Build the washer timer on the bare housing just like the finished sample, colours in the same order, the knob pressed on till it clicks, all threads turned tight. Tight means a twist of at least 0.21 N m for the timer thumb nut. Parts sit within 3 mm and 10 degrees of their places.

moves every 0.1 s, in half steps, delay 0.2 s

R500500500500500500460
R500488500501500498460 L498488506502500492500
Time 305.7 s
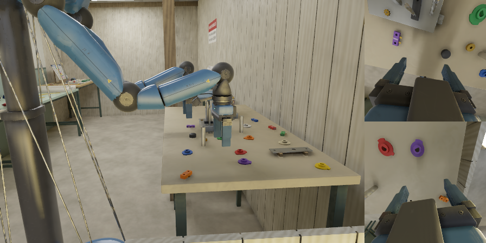C515 R534577469500600500514500401094e456534459 L505577573500600500514500401094e429542564

R500472500501500496460 L494468513503498482500
R500452500501500490460 L481454530503492472500
R504436501501500480470 L468444551506486462500
R504434501503500474500 L456444565508482461500
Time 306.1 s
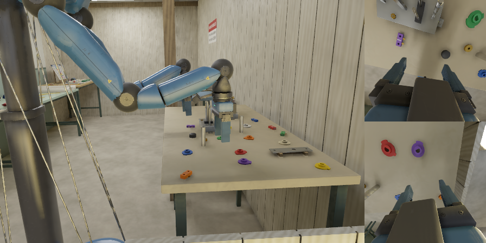C515 R534573469502600500514500401062e456534458 L504572576509600501516500401094e426543564

R504440501504500478500 L452446572510480463500
R502454501502500486500 L451448574509476465500
R504468501502500492500 L451452576509474467500
R504484501 L450454578510472470500
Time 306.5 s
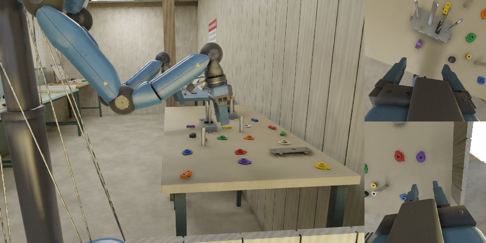C515 R535559469519598502514500401040e453537458 L495560590537592511530499405094e411549565

R502494499 L448454579512472472500
L445454580513472475500
L441454579512472478500
L442454578510472484500
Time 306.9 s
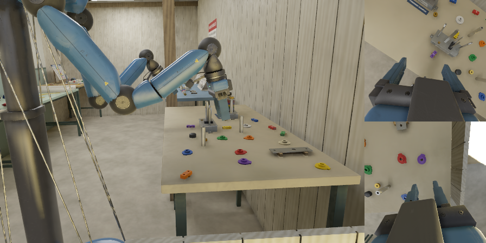C515 R536556469521598503514500401040e453537458 L483550608553581527549497413094e397551563

L442454578509472488500
L445460572508476494500
L452466564507482498500
L462472550506486500500
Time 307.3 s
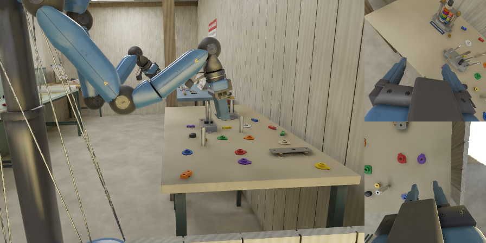C515 R535556469521598503514500401040e453536458 L470539625555571543565496424094e392552562

L472480536504490501500
L484488521501494502500
hold
hold
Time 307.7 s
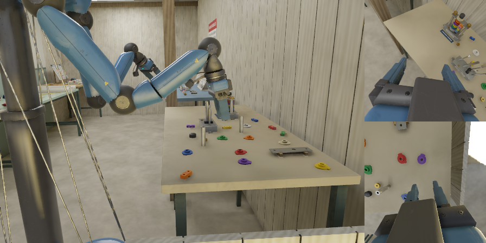C515 R536556469521598503514500401040e453537458 L463534635551570551572498430094e394552566

hold
B501501500
B504503501
B508505502
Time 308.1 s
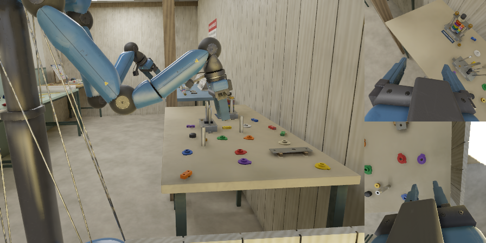C515 R536556469521598503514500401040e453537458 L463534635550570551572499431094e395551567

B512507502
L503502503500500500500 B517510502
L503502503 B520513503
B523515504
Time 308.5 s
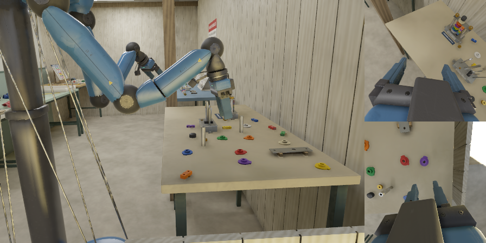C515 R539556472521598503515500401040e456537461 L465533638550570551572499431094e398551569

B526516505
B529518505
B531520505
B533521506
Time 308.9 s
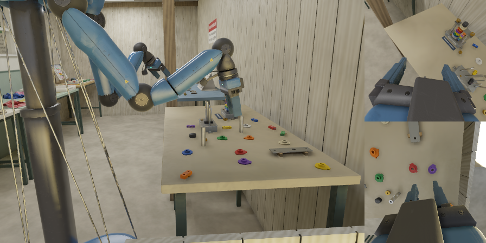C515 R549556483521598504516500401040e466537470 L473534648549570552573499432094e406551577

B534521506
B535522506
B536523506
B536523506
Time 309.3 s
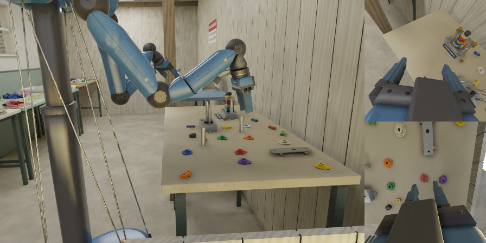C515 R563556498521598504518500402040e480537482 L484534662548570553575499433094e418551589

B536523506
B535522506
B533521506
B531520506
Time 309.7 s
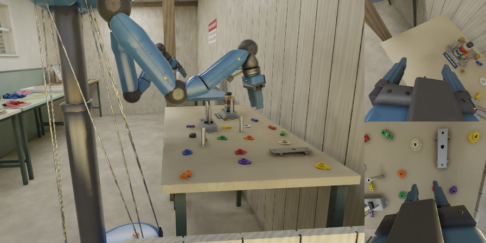C515 R576556512521598504520500402040e494537497 L494534674547570554576499435094e430551602

B529518505
B527517505
B524515504
R498498499 B521513503
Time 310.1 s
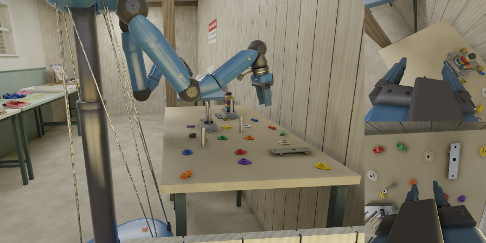C515 R590556528521598504521500402040e507536510 L505534689546570554577499436094e441551614

B517511503
B513508503
B509505502
B505503501
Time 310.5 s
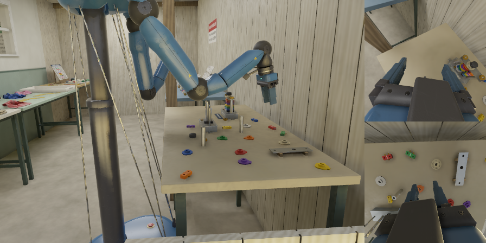C515 R598556537521598505523500403040e515536519 L511534697546570555578499437094e449551622

hold
hold
hold
hold
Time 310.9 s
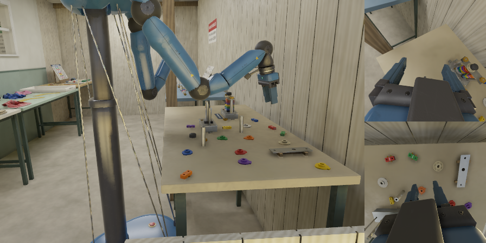C515 R599556539521598505523500403040e518536521 L512534699546570555578499437094e451551624

hold
R496508522500496500500
R490518543499490502500
R485526564497482503500
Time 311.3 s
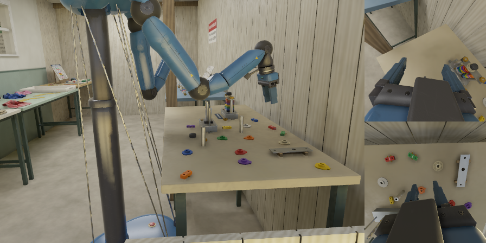C515 R599556540521598505523500403040e518536521 L512534699546570555578499437094e450551624

R482530580497474505500
R478534587496470507500
R478536587495466509500
R478538587493464511500
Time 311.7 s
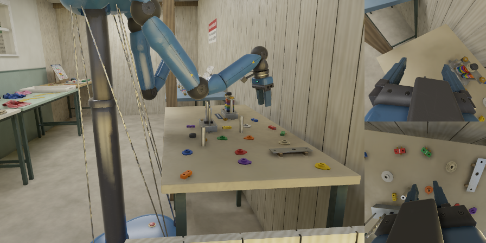C515 R595562555517598506538499408040e516536526 L512534698546570555578499437094e450551624

R478538587493464511500
R478538587493464511500
R479538585493466511500
R480540584495470509500
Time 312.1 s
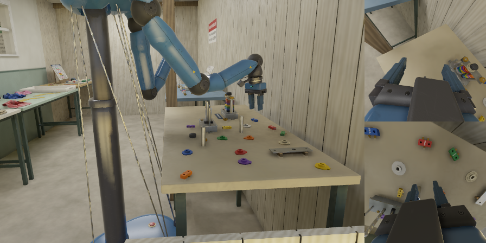C515 R591571575507600503562498422040e518533535 L512534699546570555578499437094e450551624

R481544580497472505500
R484544568499478504500
R487542555499486502500
R493536533500492500500
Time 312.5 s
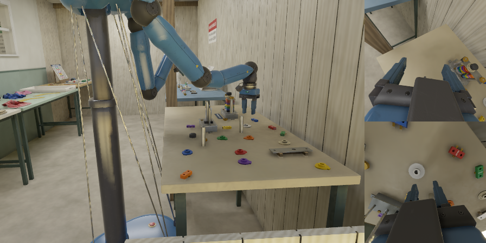C515 R586581593500600500579500438040e520526546 L512534699546570555578499437094e450551624

R498528514
R499516502
hold
hold
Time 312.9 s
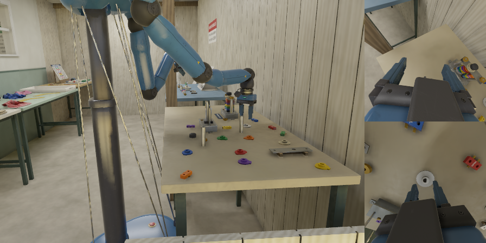C515 R585589599500600499582500442040e522522551 L512534699546570555578499437094e450551624

R500498500
R500502500
R502520501
R502538501
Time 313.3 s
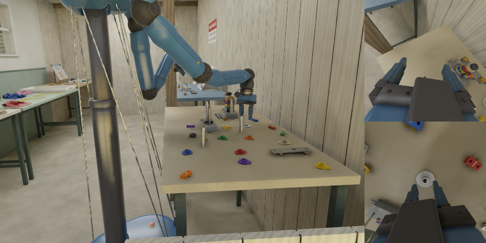C515 R585589599500600500582500442040e522522551 L512534699546570555578499437094e450551624

R502542501
R500534500
R500516500
hold
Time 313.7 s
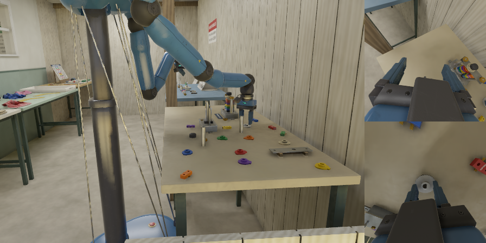C515 R585597599500600500582500442040e523520552 L512534699546570555578499437094e450551624

hold
R499500498500500500460
hold
R500500500
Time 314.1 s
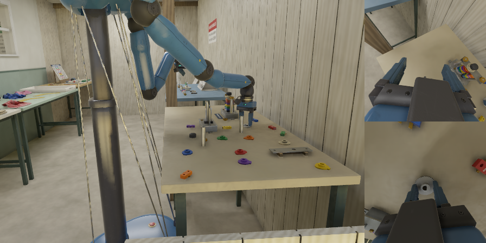C515 R585598599500600500582500442040e524519553 L512534699546570555578499437094e450551624

hold
hold
R500500500
hold
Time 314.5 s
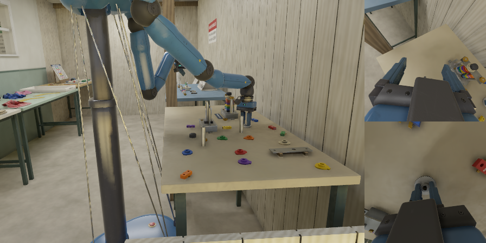C515 R585598599500600500582500442022e524519553 L512534699546570555578499437094e450551624

hold
R500496500 L500494500
R500482500e499484498 L500482500e500482500
R500466500e499466498 L500466500e499464498
R500454500e499460498 L498454499e500456500
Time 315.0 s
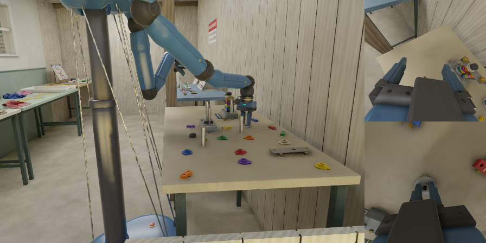C515 R586598599500600500582500442022e524519553 L512533699546570555578499437094e451551625

R498450499e497464497 L499452498e503458505
R498454499e499464498 L498454499e503460503
R500466500e502460501 L500466500e497462495
R500482500e504466501 L500484500e492472492
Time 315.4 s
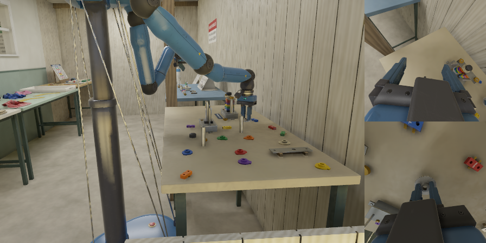C515 R586588599500600500582500442022e523511552 L512524698546570555578499437094e451543625

L500496500
hold
hold
hold
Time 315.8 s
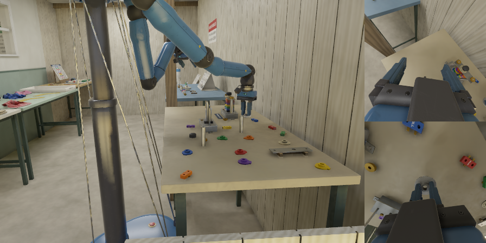C515 R585584599500600500582500442022e524505553 L512520698546570555578499437094e450537624

R500476500
R500450500
R499426498
R499412498
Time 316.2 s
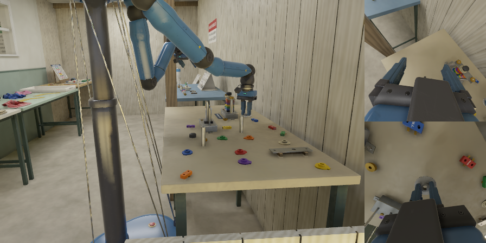C515 R585583599500600500582500442022e523506552 L512520699546570555578499437094e450537624

R500412500
R500422500
R500442500
R500462500
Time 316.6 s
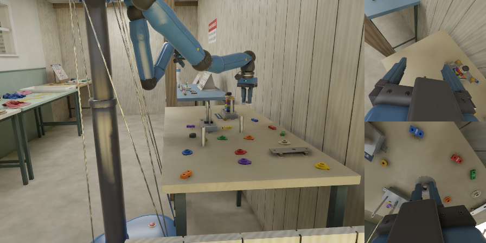C515 R585564599500600500582500442022e522508551 L512519698546570555578499437094e450537624

R500480500
hold
hold
hold
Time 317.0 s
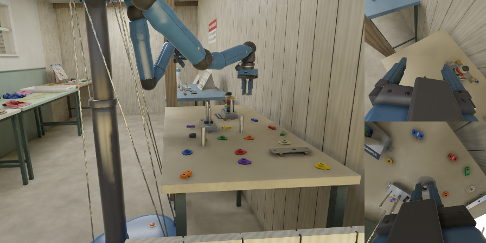C515 R585555599500600500582500442022e522507552 L512520699546570555578499437094e450537624

B500499500
B498493500
B494482501
B490470502
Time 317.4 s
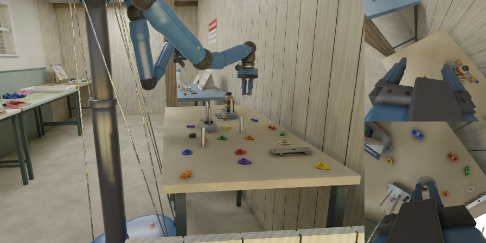C515 R585555599500600500582500442022e522507551 L512520698546570555578499437094e451537624

B487463502
B486461501
B488464501
B491472501
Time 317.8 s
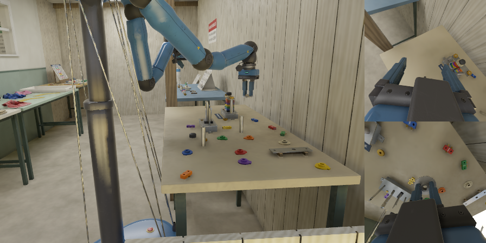C515 R584555589500600499582500443022e521507540 L510520688545570555578499437094e449537612

B495484501
hold
hold
hold
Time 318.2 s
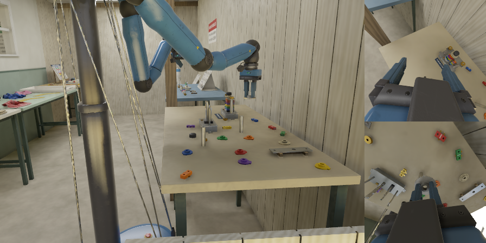C515 R583554573500600501582500443022e520507526 L508519671545569556578499438094e448537599

hold
hold
hold
hold
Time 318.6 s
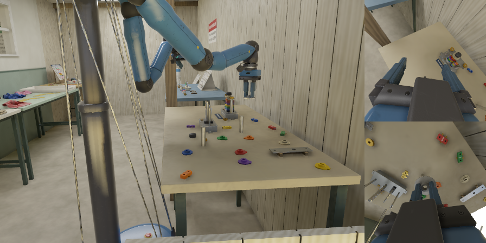C515 R583555576500600499582500443022e520507527 L508520675545570555578499438094e448537599

hold
R500500506500500500500
hold
R491500504500508500500
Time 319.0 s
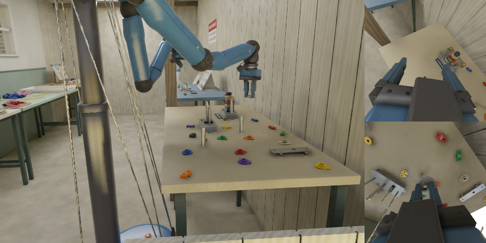C515 R583554574500600500582500443022e520507527 L508519673545570556578499438094e448537599

R471498509500526500500
R452498516500544500500
R441498526500562500500
R438498531500572500500
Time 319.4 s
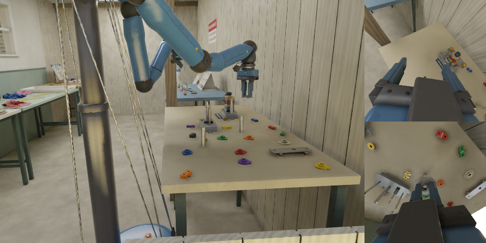C515 R579554577500600500573500432022e518509527 L509520674545570556578499438094e448537599

R440498529499576502500
R445498527499578502500
R448498525500578500500
R448498523500578500500
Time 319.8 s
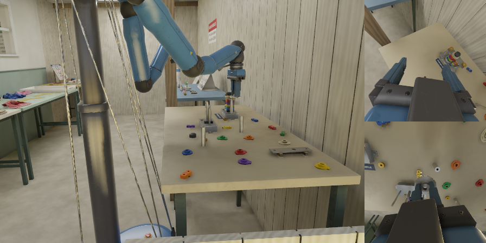C515 R566554583500600500526500404022e511513528 L508520674545570555578499438094e448537599

R449498521500578500500
R448498523500576500500
R448500525500576500500
R445502527500578500500
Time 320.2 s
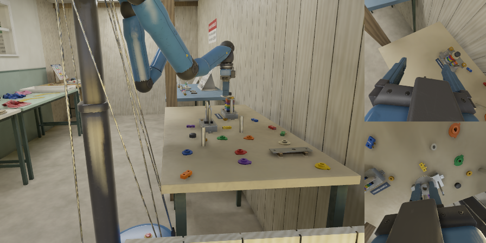C515 R554554589500600500467500406022e505516530 L509519674545570556578499438094e448537599

R443504526500578500500
R441508528500574500500
R441514528502568501500
R451520522502552501500
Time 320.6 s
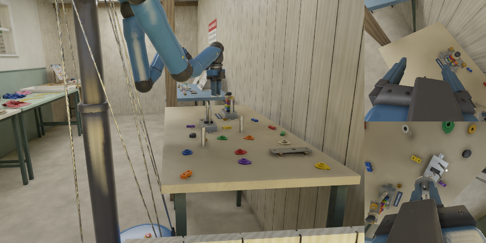C515 R542554595500600499420500440022e499518532 L508520674545570556578499438094e448537599

R468526512500530500500
R486524507500514500500
R495514503
hold
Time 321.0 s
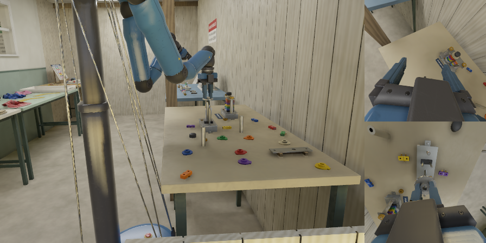C515 R532559599500600500405500469022e493520532 L508519674545570556578499438094e448537599

hold
hold
hold
hold
R501498498
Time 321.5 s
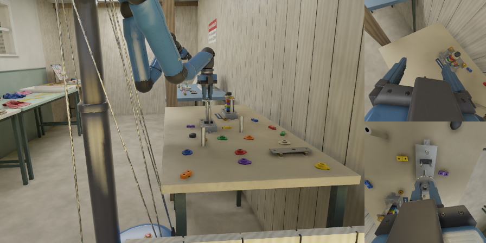C515 R532561599500600500405500470022e493520532 L508520674545570556578499438094e448537599

hold
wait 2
R500500500
R500502500
R500506500
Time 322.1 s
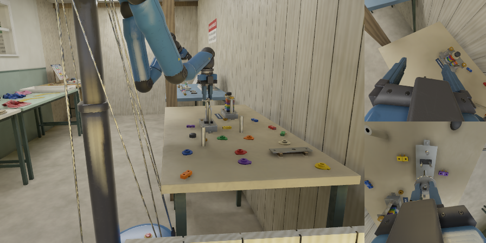C515 R532560599500600500405500470022e493520532 L508520674545570556578499438094e448537599

R501508498
R501508498
R500508500
R500508500
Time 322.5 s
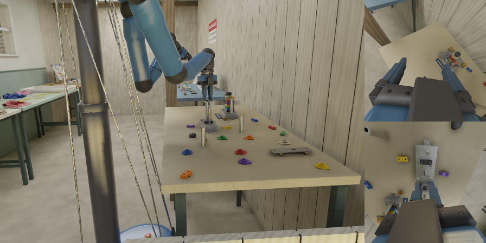C515 R532562599500600500405500470022e493521532 L508520674545570556578499438094e448537599

R500508500
hold
hold
hold
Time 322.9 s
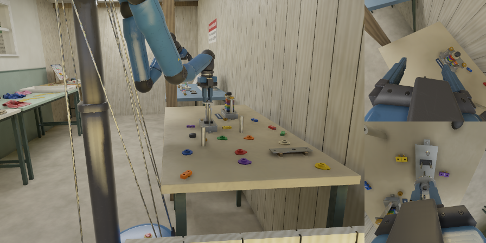C515 R532563599500600500405500470022e493521531 L508520674545570556578499438094e448537599

R501518498
R501540498
R500554500
R500560500
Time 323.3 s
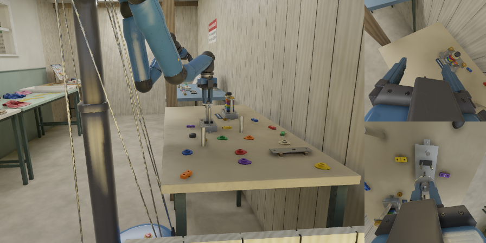C515 R532565599500600500405500470022e493521531 L508519674545570556578499438094e448537599

R501556498
R501546498
R501534498
R500524500500500500511
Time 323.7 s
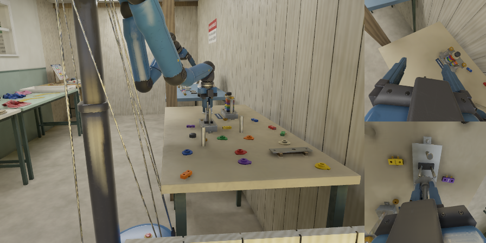C515 R532579599500600500405500470022e492522530 L508520674545570556578499438094e448537599

R501514498
hold
hold
hold
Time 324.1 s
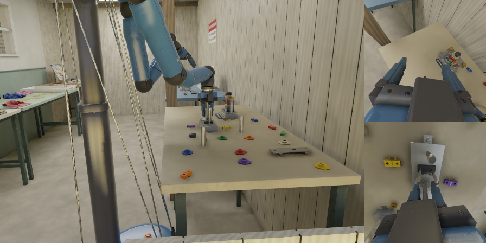C515 R533584599500600500405500470033e492522530 L508520674545570556578499438094e448537599

hold
hold
R499474502
R500446500500500500507
R500422500
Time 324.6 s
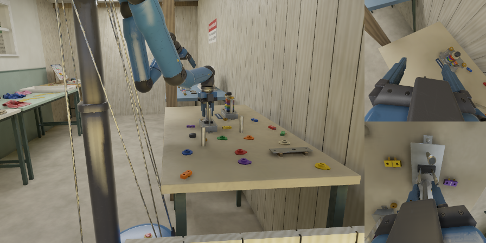C515 R533584599500600500405500470033e492522530 L508519674545570556578499438094e448537599

R499410498
R498416485502494499500
R496434468507486496500
R493456442516474488500
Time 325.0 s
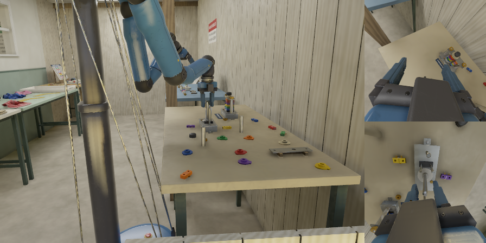C515 R532568599500600500405500470040e492522530 L508520674545570556578499438094e448537599

R489472416519462482500
R483490400512452485500
R481502395501444488500
R479512395495438488500
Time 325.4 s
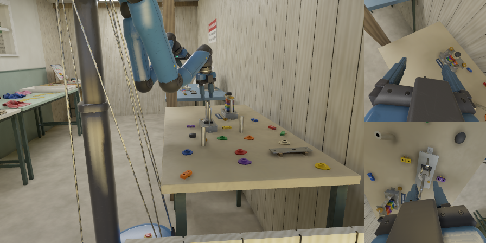C515 R531557589506599510411510456040e486530517 L509520674545570555578499438094e448537599

R478518397491436487500
R476522396489434489500
R474524398488432491500
R470526397488430491500
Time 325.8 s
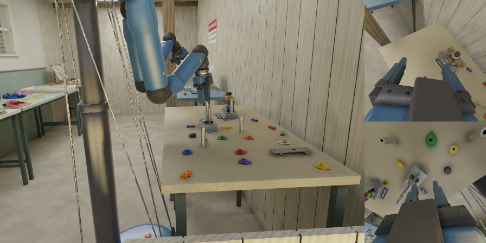C515 R526559563511598515444519419040e476537498 L508519674545570556578499438094e448537599

R468528396486430492500
R467528398485432494500
R467530400484434498500
R464534401483436502500
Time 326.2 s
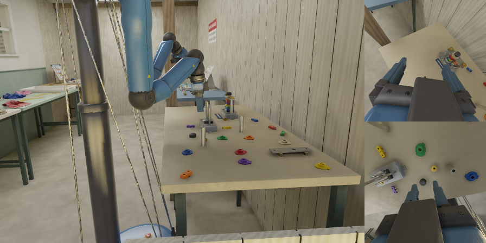C515 R520563544511599513488514402040e462538481 L509520674545570555578499438094e448537599

R462538403484440504500
R462542405485446508500
R462548411487452511500
R468554427492462506500
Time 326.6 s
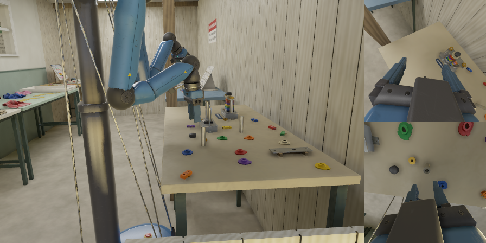C515 R512571519506600505542502409040e445534471 L508519674545570555578499438094e448537599

R476556444497474503500
R486550467498486501500
R495538486
R499520496
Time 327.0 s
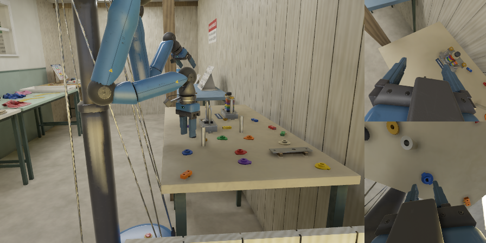C515 R505581504500600501565501424040e431530470 L508519674545570556578499438094e448537599

hold
hold
hold
R498522501
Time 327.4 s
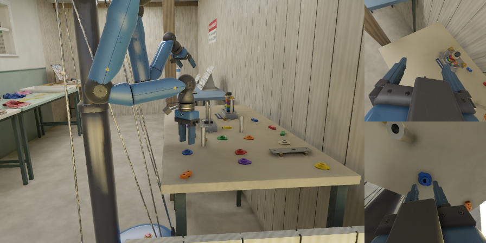C515 R504588501500600500568500427040e430529471 L509520674545570556578499438094e448537599

R498544501
R500544500
R502534501
R500520500
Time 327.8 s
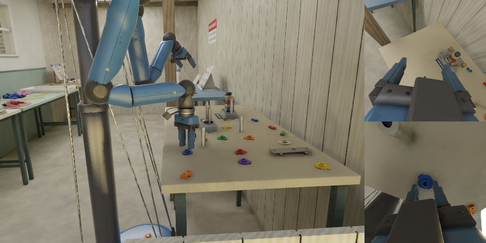C515 R503594501500600500568500427040e430529470 L508519674545570556578499438094e448537599

hold
hold
R500498500500500500460
hold
hold
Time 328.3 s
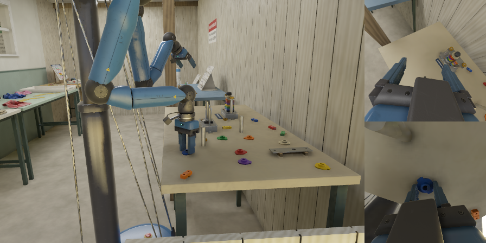C515 R503598501500600500568500427040e430529471 L508519674545570556578499438094e448537599

hold
hold
R500500500
hold
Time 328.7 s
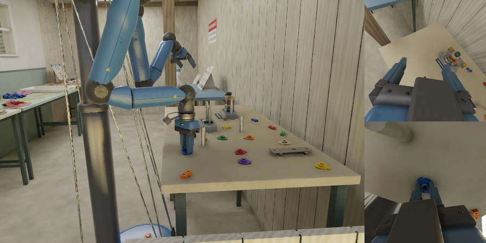C515 R503598501500600500568500427022e430529471 L508519674545570556578499438094e448537599

hold
R499476502
R501448504500502500500
R507426514500506500500
R513412528502512499500
R521412545506522493500
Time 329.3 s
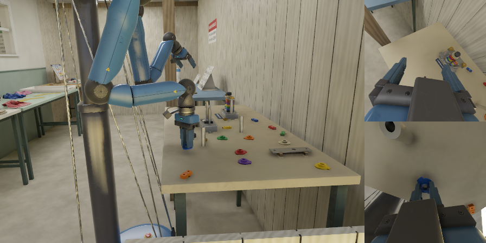C515 R504590502500600500567500426022e430529470 L508519674545570556578499438094e448537599

R529420562509530488500
R535434578513540489500
R539444587517548492500
R537456593518556496500
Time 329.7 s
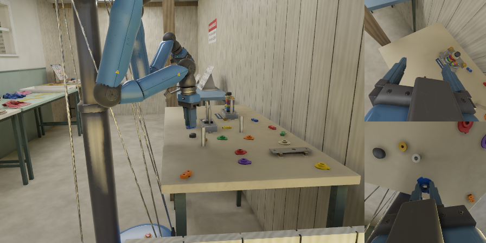C515 R508573511506600503555499416022e438532468 L508519674545570556578499438094e448537599

R536464597516562500500
R533472600517566505500
R533478600516568509500
R531484600514570510500
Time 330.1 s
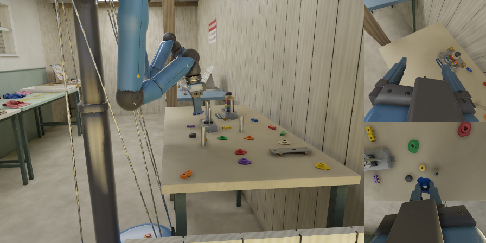C515 R516563531513599511516509402022e455537475 L508519674545570556578499438094e448537599

R529486601513570512500
R526486602513568512500
R524486602511568513500
R524488602509566513500
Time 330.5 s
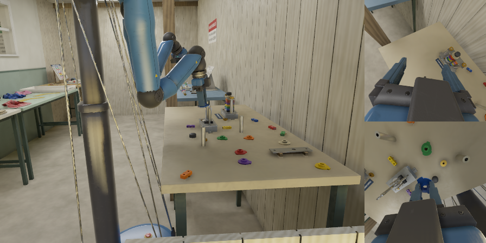C515 R524559556512598515457519412022e470538490 L508519674545570556578499438094e448537599

R522492601507564512500
R520494601503560513500
R517498600496554515500
R514504587487544517500
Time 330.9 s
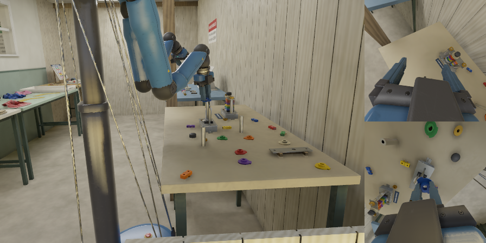C515 R529557576511598515422517440022e482534508 L508519674545570556578499438094e448537599

R510510571483534516500
R504516545487520509500
R503522521493510504500
R500516506
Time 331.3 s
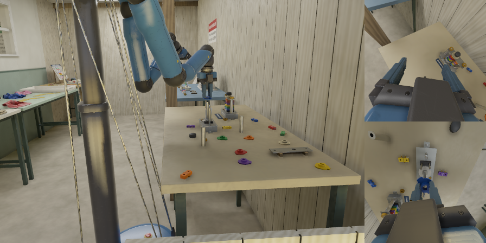C515 R532558597501600502404501471022e492523529 L509520674545570556578499438094e448537599

hold
hold
hold
hold
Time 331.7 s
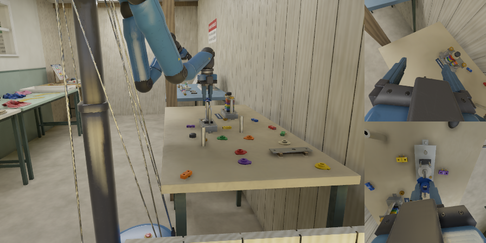C515 R532560599500600500403500474022e493520532 L508519674545570556578499438094e448537599

hold
R502500501
hold
hold
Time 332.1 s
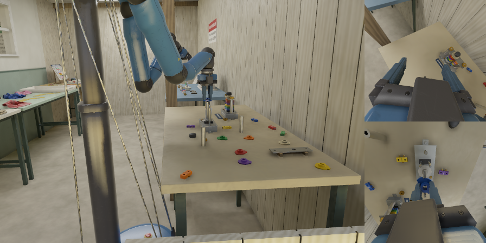C515 R532561599500600500403500474022e493520532 L508520674545570556578499438094e448537599

hold
R500502500500504500500
R498502499500508500500
R498504499500508500500
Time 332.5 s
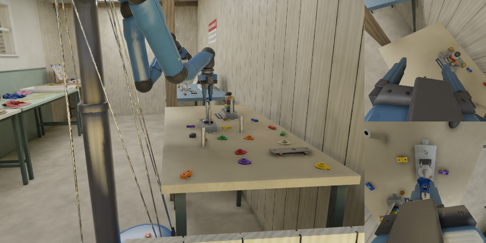C515 R533561599500600500403500474022e493520532 L508519674545570556578499438094e448537599

R500506500
R500508500
R501508498
R499508498
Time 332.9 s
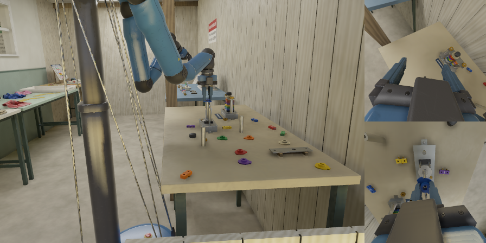C515 R532562599500600500402500479022e493520532 L508520674545570556578499438094e448537599

R500508500
R500506500
hold
hold
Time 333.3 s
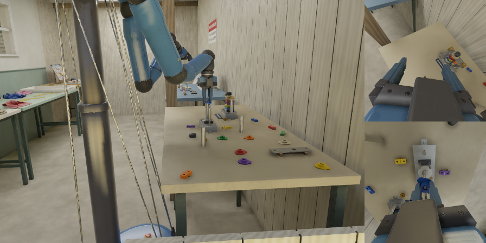C515 R532564599500600500402500479022e493521531 L508520674545570556578499438094e448537599

hold
hold
hold
R499498498
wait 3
R499518498
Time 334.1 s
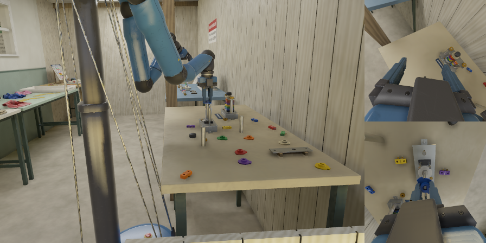C515 R532564599500600500402500479022e493521531 L508520674545570556578499438094e448537599

R499540498
R499554498
R501560498
R499558498
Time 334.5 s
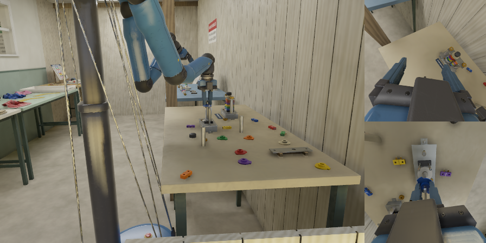C515 R532568599500600500402500479022e492521531 L508520674545570556578499438094e448537599

R498548499
R499536498
R499524498500500500510
R499514498
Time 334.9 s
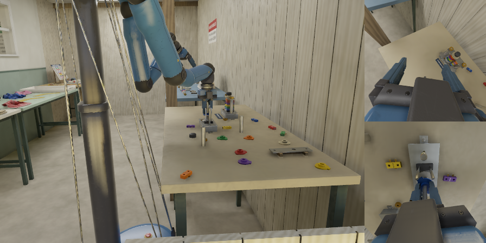C515 R532581599500600500402500479022e492522530 L509520674545570556578499438094e448537599

hold
hold
R500498500
hold
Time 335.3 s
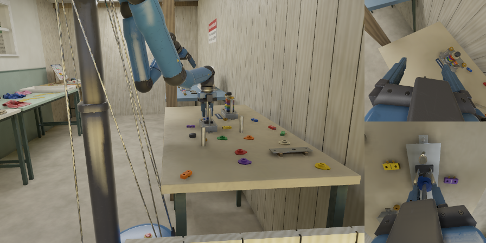C515 R532584599500600500402500479032e492522530 L508520674545570556578499438094e448537599

hold
R500474500
R500446500500500500507
R500422500
R501412498500498500500
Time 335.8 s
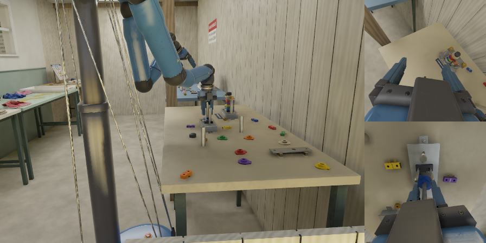C515 R532580599500600500402500479032e492522530 L509520674545570555578499438094e448537599

R506418487502488499500
R509434473505476495500
R513456458508456492500
R518474447511440489500
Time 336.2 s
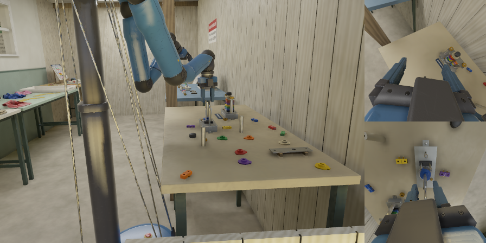C515 R533562597501600502404502472039e492522530 L508520674545570555578499438094e448537599

R518488441508430488500
R516496442499426487500
R515502446494426490500
R515506450494426490500
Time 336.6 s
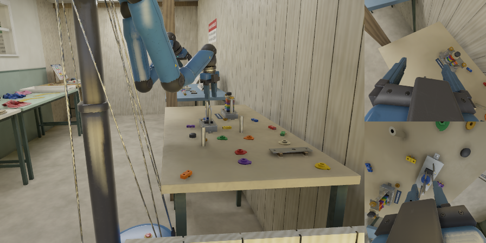C515 R536557585507599510427512432039e490528520 L508519674545570556578499438094e448537599

R515506452494426490500
R514506450492426492500
R514508450492426492500
R514510448492424492500
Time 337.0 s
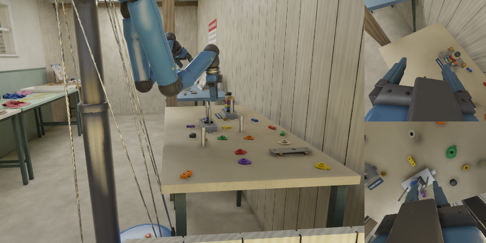C515 R539558575508599511470513405039e488531512 L508520674545570555578499438094e448537599

R514510448492424492500
R514514448492426492500
R513526443488428497500
R514540440485430502500
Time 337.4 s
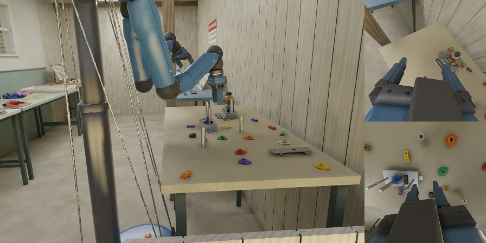C515 R543560562509599510534506406039e486533506 L508519674545570556578499438094e448537599

R511562443484440506500
R509580451487452509500
R507584467492468508500
R503578482495484503500
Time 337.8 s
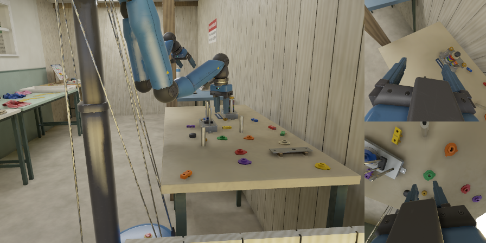C515 R545571550503600503575500433039e484535500 L508519674545570556578499438094e448537599

R500560492
R499538498
R499518502
R499506502
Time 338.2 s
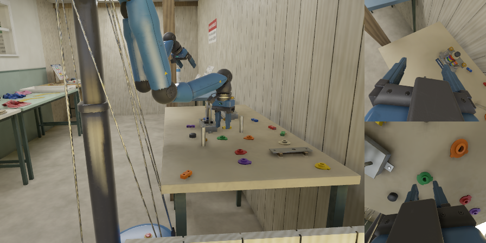C515 R546587546500600500582500442039e483535498 L509519674545570556578499438094e448537599

R500500500
hold
R500502500
R500522500
R498540499
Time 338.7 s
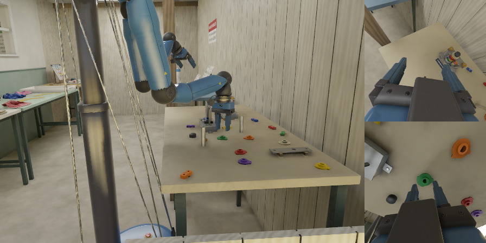C515 R546588546500600500581500442039e482536498 L508519674545570556578499438094e448537599

R498542499
R500534500
R500518500
hold
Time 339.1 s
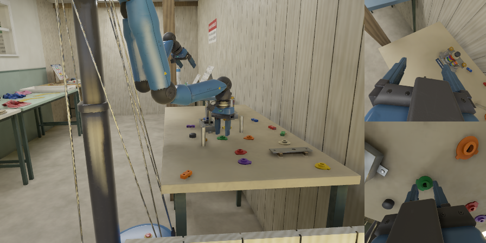C515 R546596546500600500581500442039e482536498 L508519674545570556578499438094e448537599

hold
R500500500500500500460
hold
hold
hold
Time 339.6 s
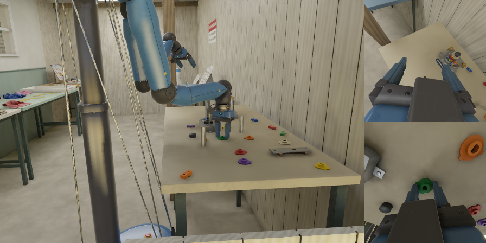C515 R546598546500600500581500442039e482536498 L508519674545570556578499438094e448537599

hold
hold
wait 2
R500474500
R499446502
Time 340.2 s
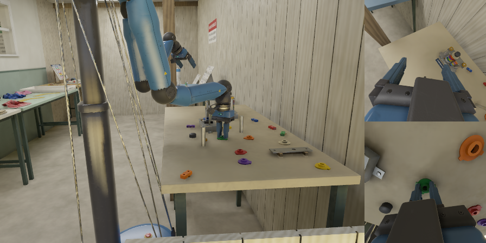C515 R546598546500600500581500442023e482536498 L508519674545570556578499438094e448537599

R497422505500506500500
R496406514502512499500
R495398526505522495500
R492402537508536492500
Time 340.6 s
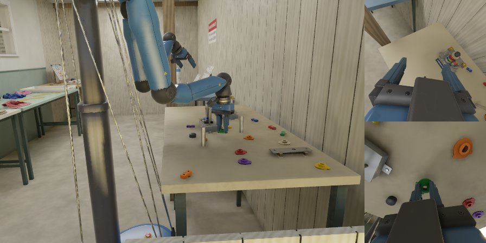C515 R546587547500600500580500440023e482536498 L509520674545570556578499438094e448537599

R491416549515552492500
R489430555519566493500
R489448557515572500500
R487464555511574505500
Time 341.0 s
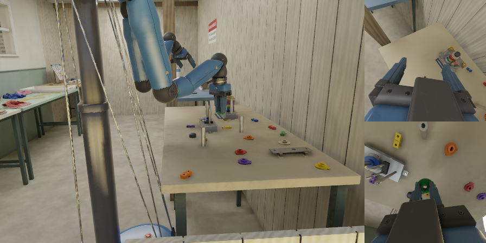C515 R544566555507600506561501421023e484535501 L508519674545570556578499438094e448537599

R486478550510576509500
R487484548510574509500
R487488548510574509500
R487492546509576511500
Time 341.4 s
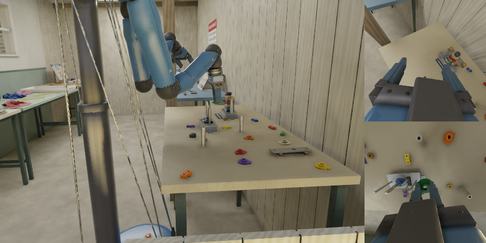C515 R542558565511599510516508402023e486533507 L508519674545570556578499438094e448537599

R487494546509576511500
R487496546508574510500
R487496548508574510500
R486498550505576512500
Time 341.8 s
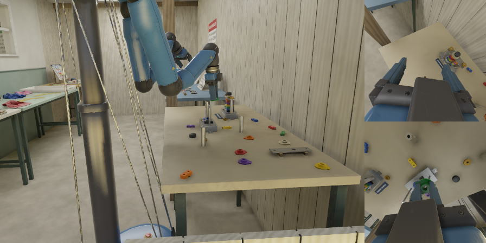C515 R539556576509599511459514410023e488531513 L508519674545570556578499438094e448537599

R484500552501574513500
R482502551496572514500
R483506549492564512500
R486512546489554511500
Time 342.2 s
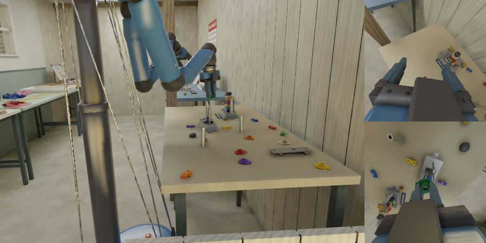C515 R536556588507599509412510454023e490527521 L508519674545570556578499438094e448537599

R489520532492536508500
R493524517497518503500
R498516506
R500504500500502500500
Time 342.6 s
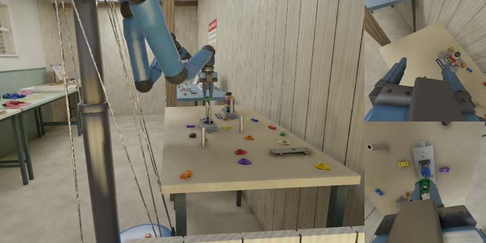C515 R533559598500600500400500492023e493521531 L508520674545570556578499438094e448537599

R499498498
hold
R500500500
R500502500
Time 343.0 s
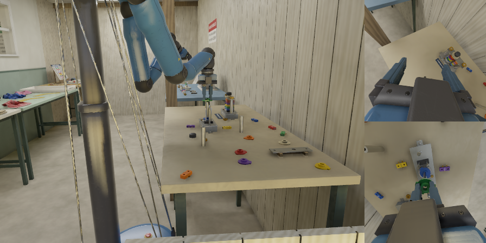C515 R532561599500600500400500495023e493520532 L508519674545570556578499438094e448537599

R500502500
R500504500500498500500
R498506499
R498508499
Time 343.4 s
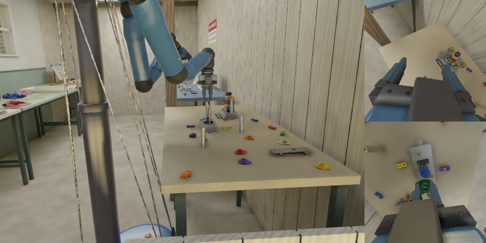C515 R532561599500600500400500495023e493521531 L508520674545570555578499438094e448537599

R500508500
R500508500
R500508500
hold
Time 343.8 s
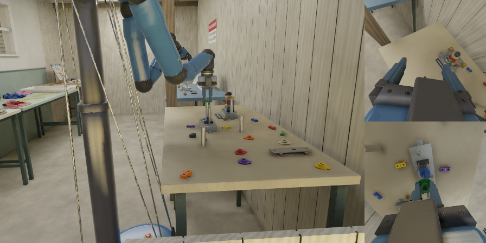C515 R532563599500600500400500494023e493521531 L508519674545570556578499438094e448537599

hold
hold
R500518500
R500540500
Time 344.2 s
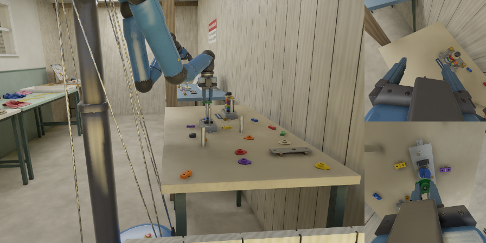C515 R532564599500600500400500494023e493521531 L508520674545570556578499438094e448537599

R501554498
R501556498
R498554499
R498546499
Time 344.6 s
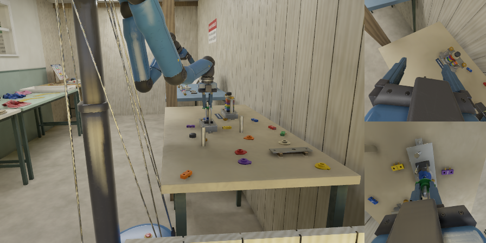C515 R532573599500600500400500494023e492522530 L508520674545570556578499438094e448537599

R500534500
R500524500500500500510
R500512500
hold
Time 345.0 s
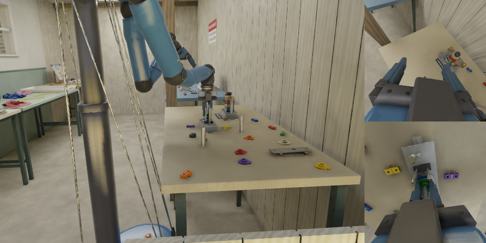C515 R532583599500600500400500494023e492522530 L508519674545570556578499438094e448537599

hold
hold
hold
R499476498
R501448498500500500507
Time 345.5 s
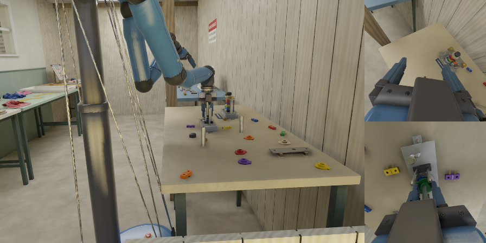C515 R532583599500600500400500494033e492522530 L508519674545570556578499438094e448537599

R500426500
R501416498
R508420488502500499500
R519434474505500497500
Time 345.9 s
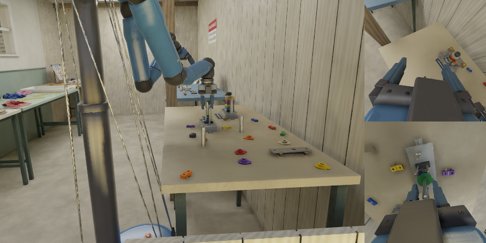C515 R532571599500600500400500494040e492522530 L508520674545570556578499438094e448537599

R536448452513500491500
R550460431518500486500
R557470418514500487500
R558478414507500489500
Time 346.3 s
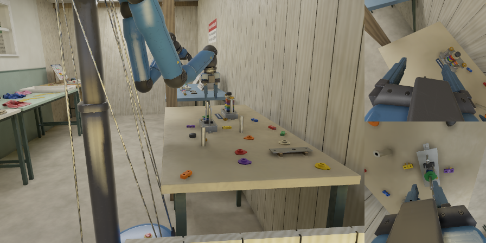C515 R538557591505600508400506495040e492524526 L508520674545570555578499438094e448537599

R558484414503502490500
R556488414500502492500
R556492414500500494500
R559494412497500495500
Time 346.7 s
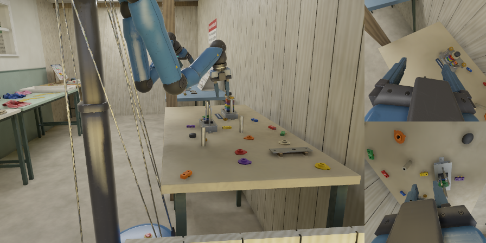C515 R551552572513598514401514496040e492529514 L508519674545570556578499438094e448537599

R557494410495500495500
R557494412
R557496412495502497500
R557496412493502496500
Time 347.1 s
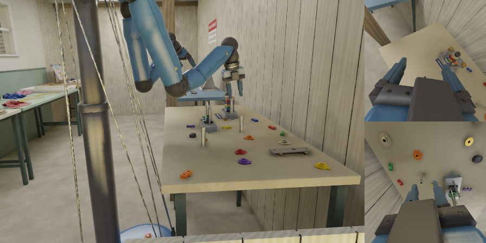C515 R564551552517598512402518495040e495531506 L508520674545570555578499438094e448537599

R555494411
R555494411494500498500
R555496411492500498500
R555496411494502498500
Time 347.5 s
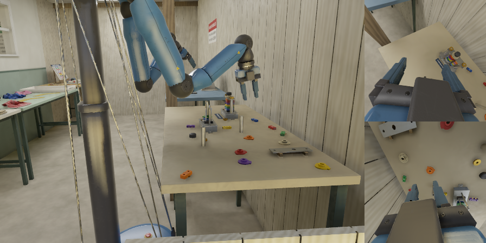C515 R575550534519598509402519495040e499530500 L508519674545570555578499438094e448537599

R555494411494502498500
R555494411494500500500
R555494411495500503500
R555494411495500505500
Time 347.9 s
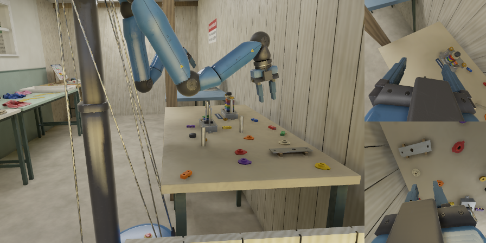C515 R588549512519598504402520495040e506528495 L508519674545570555578499438094e448537599

R555496411494500507500
R553496411495502509500
R553498413497502512500
R551500412498500514500
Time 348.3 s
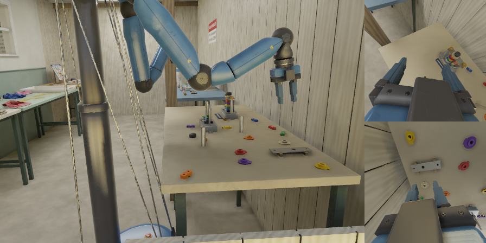C515 R601548492514599501401514494040e517522489 L508520674545570555578499438094e448537599

R551502412498500514500
R550504414498500514500
R546508423500500508500
R540512436499500502500
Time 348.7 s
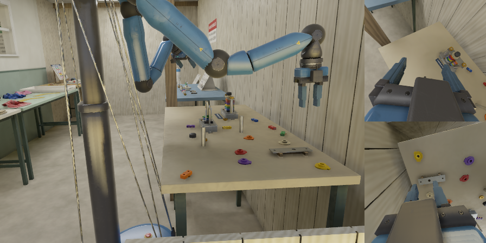C515 R612549472503600500400503494040e531511480 L508519674545570556578499438094e448537599

R526518459500500500500
R513522481
R505514495
R500504500
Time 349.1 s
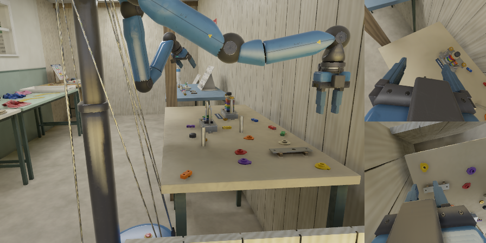C515 R619552460499600501400500494040e540498473 L509519674545570556578499438094e448537599

hold
hold
hold
R500506500e502506501 L500506500e500508500
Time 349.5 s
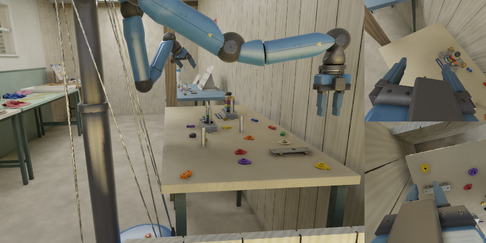C515 R619554460500600500400500494040e541497473 L508520674545570556578499438094e448537599

R500520500e502518501 L500518500e500520500
R500532500e500532500 L500532500e500532500
R500542500e500538500 L500544500e497540497
R500552500e500540500 L500552500e492542492
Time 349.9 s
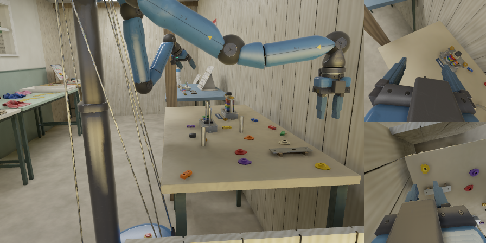C515 R619557459500600500400500494040e541499473 L508522674545570556578499438094e448539599

R500548500e500540500 L500546500e495540495
R500538500e500538500 L498540499e498540499
R500536500e500540500 L498538499e500540500
R500538500e500540500 L500538500e500540500
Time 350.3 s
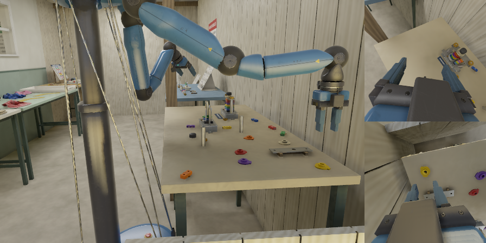C515 R620567459500600500400500494040e541508473 L509533674545570556578499438094e447548598

R500536500e500540500 L500536500e501540502
R500538500e500540500 L500538500e502540501
R500538500e500540500 L500538500e501540502
R500540500e500540500 L500540500e500540500
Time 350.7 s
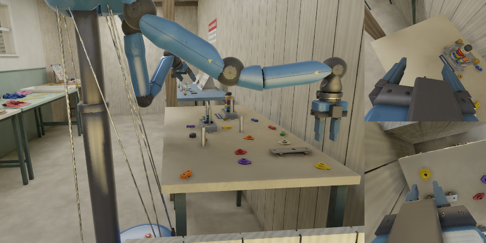C515 R620575459500600500400500494040e541517473 L508541674545570556578499438094e447557598

R500538500e500540500 L498540499e500540500
R500536500e500540500 L498538499e502540501
R500530500e500540500 L500530500e504540507
R500520500e500532500 L500518500e508530510
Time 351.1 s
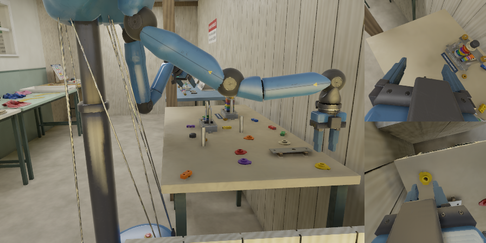C515 R620584459500600500400500494040e541526473 L508550674545570556578499438094e447566598

hold
hold
hold
hold
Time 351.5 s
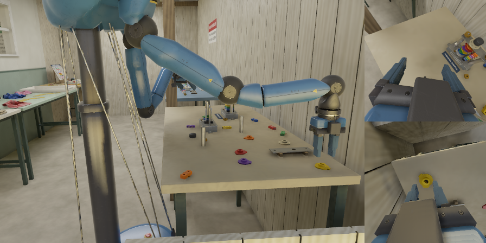C515 R620589460500600500400500494040e541532473 L509554674545570556578499438094e448572599

hold
R497522503
R497544505
R499546504
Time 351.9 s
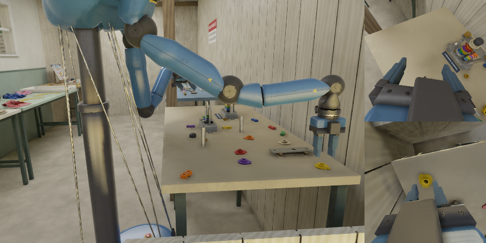C515 R620589459500600500400500495040e541532473 L508554674545570556578499438094e448572599

R500534500
R500518500
hold
hold
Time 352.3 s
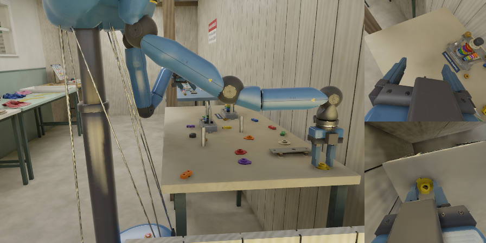C515 R619598460500600500400500494040e541532473 L508554674545570556578499438094e448572599

R498500499500500500460
hold
hold
hold
hold
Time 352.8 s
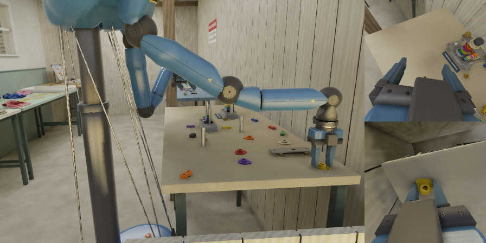C515 R619598460500600500400500494031e540533473 L508554674545570556578499438094e448572599

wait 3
R500496500 L500496500
R500486500e502486501 L500488500e500488500
R500474500e502470501 L500474500e499472498
R500462500e502460501 L498462499e499462498
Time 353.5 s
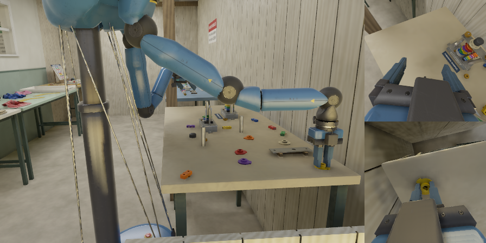C515 R619598460500600500400500494023e540533473 L508554674545570555578499438094e448572599

R498452499e500460500 L498454499e503458505
R498448499e500460500 L498450499e506458508
R500452500e500460500 L500452500e505460505
R500458500e500460500 L500458500e501460502
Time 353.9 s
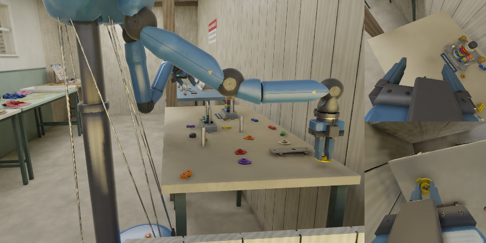C515 R619590460500600500400500494023e541525473 L508546674545570556578499438094e448565600

R500460500e500460500 L500460500e500460500
R498462499e500460500 L500460500e500460500
R498462499e500460500 L500460500e498460499
R500462500e500458500 L500464500e497460497
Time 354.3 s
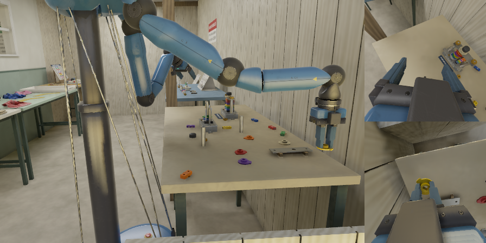C515 R619581460500600500400500494023e540516473 L508537674545570556578499438094e449555600

R500458500e500458500 L500460500e500460500
R500460500e500460500 L498460499e500460500
R500462500e500462500 L498462501e499462498
R500466500e500462500 L499466502e497462497
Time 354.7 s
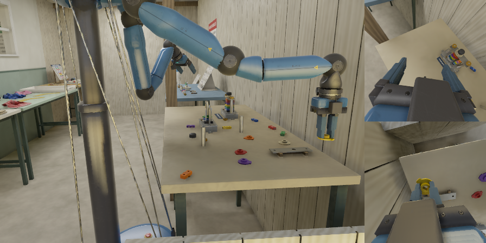C515 R619571460500600500400500494023e541507473 L509527674545570555578499438094e449546600

R498474499e500460500 L500474500e492462490
R498486499e500476500 L501486498e494478492
hold
hold
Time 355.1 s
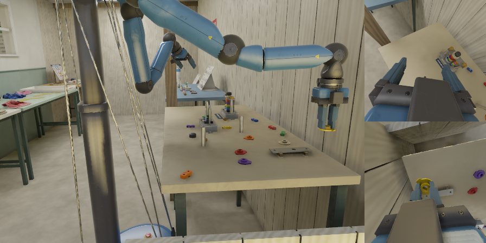C515 R619564460500600500400500494023e541498473 L508520674545570555578499438094e448538599

hold
hold
R485496523500492500500
R470494548500484500500
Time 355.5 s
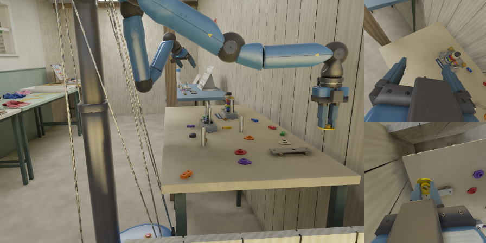C515 R619563460500600500400500495023e541497473 L509519674545570556578499438094e448537599

R455494569500476500500
R446490585500468500500 L498500501
R440490592499464502500
R440492593499460502500
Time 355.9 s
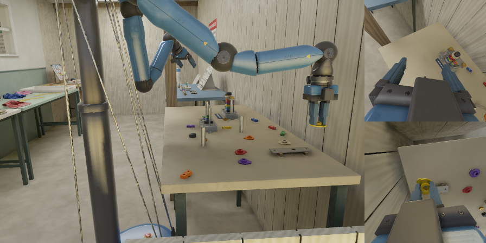C515 R614562469500600500401500483023e534507478 L509519673545570556578499438094e448537599

R441494594500456500500
R441492594501454498500
R441490594502450494500
R444492593501448490500
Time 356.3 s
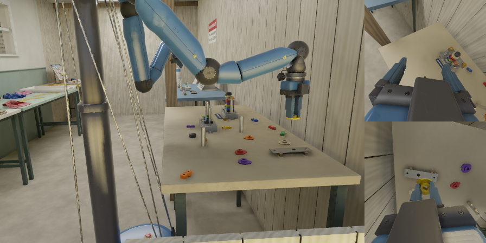C515 R601561490501600499411501455023e522519487 L508520674545570556578499438094e448537599

R443492595501448490500
R441492594500448492500
R443492595500446492500
R444492593500446494500
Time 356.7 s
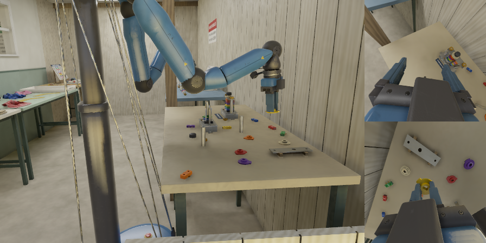C515 R588559511508600501435506424023e510526495 L508519674545570556578499438094e448537599

R444492593499446496500
R442492592499446496500
R441490594499446496500
R441490594499448498500
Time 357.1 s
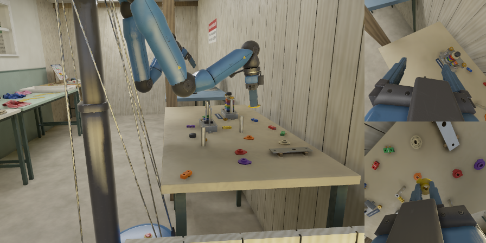C515 R576557532512599504472508404023e501530500 L508519674545570556578499438094e448537599

R442492592499448498500
R442492592499448498500
R440492592498450499500
R440494592498454499500
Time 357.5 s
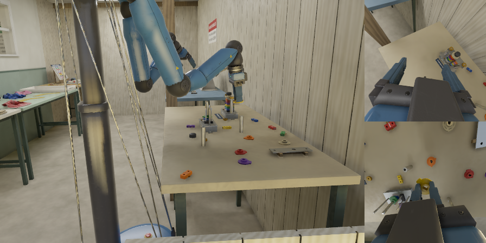C515 R563555553513599508513506401023e496530506 L508519674545570556578499438094e448537599

R441494594500456500500
R442496592498456499500
R440500592495458503500
R439506589492464506500
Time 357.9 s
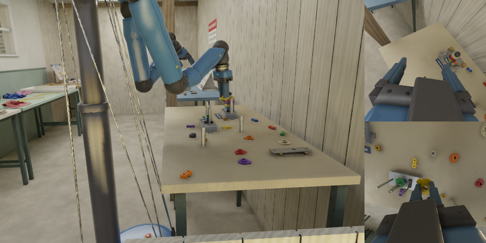C515 R550554574510599510548504412023e493529515 L508519674545570556578499438094e448537599

R446514579487470509500
R454520562485476510500
R471526540490486508500
R487528517495494503500
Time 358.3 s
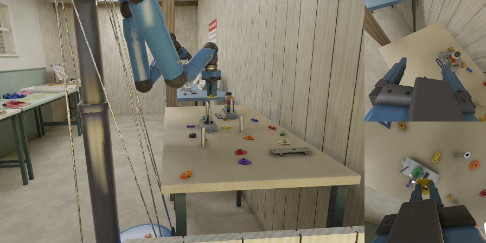C515 R537555593504600505571501429023e493523527 L508519674545570556578499438094e448537599

R497516505
R498504499
R499500498502500501500
hold
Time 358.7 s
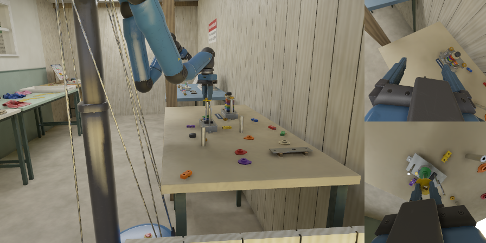C515 R533561599500600499576499435023e493520532 L508520674545570555578499438094e448537599

hold
R502502501500504500500
R500504500500508500500
R500506500500506500500
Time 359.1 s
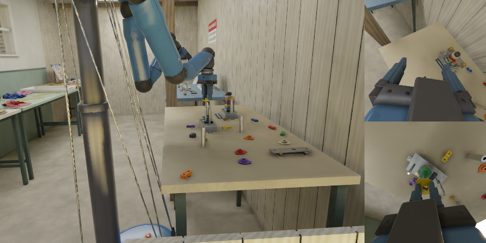C515 R532561598500600500576500435023e493521531 L508519674545570556578499438094e448537599

R500506500
R500506500
R500508500
R501510498
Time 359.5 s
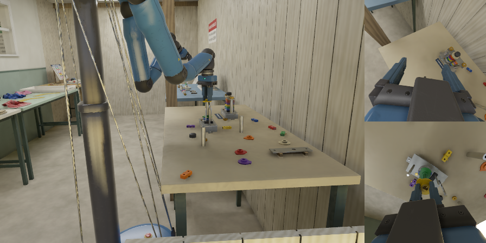C515 R532562599500600500573500432023e493521531 L508519674545570556578499438094e448537599

R501508498
hold
hold
R500500500
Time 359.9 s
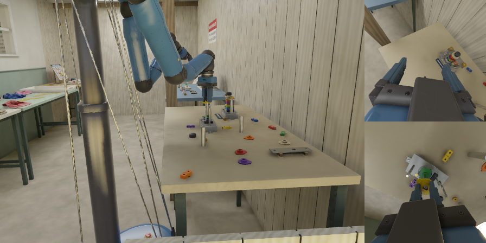C515 R532564599500600500573500432023e493521531 L508519674545570556578499438094e448537599

hold
R500504500
R500524500
R500546500
R502558501
R501558498
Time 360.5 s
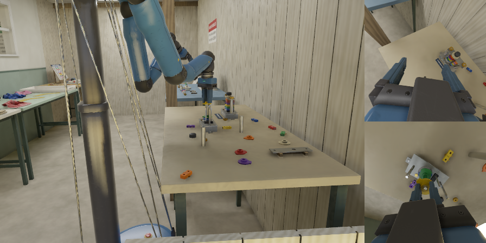C515 R532566599500600500573500432023e492521531 L508519674545570556578499438094e448537599

R501546498
R500532500500500500510
R500518500
hold
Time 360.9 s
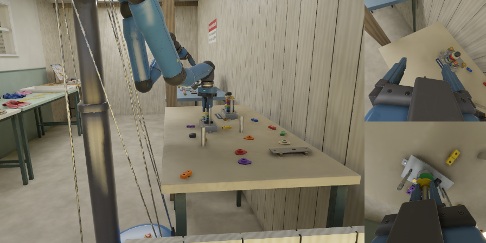C515 R532578599500600500573500432023e492522530 L508519674545570556578499438094e448537599

hold
hold
hold
R501474498
R501448498500500500507
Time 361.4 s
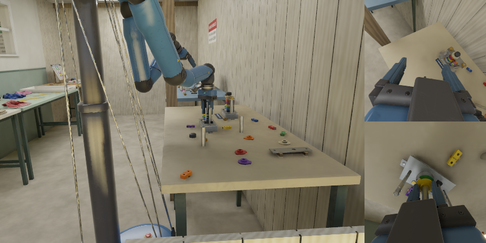C515 R532581599500600500573500432033e492522530 L508519674545570556578499438094e448537599

R500428500
R501418496
R512426480502500499500
R523442461505502495500
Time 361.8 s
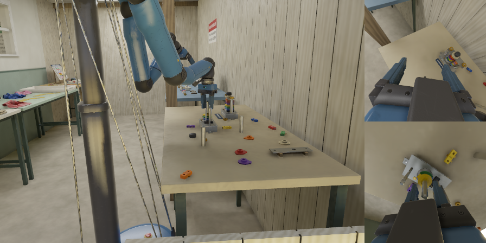C515 R533571598500600500573500432040e492522530 L509519674545570556578499438094e448537599

R536464437510502492500
R545480417513502491500
R546496405508504494500
R543506402501504496500
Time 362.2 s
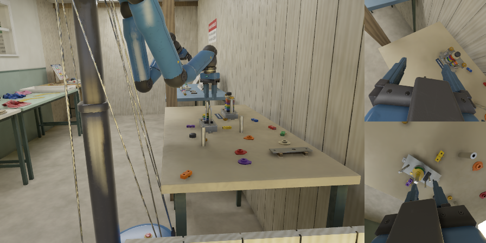C515 R537558590504600505573501431040e492525525 L508520674545570555578499438094e448537599

R539512403497504497500
R534516404
R533520401498504499500
R529520400497504497500
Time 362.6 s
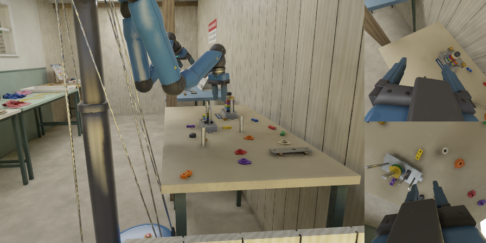C515 R546558571507599509571501430040e491531511 L509519673545570556578499438094e448537599

R525522399497504497500
R523524399496504499500
R521524398496506501500
R517524399495506503500
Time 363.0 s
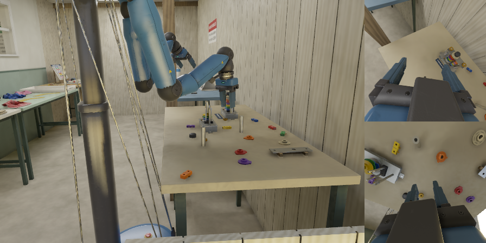C515 R553563547509599507569499427040e487534500 L508519674545570555578499438094e448537599

R513526398495504505500
R511524397495504505500
R507524398495504505500
R503526397494504507500
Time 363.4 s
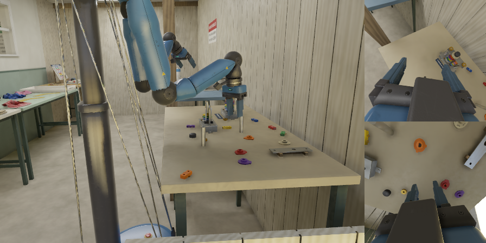C515 R557568524507600504566498425040e483536493 L508519674545570555578499438094e448537599

R500528399496504507500
R498530400497504505500
R496534399497504503500
R495536403498504501500
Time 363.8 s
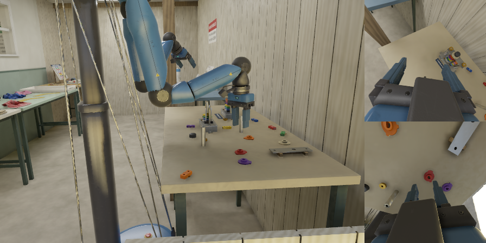C515 R558574501502600501564500423040e481537488 L508519674545570555578499438094e448537599

R494538415
R494538430500502500500
R496536455
R497530479
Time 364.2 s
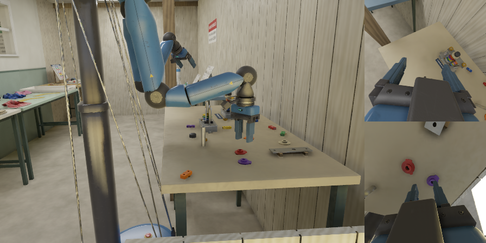C515 R557581482500600500562500421040e478537485 L508519674545570555578499438094e448537599

R500516492
R501504498
hold
hold
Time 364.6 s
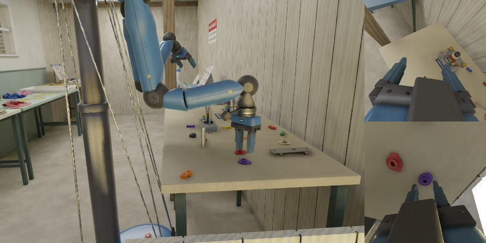C515 R556588473500600501562501421040e477537484 L508519674545570556578499438094e448537599

R498522501
R498544501
R499544502
R499534502
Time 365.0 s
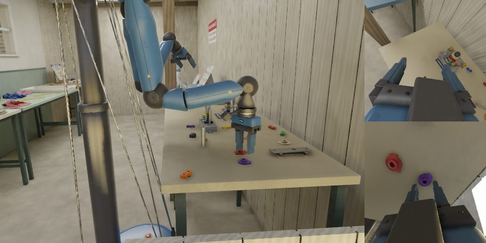C515 R555590474500600500561500421040e477537484 L508519674545570556578499438094e448537599

R500518500
hold
R500500500
R500500500500500500460
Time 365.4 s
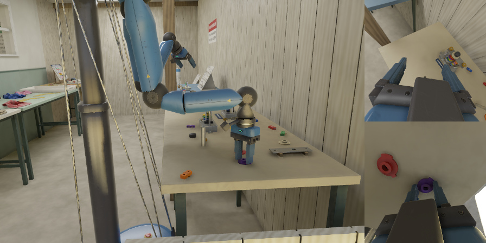C515 R555598474500600500561501421040e476537484 L509519674545570556578499438094e448537599

hold
hold
hold
hold
hold
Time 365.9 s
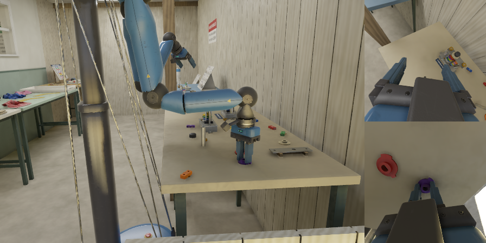C515 R555598474500600500561500421022e476537484 L508519674545570556578499438094e448537599

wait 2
R500480508500496500500
R502460523500490500500
R503452549500476500500
R507452572500462500500
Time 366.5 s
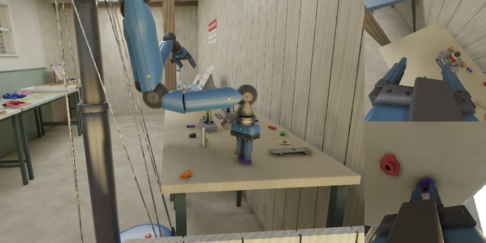C515 R556595475500600500563500423022e476537484 L509519674545570556578499438094e448537599

R508454587500452500500
R506456593500444500500
R501460596502438501500
R499462595502436501500
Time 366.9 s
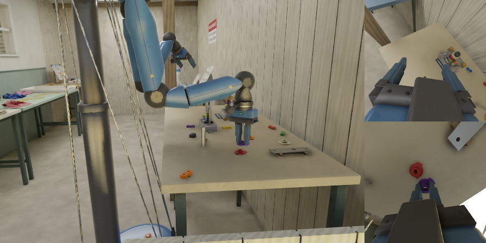C515 R557584492500600499584499446022e478537486 L508519674545570556578499438094e448537599

R499464597500432500500
R496464598501430498500
R492466597503430497500
R490468597504428493500
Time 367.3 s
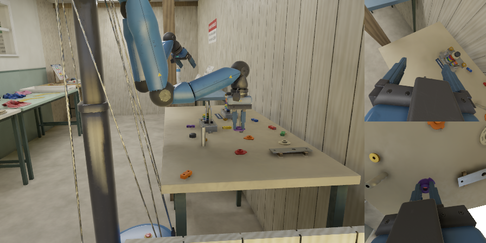C515 R557576513501600499600499494022e482536490 L508519674545570556578499438094e448537599

R490468597503428490500
R486466598502428492500
R482466597502428492500
R480468596502430492500
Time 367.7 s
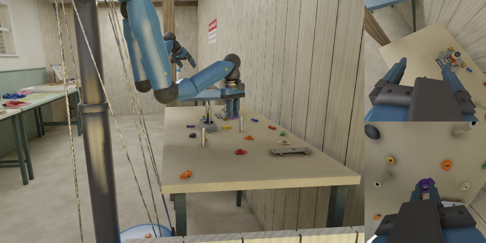C515 R555569535506600502588494547022e485535495 L508519674545570556578499438094e448537599

R478468596502430494500
R474470595499432496500
R470472595499436496500
R468472595499436496500
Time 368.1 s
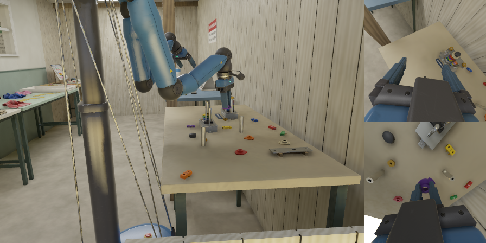C515 R551562554509599506555490583022e488533503 L508519674545570556578499438094e448537599

R464474594499440498500
R460478593499444498500
R458484592496446501500
R456492587491452504500
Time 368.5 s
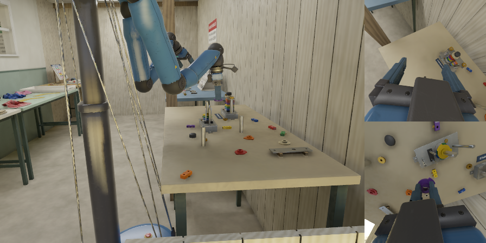C515 R543556578508599509504491599022e491529515 L508519674545570556578499438094e448537599

R460504572488462507500
R467518553488472507500
R481528530492484506500
R492528512
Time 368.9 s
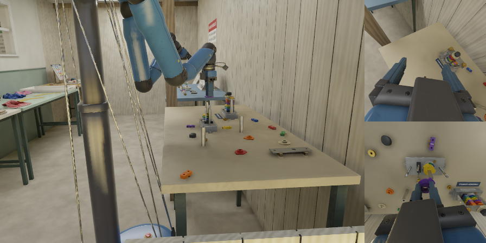C515 R534556596502600502471498596022e493522528 L508519674545570556578499438094e448537599

R498516501
R499506498500500500500
hold
hold
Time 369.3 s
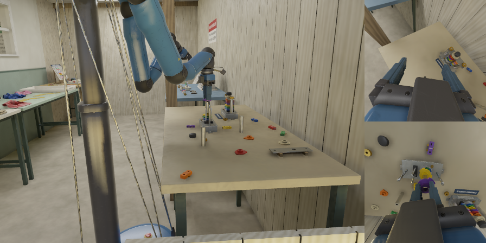C515 R532561599500600500466500594022e493520532 L509519674545570556578499438094e448537599

hold
R500500500500496500500
R500502500500494500500
R500506500500496500500
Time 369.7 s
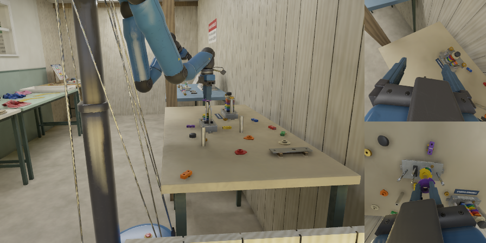C515 R532561599500600500466500594022e493520532 L508519674545570556578499438094e448537599

R500506500
R498506499
R498508499
R500508500
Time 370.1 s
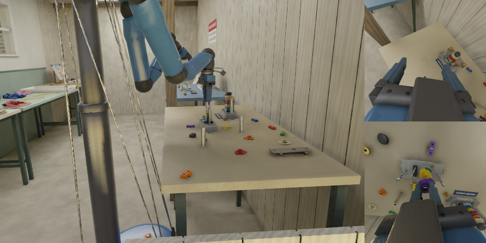C515 R532562599500600500463500593022e493520532 L508519674545570556578499438094e448537599

R500508500
hold
hold
hold
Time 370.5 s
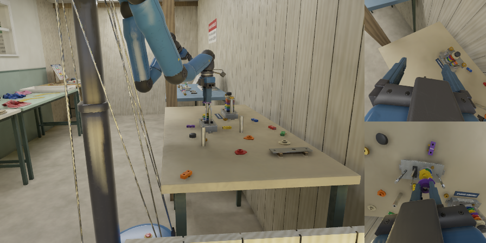C515 R532564599500600500463500593022e493521531 L508519674545570556578499438094e448537599

R500520500
R500540500
R501548498
R500548500
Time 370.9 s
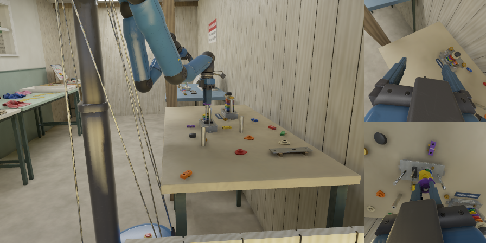C515 R532567599500600499463500593022e493521531 L508519674545570556578499438094e448537599

R500538500
R500526500501500498511
R501514498
hold
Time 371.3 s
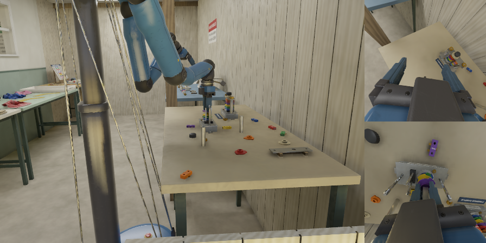C515 R532576599500600500463500593021e492522530 L509519674545570556578499438094e448537599

hold
hold
hold
hold
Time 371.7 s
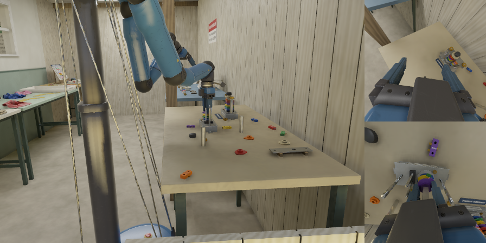C515 R532577599500600500463500593033e492522530 L508519674545570556578499438094e448537599

hold
R498474501
R498448499500500500507
R501432498
R502426494502500501500
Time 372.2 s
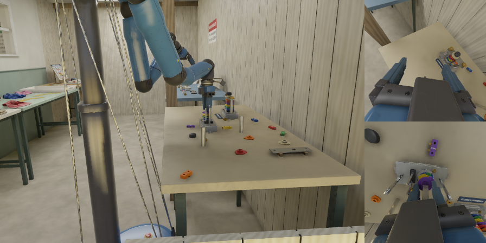C515 R532573599501600500463500593033e492522530 L509519674545570556578499438094e448537599

R506438477504504499500
R514456456507508496500
R521476429512514493500
R526490410515520492500
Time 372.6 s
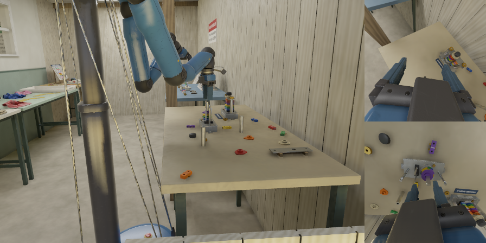C515 R533560597501600502464499593040e492522529 L508520674545570555578499438094e448537599

R527504400510524494500
R526512397503528497500
R525516399500530500500
R527520400499530502500 L499500502
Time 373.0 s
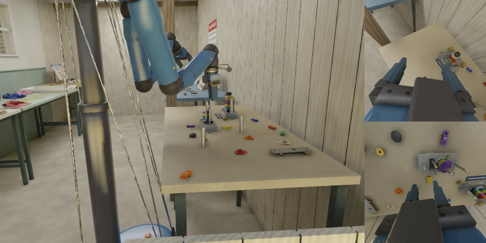C515 R539558575508599511480491598040e488530514 L508519673545570556578499438094e448537599

R527522400498530501500
R525522399498530499500
R525524399498530501500
R525526399497532503500
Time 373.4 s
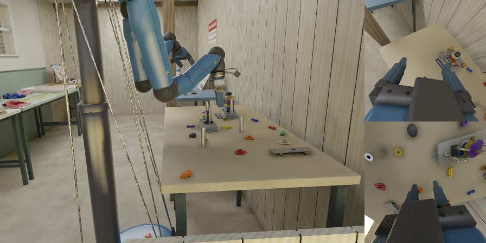C515 R544561556509599509500491600040e484535501 L508519674545570555578499438094e448537599

R525528399497530503500
R523528400497528505500
R522530402494528507500
R522536402494526507500
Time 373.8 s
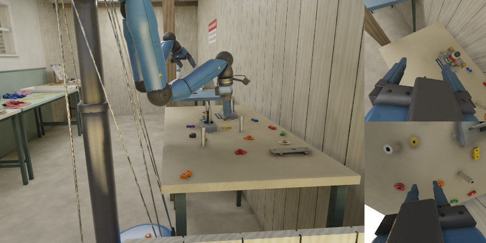C515 R549567533509599506524492597040e479537493 L508519674545570556578499438094e448537599

R522542404495522509500
R520546410495520511500
R518550426496516507500
R515552444498510501500
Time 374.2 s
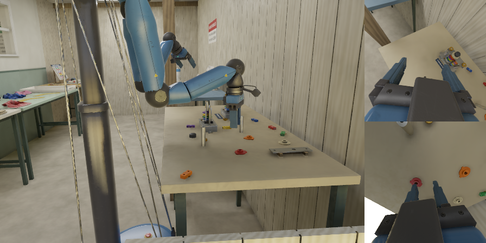C515 R554576509502600502544498590040e478537489 L508519674545570555578499438094e448537599

R509546467498504499500
R504536486498502499500
R501518498
hold
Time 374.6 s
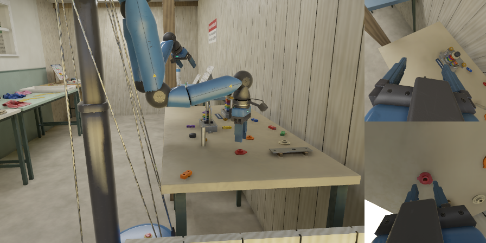C515 R557587498500600500550500586040e478537487 L509519674545570556578499438094e448537599

R500500500
hold
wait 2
R499522502
R499544502
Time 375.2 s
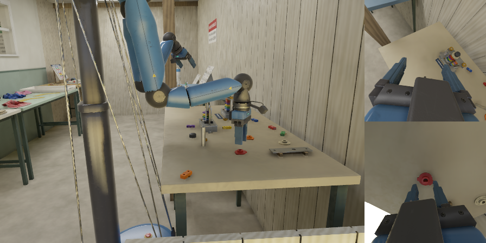C515 R557588498500600500551500586040e478537487 L508519674545570556578499438094e448537599

R499544502
R500534500
R500518500
hold
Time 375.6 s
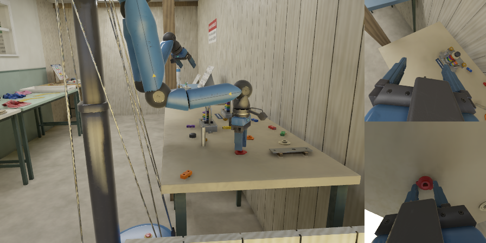C515 R557596499500600500550500586040e478537487 L508519674545570556578499438094e448537599

R500500500
R498500499500500500460
hold
R500500500
hold
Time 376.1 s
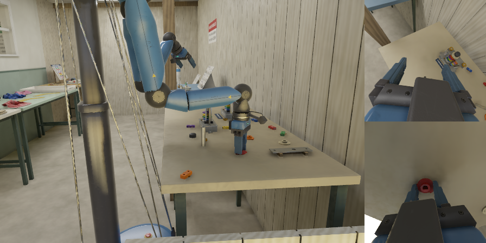C515 R557598499500600500550500586040e478537487 L508519674545570556578499438094e448537599

hold
hold
hold
hold
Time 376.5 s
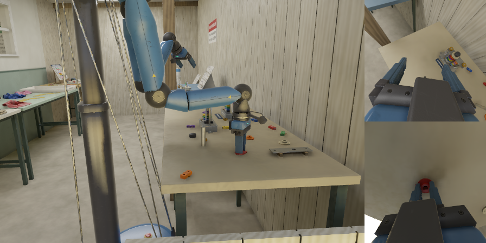C515 R557598499500600500550500586023e478537487 L508519674545570556578499438094e448537599

R498476506500502500500
R496450515500506500500
R490436539500518500500
R483432562500532500500
R481436578502544501500
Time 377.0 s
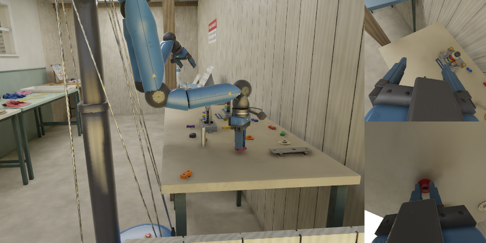C515 R557593500500600500552500585022e478537487 L509519674545570556578499438094e448537599

R478442587502552499500
R479448592505560495500
R479452594508566494500
R479456594512570493500
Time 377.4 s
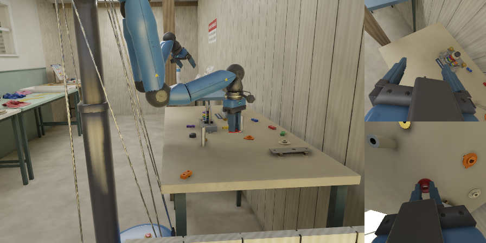C515 R553580514501600500573499569022e478537490 L508519674545570556578499438094e448537599

R480458596514572493500
R480460596515572498500
R479462594516574500500
R479462594516574502500
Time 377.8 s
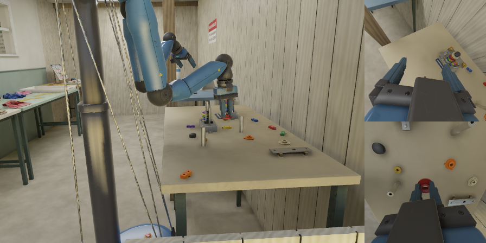C515 R548569537509600505598491517022e479537494 L508519674545570556578499438094e448537599

R478462596515574506500
R476464595514574508500
R476466595514574510500
R475470599513572512500
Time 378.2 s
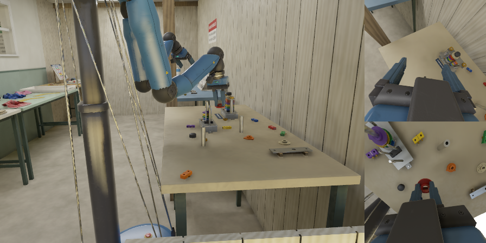C515 R543560558512599510592493460022e484535502 L508519674545570556578499438094e448537599

R473474600511570513500
R473482598505566514500
R475494593496558515500
R478514575488544515500
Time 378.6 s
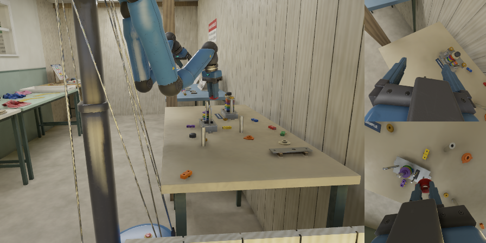C515 R538553580510599513557505418022e488530515 L508519674545570556578499438094e448537599

R481530555484530514500
R490536530489516509500
R495532509497506505500
R499520498
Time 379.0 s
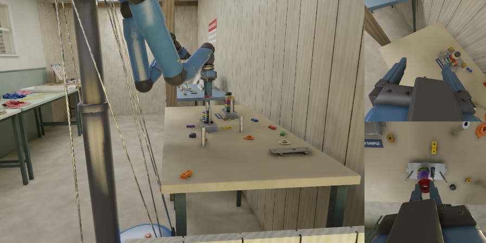C515 R533556597502600502524501403022e493521530 L508519674545570556578499438094e448537599

R501506496500500500500
hold
hold
hold
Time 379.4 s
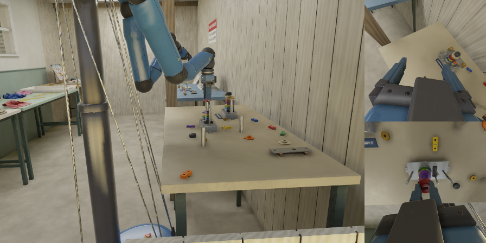C515 R532561598499600500522500402022e493521532 L508519674545570556578499438094e448537599

hold
R498500499
R498502499500498500500
R498504501500496500500
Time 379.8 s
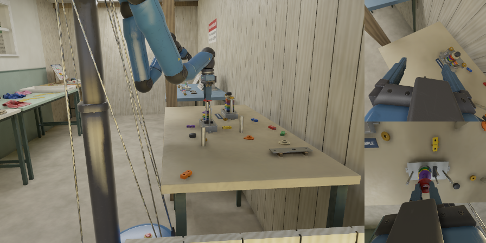C515 R533561599500600500522500402022e493520532 L508519674545570555578499438094e448537599

R499506502
R500508500
R500508500
R500508500
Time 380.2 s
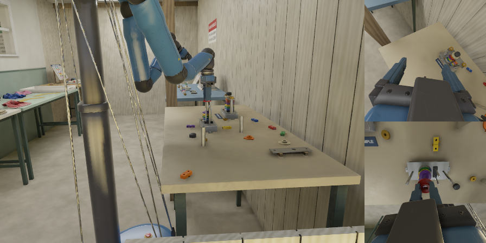C515 R532562599500600500523500403022e493520532 L508519674545570556578499438094e448537599

R500508500
R500506500
hold
hold
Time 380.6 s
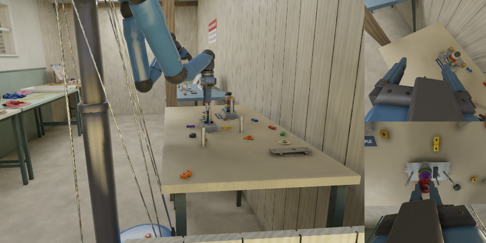C515 R532564599500600500523500403022e493521531 L508519674545570556578499438094e448537599

R500516500
R501532498
R501538498
R500536500
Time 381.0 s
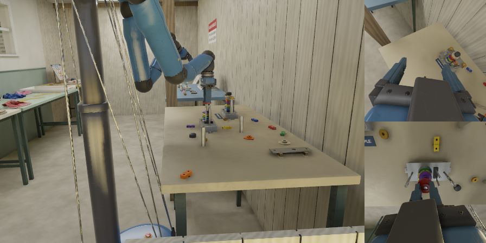C515 R532565599500600500523500403022e493521531 L508519674545570556578499438094e448537599

R500530500501500498500
R500520500501500498510
R500510500
hold
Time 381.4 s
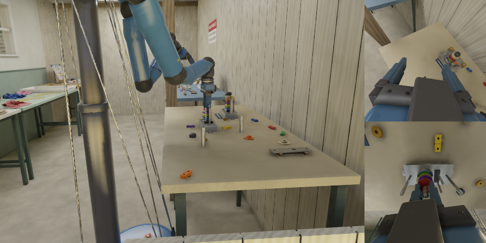C515 R532573599500600500523500403022e492522530 L508519674545570556578499438094e448537599

hold
hold
hold
hold
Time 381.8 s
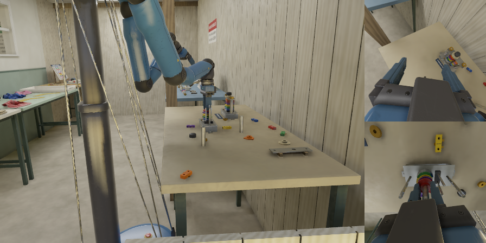C515 R532575599500600500523500403033e492522530 L508519674545570556578499438094e448537599

hold
R498476499500500500507
R501450498
R506434493
R512432485
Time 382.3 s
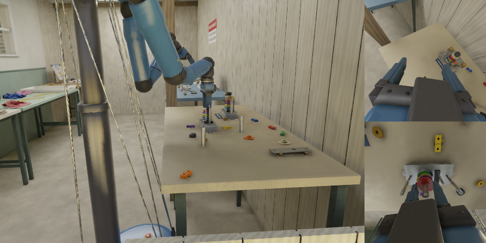C515 R532571599500600500523500403039e492522530 L508519674545570556578499438094e448537599

R530446467502500499500
R548468447
R558492431502500499500
R565508422
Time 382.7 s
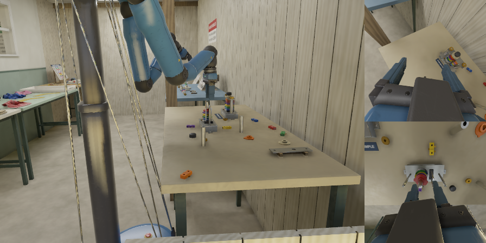C515 R537558593501600501523501403039e494522529 L508519674545570555578499438094e448537599

R565520420498500501500
R565528422
R564534424496500501500
R562536425
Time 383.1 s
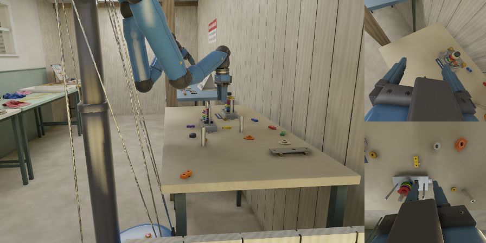C515 R551560576501600502523502403039e498525521 L508519674545570556578499438094e448537599

R561538427
R561544427500500500500
R559550429
R555554436
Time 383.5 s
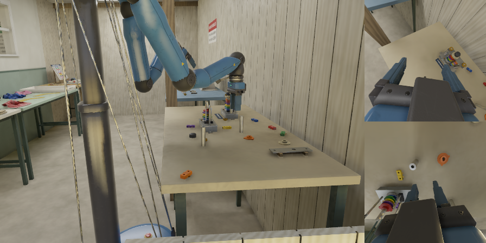C515 R565569560500600500524500403039e502526513 L508519674545570555578499438094e448537599

R543558447
R531558463
R518548480
R506536493
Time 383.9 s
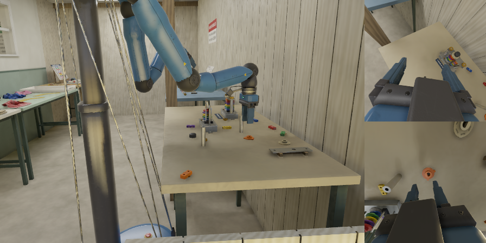C515 R576582546499600500524501403039e506526508 L509519674545570556578499438094e448537599

R500518500
hold
R500500500
hold
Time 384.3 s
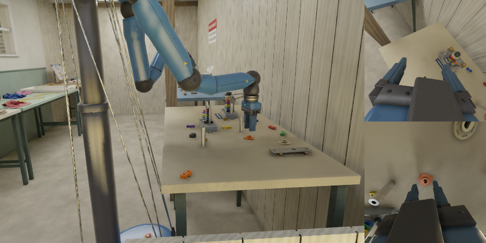C515 R577588545500600500524500403039e507525507 L508519674545570556578499438094e448537599

R500502500
R500520500
R498540499
R498544499
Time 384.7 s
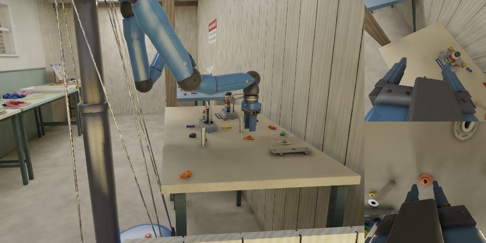C515 R578589545500600500523500403039e507525507 L508519674545570556578499438094e448537599

R500534500
R500518500
hold
hold
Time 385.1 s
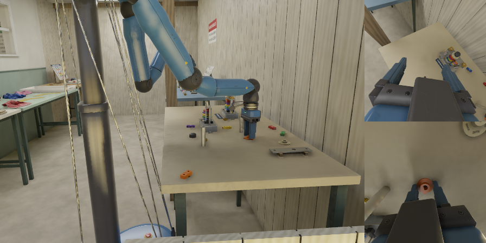C515 R577598545500600500524500403039e508525508 L508519674545570556578499438094e448537599

R498500499500500500460
hold
hold
hold
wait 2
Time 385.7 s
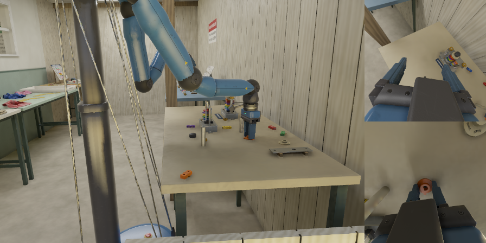C515 R577598545500600500523500403027e508525508 L508519674545570556578499438094e448537599

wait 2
R499476502
R497450503500498500500
R491428512500494500500
R482414522499490502500
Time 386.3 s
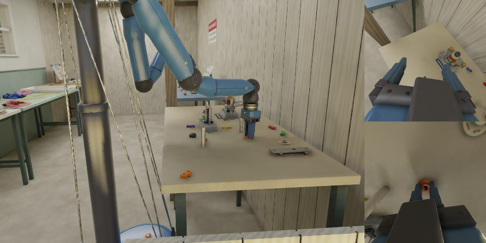C515 R577596545500600500523500403023e507525507 L509519674545570556578499438094e448537599

R470412533499482502500
R461418545500474500500
R454428556500466500500
R448438563500456500500
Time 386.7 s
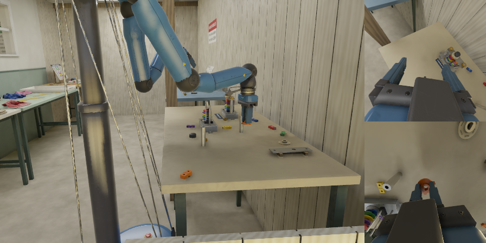C515 R574581548500600500529500404023e505526508 L508519674545570556578499438094e448537599

R444446568501450496500
R443452574504446493500
R440460575506440493500
R438466575503438495500
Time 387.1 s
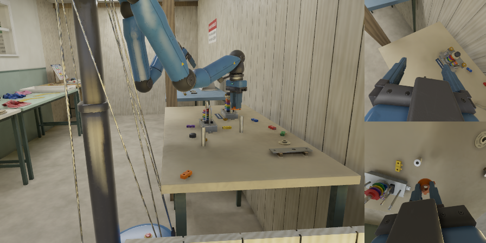C515 R562564563502600501560500420023e501526514 L508519674545570556578499438094e448537599

R438470575501440496500
R438474576501442498500
R436480576500446500500
R437490572496450501500
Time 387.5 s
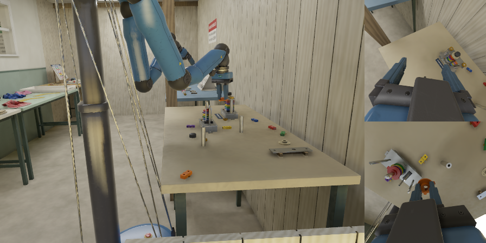C515 R549556580505600505590497456023e496525520 L508519674545570556578499438094e448537599

R447508558493462504500
R460524541490476506500
R477532523493488504500
R494530509
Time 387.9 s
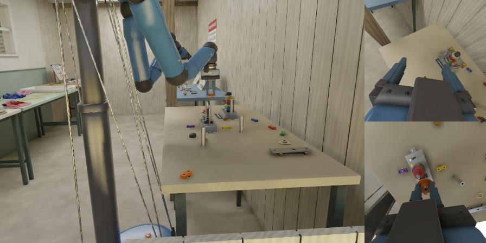C515 R535555595502600503600498491023e494522530 L508519674545570556578499438094e448537599

R500518500
hold
hold
hold
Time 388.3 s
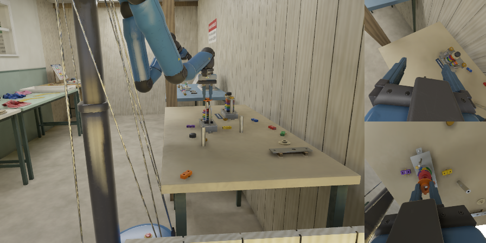C515 R533561599500600500600500497023e493520532 L508519674545570556578499438094e448537599

R500500500500498500500
R499502502500496500500
R498504499499496502500
R498504499
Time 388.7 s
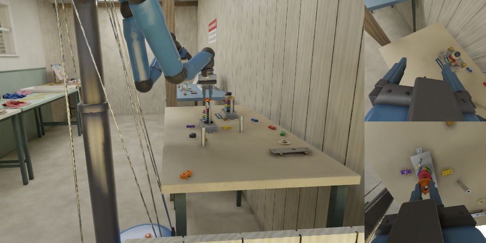C515 R533561599500600500600500497023e493521531 L508519674545570556578499438094e448537599

R500506500
R500508500
R500508500
R500508500
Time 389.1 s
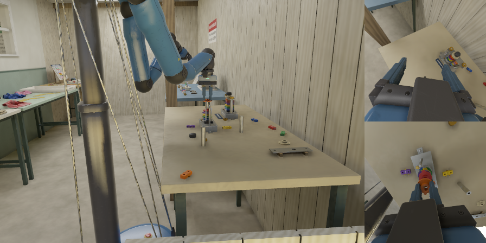C515 R532562599500600500600500499023e493520532 L508519674545570556578499438094e448537599

R500508500
hold
hold
hold
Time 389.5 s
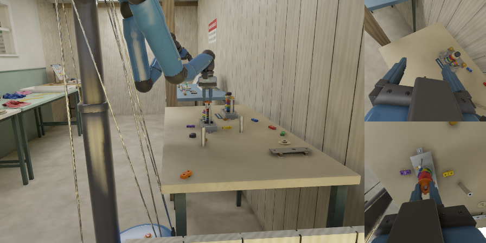C515 R532564599500600500600500499023e493521531 L508519674545570556578499438094e448537599

R500516500
R500534500
R501536498
R501526498501500498510
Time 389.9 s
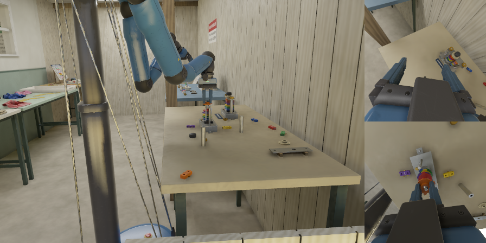C515 R532567599500600500600500499023e493521531 L508519674545570556578499438094e448537599

R500514500
hold
hold
hold
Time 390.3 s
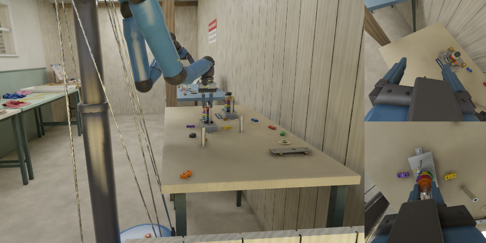C515 R532572599500600500600500499033e492522530 L508519674545570556578499438094e448537599

hold
R498476499
R501452496502500501500
R507438481507502498500
R515434460512508493500
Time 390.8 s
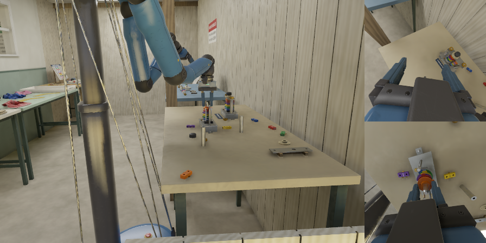C515 R532568599500600500600500499033e492522530 L509519674545570556578499438094e448537599

R521440437518514488500
R527448422523516485500
R532454413523520483500
R533460409523524483500
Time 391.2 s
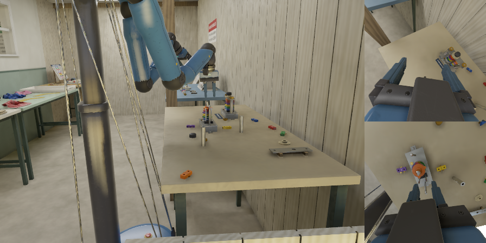C515 R536554588508599511599493491033e491526523 L508520674545570555578499438094e448537599

R533464407523526483500
R533468407521526483500
R534470406517528482500
R534472404517530484500
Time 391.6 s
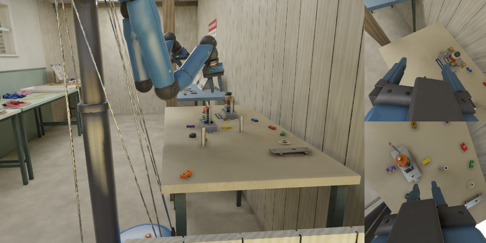C515 R543545568524594526595484472033e485534506 L508519674545570555578499438094e448537599

R534472404515530483500
R535472402513530483500
R535472402512530485500
R535474402510532486500
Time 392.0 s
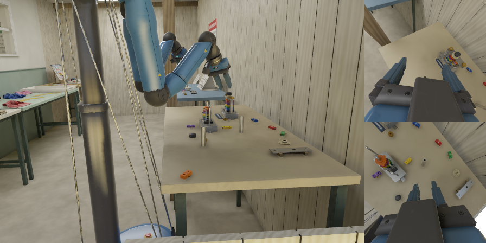C515 R551539547542586530583478449033e476537493 L508519674545570555578499438094e448537599

R535474400506532485500
R536474398506532485500
R534474397504532486500
R534472397501530488500
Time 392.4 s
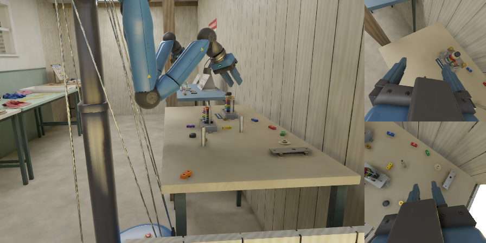C515 R558533525557578525566474430033e469538487 L508519674545570555578499438094e448537599

R534474397499530489500
R534474395498530491500
R532474397496528493500
R531474399495526495500
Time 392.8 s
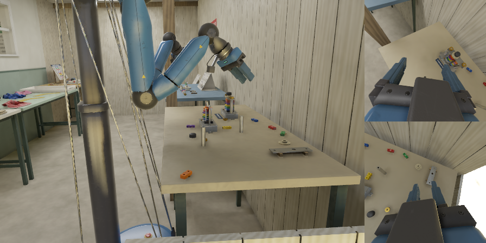C515 R565527502568573512546470417033e467538485 L508519674545570555578499438094e448537599

R527478406495522497500
R522482419495518497500
R516486440494514498500
R511488459496510501500
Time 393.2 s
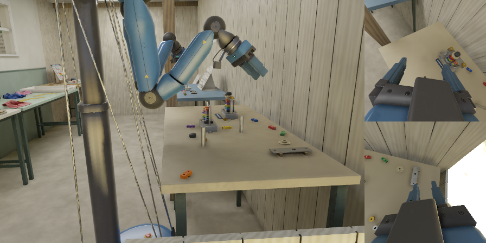C515 R571521481571570498530467411033e473538485 L508519674545570555578499438094e448537599

R506494479
hold
hold
hold
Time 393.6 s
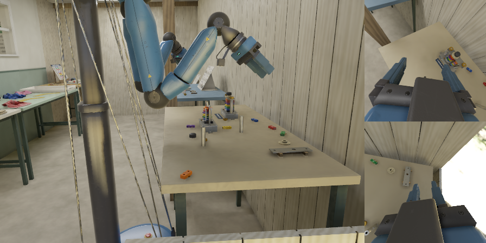C515 R573520473571570492525465410033e477537484 L508519674545570556578499438094e448537599

hold
B500500499
B501506493
B502517481
B504530469
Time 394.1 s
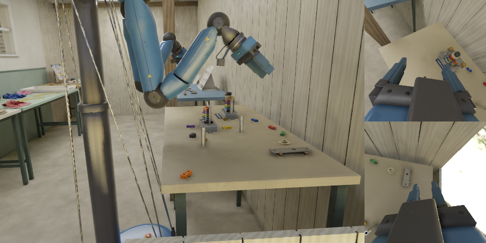C515 R573520473571570492525465410033e477537484 L509519674545570555578499438094e448537599

B506540459
B508547451
R501496513498500499500 B509551447
R501500502 B509551446
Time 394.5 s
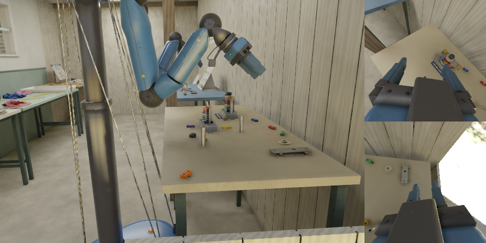C515 R566520471570570486517465408033e472537492 L520519677550569552572499431094e453537610

B508548447
B507543453
B506535462
B504524473
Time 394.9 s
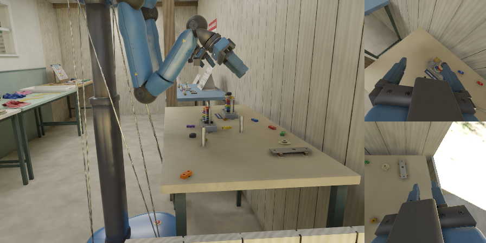C515 R552519476566570473500464407033e463537509 L544520686559570541558499419094e464537628

B502512486
hold
R498502491
hold
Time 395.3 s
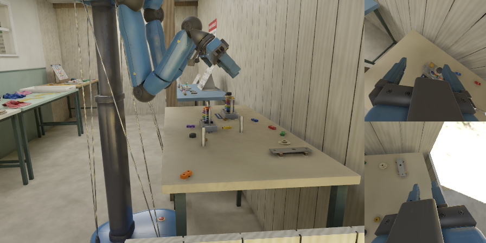C515 R548519477564570468493464407033e461537518 L554520688561570537553499415094e472537637

hold
hold
hold
hold
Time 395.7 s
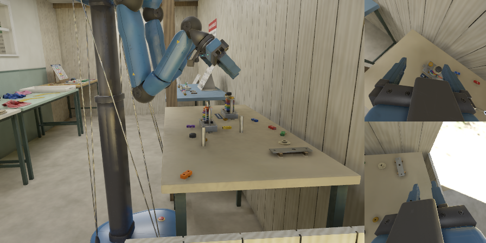C515 R547520475564570469493465407033e461537518 L554519685561570537553499415094e472537636

hold
hold
L502500494502502501468
L515510483507514504500
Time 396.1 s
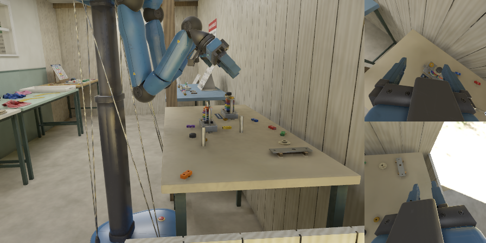C515 R548520476564570469493464407033e461537518 L554520687561570537553499415094e472537637

L529524470512526509500
L540534459518540517500
L547538450524552525500
L545538448528556528500
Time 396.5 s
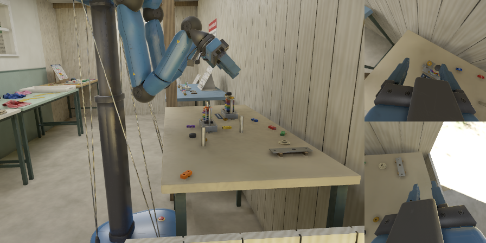C515 R547520476564570469493464407033e461537518 L557522683562570534544505410080e471537636

L542538451527558530500
L537536454525560530500
L534532457525560530500
L534532459525560530500
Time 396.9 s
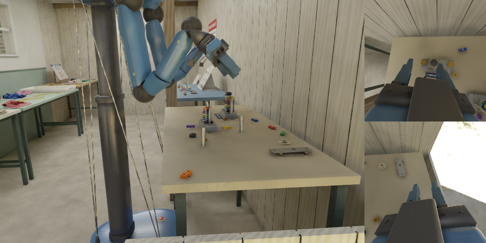C515 R547520476564570469493464407033e461537518 L568532671558578522494532405062e475537636

L533532461523562529500
L531530463522564527500
L531528461522564527500
L529528460520564526500
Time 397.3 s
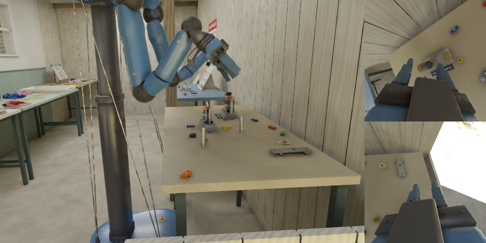C515 R547520476564570469493464407033e461537518 L575539662547587513444541428062e484535637

L529530462518566526500
L529530462516568525500
L531530463517568523500
L531530463515568523500
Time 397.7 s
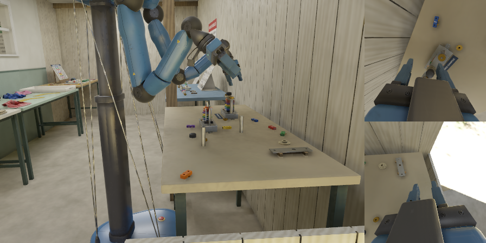C515 R547520476564570469493464407033e461537518 L582546653534594506410534472062e494532637

L531532463511570522500
L531534463509570521500
L532536459507570519500
L536538458506572516500
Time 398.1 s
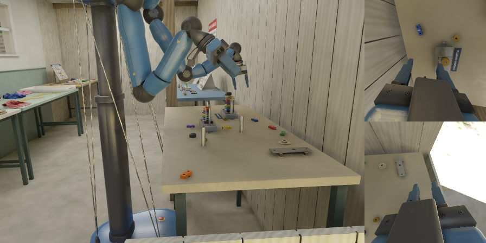C515 R547520476564570469493464407033e461537518 L589553645518598502405517525062e504527636

L539544457506572516500
L542552453505570514500
L544560452501568511500
L538564459500556506500
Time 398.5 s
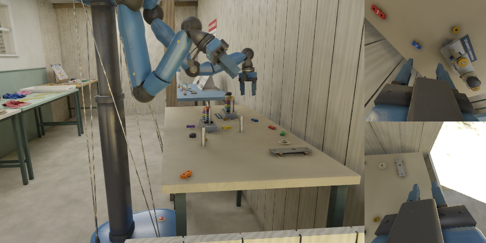C515 R547520476564570469493464407033e461537518 L597563635505600500431503573062e515521633

L531562469499540502500
L517550482500522500500
L506536493
L502518499
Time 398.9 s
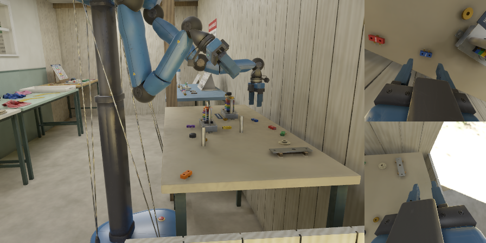C515 R548520476564570469493464407033e461537518 L605577626499600500464500593062e525512629

hold
hold
hold
L500502500
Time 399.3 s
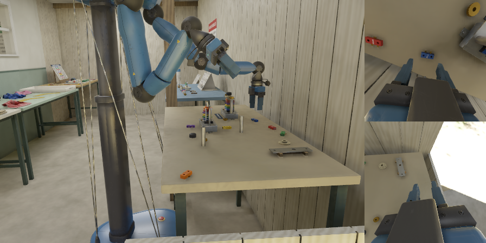C515 R547520476564570469493464407033e461537518 L606581626500600500464500593062e527511628

R500510500e500510500 L500510500e500510500
R500524500e500526500 L499524502e500526500
R500534500e502536499 L499534502500502500500e500538500
R500532500e502534499 L500532500e500536500
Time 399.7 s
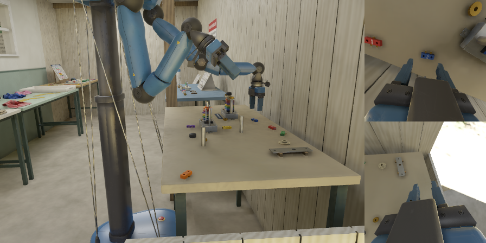C515 R547522476564570469493464407033e461538518 L606583626500600500464500593062e527512628

R500518500e500522500 L501518498e500522500
hold
hold
L498500501
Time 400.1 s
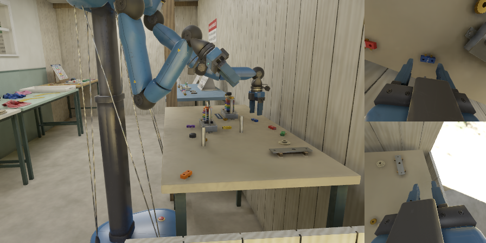C515 R548527476564570469493464407033e461545518 L606588626500600500465500594062e526519628

hold
hold
L498524508500498500500
L496546514
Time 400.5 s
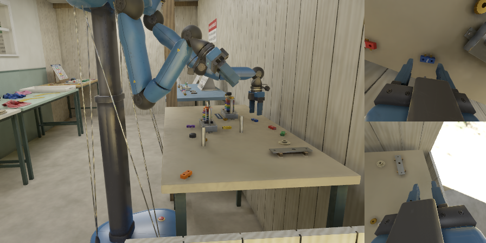C515 R547527476564570469493464407033e461545518 L605588626500600500465500594062e526518629

L497546512
L499534504
L500518500
L500504500
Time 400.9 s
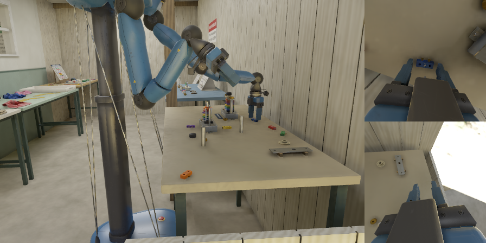C515 R548527476564570469493464407033e461545518 L605597628500600500464500593062e528517629

hold
L500500500500500500460
L500500500500500500460
L500500500500500500460
hold
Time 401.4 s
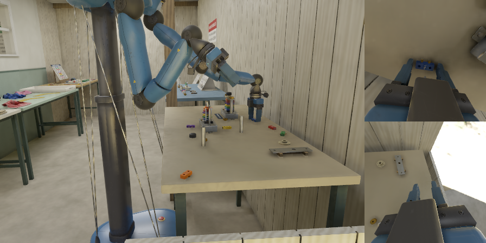C515 R547527476564570469493464407033e461545518 L605598628500600500464500593062e529516629

L500500500500500500460
L500500500500500500460
L500500500500500500490
L500498500500500500490
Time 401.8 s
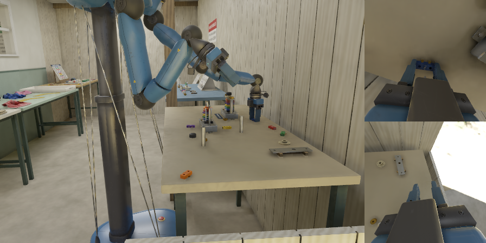C515 R547527476564570469493464407033e461545518 L605598628500600500464500593046e529516629

L500498500500500500490
hold
hold
hold
hold
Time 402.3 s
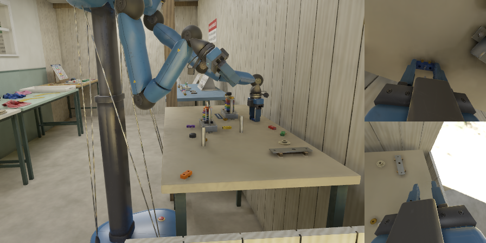C515 R548527476564570469493464407033e461545518 L605598628500600500464500593046e529516629

L494480492
L487460478500498500500
L475450454501494498500
R498500499 L462446432499492498500
L453448419499490498500
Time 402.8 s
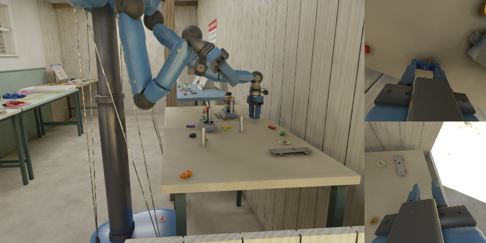C515 R548527476564570469493464407033e461545518 L603593625500600500463500593046e525519628

L453452415499488498500
L453456413497488495500
L454458411497486495500
L452460410495486495500
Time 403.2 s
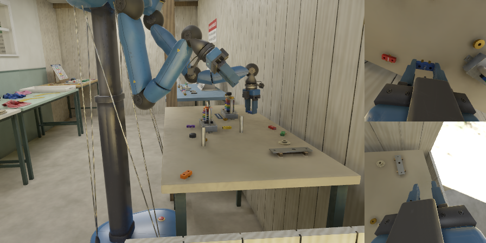C515 R547527476564570469493464407033e461545518 L595583609503600500457502590046e514528622

L452460410495486495500
L454460411493484494500
L454458409493484494500
L452460408493486496500
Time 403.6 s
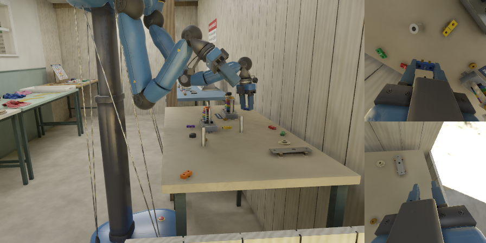C515 R547527476564570469493464407033e461545518 L583572588509600497446507584046e505533616

L452462410490488497500
L454460411490488497500
L453460413492488498500
L457464420494490500500
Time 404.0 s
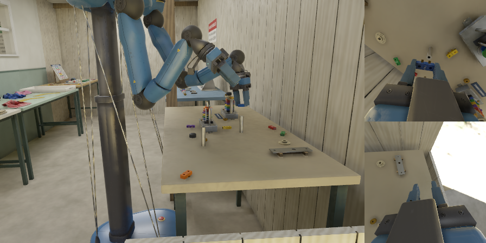C515 R547527476564570469493464407033e461545518 L572564567513599492438514577046e500534610

L463470430495492503500
L472478449
L482484466498498501500
L490492485
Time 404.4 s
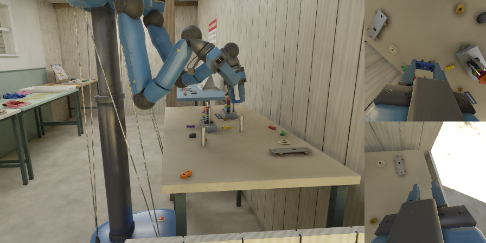C515 R547527476564570469493464407033e461545518 L563556551514598490433517572046e498533602

hold
hold
L500500500
hold
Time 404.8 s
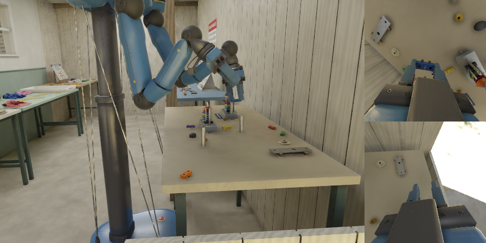C515 R547527476564570469493464407033e461545518 L561555548513598489432517571046e498532600

B499498506
B497493515
B494486525
B492481535
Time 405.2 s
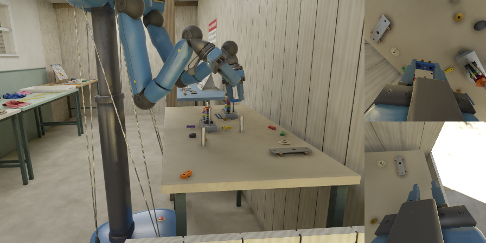C515 R549527477565570470495464407033e461545518 L562555549513598489431517570046e498532600

B491477545
B490472553
B488468560
B487465566
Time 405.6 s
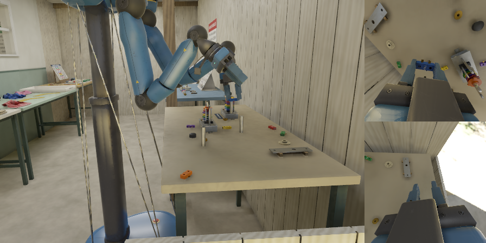C515 R555527482568570477506464407033e463545514 L560555555515598491423517562046e492532599

B487462572
B486460576
B486460577
B486460577
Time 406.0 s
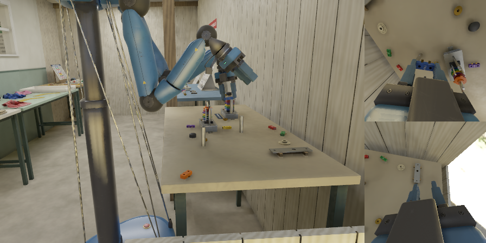C515 R566527494571570492525464410033e470545505 L555555566516598494412517544046e480532595

B486460576
B486461574
B487463570
B487466565
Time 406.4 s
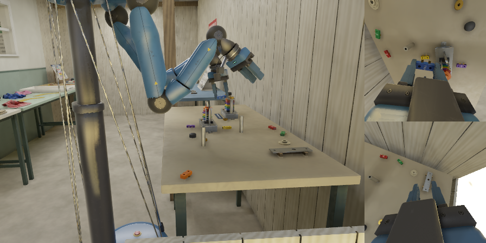C515 R575527509571570509546464419033e479545498 L548555577517598498404517522046e468532587

B488470558
B490474551
B492478542
B493483532
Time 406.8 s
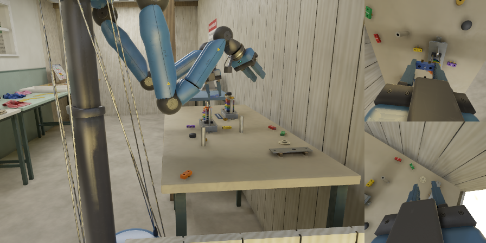C515 R580527523568570523561464429033e488545493 L540555584517598502402517503046e459532578

B495489522
B498494512
hold
hold
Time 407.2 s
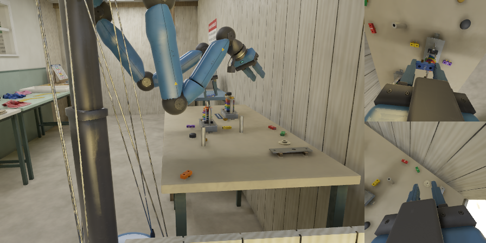C515 R581527530565570529567464435033e493545491 L536555587517598503402517494046e455532573

hold
hold
hold
hold
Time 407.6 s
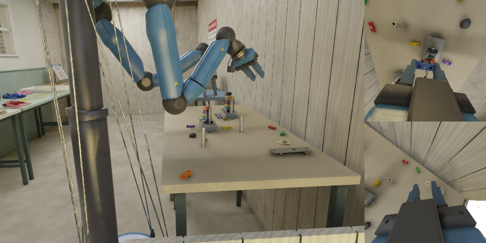C515 R581527531566570529567464435033e493545491 L536555587517598503402517494046e455532573

L493516502498500506500
L485534508498502514500
L485546508496502522500
L489548503496500524500
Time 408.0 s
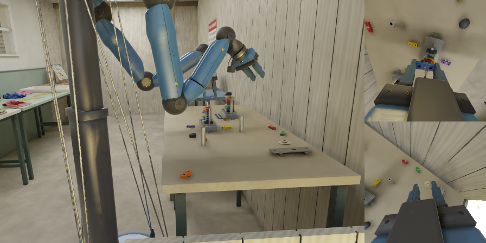C515 R581527530566570529567464435033e493545491 L535557587514599502401514494046e455532573

L494538500498500516500
L498526499
L499512498499500502500
hold
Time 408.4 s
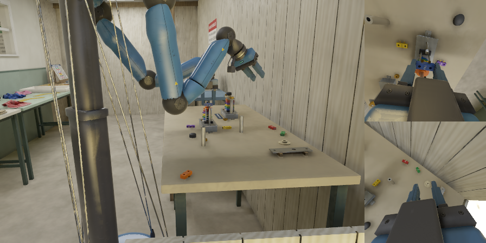C515 R582527530565570529567464435033e493545491 L533567588500600500400500495046e457530574

hold
L499500502
hold
hold
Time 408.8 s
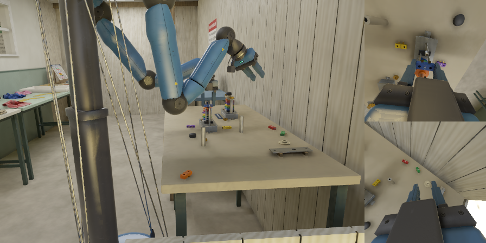C515 R581527530566570529567464435033e493545491 L532568588499600500400499495046e457530574

hold
L502500501
L501502502
L501506502501498498500
L500508500
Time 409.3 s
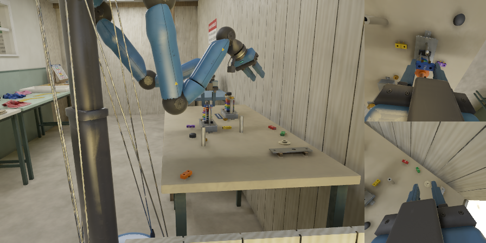C515 R581527530565570529567464435033e493545491 L533568588499600500400499495046e457530574

L500508500500500500500
L500508500
L499510502
hold
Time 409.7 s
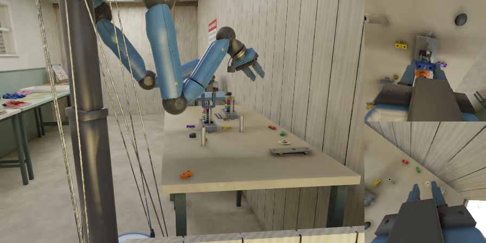C515 R581527530566570529567464435033e493545491 L533569588500600500400500494046e457530574

L499502502
hold
hold
L499524502
L499548502
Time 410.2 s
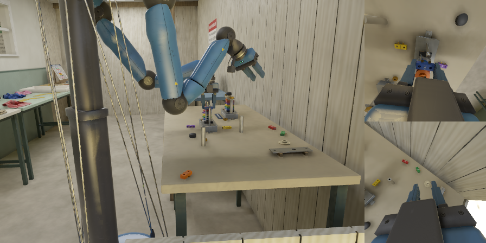C515 R581527530566570529567464435033e493545491 L533571588500600500400500494046e457531574

L499558502
L499554502
L499544502
L499532502500500500510
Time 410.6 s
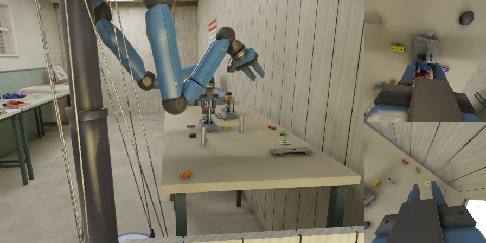C515 R581527530566570529567464435033e493545491 L533579588499600500400499494046e456531574

L498516501
hold
hold
hold
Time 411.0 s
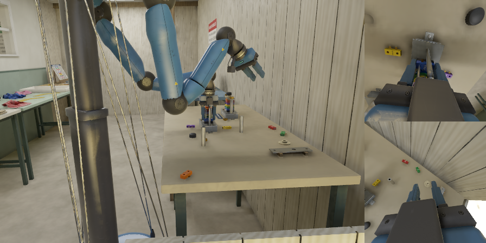C515 R581527530566570529567464435033e493545491 L533586589499600499400499494054e455532574

hold
hold
hold
R516510510507508506529 L500476500
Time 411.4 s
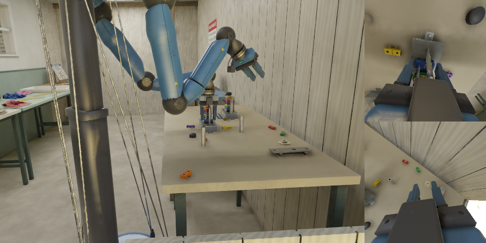C515 R581527530566570529567464435033e493545491 L533586589499600499400499494056e455532574

R535522524515518514500 L500448500
R551532532519530528500 L502426501
R558538538520540541500 L501414502501500498500
R556540538519546546500 L497416510503496490500
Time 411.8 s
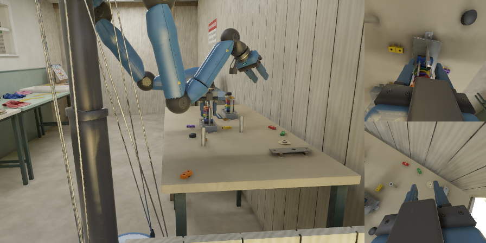C515 R586531534562573528563475426049e496544493 L533579589500600500400500494056e455532574

R551536532514548547500 L487426519505492481500
R546532531510550548500 L468434535506486471500
R542530530506554547500 L451438551507478465500
R540532529501554544500 L442444563507470465500
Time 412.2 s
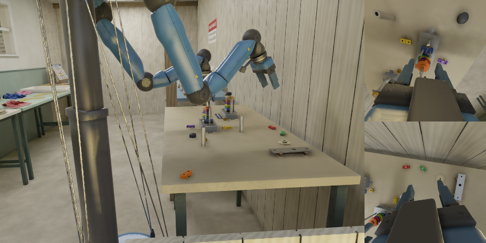C515 R599540542542589519535504407062e515538502 L531561592511599503401511490056e454533574

R544534530497554543500 L437452566505464466500
R547536531494554536500 L439462564504462470500
R549538532494552531500 L444468562503464474500
R548542530494544523500 L442468563503462474500
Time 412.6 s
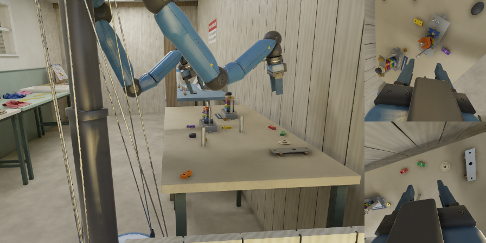C515 R609547548515599507491508401062e534526512 L518549605535593513413537469056e438540575

R545544527494536513500 L434466567503458472500
R530542520498526506500 L429466570503456472500
R516534510500512500500 L427466571503456474500
R507524504501504498500 L425466571502456476500
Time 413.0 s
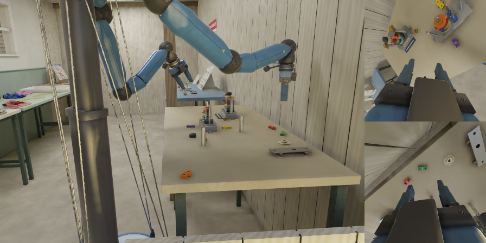C515 R618556554500600500462500408062e547510519 L507543618547585525432552449056e425543574

R502510501 L425468571502456478500
L427470571503460482500
L427470571504462486500
L430472566503466490500
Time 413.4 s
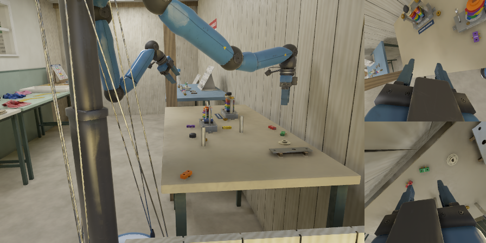C515 R620561556500600500456500410062e549507520 L488534636551574544468564430056e415545571

L437474558502472494500
L450480547502480499500
L464486534502486501500
L481492518
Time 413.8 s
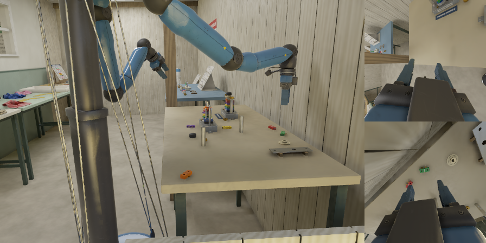C515 R621561556500600500456500410062e549507520 L473528650544570557489567426056e414545572

L492496506
L500500500499498502500
L500500500
L500500500500500500500
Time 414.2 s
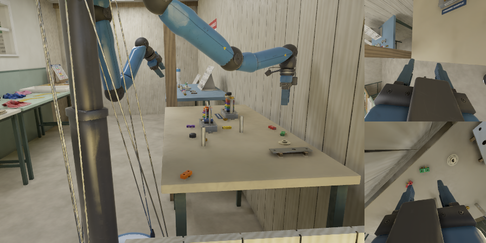C515 R621561556500600500456500410062e549507520 L470527653541570559492567426056e415545574

hold
hold
R499500502
hold
hold
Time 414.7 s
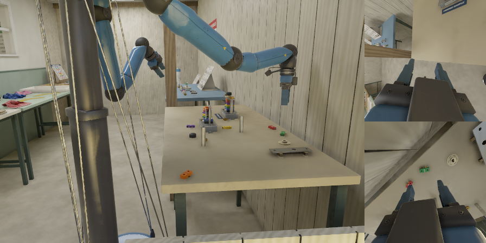C515 R621561556500600500456500410062e549507520 L470527653541570559493567426056e415545574

hold
R500502500 L500504500
R498514499e500516500 L498514499e500516500
R498530499e500532500 L498528499e501532502
R500544500e500540500 L500542500e499540498
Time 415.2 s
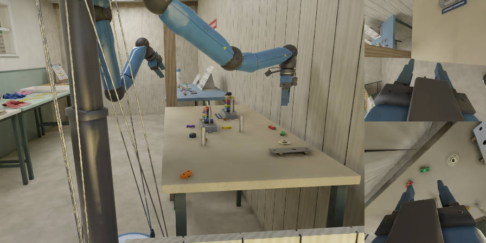C515 R621562556500600500456500410062e549507520 L470528653541570559492567426056e415545574

R502548501e500538500 L502548501e496540493
R500544500e500538500 L502544501e497540495
R500540500e500538500 L500540500e499540498
R498538499e500538500 L499538498e500540500
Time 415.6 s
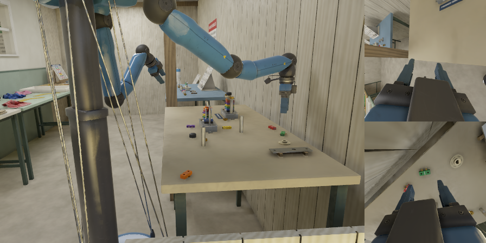C515 R621572556500600500456500410062e549515520 L470538653541570559492567426056e414553573

R498536499e500538500 L499536498e500540500
R500536500e500538500 L500536500e500538500
R500536500e500538500 L499536502e500538500
R500536500e500538500 L500538500e500538500
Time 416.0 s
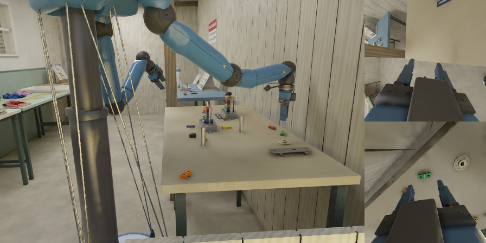C515 R620580556500600500456500410062e549523520 L470546653541570559493567426056e414561573

R500532500e500538500 L500534500e503538503
R500522500e502536501 L498522499e508536510
R500508500
L500500500
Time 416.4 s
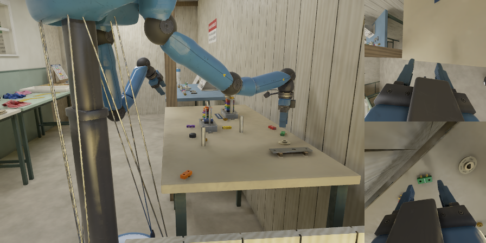C515 R621588556500600500456500410062e549532520 L470554653541570559492567426056e414570573

hold
hold
hold
R500524500
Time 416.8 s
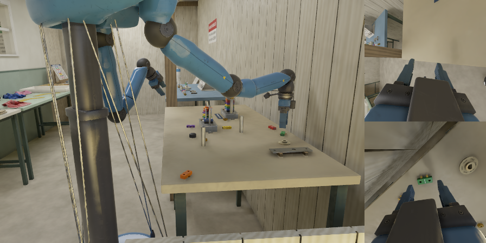C515 R621588556500600500456500410062e549534520 L470554653541570559493567426056e415572574

R500548500
R500548500
R500536500
R500518500
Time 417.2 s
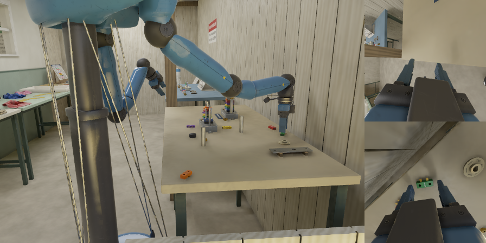C515 R621595556500600500456500410062e549534520 L470554653541570559492567426056e415572574

R500504500
hold
R500500500500500500460
R500500500500500500460
R500500500500500500460
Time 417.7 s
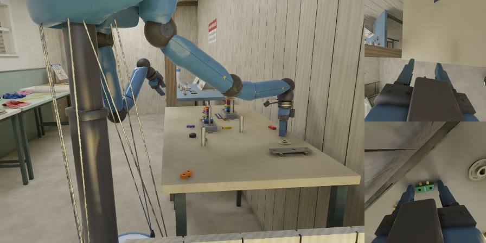C515 R621599556500600500456500410062e549534520 L470554653541570559493567426056e415572574

hold
hold
R500500500500500500460
R500500500500500500490
R500500500500500500490
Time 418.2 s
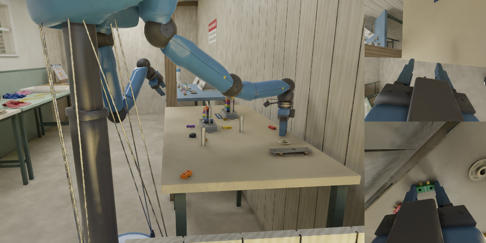C515 R621599556500600500456500410045e549534520 L470554653541570559492567426056e415572574

R500500500500500500490
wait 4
R500496500 L500496500
R500486500e500490500 L500486500e500488500
R500474500e500474500 L500474500e499472498
R498460499e500462500 L498462499e499462498
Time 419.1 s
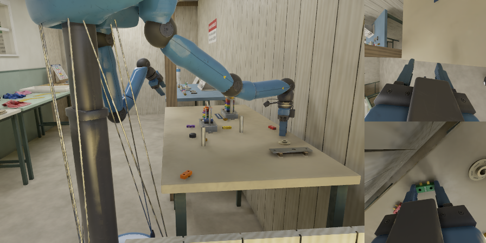C515 R621599556500600500456500410045e550534521 L470554653541570559492567426056e415572574

R498450499e498460499 L499452498e503458505
R498448499e500460500 L499448498e506458508
R500456500e500460500 L500456500e503460503
R500462500e500460500 L499460502e500460500
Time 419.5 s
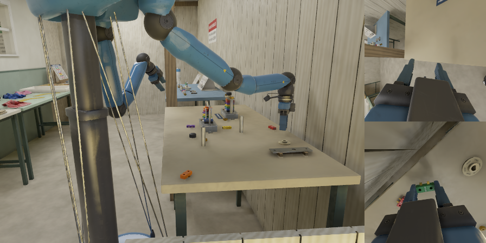C515 R621592556500600500456500410045e549526521 L470548653541570559492567426056e415564575

R500460500e500460500 L500460500e500460500
R500460500e500460500 L500460500e500460500
R500460500e500460500 L500460500e499460498
R498458499e500460500 L500458500e500460500
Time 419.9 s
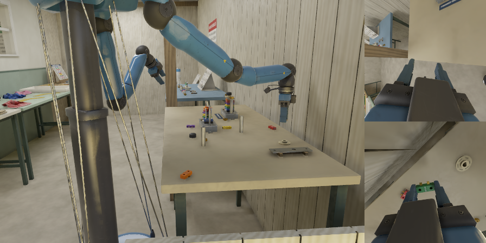C515 R621581556500600500456500410045e549517521 L470536653541570559492567426056e416555576

R498458499e500460500 L500460500e500460500
R500460500e500460500 L500460500e499460498
R501460498e500458500 L498460499e499460498
R501464498e500458500 L499464498e495460495
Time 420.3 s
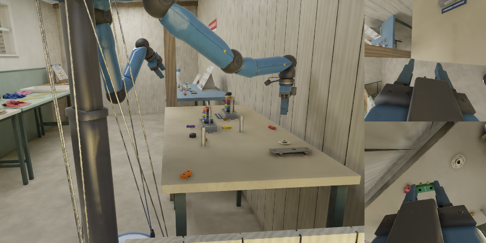C515 R621571556500600500456500410045e549508521 L470527653541570559493567426056e416546576

R500476500e500462500 L501474498e492464490
R500488500
hold
R500500500
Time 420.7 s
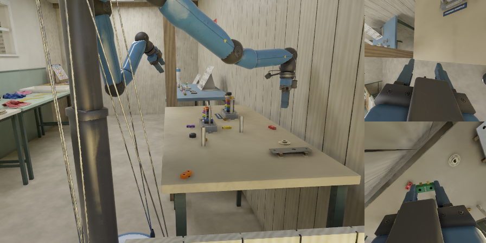C515 R621564556500600500456500410045e550499521 L470520653541570559492567426056e415538575

hold
hold
R478496506500504500500
R452492516500510500500 L498498499
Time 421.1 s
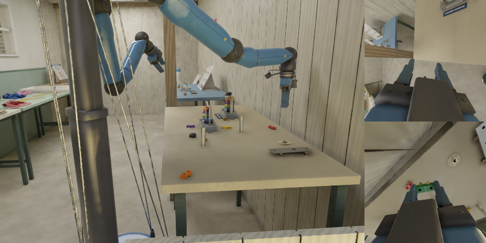C515 R621564556500600500456500410045e550499520 L470520653541570559492567426056e415537574

R429492524500518500500
R415488531500524500500
R406488533500530500500
R404490534500534500500
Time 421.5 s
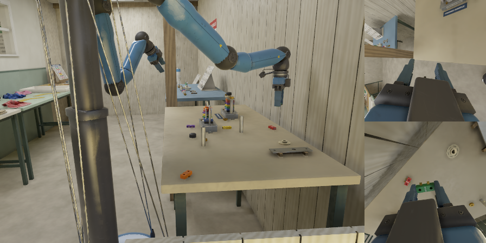C515 R612563560500600500449500414045e542508520 L470520653541570559492567426056e415537574

R404492534502536501500
R406490533504536499500
R406488535507538496500
R405490537510540494500
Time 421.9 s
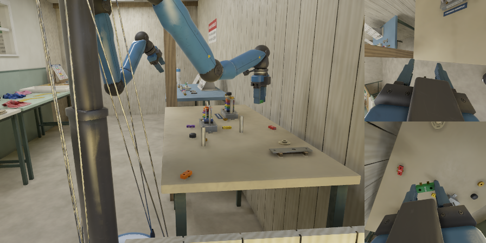C515 R591560567502600501430501429045e527519520 L470520653541570559493567426056e415537574

R405490537512538495500
R406490535511538499500
R406494535508538502500
R406496535507536504500
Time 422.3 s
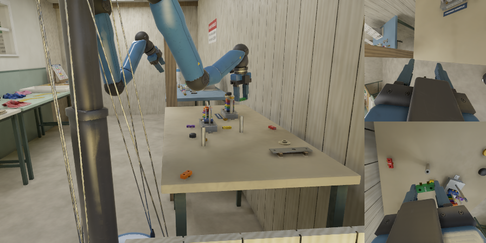C515 R570558575507600507412509453045e513527518 L470520653541570559492567426056e415537574

R406500535507532506500
R408504533505528505500
R416512529500524506500
R430518522495518509500
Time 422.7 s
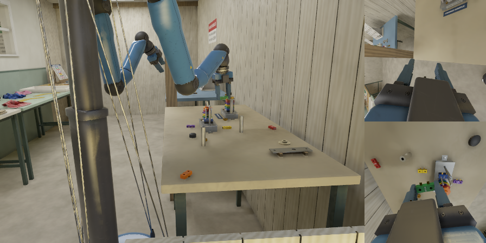C515 R549557583508599510403510479045e503531517 L470520653541570559492567426056e415537574

R453530512489512509500
R476538504485506508500
R492538500488502507500
R498530499495500505500
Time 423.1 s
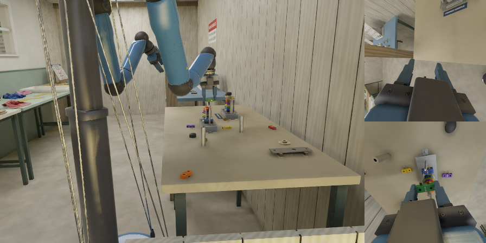C515 R534562588504600506400504493045e498531518 L469519653541570559493567426056e415537574

R501516498
hold
hold
hold
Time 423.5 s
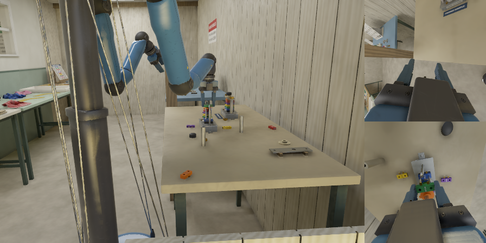C515 R533568588500600500400500494045e499531519 L470520653541570559492567426056e415537574

hold
R501502502
R502504501
R502506501
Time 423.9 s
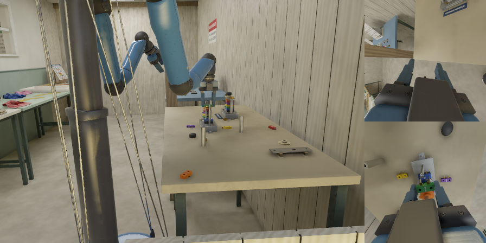C515 R533568588500600500400500494045e499531519 L470519653541570559493567426056e415537574

R500508500
R500508500
R500506500
R500506500
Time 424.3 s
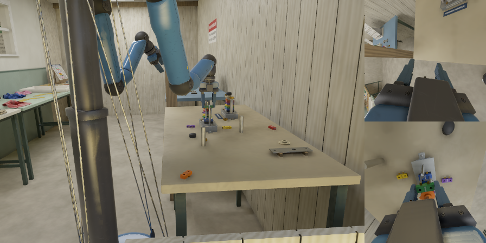C515 R533570588500600500400500494045e499531519 L470520653541570559492567426056e415537574

R500508500
hold
hold
hold
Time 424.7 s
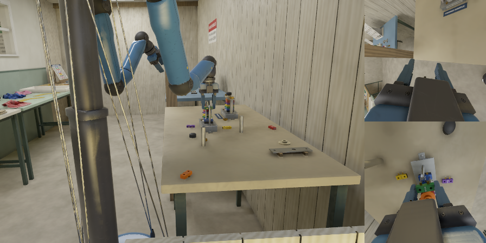C515 R533571588500600500400500494045e498531519 L470520653541570559493567426056e415537574

R498518499
R498538499
R501546498
R501544498
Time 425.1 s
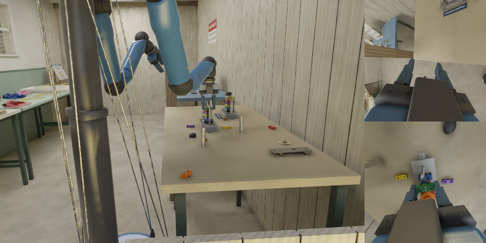C515 R533573588500600500400500494045e498531518 L470520653541570559493567426056e415537574

R500534500
R498524499500500500510
R498512499
hold
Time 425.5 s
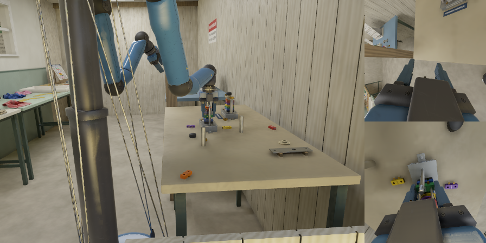C515 R533583588500600500400500494045e498532517 L470520653541570559492567426056e415537574

hold
hold
hold
hold
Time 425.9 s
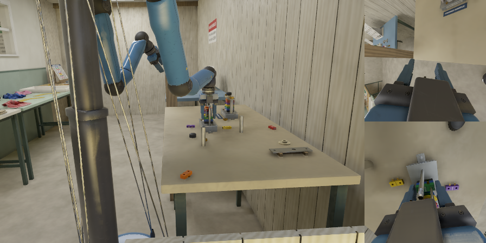C515 R533584588500600500400500494055e498532517 L470520653541570559492567426056e415537574

hold
R500478500
R502452501500500500507
R504428501
R504414499502500499500
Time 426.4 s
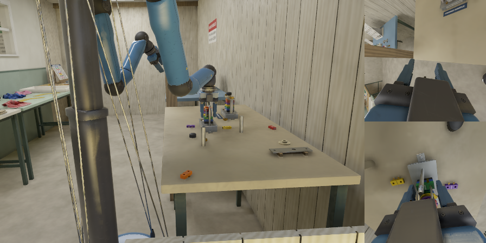C515 R533581588500600500400500494055e498532517 L470520653541570559492567426056e415537574

R508418502510500494500
R515432504515500492500
R526458503
R539482502502498499500
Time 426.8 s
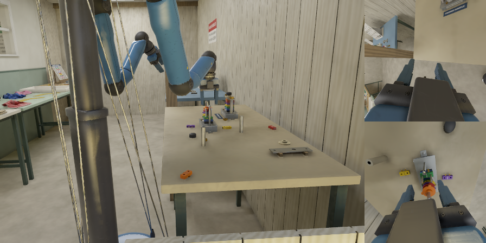C515 R534563589503600505400503494062e499531518 L470520653541570559493567426056e415537574

R559500504498498499500
R574512503494498500500
R570528502491498504500
R558544501490498506500
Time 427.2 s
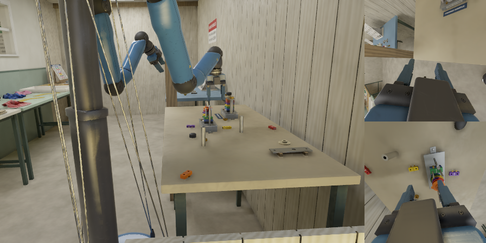C515 R545560589504600507400505493062e502529520 L470519653541570559493567426056e415537574

R541566501493498504500
R527584499
R513584497498500499500
R504572499500500500500
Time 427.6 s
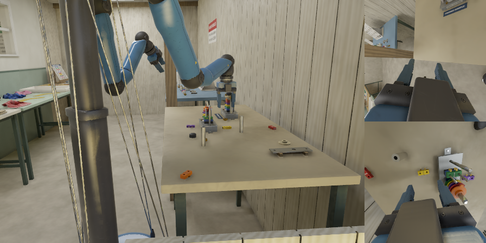C515 R557573590500600500400500491062e510525525 L470520653541570559492567426056e415537574

R502554501
R500536500
R500518500
hold
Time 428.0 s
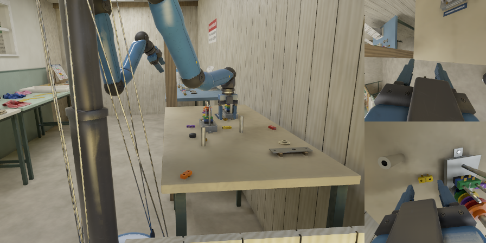C515 R558586589500600500400500491062e511525525 L470520653541570559493567426056e415537574

hold
hold
R498524499
R498546501
R498546501
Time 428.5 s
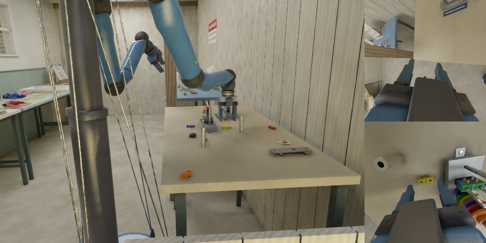C515 R558588589500600500400500491062e511525525 L470520653541570559493567426056e415537574

R500534500
R500518500
hold
R498500499
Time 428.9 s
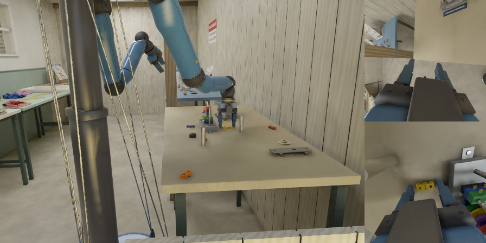C515 R558597590500600500400500491062e512524526 L470520653541570559492567426056e415537574

R499500498500500500460
R501500498500500500460
R500500500500500500460
R500500500500500500460
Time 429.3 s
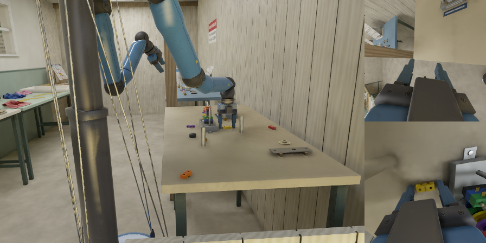C515 R558598590500600500400500491062e512524526 L470520653541570559493567426056e415537574

R500500500500500500490
R500500500500500500490
R500500500500500500490
hold
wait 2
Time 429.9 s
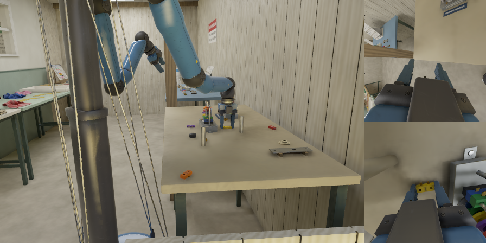C515 R558599590500600500400500491045e512524526 L470520653541570559493567426056e415537574

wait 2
R498476499
R498450499
R496424499
R492408500
R484402500500500500500
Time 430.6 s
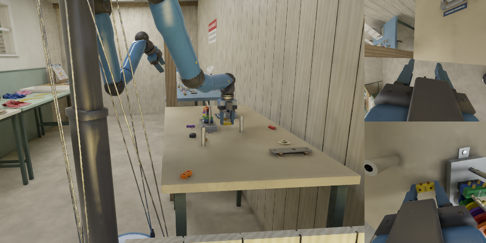C515 R558593590500600500400500491045e511525525 L470520653541570559492567426056e415537574

R475402500502500499500
R463406500510502494500
R450414501515502490500
R438432498514502493500
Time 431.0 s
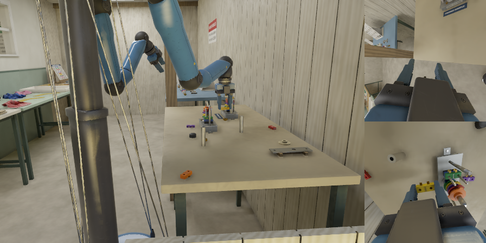C515 R554569590502600503400502492045e509526524 L470520653541570559492567426056e415537574

R431450496509502498500
R435480497
R447508498499500502500
R466538495490500506500
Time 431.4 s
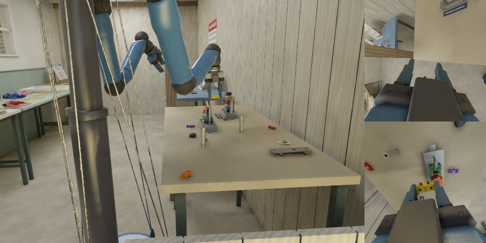C515 R542556589507599512401508493045e501530519 L470519653541570559493567426056e415537574

R483556493483500510500
R493550496483500510500
R496534499490500506500
R498518499495500503500
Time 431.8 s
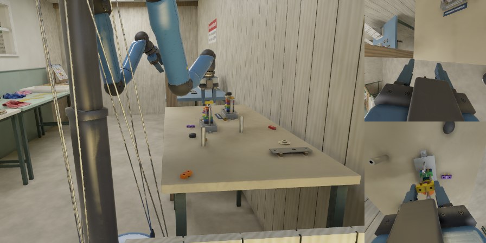C515 R533565588502600503400502493045e498531518 L470520653541570559493567426056e415537574

hold
hold
hold
hold
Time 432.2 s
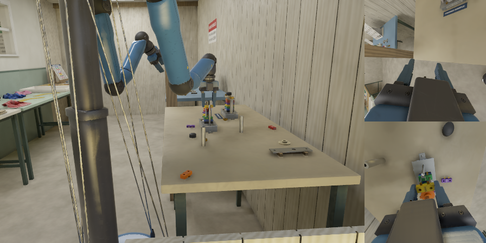C515 R533568588500600499400500493045e499531519 L470520653541570559492567426056e415537574

R500500500500502500500
R500502500
R500506500
R500508500
R500506500
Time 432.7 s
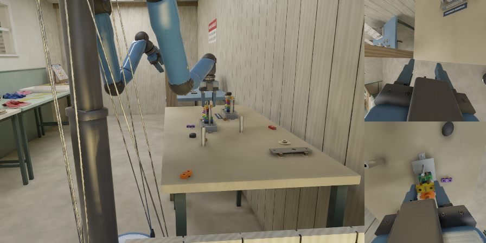C515 R533568588500600500400500494045e499531519 L470520653541570559492567426056e415537574

R499506498
R499508498
R501508498
hold
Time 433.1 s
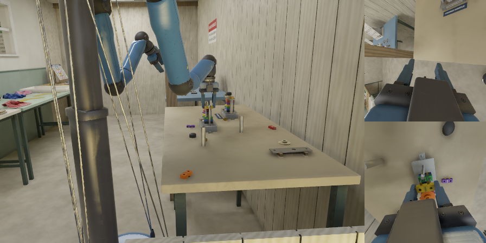C515 R533570588500600500400500494045e499531519 L470520653541570559493567426056e415537574

hold
hold
R501524498
R501546498
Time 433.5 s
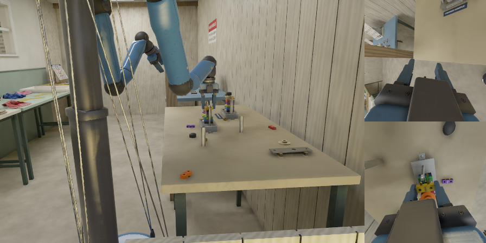C515 R533571588500600500400500494045e498531518 L470520653541570559493567426056e415537574

R499544498
R499534498501500498510
R499520498
hold
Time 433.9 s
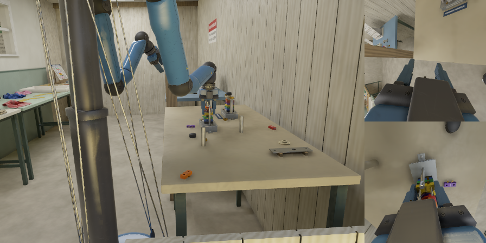C515 R533579588500600500400500494045e498531517 L470520653541570559492567426056e415537574

hold
hold
hold
hold
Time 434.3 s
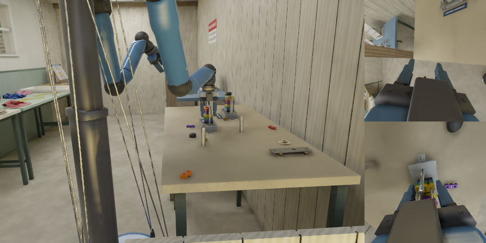C515 R533581588500600500400500494055e497532517 L470520653541570559492567426056e415537574

hold
R499474502
R499446502500500500495
R499426502504498499500
R497418503507494498500
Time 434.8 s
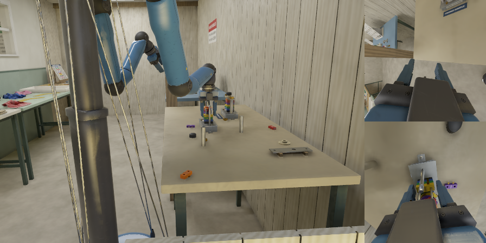C515 R533580588500600500400500494055e498532517 L470520653541570559492567426056e415537574

R487426511512480493500
R474442518515462490500
R467462522511444491500
R463478523505432491500
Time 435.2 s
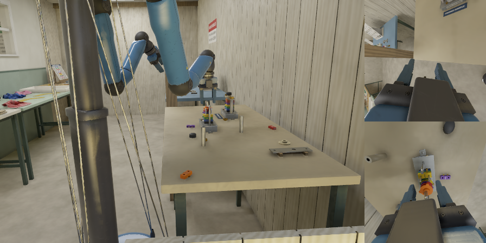C515 R532562589503600506401504487050e498531518 L470520653541570559492567426056e415537574

R463490523501426490500
R463500521498426491500
R464508519494426492500
R464514517491426494500
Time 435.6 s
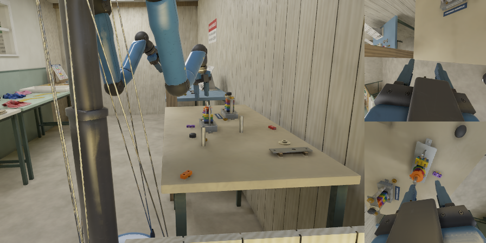C515 R525556594506599514416512448050e495532518 L470519653541570559493567426056e415537574

R463530515486428498500
R463548515483434502500
R468572512485448502500
R475590510489464503500
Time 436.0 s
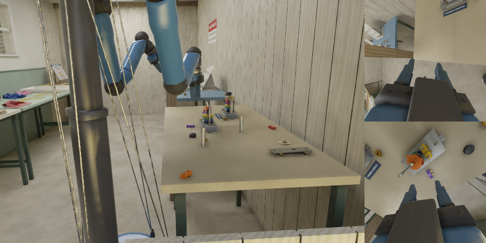C515 R516560598503600509465509407050e493531522 L470519653541570559493567426056e415537574

R486590507493480502500
R493580502498490499500
R496560501
R498540499
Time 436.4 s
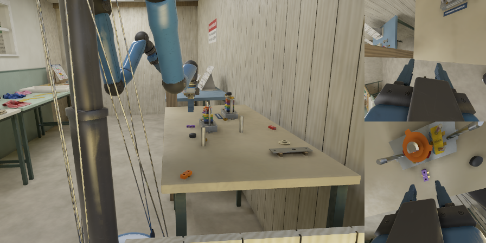C515 R510579601500600500494499400050e492530524 L470520653541570559493567426056e415537574

R500518500
hold
R500500500
hold
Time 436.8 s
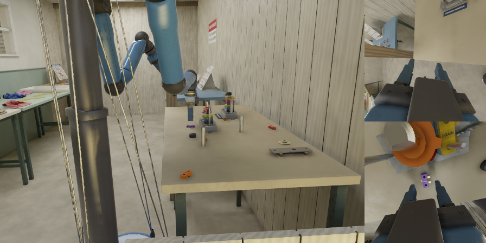C515 R510588601500600500495500400050e491530523 L470519653541570559493567426056e415537574

hold
hold
R501522498
R501546498
R500546500
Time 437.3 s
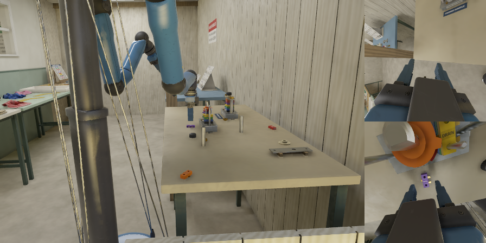C515 R510589601500600500495500400050e491530523 L470520653541570559493567426056e415537574

R499534502
R500518500
R500506500
hold
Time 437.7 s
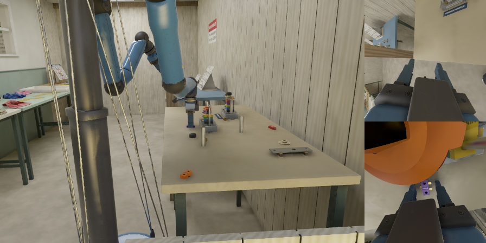C515 R510598601500600500495500400050e491530524 L470520653541570559492567426056e415537574

R500498500500500500460
R500498500500500500460
R500500500500500500460
R500500500500500500460
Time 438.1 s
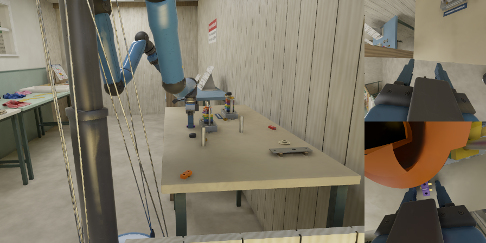C515 R510599601500600500495500400050e491530524 L470520653541570559493567426056e415537574

R500500500500500500466
hold
hold
hold
hold
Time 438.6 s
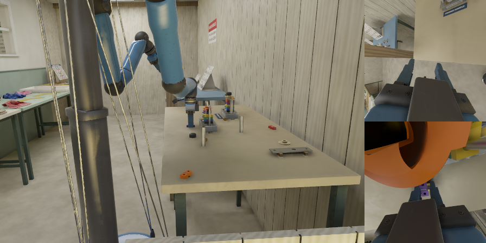C515 R510598601500600500495500400025e491530524 L470519653541570559493567426056e415537574

hold
R494480498
R484462500500498500500
R458468503500490500500
R435486503500482500500
R425504502500480500500
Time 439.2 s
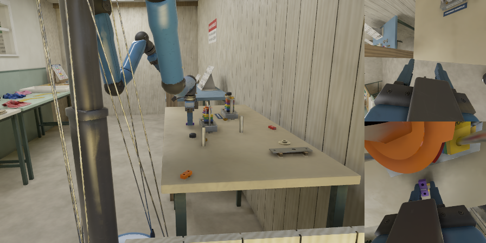C515 R509595601500600500495500400025e491530523 L470520653541570559492567426056e415537574

R427518503499482502500
R451526503499488502500
R479528503
R496518501
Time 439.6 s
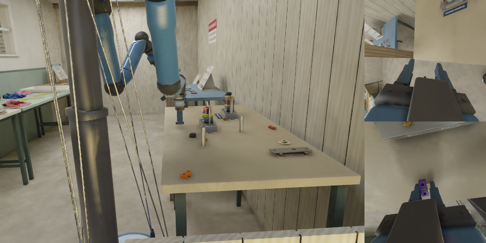C515 R493595602500600500510500400025e486531522 L470519653541570559493567426056e415537574

hold
R501500498
hold
hold
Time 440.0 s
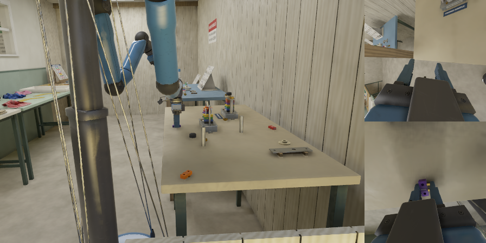C515 R490598602500600500512500401025e485531523 L470520653541570559492567426056e415537574

R500500500
R500500500500500500525
hold
hold
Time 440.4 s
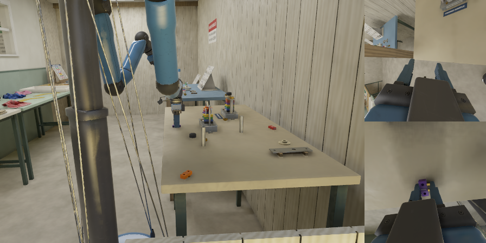C515 R490598602500600500512500401025e485531523 L470520653541570559493567426056e415537574

hold
hold
hold
hold
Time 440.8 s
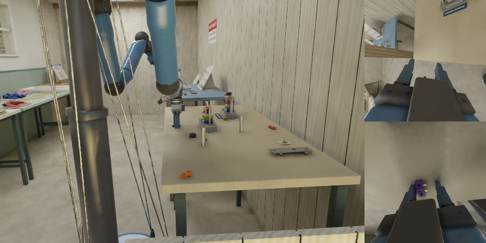C515 R490599602500600500512500401050e485531523 L470520653541570559492567426056e415537574

hold
R500480500500486500512 L477500510500494500500
R500462500500470500500 L450500524502486501500
R500460500500452500500 L424500535500478500500
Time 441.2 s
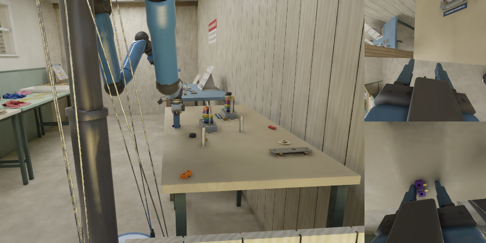C515 R490599602500600500512500401050e485531523 L470520653541570559493567426056e415537574

R500468500500434500500 L408498541498472499500
R500474500500426500500 L410498542501472498500
R500478500500424500500 L421500539501474498500
R500482500500422500500 L441500528500482500500
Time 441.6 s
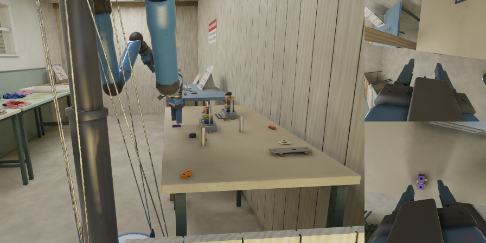C515 R490591602500600500546500411062e485531522 L454520660531570564504566425056e413537574

R500484500500422500500 L462500519501490502500
R500484500500424500500 L481500509501494502500
R500486500501426498500
R500494500501432498500
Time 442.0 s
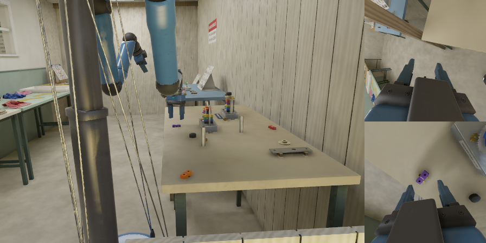C515 R490586602499600500588501453062e485531522 L441520667523570568515567427056e411537575

R500502500498442499500
R500514500498460499500
R500524500500480500500
R499518498
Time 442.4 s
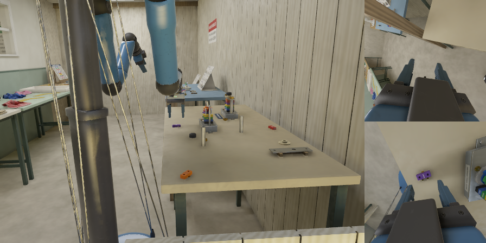C515 R490585602500600500600500502062e485531522 L440520667522569569515567427056e411537575

R501504498500498500500
R500500500
hold
R499504502
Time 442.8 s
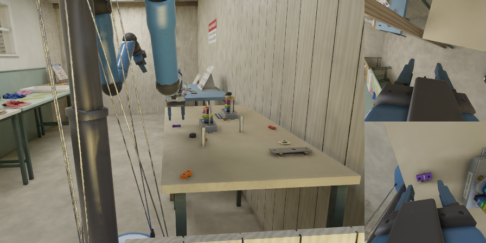C515 R490588602500600500599500512062e485531522 L440520668521569569515567427056e411537575

R497522512
R495542519
R496546514
R499536504
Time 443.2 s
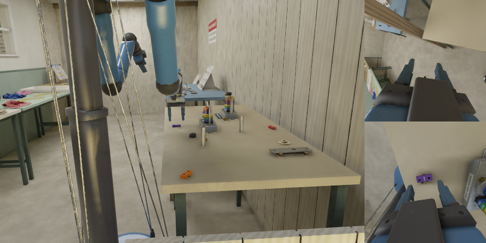C515 R490591603500600500599500512062e485530524 L440520667521569569515567427056e411537575

R500518500
R501504498
hold
R501500498500500500460
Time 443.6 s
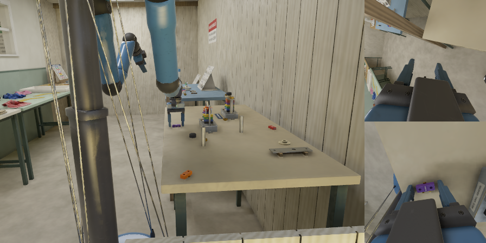C515 R489599605500600500599500512062e485529526 L440520668521570569515567427056e411537575

R500500500500500500460
R500500500500500500460
R500500500500500500460
R500500500500500500490
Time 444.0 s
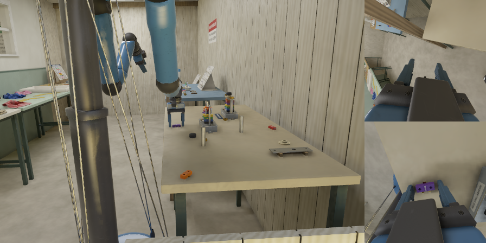C515 R489599605500600500599500512055e485529526 L440520667521569569515567427056e411537575

R500500500500500500490
R500500500500500500490
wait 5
R501476498
R505448497
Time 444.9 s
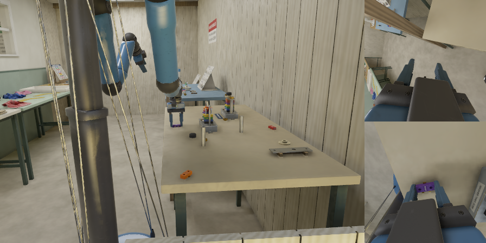C515 R489599605500600500599500512045e485529526 L440520667521569569515567427056e411537575

R514426495
R525412490500500500500
R541410486504502501500
R555416482508502500500
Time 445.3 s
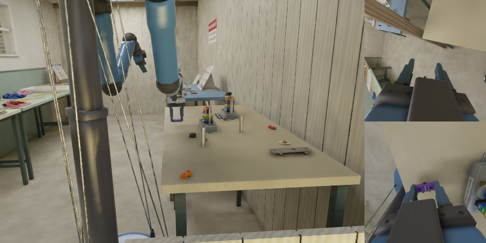C515 R491589604500600500599500512045e485530524 L440520668522569569515567427056e411537575

R568422479514502495500
R574428479518504495500
R580436474516506494500
R584442473512506493500
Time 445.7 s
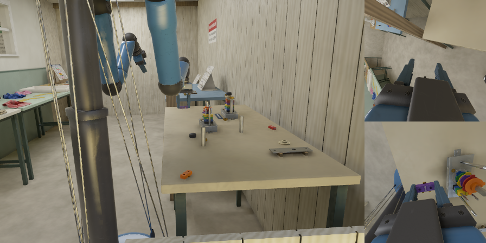C515 R500572601500600505599499511045e488532520 L440520668522569569515567427056e411537575

R584454471508506494500
R584466471501504496500
R574490472494504498500
R556516478490504499500
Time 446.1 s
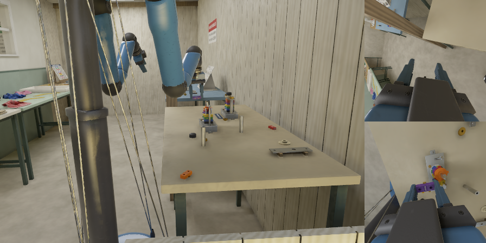C515 R520557594506598517600493506045e493533516 L440520667522569569515567427056e411537575

R534542482484502504500
R514556487479500509500
R504552493481500509500
R499536498488500505500
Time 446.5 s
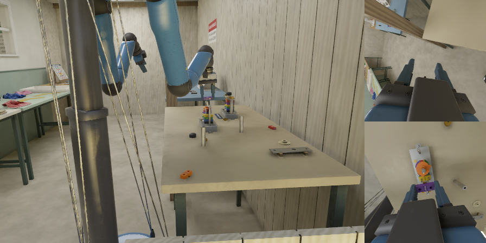C515 R533560589505599510600495504045e497532517 L440520667521569569515567427056e411537575

R498518499
hold
hold
hold
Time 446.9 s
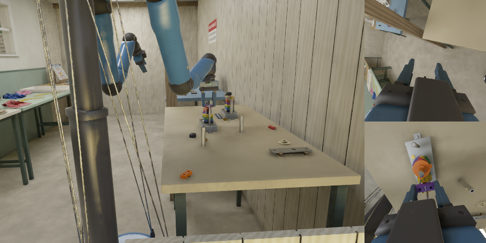C515 R533568588500600500600500505045e499531519 L440520668521570569515567427056e411537575

hold
R500500500
hold
R500504500
R501506498
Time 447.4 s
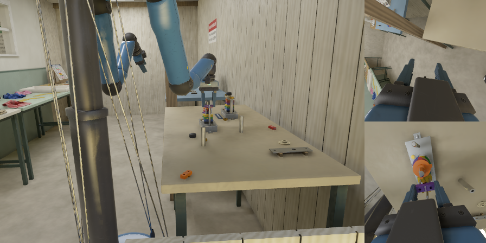C515 R533568588500600500600500505045e499531519 L440520667521569569515567427056e411537575

R501508498
R500508500
R500510500
R501510498
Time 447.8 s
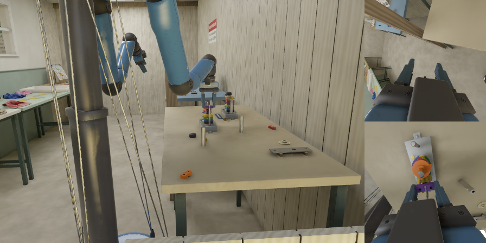C515 R533569588500600500600500505045e499531519 L440520667521569569515567427056e411537575

R501504498
hold
R501500498
hold
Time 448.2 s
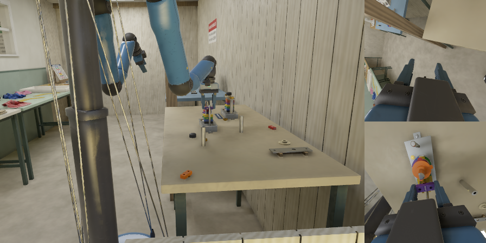C515 R533571588500600500600500505045e498531518 L440520668521570569515567427056e411537575

R501502498
R501516498
R501530498
R501530498
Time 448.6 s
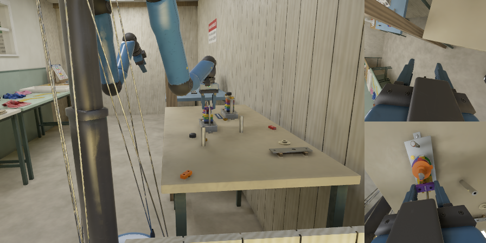C515 R533572588500600500600500505045e498531518 L440520668522569569515567427056e411537575

R501524498500500500510
R501514498
hold
hold
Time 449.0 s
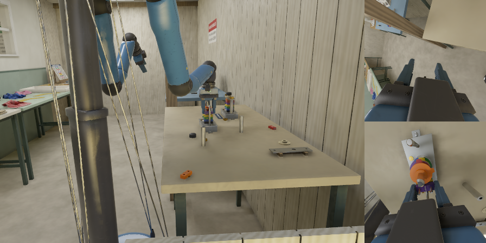C515 R533578588500600500600500505045e498531517 L440520668521570569515567427056e411537575

hold
hold
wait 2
R499480502
R499460502504500499507
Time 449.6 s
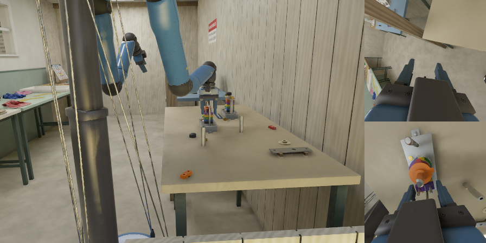C515 R533578588500600500600500505055e498532517 L440520667521569569515567427056e411537575

R501444502512500495500
R501434502517500492500
R501434504517500492500
R501444502514500493500
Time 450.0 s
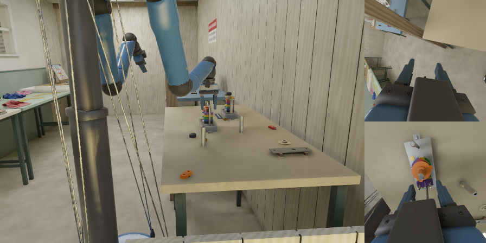C515 R533570588502600504600498505055e497532516 L440520668521570569515567427056e411537575

R501458502507500496500
R501472502502500499500
R501486502
R500496500
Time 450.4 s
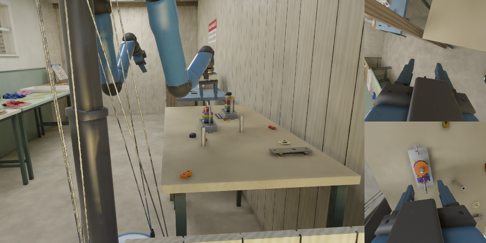C515 R534558589507599515600492504062e497532515 L440520667522569569515567427056e411537575

hold
hold
hold
B501501500
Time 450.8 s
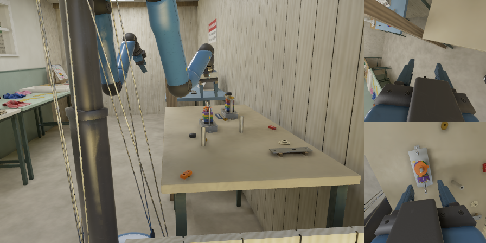C515 R534556589507599515600492504062e497532516 L440520668521570569515567427056e411537575

B505508500
B513519499
B521529498
R498502514 B524534498
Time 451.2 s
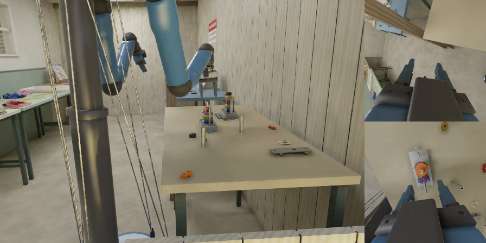C515 R533556591507599515600492504062e497532517 L440519669521569569515567428056e411537577

B523534498
B518526499
L500494492500500500500 B509513499
hold
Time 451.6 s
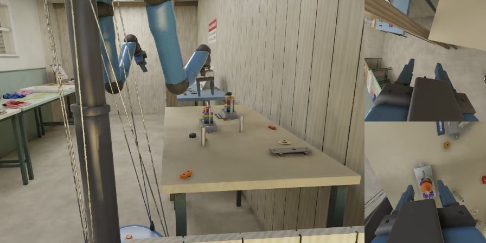C515 R531556610507599514600492504062e494532534 L438521689522570568515567427056e409537594

hold
hold
hold
hold
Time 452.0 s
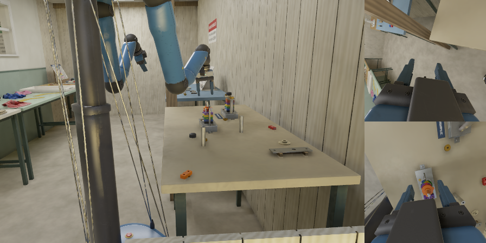C515 R531556609507599515600492504062e494532538 L438519688522569569515567427056e408537598

hold
hold
hold
hold
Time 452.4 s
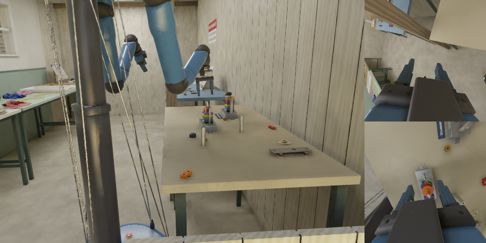C515 R531556612507599514600492504062e494532537 L438520691522570568515566427056e408537598

R522494487502506501500 B500500500
R547492488502514501500
R570490486502524499500
R586486480502532499500
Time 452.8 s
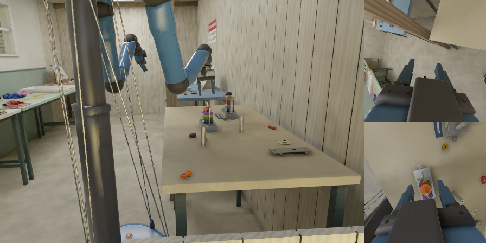C515 R533555609508599515600492502062e494532538 L438519689522570568515567427056e408537598

R592484473502536501500
R595484470501540502500
R596484468501544504500
R596482468500548506500
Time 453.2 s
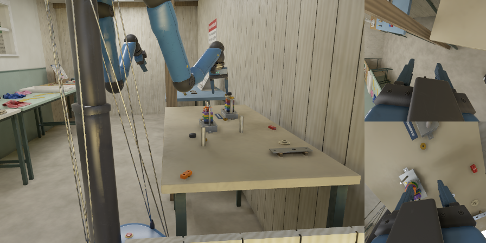C515 R553552605511598514597493475062e501530539 L438520690522570568515567427056e408537598

R593482469498548506500
R593484471496548507500
R592486473496550507500
R593486471498548508500
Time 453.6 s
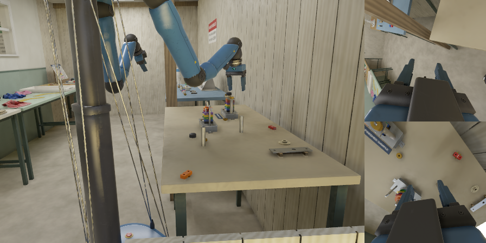C515 R574549597510599510582497442062e513525542 L438519690522570568515567427056e408537598

R593486469497546510500
R594490467495546509500
R593494469494542509500
R588498472494536509500
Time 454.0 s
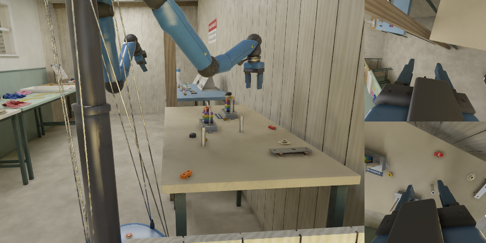C515 R593546592506600505559501419062e528515544 L438520690522570568515567427056e408537598

R577506475497530505500
R563516482499522502500
R538524490500512500500
R516524494501504498500
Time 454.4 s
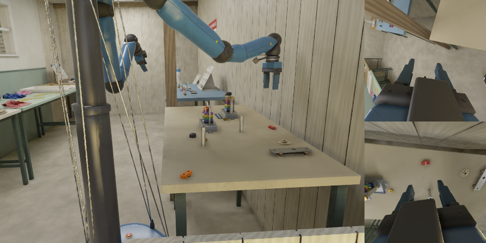C515 R614547584499600500531500405062e544500546 L438520690522570568515567427056e408537598

R504516499
hold
hold
hold
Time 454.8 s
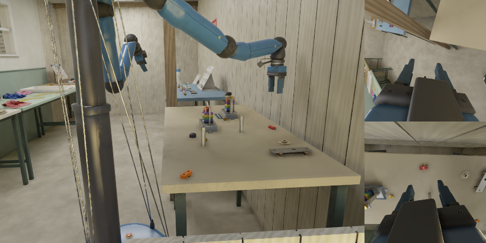C515 R618551583499600500527500404062e547495545 L438520690522570568515567427056e408537598

L500500500
R500506500e500506500 L500506500e500506500
R500518500e500518500 L500518500e500520500
R500532500e500532500 L500530500e500532500
R500542500e500538500 L500542500e499540498
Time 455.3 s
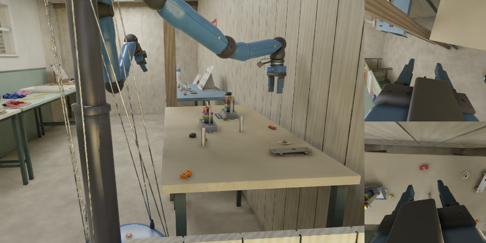C515 R618552583500600500528500404062e547495546 L438520690522570568515567427056e408538598

R500550500e500540500 L500550500e496542491
R500546500e500540500 L500546500e498540493
R500538500e500538500 L500538500e501538498
R500536500e500538500 L498538499e500538500
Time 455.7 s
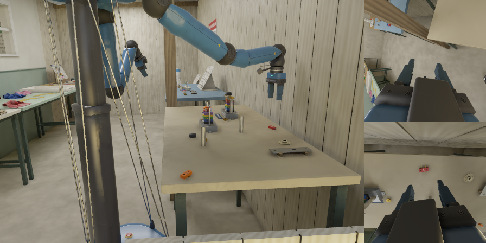C515 R618561583500600500528500404062e547503546 L438530690522570568515567427056e408546597

R498538499e500540500 L498540499e500540500
R498540499e500540500 L501540498e500540500
R500540500e500540500 L501540498e500540500
R500538500e500540500 L500538500e499540502
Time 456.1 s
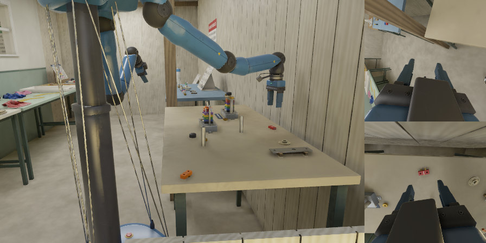C515 R618569583500600500528500404062e547512546 L438537690522570568515567427056e408555597

R501536498e500540500 L500536500e501540504
R501538498e500540500 L498538499e499540502
R500538500e500540500 L498540499e500540500
R500538500e500540500 L500538500e500540500
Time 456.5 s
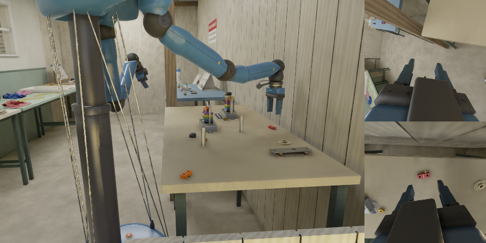C515 R618579583500600500528500404062e547521545 L438547690522570568515567427056e408564597

R500532500e500538500 L500532500e502538507
R500522500e500534500 L500522500e503534511
hold
hold
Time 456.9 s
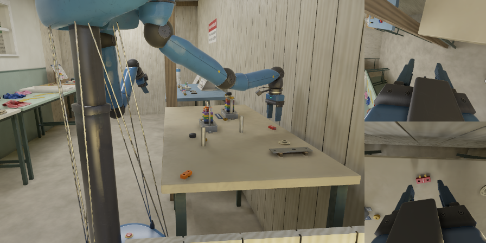C515 R618587583500600500528500404062e547530545 L438556690522570568515567427056e408573597

hold
hold
hold
R497526505
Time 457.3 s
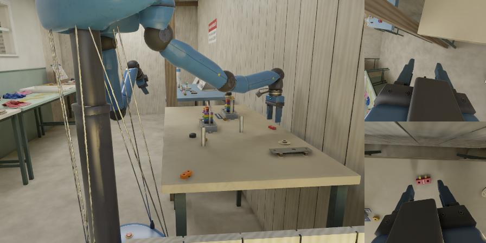C515 R618588583500600500528500404062e547532546 L438557690522570568515567427056e408575598

R494548509
R494548507
R499536502
R500520500
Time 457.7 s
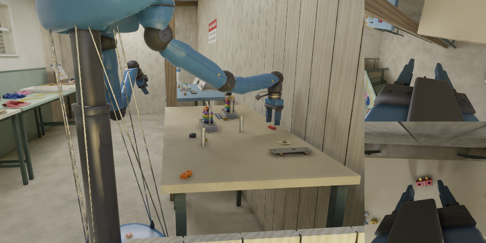C515 R617594584500600500528500404062e547532546 L438557690522570568515567427056e408575598

hold
hold
R500500500500500500460
R500500500500500500460
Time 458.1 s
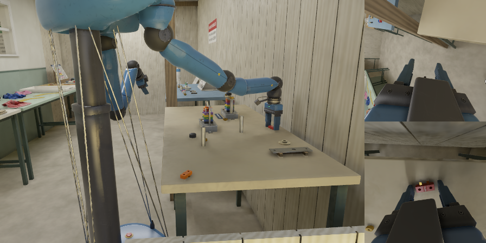C515 R617599584500600500528500404062e547531546 L438557690522570568515567427056e408575598

R500500500500500500460
R500500500500500500460
R500500500500500500490
R500500500500500500490
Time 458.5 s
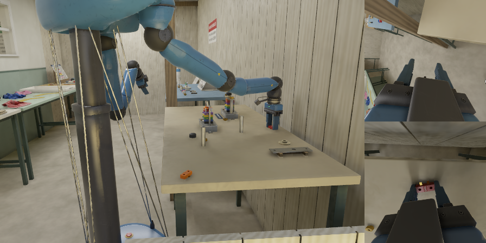C515 R617599585500600500528500404045e547531546 L438557690522570568515567427056e408575598

R500500500500500500490
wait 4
R500496500 L500496500
R500488500e498490499 L500488500e500488500
R498476499e500476500 L500474500e501474498
R498462499e500464500 L498462499e501462498
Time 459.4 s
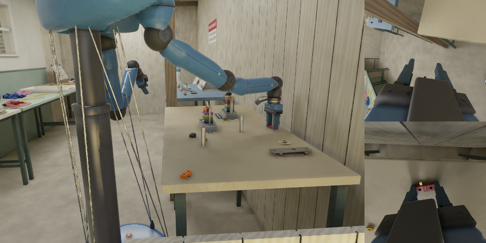C515 R617598585500600500528500404045e547531546 L438556690522570568515567427056e408575598

R499452498e500460500 L499454498e501458504
R501446498e500460500 L499448498e502458509
R500454500e500462500 L500454500e502460507
R500460500e500462500 L500460500e501462502
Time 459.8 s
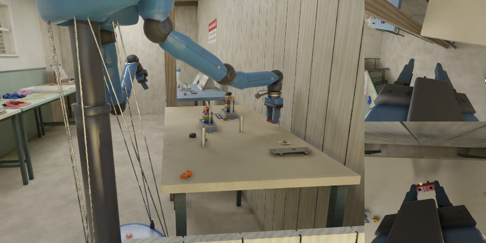C515 R617591585500600500528500404045e547524546 L438549690522570568515567427056e409567599

R500460500e500462500 L500462500e500462500
R500462500e500460500 L500462500e499462498
R498464499e500460500 L500462500e499460498
R498458499e500460500 L500460500e500460500
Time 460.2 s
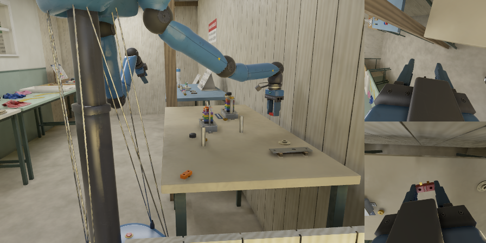C515 R617580585500600500528500404045e547516546 L438538690522570568515567427056e409558600

R500458500e500460500 L500460500e500460500
R500460500e500460500 L500460500e500460500
R500460500e500460500 L498460499e500460500
R500462500e500460500 L498462499e499460498
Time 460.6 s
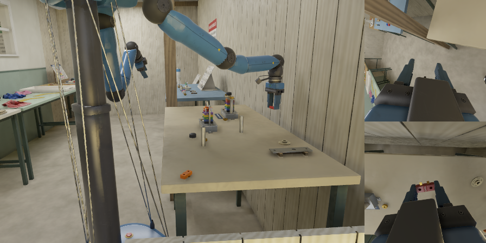C515 R617571585500600500528500404045e547507546 L438529690522570568515567427056e409549600

R500464500e500460500 L500464500e499460496
R498472499e500458500 L500472500e497462489
R500482500e500472500 L500482500e497474489
R500494500
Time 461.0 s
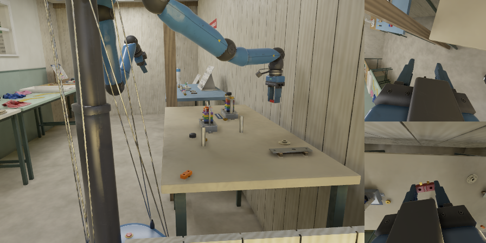C515 R617563585500600500528500404045e547498546 L438522690522570568515567427056e409541599

hold
L500498500
hold
hold
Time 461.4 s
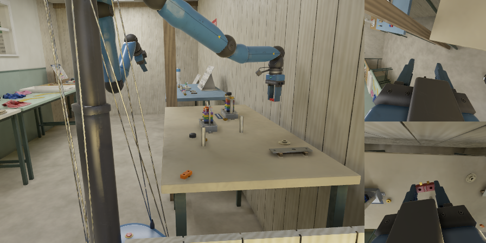C515 R617562585500600500528500404045e547494546 L438520690522570568515567427056e408537598

R498482499
R498468499
R500468500
R501476498 L500500500
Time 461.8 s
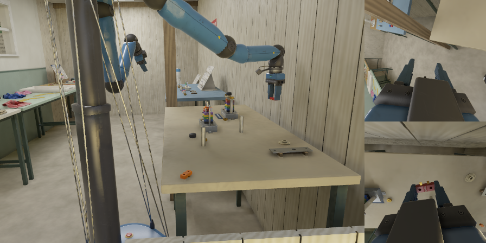C515 R617559585500600500528500404045e547494546 L438519690522570568515567427056e408537598

R501486498
hold
hold
B499500500
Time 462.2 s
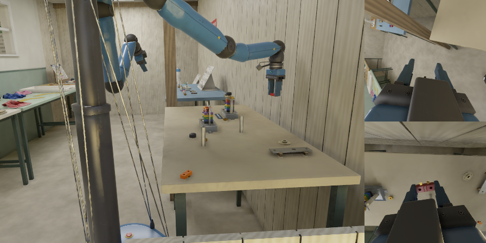C515 R617555584500600500528500404045e547495546 L438520690522570568515567427056e408537598

B493503500
R498498499 B482507500
B469512501
B458516501
B451519501
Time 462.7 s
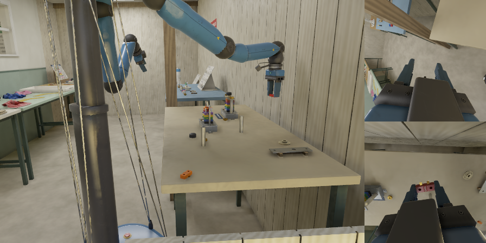C515 R615556583499600500528500404045e543495545 L436520689522570568514567427056e405537597

B447520501
B446521501
B450520501
B458517500
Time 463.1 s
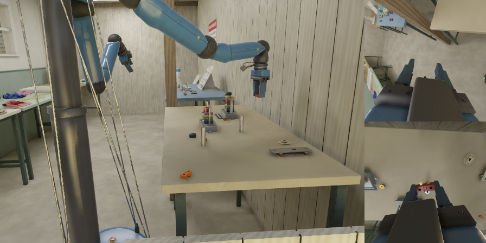C515 R592555575500600500528500404045e523495536 L413519680522570568515567427056e384537588

B467512500
B478508501
B490504501
hold
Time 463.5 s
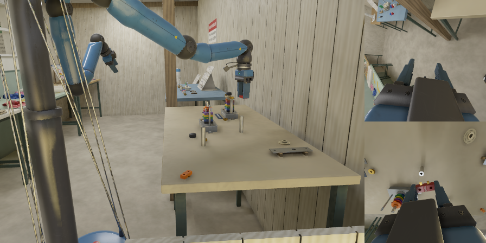C515 R572554567500600500528500404045e503495529 L393519672522570568515567427056e364537580

hold
R505504503
hold
hold
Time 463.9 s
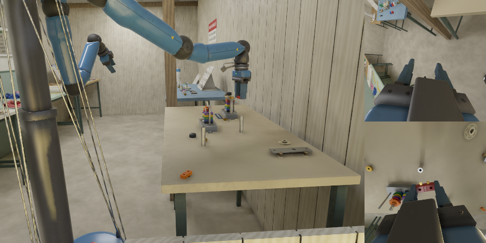C515 R570555567500600500528500404045e501495528 L391519671522570568515567427056e362537579

hold
hold
hold
hold
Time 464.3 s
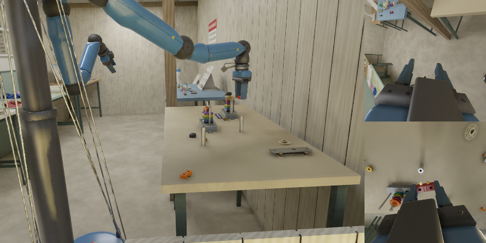C515 R570555567500600500528500404045e501495528 L391519671522570568515567427056e362537579

R487502511500516500500
R466500518500534500500
R453500522500550500500
R450500526500562500500
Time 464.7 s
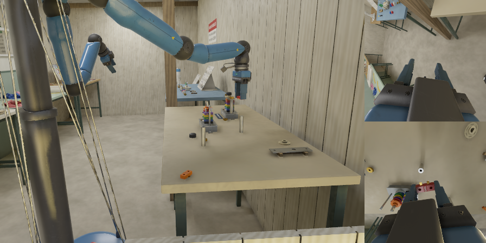C515 R570555567500600500527500404045e500496528 L391520671522570568515567427056e362537579

R449502528500568500500
R453502527500570500500
R458502526499570502500
R458504524499570502500
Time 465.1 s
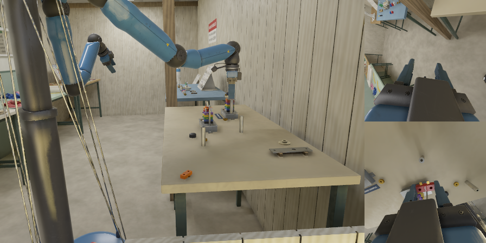C515 R559555573500600500479500402045e492504529 L391519671522570568515567427056e362537579

R458502524500570500500
R454504523500572500500
R454504525500572500500
R451508526500570500500
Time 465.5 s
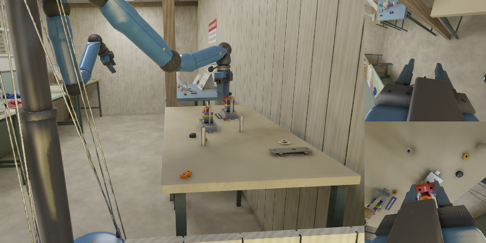C515 R549556579500600500431500427045e486508531 L391520671521570568515567427056e362537579

R453512527500566500500
R454520525500558500500
R466532520500540500500
R478542513500522500500
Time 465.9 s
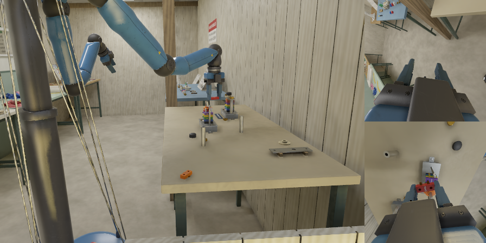C515 R539558585500600500404500473045e480512532 L391519671522570568515567427056e362537579

R490540506
R498532501502502501500
R501518498
R501504498500500500500
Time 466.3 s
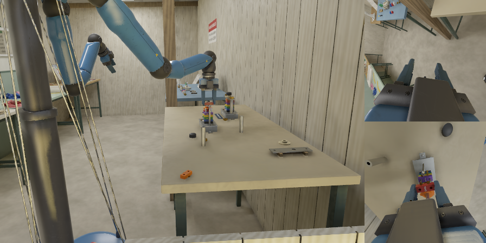C515 R533566588500600499400500493045e477515533 L391520671522570568515567427056e362537579

hold
hold
hold
hold
R498502501
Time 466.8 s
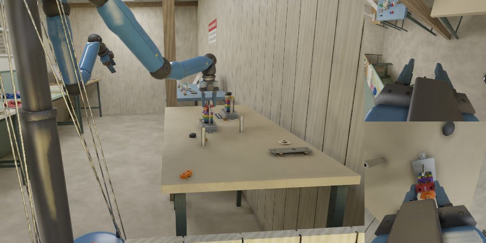C515 R533568588500600500400500493045e476515532 L391520671522570568515567427056e362537579

hold
R498506499
R498508499
R498508499
R500508500
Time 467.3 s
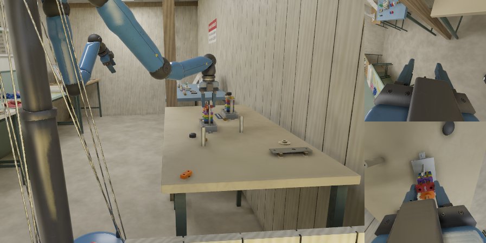C515 R533569588500600500400500493045e476515533 L391520671522570568515567427056e362537579

R500510500
R500508500
R500508500
R500508500
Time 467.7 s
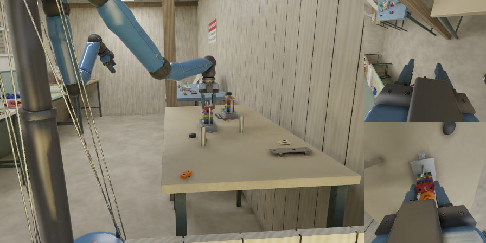C515 R533571588499600500400499493045e476515533 L391520671522570568515567427056e362537579

R500508500
R500508500
R501508498
R499508498
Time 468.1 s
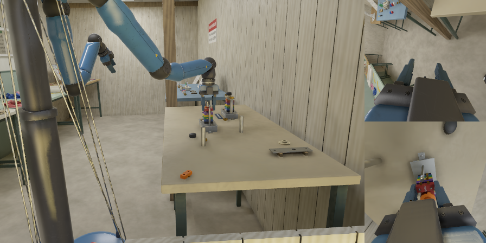C515 R533573589499600500400499493045e476515533 L391519671522570568515567427056e362537579

R498506499
hold
hold
R500498500500502500510
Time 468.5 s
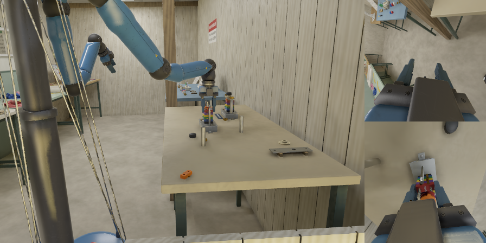C515 R533575588500600500400500493045e476515532 L391520671522570568515567427056e362537579

hold
R500498500500500500500
hold
hold
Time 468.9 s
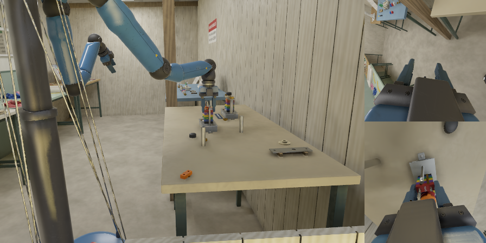C515 R533575588500600500400500494047e476515532 L391520671522570568515567427056e362537579

hold
hold
hold
R499500498
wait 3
R503474497500500500507
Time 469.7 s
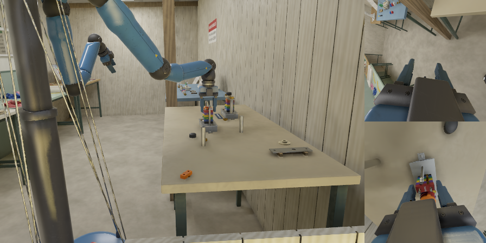C515 R533575588500600500400500494055e476515532 L391520671522570568515567427056e362537579

R505448489
R514434471500496500500
R525432447500494500500
R533446424500492500500
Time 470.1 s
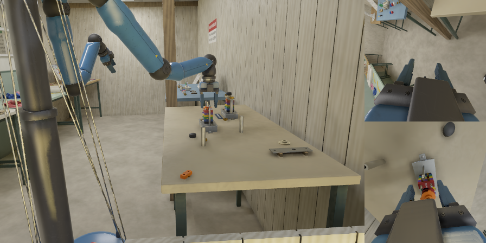C515 R534568586500600500400500493062e476516532 L391520671522570568515567427056e362537579

R535464408501490498500
R535480402501488496500
R531492399501486496500
R526500395501484496500
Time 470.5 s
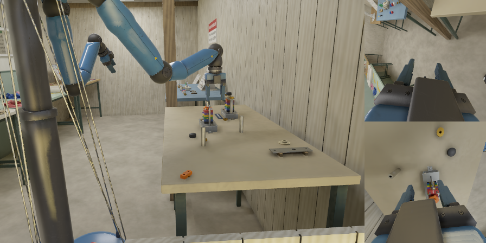C515 R541557569501600501401501486062e478519524 L391520671522570568515567427056e362537579

R522504396501484496500
R516510395499484498500
R510514393496484499500
R504518393496482499500
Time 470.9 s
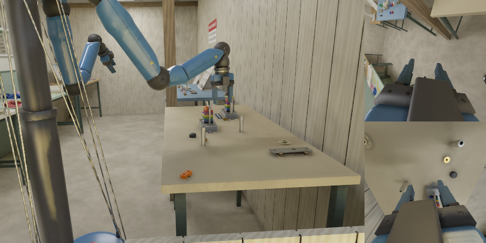C515 R546557546504600503403505475062e476524512 L391520671522570568515567427056e362537579

R500520394498482499500
R493520395498482499500
R487520395496480499500
R481520395496478499500
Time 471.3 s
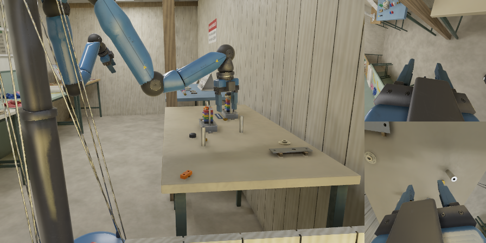C515 R547561522504600502408505461062e472528502 L391519671522570568515567427056e362537579

R476520398496480501500
R471520399498480501500
R466520402498478501500
R460522404497478503500
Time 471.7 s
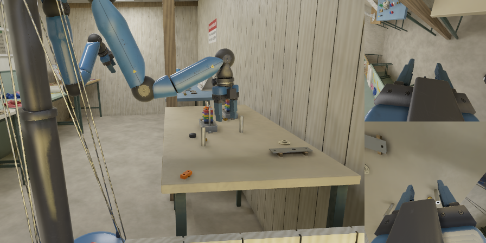C515 R542566499504600501415504447062e465532493 L391519671522570568515567427056e362537579

R453522405497478505500
R446522409498478506500
R440524413499480504500
R438526417499480504500
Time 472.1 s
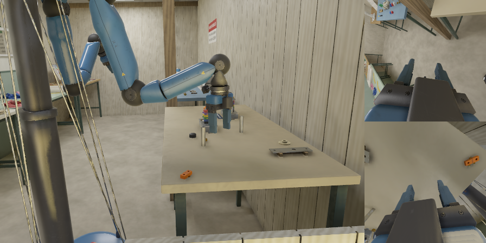C515 R534570480502600500424502435062e457535488 L391519671522570568515567427056e362537579

R434526422499480502500
R429530427498480499500
R425534432498482499500
R430536444498486501500
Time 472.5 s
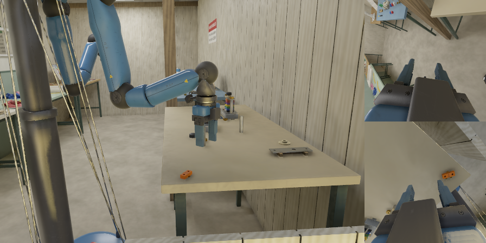C515 R518577459500600501437501422062e447537486 L391519671522570568515567427056e362537579

R441538459498490501500
R461536475500494500500
R483530487500496500500
R495518495
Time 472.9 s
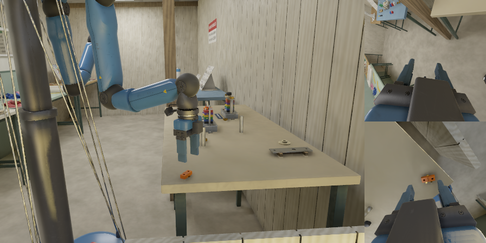C515 R503585448500600500445500416062e436538488 L391519671522570568515567427056e362537579

R498506499
hold
hold
R502522501
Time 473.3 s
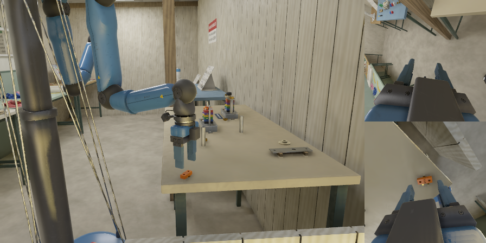C515 R502588447500600500446500416062e435538489 L391519671522570568515567427056e362537579

R501546502
R501548502
R502536501
R500518500
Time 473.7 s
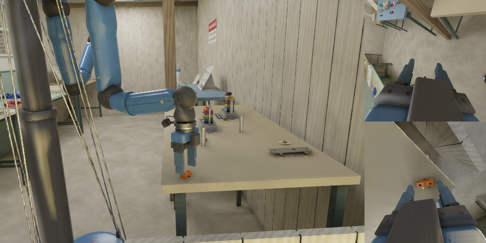C515 R502595447500600500446500416062e434538489 L391520671522570568515567427056e362537579

hold
R500500500
R500500500500500500460
R500500500500500500460
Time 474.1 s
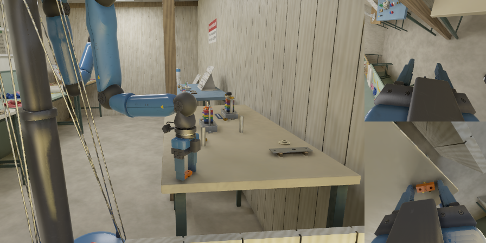C515 R502598448500600500446500416062e434538489 L391519671522570568515567427056e362537579

R500500500500500500460
hold
hold
R500500500500500500460
R500500500500500500490
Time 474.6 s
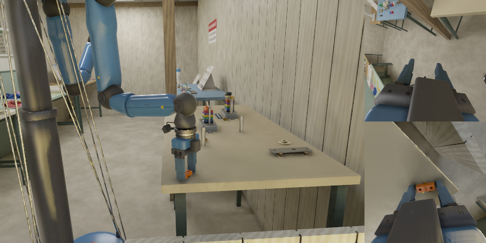C515 R502598448500600500446500416050e434538489 L391519671522570568515567427056e362537579

R500500500500500500490
R500500500500500500490
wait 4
R504476501500498500500
R511452507500496500500
R532440521500488500500
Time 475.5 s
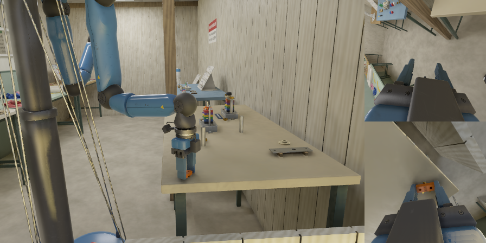C515 R502598448500600500446500416045e434538489 L391519671522570568515567427056e362537579

R554440537500476500500
R567446551500468500500
R571456559502464501500
R569464566502458501500
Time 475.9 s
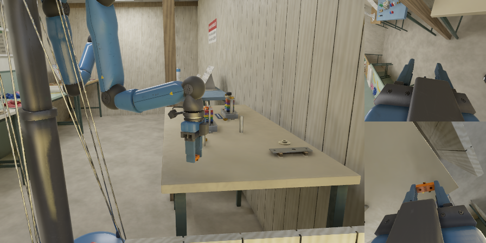C515 R509586452500600499455500411045e438538488 L391519671522570568515567427056e362537579

R567468574500454500500
R562472579500454500500
R557476582502452501500
R552478584502452501500
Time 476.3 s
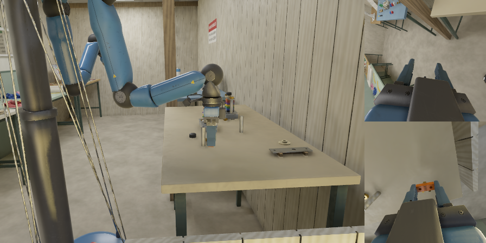C515 R527577469500600499490499401045e449536486 L391519671521570568515567427056e362537579

R548478590502452499500
R541478592502450499500
R537480593500450500500
R532480596500452500500
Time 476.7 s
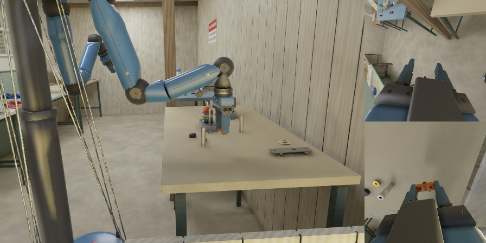C515 R538572488500600500527500404045e460534489 L391519671522570568515567427056e362537579

R527480599502452501500
R521480599502452499500
R517480600502454499500
R510480600500454500500
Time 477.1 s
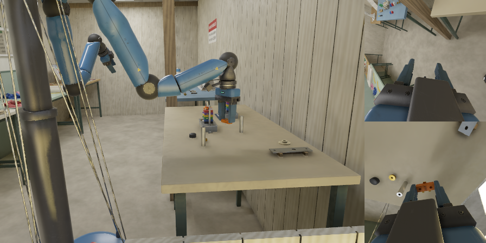C515 R545568510499600500561500421045e468531496 L391519671521570568515567427056e362537579

R504480601500456500500
R500480601502458501500
R496482600502460501500
R491484601500462500500
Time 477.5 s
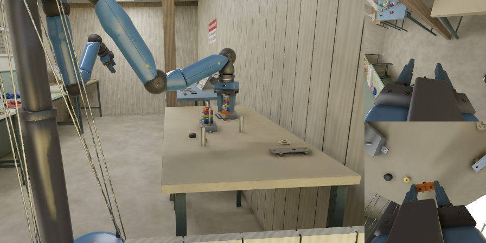C515 R547564533500600499585500447045e474527505 L391519671521570568515567427056e362537579

R485484602500462500500
R479486600502464499500
R475488599502468499500
R471490598502470501500
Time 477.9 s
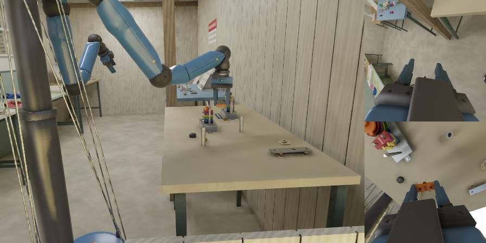C515 R545561553499600499596500471045e478522515 L391519671521570568515567427056e362537579

R468494597500472500500
R465502590500476500500
R467508578502480501500
R475522555502486501500
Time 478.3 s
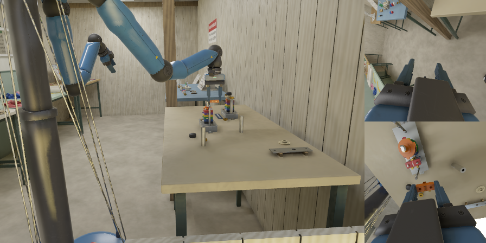C515 R538559577500600499600500497045e478517526 L391519671521570568515567427056e362537579

R485534531500492500500
R492536512
R498530501
R501520498
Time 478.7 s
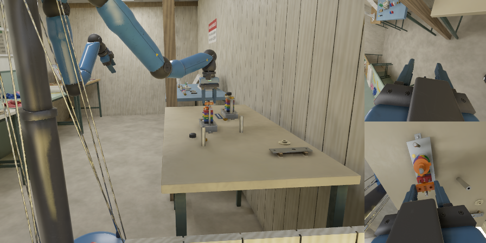C515 R534564588500600499600500506045e477514533 L391520671522570568515567427056e362537579

hold
hold
hold
hold
R498500501
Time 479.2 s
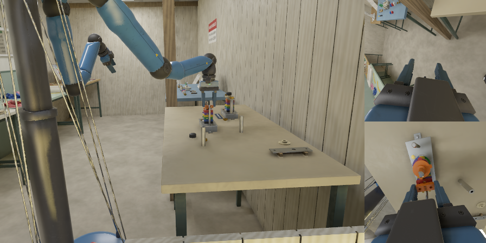C515 R533568588500600500600500506045e477515533 L391519671522570568515567427056e362537579

R497502503
R499506504
R499508502
R500510500502498501500
R499514502
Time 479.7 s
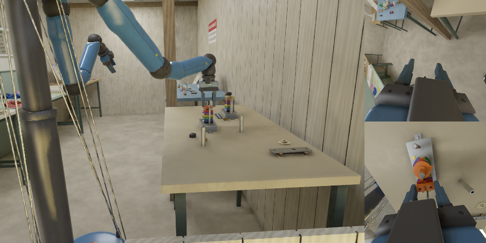C515 R533569589500600499600500506045e477514533 L391519671522570568515567427056e362537579

R501514502
R499510502
R499504502
hold
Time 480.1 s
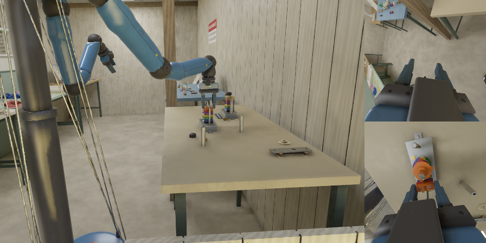C515 R533571589499600500600501506045e476515533 L391519671522570568515567427056e362537579

R499504502500500500500
hold
R502500501
hold
hold
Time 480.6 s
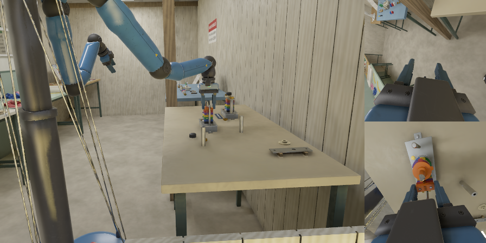C515 R533571589500600500600500506045e476515533 L391519671522570568515567427056e362537579

hold
R500500500
hold
hold
hold
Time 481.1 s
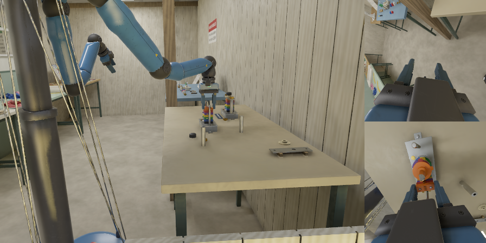C515 R533571589500600500600500506045e476515533 L391519671522570568515567427056e362537579

R500500500500500500510
hold
hold
hold
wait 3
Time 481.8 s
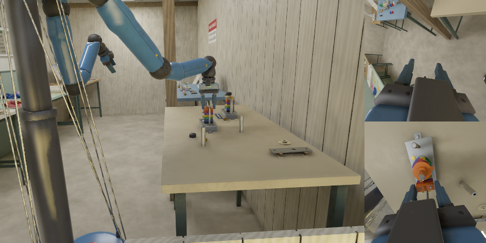C515 R533571589500600500600500506055e476515533 L391519671522570568515567427056e362537579

hold
R498478499500502500487
R498456493500504500500
R495450474501518498500
R492456452502536499500
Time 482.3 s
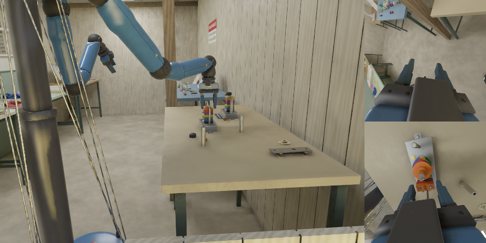C515 R533571589500600500600500506055e476515533 L391520671522570568515567427056e362537579

R491468435505554497500
R491482427507568496500
R491494427507574496500
R490500431507574496500
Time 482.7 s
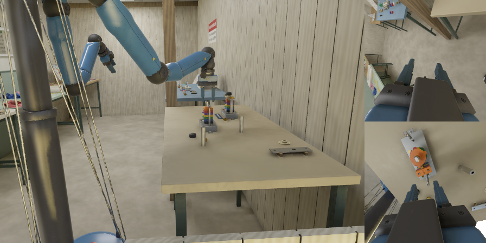C515 R532560579502600502598498480042e473521526 L391520671522570568515567427056e362537579

R491502435506574500500
R490504437506574502500
R491508440506574502500
R491508440505574503500
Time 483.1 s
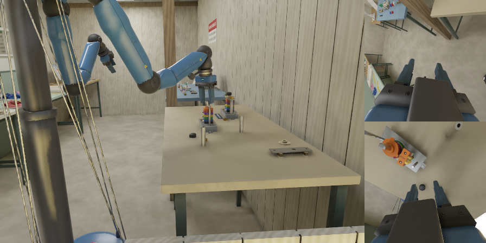C515 R529559564507600506571499430042e466528515 L391519671522570568515567427056e362537579

R489508439505572503500
R488510437503572503500
R489514435503574503500
R491516435505574503500
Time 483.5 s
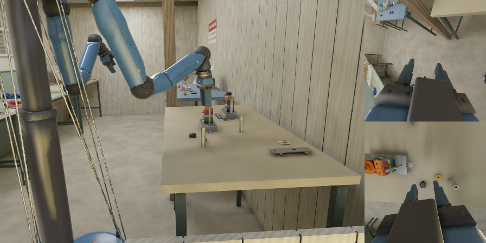C515 R528561552508599506529503404042e460532507 L391520671522570568515567427056e362537579

R490518431503572505500
R487522426500570506500
R486532430499560510500
R488538439496546514500
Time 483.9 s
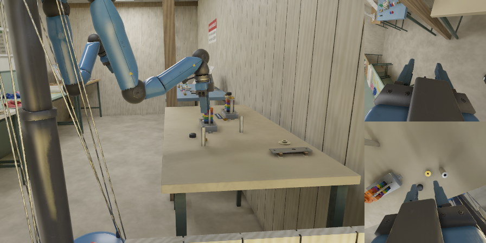C515 R525564535508600504466507406042e453535500 L391519671522570568515567427056e362537579

R492538461495528511500
R496532484496512507500
R497518497
hold
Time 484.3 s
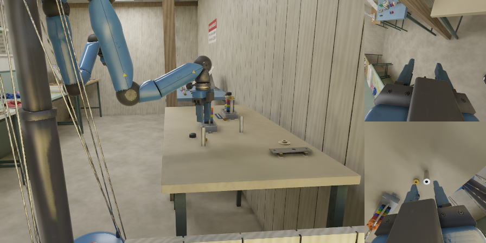C515 R522572523501600501435501424042e449536496 L391519671522570568515567427056e362537579

hold
hold
R500526500
R500554500
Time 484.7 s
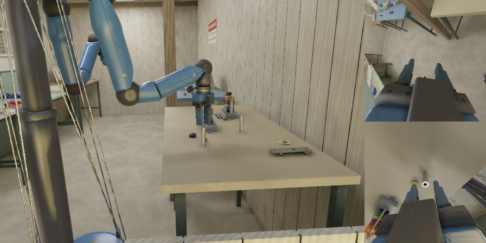C515 R522575522499600500434499425042e449536496 L391520671522570568515567427056e362537579

R500566500
R500564500
R498554499
R500538500
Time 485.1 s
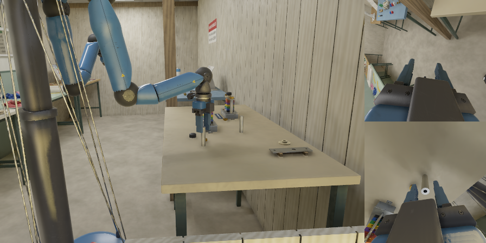C515 R522584522499600500434499425042e448537495 L391519671522570568515567427056e362537579

R500518500
hold
hold
R500500500500500500460
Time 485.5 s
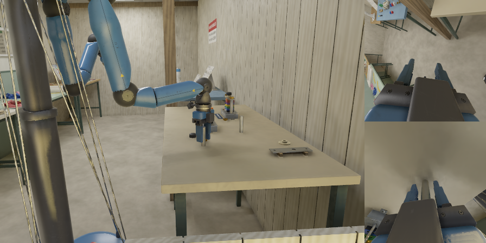C515 R522593522499600500434499425042e447537495 L391519671522570568515567427056e362537579

R500500500500500500460
R500500500500500500460
hold
R500500500500500500464
hold
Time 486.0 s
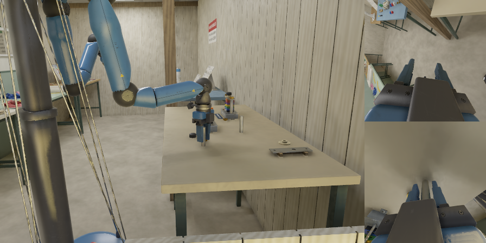C515 R522593522500600500434500425028e447537495 L391519671522570568515567427056e362537579

hold
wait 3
R501476511500504500500
R505452526500508500500
R510438548500514500500
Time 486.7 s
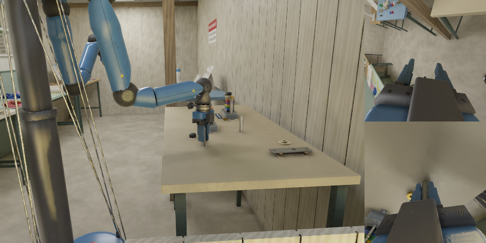C515 R522593522499600500434499425019e447537495 L391519671522570568515567427056e362537579

R514432570500524500500
R517428581502530499500
R519430584505534495500
R520434586506538493500
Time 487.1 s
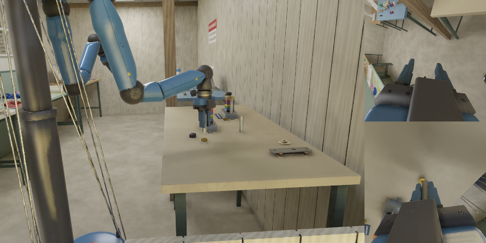C515 R524579535500600500423500436019e452535499 L391519671522570568515567427056e362537579

R520434588508540492500
R520434588508540494500
R518438588507540498500
R518446588506538502500
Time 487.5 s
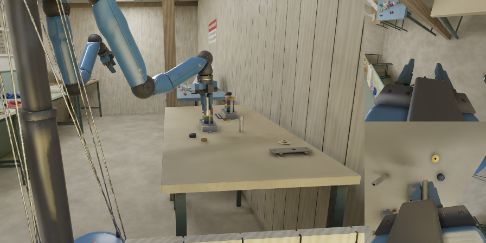C515 R529564554506600504408507461019e461532509 L391519671521570568515567427056e362537579

R516458585503534505500
R514480570495526509500
R509502552492518512500
R504518530494510509500
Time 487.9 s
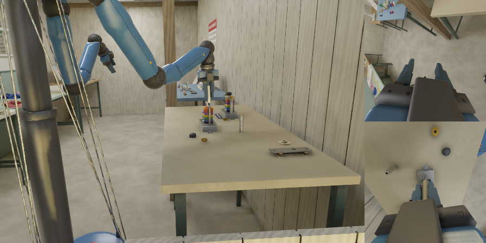C515 R533553573505600504401505487019e471524521 L391519671522570568515567427056e362537579

R501526511
R500518500
hold
hold
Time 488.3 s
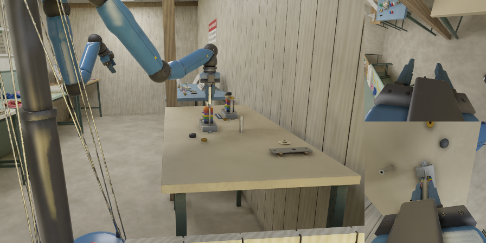C515 R534558579500600499400500494019e476518528 L391520671522570568515567427056e362537579

R498500499
hold
R499502502
R499502502
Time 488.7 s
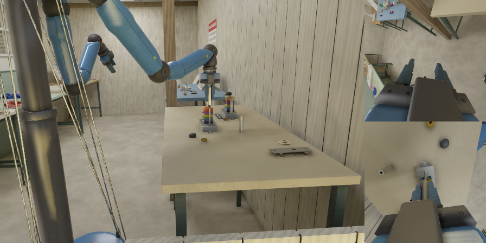C515 R534558579500600500400500494019e476518528 L391519671522570568515567427056e362537579

R498504499
R498508499
R500510500
R500508500
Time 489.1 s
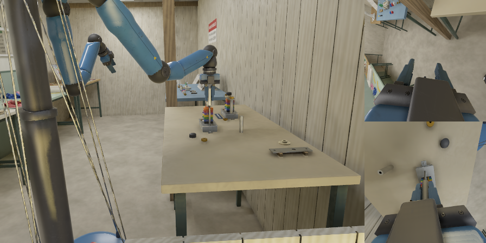C515 R534559579500600500400500494019e475518528 L391520671522570568515567427056e362537579

R500508500
R498508499
R498508499
R500508500
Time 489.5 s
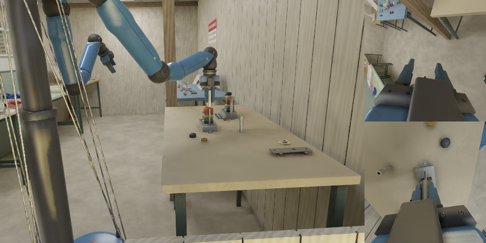C515 R534561579500600500400500494019e475519527 L391520671522570568515567427056e362537579

R500508500
R501506498
R501504498
hold
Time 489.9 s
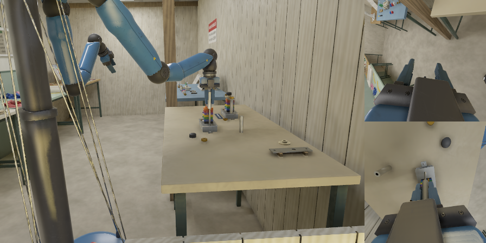C515 R534563579500600500400500494019e475519527 L391519671522570568515567427056e362537579

hold
hold
R498520499
R498542499
R500556500
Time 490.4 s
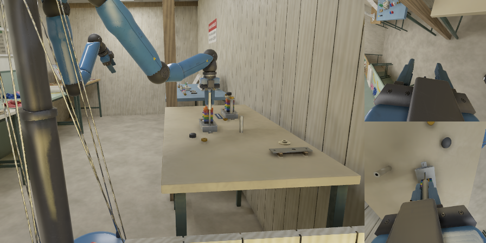C515 R534564579500600500400500494019e475519527 L391520671522570568515567427056e362537579

R500562500
R500558500
R500550500
R500538500
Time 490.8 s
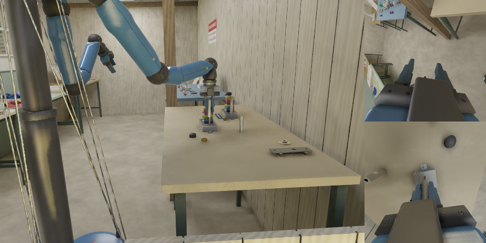C515 R534575579500600499400499494019e474520526 L391520671522570568515567427056e362537579

R498526499500502500510
R498512499
hold
hold
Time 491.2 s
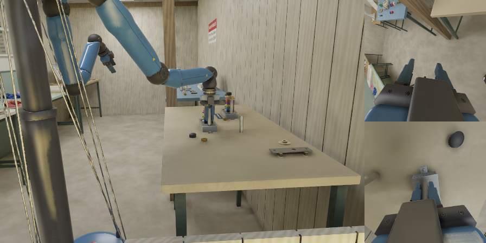C515 R534584579500600499400500494019e474520526 L391519671522570568515567427056e362537579

hold
hold
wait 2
R500476500
R500450500502500499513
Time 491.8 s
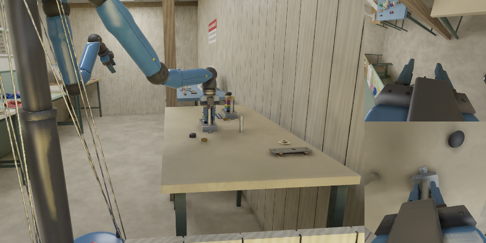C515 R533585579500600499400500494029e474520526 L391520671522570568515567427056e362537579

R500426500
R500412500
R500412500
R500424500498500501500
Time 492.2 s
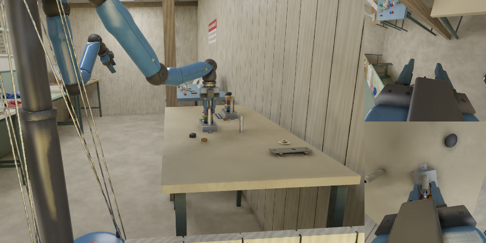C515 R533572579500600501400501494038e473520526 L391520671522570568515567427056e362537579

R500442500
R500460500
R500482500
R500494500
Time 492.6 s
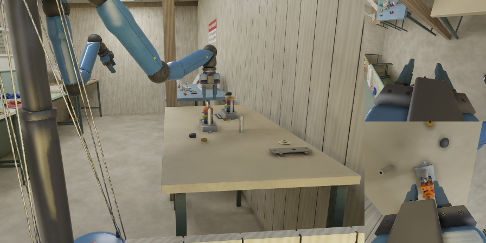C515 R533557579500600500400500494042e475518528 L391520671522570568515567427056e362537579

hold
hold
hold
B504496500
B510489500
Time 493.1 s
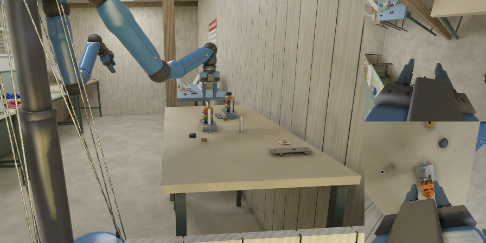C515 R533556579500600500400500494042e476518528 L391519671522570568515567427056e362537579

R504502499 B517482499
B523476499
B527472499
B529469498
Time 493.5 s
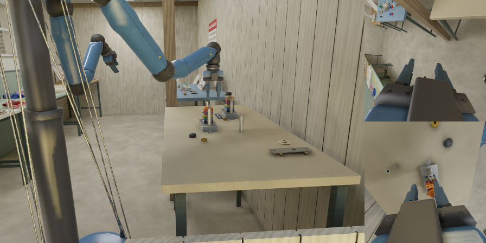C515 R540555579501600500400501495042e482518528 L397519671522570568515567427056e368537579

B529469498
B528471499
B525474499
B520479499
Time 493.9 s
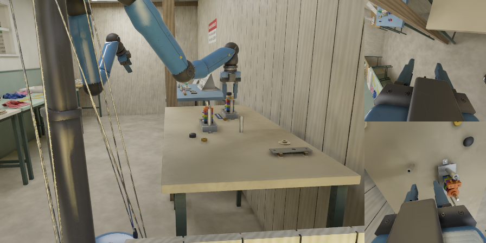C515 R561556577500600500400500495042e500518526 L419520670522570568514567427056e387537578

B514485499
B507492500
hold
hold
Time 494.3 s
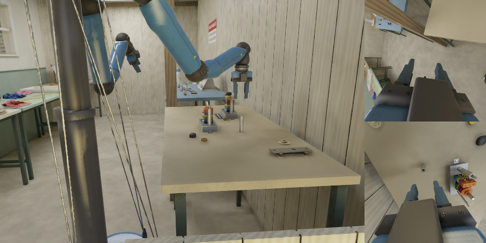C515 R573556576500600500400499495042e513518525 L431520669522570568514567427056e400537577

hold
hold
hold
hold
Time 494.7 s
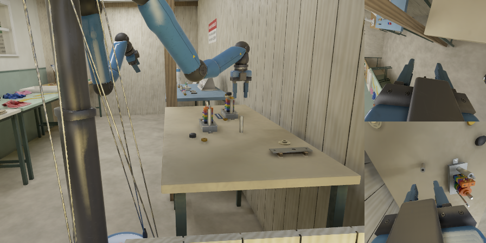C515 R571555576500600500400500495042e514518525 L429519669522570568515567427056e401537577

hold
hold
hold
R496500499500498500500
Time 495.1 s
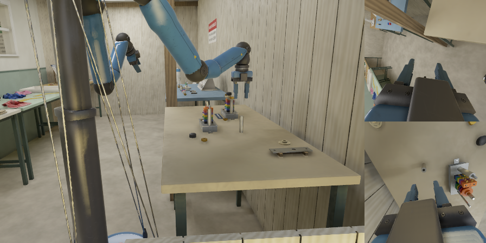C515 R573556576500600500400500495042e514518525 L431520669522570568514567427056e401537577

R499514496500484500500
R503532490500470500500
R504544486500454500500
R504548485500444500500
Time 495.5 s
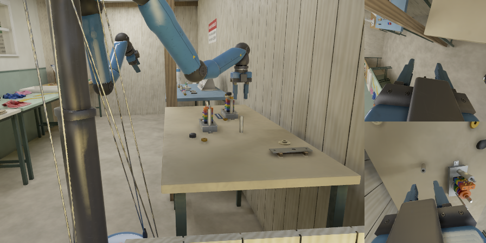C515 R572558575500600500401500487042e514518525 L430520669522570568515567427056e401537577

R502548486500444500500
R499546487500452500500
R500538492500470500500
R501530496500486500500
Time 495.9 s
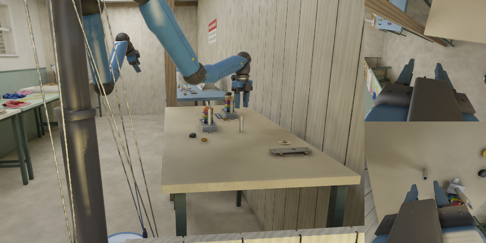C515 R573569572500600499414500449042e512521522 L430519669522570568514567427056e401537577

R501516498
hold
R500500500
hold
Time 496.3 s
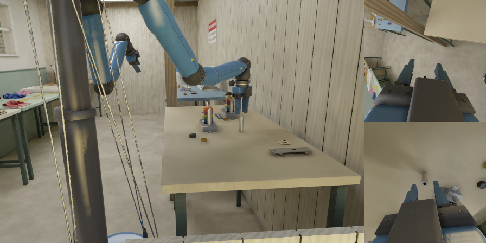C515 R573574571500600499420499440042e511521521 L430520669522570568514567427056e401537577

R500504500
R500526500
R502550499
R502564499
R500566500
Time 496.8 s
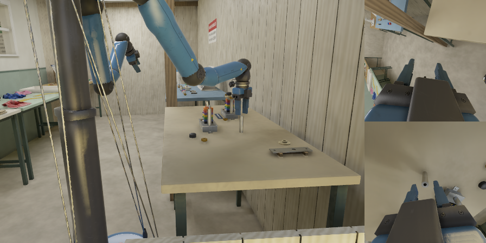C515 R573577571500600499420499440042e511521521 L430519669522570568515567427056e401537577

R500554500
R500536500
R500518500
hold
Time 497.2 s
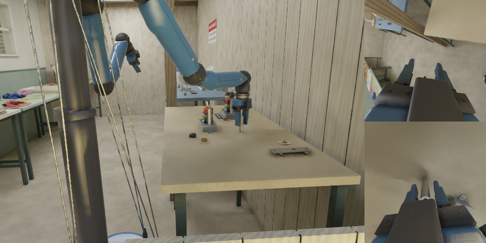C515 R573591571499600499420499440042e512521522 L430520669522570568514567427056e401537577

hold
R498498499500500500460
R498500499500500500460
R500500500500500500460
hold
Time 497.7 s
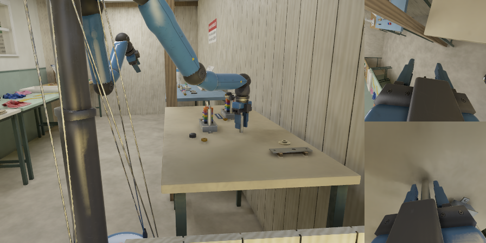C515 R573593571500600499420499440042e512521522 L430519669522570568515567427056e401537577

R500498500500500500470
hold
R500500500
hold
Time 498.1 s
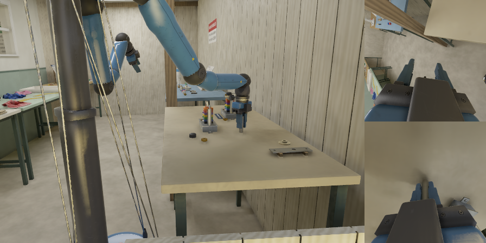C515 R573593571500600499420499440019e512521522 L430519669522570568515567427056e401537577

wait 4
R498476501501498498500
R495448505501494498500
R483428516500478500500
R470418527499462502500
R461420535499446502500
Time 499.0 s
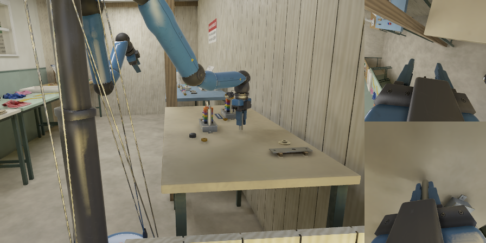C515 R573588572501600500421500439019e511522521 L430520669522570568514567427056e401537577

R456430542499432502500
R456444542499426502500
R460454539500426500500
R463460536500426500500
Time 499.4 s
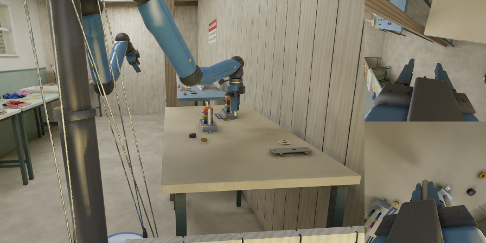C515 R565571579500600500451500413019e508522524 L430519669522570568515567427056e401537577

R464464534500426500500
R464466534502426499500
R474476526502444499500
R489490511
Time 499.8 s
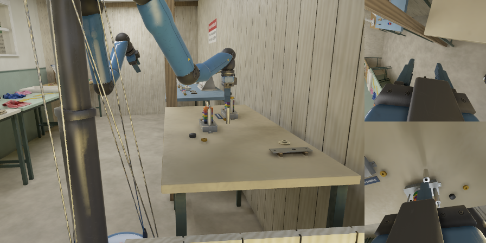C515 R556562588501600500507500400000e505521528 L430520669522570568514567427056e401537577

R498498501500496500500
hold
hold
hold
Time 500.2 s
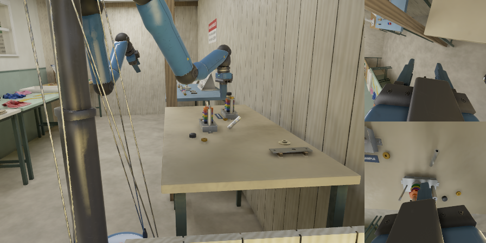C515 R553558591501600501531501405000e504521530 L430520669522570568515567427056e401537577

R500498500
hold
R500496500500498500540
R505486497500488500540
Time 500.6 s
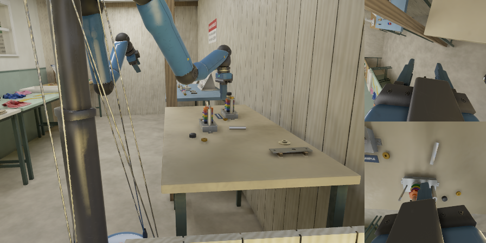C515 R553558591501600501531501405000e504521530 L430519669522570568514567427056e401537577

R512478495500474500540
R520488495500454500540
R524502494498438499530
R525508492498428499500
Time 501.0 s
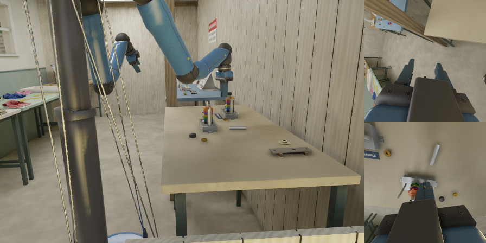C515 R554556591501600502541501409012e505520530 L430520669522570568515567427056e401537577

R525510492499424498500
R523514492499424498500
R522516494498422499500
R521516493500422500500
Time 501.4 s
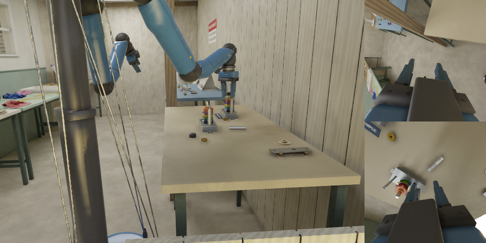C515 R559557589501600501577500436042e508518530 L430520669522570568514567427056e401537577

R521514493500424500500
R521514493498424499500
R520516495498422499500
R520518495500422500500
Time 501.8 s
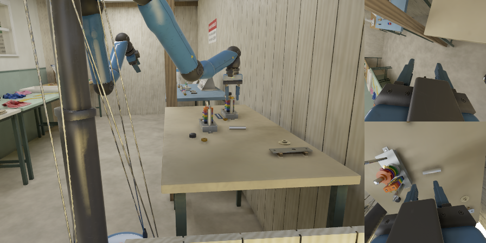C515 R564561588501600501600499497042e510517530 L430519669522570568514567427056e401537577

R521518493500422500500
R522518494500422500500
R522520494500422500500
R522524494500424500500
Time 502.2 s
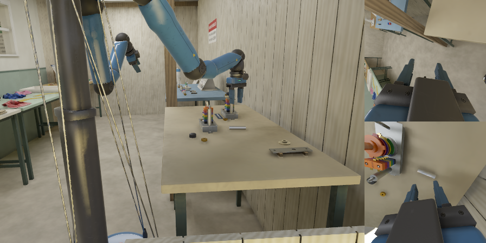C515 R569565586500600500584500555042e513516530 L430520669522570568514567427056e401537577

R525528492500426500500
R525534492501430498500
R522538494501442498500
R514538493500464500500
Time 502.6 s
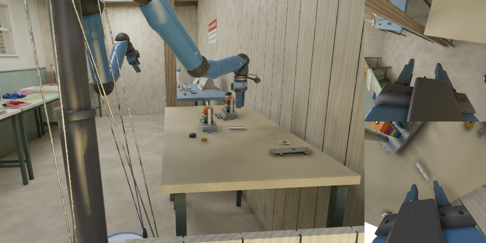C515 R574570585499600500539500592042e516513530 L430519669522570568515567427056e401537577

R507530496500482500500
R502516499
hold
hold
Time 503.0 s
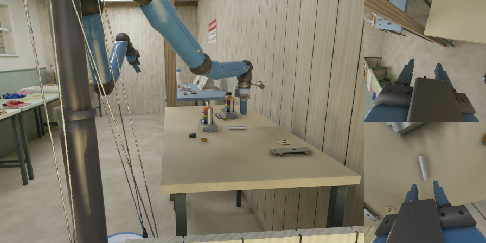C515 R578579584499600500509500600042e519511531 L430520669522570568514567427056e401537577

R500502500 L500502500
R500512500e500512500 L500510500e500512500
R500524500e498528499 L500524500e500526500
R500534500e498538499 L500534500e499536502
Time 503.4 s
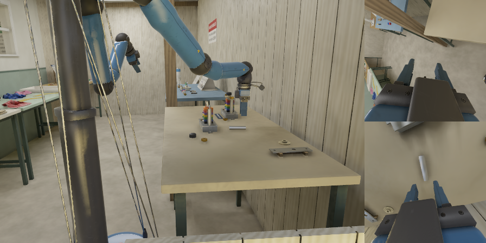C515 R578580584500600500509500600042e519511531 L430520669522570568515567427056e401537577

R502530501e500534500 L500530500e501534502
R500518500e500520500 L500518500e501520502
R500504500
hold
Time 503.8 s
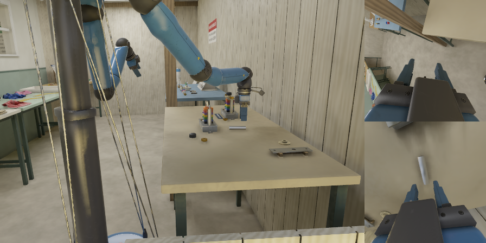C515 R578586584500600500509500600042e519518531 L430527669522570568514567427056e401544577

hold
hold
R500502500
R500518500500498500500
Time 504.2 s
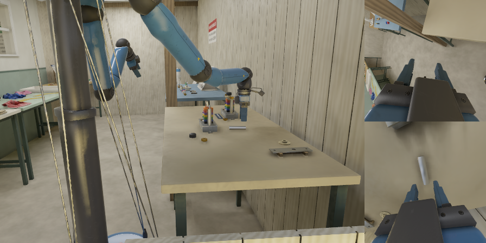C515 R578586584500600500509500600042e519519531 L430527669522570568515567427056e401545577

R499534502
R500542500
R500542500
R500534500
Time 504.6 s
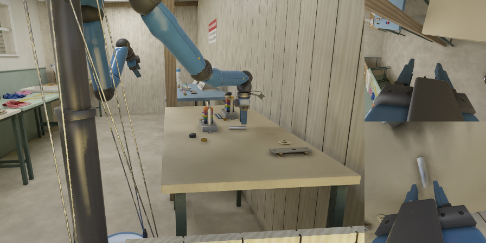C515 R578592584500600500508500600042e520518531 L430527669522570568514567427056e401545577

R500524500
R500512500
hold
hold
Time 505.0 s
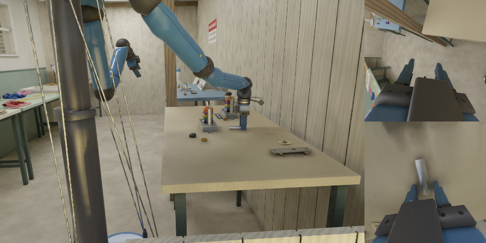C515 R578598584500600500508500600042e522515533 L430527669522570568514567427056e401545577

R498500499500500500460
R500500500500500500460
R500500500500500500460
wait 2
R500498500500500500474
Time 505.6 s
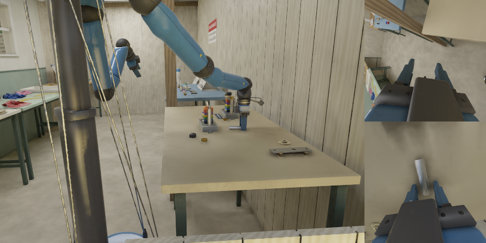C515 R578599584500600500508500600041e522514533 L430527669522570568514567427056e401545577

hold
hold
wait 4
R499474498
R499446496
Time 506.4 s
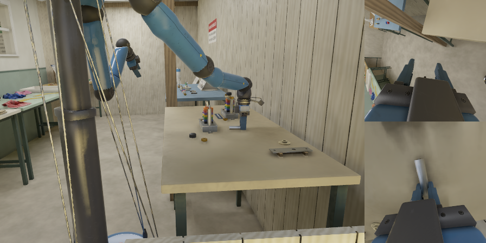C515 R578599584500600500508500600018e522515533 L430527669522570568514567427056e401545577

R503430480500502500500
R506426462501504498500
R509436444500506494500
R515450429497508487500
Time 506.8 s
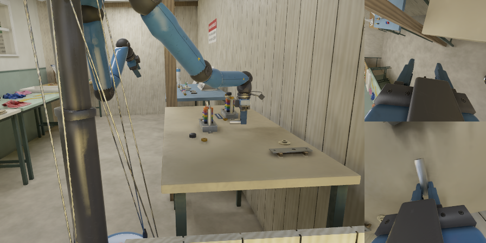C515 R579589582500600500509500600018e519520530 L430527669522570568514567427056e401545577

R520464418495510474500
R523476415493510463500
R524486417492510454500
R523492423491508450500
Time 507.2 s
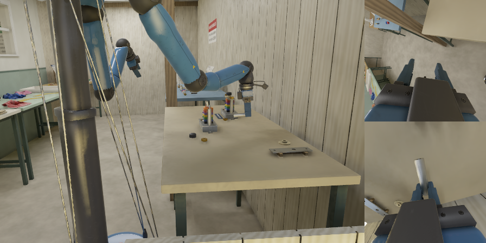C515 R582577568512599499515499599018e512529520 L430527669522570568514567427056e401545577

R523494430489508449500
R522492435487508449500
R520492441487506449500
R518492447487506449500
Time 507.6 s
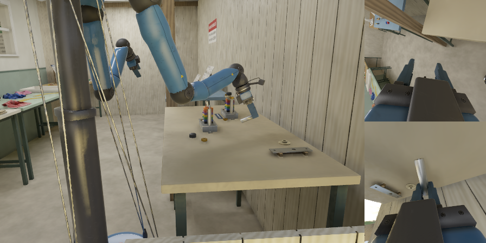C515 R586575552541591492520499598018e498539508 L430527669522570568514567427056e401545577

R517490451487506449500
R514488456487504449500
R510490461487504449500
R508494469487504449500
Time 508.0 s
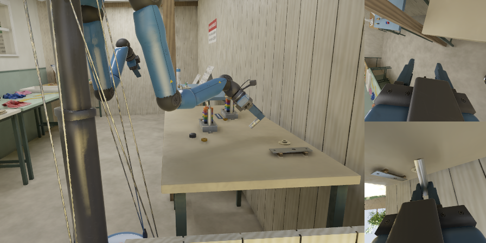C515 R590573540571567481526500597018e485543500 L430527669522570568514567427056e401545577

R508502479486502451500
R505510489486500453500
R503522497487500455500
R502530501490500462500
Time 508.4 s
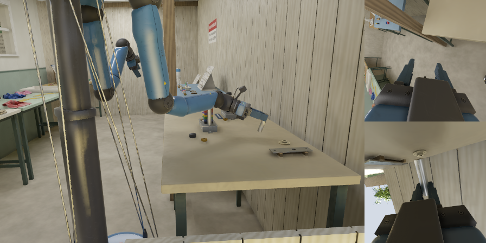C515 R593572531592529473529500596018e479545495 L430527669522570568515567427056e401545577

R499532502494500478500
R500530500498500491500
R500518500
hold
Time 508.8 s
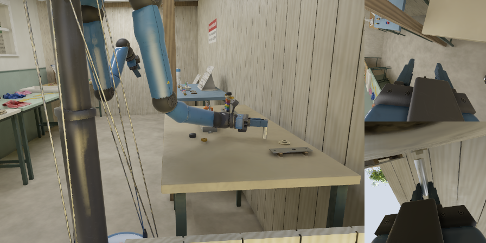C515 R593578531596501472528500596018e483544499 L430527669522570568514567427056e401545577

hold
hold
R501502498
R501506498
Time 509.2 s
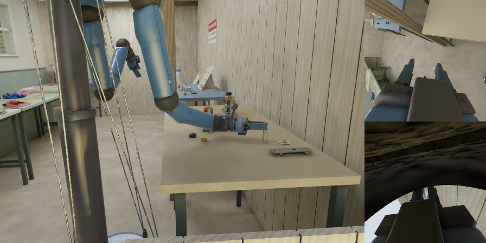C515 R593581531596500472528500596018e485544500 L430527669522570568515567427056e401545577

R500506500
R500504500
R500504500
R500506500
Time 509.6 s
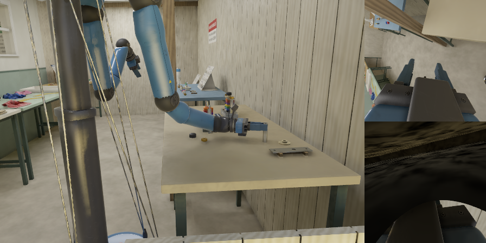C515 R593582531596500472528499596018e485543500 L430527669522570568514567427056e401545577

hold
R502500501
R500500500
hold
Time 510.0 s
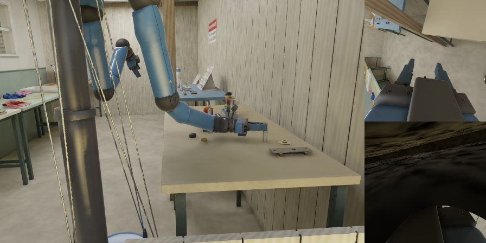C515 R593582531596499471529500596018e485543501 L430527669522570568515567427056e401545577

hold
hold
hold
R500500500500500500524
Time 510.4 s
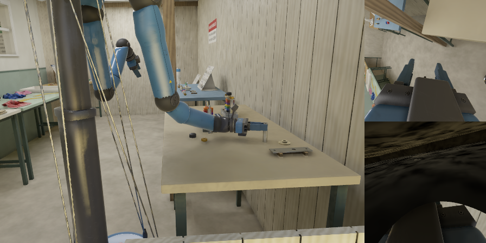C515 R593582531596500472528500596018e485543500 L430527669522570568514567427056e401545577

hold
hold
hold
hold
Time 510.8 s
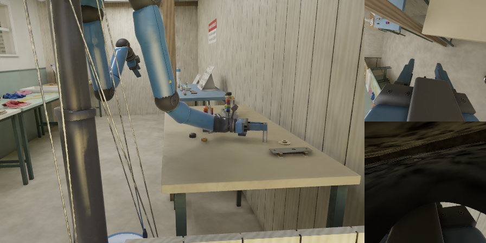C515 R593582531596500472528500596018e485543500 L430527669522570568515567427056e401545577

R500500500
R501498498501500504500
R503492497504500516500
R505486497509500529500
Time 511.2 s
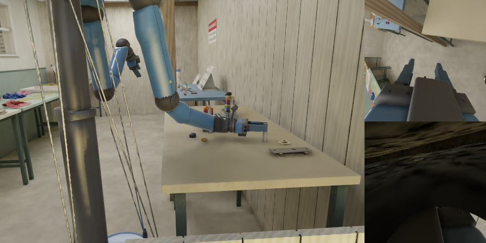C515 R593582531596500472528500596042e485543501 L430527669522570568514567427056e401545577

R503484497512500540500
R502486499514500547500
R502490501514500549500
R499492502514500549500
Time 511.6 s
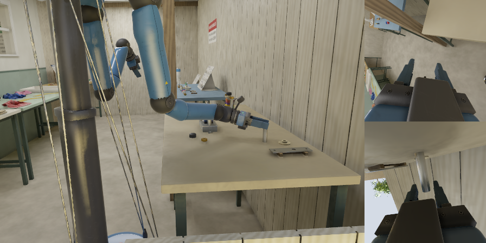C515 R594579530594521472529500596042e481544496 L430527669522570568514567427056e401545577

R499494504514500549500
R498494501515500552500
R496496501515498552500
R495496503514498549500
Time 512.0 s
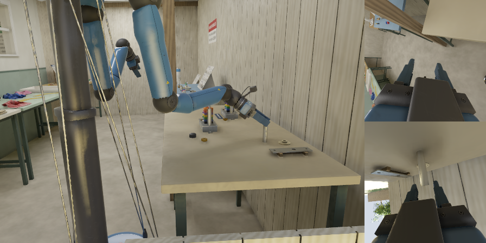C515 R594577531579557476529500596042e484544497 L430527669522570568515567427056e401545577

R495496503514500549500
R493494502516500550500
R493494502516500550500
R494494500514500549500
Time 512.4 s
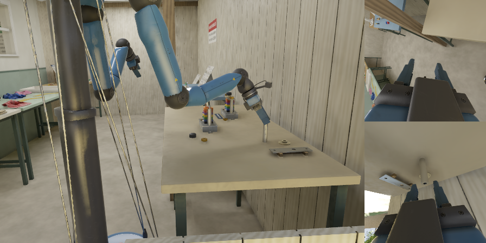C515 R593576531547587486528500596042e495541501 L430527669522570568515567427056e401545577

R496494501512500547500
R496496501510500540500
R496496501508500531500
R498498499507500521500
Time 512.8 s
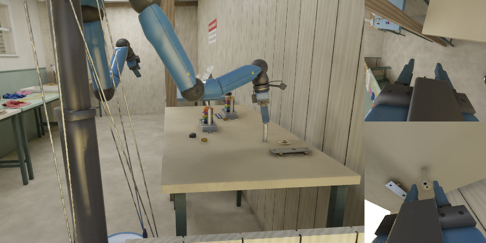C515 R592575532513599496528500596042e510535504 L430527669522570568514567427056e401545577

R498498499504500509500
hold
hold
hold
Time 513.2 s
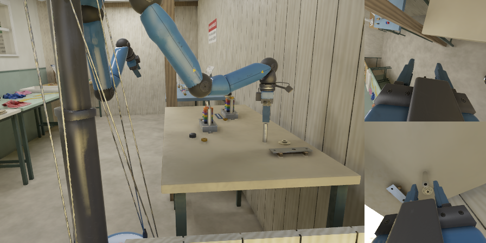C515 R591575532500600501528499596042e517531504 L430527669522570568514567427056e401545577

R502528501
R502556499
R501566498499500502500
R502564501
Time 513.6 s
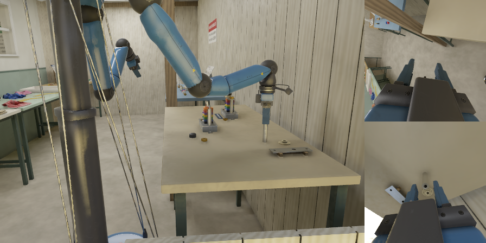C515 R591579532500600500528500596042e517531504 L430527669522570568515567427056e401545577

R502552501
R500536500
R498518499
hold
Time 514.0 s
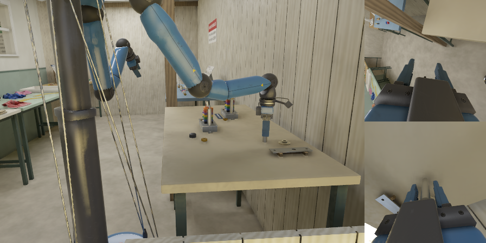C515 R592591532499600500528500596042e517531504 L430527669522570568514567427056e401545577

hold
R500498500500500500460
R500500500500500500460
R500500500500500500460
hold
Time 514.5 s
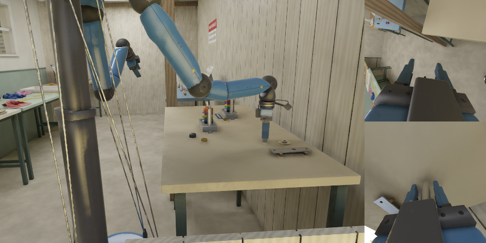C515 R591593531500600500528500596042e517531504 L430527669522570568515567427056e401545577

R500500500500500500464
hold
hold
hold
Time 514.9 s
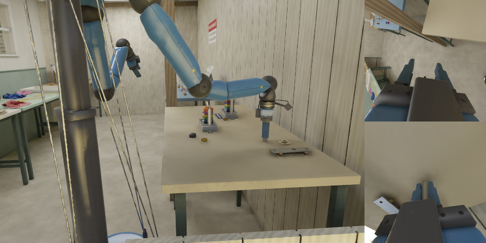C515 R592593532500600500528500596018e517531504 L430527669522570568515567427056e401545577

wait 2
R500494500 L500494500
R500482500e498484499 L500482500e500482500
R500468500e498466499 L500468500e499466496
R500464500e498462499 L498464499e499460496
R498472499e498472499 L499474498e499472498
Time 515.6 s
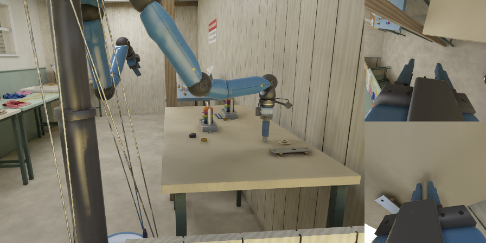C515 R592591532500600500528500596018e517530504 L430524669522570568514567427056e401543578

R498486499e498488499 Le499486498
L500498500
hold
hold
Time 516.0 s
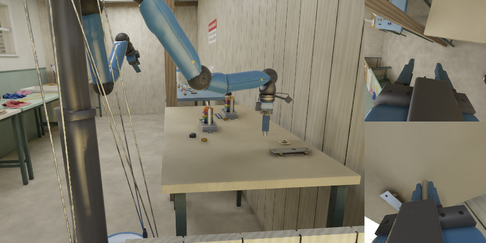C515 R591586531500600500528500596018e517524504 L430520669522570568514567427056e401537577

hold
R485488517501506498500
R469476537501512498500
R456466556500518500500
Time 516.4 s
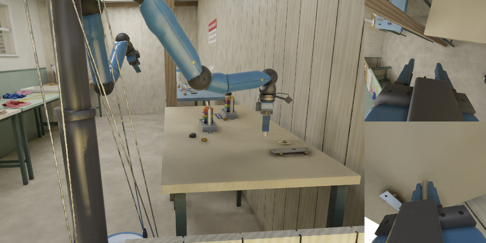C515 R591586532500600500529500596018e517524504 L430520669522570568514567427056e401537577

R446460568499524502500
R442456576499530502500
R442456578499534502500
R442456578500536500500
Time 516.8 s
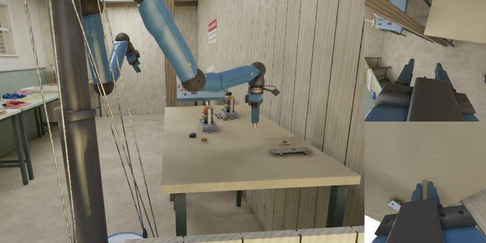C515 R583579543501600500541500591018e511526508 L430520669522570568515567427056e401537577

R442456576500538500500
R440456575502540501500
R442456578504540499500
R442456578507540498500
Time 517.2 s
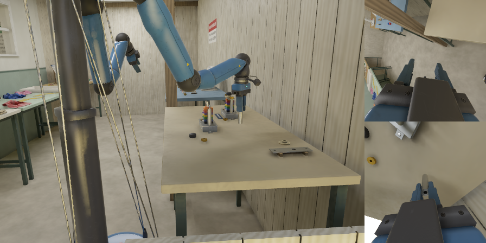C515 R570569561501600500564500577018e506527514 L430520669522570568514567427056e401537577

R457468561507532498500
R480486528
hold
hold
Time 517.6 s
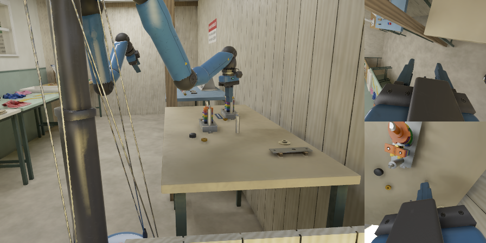C515 R558560577503600503584495554000e503526520 L430520669522570568515567427056e401537577

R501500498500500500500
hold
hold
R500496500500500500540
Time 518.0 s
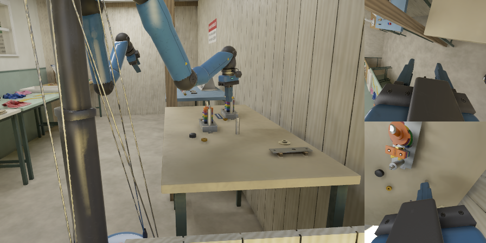C515 R558560577503600503584496554000e503526520 L430520669522570568514567427056e401537577

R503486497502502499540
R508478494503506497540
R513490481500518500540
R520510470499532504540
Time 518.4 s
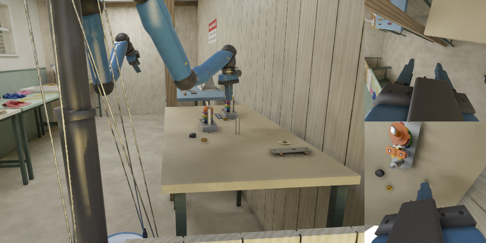C515 R558558577504600504584494553000e503526520 L430520669522570568515567427056e401537577

R527536460497544505534
R533552455496552507500
R529556460497546505500
R521552468497532503500
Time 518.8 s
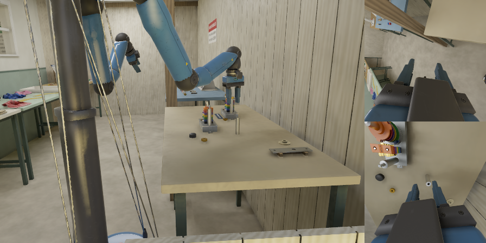C515 R563563570502600502596497528041e504526518 L430520669522570568515567427056e401537577

R512542480498518501500
R504530493500508500500
R501514498
R500504500
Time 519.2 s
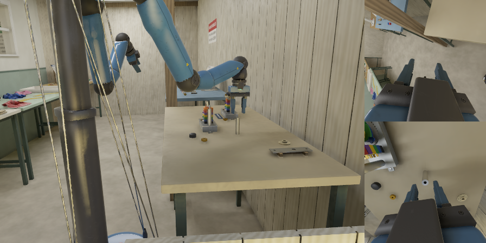C515 R567573564499600500600501508041e505527515 L430520669522570568514567427056e401537577

hold
hold
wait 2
R498526499
R498554501
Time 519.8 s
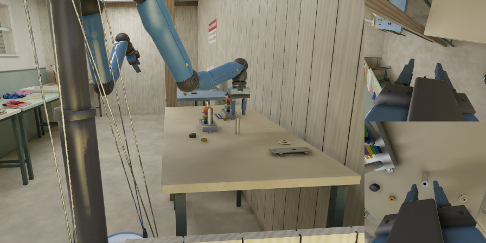C515 R567575564500600500600500507041e505527515 L430520669522570568514567427056e401537577

R498566501
R500564500
R501552498
R500536500
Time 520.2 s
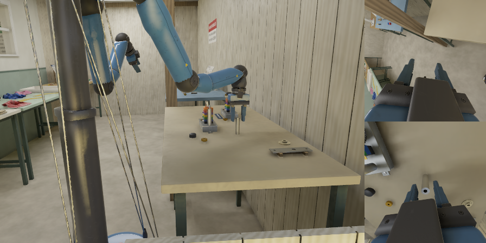C515 R567585564500600500600500507041e505527514 L430520669522570568515567427056e401537577

R500518500
hold
hold
R498498499500500500460
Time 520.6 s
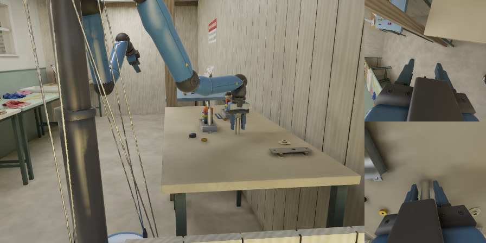C515 R567593564500600500600500507041e505527515 L430520669522570568514567427056e401537577

R498500499500500500460
R500500500500500500460
hold
R500498500500500500467
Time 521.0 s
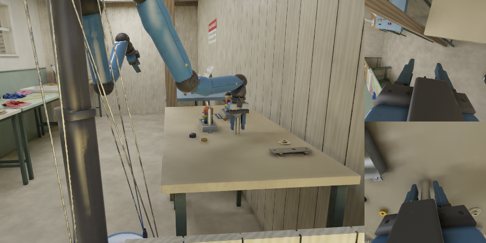C515 R567593564500600500600500507040e505527514 L430520669522570568514567427056e401537577

hold
hold
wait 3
R499476502
R497448505
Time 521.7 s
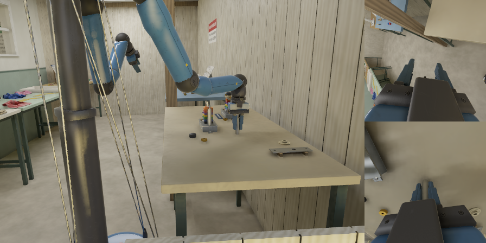C515 R567593564500600500600500507018e505527514 L430520669522570568514567427056e401537577

R485428519
R473418532
R465416546
R458422557500500500500
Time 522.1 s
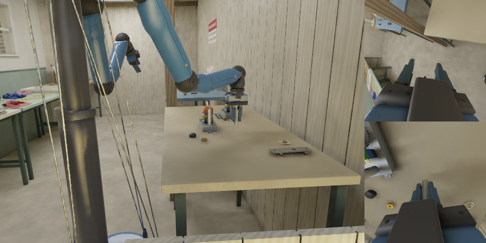C515 R565581567500600500600500507018e504527515 L430520669522570568514567427056e401537577

R453430566503500497500
R450438569505500495500
R448440571507500496500
R447444573509500496500
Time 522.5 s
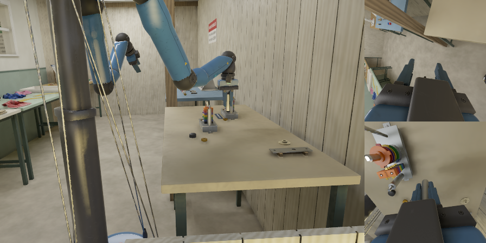C515 R555564580502600502600498507018e502526521 L430520669522570568514567427056e401537577

R445450574507500498500
R444456576504500501500
R445468572499500504500
R447484566495500505500
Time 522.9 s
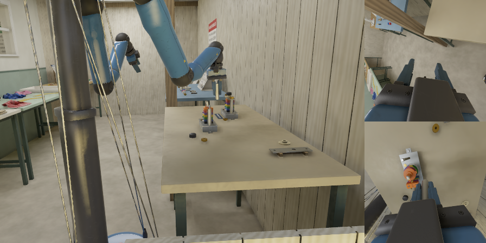C515 R543553597505600507600495506018e499523529 L430520669522570568515567427056e401537577

R457510553492500506500
R470532535492500506500
R485536517495500505500
R495532505
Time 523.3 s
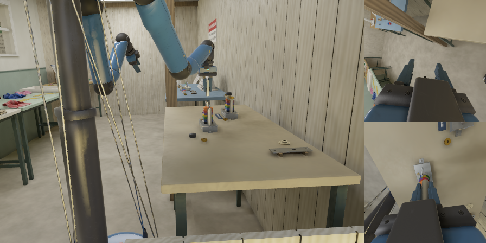C515 R533552610501600502600499506018e498517540 L430520669522570568515567427056e401537577

R499518498
hold
hold
hold
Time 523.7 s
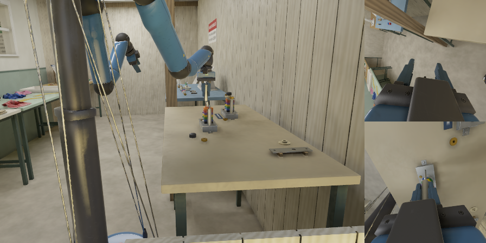C515 R532558611499600500600501506018e497516541 L430520669522570568514567427056e401537577

R500500500
R501502502500502500500
R502504501
R500504500
R498508499
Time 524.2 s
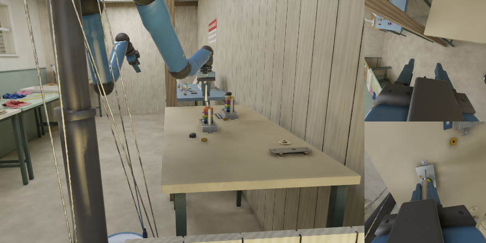C515 R532558611500600500600500506018e497516541 L430520669522570568515567427056e401537577

R498508499
R500508500
R500508500
R500508500
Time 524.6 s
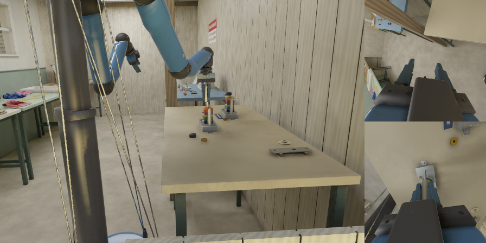C515 R532559611499600500600501506018e497516541 L430520669522570568514567427056e401537577

R501508498
R501508498
R500508500
R500508500
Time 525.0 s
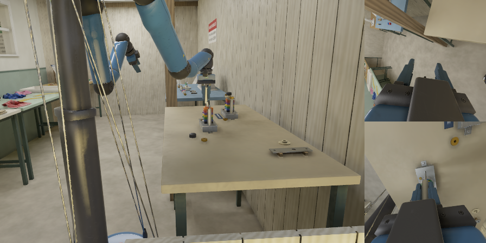C515 R532562612499600500600500506018e497516541 L430520669522570568514567427056e401537577

hold
hold
R500506500498500499500
hold
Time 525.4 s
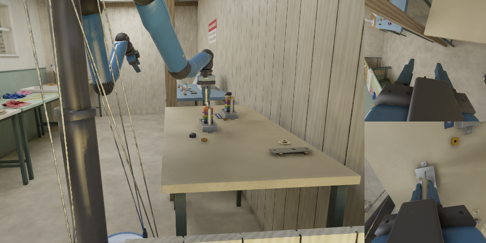C515 R532563612500600501600500506018e497516541 L430519669522570568515567427056e401537577

hold
R501526498
R501550498
R499576498
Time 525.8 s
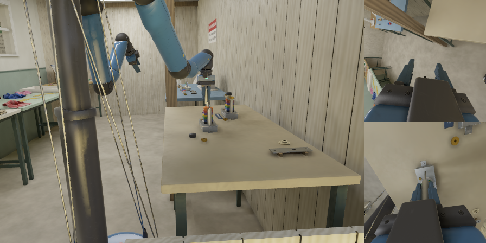C515 R532563612500600500600500506018e497516541 L430520669522570568515567427056e401537577

R502582499
R501564498
R501550498
R501536498
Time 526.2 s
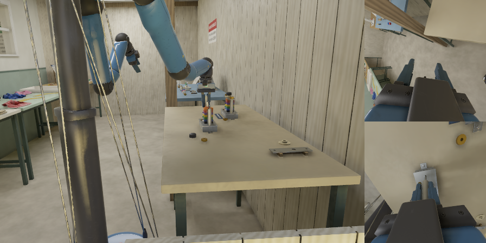C515 R532575612500600499600500506018e497517540 L430520669522570568514567427056e401537577

R501526498500500500511
R501516498
hold
hold
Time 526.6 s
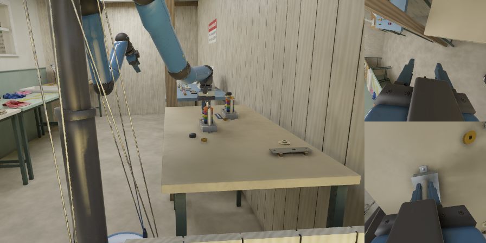C515 R532584612500600500600500506018e497517540 L430519669522570568515567427056e401537577

hold
hold
hold
hold
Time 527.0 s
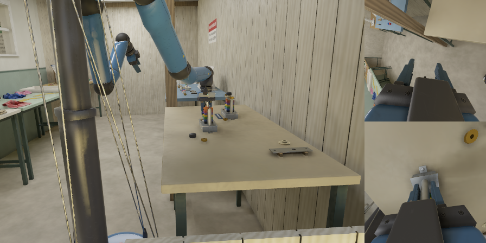C515 R532585611500600500600500506029e497517540 L430520669522570568514567427056e401537577

hold
hold
R500474500
R501446498500500500531
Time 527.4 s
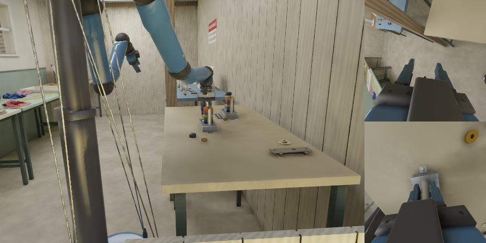C515 R532585611500600500600500506029e497517540 L430520669522570568514567427056e401537577

R501422496
R502406494500502500500
R506398491502502499500
R510400486503504497500
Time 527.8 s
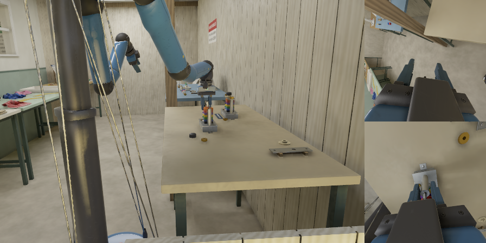C515 R532574611500600500600500506029e497517539 L430520669522570568514567427056e401537577

R516416479507506496500
R522436471512508495500
R530470456510512494500
R540500443507518498500
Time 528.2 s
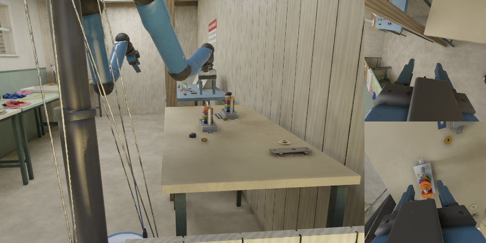C515 R534555609502600503600498503060e497518538 L430520669522570568515567427056e401537577

R548516428502524499500
R553522417500528500500
R556526414500530500500
R556526414500534500500
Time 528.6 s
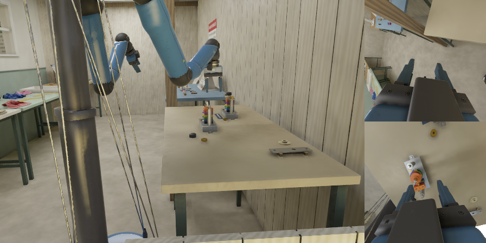C515 R543551596506599509599495489060e498523529 L430520669522570568514567427056e401537577

R555524413499536502500
R555524413499536504500
R555526411497538503500
R555524413497538503500
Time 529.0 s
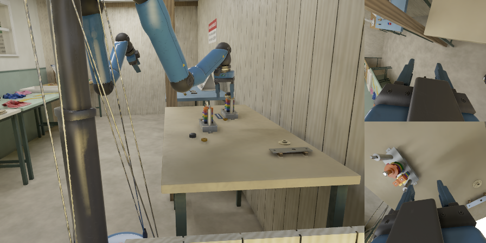C515 R555556576507599508593496464060e500528518 L430520669522570568514567427056e401537577

R555524413497538505500
R555526411496540507500
R553526413494540507500
R553524413494538507500
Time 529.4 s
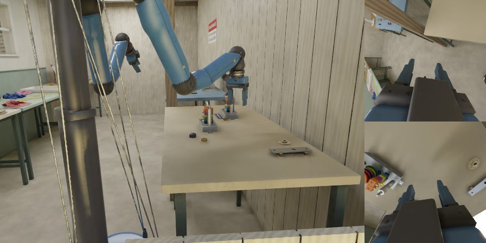C515 R567562557505600504579499438060e502529510 L430520669522570568515567427056e401537577

R555522413497538505500
R555524413498538501500
R554524415498536499500
R554524415500534500500
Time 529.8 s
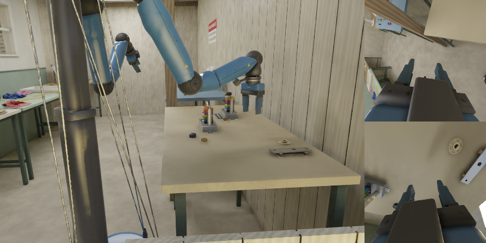C515 R578567539500600501560500420060e508528505 L430520669522570568514567427056e401537577

R554526415500534500500
R554528415498532499500
R554532415499528498500
R553532419501526498500
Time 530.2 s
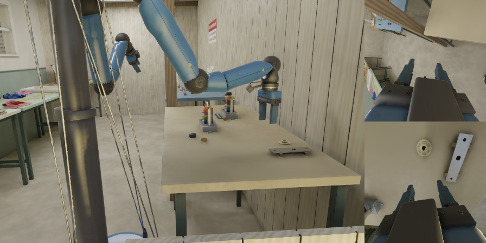C515 R591574518499600500532501405060e515526498 L430520669522570568514567427056e401537577

R546534428500522500500
R539534440498516499500
R525532461499510498500
R513528483
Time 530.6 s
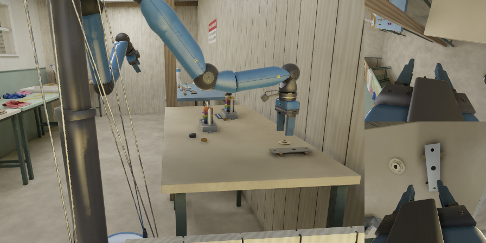C515 R601580502499600500514501401060e523521492 L430520669522570568514567427056e401537577

R503516495
hold
R500500500500500500500
hold
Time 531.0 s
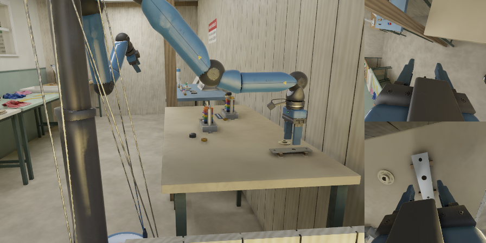C515 R606587494500600500507500400060e527519490 L430520669522570568514567427056e401537577

hold
R496522501
R495544503
R498546501
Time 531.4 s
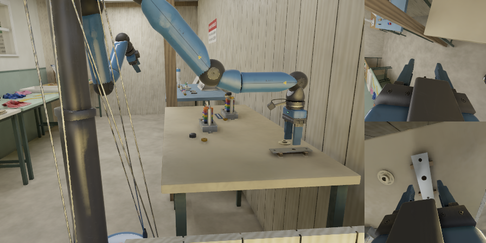C515 R606587494500600500507500400060e527519490 L430520669522570568514567427056e401537577

R500534500
R500518500
hold
hold
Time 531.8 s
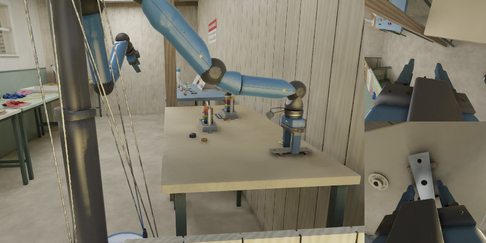C515 R606597494500600500507500400060e529517490 L430520669522570568514567427056e401537577

R498498499500500500460
R500500500500500500460
R500500500500500500460
R500500500500500500460
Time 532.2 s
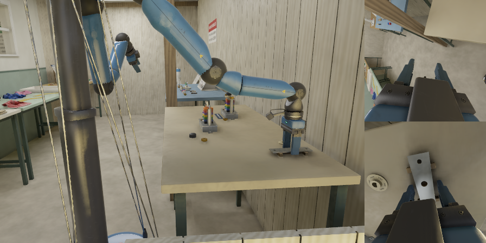C515 R606597494500600500507500400060e529517491 L430520669522570568515567427056e401537577

R500500500500500500460
R500500500500500500490
R500500500500500500490
R500500500500500500490
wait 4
R494480509500498500500
R484460521500494500500
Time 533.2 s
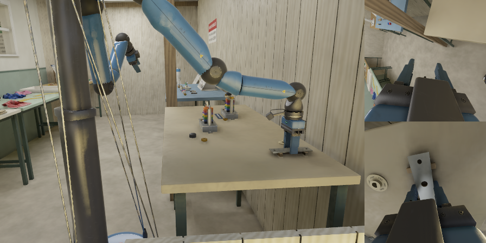C515 R606597494500600500507500400042e529517491 L430520669522570568514567427056e401537577

R470452544500486500500
R452450564500478500500
R442452576500474500500
R441458579500470500500
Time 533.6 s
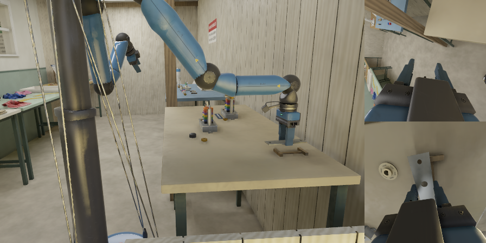C515 R601589501500600500515500401042e523522492 L431519669522570568514567427056e401537577

R441462581499466502500
R440462583501462502500
R441464581502460501500
R441466581500458500500
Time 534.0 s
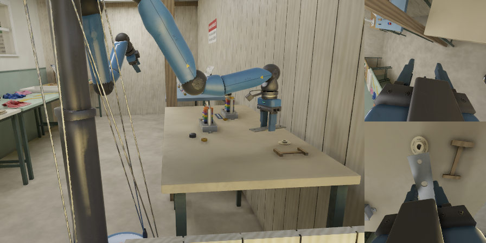C515 R588580519500600500539499408042e512528498 L430520669522570568515567427056e401537577

R438466585500458500500
R438464585500456500500
R440466585503456497500
R442466584506456493500
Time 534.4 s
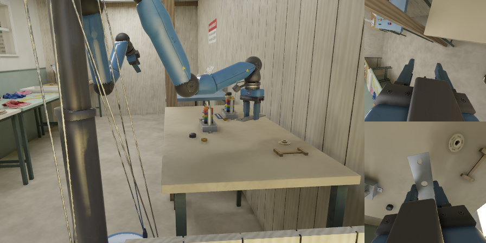C515 R574572538501600500566499425042e504530503 L430520669522570568514567427056e401537577

R442466584506456493500
R442466586504456493500
R440468585504458493500
R440470585505458495500
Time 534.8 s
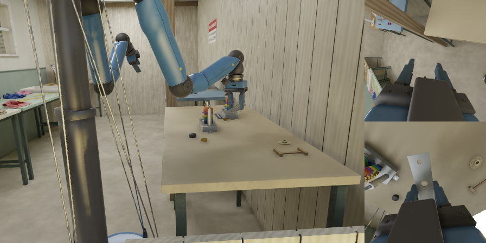C515 R561565556505600504587497451042e498531508 L430520669522570568514567427056e401537577

R440472585503460497500
R438474585501462498500
R437480587500466500500
R438488583498468501500
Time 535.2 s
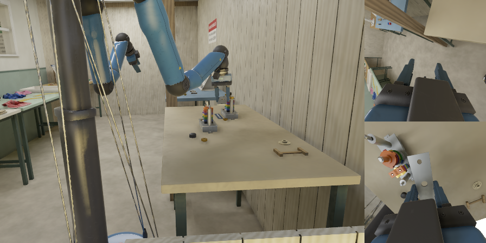C515 R548559576508599508598494481042e495531514 L430520669522570568514567427056e401537577

R446502570492474506500
R457518553487482509500
R473526530490490508500
R489528511495496505500
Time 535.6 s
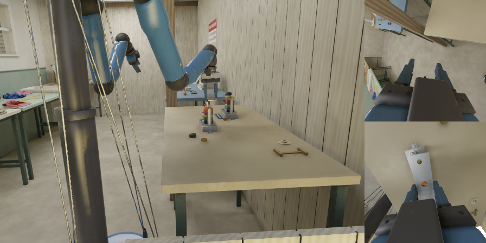C515 R535558593503600504600497503042e494527525 L430520669522570568515567427056e401537577

R498518501
hold
R499498498500500500500
hold
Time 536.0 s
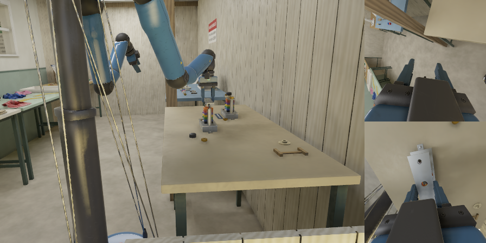C515 R533563596500600500600500507042e494525528 L430520669522570568514567427056e401537577

R500498500
R500498500
R500500500
R498504499
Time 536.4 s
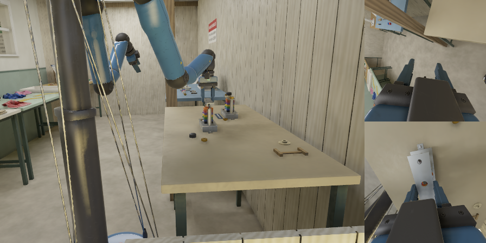C515 R533563595500600500600500507042e494525528 L430520669522570568515567427056e401537577

R499508498
R499508498
R500508500
R500508500
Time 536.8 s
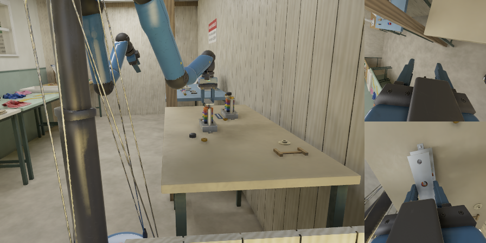C515 R533565595500600500600500507042e494525528 L430520669522570568514567427056e401537577

R500508500
R500508500
R500508500
hold
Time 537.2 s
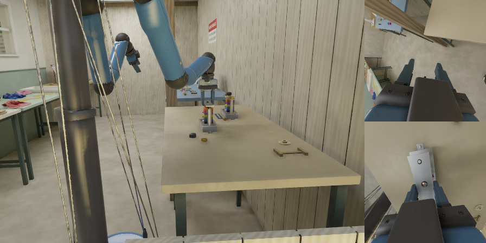C515 R533567595500600500600500507042e494525528 L430520669522570568514567427056e401537577

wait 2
R498500499
R498502499
R500504500
R500506500
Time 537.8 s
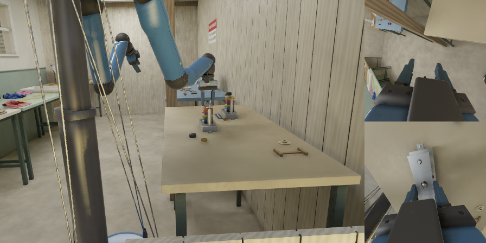C515 R533568595500600500600500507042e494526527 L430520669522570568514567427056e401537577

R500508500
R498508499500500500510
R498504499500500500508
hold
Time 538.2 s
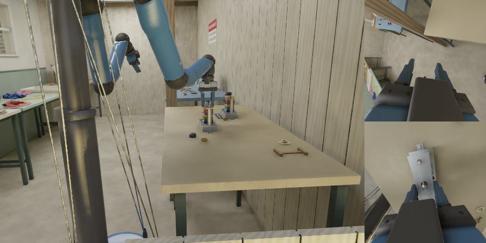C515 R533570596500600500600500507042e494526527 L430520669522570568514567427056e401537577

hold
hold
hold
hold
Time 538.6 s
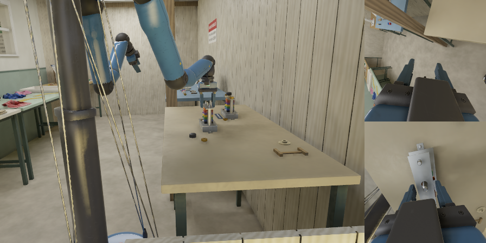C515 R532570596500600500600500507052e493526527 L430520669522570568515567427056e401537577

hold
R500480500500500500494
R500460500
R502448501507500496500
R501446502512500493500
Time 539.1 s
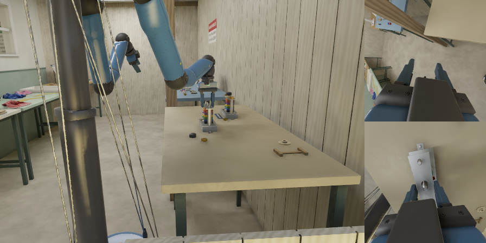C515 R532569596500600500600500507044e494526527 L430520669522570568514567427056e401537577

R501456502510500494500
R500468500505500497500
R500484500502500499500
hold
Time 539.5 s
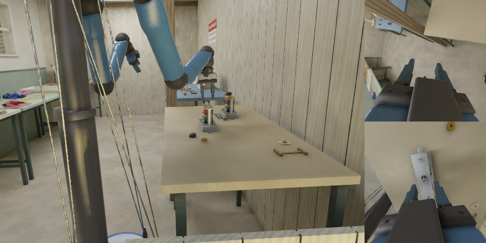C515 R533558596504600507600496506044e493526527 L430520669522570568515567427056e401537577

R500500500
hold
hold
B504503500
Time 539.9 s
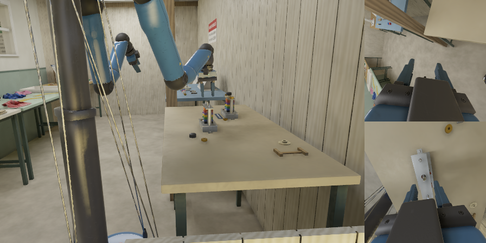C515 R533556596504600508600495506044e493526527 L430520669522570568514567427056e401537577

B510507500
B516513500
B521517500
B527521501
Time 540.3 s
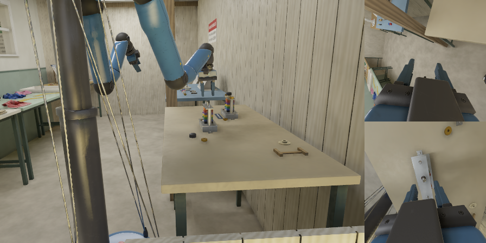C515 R533555598505600508600495506044e494526529 L431519671522569569515567427056e401537579

B530523501
B532524500
B532524500
B530523501
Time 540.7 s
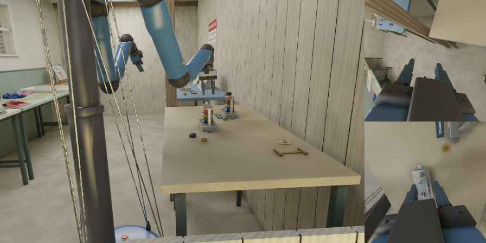C515 R536556615504600508600495507044e496526543 L433520688522570568515567427056e403537594

B527521501
B523518500
B518515500
B512510500
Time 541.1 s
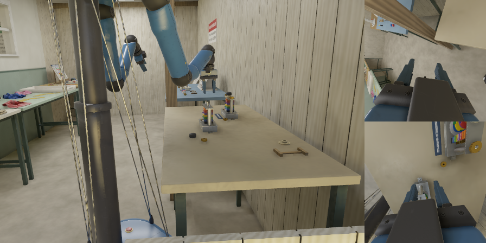C515 R538556630504600508600495507044e499526560 L435520702522570568515567427056e406537610

B506504500
hold
hold
hold
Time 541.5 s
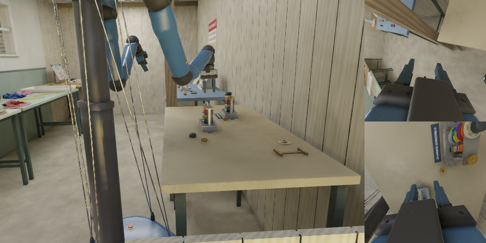C515 R539556638504600507600495507044e500526568 L436520711522570568515566427056e407537618

hold
hold
R512512503498482499500
R523524500497462497500
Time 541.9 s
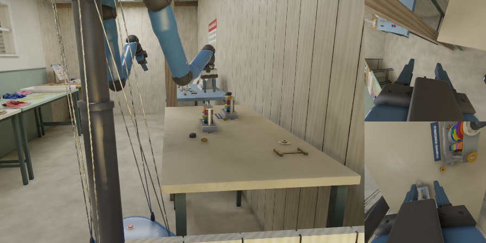C515 R539556636504600508600495507044e500526567 L436519709522570568515567427056e407537617

R530530498497446497500
R532532496495434497500
R534532497495428497500
R532530498495426497500
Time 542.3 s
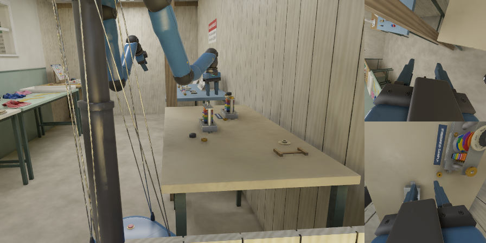C515 R543560637504600507594494532044e501526568 L436520710522570568515567427056e407537617

R529530500494424498500
R529530500494426498500
R527530499496426499500
R528530497496424501500
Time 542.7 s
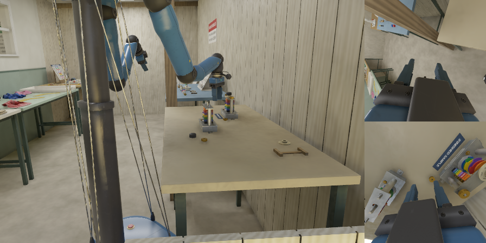C515 R551568636502600503556496583044e505524569 L436520709522570568515567427056e407537617

R532534496496426501500
R532540498498428499500
R531546500498434499500
R529552500498444499500
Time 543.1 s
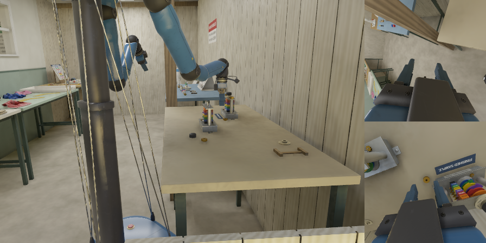C515 R558576636500600501502499600044e509521571 L436520709522570568515567427056e407537617

R521546499500464500500
R509534498500484500500
R502518499
hold
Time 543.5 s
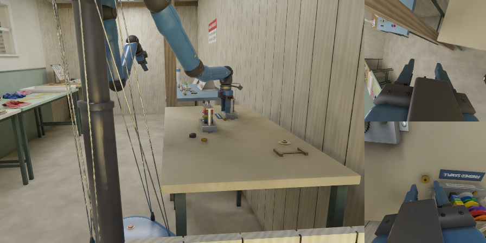C515 R563587636500600499467500595044e514517574 L436520709522570568515567427056e407537617

hold
hold
hold
R500524500
R498546499
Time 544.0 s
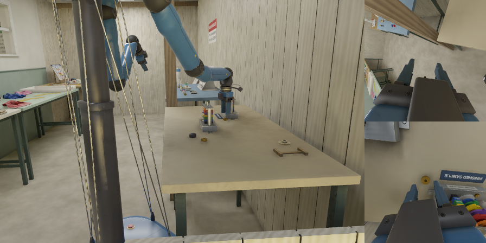C515 R563588636500600499467501594044e514516574 L436520709522570568515567427056e407537617

R498544499
R499532502
R500518500
hold
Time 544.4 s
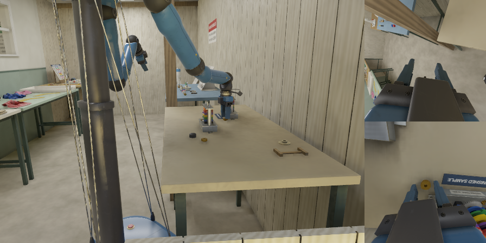C515 R563595635500600499467501594044e515515576 L436520709522570568515567427056e407537617

hold
R498500499502500501460
R500500500502500501460
R500500500500500500460
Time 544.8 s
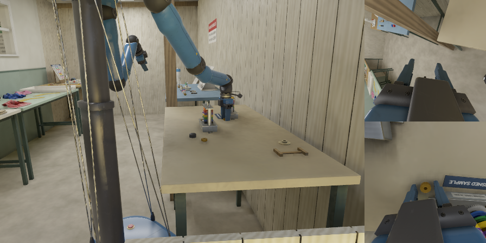C515 R563598636500600499467501594044e516514577 L436520709522570568515567427056e407537617

hold
R500500500500500500465
hold
hold
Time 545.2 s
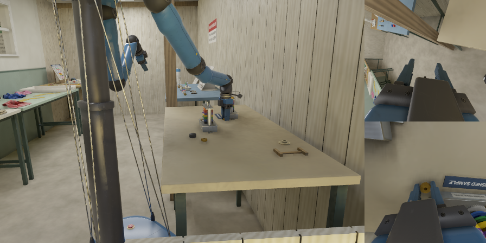C515 R563598636500600500467500594026e516514576 L436520709522570568515567427056e407537617

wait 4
R500474500
R500446500
R498420499
R498402499
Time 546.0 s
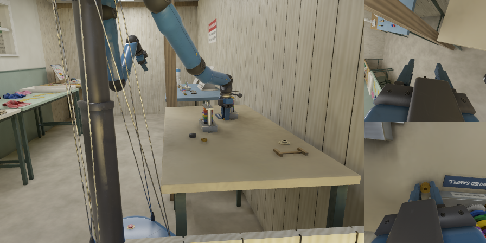C515 R563596636500600500467500594026e515515576 L436520709522570568515567427056e407537617

R499394498
R500394500
R500404500
R500416500
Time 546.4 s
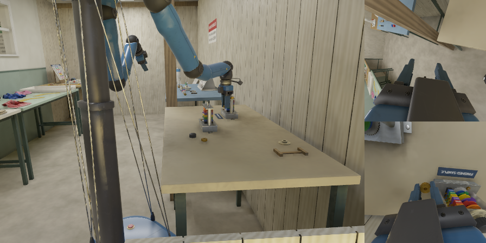C515 R563576636500600501467500594026e513518573 L436520709522570568515567427056e407537617

R500436500
R500456500
R500478500
hold
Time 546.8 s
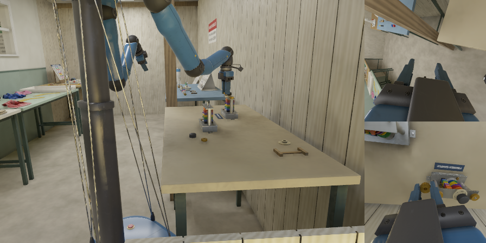C515 R563558636500600500467500594026e514516574 L436520709522570568515567427056e407537617

hold
B499499499
B494496496
B485490489
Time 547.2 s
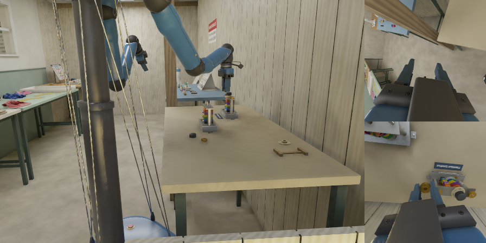C515 R563555636500600500467500594026e515516575 L436520709522570568515567427056e407537617

B475483481
B467478475
B461475471
B458473469
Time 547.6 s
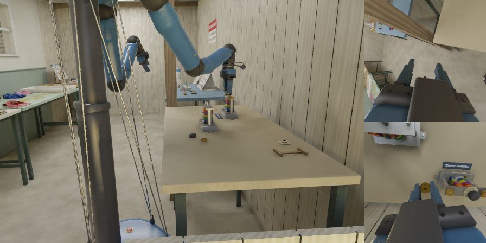C515 R565556622500600499471501596026e514516565 L441521701525570567511566426056e407537611

B459473469
B463476472
B469480476
B477485482
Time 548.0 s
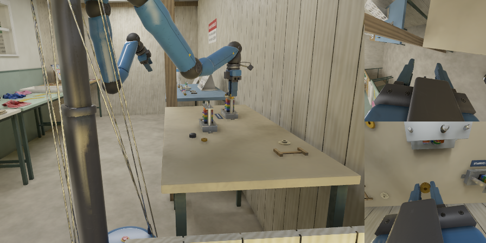C515 R564555585500600501480499598026e509516535 L449519675531569565505567426056e407537591

R500500506498500499500 B487492490
hold
hold
hold
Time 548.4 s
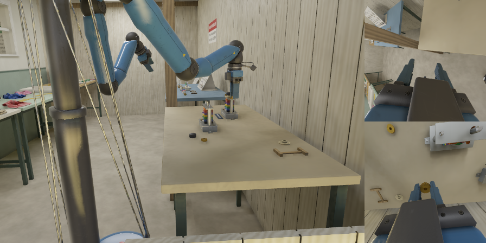C515 R563554569500600501484499599026e505516519 L452519664534569564501567426056e406537580

hold
hold
hold
R499498496
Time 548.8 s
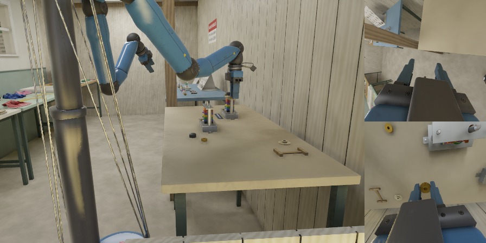C515 R564555571500600499484501599026e505516519 L452520666534570563501567425056e406537580

hold
hold
hold
R484500521500494500500
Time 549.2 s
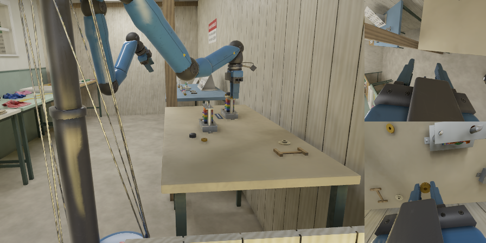C515 R563555569500600500484500599026e505516519 L452519665534570563501567426056e406537580

R466500543500486500500
R450500563500478500500
R440500577500470500500
R435500586500462500500
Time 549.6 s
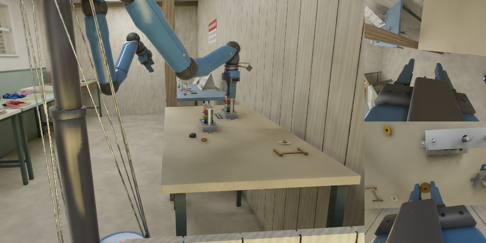C515 R559555576500600500477500597026e503515521 L452520665534570563501567426056e406537580

R435502588502460501500
R435504586502462501500
R438508583500464500500
R442516576500468500500
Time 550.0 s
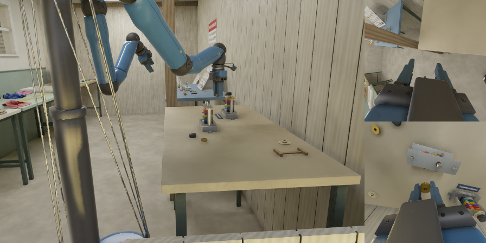C515 R544556595500600500451500587026e499512531 L452520665534570563501567426056e406537580

R452522564502476501500
R469526539502488501500
R487526517502496501500
R497518503
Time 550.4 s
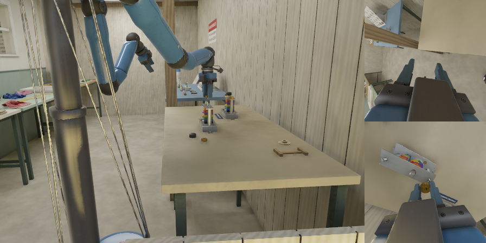C515 R533560611500600499433501574026e494505541 L452520665534570563501567426056e406537580

hold
hold
R500498500
hold
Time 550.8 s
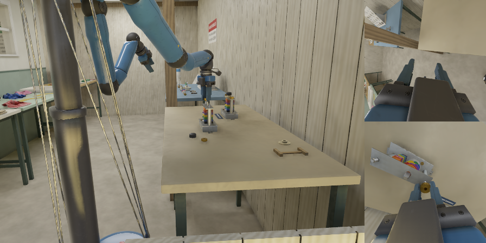C515 R532563612500600500433500574026e494504542 L452520665534570563501567426056e406537580

hold
R499500498
R497502497
R497504497500502500500
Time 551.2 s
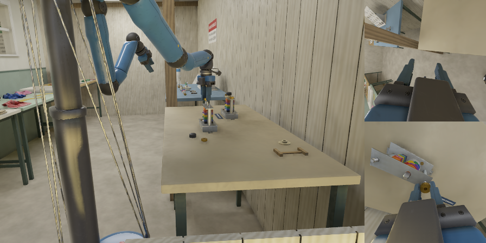C515 R532563612500600500433500574026e494504542 L452520665534570563501567426056e406537580

R499506498
R501508498
R500510500
R500510500
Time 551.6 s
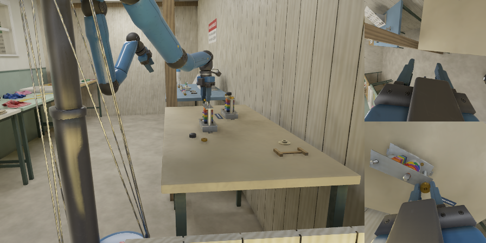C515 R532564612500600500433500575026e493505542 L452520665534570563501567426056e406537580

R500508500
R500508500
R500508500
hold
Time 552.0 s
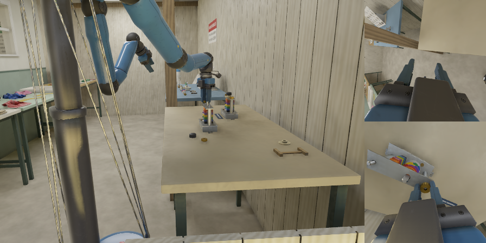C515 R532566612500600500433500575026e493504542 L452520665534570563501567426056e406537580

R500500500
hold
hold
hold
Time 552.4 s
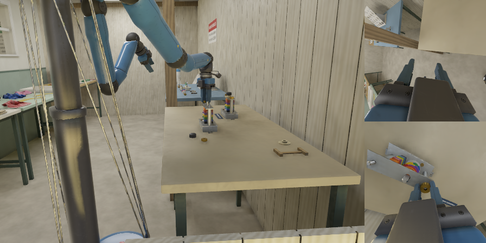C515 R532566612500600500433500575026e494504542 L452520665534570563501567426056e406537580

hold
hold
R500500500500548500500
R500500500500596500500
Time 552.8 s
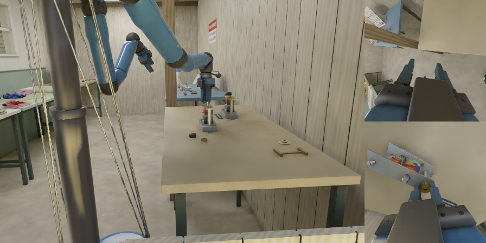C515 R532566612500600500433500575026e494504542 L452520665534570563501567426056e406537580

R500500500500612500500
R500500500500612500500
R500500500500614500500
R500500500498614499500
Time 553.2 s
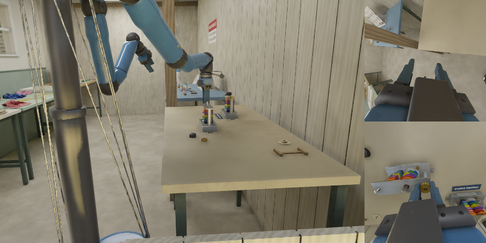C515 R532566612500600500496500600026e493505542 L452520665534570563501567426056e406537580

R500500500498612499500
R500500500500612500500
R500500500500614500500
R500500500500614500500
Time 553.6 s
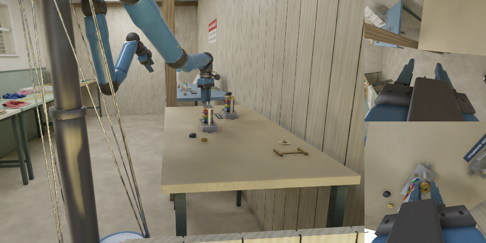C515 R532567612500600500574500568026e493505542 L452520665534570563501567426056e406537580

R500500500500612500500
R500500500500614500500
R500500500500614500500
R500500500500612500500
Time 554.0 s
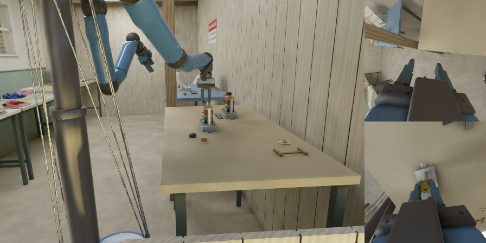C515 R532567612500600500600500498026e493505542 L452520665534570563501567426056e406537580

R500500500500612500500
R500500500500614500500
R500500500500614500500
R500500500500612500500
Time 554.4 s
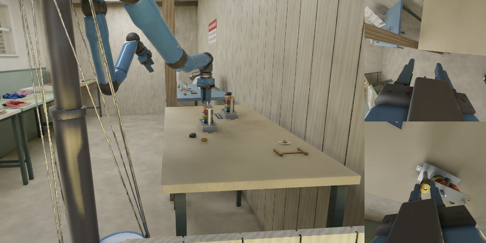C515 R532567612500600500554500416026e493505542 L452520665534570563501567426056e406537580

R500500500500612500500
R500500500500614500500
R500500500500614500500
R500500500500612500500
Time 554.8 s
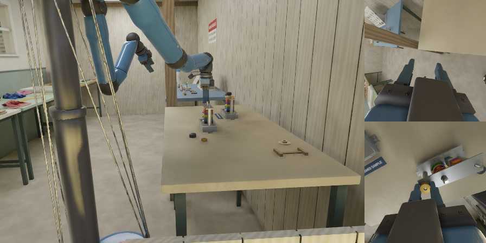C515 R532567612500600500481500402026e493505542 L452520665534570563501567426056e406537580

R500500500500612500500
R500500500500614500500
R500500500500614500500
R500500500500606500510
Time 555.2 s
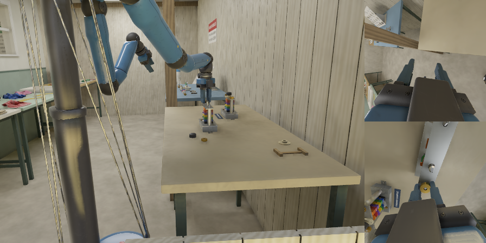C515 R532567612500600500413500451026e493505542 L452520665534570563501567426056e406537580

R500500500500564500508
R500500500500522500500
hold
hold
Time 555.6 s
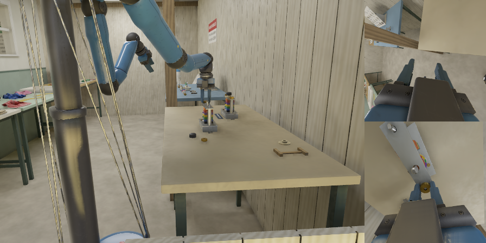C515 R532567612500600500402500521026e493505542 L452520665534570563501567426056e406537580

hold
hold
hold
R499500498500450500500
R499500498500402500500
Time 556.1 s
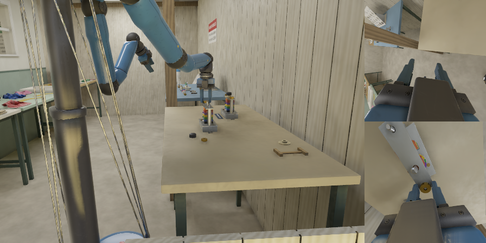C515 R532567612500600500402500522034e493505542 L452520665534570563501567426056e406537580

R500500500500388500500
R500498500500386500500
R500498500500386500500
R501500498500386500500
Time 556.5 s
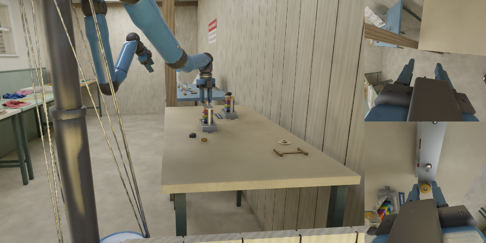C515 R532567612500600500411500454034e493505542 L452520665534570563501567426056e406537580

R501500498500386500500
R501500498499386502500
R500498500500386500500
R500498500500386500500
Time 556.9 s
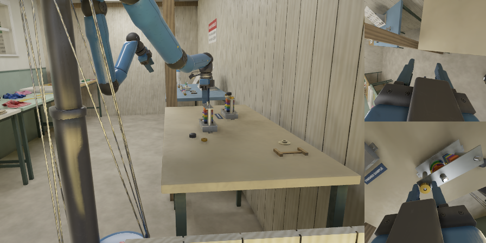C515 R532567612500600500479500402034e493505541 L452520665534570563501567426056e406537580

R498500499498386499500
R500500500500386500500
R501500498500386500500
R501500498500386500500
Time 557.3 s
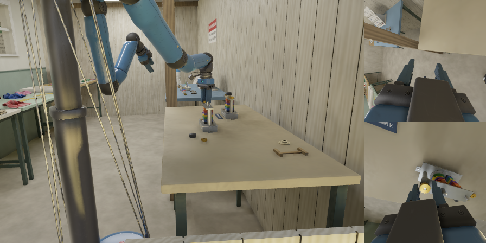C515 R532567612500600500562500422034e493505542 L452520665534570563501567426056e406537580

R498498499500386500500
R500498500500386500500
R500500500500386500500
R500500500500386500500
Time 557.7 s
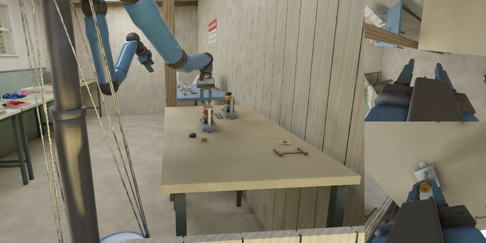C515 R532567611500600500599500487034e493505541 L452520665534570563501567426056e406537580

R500500500500386500500
R500498500500386500500
R500498500500386500500
R498500499500386500500
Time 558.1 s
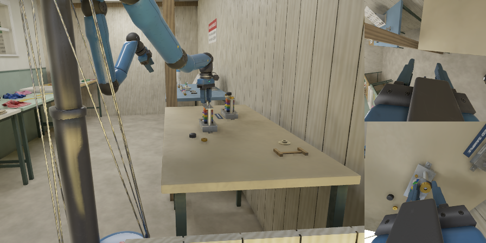C515 R532567612500600500565500576034e493505541 L452520665534570563501567426056e406537580

R498500499500386500500
R501500498500386500500
R501500498500386500500
R500500500500394500466
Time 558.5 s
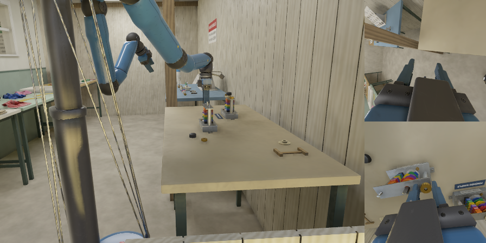C515 R532567612500600500483500599034e493505541 L452520665534570563501567426056e406537580

R500498500500434500500
R500498500
hold
R498500499500500500500
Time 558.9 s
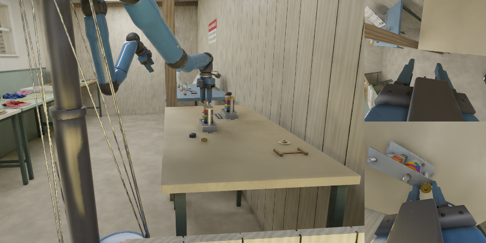C515 R532567611500600500429500570034e493505542 L452520665534570563501567426056e406537580

R501500498
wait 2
R501500498500548500500
R501500498500598500500
R501500498500614500500
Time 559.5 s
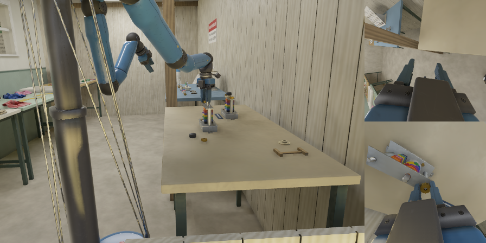C515 R531567612500600500429500570026e493505542 L452520665534570563501567426056e406537580

R501500498500614500500
R501500498500614500500
R501500498500614500500
R501500496500614500500
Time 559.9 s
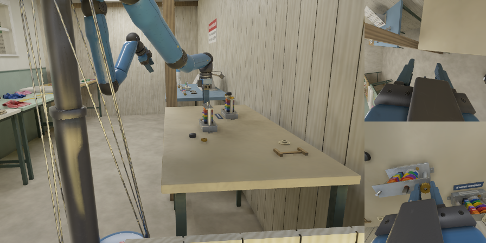C515 R531567612500600500491500600026e493505541 L452520665534570563501567426056e406537580

R501500496500614500500
R501500496498614499500
R501500496498614499500
R501500496500616500500
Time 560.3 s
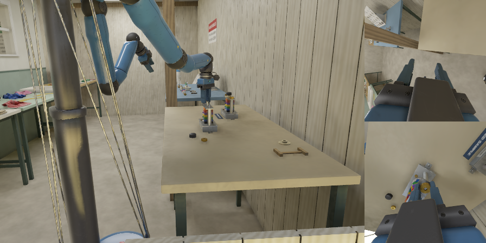C515 R532567612500600500578500563026e493505541 L452520666534570563501567426056e406537580

R501500496500616500500
R501500496498614499500
R501500496498614499500
R501500496500614500500
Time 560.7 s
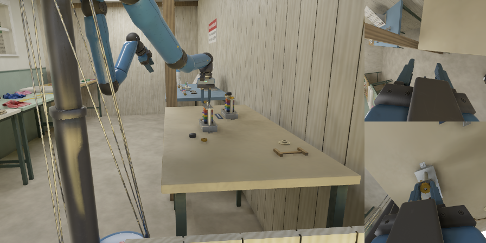C515 R532567612500600500598500479026e493505541 L452520666534570563501567426056e406537580

R499500496500614500500
R499500496498614499500
R499500496498614499500
R499500496500614500500
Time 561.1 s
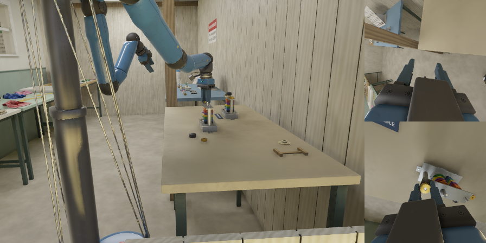C515 R532567612500600500547500412026e493505541 L452520666534570563501567426056e406537580

R499500498500614500500
R499500498500616500500
R501500498500616500500
R501500498500614500500
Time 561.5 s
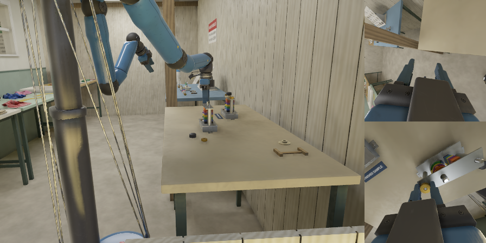C515 R532567612500600500472500404026e493505541 L452520665534570563501567426056e406537580

R501500498500614500500
R501500498500614500500
R501500498500606500510
R501500498500564500508
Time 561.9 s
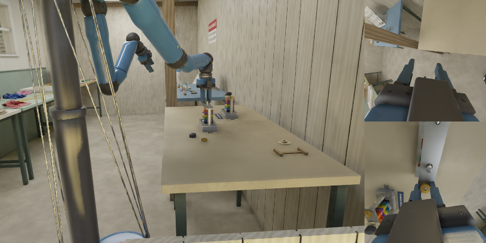C515 R532567612500600500404500471026e493505541 L452520665534570563501567426056e406537580

R501500498500522500500
hold
hold
hold
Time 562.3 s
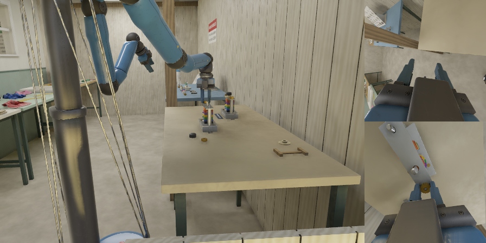C515 R532567612500600500402500522026e493505541 L452520665534570563501567426056e406537580

hold
hold
R500498500500452500500
R500498500500402500500
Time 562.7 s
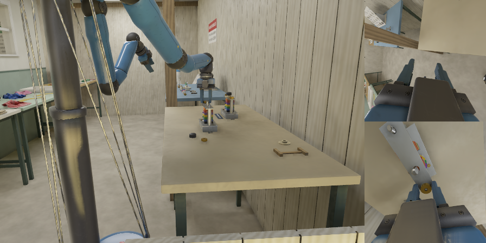C515 R532567611500600500402500522034e493505541 L452520665534570563501567426056e406537580

R500500500500386500500
R500500500500386500500
R498500499500386500500
R498500499500386500500
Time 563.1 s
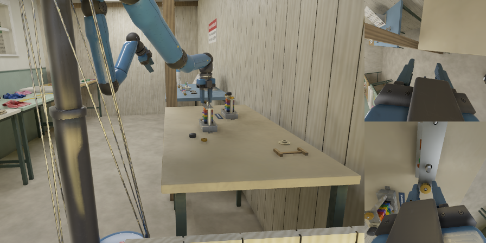C515 R532567611500600500411500454034e493505541 L452520665534570563501567426056e406537580

R500500500499386502500
R500498500500386500500
R500498500500386500500
R500500500500386500500
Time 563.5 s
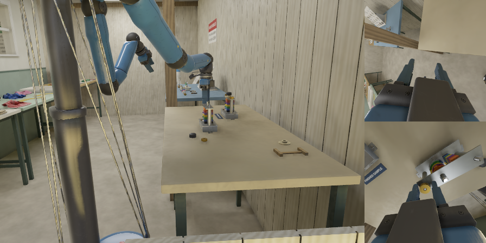C515 R532567612500600500479500402034e493505541 L452520665534570563501567426056e406537580

R500498500500386500500
R500500500500386500500
R500500500500386500500
R500500500500386500500
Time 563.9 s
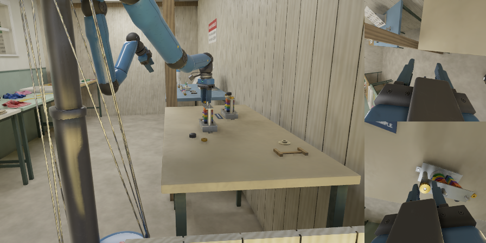C515 R532567612500600500562500421034e493505541 L452520665534570563501567426056e406537580

R498500499500386500500
R500498500500384500500
R500498500500386500500
R500500500500386500500
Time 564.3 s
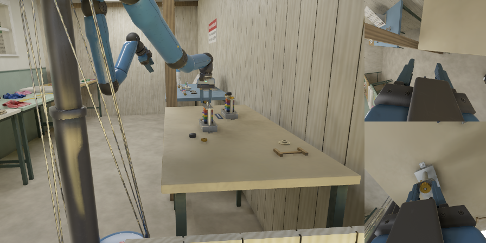C515 R532567612500600500600500498034e493505541 L452520665534570563501567426056e406537580

R499500498500386500500
R501498498500386500500
R500500500500386500500
R500500500500386500500
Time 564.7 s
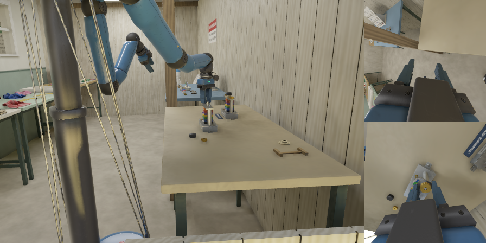C515 R532567612500600500573500568034e493505541 L452520665534570563501567426056e406537580

R500500500500386500500
R500498500500386500500
R500498500500386500500
R498500499502394501466
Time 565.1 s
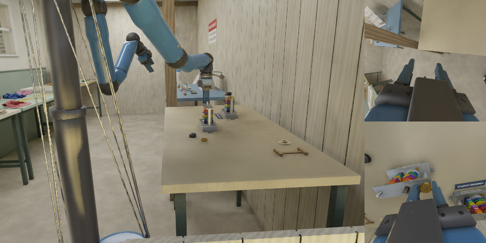C515 R532567612500600499483500599034e494504542 L452520665534570563501567426056e406537580

R498500499502434501500
R500500500500478500500
hold
hold
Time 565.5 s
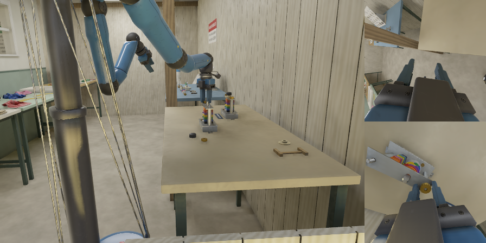C515 R532567612500600500429500570034e493505541 L452520665534570563501567426056e406537580

hold
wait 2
R501498498500550500500
R501498498500598500500
R501498498500612500500
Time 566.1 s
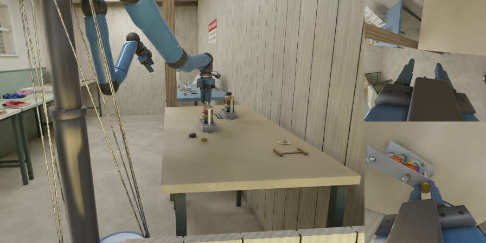C515 R532567612500600500429500570026e493505542 L452520665534570563501567426056e406537580

R501500498501614498500
R501500498498614499500
R501500498500614500500
R501500498500614500500
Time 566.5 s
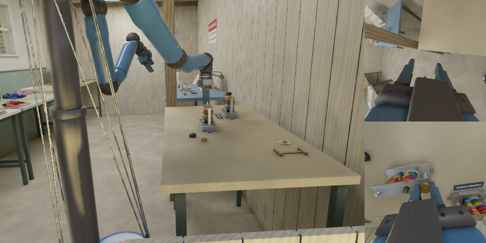C515 R532567612500600500491500600026e493505541 L452520665534570563501567426056e406537580

R501500498498614499500
R501500498500614500500
R501500498500614500500
R501500498500614500500
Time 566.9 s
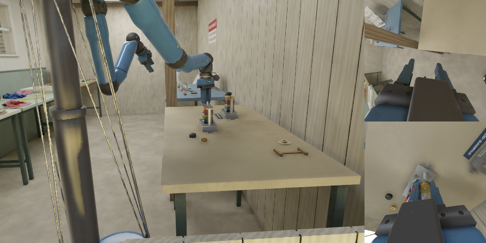C515 R532567612500600500578500562026e493505542 L452520665534570563501567426056e406537580

R501500498500616500500
R501500498500614500500
R501500498500614500500
R501500498500614500500
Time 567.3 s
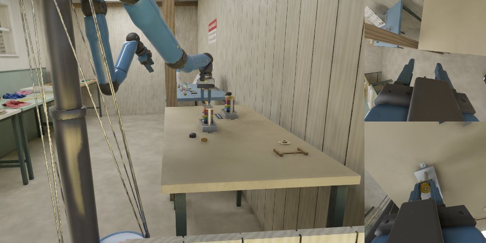C515 R532567612500600500598500479026e493505541 L452520665534570563501567426056e406537580

R501500498500614500500
R501500498500614500500
R501500498500614500500
R501500498500616500500
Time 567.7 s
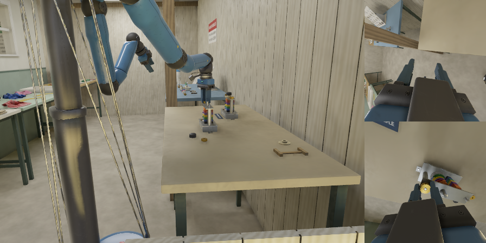C515 R532567612500600500547500412026e493505542 L452520665534570563501567426056e406537580

R501500498500616500500
R501500498500614500500
R501500498500614500500
R501500498500614500500
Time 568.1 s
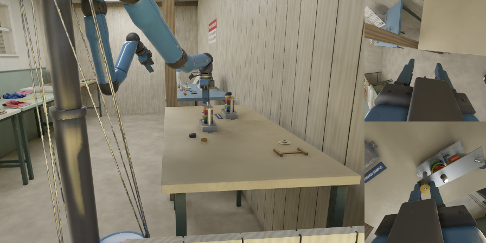C515 R532567612500600500461500408026e493505542 L452520665534570563501567426056e406537580

R501500498500614500500
R501500498500614500500
R501500498500606500510
R501500498500566500508
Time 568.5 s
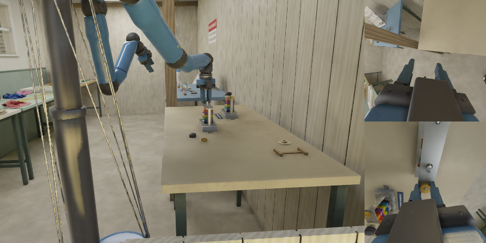C515 R532567612500600500404500471026e493505542 L452520665534570563501567426056e406537580

R501498498500522500500
hold
hold
hold
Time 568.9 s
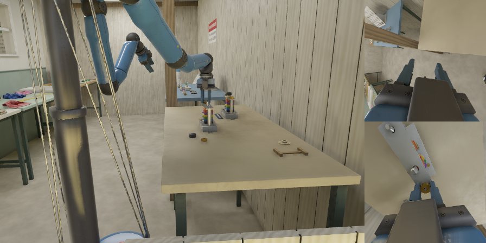C515 R532567612500600500402500522026e493505542 L452520665534570563501567426056e406537580

hold
hold
R499500502500452500500
R499500502500402500500
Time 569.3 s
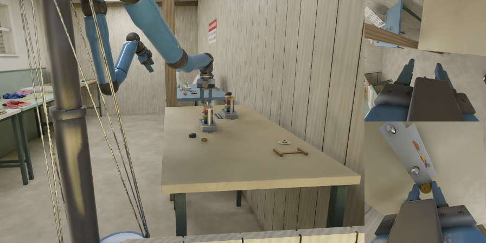C515 R532567611500600500402500522034e494505541 L452520665534570563501567426056e406537580

R500500500500386500500
R500500500500386500500
R498500499500386500500
R498498499500386500500
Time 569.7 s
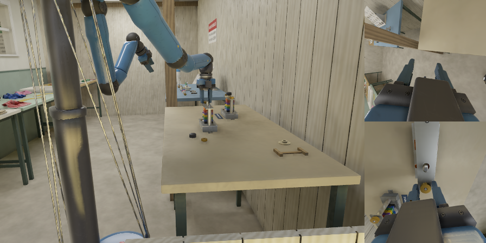C515 R532567612500600500403500474034e493504542 L452520665534570563501567426056e406537580

R501498498500386500500
R500500500500386500500
R500500500499386502500
R500500500499386502500
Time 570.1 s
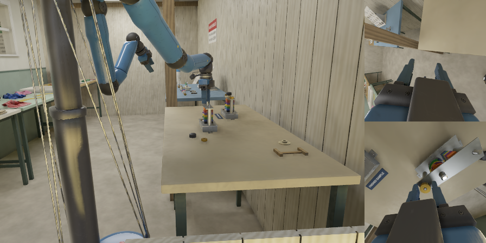C515 R532567612500600500458500409034e493505542 L452520665534570563501567426056e406537580

R500498500500386500500
R500500500500386500500
R500500500500386500500
R500498500500386500500
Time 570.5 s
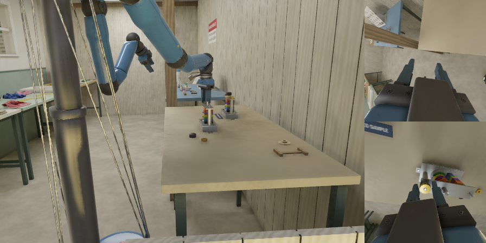C515 R532567612500600500553500415034e493505542 L452520665534570563501567426056e406537580

R499498498500386500500
R498500499500386500500
R500500500500386500500
R500498500500384500500
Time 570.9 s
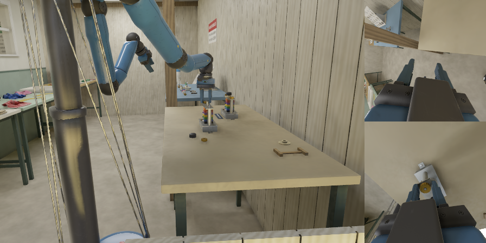C515 R532567612500600500599500486034e493505542 L452520665534570563501567426056e406537580

R500500500500386500500
R500500500500386500500
R500498500500386500500
R500498500500386500500
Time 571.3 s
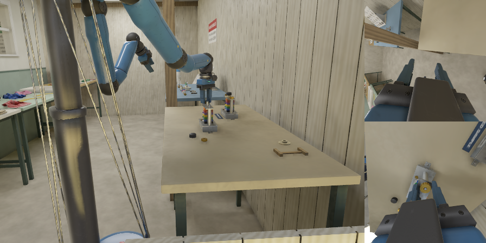C515 R532567612500600500574500568034e493505542 L452520665534570563501567426056e406537580

R500500500500386500500
R501500498500386500500
R501500498500386500500
R500500500500394500465
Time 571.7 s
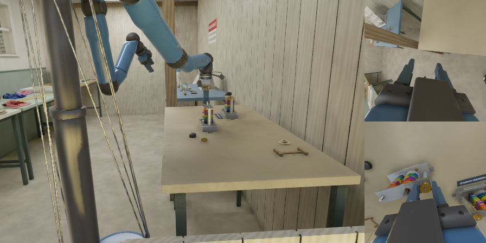C515 R532567612500600500506500600034e493504542 L452520665534570563501567426056e406537580

R498500499500434500500
R498498499500478500500
hold
hold
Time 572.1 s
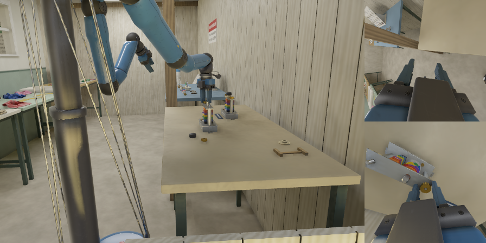C515 R532567612500600500430500571034e493505542 L452520665534570563501567426056e406537580

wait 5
R502498499
hold
hold
R502498499500548500500
R502498499500598500500
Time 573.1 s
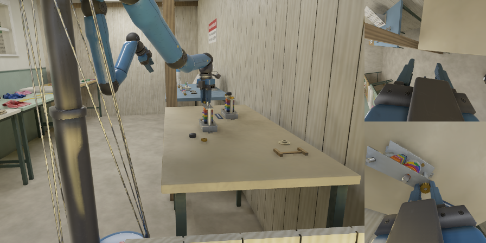C515 R531567612500600500429500571026e493505542 L452520665534570563501567426056e406537580

R502498499500614500500
R502498499500616500500
R502498499500616500500
R502498499500616500500
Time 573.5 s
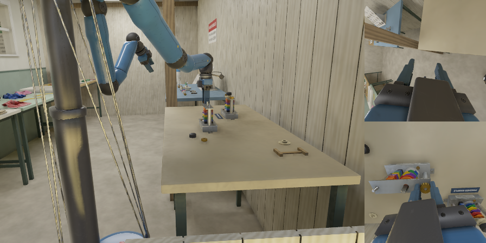C515 R531567612500600500490500600026e493505542 L452520665534570563501567426056e406537580

R502498499500616500500
R502498499500616500500
R502498499498616499500
R502498499498616499500
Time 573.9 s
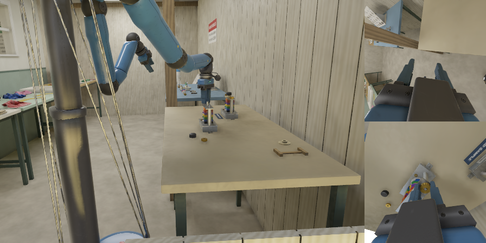C515 R531567612500600500571500571026e493505542 L452520665534570563501567426056e406537580

R503498497500616500500
R503498497500616500500
R501498496498616499500
R501498498498616499500
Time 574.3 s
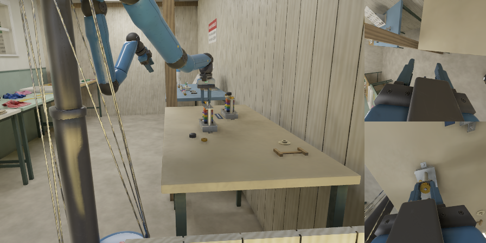C515 R532567612500600500600500491026e494505542 L452520665534570563501567426056e406537580

R501498498500614500500
R501498498501614498500
R501498498498616499500
R501498498500616500500
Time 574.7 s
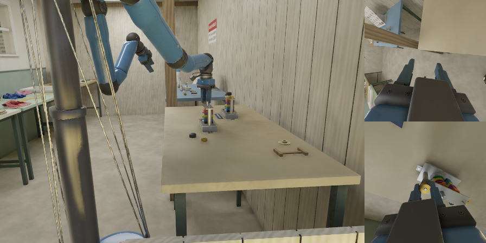C515 R532568612500600500565500424026e494505542 L452520665534570563501567426056e406537580

R501500498500614500500
R501500498498614499500
R501500498498614499500
R501500498500614500500
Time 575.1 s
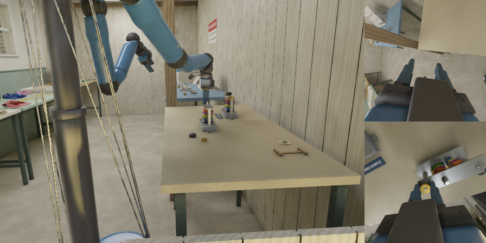C515 R532568612500600500472500404026e494505542 L452520665534570563501567426056e406537580

R501500498500614500500
R501500498500614500500
R501500498500614500500
R502500499498606499510
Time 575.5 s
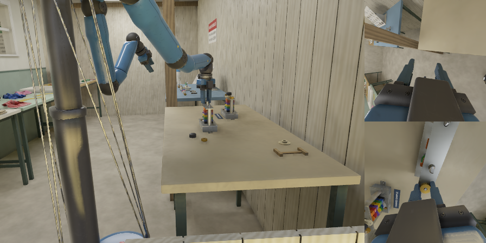C515 R532568612500600500408500461026e493505541 L452520665534570563501567426056e406537580

R502498499498566499507
R502498499500522500500
hold
R500500500
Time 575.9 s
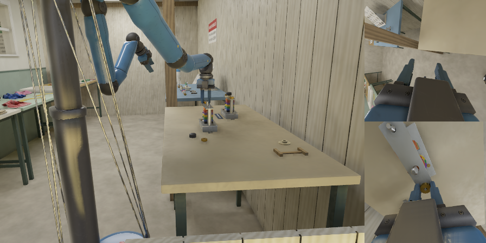C515 R532568612500600500402500521029e494504542 L452520665534570563501567426056e406537580

hold
hold
hold
hold
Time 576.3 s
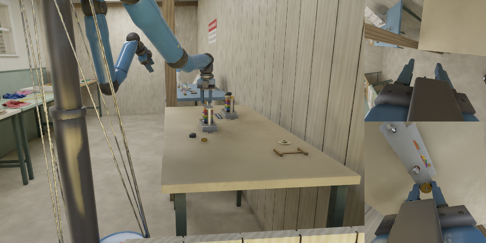C515 R532568612500600500402500522033e494504542 L452520665534570563501567426056e406537580

hold
hold
R499500498500452500500
R499498498500404500500
R500498500500390500500
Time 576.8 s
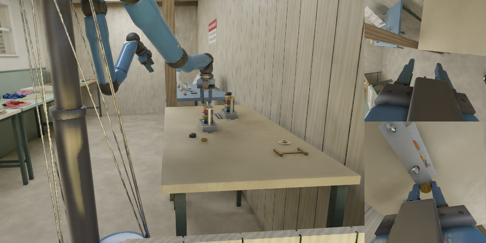C515 R532568612500600500401500516033e494504542 L452520665534570563501567426056e406537580

R500500500500388500500
R500500500500388500500
R500500500500386500500
R500498500500386500500
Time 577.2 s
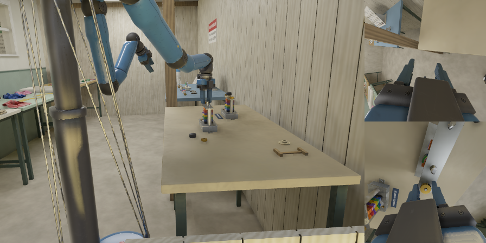C515 R532568611500600500423500437033e493505542 L452520665534570563501567426056e406537580

R498498499500388500500
R498500499499388502500
R501500498499388502500
R501498498500388500500
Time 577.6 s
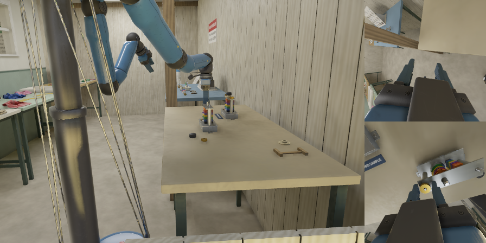C515 R532567612500600500498500400033e493505541 L452520665534570563501567426056e406537580

R500500500500386500500
R500500500500386500500
R500498500500388500500
R498500499500388500500
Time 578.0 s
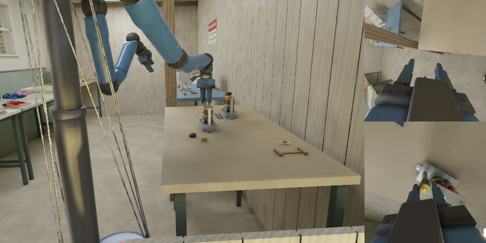C515 R532568611500600500576500435033e493505541 L452520665534570563501567426056e406537580

R500500500500388500500
R500500500500388500500
R500498500500396500466
R500498500500436500500
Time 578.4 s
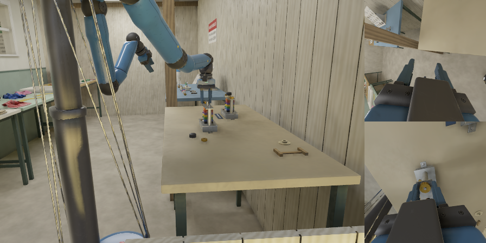C515 R532568611500600500599500515033e493505541 L452520665534570563501567426056e406537580

R500500500500478500500
hold
hold
hold
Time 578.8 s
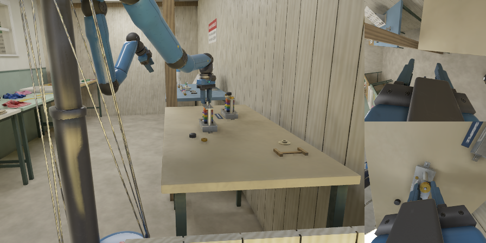C515 R532568611500600500585500552027e493505542 L452520665534570563501567426056e406537580

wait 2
R500498500500546500500
R500498500500590500500
R500498500500604500500
R500498500500606500500
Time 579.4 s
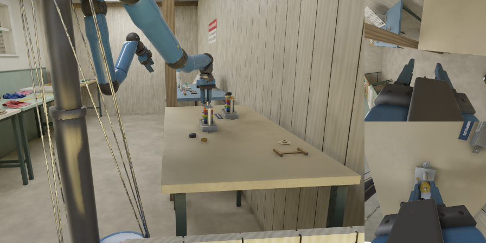C515 R532568611500600500595500530026e493505542 L452520665534570563501567426056e406537580

R500498500500606500500
R502498501500606500500
R502498499500606500500
R502498499500606500500
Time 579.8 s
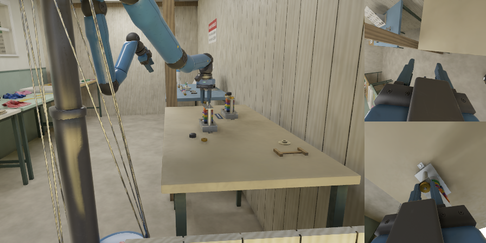C515 R531568611500600500592500461026e493505541 L452520665534570563501567426056e406537580

R502498499500606500500
R502500499500606500500
R502500499498606499500
R503500497498606499500
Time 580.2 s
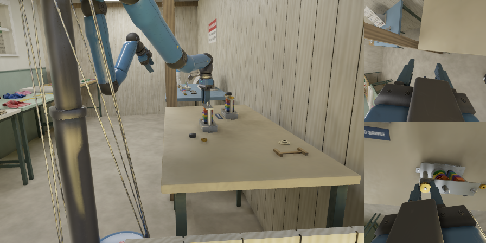C515 R531568612500600500525500403026e493505541 L452520666534570563501567426056e406537580

R503500497499606498500
R503500497498606499500
R501500496500594500500
R501498496500578500500
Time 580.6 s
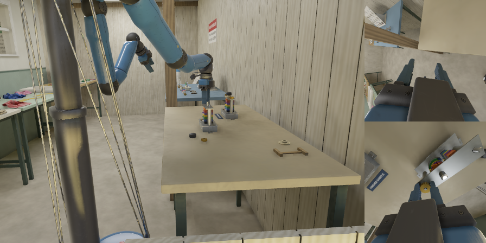C515 R531568612500600500455500411026e493505542 L452520665534570563501567426056e406537580

R501498498500564500500
R500500500500550500500
R500500500500528500500
hold
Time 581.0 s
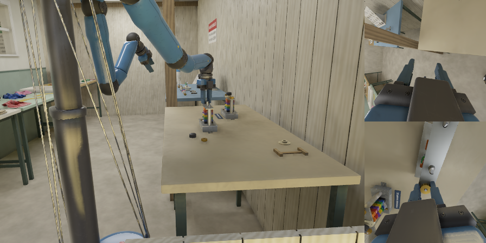C515 R532568611500600500412500452027e494505541 L452520665534570563501567426056e406537580

hold
R499500502500500500510
hold
hold
hold
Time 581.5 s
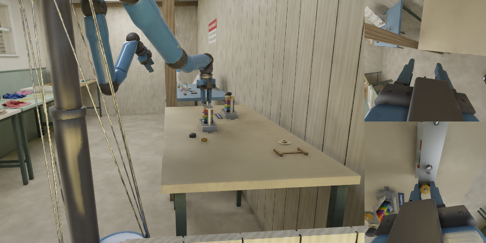C515 R532568611500600500407500463026e494505541 L452520665534570563501567426056e406537580

hold
hold
R499498498
hold
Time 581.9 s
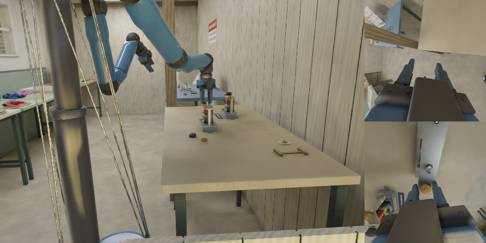C515 R532568612500600500407500463036e494505542 L452520665534570563501567426056e406537580

hold
R500500500500500500464
hold
hold
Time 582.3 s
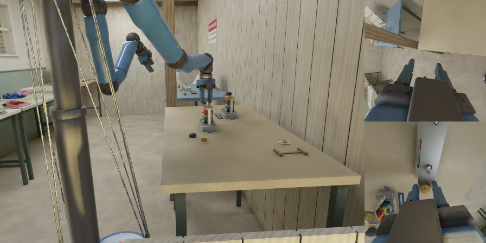C515 R532568611500600500407500463036e493505541 L452520665534570563501567426056e406537580

hold
hold
hold
R500498500500502500500
R500498500500512500500
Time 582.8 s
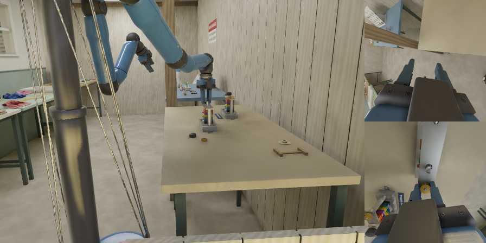C515 R532568612500600500407500463026e493505541 L452520665534570563501567426056e406537580

R500498500500522500500
R501498498500526500500
R501498498500526500500
R500500500500492500500
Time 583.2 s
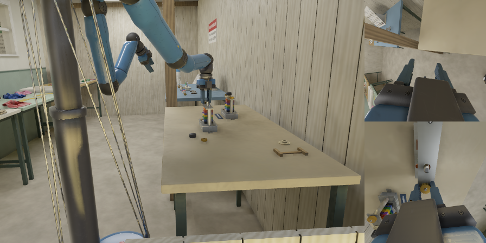C515 R532568612500600500404500472026e494505542 L452520665534570563501567426056e406537580

hold
hold
hold
hold
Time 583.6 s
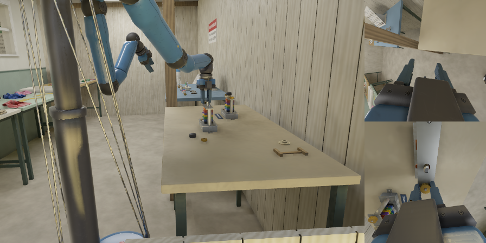C515 R532568612500600500404500471026e494505542 L452520665534570563501567426056e406537580

R500500500500500500510
hold
hold
hold
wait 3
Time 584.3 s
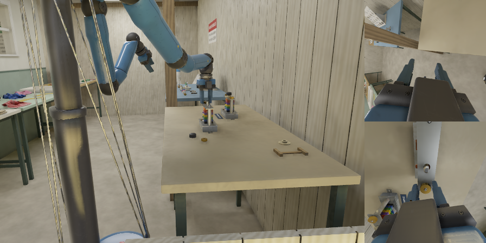C515 R532568612500600500404500471036e494505542 L452520665534570563501567426056e406537580

hold
R500474494500496500508
R498450485500490500500
R496446462502474499500
R494452438505454497500
R493468426506438493500
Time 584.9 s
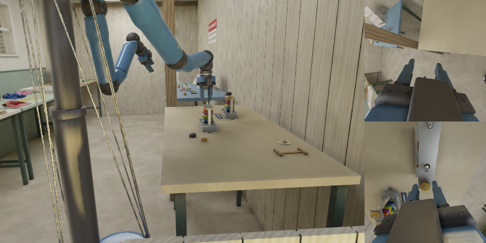C515 R532564611500600500405500469036e493507540 L452520665534570563501567426056e406537580

R494484424509428490500
R495496426508424488500
R496500429503424488500
R495504432499424487500
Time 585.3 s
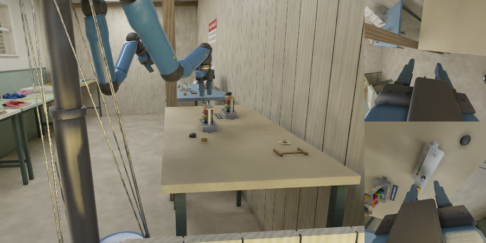C515 R530555596504600507428508431044e488520526 L452520665534570563501567426056e406537580

R495508434497424489500
R492510436494424490500
R494510436494426490500
R495512434492426490500
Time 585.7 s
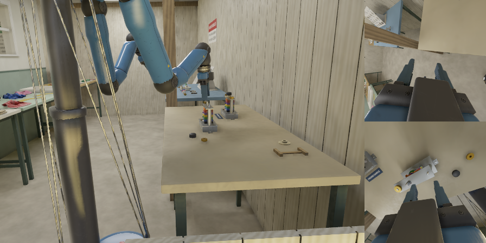C515 R529555582508599512472513405044e483529513 L452520665534570563501567426056e406537580

R493514434492424490500
R494518432492424490500
R494524430491424489500
R493534428488426491500
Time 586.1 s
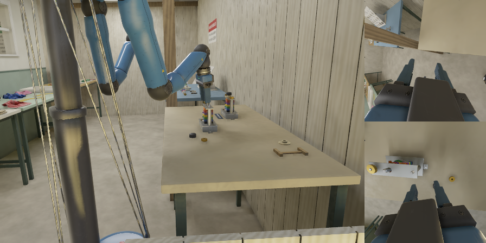C515 R528558566509599512537508408044e477533502 L452520665534570563501567426056e406537580

R492544423486428496500
R490560423484434506500
R490574429480444511500
R493580448485462508500
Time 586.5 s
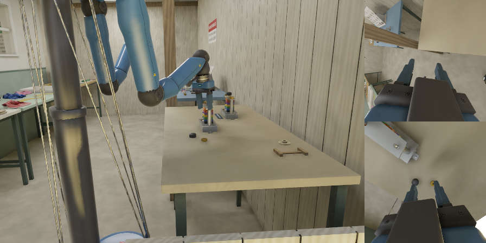C515 R526566550508599509582499442044e470537490 L452520665534570563501567426056e406537580

R496576470493480504500
R496558484495492503500
R499538496
R500520500
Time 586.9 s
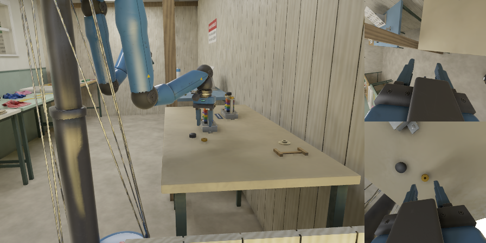C515 R524583538500600500595500470044e465538485 L452520665534570563501567426056e406537580

hold
hold
hold
R498524501
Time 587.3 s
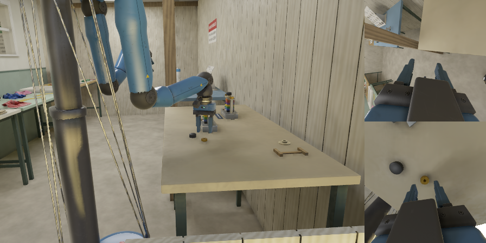C515 R524588537500600499596500471044e465538484 L452520665534570563501567426056e406537580

R498546501
R498546501
R500534500
R500518500
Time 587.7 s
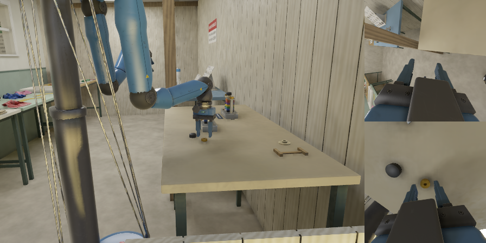C515 R524593537500600499596500471044e465538484 L452520665534570563501567426056e406537580

R500506500
hold
R500498500502500499460
R500498500502500499460
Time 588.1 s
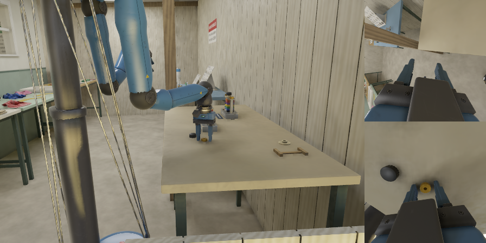C515 R524598537500600499596500471044e465538484 L452520665534570563501567426056e406537580

R500500500500500500460
hold
R500500500500500500465
hold
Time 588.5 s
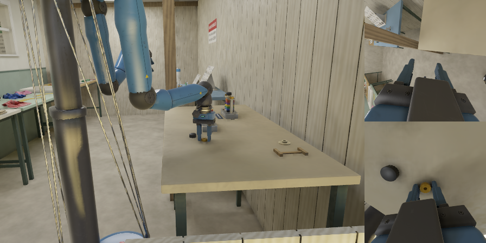C515 R524598538500600500596500471028e464538484 L452520665534570563501567426056e406537580

hold
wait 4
R499476502500498500500
R500450506500492500500
R504430522500474500500
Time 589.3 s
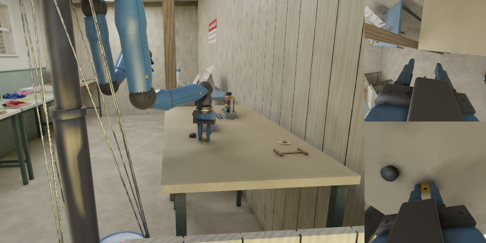C515 R524598537500600500596500471026e464538484 L452520665534570563501567426056e406537580

R509418538500456500500
R512422547503440497500
R514434549504432493500
R514444547505430491500
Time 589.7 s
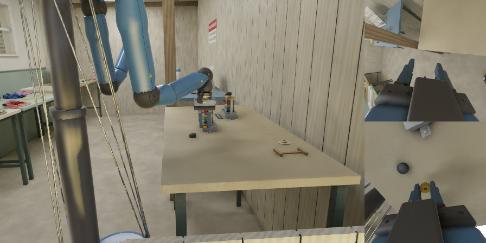C515 R525582543501600501600499496026e467537487 L452519665534570563501567426056e406537580

R513450545505428489500
R509458542505428489500
R510460540503428490500
R510462540501428490500
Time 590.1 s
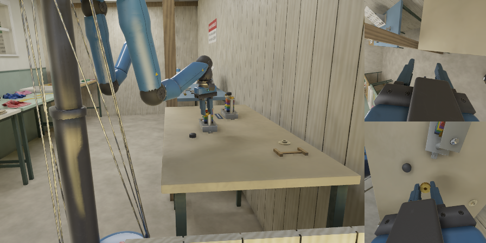C515 R528570554506600506587491549026e472536493 L452520665534570563501567426056e406537580

R510464540499428489500
R509466542496428491500
R509466542496428493500
R511470542496428493500
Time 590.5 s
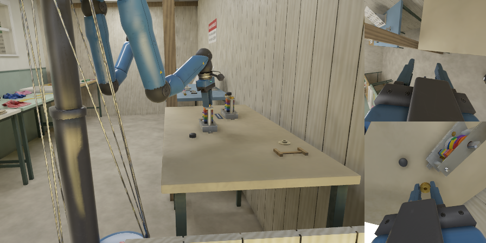C515 R530562562509599510553486584026e476534499 L452520665534570563501567426056e406537580

R511474544496428493500
R509482544493432494500
R509492542490440497500
R506514533486454505500
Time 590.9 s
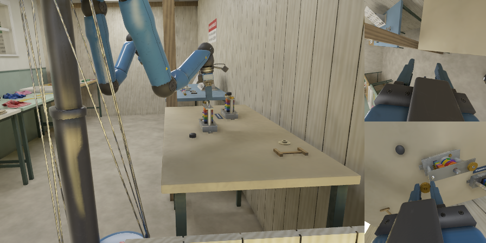C515 R533555573508599511493489599026e482531508 L452520665534570563501567426056e406537580

R503532521483470510500
R499534510487484509500
R499528502495494505500
R499516498498500501500
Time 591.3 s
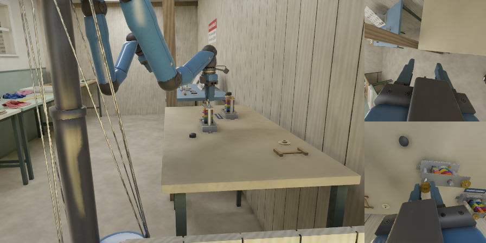C515 R534560579501600502463499593026e487526516 L452520665534570563501567426056e406537580

R499506498
hold
hold
hold
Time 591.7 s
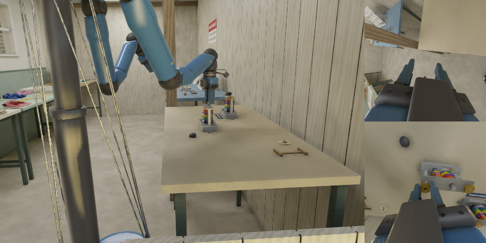C515 R534563579500600500462500593026e488525517 L452520665534570563501567426056e406537580

hold
hold
R500500500
R500504500
R500506500
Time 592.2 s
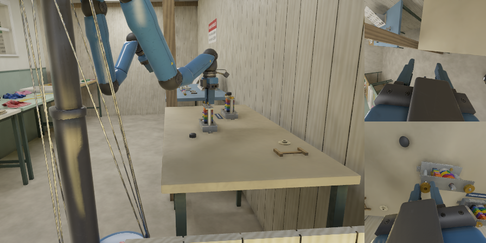C515 R534563579500600500462500593026e488525517 L452520665534570563501567426056e406537580

R500508500
R500508500
R500510500
R500510500
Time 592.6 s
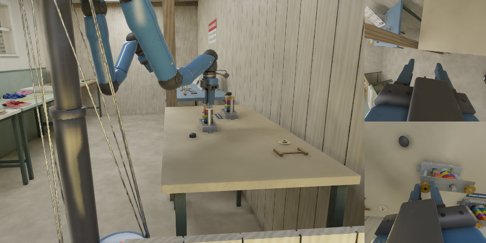C515 R534564579500600500462500593026e488525517 L452520665534570563501567426056e406537580

R500510500
R500508500
R500498500
hold
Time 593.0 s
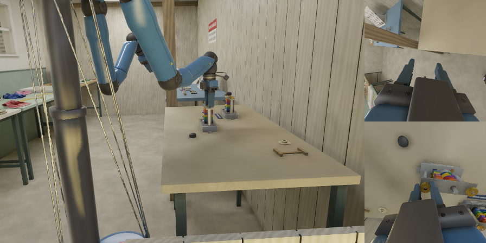C515 R534566579500600500462500593026e487525517 L452520665534570563501567426056e406537580

hold
hold
hold
hold
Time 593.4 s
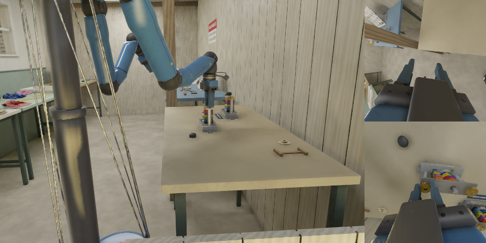C515 R534566579500600500462500593026e487526517 L452520665534570563501567426056e406537580

R502500501500546500500
R502500501500592500500
R502500501500608500500
R502500501500608500500
R502500501500608500500
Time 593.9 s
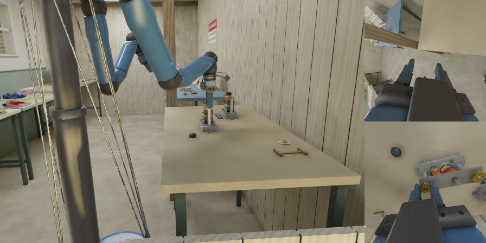C515 R534566579500600500507500600026e487525517 L452519665534570563501567426056e406537580

R502500501500610500500
R502500501500610500500
R502500501500608500500
R502500501500608500500
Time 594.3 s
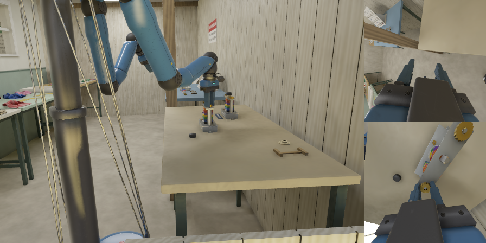C515 R534566579500600500579500562026e487525517 L452520665534570563501567426056e406537580

R502500501500610500500
R502500501500610500500
R502500501500608500500
R502500501500608500500
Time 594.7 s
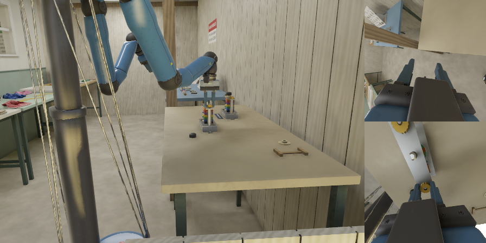C515 R534566579500600500598500482026e487525517 L452520665534570563501567426056e406537580

R502500501500610500500
R502500501500610500500
R502500501500608500500
R502500501500608500500
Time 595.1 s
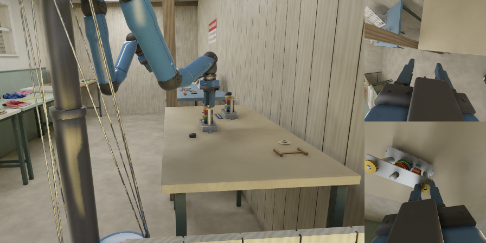C515 R534566579500600500553500415026e487525517 L452520665534570563501567426056e406537580

R502500501500610500500
R502500501500610500500
R502500499500608500500
R502500499500610500500
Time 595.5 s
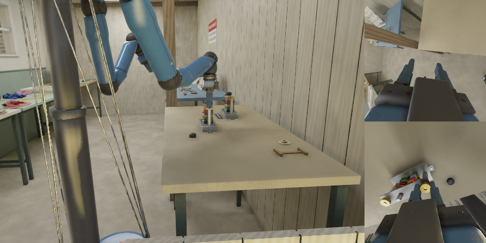C515 R534566579500600500472500404026e487525517 L452520665534570563501567426056e406537580

R502500501500610500500
R502500501500610500500
R502500501500608500500
R502500499498608499500
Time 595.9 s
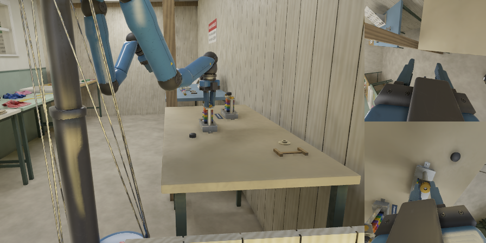C515 R534566579500600500415500447026e487525517 L452520665534570563501567426056e406537580

R502500499498602499510
R502500499500562500508
R502500501500522500500
hold
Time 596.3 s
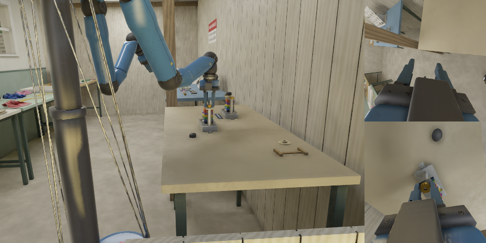C515 R534567579500600500403500526026e487525517 L452520665534570563501567426056e406537580

hold
hold
hold
hold
hold
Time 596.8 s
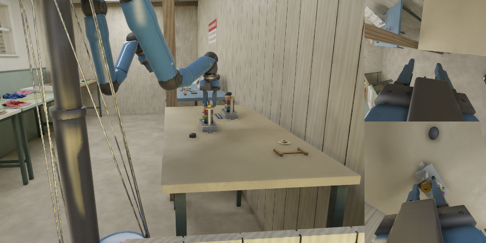C515 R534567579500600500406500535034e487525517 L452520665534570563501567426056e406537580

hold
R501500498500450500500
R501498498500402500500
R498498499500388500500
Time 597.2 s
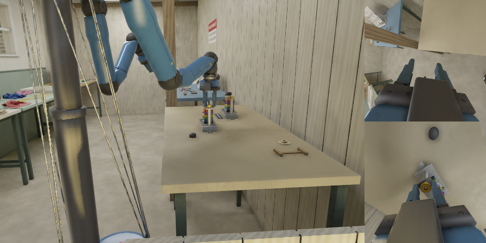C515 R534567579500600500405500530034e487525517 L452520665534570563501567426056e406537580

R498500499500386500500
R500500500500386500500
R501498498502386501500
R501498498502386501500
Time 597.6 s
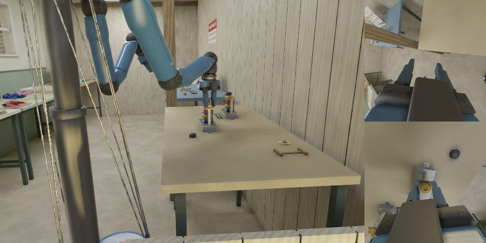C515 R534567579500600500410500456034e487525517 L452520665534570563501567426056e406537580

R500500500500386500500
R500500500500386500500
R500500500500384500500
R500500500500386500500
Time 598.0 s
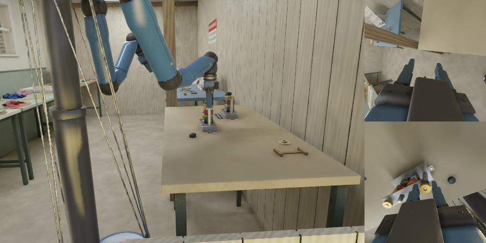C515 R534567579500600500487500401034e487526517 L452520665534570563501567426056e406537580

R500500500500386500500
R499498498500386500500
R499498498500386500500
R500500500500386500500
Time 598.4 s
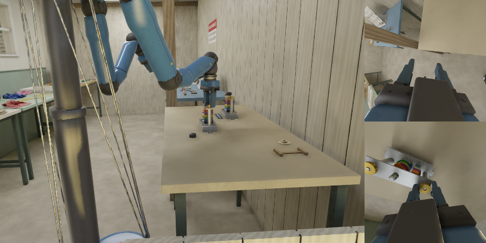C515 R534567579500600500568500427034e487525517 L452520665534570563501567426056e406537580

R500500500500386500500
R500500500500386500500
R500500500500386500500
R500498500501386498500
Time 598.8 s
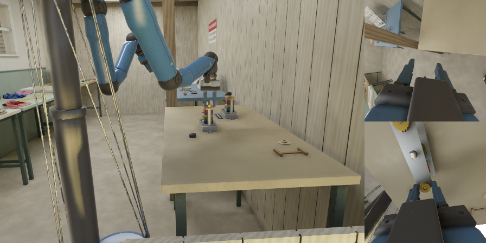C515 R534567579499600500600501506034e487525517 L452520665534570563501567426056e406537580

R500498500502386501500
R500500500500386500500
R500500500500386500500
R498500499500386500500
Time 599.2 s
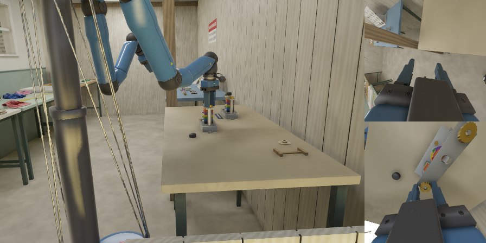C515 R534566579499600500559500581034e487526517 L452520665534570563501567426056e406537580

R500498500500386500500
R500500500500386500500
R500500500502394501466
R501500498502434501500
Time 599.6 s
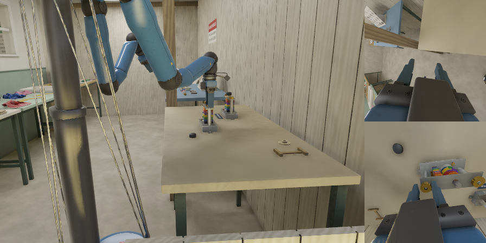C515 R534566579500600500475500597034e487525517 L452520665534570563501567426056e406537580

R501498498
hold
R498500499500500500500
hold
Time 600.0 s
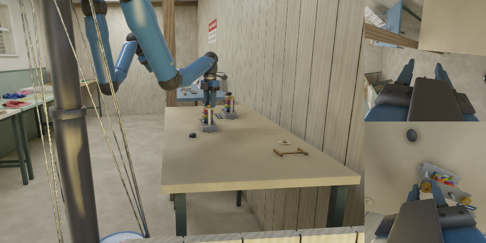C515 R534566579499600501439499579029e487526516 L452520665534570563501567426056e406537580

hold
hold
R501500496498550499500
R501500496498598499500
R501500496498614499500
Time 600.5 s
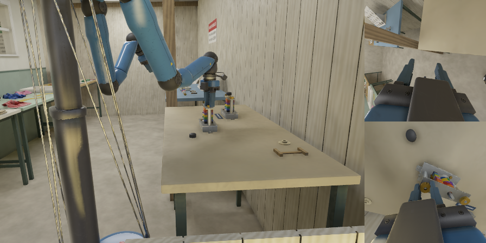C515 R534566579499600501439499579026e487526516 L452520665534570563501567426056e406537580

R501500496498616499500
R501500496498616499500
R501500496498616501500
R501500496498616501500
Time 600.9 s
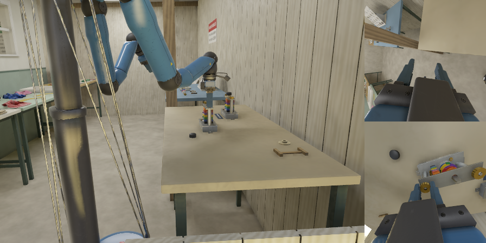C515 R534567579500600501515499599026e487526516 L452520665534570563501567426056e406537580

R501500496498616501500
R501500496498616499500
R501500496498616499500
R501500496499618502500
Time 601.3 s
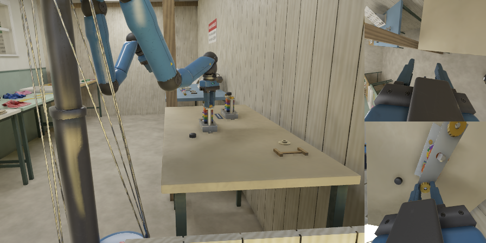C515 R534567579500600501585500552026e487526516 L452520665534570563501567426056e406537580

R501500496499618502500
R501500496498616501500
R501500496499616502500
R501500496500616500500
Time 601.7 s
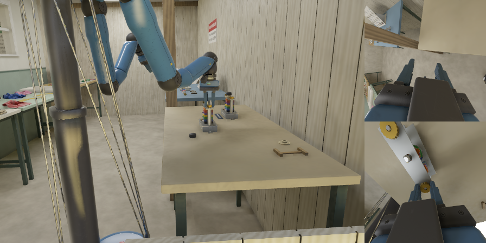C515 R534567579500600501594500467026e487526516 L452520665534570563501567426056e406537580

R501500496500616500500
R501500496500616500500
R503500497499618502500
R503500497499616502500
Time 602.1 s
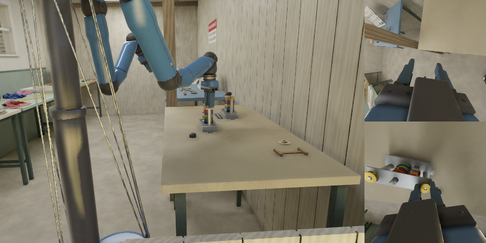C515 R534567579500600500535500406026e487526516 L452520666534570563501567426056e406537580

R503500497498616499500
R501500496498618499500
R501500496498616499500
R501500496498616499500
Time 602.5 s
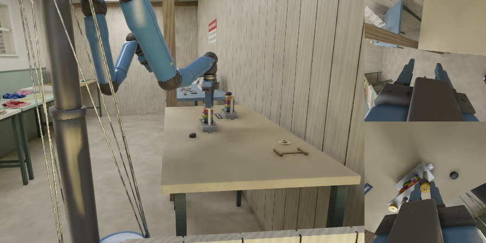C515 R534567579500600500450500414026e487526517 L452520665534570563501567426056e406537580

R501500496500616500500
R501500496500616500500
R501500496498608499510
R501500496498568499508
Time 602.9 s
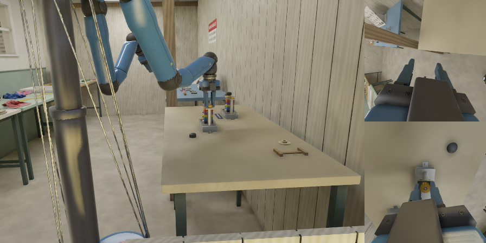C515 R534567579500600500404500473026e487526516 L452520665534570563501567426056e406537580

R501500496500526500500
hold
hold
hold
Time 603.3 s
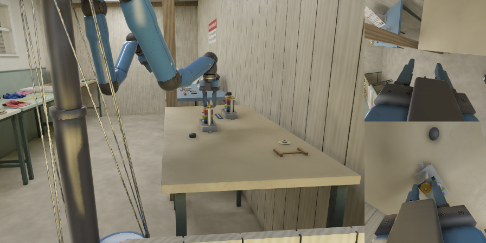C515 R534567579500600500407500536036e487526516 L452520665534570563501567426056e406537580

hold
hold
hold
hold
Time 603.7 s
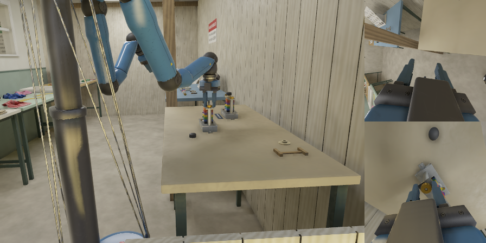C515 R534567579500600500407500536034e487526516 L452520665534570563501567426056e406537580

R500500500500450500500
R500500500500402500500
R500498500500388500500
R500498500500386500500
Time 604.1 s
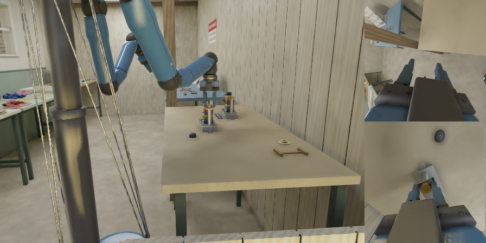C515 R534567579500600500401500510034e487526516 L452520665534570563501567426056e406537580

R500500500500384500500
R500500500500386500500
R500498500500386500500
R500498500500386500500
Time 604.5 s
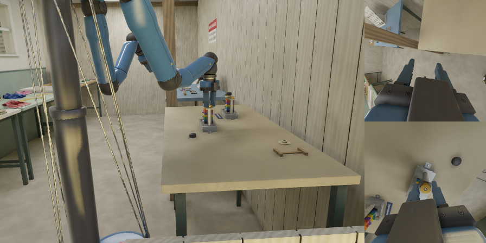C515 R534567579500600500429500430034e487526516 L452520665534570563501567426056e406537580

R500500500500386500500
R500500500500386500500
R500500500500386500500
R500500500500386500500
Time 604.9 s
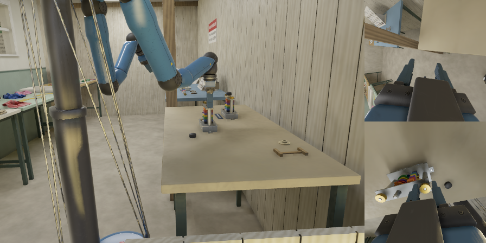C515 R534567579500600500508500400034e487526516 L452520665534570563501567426056e406537580

R500500500500386500500
R500498500500386500500
R501498498500386500500
R501500498500386500500
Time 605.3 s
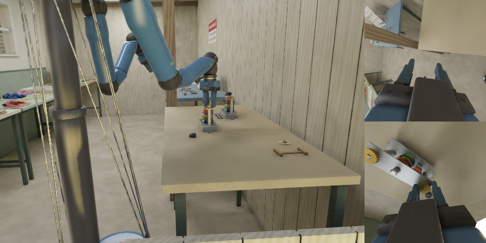C515 R534567579500600500582500443034e487526517 L452520665534570563501567426056e406537580

R500500500500384500500
R500500500500384500500
R500500500500386500500
R500500500501386498500
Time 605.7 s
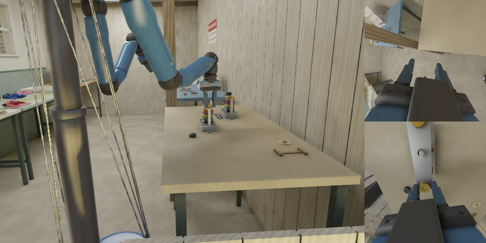C515 R534567579499600500596501528034e487525517 L452520665534570563501567426056e406537580

R498498499501386498500
R498498499500386500500
R500500500500386500500
R500500500500386500500
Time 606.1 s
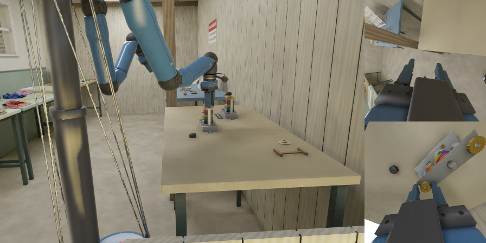C515 R534567579500600500550500587034e487526517 L452520665534570563501567426056e406537580

R500500500500386500500
R500498500500394500466
R500498500500434500500
R500500500500478500500
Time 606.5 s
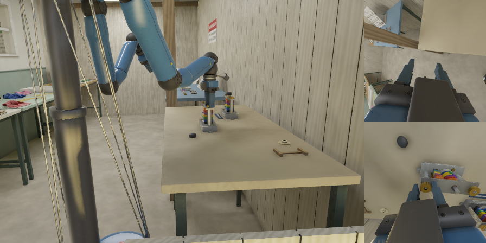C515 R534567579500600500456500590034e487526517 L452520665534570563501567426056e406537580

hold
hold
hold
hold
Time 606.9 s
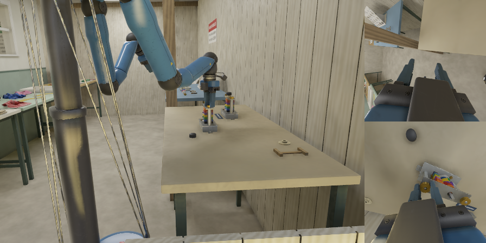C515 R534567580500600500439500579026e487525517 L452520665534570563501567426056e406537580

hold
R501498496500550500500
R501498496500598500500
R501500496500614500500
R501500498500616500500
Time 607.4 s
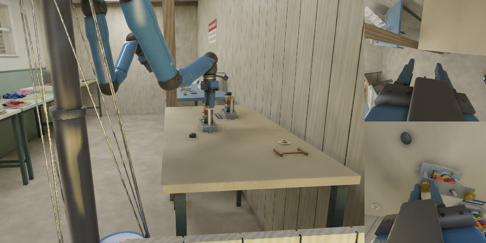C515 R534567579500600500462500592026e487526517 L452520666534570563501567426056e406537580

R501500498500616500500
R501500498500616500500
R501500498500614500500
R501500498500614500500
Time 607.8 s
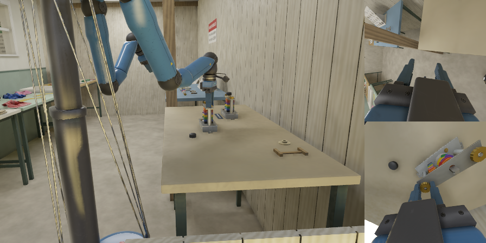C515 R534567579500600500537500593026e487526517 L452520665534570563501567426056e406537580

R502500499500614500500
R502500499500614500500
R502500499500616500500
R502500499500616500500
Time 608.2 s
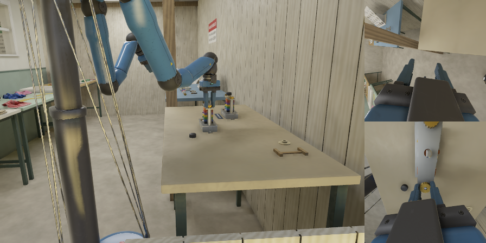C515 R534567579500600500598500521026e487526516 L452520665534570563501567426056e406537580

R502500499500614500500
R504500499500614500500
R504500499500614500500
R504500499500614500500
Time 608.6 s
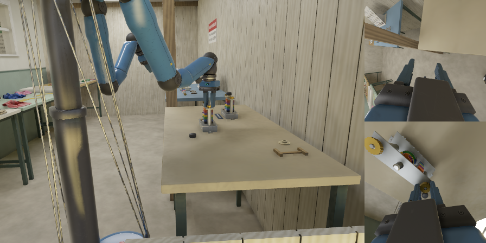C515 R533567579500600500578500437026e487526516 L452520665534570563501567426056e406537580

R504500499500614500500
R504500499500614500500
R505500497500616500500
R505500497500616500500
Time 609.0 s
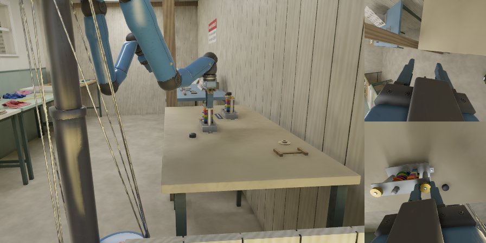C515 R533567579500600500502500400026e487526517 L452520665534570563501567426056e406537580

R505500497498616499500
R505500497498614499500
R505500497498614499500
R503500497498614499500
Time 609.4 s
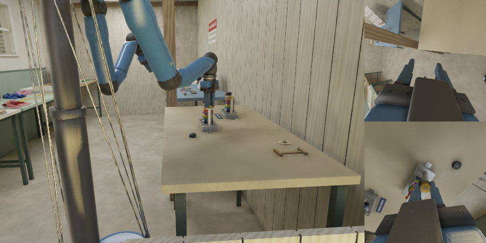C515 R533567580499600500424500435026e487526517 L452520665534570563501567426056e406537580

R503500497498614499500
R503500497498606499510
R503500497500566500508
R503498497500524500500
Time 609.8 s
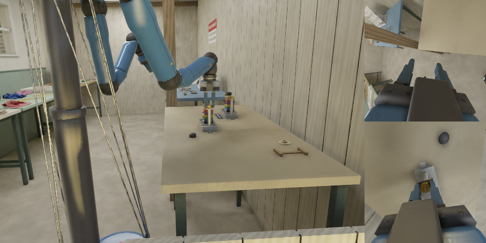C515 R534567580500600500400500506026e487526517 L452520665534570563501567426056e406537580

hold
hold
hold
R498500499
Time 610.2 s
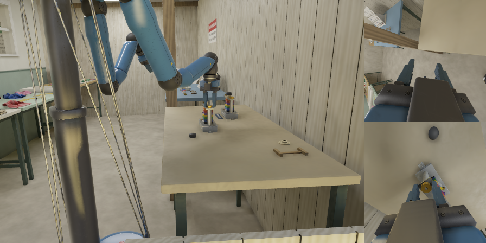C515 R534567579500600500407500536034e487526517 L452520665534570563501567426056e406537580

hold
hold
hold
hold
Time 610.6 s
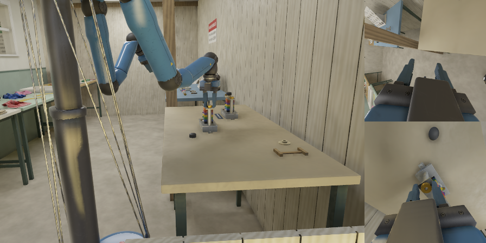C515 R534567579500600500407500536034e487526516 L452520665534570563501567426056e406537580

R500500500500450500500
R500500500500402500500
R500498500500388500500
R500498500500386500500
R500500500500386500500
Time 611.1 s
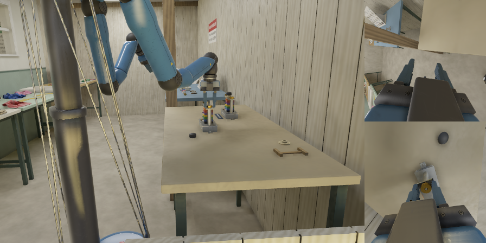C515 R534567579500600500400500499034e487526517 L452520665534570563501567426056e406537580

R500500500500386500500
R500500500500386500500
R500500500500386500500
R501500498500386500500
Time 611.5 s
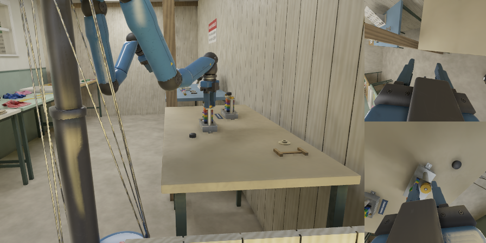C515 R534567579500600500437500423034e487525517 L452520665534570563501567426056e406537580

R499500498500386500500
R500498500500384500500
R500498500500384500500
R500500500500386500500
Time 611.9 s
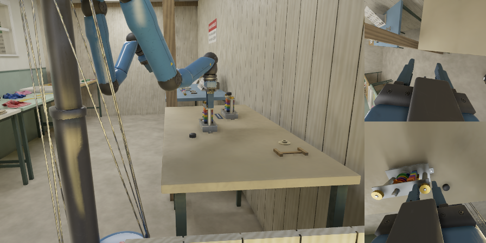C515 R534567579500600500519500402034e487526516 L452520665534570563501567426056e406537580

R500500500500386500500
R500500500500386500500
R500498500500386500500
R500498500500386500500
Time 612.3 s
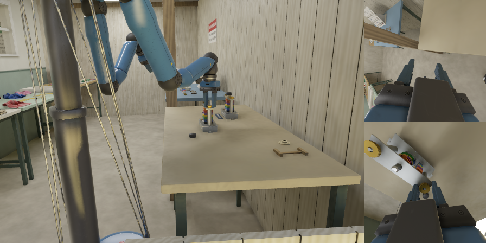C515 R534567579500600500588500453034e487526516 L452520665534570563501567426056e406537580

R500500500500386500500
R498500499500386500500
R498500499500386500500
R500500500500386500500
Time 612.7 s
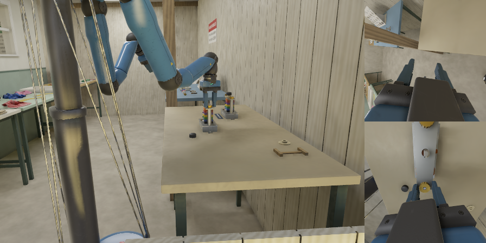C515 R534567579500600500593500538034e487526517 L452520665534570563501567426056e406537580

R500500500500386500500
R500498500500386500500
R501498498500386500500
R501500498500386500500
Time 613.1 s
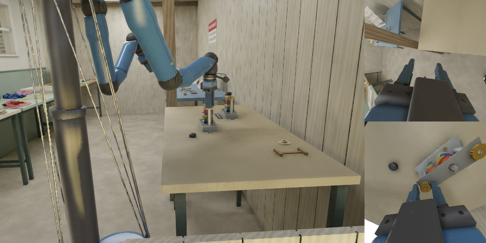C515 R534567579500600500530500595034e487525517 L452520665534570563501567426056e406537580

R500500500502394501466
R498500499502434501500
R498500499501478498500
hold
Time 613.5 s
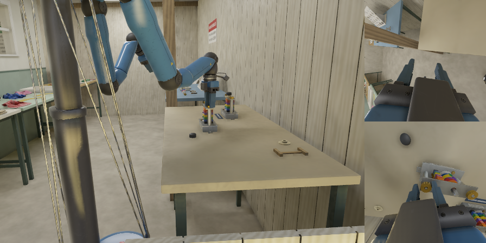C515 R534567579499600500447500585034e487525517 L452520665534570563501567426056e406537580

hold
hold
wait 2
R501500496500550500500
R501500496500598500500
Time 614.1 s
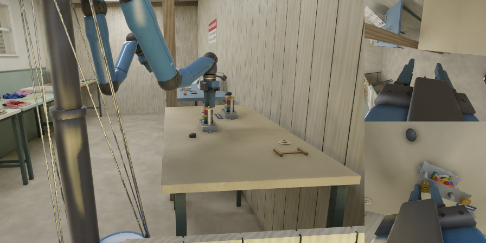C515 R534567579500600500439500579026e487526517 L452520665534570563501567426056e406537580

R501500496499614502500
R501500498499616502500
R501500498500616500500
R501500498498616499500
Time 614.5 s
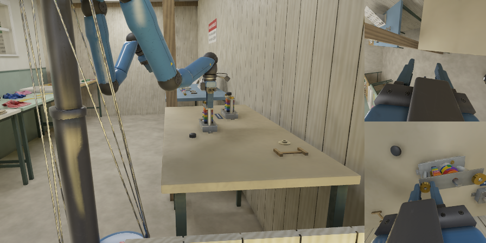C515 R534567579500600500504500600026e487526516 L452520665534570563501567426056e406537580

R501500498498616499500
R502500499498614499500
R502500499500614500500
R502500499500614500500
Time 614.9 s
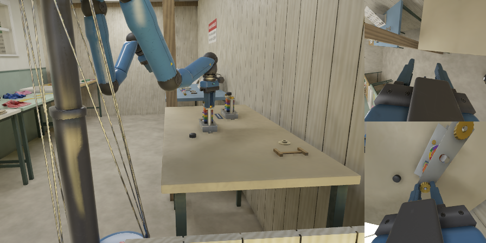C515 R534567579500600500580500560026e487526516 L452520665534570563501567426056e406537580

R502500499500614500500
R502500499500616500500
R502500499500616500500
R502500499500614500500
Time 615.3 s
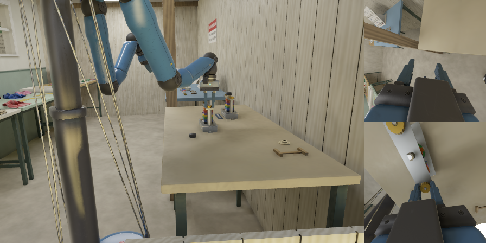C515 R534567579500600500597500477026e487526516 L452520665534570563501567426056e406537580

R504500499500614500500
R504500499500614500500
R504500499500616500500
R504500499500616500500
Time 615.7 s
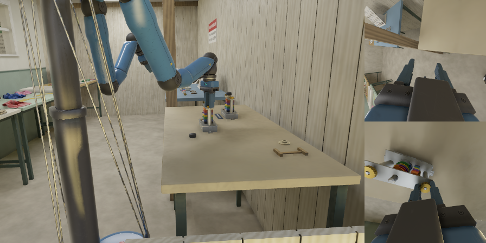C515 R533567579500600500554500416026e487526516 L452520665534570563501567426056e406537580

R505500497500614500500
R505500497500614500500
R505500497498616499500
R505500497498614499500
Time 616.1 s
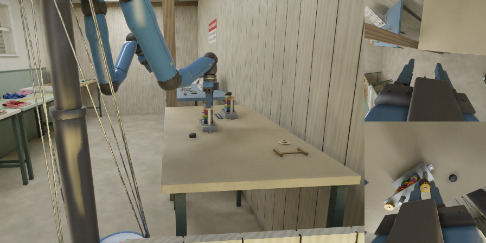C515 R533567579499600500459500409026e487526517 L452520665534570563501567426056e406537580

R503500497498614499500
R503500497498614499500
R503500497500614500500
R503500497500608500510
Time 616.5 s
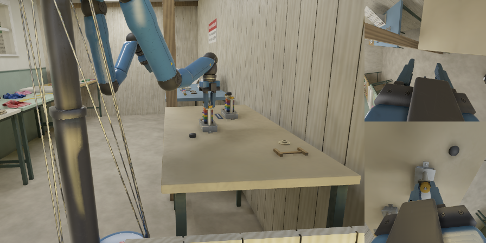C515 R534567580500600500403500474026e487526517 L452520665534570563501567426056e406537580

R503500497498566499508
R503500497498522499500
hold
hold
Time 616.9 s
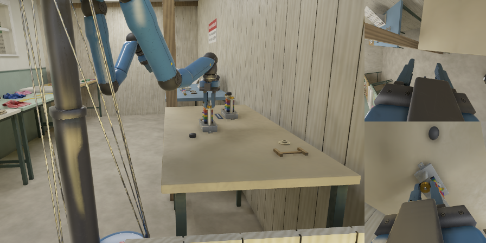C515 R534567580500600500406500535027e487526517 L452520665534570563501567426056e406537580

hold
hold
hold
hold
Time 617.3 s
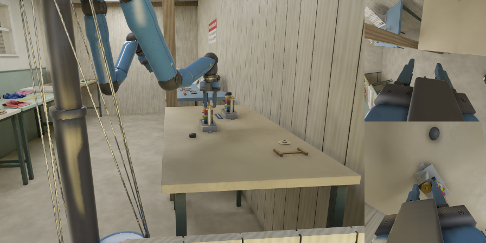C515 R534567579500600500407500536034e487526517 L452520665534570563501567426056e406537580

hold
hold
R498500499
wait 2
R500498500
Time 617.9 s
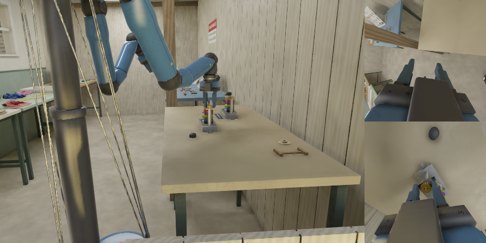C515 R534568579500600500406500535034e487526517 L452520665534570563501567426056e406537580

R500498500500492500500
R500500500500454500500
R500500500500416500500
R500500500500398500500
R500498500502394501500
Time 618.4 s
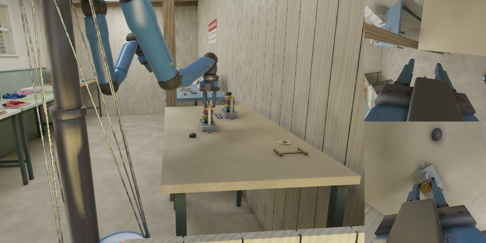C515 R534567579500600500404500528034e487526517 L452520665534570563501567426056e406537580

R500498500500394500500
R500500500500394500500
R500500500500394500500
R501500498500394500500
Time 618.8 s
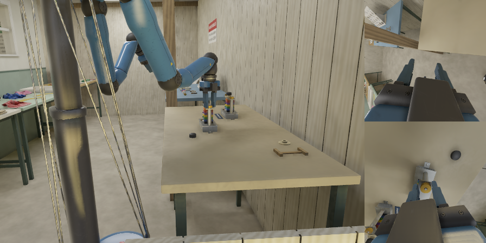C515 R534567579500600500417500444034e487526517 L452520665534570563501567426056e406537580

R501500498500394500500
R500500500500394500500
R500498500500394500500
R500498500500394500500
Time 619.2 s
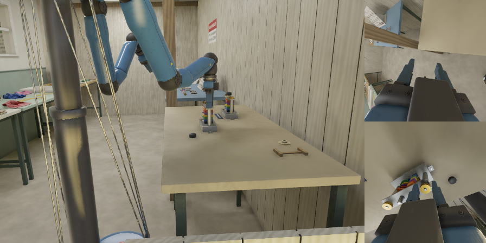C515 R534568579500600500484500401034e487526516 L452520665534570563501567426056e406537580

R500500500500394500500
R500500500500394500500
R500498500500394500500
R500498500500394500500
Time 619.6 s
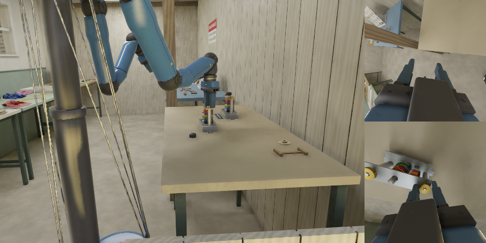C515 R534567579500600500561500421034e487526516 L452520665534570563501567426056e406537580

R500500500500394500500
R498500499500394500500
R498500499500394500500
R500500500500402500466
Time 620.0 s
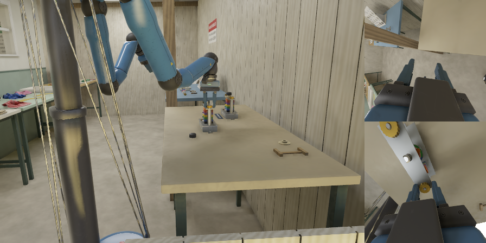C515 R534567579500600500600500491034e487526517 L452520665534570563501567426056e406537580

R500500500500440500500
R501498498500480500500
hold
R502500501501500498500
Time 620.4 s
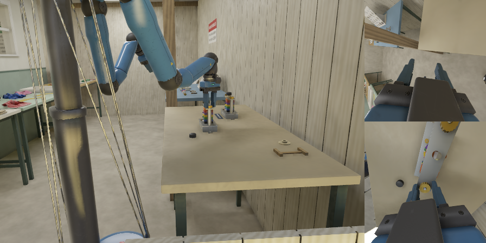C515 R534567579499600500584500554034e487525517 L452520665534570563501567426056e406537580

hold
hold
hold
R502500501500548500500
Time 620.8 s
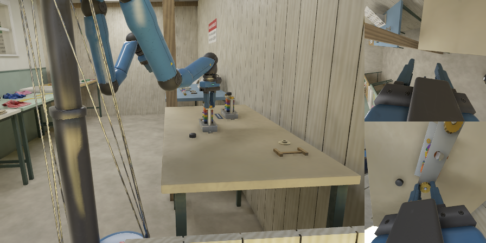C515 R534567579500600500583500556027e487526517 L452520665534570563501567426056e406537580

R502500501500596500500
R502500501500612500500
R502500501500614500500
R502500501500616500500
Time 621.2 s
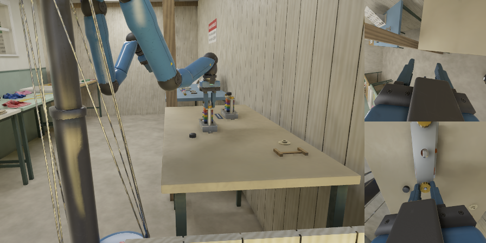C515 R534567579500600500599500513027e487526517 L452520665534570563501567426056e406537580

R502500501500614500500
R504500501500614500500
R504500501500616500500
R504500499500614500500
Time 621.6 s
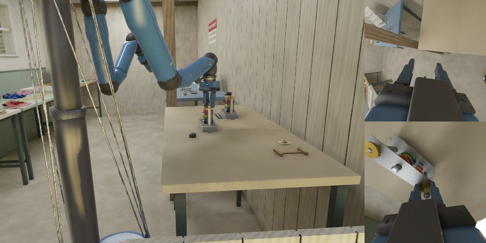C515 R533568579500600500574500433027e487526516 L452520665534570563501567426056e406537580

R504500499500614500500
R504500499498614499500
R504500499498614499500
R504500499498616499500
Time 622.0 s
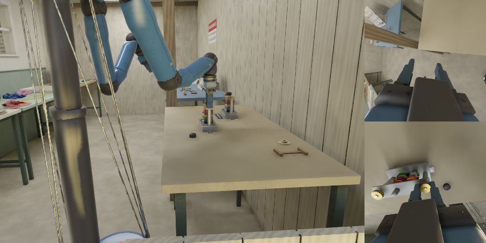C515 R533568579499600500496500400027e487526516 L452520665534570563501567426056e406537580

R504500499498612499500
R505500497500598500500
R502500499500582500500
R500500500500564500500
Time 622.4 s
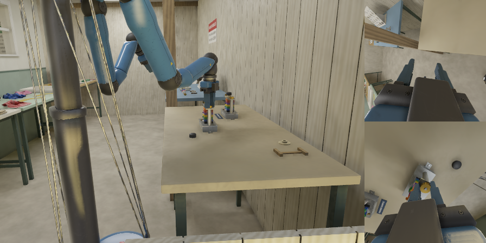C515 R534568579500600500429500429027e487525517 L452520665534570563501567426056e406537580

R499500502501550498500
R501500502501530498500
hold
hold
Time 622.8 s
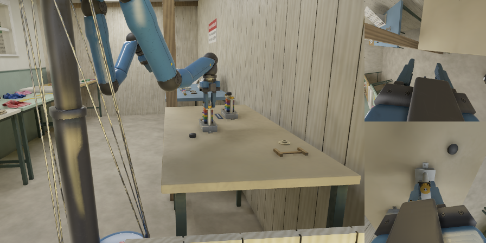C515 R534568579500600500403500474027e487526516 L452519665534570563501567426056e406537580

R501500502500502500500
hold
R501500502500502500510
R501500502500502500509
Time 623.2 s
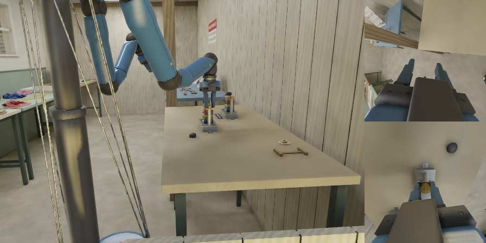C515 R534568579500600500403500476027e487526516 L452519665534570563501567426056e406537580

hold
hold
hold
hold
hold
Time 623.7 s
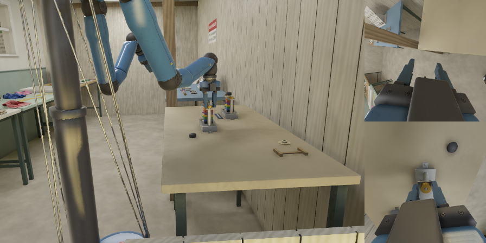C515 R534568579500600500403500476036e487526517 L452520665534570563501567426056e406537580

hold
hold
R503476497502498501504
R510454494502496499500
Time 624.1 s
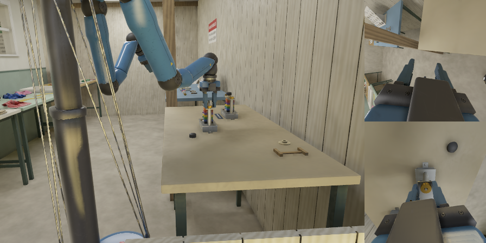C515 R534568579500600500403500476036e487526517 L452520665534570563501567426056e406537580

R529448483505492495500
R548454469508488492500
R566466456506480491500
R577478446502472492500
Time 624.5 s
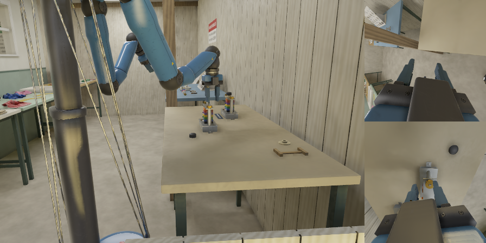C515 R539558577503600503404503472040e489525516 L452520665534570563501567426056e406537580

R582482443500470494500
R584482444497468495500
R584482444495464497500
R582482443495462497500
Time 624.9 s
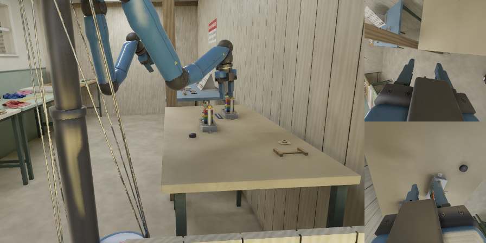C515 R556553564507600506412509453040e495525512 L452520665534570563501567426056e406537580

R580482443495462497500
R580482443494462498500
R582484441494462500500
R582484441495462503500
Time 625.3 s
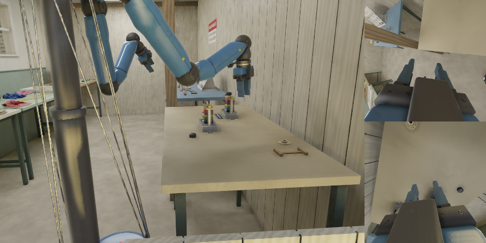C515 R574549552507600504430508429040e505520510 L452520665534570563501567426056e406537580

R580486443495462505500
R580488443494464507500
R580492443494468507500
R578496442497470503500
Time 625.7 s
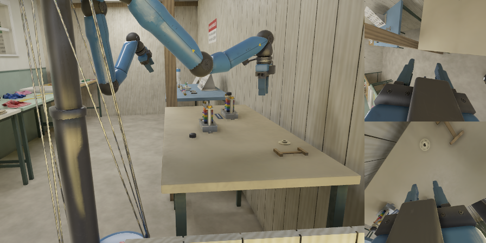C515 R592547539503600502453503412040e518511507 L452520665534570563501567426056e406537580

R569506450500476500500
R556514461501482498500
R535522476499490498500
R515524490499496498500
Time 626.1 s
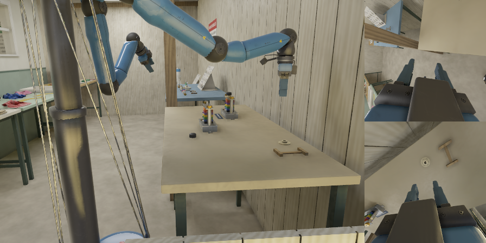C515 R608547527499600500472500404040e532498503 L452520665534570563501567426056e406537580

R504516499
R500504500500500500500
hold
hold
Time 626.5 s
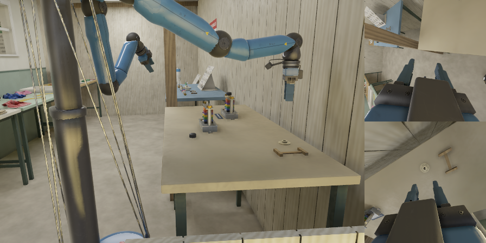C515 R612551524500600500476500403040e535493502 L452520665534570563501567426056e406537580

R500502500
R500508500e498510499 L500506500e500506500
R499518502e498522499 L500518500e500518500
R498530501e498534499 L500532500e500532500
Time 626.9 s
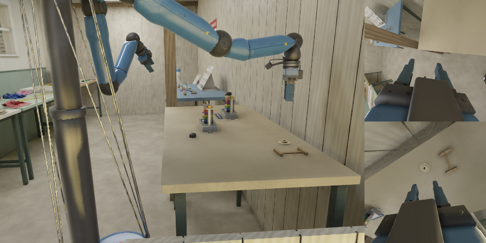C515 R612551524500600500476500403040e535493502 L452520665534570563501567426056e406537580

R500540500e500540500 L500542500e499540498
R500550500e500542500 L500550500e496542493
R500548500e500540500 L500548500e496542493
R500542500e500540500 L500542500e499540498
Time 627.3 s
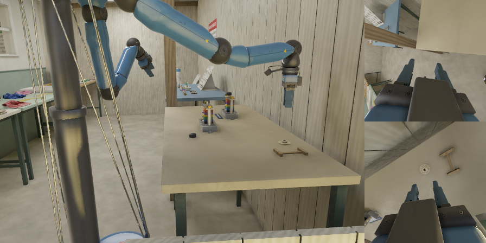C515 R612559524500600500476500403040e535500502 L452528665534570563501567426056e406544580

R500538500e500540500 L498538499e500540500
R500538500e500542500 L498538499e500540500
R500538500e500542500 L500540500e500540500
R500542500e500542500 L500542500e500540500
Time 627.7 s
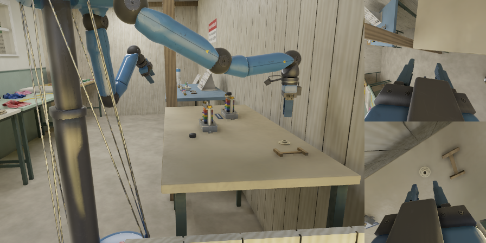C515 R612568524500600500476500403040e535508502 L452537665534570563501567426056e406553579

R500540500e500542500 L500540500e500540500
R498540499e498542499 L498540499e500540500
R500538500e498542499 L498538499e500540500
R500540500e500542500 L501538498e502540501
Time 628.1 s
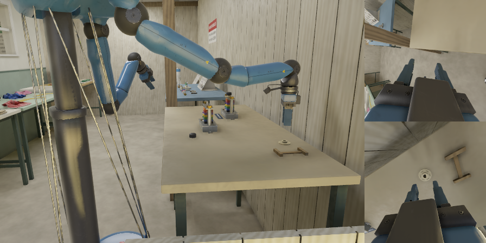C515 R612578525500600500476500403040e535518502 L452547665534570563501567426056e406562579

R500536500e500542500 L500536500e501540502
R500530500e500542500 L500530500e504540507
R500518500e500532500 L500518500e506528510
L500506500
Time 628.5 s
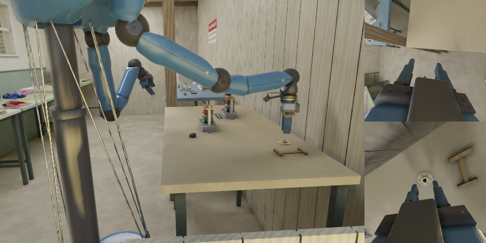C515 R612587524500600500476500403040e535527502 L452555665534570563501567426056e406571579

hold
hold
hold
hold
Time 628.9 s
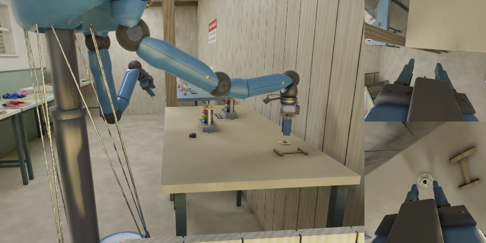C515 R612588525500600500476500403040e535530502 L452557665534570563501567426056e406575581

R498524501
R496546501
R496546501
R498534499
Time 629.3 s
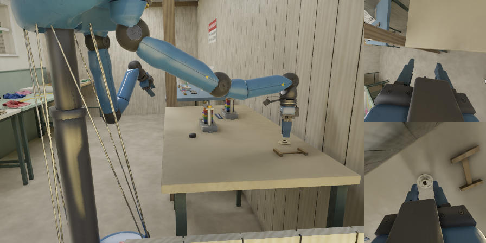C515 R611592525500600500476500403040e535531502 L452557665534570563501567426056e406575580

R500518500
hold
hold
R500500500500500500460
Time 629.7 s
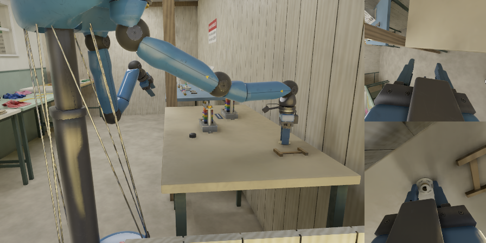C515 R611598525500600500476500403040e535530502 L452557665534570563501567426056e406575580

hold
hold
hold
hold
hold
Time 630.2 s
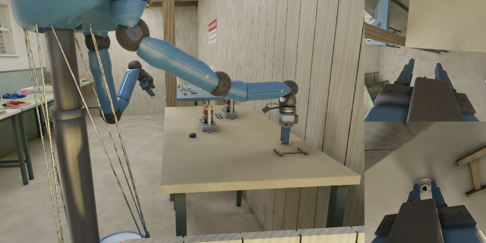C515 R611598525500600500476500403031e535530502 L452557665534570563501567426056e406575580

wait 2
R498496499 L500496500
R498486499e498492499 L500486500e500486500
R500472500e498472499 L500472500e499470498
R500458500e500462500 L498458499e500460500
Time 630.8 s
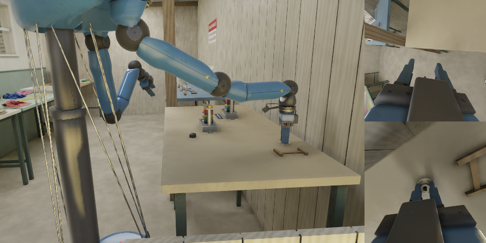C515 R611598525500600500476500403023e535531502 L452556665534570563501567426056e407575581

R498450499e498464499 L498450499e504458507
R498450499e498464499 L498450499e504458507
R500456500e500462500 L500458500e501460502
R500462500e500462500 L500462500e500462500
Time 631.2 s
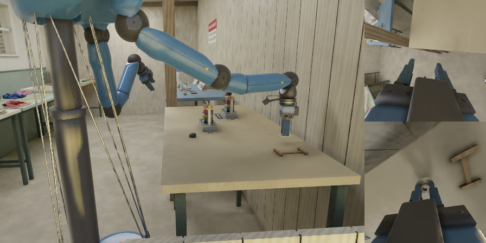C515 R611588525500600500476500403023e535523502 L452546665534570563501567426056e407567582

R500466500e500462500 L500464500e499462498
R500462500e500462500 L500462500e499462498
R500460500e500462500 L500464500e499462498
R500460500e500462500 L500462500e500462500
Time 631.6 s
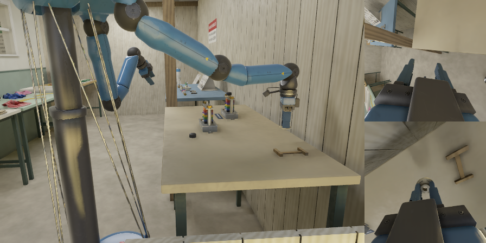C515 R611581525500600500476500403023e535515502 L452539665534570563501567426056e407558582

R500462500e500462500 L500462500e500462500
R500466500e500462500 L500464500e499462496
R500474500e500460500 L498474499e493462488
R500486500e500474500 L498486499e493476488
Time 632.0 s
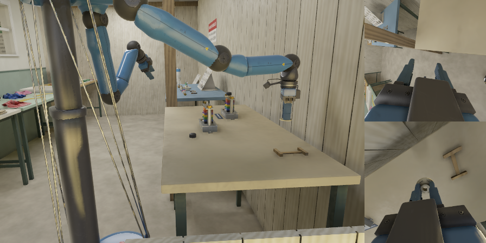C515 R611571525500600500476500403023e535506502 L452529665534570563501567426056e407550582

hold
hold
L502498501
hold
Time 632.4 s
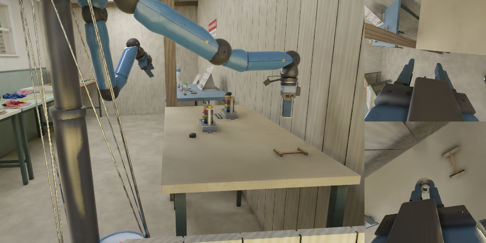C515 R611568525500600500476500403023e535500502 L452527665534570563501567426056e406545580

hold
R484496512500504500500
R467492528501510498500
R448488546500516500500
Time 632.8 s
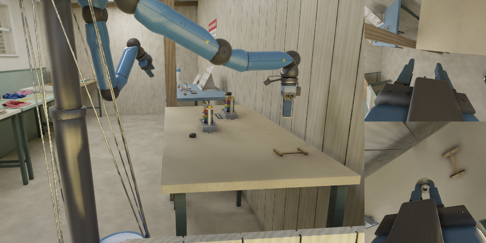C515 R611568525500600500475500403023e535500502 L452527665534570563501567426056e406545580

R434484561500524500500
R425482569500528500500
R423484570499532502500
R423484570499534502500
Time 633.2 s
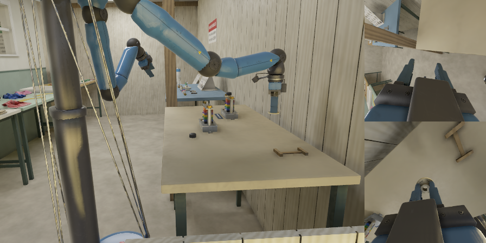C515 R599565537501600500461500408023e526511506 L452527665534570563501567426056e406545580

R423482570501536502500
R425482569502538501500
R425484569500540500500
R425484571502540499500
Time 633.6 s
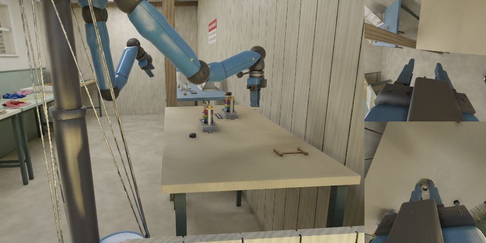C515 R582562552500600500438500421023e515519512 L452527665534570563501567426056e406545580

R424484573505538497500
R425484571507538498500
R425484571507538498500
R425486571504538499500
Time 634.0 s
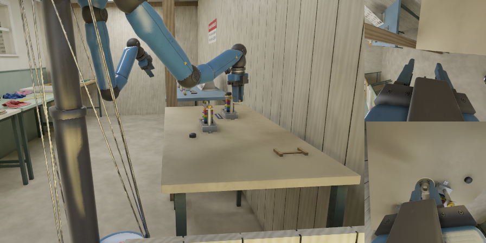C515 R565558569503600502418503443023e506523517 L452527665534570563501567426056e406545580

R425490571504536501500
R425492571503532503500
R424496568501530504500
R430506560497526505500
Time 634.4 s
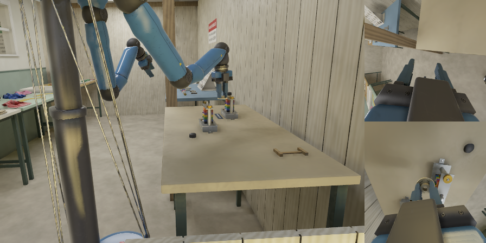C515 R548556585504600505405505469023e498524524 L452527665534570563501567426056e406545580

R443514551494520507500
R461520535495512505500
R481526516
R495518505499502502500
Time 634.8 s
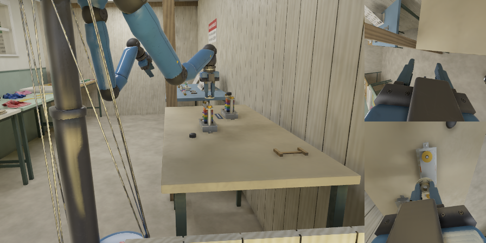C515 R535557596501600501401501485023e493522531 L452527665534570563501567426056e406545580

R498506499
hold
hold
hold
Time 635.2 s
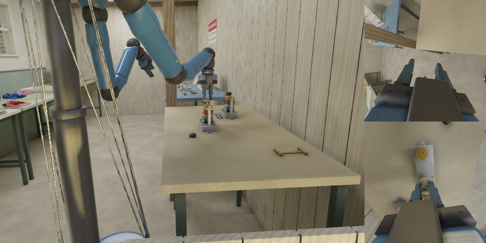C515 R533561599500600500401500488023e492521533 L452527665534570563501567426056e406545580

R500500500500496500500
R499504502500492500500
R498506499
R498508499
R500510500
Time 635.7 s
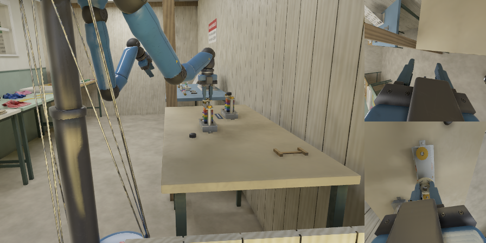C515 R533561599500600500401500485023e492521533 L452527665534570563501567426056e406545580

R500510500
R500510500
R500510500
R500510500
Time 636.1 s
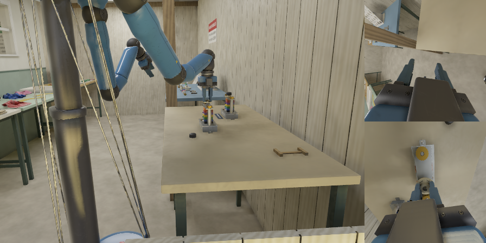C515 R532563599500600500401500484023e492522532 L452527665534570563501567426056e406545580

R501512498
R501512498
R500510500
R500506500
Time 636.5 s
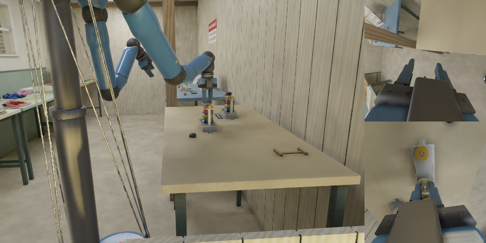C515 R532566599500600500401500484023e492522532 L452527665534570563501567426056e406545580

hold
hold
R500500500501500498510
hold
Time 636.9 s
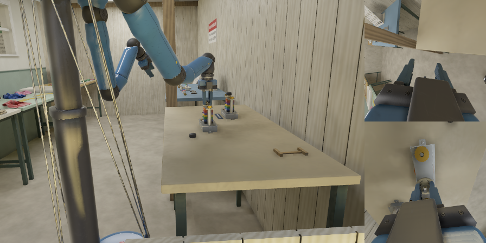C515 R532567599500600500401500484023e491522532 L452527665534570563501567426056e406545580

hold
hold
hold
hold
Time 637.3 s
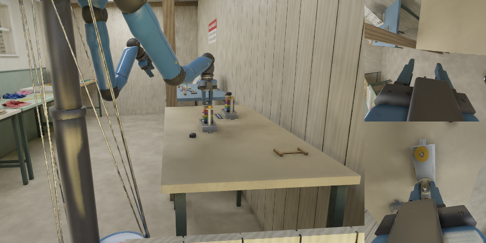C515 R532568599501600500401500484032e491522532 L452527665534570563501567426056e406545580

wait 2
R499476496502500501517
R494454490504500499500
R487452472515500492500
R478458451523500485500
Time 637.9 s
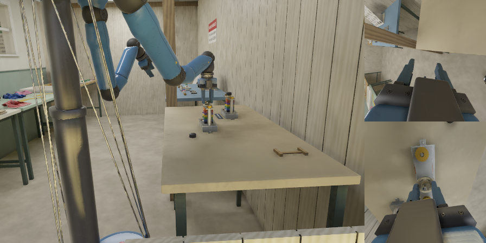C515 R532564598501600501401501484033e491523531 L452527665534570563501567426056e406545580

R467474429523500485500
R459490414520500487500
R456506409512500493500
R458520410
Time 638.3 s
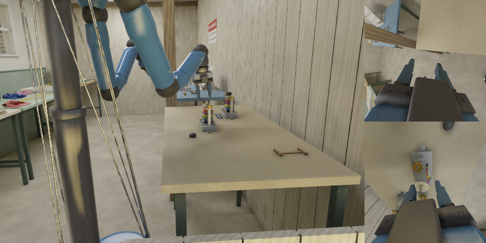C515 R527556586511598517402513486050e484533519 L452527665534570563501567426056e406545580

R459536414496500501500
R462552419491500504500
R467570429482500512500
R472582443475500516500
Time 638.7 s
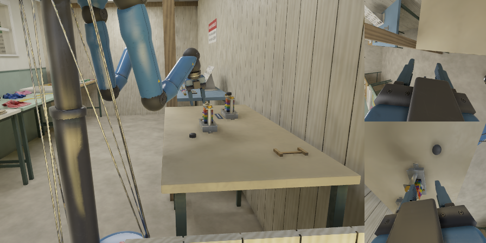C515 R518560569513597520402516486050e472542499 L452527665534570563501567426056e406545580

R479582461477500515500
R487576478482500512500
R494556490490500508500
R499538498
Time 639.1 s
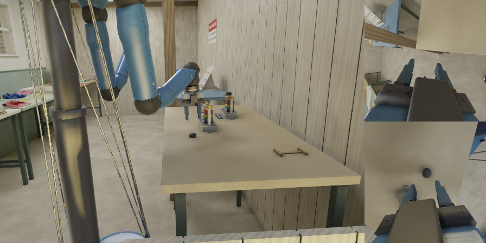C515 R512579556502600503401502484050e467544491 L452527665534570563501567426056e406545580

R500518500
hold
hold
hold
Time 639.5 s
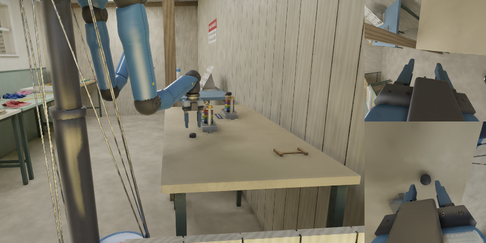C515 R511587555500600500401500484050e467544490 L452527665534570563501567426056e406545580

R500518500
R498536501
R498542499
R500538500
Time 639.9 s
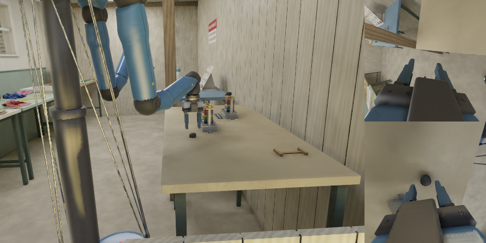C515 R511588555500600500401500484050e467544490 L452527665534570563501567426056e406545580

R500532500
R498524499
R498512499
R500502500
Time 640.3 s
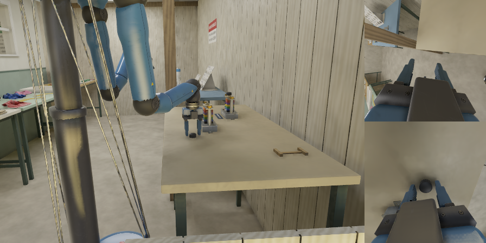C515 R511597555500600500401500484050e466545489 L452527665534570563501567426056e406545580

hold
R500500500500500500460
R500500500500500500460
R500498500500500500460
hold
R500500500
R500500500500500500464
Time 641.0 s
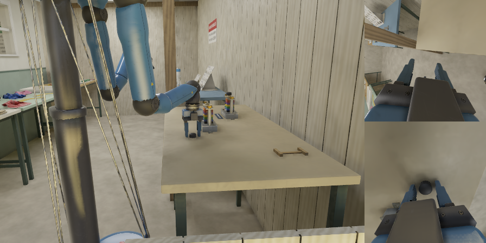C515 R511598555500600500401500484050e466545489 L452527665534570563501567426056e406545580

hold
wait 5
R500474500
R501444502
R504420507501500498500
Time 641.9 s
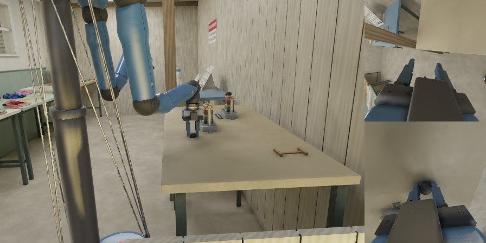C515 R511598555500600500401500484032e466545489 L452527665534570563501567426056e406545580

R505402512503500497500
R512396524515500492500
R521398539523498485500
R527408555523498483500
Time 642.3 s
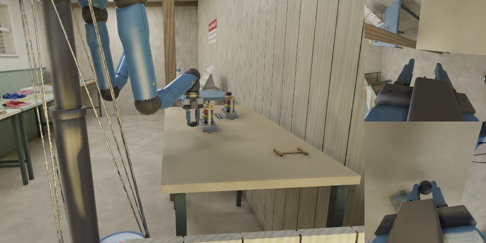C515 R512581557502600502401502485032e468544492 L452527665534570563501567426056e406545580

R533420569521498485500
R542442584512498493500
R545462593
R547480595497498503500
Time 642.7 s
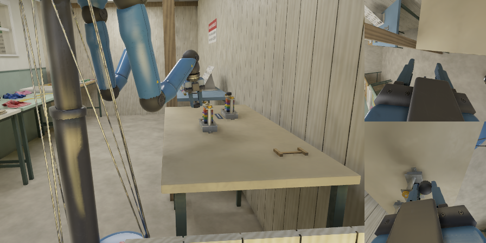C515 R518561568513597519402516485032e472543499 L452527665534570563501567426056e406545580

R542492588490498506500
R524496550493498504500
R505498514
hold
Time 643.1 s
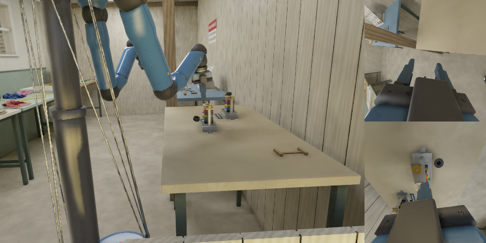C515 R528556588510598516402513483000e484534518 L452527665534570563501567426056e406545580

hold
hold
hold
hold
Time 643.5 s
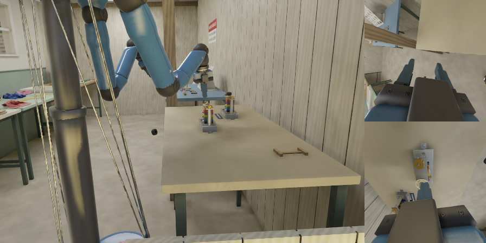C515 R528555590510598516402513482000e485532520 L452527665534570563501567426056e406545580

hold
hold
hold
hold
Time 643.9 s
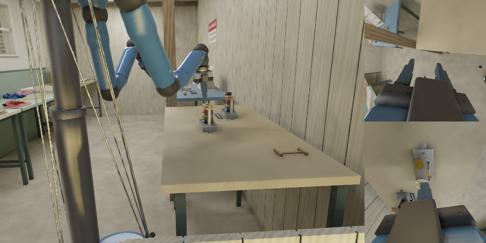C515 R528556590510598516402513482000e484532520 L452527665534570563501567426056e406545580

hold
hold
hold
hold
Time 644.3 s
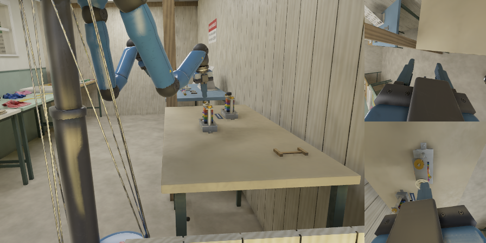C515 R528555590510598516402513482000e484532520 L452527665534570563501567426056e406545580

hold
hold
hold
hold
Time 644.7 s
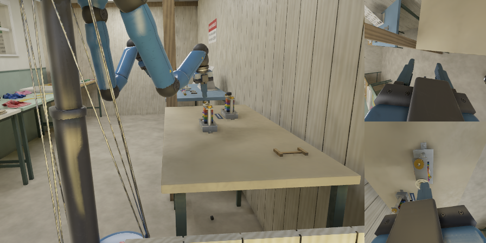C515 R528556590510598516402513482000e484532520 L452527665534570563501567426056e406545580

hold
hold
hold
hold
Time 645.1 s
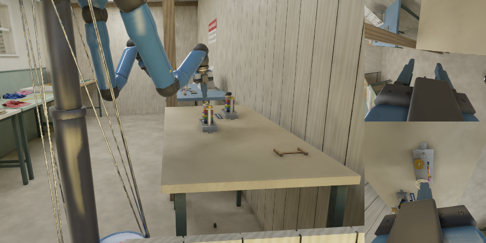C515 R528556590510598516402513482000e484532520 L452527665534570563501567426056e406545580

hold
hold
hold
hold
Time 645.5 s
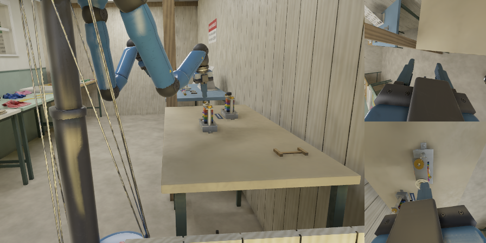C515 R528556590510598516402513482000e484532520 L452527665534570563501567426056e406545580

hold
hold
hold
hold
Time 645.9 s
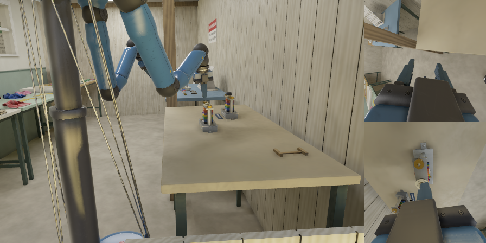C515 R528556590510598516402513482000e484532520 L452527665534570563501567426056e406545580

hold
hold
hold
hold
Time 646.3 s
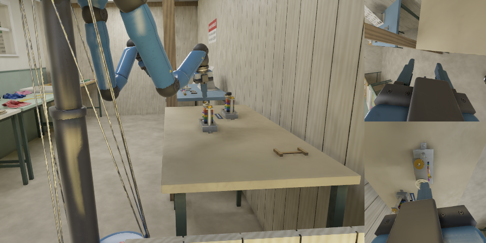C515 R528556590510598516402513482000e484532520 L452527665534570563501567426056e406545580

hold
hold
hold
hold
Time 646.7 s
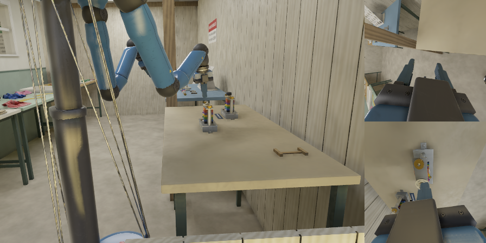C515 R528556590510598516402513482000e484532520 L452527665534570563501567426056e406545580

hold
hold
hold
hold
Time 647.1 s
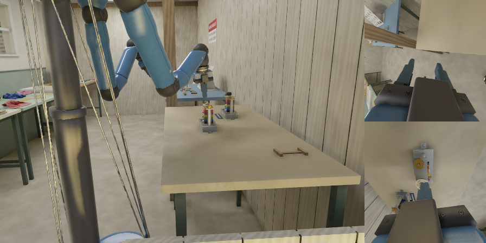C515 R528556590510598516402513482000e484532520 L452527665534570563501567426056e406545580

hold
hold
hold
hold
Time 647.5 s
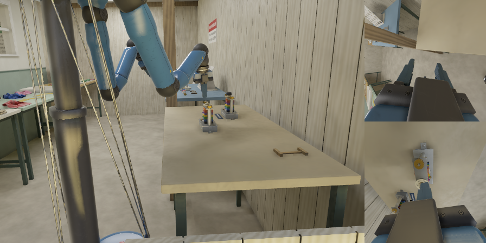C515 R528556590510598516402513482000e484532520 L452527665534570563501567426056e406545580

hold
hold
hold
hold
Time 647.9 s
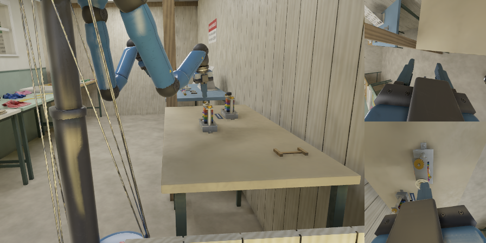C515 R528556590510598516402513482000e484532520 L452527665534570563501567426056e406545580

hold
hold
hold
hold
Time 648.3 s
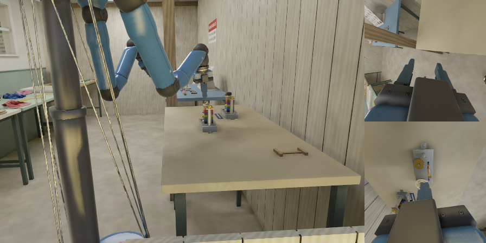C515 R528556590510598516402513482000e484532520 L452527665534570563501567426056e406545580

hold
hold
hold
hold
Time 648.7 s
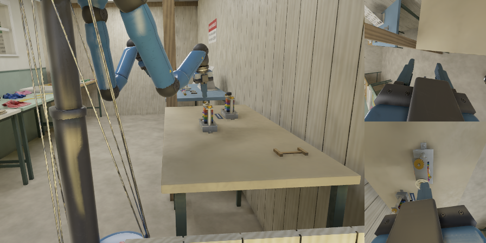C515 R528556590510598516402513482000e484532520 L452527665534570563501567426056e406545580

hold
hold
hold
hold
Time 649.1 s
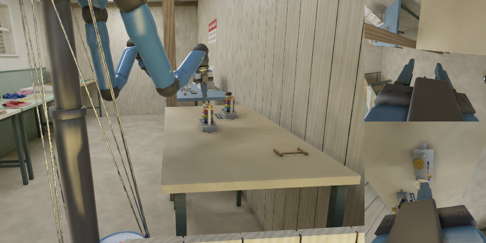C515 R528556590510598516402513482000e484532520 L452527665534570563501567426056e406545580

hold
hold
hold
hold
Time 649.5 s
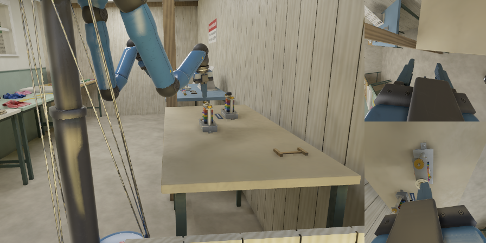C515 R528556590510598516402513482000e484532520 L452527665534570563501567426056e406545580

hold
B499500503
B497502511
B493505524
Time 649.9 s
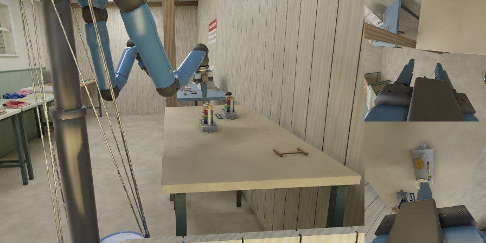C515 R528556590510598516402513482000e484532520 L452527665534570563501567426056e406545580

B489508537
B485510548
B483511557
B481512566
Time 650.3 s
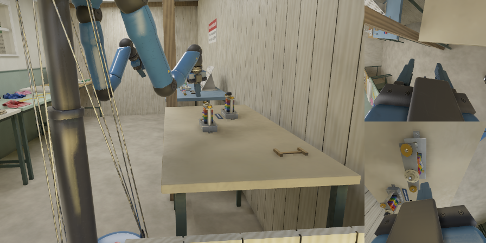C515 R520556598508598517404512476000e480532525 L439527667529570566506567426056e398545580

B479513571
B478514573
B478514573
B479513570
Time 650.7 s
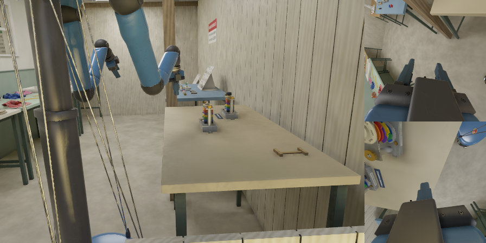C515 R491556617505598518411512457000e467532537 L397527669516570570521567429056e376545575

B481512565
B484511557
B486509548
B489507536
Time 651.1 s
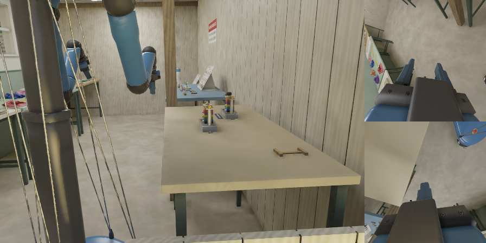C515 R452555631501598518423513437000e450532547 L348527660499570572537567436056e353545565

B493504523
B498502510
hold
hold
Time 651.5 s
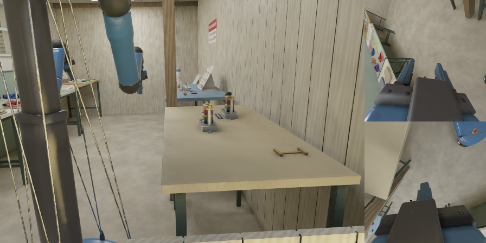C515 R435555634500598519430513430000e440532551 L330527653492570571543567440056e341545557

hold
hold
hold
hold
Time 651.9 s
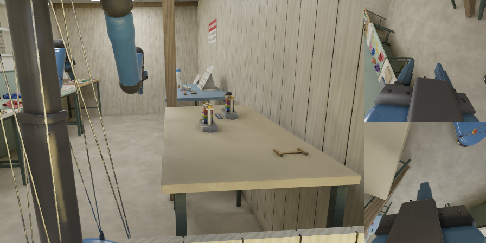C515 R436556635499598518430512430000e440532552 L331527653492570571543567439056e341545557

R500502500 L500502500
R502510501e500508500 L502508501e500508500
R502516501e500518500 L502516501e499518502
R500522500e500524500 L500522500e499524502
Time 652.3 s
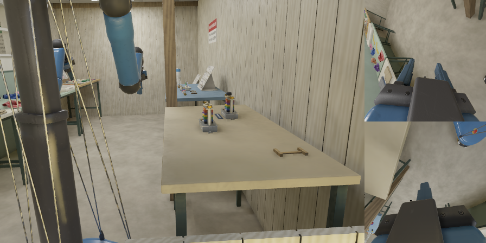C515 R436556634499598519430513430000e440532552 L330527653492570571543567440056e341545557

R500526500e500528500 L500526500e499528502
R498532499e500534500 L498532499e499534502
R498538499e500540500 L498538499e500540500
R500544500e501542498 L500544500e501542496
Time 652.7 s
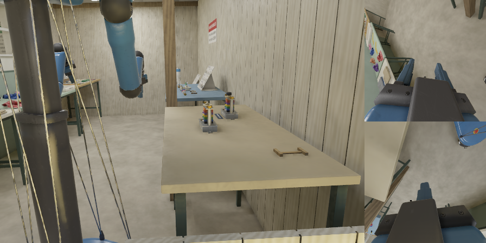C515 R436561635499598519430513430000e440537552 L330532653492570571543567439056e341550557

R502550501e501542496 L502550501e501542490
R501548498e501542496 L502548501e500540492
R501542498e501540498 L501542498e501540496
R500538500e500540500 L499538498e500540500
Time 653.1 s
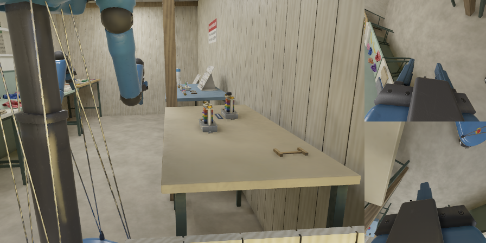C515 R436571635499598519430513430000e440546551 L330542653492570571543567439056e341559556

R500538500e499540502 L498538499e499540502
R500538500e500540500 L500540500e499540502
R500540500e500540500 L500540500e500540500
R500538500e500540500 L500538500e500540500
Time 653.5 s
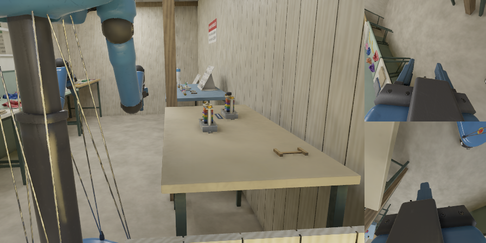C515 R436581634499598519430513430000e440556551 L330553653492570571543567440056e341568556

R500538500e500540500 L500540500e500540500
R500538500e500540500 L501538498e499540502
R500540500e500540500 L501540498e500540500
R500540500e500540500 L500540500e500540500
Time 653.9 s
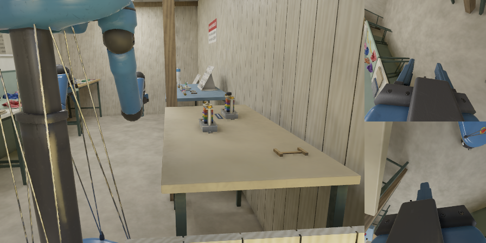C515 R436590635499598519430513430000e440565551 L330562653492570571543567439056e341577556

R500538500e500540500 L500538500e499540502
R500540500e500540500 L500540500e500540500
R500540500e500540500 L500540500e500540500
R499538498e500540500 L500538500e500540500
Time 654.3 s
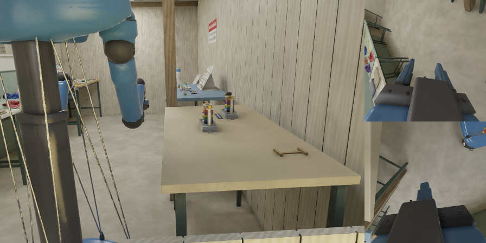C515 R436599635499598519430513430000e440574551 L330571653492570571543567439056e341586556

R499538498e500540500 L500538500e499540502
R500538500e500540500 L501538498e499540502
R500540500e500540500 L501540498e500540500
R500540500e500540500 L500540500e500540500
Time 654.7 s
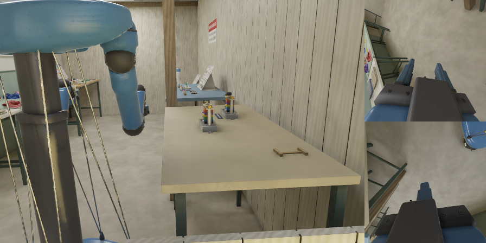C515 R436608634499598519430513430000e440583551 L330580653492570571543567439056e341595556

R500538500e500540500 L500538500e499540502
R500540500e500540500 L500540500e500540500
R500540500e500540500 L500538500e500540500
R501540498e500540500 L500540500e500540500
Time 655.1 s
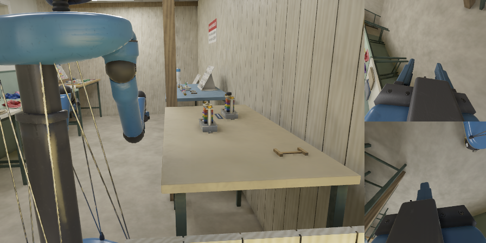C515 R436617635499598519430513430000e440592551 L330588653492570571543567439056e341604556

R500540500e500540500 L500540500e501540498
R500538500e500540500 L500538500e500540500
R500536500e500540500 L500538500e499540502
R500540500e500540500 L500540500e500540500
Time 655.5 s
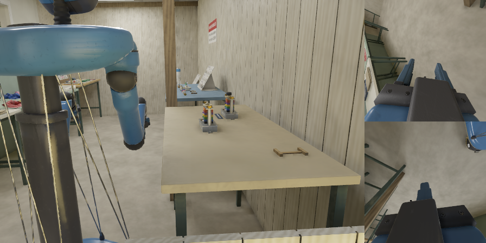C515 R436626634499598518430513430000e440601551 L330598653492570571543567440056e341613556

R500540500e500540500 L501540498e500540500
R500540500e500540500 L501540498e500540500
R500538500e500540500 L500538500e500540500
R500538500e500540500 L500538500e499540502
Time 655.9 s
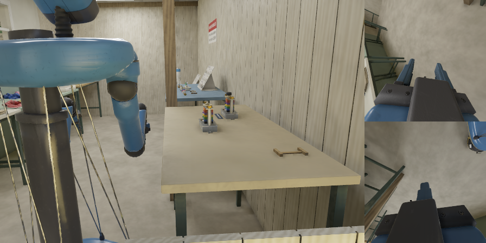C515 R436635635499598519430513430000e440610551 L330607653492570571543567439056e341622556

R501540498e500540500 L500540500e500540500
R500540500e500540500 L500540500e500540500
R500538500e500540500 L498538499e499540502
R500534500e499540502 L498534499e498540506
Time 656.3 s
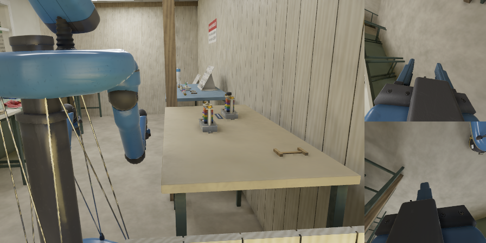C515 R436644634499598518430513430000e440619551 L330616653492570571543567439056e341631556

R500528500e499538504 L500528500e499540510
R500522500e499530504 L502522501e500530508
R500516500e500518500 L500514500e499518502
R500510500e500510500 L501508498e501508498
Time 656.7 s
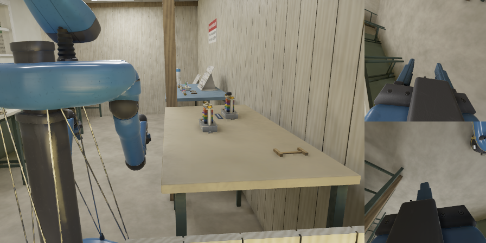C515 R436651635499598519430513430000e440627552 L330623653492570571543567439056e341640557

R501504498 L501504498
hold
hold
hold
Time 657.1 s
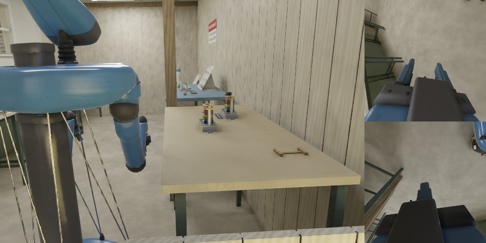C515 R436653634499598519430513430000e440630552 L330624653492570571543567440056e341642557

R500502500 L500504500
R500508500e500508500 L500508500e500508500
R498516499e500518500 L500514500e499518502
R498524499e500524500 L500522500e499524502
R500530500e500530500 L500530500e500530500
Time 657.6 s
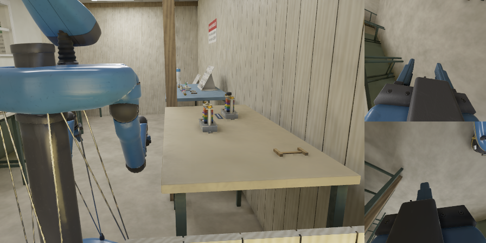C515 R436654634499598519430513430000e440630552 L330626653492570571543567439056e341643557

R500536500e500536500 L500536500e500536500
R500542500e500540500 L500542500e501540498
R500548500e501542498 L500548500e500542492
R500548500e501542496 L500548500e500542492
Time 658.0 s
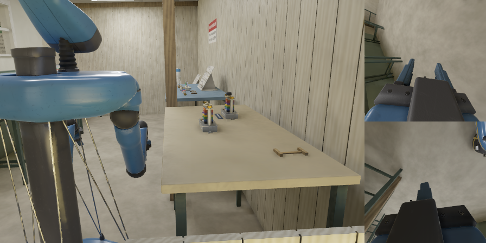C515 R436661634499598519430513430000e440637551 L330632653492570571543567439056e341649557

R500544500e501542498 L500544500e501540496
R500540500e500540500 L500540500e500540500
R500538500e500540500 L500538500e500540500
R500538500e500540500 L500540500e500540500
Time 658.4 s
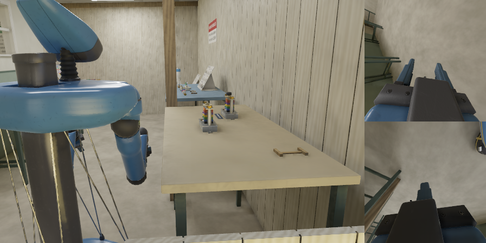C515 R436672635499598519430513430000e440647551 L330644653492570571543567440056e341659556

R500540500e500540500 L501540498e501540498
R501538498e500540500 L501538498e500540500
R501540498e500540500 L500540500e500540500
R500540500e500540500 L500540500e499540502
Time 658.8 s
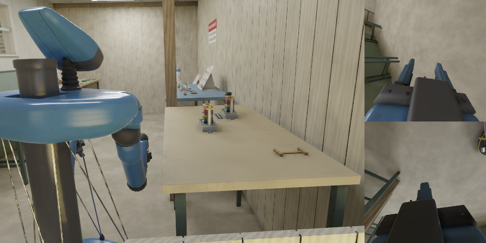C515 R436681635499598519430513430000e440655551 L330652653492570571543567439056e341668556

R500540500e500540500 L498540499e500540500
R500538500e500540500 L498538499e500540500
R500538500e500540500 L500538500e500540500
R500538500e499540502 L502538501e499540502
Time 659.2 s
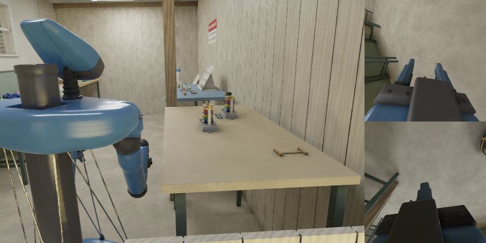C515 R436690634499598518430513430000e440665551 L330662653492570571543567439056e341677556

R500540500e500540500 L500542500e500540500
R500540500e500540500 L500540500e500540500
R500538500e500540500 L500538500e499540502
R500540500e500540500 L500540500e500540500
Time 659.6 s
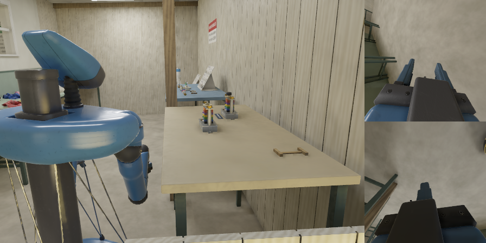C515 R436699634499598519430513430000e440673551 L330671653492570571543567439056e341686556

R500540500e500540500 L500540500e500540500
R500540500e500540500 L501540498e501540498
R500538500e500540500 L501538498e500540500
R500540500e500540500 L500538500e499540502
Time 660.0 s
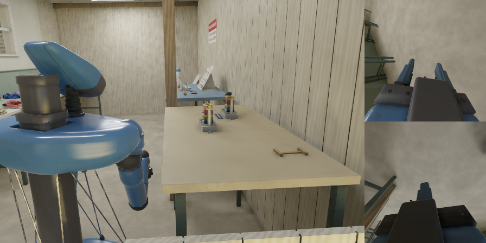C515 R436708635499598519430513430000e440682551 L330680653492570571543567439056e341695556

R500540500e500540500 L500540500e500540500
R500540500e500540500 L500540500e500540500
R500538500e500540500 L500538500e499540502
R500538500e500540500 L500540500e499540502
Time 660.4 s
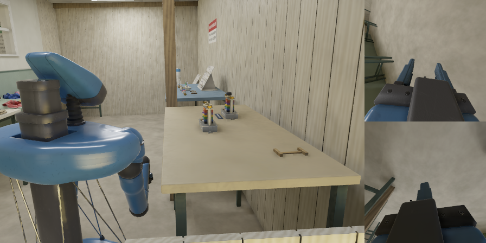C515 R436717635499598519430513430000e440691551 L330689653492570571543567439056e341704556

R500540500e500540500 L500540500e500540500
R500540500e501540498 L500540500e501540498
R501540498e501540498 L500540500e500540500
R501538498e500540500 L500538500e500540500
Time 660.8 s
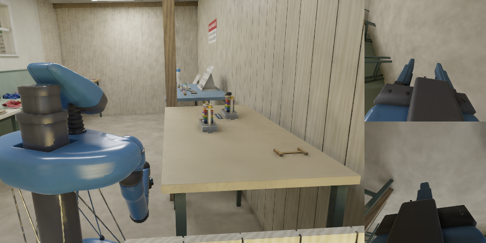C515 R436726635499598519430513430000e440700551 L330697653492570571543567439056e341713556

R500538500e500540500 L500536500e499540502
R500534500e499538502 L500534500e498540506
R500526500e498538506 L500528500e499538512
R500518500e499528504 L500520500e500528508
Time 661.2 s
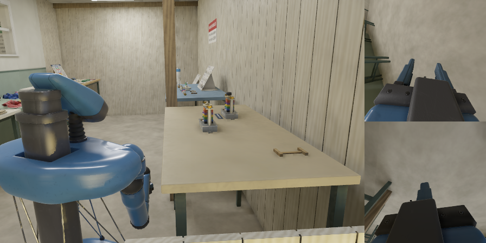C515 R436735634499598519430513430000e440709551 L330706653492570571543567439056e341721556

R500512500e499514502 L500512500e499514502
R500506500
hold
hold
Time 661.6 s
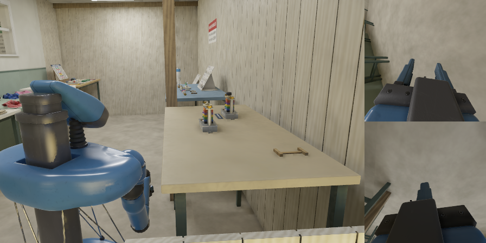C515 R436738634499598519430513430000e440715552 L330710653492570571543567440056e341728558

hold
R522512504501498496540
R547522509503496495540
R570532509504494493540
R583536508503494488540
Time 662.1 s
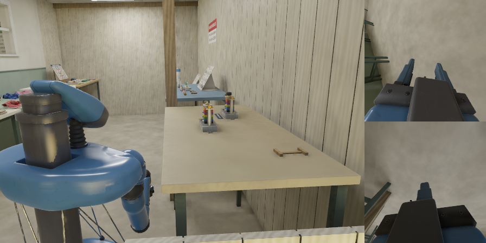C515 R438739635500598519430514430000e440716551 L330710653492570571543567439056e341728557

R588538505503494488540
R589540501503492488532
R588540495504492486500
R588538490502492486500
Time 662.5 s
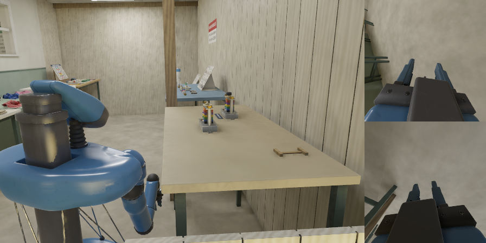C515 R455747636506598521435520427040e446717549 L330710653492570571543567439056e341728557

R586536488501492488500
R587538484502492486500
R586538480500490485500
R585538475498490485500
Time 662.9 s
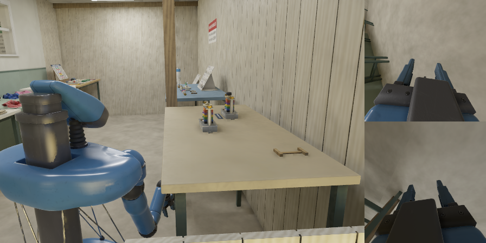C515 R472755635513596523441526424058e451718545 L330710653492570571543567439056e341728557

R583538470498492485500
R582538466497490487500
R580536464495490486500
R579536461494490484500
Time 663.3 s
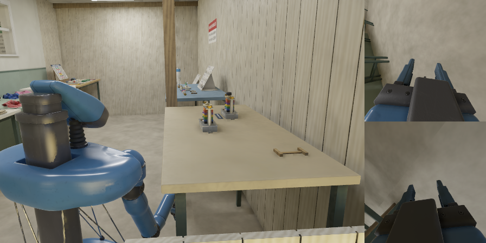C515 R492764630521595523450531419058e454720541 L330710653492570571543567439056e341728557

R576538456493490486500
R573536451493490486500
R572536449493490486500
R568536446492488485500
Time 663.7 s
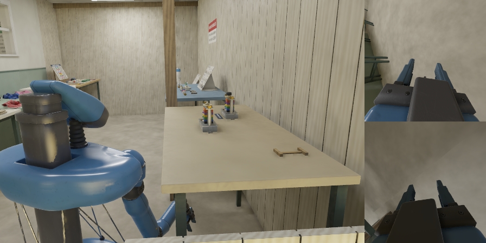C515 R512773620530593521461532414058e458721536 L330710653492570571543567439056e341728557

R568536442490488485500
R564536439491488487500
R561536436489488487500
R558536433487488486500
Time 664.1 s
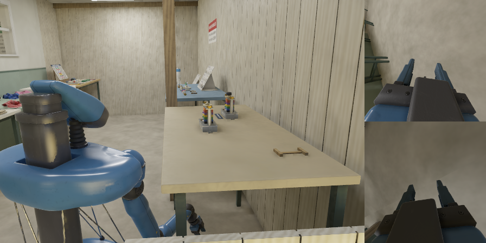C515 R527782608538590518473530409058e460723531 L330710653492570571543567439056e341728557

R554536432487488488500
R550536429487488488500
R545536425487486488500
R542536422485486488500
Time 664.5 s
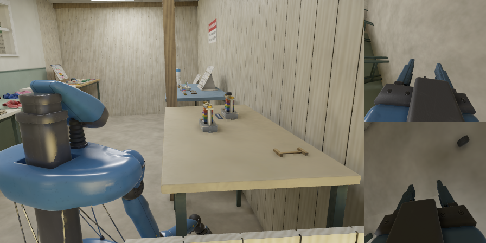C515 R540790593545588514484524404058e461724526 L330710653492570571543567439056e341728557

R538536419484486490500
R534536420484486491500
R529532425484488491500
R520528433486488492500
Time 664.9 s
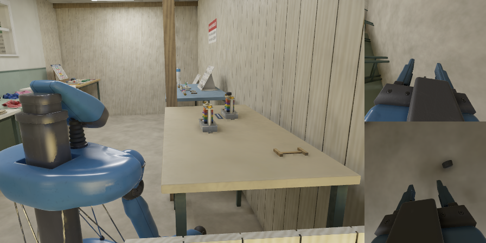C515 R550798575551586510497513401058e461725521 L330710653492570571543567439056e341728557

R513524445489490493500
R509518459491494495500
R506508479495496497500
R502502494
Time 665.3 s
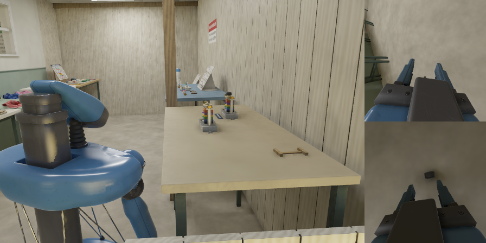C515 R554804562554584506506503400058e460726517 L330710653492570571543567439056e341728557

hold
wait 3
R502498501
hold
hold
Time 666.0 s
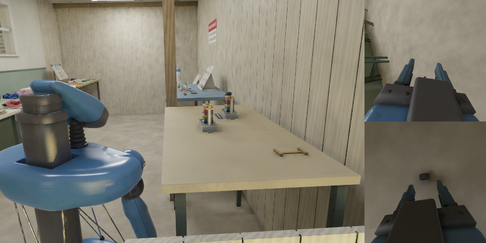C515 R555806558556583505508500400058e460726516 L330710653492570571543567439056e341728557

hold
R512516501
R522530502500502500500
R528536503
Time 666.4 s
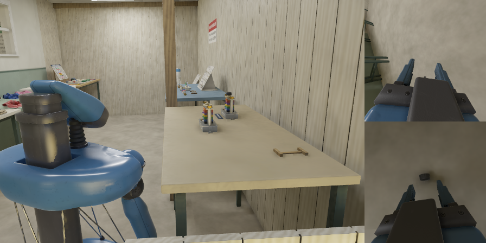C515 R556807558556583505508500400058e460726516 L330710653492570571543567439056e341728557

R526536503
R522528502
R514518502
R506508500499502502500
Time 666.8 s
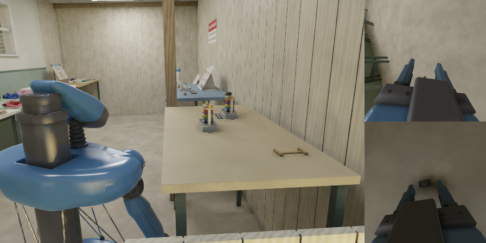C515 R562815558556583504507500400058e470722521 L330710653492570571543567439056e341728557

hold
R500500500500500500500
R500500500500500500460
R500500500500500500460
R502498501500500500460
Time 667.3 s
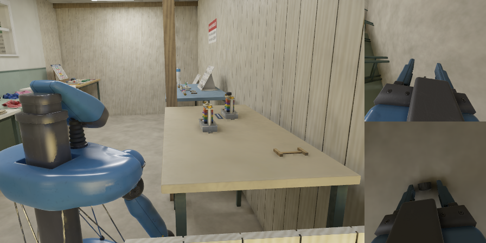C515 R563816558556583504507500400058e475720524 L330710653492570571543567439056e341728557

hold
R500500500500500500460
R500500500500500500464
hold
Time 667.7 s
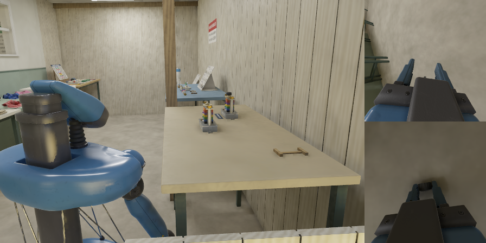C515 R563816559556583504507500400033e475720524 L330710653492570571543567439056e341728557

hold
R500488500
R497476503
R487476524502498501500
R477482546504496501500
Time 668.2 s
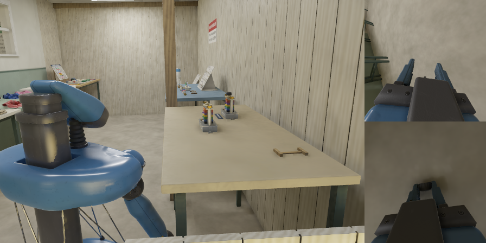C515 R563815559556583504507500400033e474720523 L330710653492570571543567439056e341728557

R466480563503492503500
R457478573505492503500
R452474578505492503500
R446474577505490505500
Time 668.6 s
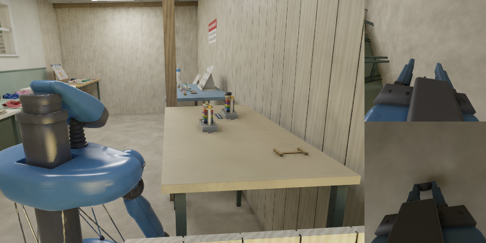C515 R557810570554584508511502401033e469722524 L330710653492570571543567439056e341728557

R443474574507490506500
R440476569507492506500
R437474566504490507500
R433474565504490507500
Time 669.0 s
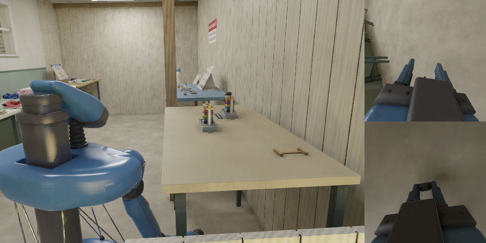C515 R545804587550585515517507402033e464723526 L330710653492570571543567439056e341728557

R430474560504490507500
R427474557504488507500
R424472552506488508500
R420472549506490508500
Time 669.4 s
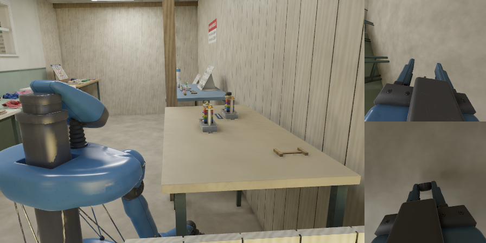C515 R530798600545587521524511404033e459724527 L330710653492570571543567439056e341728557

R420474545504488509500
R418472542502488509500
R417472538502488509500
R414472533504488509500
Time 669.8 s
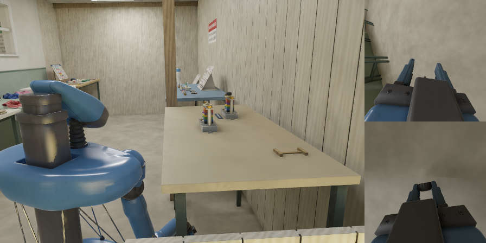C515 R512792611537589528532516407033e454725526 L330710653492570571543567439056e341728557

R412472528504486509500
R411472524502486509500
R412470520502486509500
R411470515501486511500
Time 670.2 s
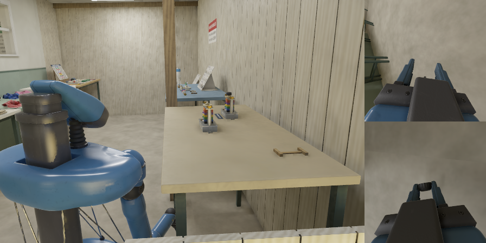C515 R495787618530590532538520410033e449726524 L330710653492570571543567439056e341728557

R408470510499486510500
R407470506499484510500
R408470502499484510500
R410470496499484510500
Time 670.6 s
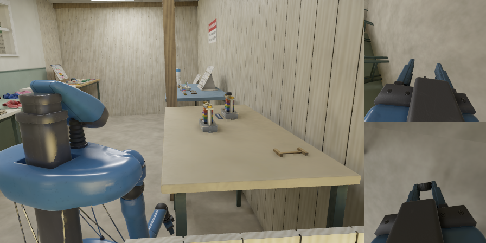C515 R475780621520591535546523414033e446727522 L330710653492570571543567439056e341728557

R409470490499484510500
R412470487499484510500
R419472484498484508500
R428474483498486508500
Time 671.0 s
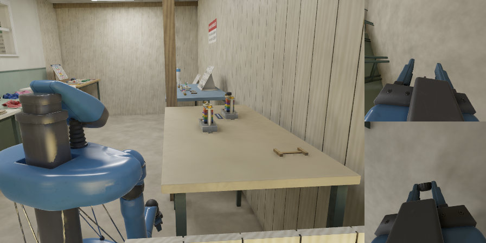C515 R452772620507593537556527422033e443727520 L330710653492570571543567439056e341728557

R442480484498488506500
R460486487499492504500
R479492492499496504500
hold
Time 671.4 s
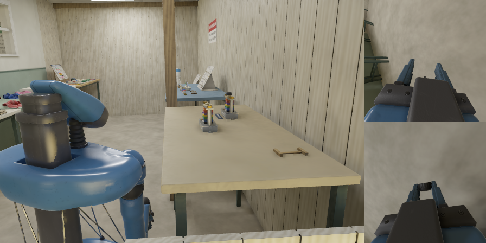C515 R437767617499593537562529427033e441728517 L330710653492570571543567439056e341728557

hold
hold
R500496500 L500496500
R500490500e499492502 L500490500e500492500
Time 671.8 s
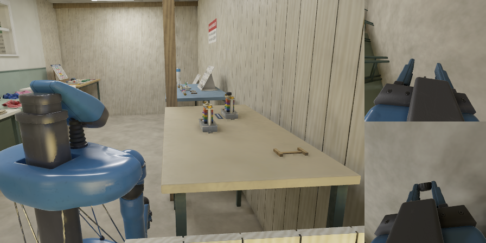C515 R435766616498593536562530428033e441728517 L330710653492570571543567439056e341728557

R500482500e499482502 L500482500e501482498
R500478500e499476502 L498478499e501476498
R500472500e500472500 L498474499e501472498
R500466500e500466500 L501466498e501466498
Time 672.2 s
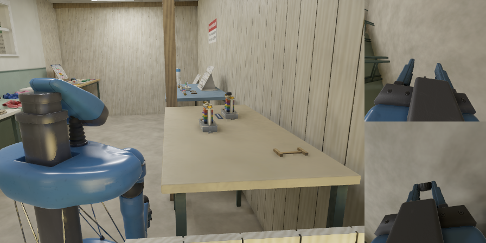C515 R435764616498593536562530428033e441726517 L330707653492570571543567440056e341726558

R500460500e499460502 L502458499e500460500
R500456500e499458502 L500454500e499458504
R500450500e499458502 L500450500e500458508
R500450500e499460502 L500450500e500458508
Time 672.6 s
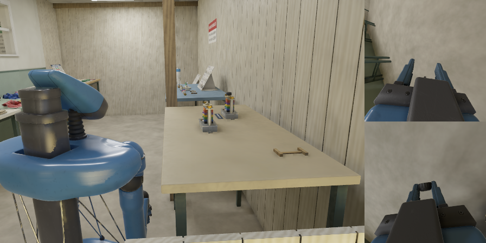C515 R435755616498593536562530428033e441718517 L330699653492570571543567439056e341718558

R500456500e499460502 L500456500e499460502
R500458500e499460502 L500460500e499460502
R500462500e500460500 L500462500e501460498
R500460500e500460500 L500458500e500460500
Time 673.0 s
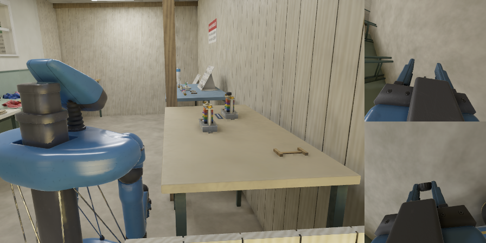C515 R435746616498593536562530428033e441709517 L330690653492570571543567440056e341709559

R500460500e500460500 L500460500e500460500
R500460500e500460500 L500460500e500460500
R500462500e500460500 L500462500e501460498
R500460500e500460500 L500460500e500460500
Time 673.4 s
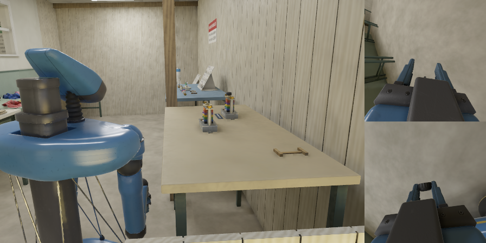C515 R435737616498593536562530428033e441700517 L330681653492570571543567439056e341700559

R500460500e500460500 L500460500e500460500
R500460500e500460500 L500460500e501460498
R500458500e500460500 L500458500e500460500
R500458500e500460500 L500458500e500460500
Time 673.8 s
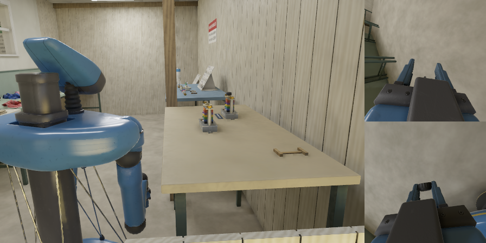C515 R435727616498593536562530428033e441691517 L330671653492570571543567439056e341691559

R500460500e500460500 L500460500e501460498
R500458500e500460500 L500458500e500460500
R500458500e500460500 L500458500e500460500
R500460500e500460500 L500460500e501460498
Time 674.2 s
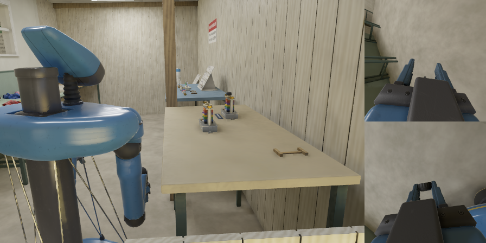C515 R435718616498593536562530428033e441682517 L330662653492570571543567439056e341682559

R500462500e500460500 L500462500e501460498
R500458500e500460500 L500458500e500460500
R500458500e500460500 L500458500e500460500
R500460500e500460500 L500460500e501460498
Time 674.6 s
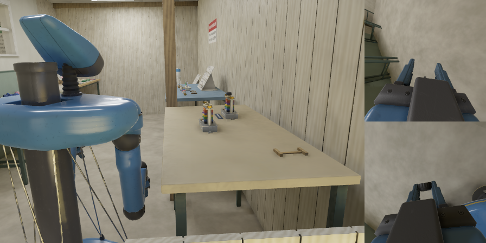C515 R435710616498593536562530428033e441673517 L330654653492570571543567439056e341673559

R501460498e500460500 L500460500e500460500
R501460498e500460500 L500460500e501460498
R500460500e500460500 L500460500e501460498
R500458500e499460502 L501458498e500460500
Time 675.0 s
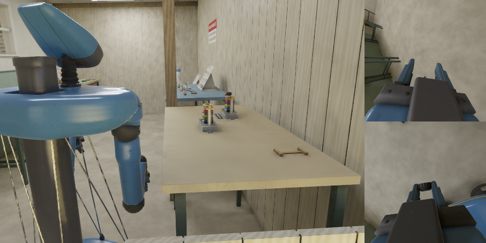C515 R435700616498593536562530428033e441664517 L330644653492570571543567439056e341664559

R500462500e500460500 L501460498e501460498
R500460500e500460500 L500458500e500460500
R500458500e500460500 L500460500e500460500
R500460500e500460500 L498462499e501460498
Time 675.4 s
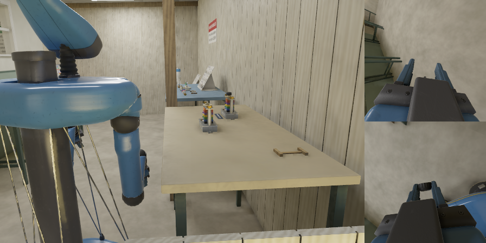C515 R435692616498593536562530428033e441655517 L330636653492570571543567439056e341655559

R500460500e500460500 L498462499e501460498
R500458500e500460500 L500458500e499460502
R500460500e500460500 L502458501e500460500
R500460500e500460500 L500458500e500460500
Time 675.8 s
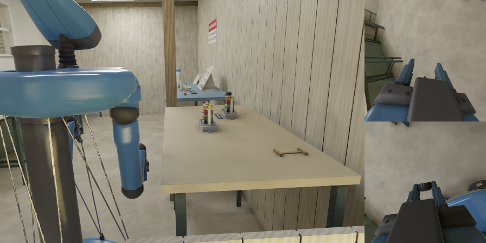C515 R435682616498593536562530428033e441646517 L330626653492570571543567439056e341646559

R500460500e500460500 L500460500e500460500
R498460499e500460500 L500462500e501460498
R500464500e500460500 L500466500e502460494
R500470500e501460498 L500470500e501462488
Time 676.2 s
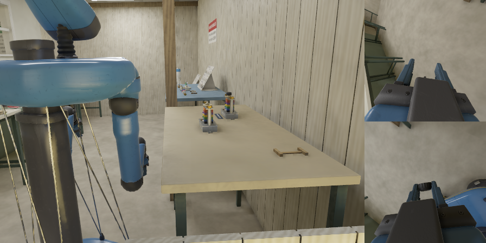C515 R435674616498593536562530428033e441637517 L330618653492570571543567439056e341637559

R501478498e501470498 L500476500e500470492
R501484498e501482498 L501484498e501482496
R500490500e500492500 L500490500e500492500
hold
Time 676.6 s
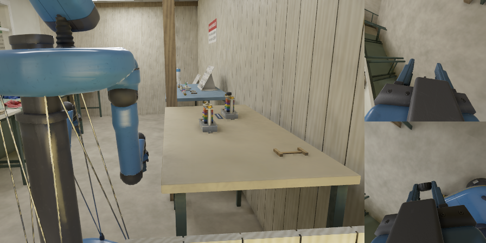C515 R435667616498593536562529428033e441629517 L330611653492570571543567439056e341629557

hold
hold
hold
R500494500 L501496498
R500490500e500492500 L501490498e500492500
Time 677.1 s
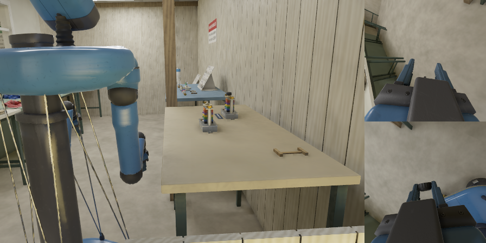C515 R435667616498593536562530428033e441628517 L330610653492570571543567439056e341628557

R500484500e500484500 L500484500e500484500
R500478500e500476500 L500476500e500476500
R500470500e500470500 L500470500e500470500
R500464500e500464500 L500464500e501464498
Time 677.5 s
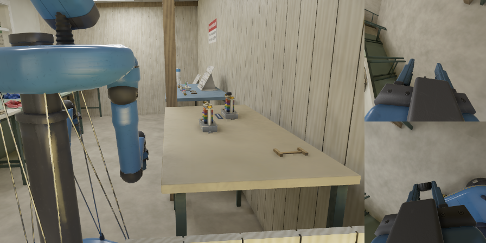C515 R435665616498593536562530428033e441626517 L330608653492570571543567440056e341626557

R501458498e500460500 L500460500e500460500
R501452498e499460502 L498454499e499458504
R500448500e499460504 L498446499e499458512
R500454500e499460502 L500452500e500460506
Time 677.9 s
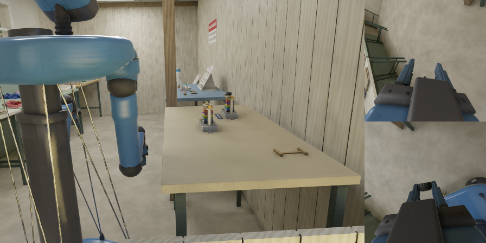C515 R435657616498593536562530428033e441618517 L330600653492570571543567439056e341618558

R500458500e499460502 L502458501e499460502
R500460500e500460500 L501460498e500460500
R500458500e500460500 L500458500e500460500
R500462500e500460500 L500462500e501460498
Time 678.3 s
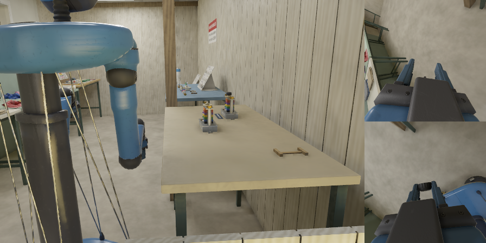C515 R435646616498593536562529428033e441609517 L330590653492570571543567439056e341609559

R500462500e500460500 L500462500e501460498
R500458500e500460500 L500458500e500460500
R500458500e500460500 L500458500e500460500
R500462500e500460500 L500462500e501460498
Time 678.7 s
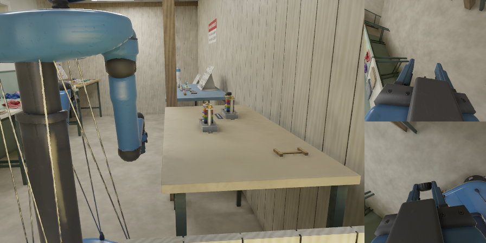C515 R435637616498593536562530428033e441600517 L330581653492570571543567439056e341600559

R500460500e500460500 L500460500e500460500
R501458498e500460500 L501458498e500460500
R500460500e500460500 L501460498e501460498
R500458500e499460502 L500458500e499460502
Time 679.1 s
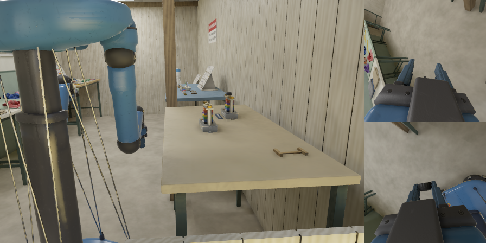C515 R435630616498593536562530428033e441591517 L330573653492570571543567439056e341591559

R500458500e500460500 L500458500e499460502
R500460500e500460500 L500460500e501460498
R500458500e500460500 L500458500e500460500
R500460500e500460500 L500460500e500460500
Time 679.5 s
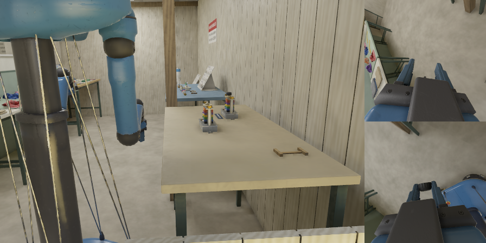C515 R435619616498593536562530428033e441582517 L330563653492570571543567439056e341582559

R500462500e500460500 L500462500e501460498
R498460499e500460500 L500460500e500460500
R499460498e500460500 L498460499e500460500
R501460498e500460500 L498460499e500460500
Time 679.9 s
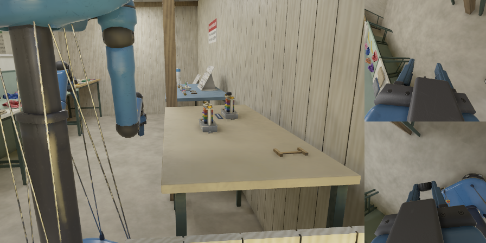C515 R435610616498593536562530428033e441573517 L330554653492570571543567439056e341573559

R500458500e500460500 L501458498e500460500
R500458500e499460502 L501458498e500460500
R500460500e499460502 L500460500e500460500
R500462500e500460500 L500462500e501460498
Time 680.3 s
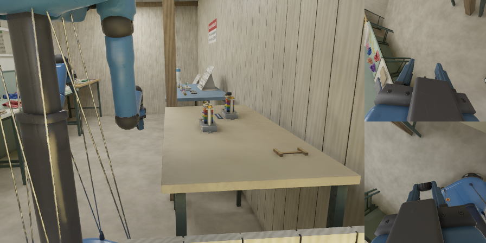C515 R435603616498593536562530428033e441564517 L330546653492570571543567439056e341564559

R500460500e500460500 L500460500e500460500
R500460500e500460500 L500460500e500460500
R500460500e500460500 L500460500e500460500
R500458500e500460500 L500458500e500460500
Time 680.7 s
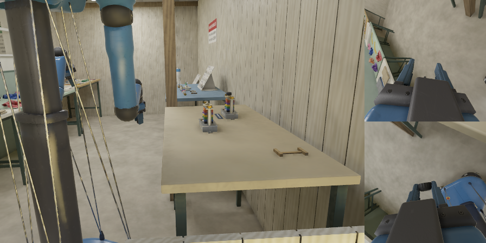C515 R435593616498593536562530428033e441555517 L330536653492570571543567439056e341555559

R500460500e500460500 L500460500e500460500
R500462500e500460500 L500462500e501460496
R501466498e501460498 L500468500e500460492
R501474498e501464498 L501474498e501464488
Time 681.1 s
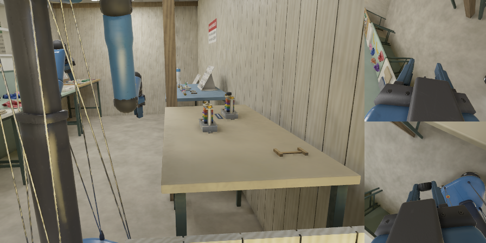C515 R435584616498593536562530428033e441546517 L330527653492570571543567439056e341546559

R500482500e500476500 L501480498e502476494
R500488500e500488500 L500488500e500488500
hold
R500496500
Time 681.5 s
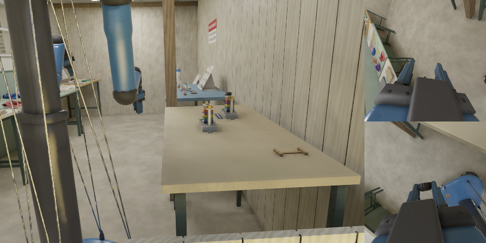C515 R435578616498593536562529428033e441539517 L330522653492570571543567439056e341539557

hold
hold
hold
R522500489495508505500
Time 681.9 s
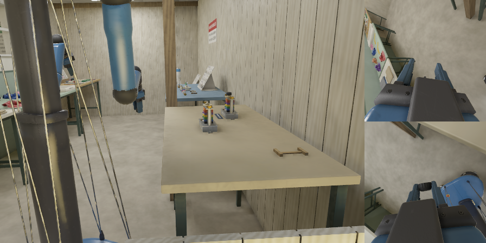C515 R435577616498593536562530428033e441538517 L330521653492570571543567439056e341538557

R547502478489518509500
R565504466486528515500
R575504458482532520500
R579504453484534522500
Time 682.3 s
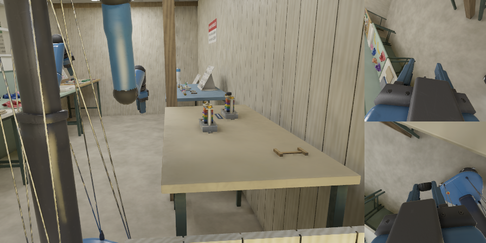C515 R442578613496595531554529421033e442538516 L330521653492570571543567439056e341538557

R577504452486536521500
R576504450486536521500
R574502449487534524500
R572504447489534526500 L500498500
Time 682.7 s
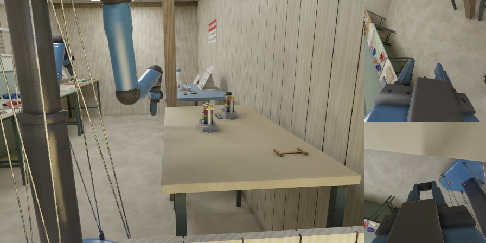C515 R459579602486596523525526407033e444539514 L330521653492570571543567439056e341538557

R570504446491536527500
R568504446493536525500
R567506444495536526500
R565506443497538526500
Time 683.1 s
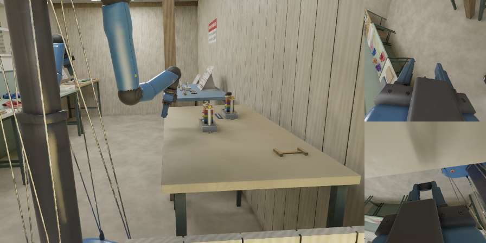C515 R475579591472594522494521402033e447539513 L330521653492570571543567439056e341538557

R565506443499538527500
R565508443501536527500
R563508442503536528500
R561510442505538526500
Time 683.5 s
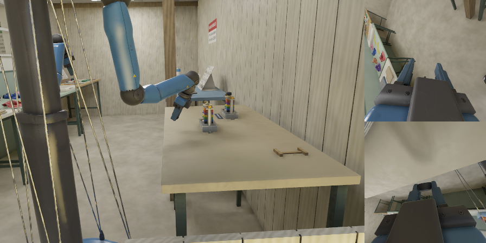C515 R488581579462588529466516407033e450539511 L330521653492570571543567439056e341538557

R562512440508538525500
R560516440510538525500
R560518440510538523500
R557522441511538522500
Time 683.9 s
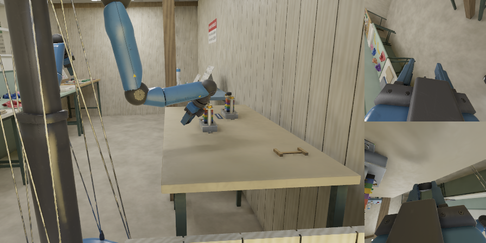C515 R504584564455575548435509424033e454538510 L330521653492570571543567439056e341538557

R554526444513536520500
R546530452512530518500
R535532462509524513500
R524530473506516508500
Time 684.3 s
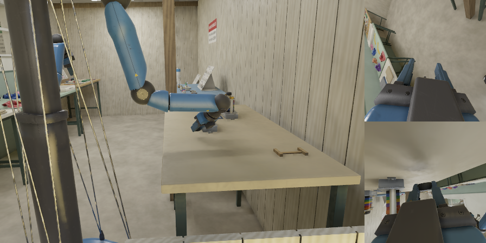C515 R516589551459561567416502446033e461537507 L330521653492570571543567439056e341538557

R515524483503510503500
R506514493
R501504498500502500500
hold
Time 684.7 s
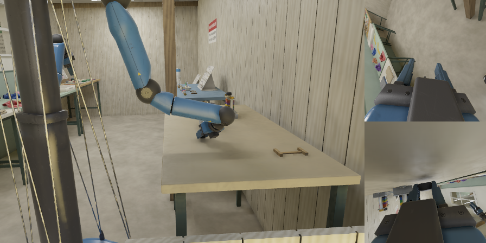C515 R521595546463556574410500456033e467536504 L330521653492570571543567439056e341538558

hold
R500500500
R500502500
R500506500
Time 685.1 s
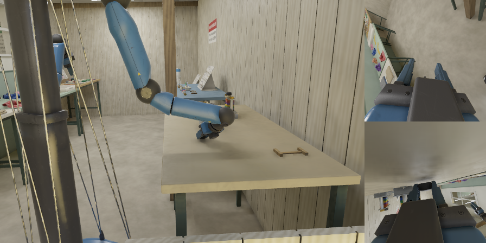C515 R521595546464556575410500456033e467536504 L330521653492570571543567439056e341538558

R500506500
R500504500
R500504500
hold
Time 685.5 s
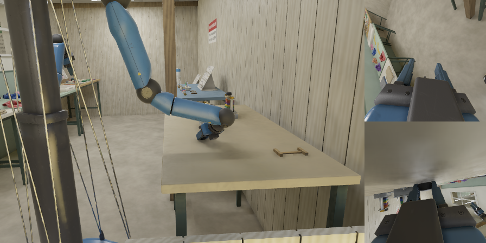C515 R521596546464556575410500456033e467536504 L330521653492570571543567439056e341538557

hold
R500504500
hold
R500500500
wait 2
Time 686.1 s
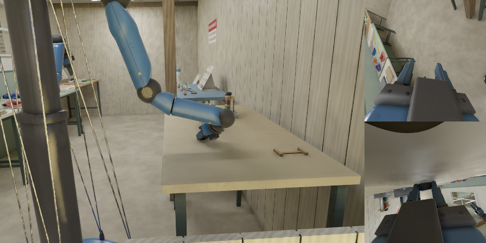C515 R521596546464555575410500456033e468535504 L330521653492570571543567439056e341538557

hold
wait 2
R500500500500500500517
hold
hold
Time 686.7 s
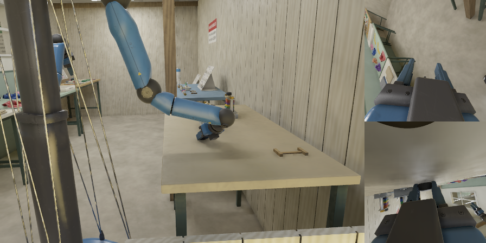C515 R521596546464556575410500456033e468536504 L330521653492570571543567439056e341538558

hold
hold
hold
R499498502496500499500
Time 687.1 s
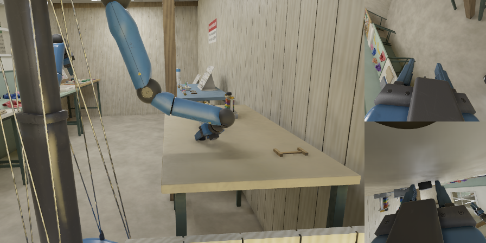C515 R521596546464556575410500456050e467536504 L330521653492570571543567439056e341538558

R499488502486500492500
R499478502473498486500
R498474501462498481500
R498476499456500478500
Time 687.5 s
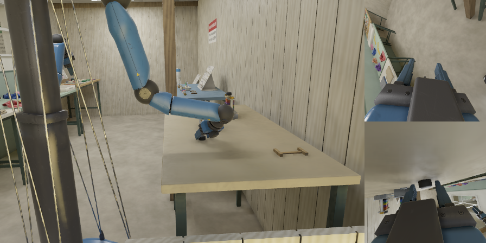C515 R521595546466563570410500456050e465536505 L331521653492570571543567439056e341538558

R501480498454500477500
R503484497454500477500
R503486495454500477500
R503488495456500478500
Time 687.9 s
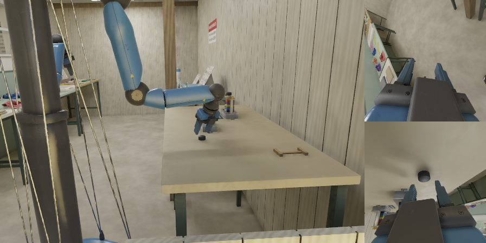C515 R521590546477585547410500456050e456538507 L330521653492570571543567440056e341538557

R501490496460500479500
R501490498463500482500
R501494498471500486500
R502496499480500490500
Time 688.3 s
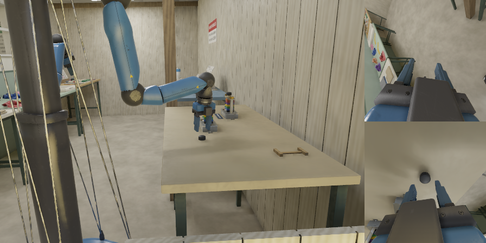C515 R522587545494599513410500456050e451539508 L330521653492570571543567439056e341538557

hold
R500500500498500499500
hold
hold
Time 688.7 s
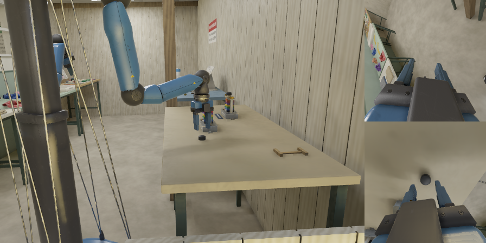C515 R522586545500600500410500456050e451539509 L330521653492570571543567439056e341538557

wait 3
R499500498
hold
R500500500
hold
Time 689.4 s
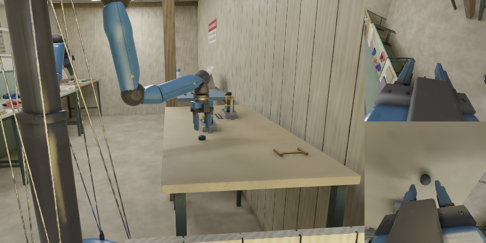C515 R522587545500600500410500456050e451539509 L330521653492570571543567439056e341538558

hold
R500510500
R500528500
R500538500
R499540502
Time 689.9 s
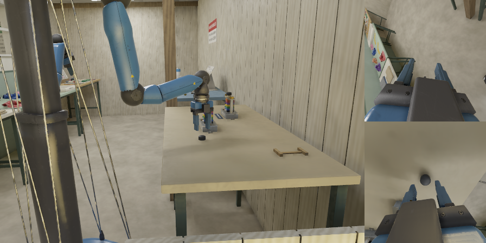C515 R522588545500600500410500456050e451539509 L330521653492570571543567439056e341538558

R499536502
R500526500
R501514498
R499506498
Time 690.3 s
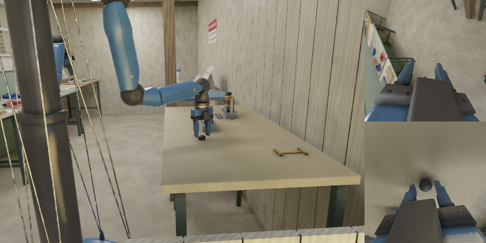C515 R522596545500600500410500456050e450539509 L330521653492570571543567439056e341538558

hold
R500500500500500500460
R500500500500500500460
R500500500500500500460
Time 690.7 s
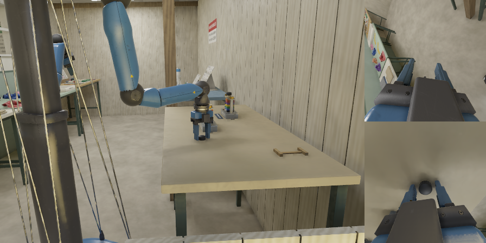C515 R522598545500600500410500456050e450539509 L330521653492570571543567439056e341538558

hold
R500498500500500500460
R500498500500500500466
hold
hold
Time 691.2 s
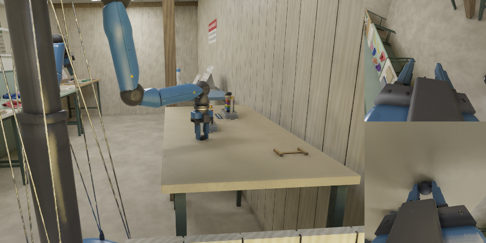C515 R522598545500600500410500456033e450539509 L330521653492570571543567439056e341538558

R500500500
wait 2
R500476500
R499450502
R500426506
R503408511501500498500
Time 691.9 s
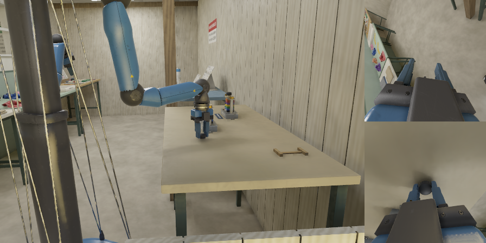C515 R522595545500600500410500456033e450539509 L330521653492570571543567439056e341538558

R506402522504500493500
R509406536507500489500
R515412552511500482500
R520420565514500479500
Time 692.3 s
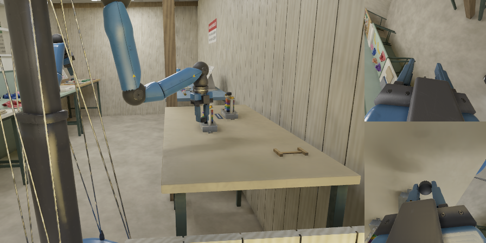C515 R523575549504600502410505456033e452538510 L330521653492570571543567440056e341538557

R518438579512500487500
R517454590507500498500
R520470596504498501500
R521484599503498503500
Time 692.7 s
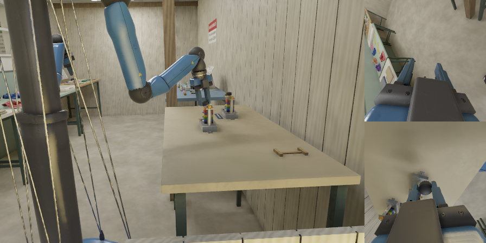C515 R526559564516598510411518457033e457537515 L330521653492570571543567440056e341538557

R517494598498500508500
R516498595492500512500
R513506582488500515500
R509514565485500517500
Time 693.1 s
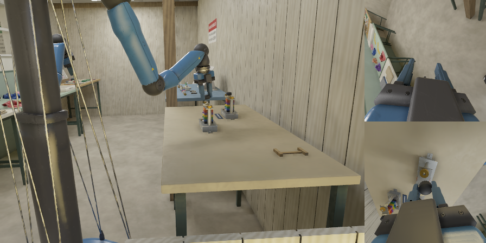C515 R531556586511599509411514457033e469532529 L330521653492570571543567439056e341538558

R504522540491500512500
R502524517497500505500
R499516504499500502500
hold
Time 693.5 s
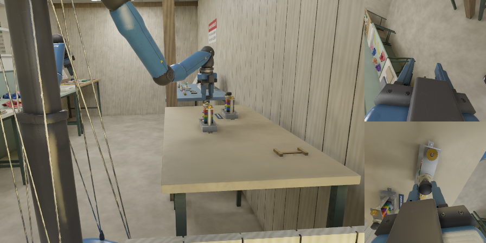C515 R532559598501600501410501456033e478523543 L330521653492570571543567439056e341538557

R501498498
hold
hold
hold
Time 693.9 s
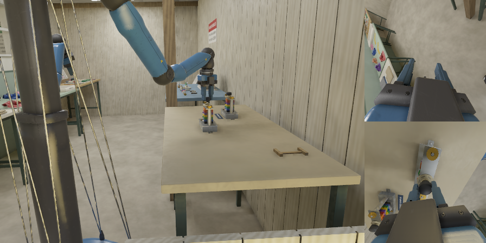C515 R532561599500600500410500456033e479522543 L330521653492570571543567440056e341538557

R500500500
R500502500
R498504501
R498506501
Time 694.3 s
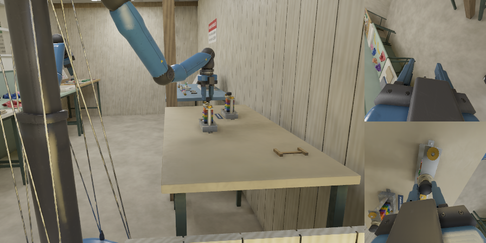C515 R533561599500600500410500456033e479522543 L330521653492570571543567439056e341538558

R500508500
R500508500
R500506500
R500508500
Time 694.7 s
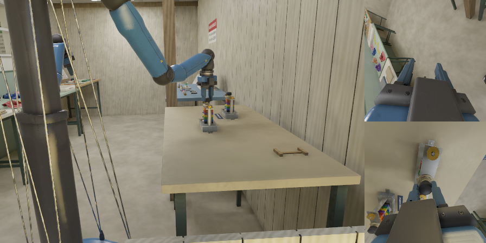C515 R532563599500600500410500456033e479522543 L330521653492570571543567439056e341538558

R500506500
hold
R500500500
hold
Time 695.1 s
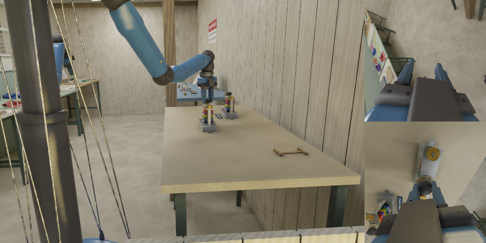C515 R532564599500600500410500456033e478523543 L330521653492570571543567439056e341538557

hold
R500504500
R500510500
R500512500
R500516500
R500520500
R500522500
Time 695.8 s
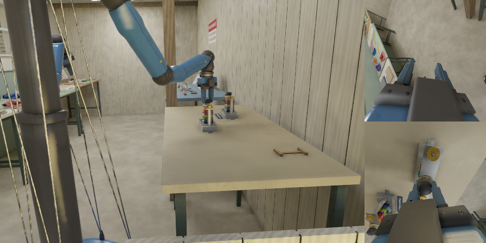C515 R532564599500600501410501456033e478523543 L330521653492570571543567440056e341538557

hold
R499522502
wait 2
R500514500
R500506500
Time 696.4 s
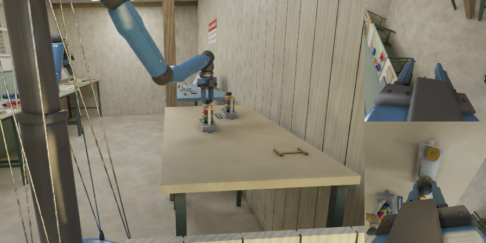C515 R532565599501600501410501456033e478523543 L330521653492570571543567440056e341538557

R499500502
R499498502
R499496502
R499494502
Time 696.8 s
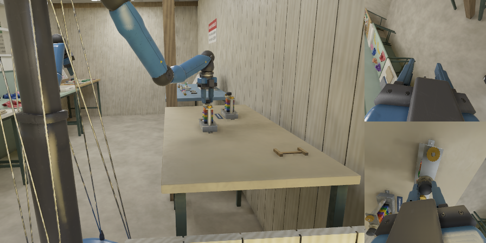C515 R532565599500600500410500456033e478523542 L330521653492570571543567439056e341539558

hold
hold
R499496502
R499498502500500500510
R499500502
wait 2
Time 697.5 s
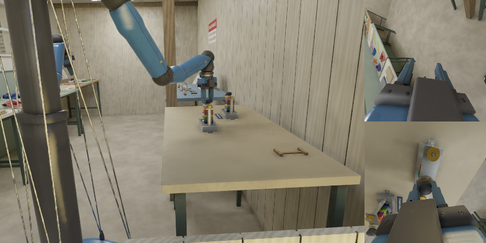C515 R532565599501600500410501456033e478523542 L330521653492570571543567440056e341538558

hold
hold
R500500500
hold
hold
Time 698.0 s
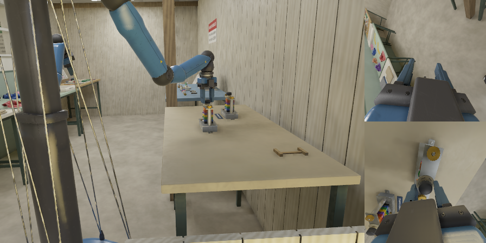C515 R532565599500600500410501456043e478523543 L330521653492570571543567439056e341538557

hold
hold
R500478500
R499458498502500499514
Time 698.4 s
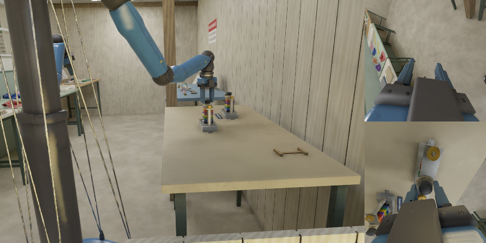C515 R532565599500600500410500456043e478523543 L330521653492570571543567439056e341538558

R487452486511500489500
R472454472522500479528
R458456456528500474500
R447458444528500472518
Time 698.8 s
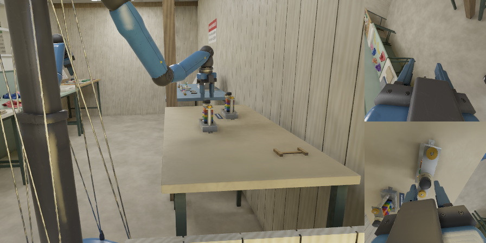C515 R532557598504600504410506456052e476524541 L331521653492570571543567439056e341538558

R447466442522500479500
R453474450514500487509
R466482464506500493500
R477490477502500499500
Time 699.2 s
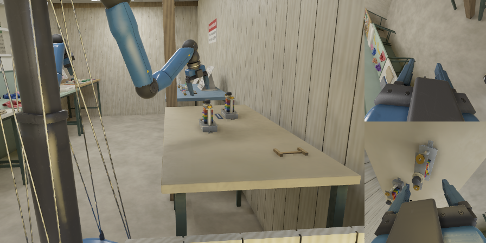C515 R522549589521595522413529459085e461535524 L330521653492570571543567439056e341538558

R489496489
hold
hold
hold
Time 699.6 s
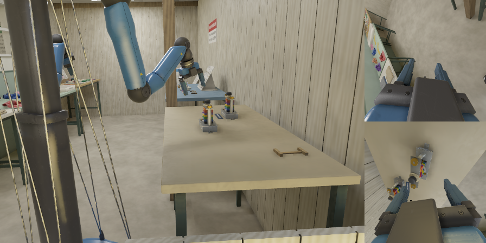C515 R515545581526593527415535461093e455537519 L330521653492570571543567439056e341538558

hold
hold
hold
hold
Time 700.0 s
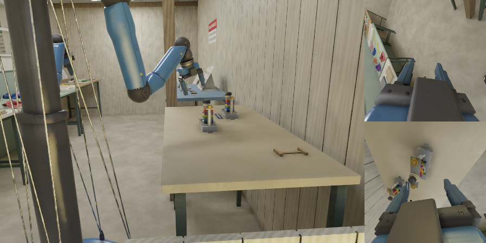C515 R515545581525593527415535461093e455537519 L330521653492570571543567439056e341538558

hold
hold
hold
hold
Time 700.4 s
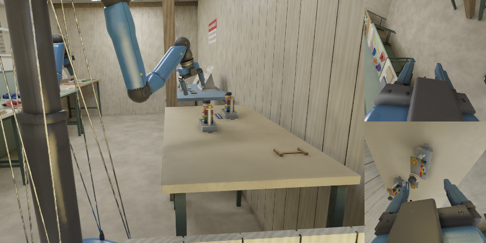C515 R515545581525593527415534461093e455537519 L330521653492570571543567439056e341538558

done
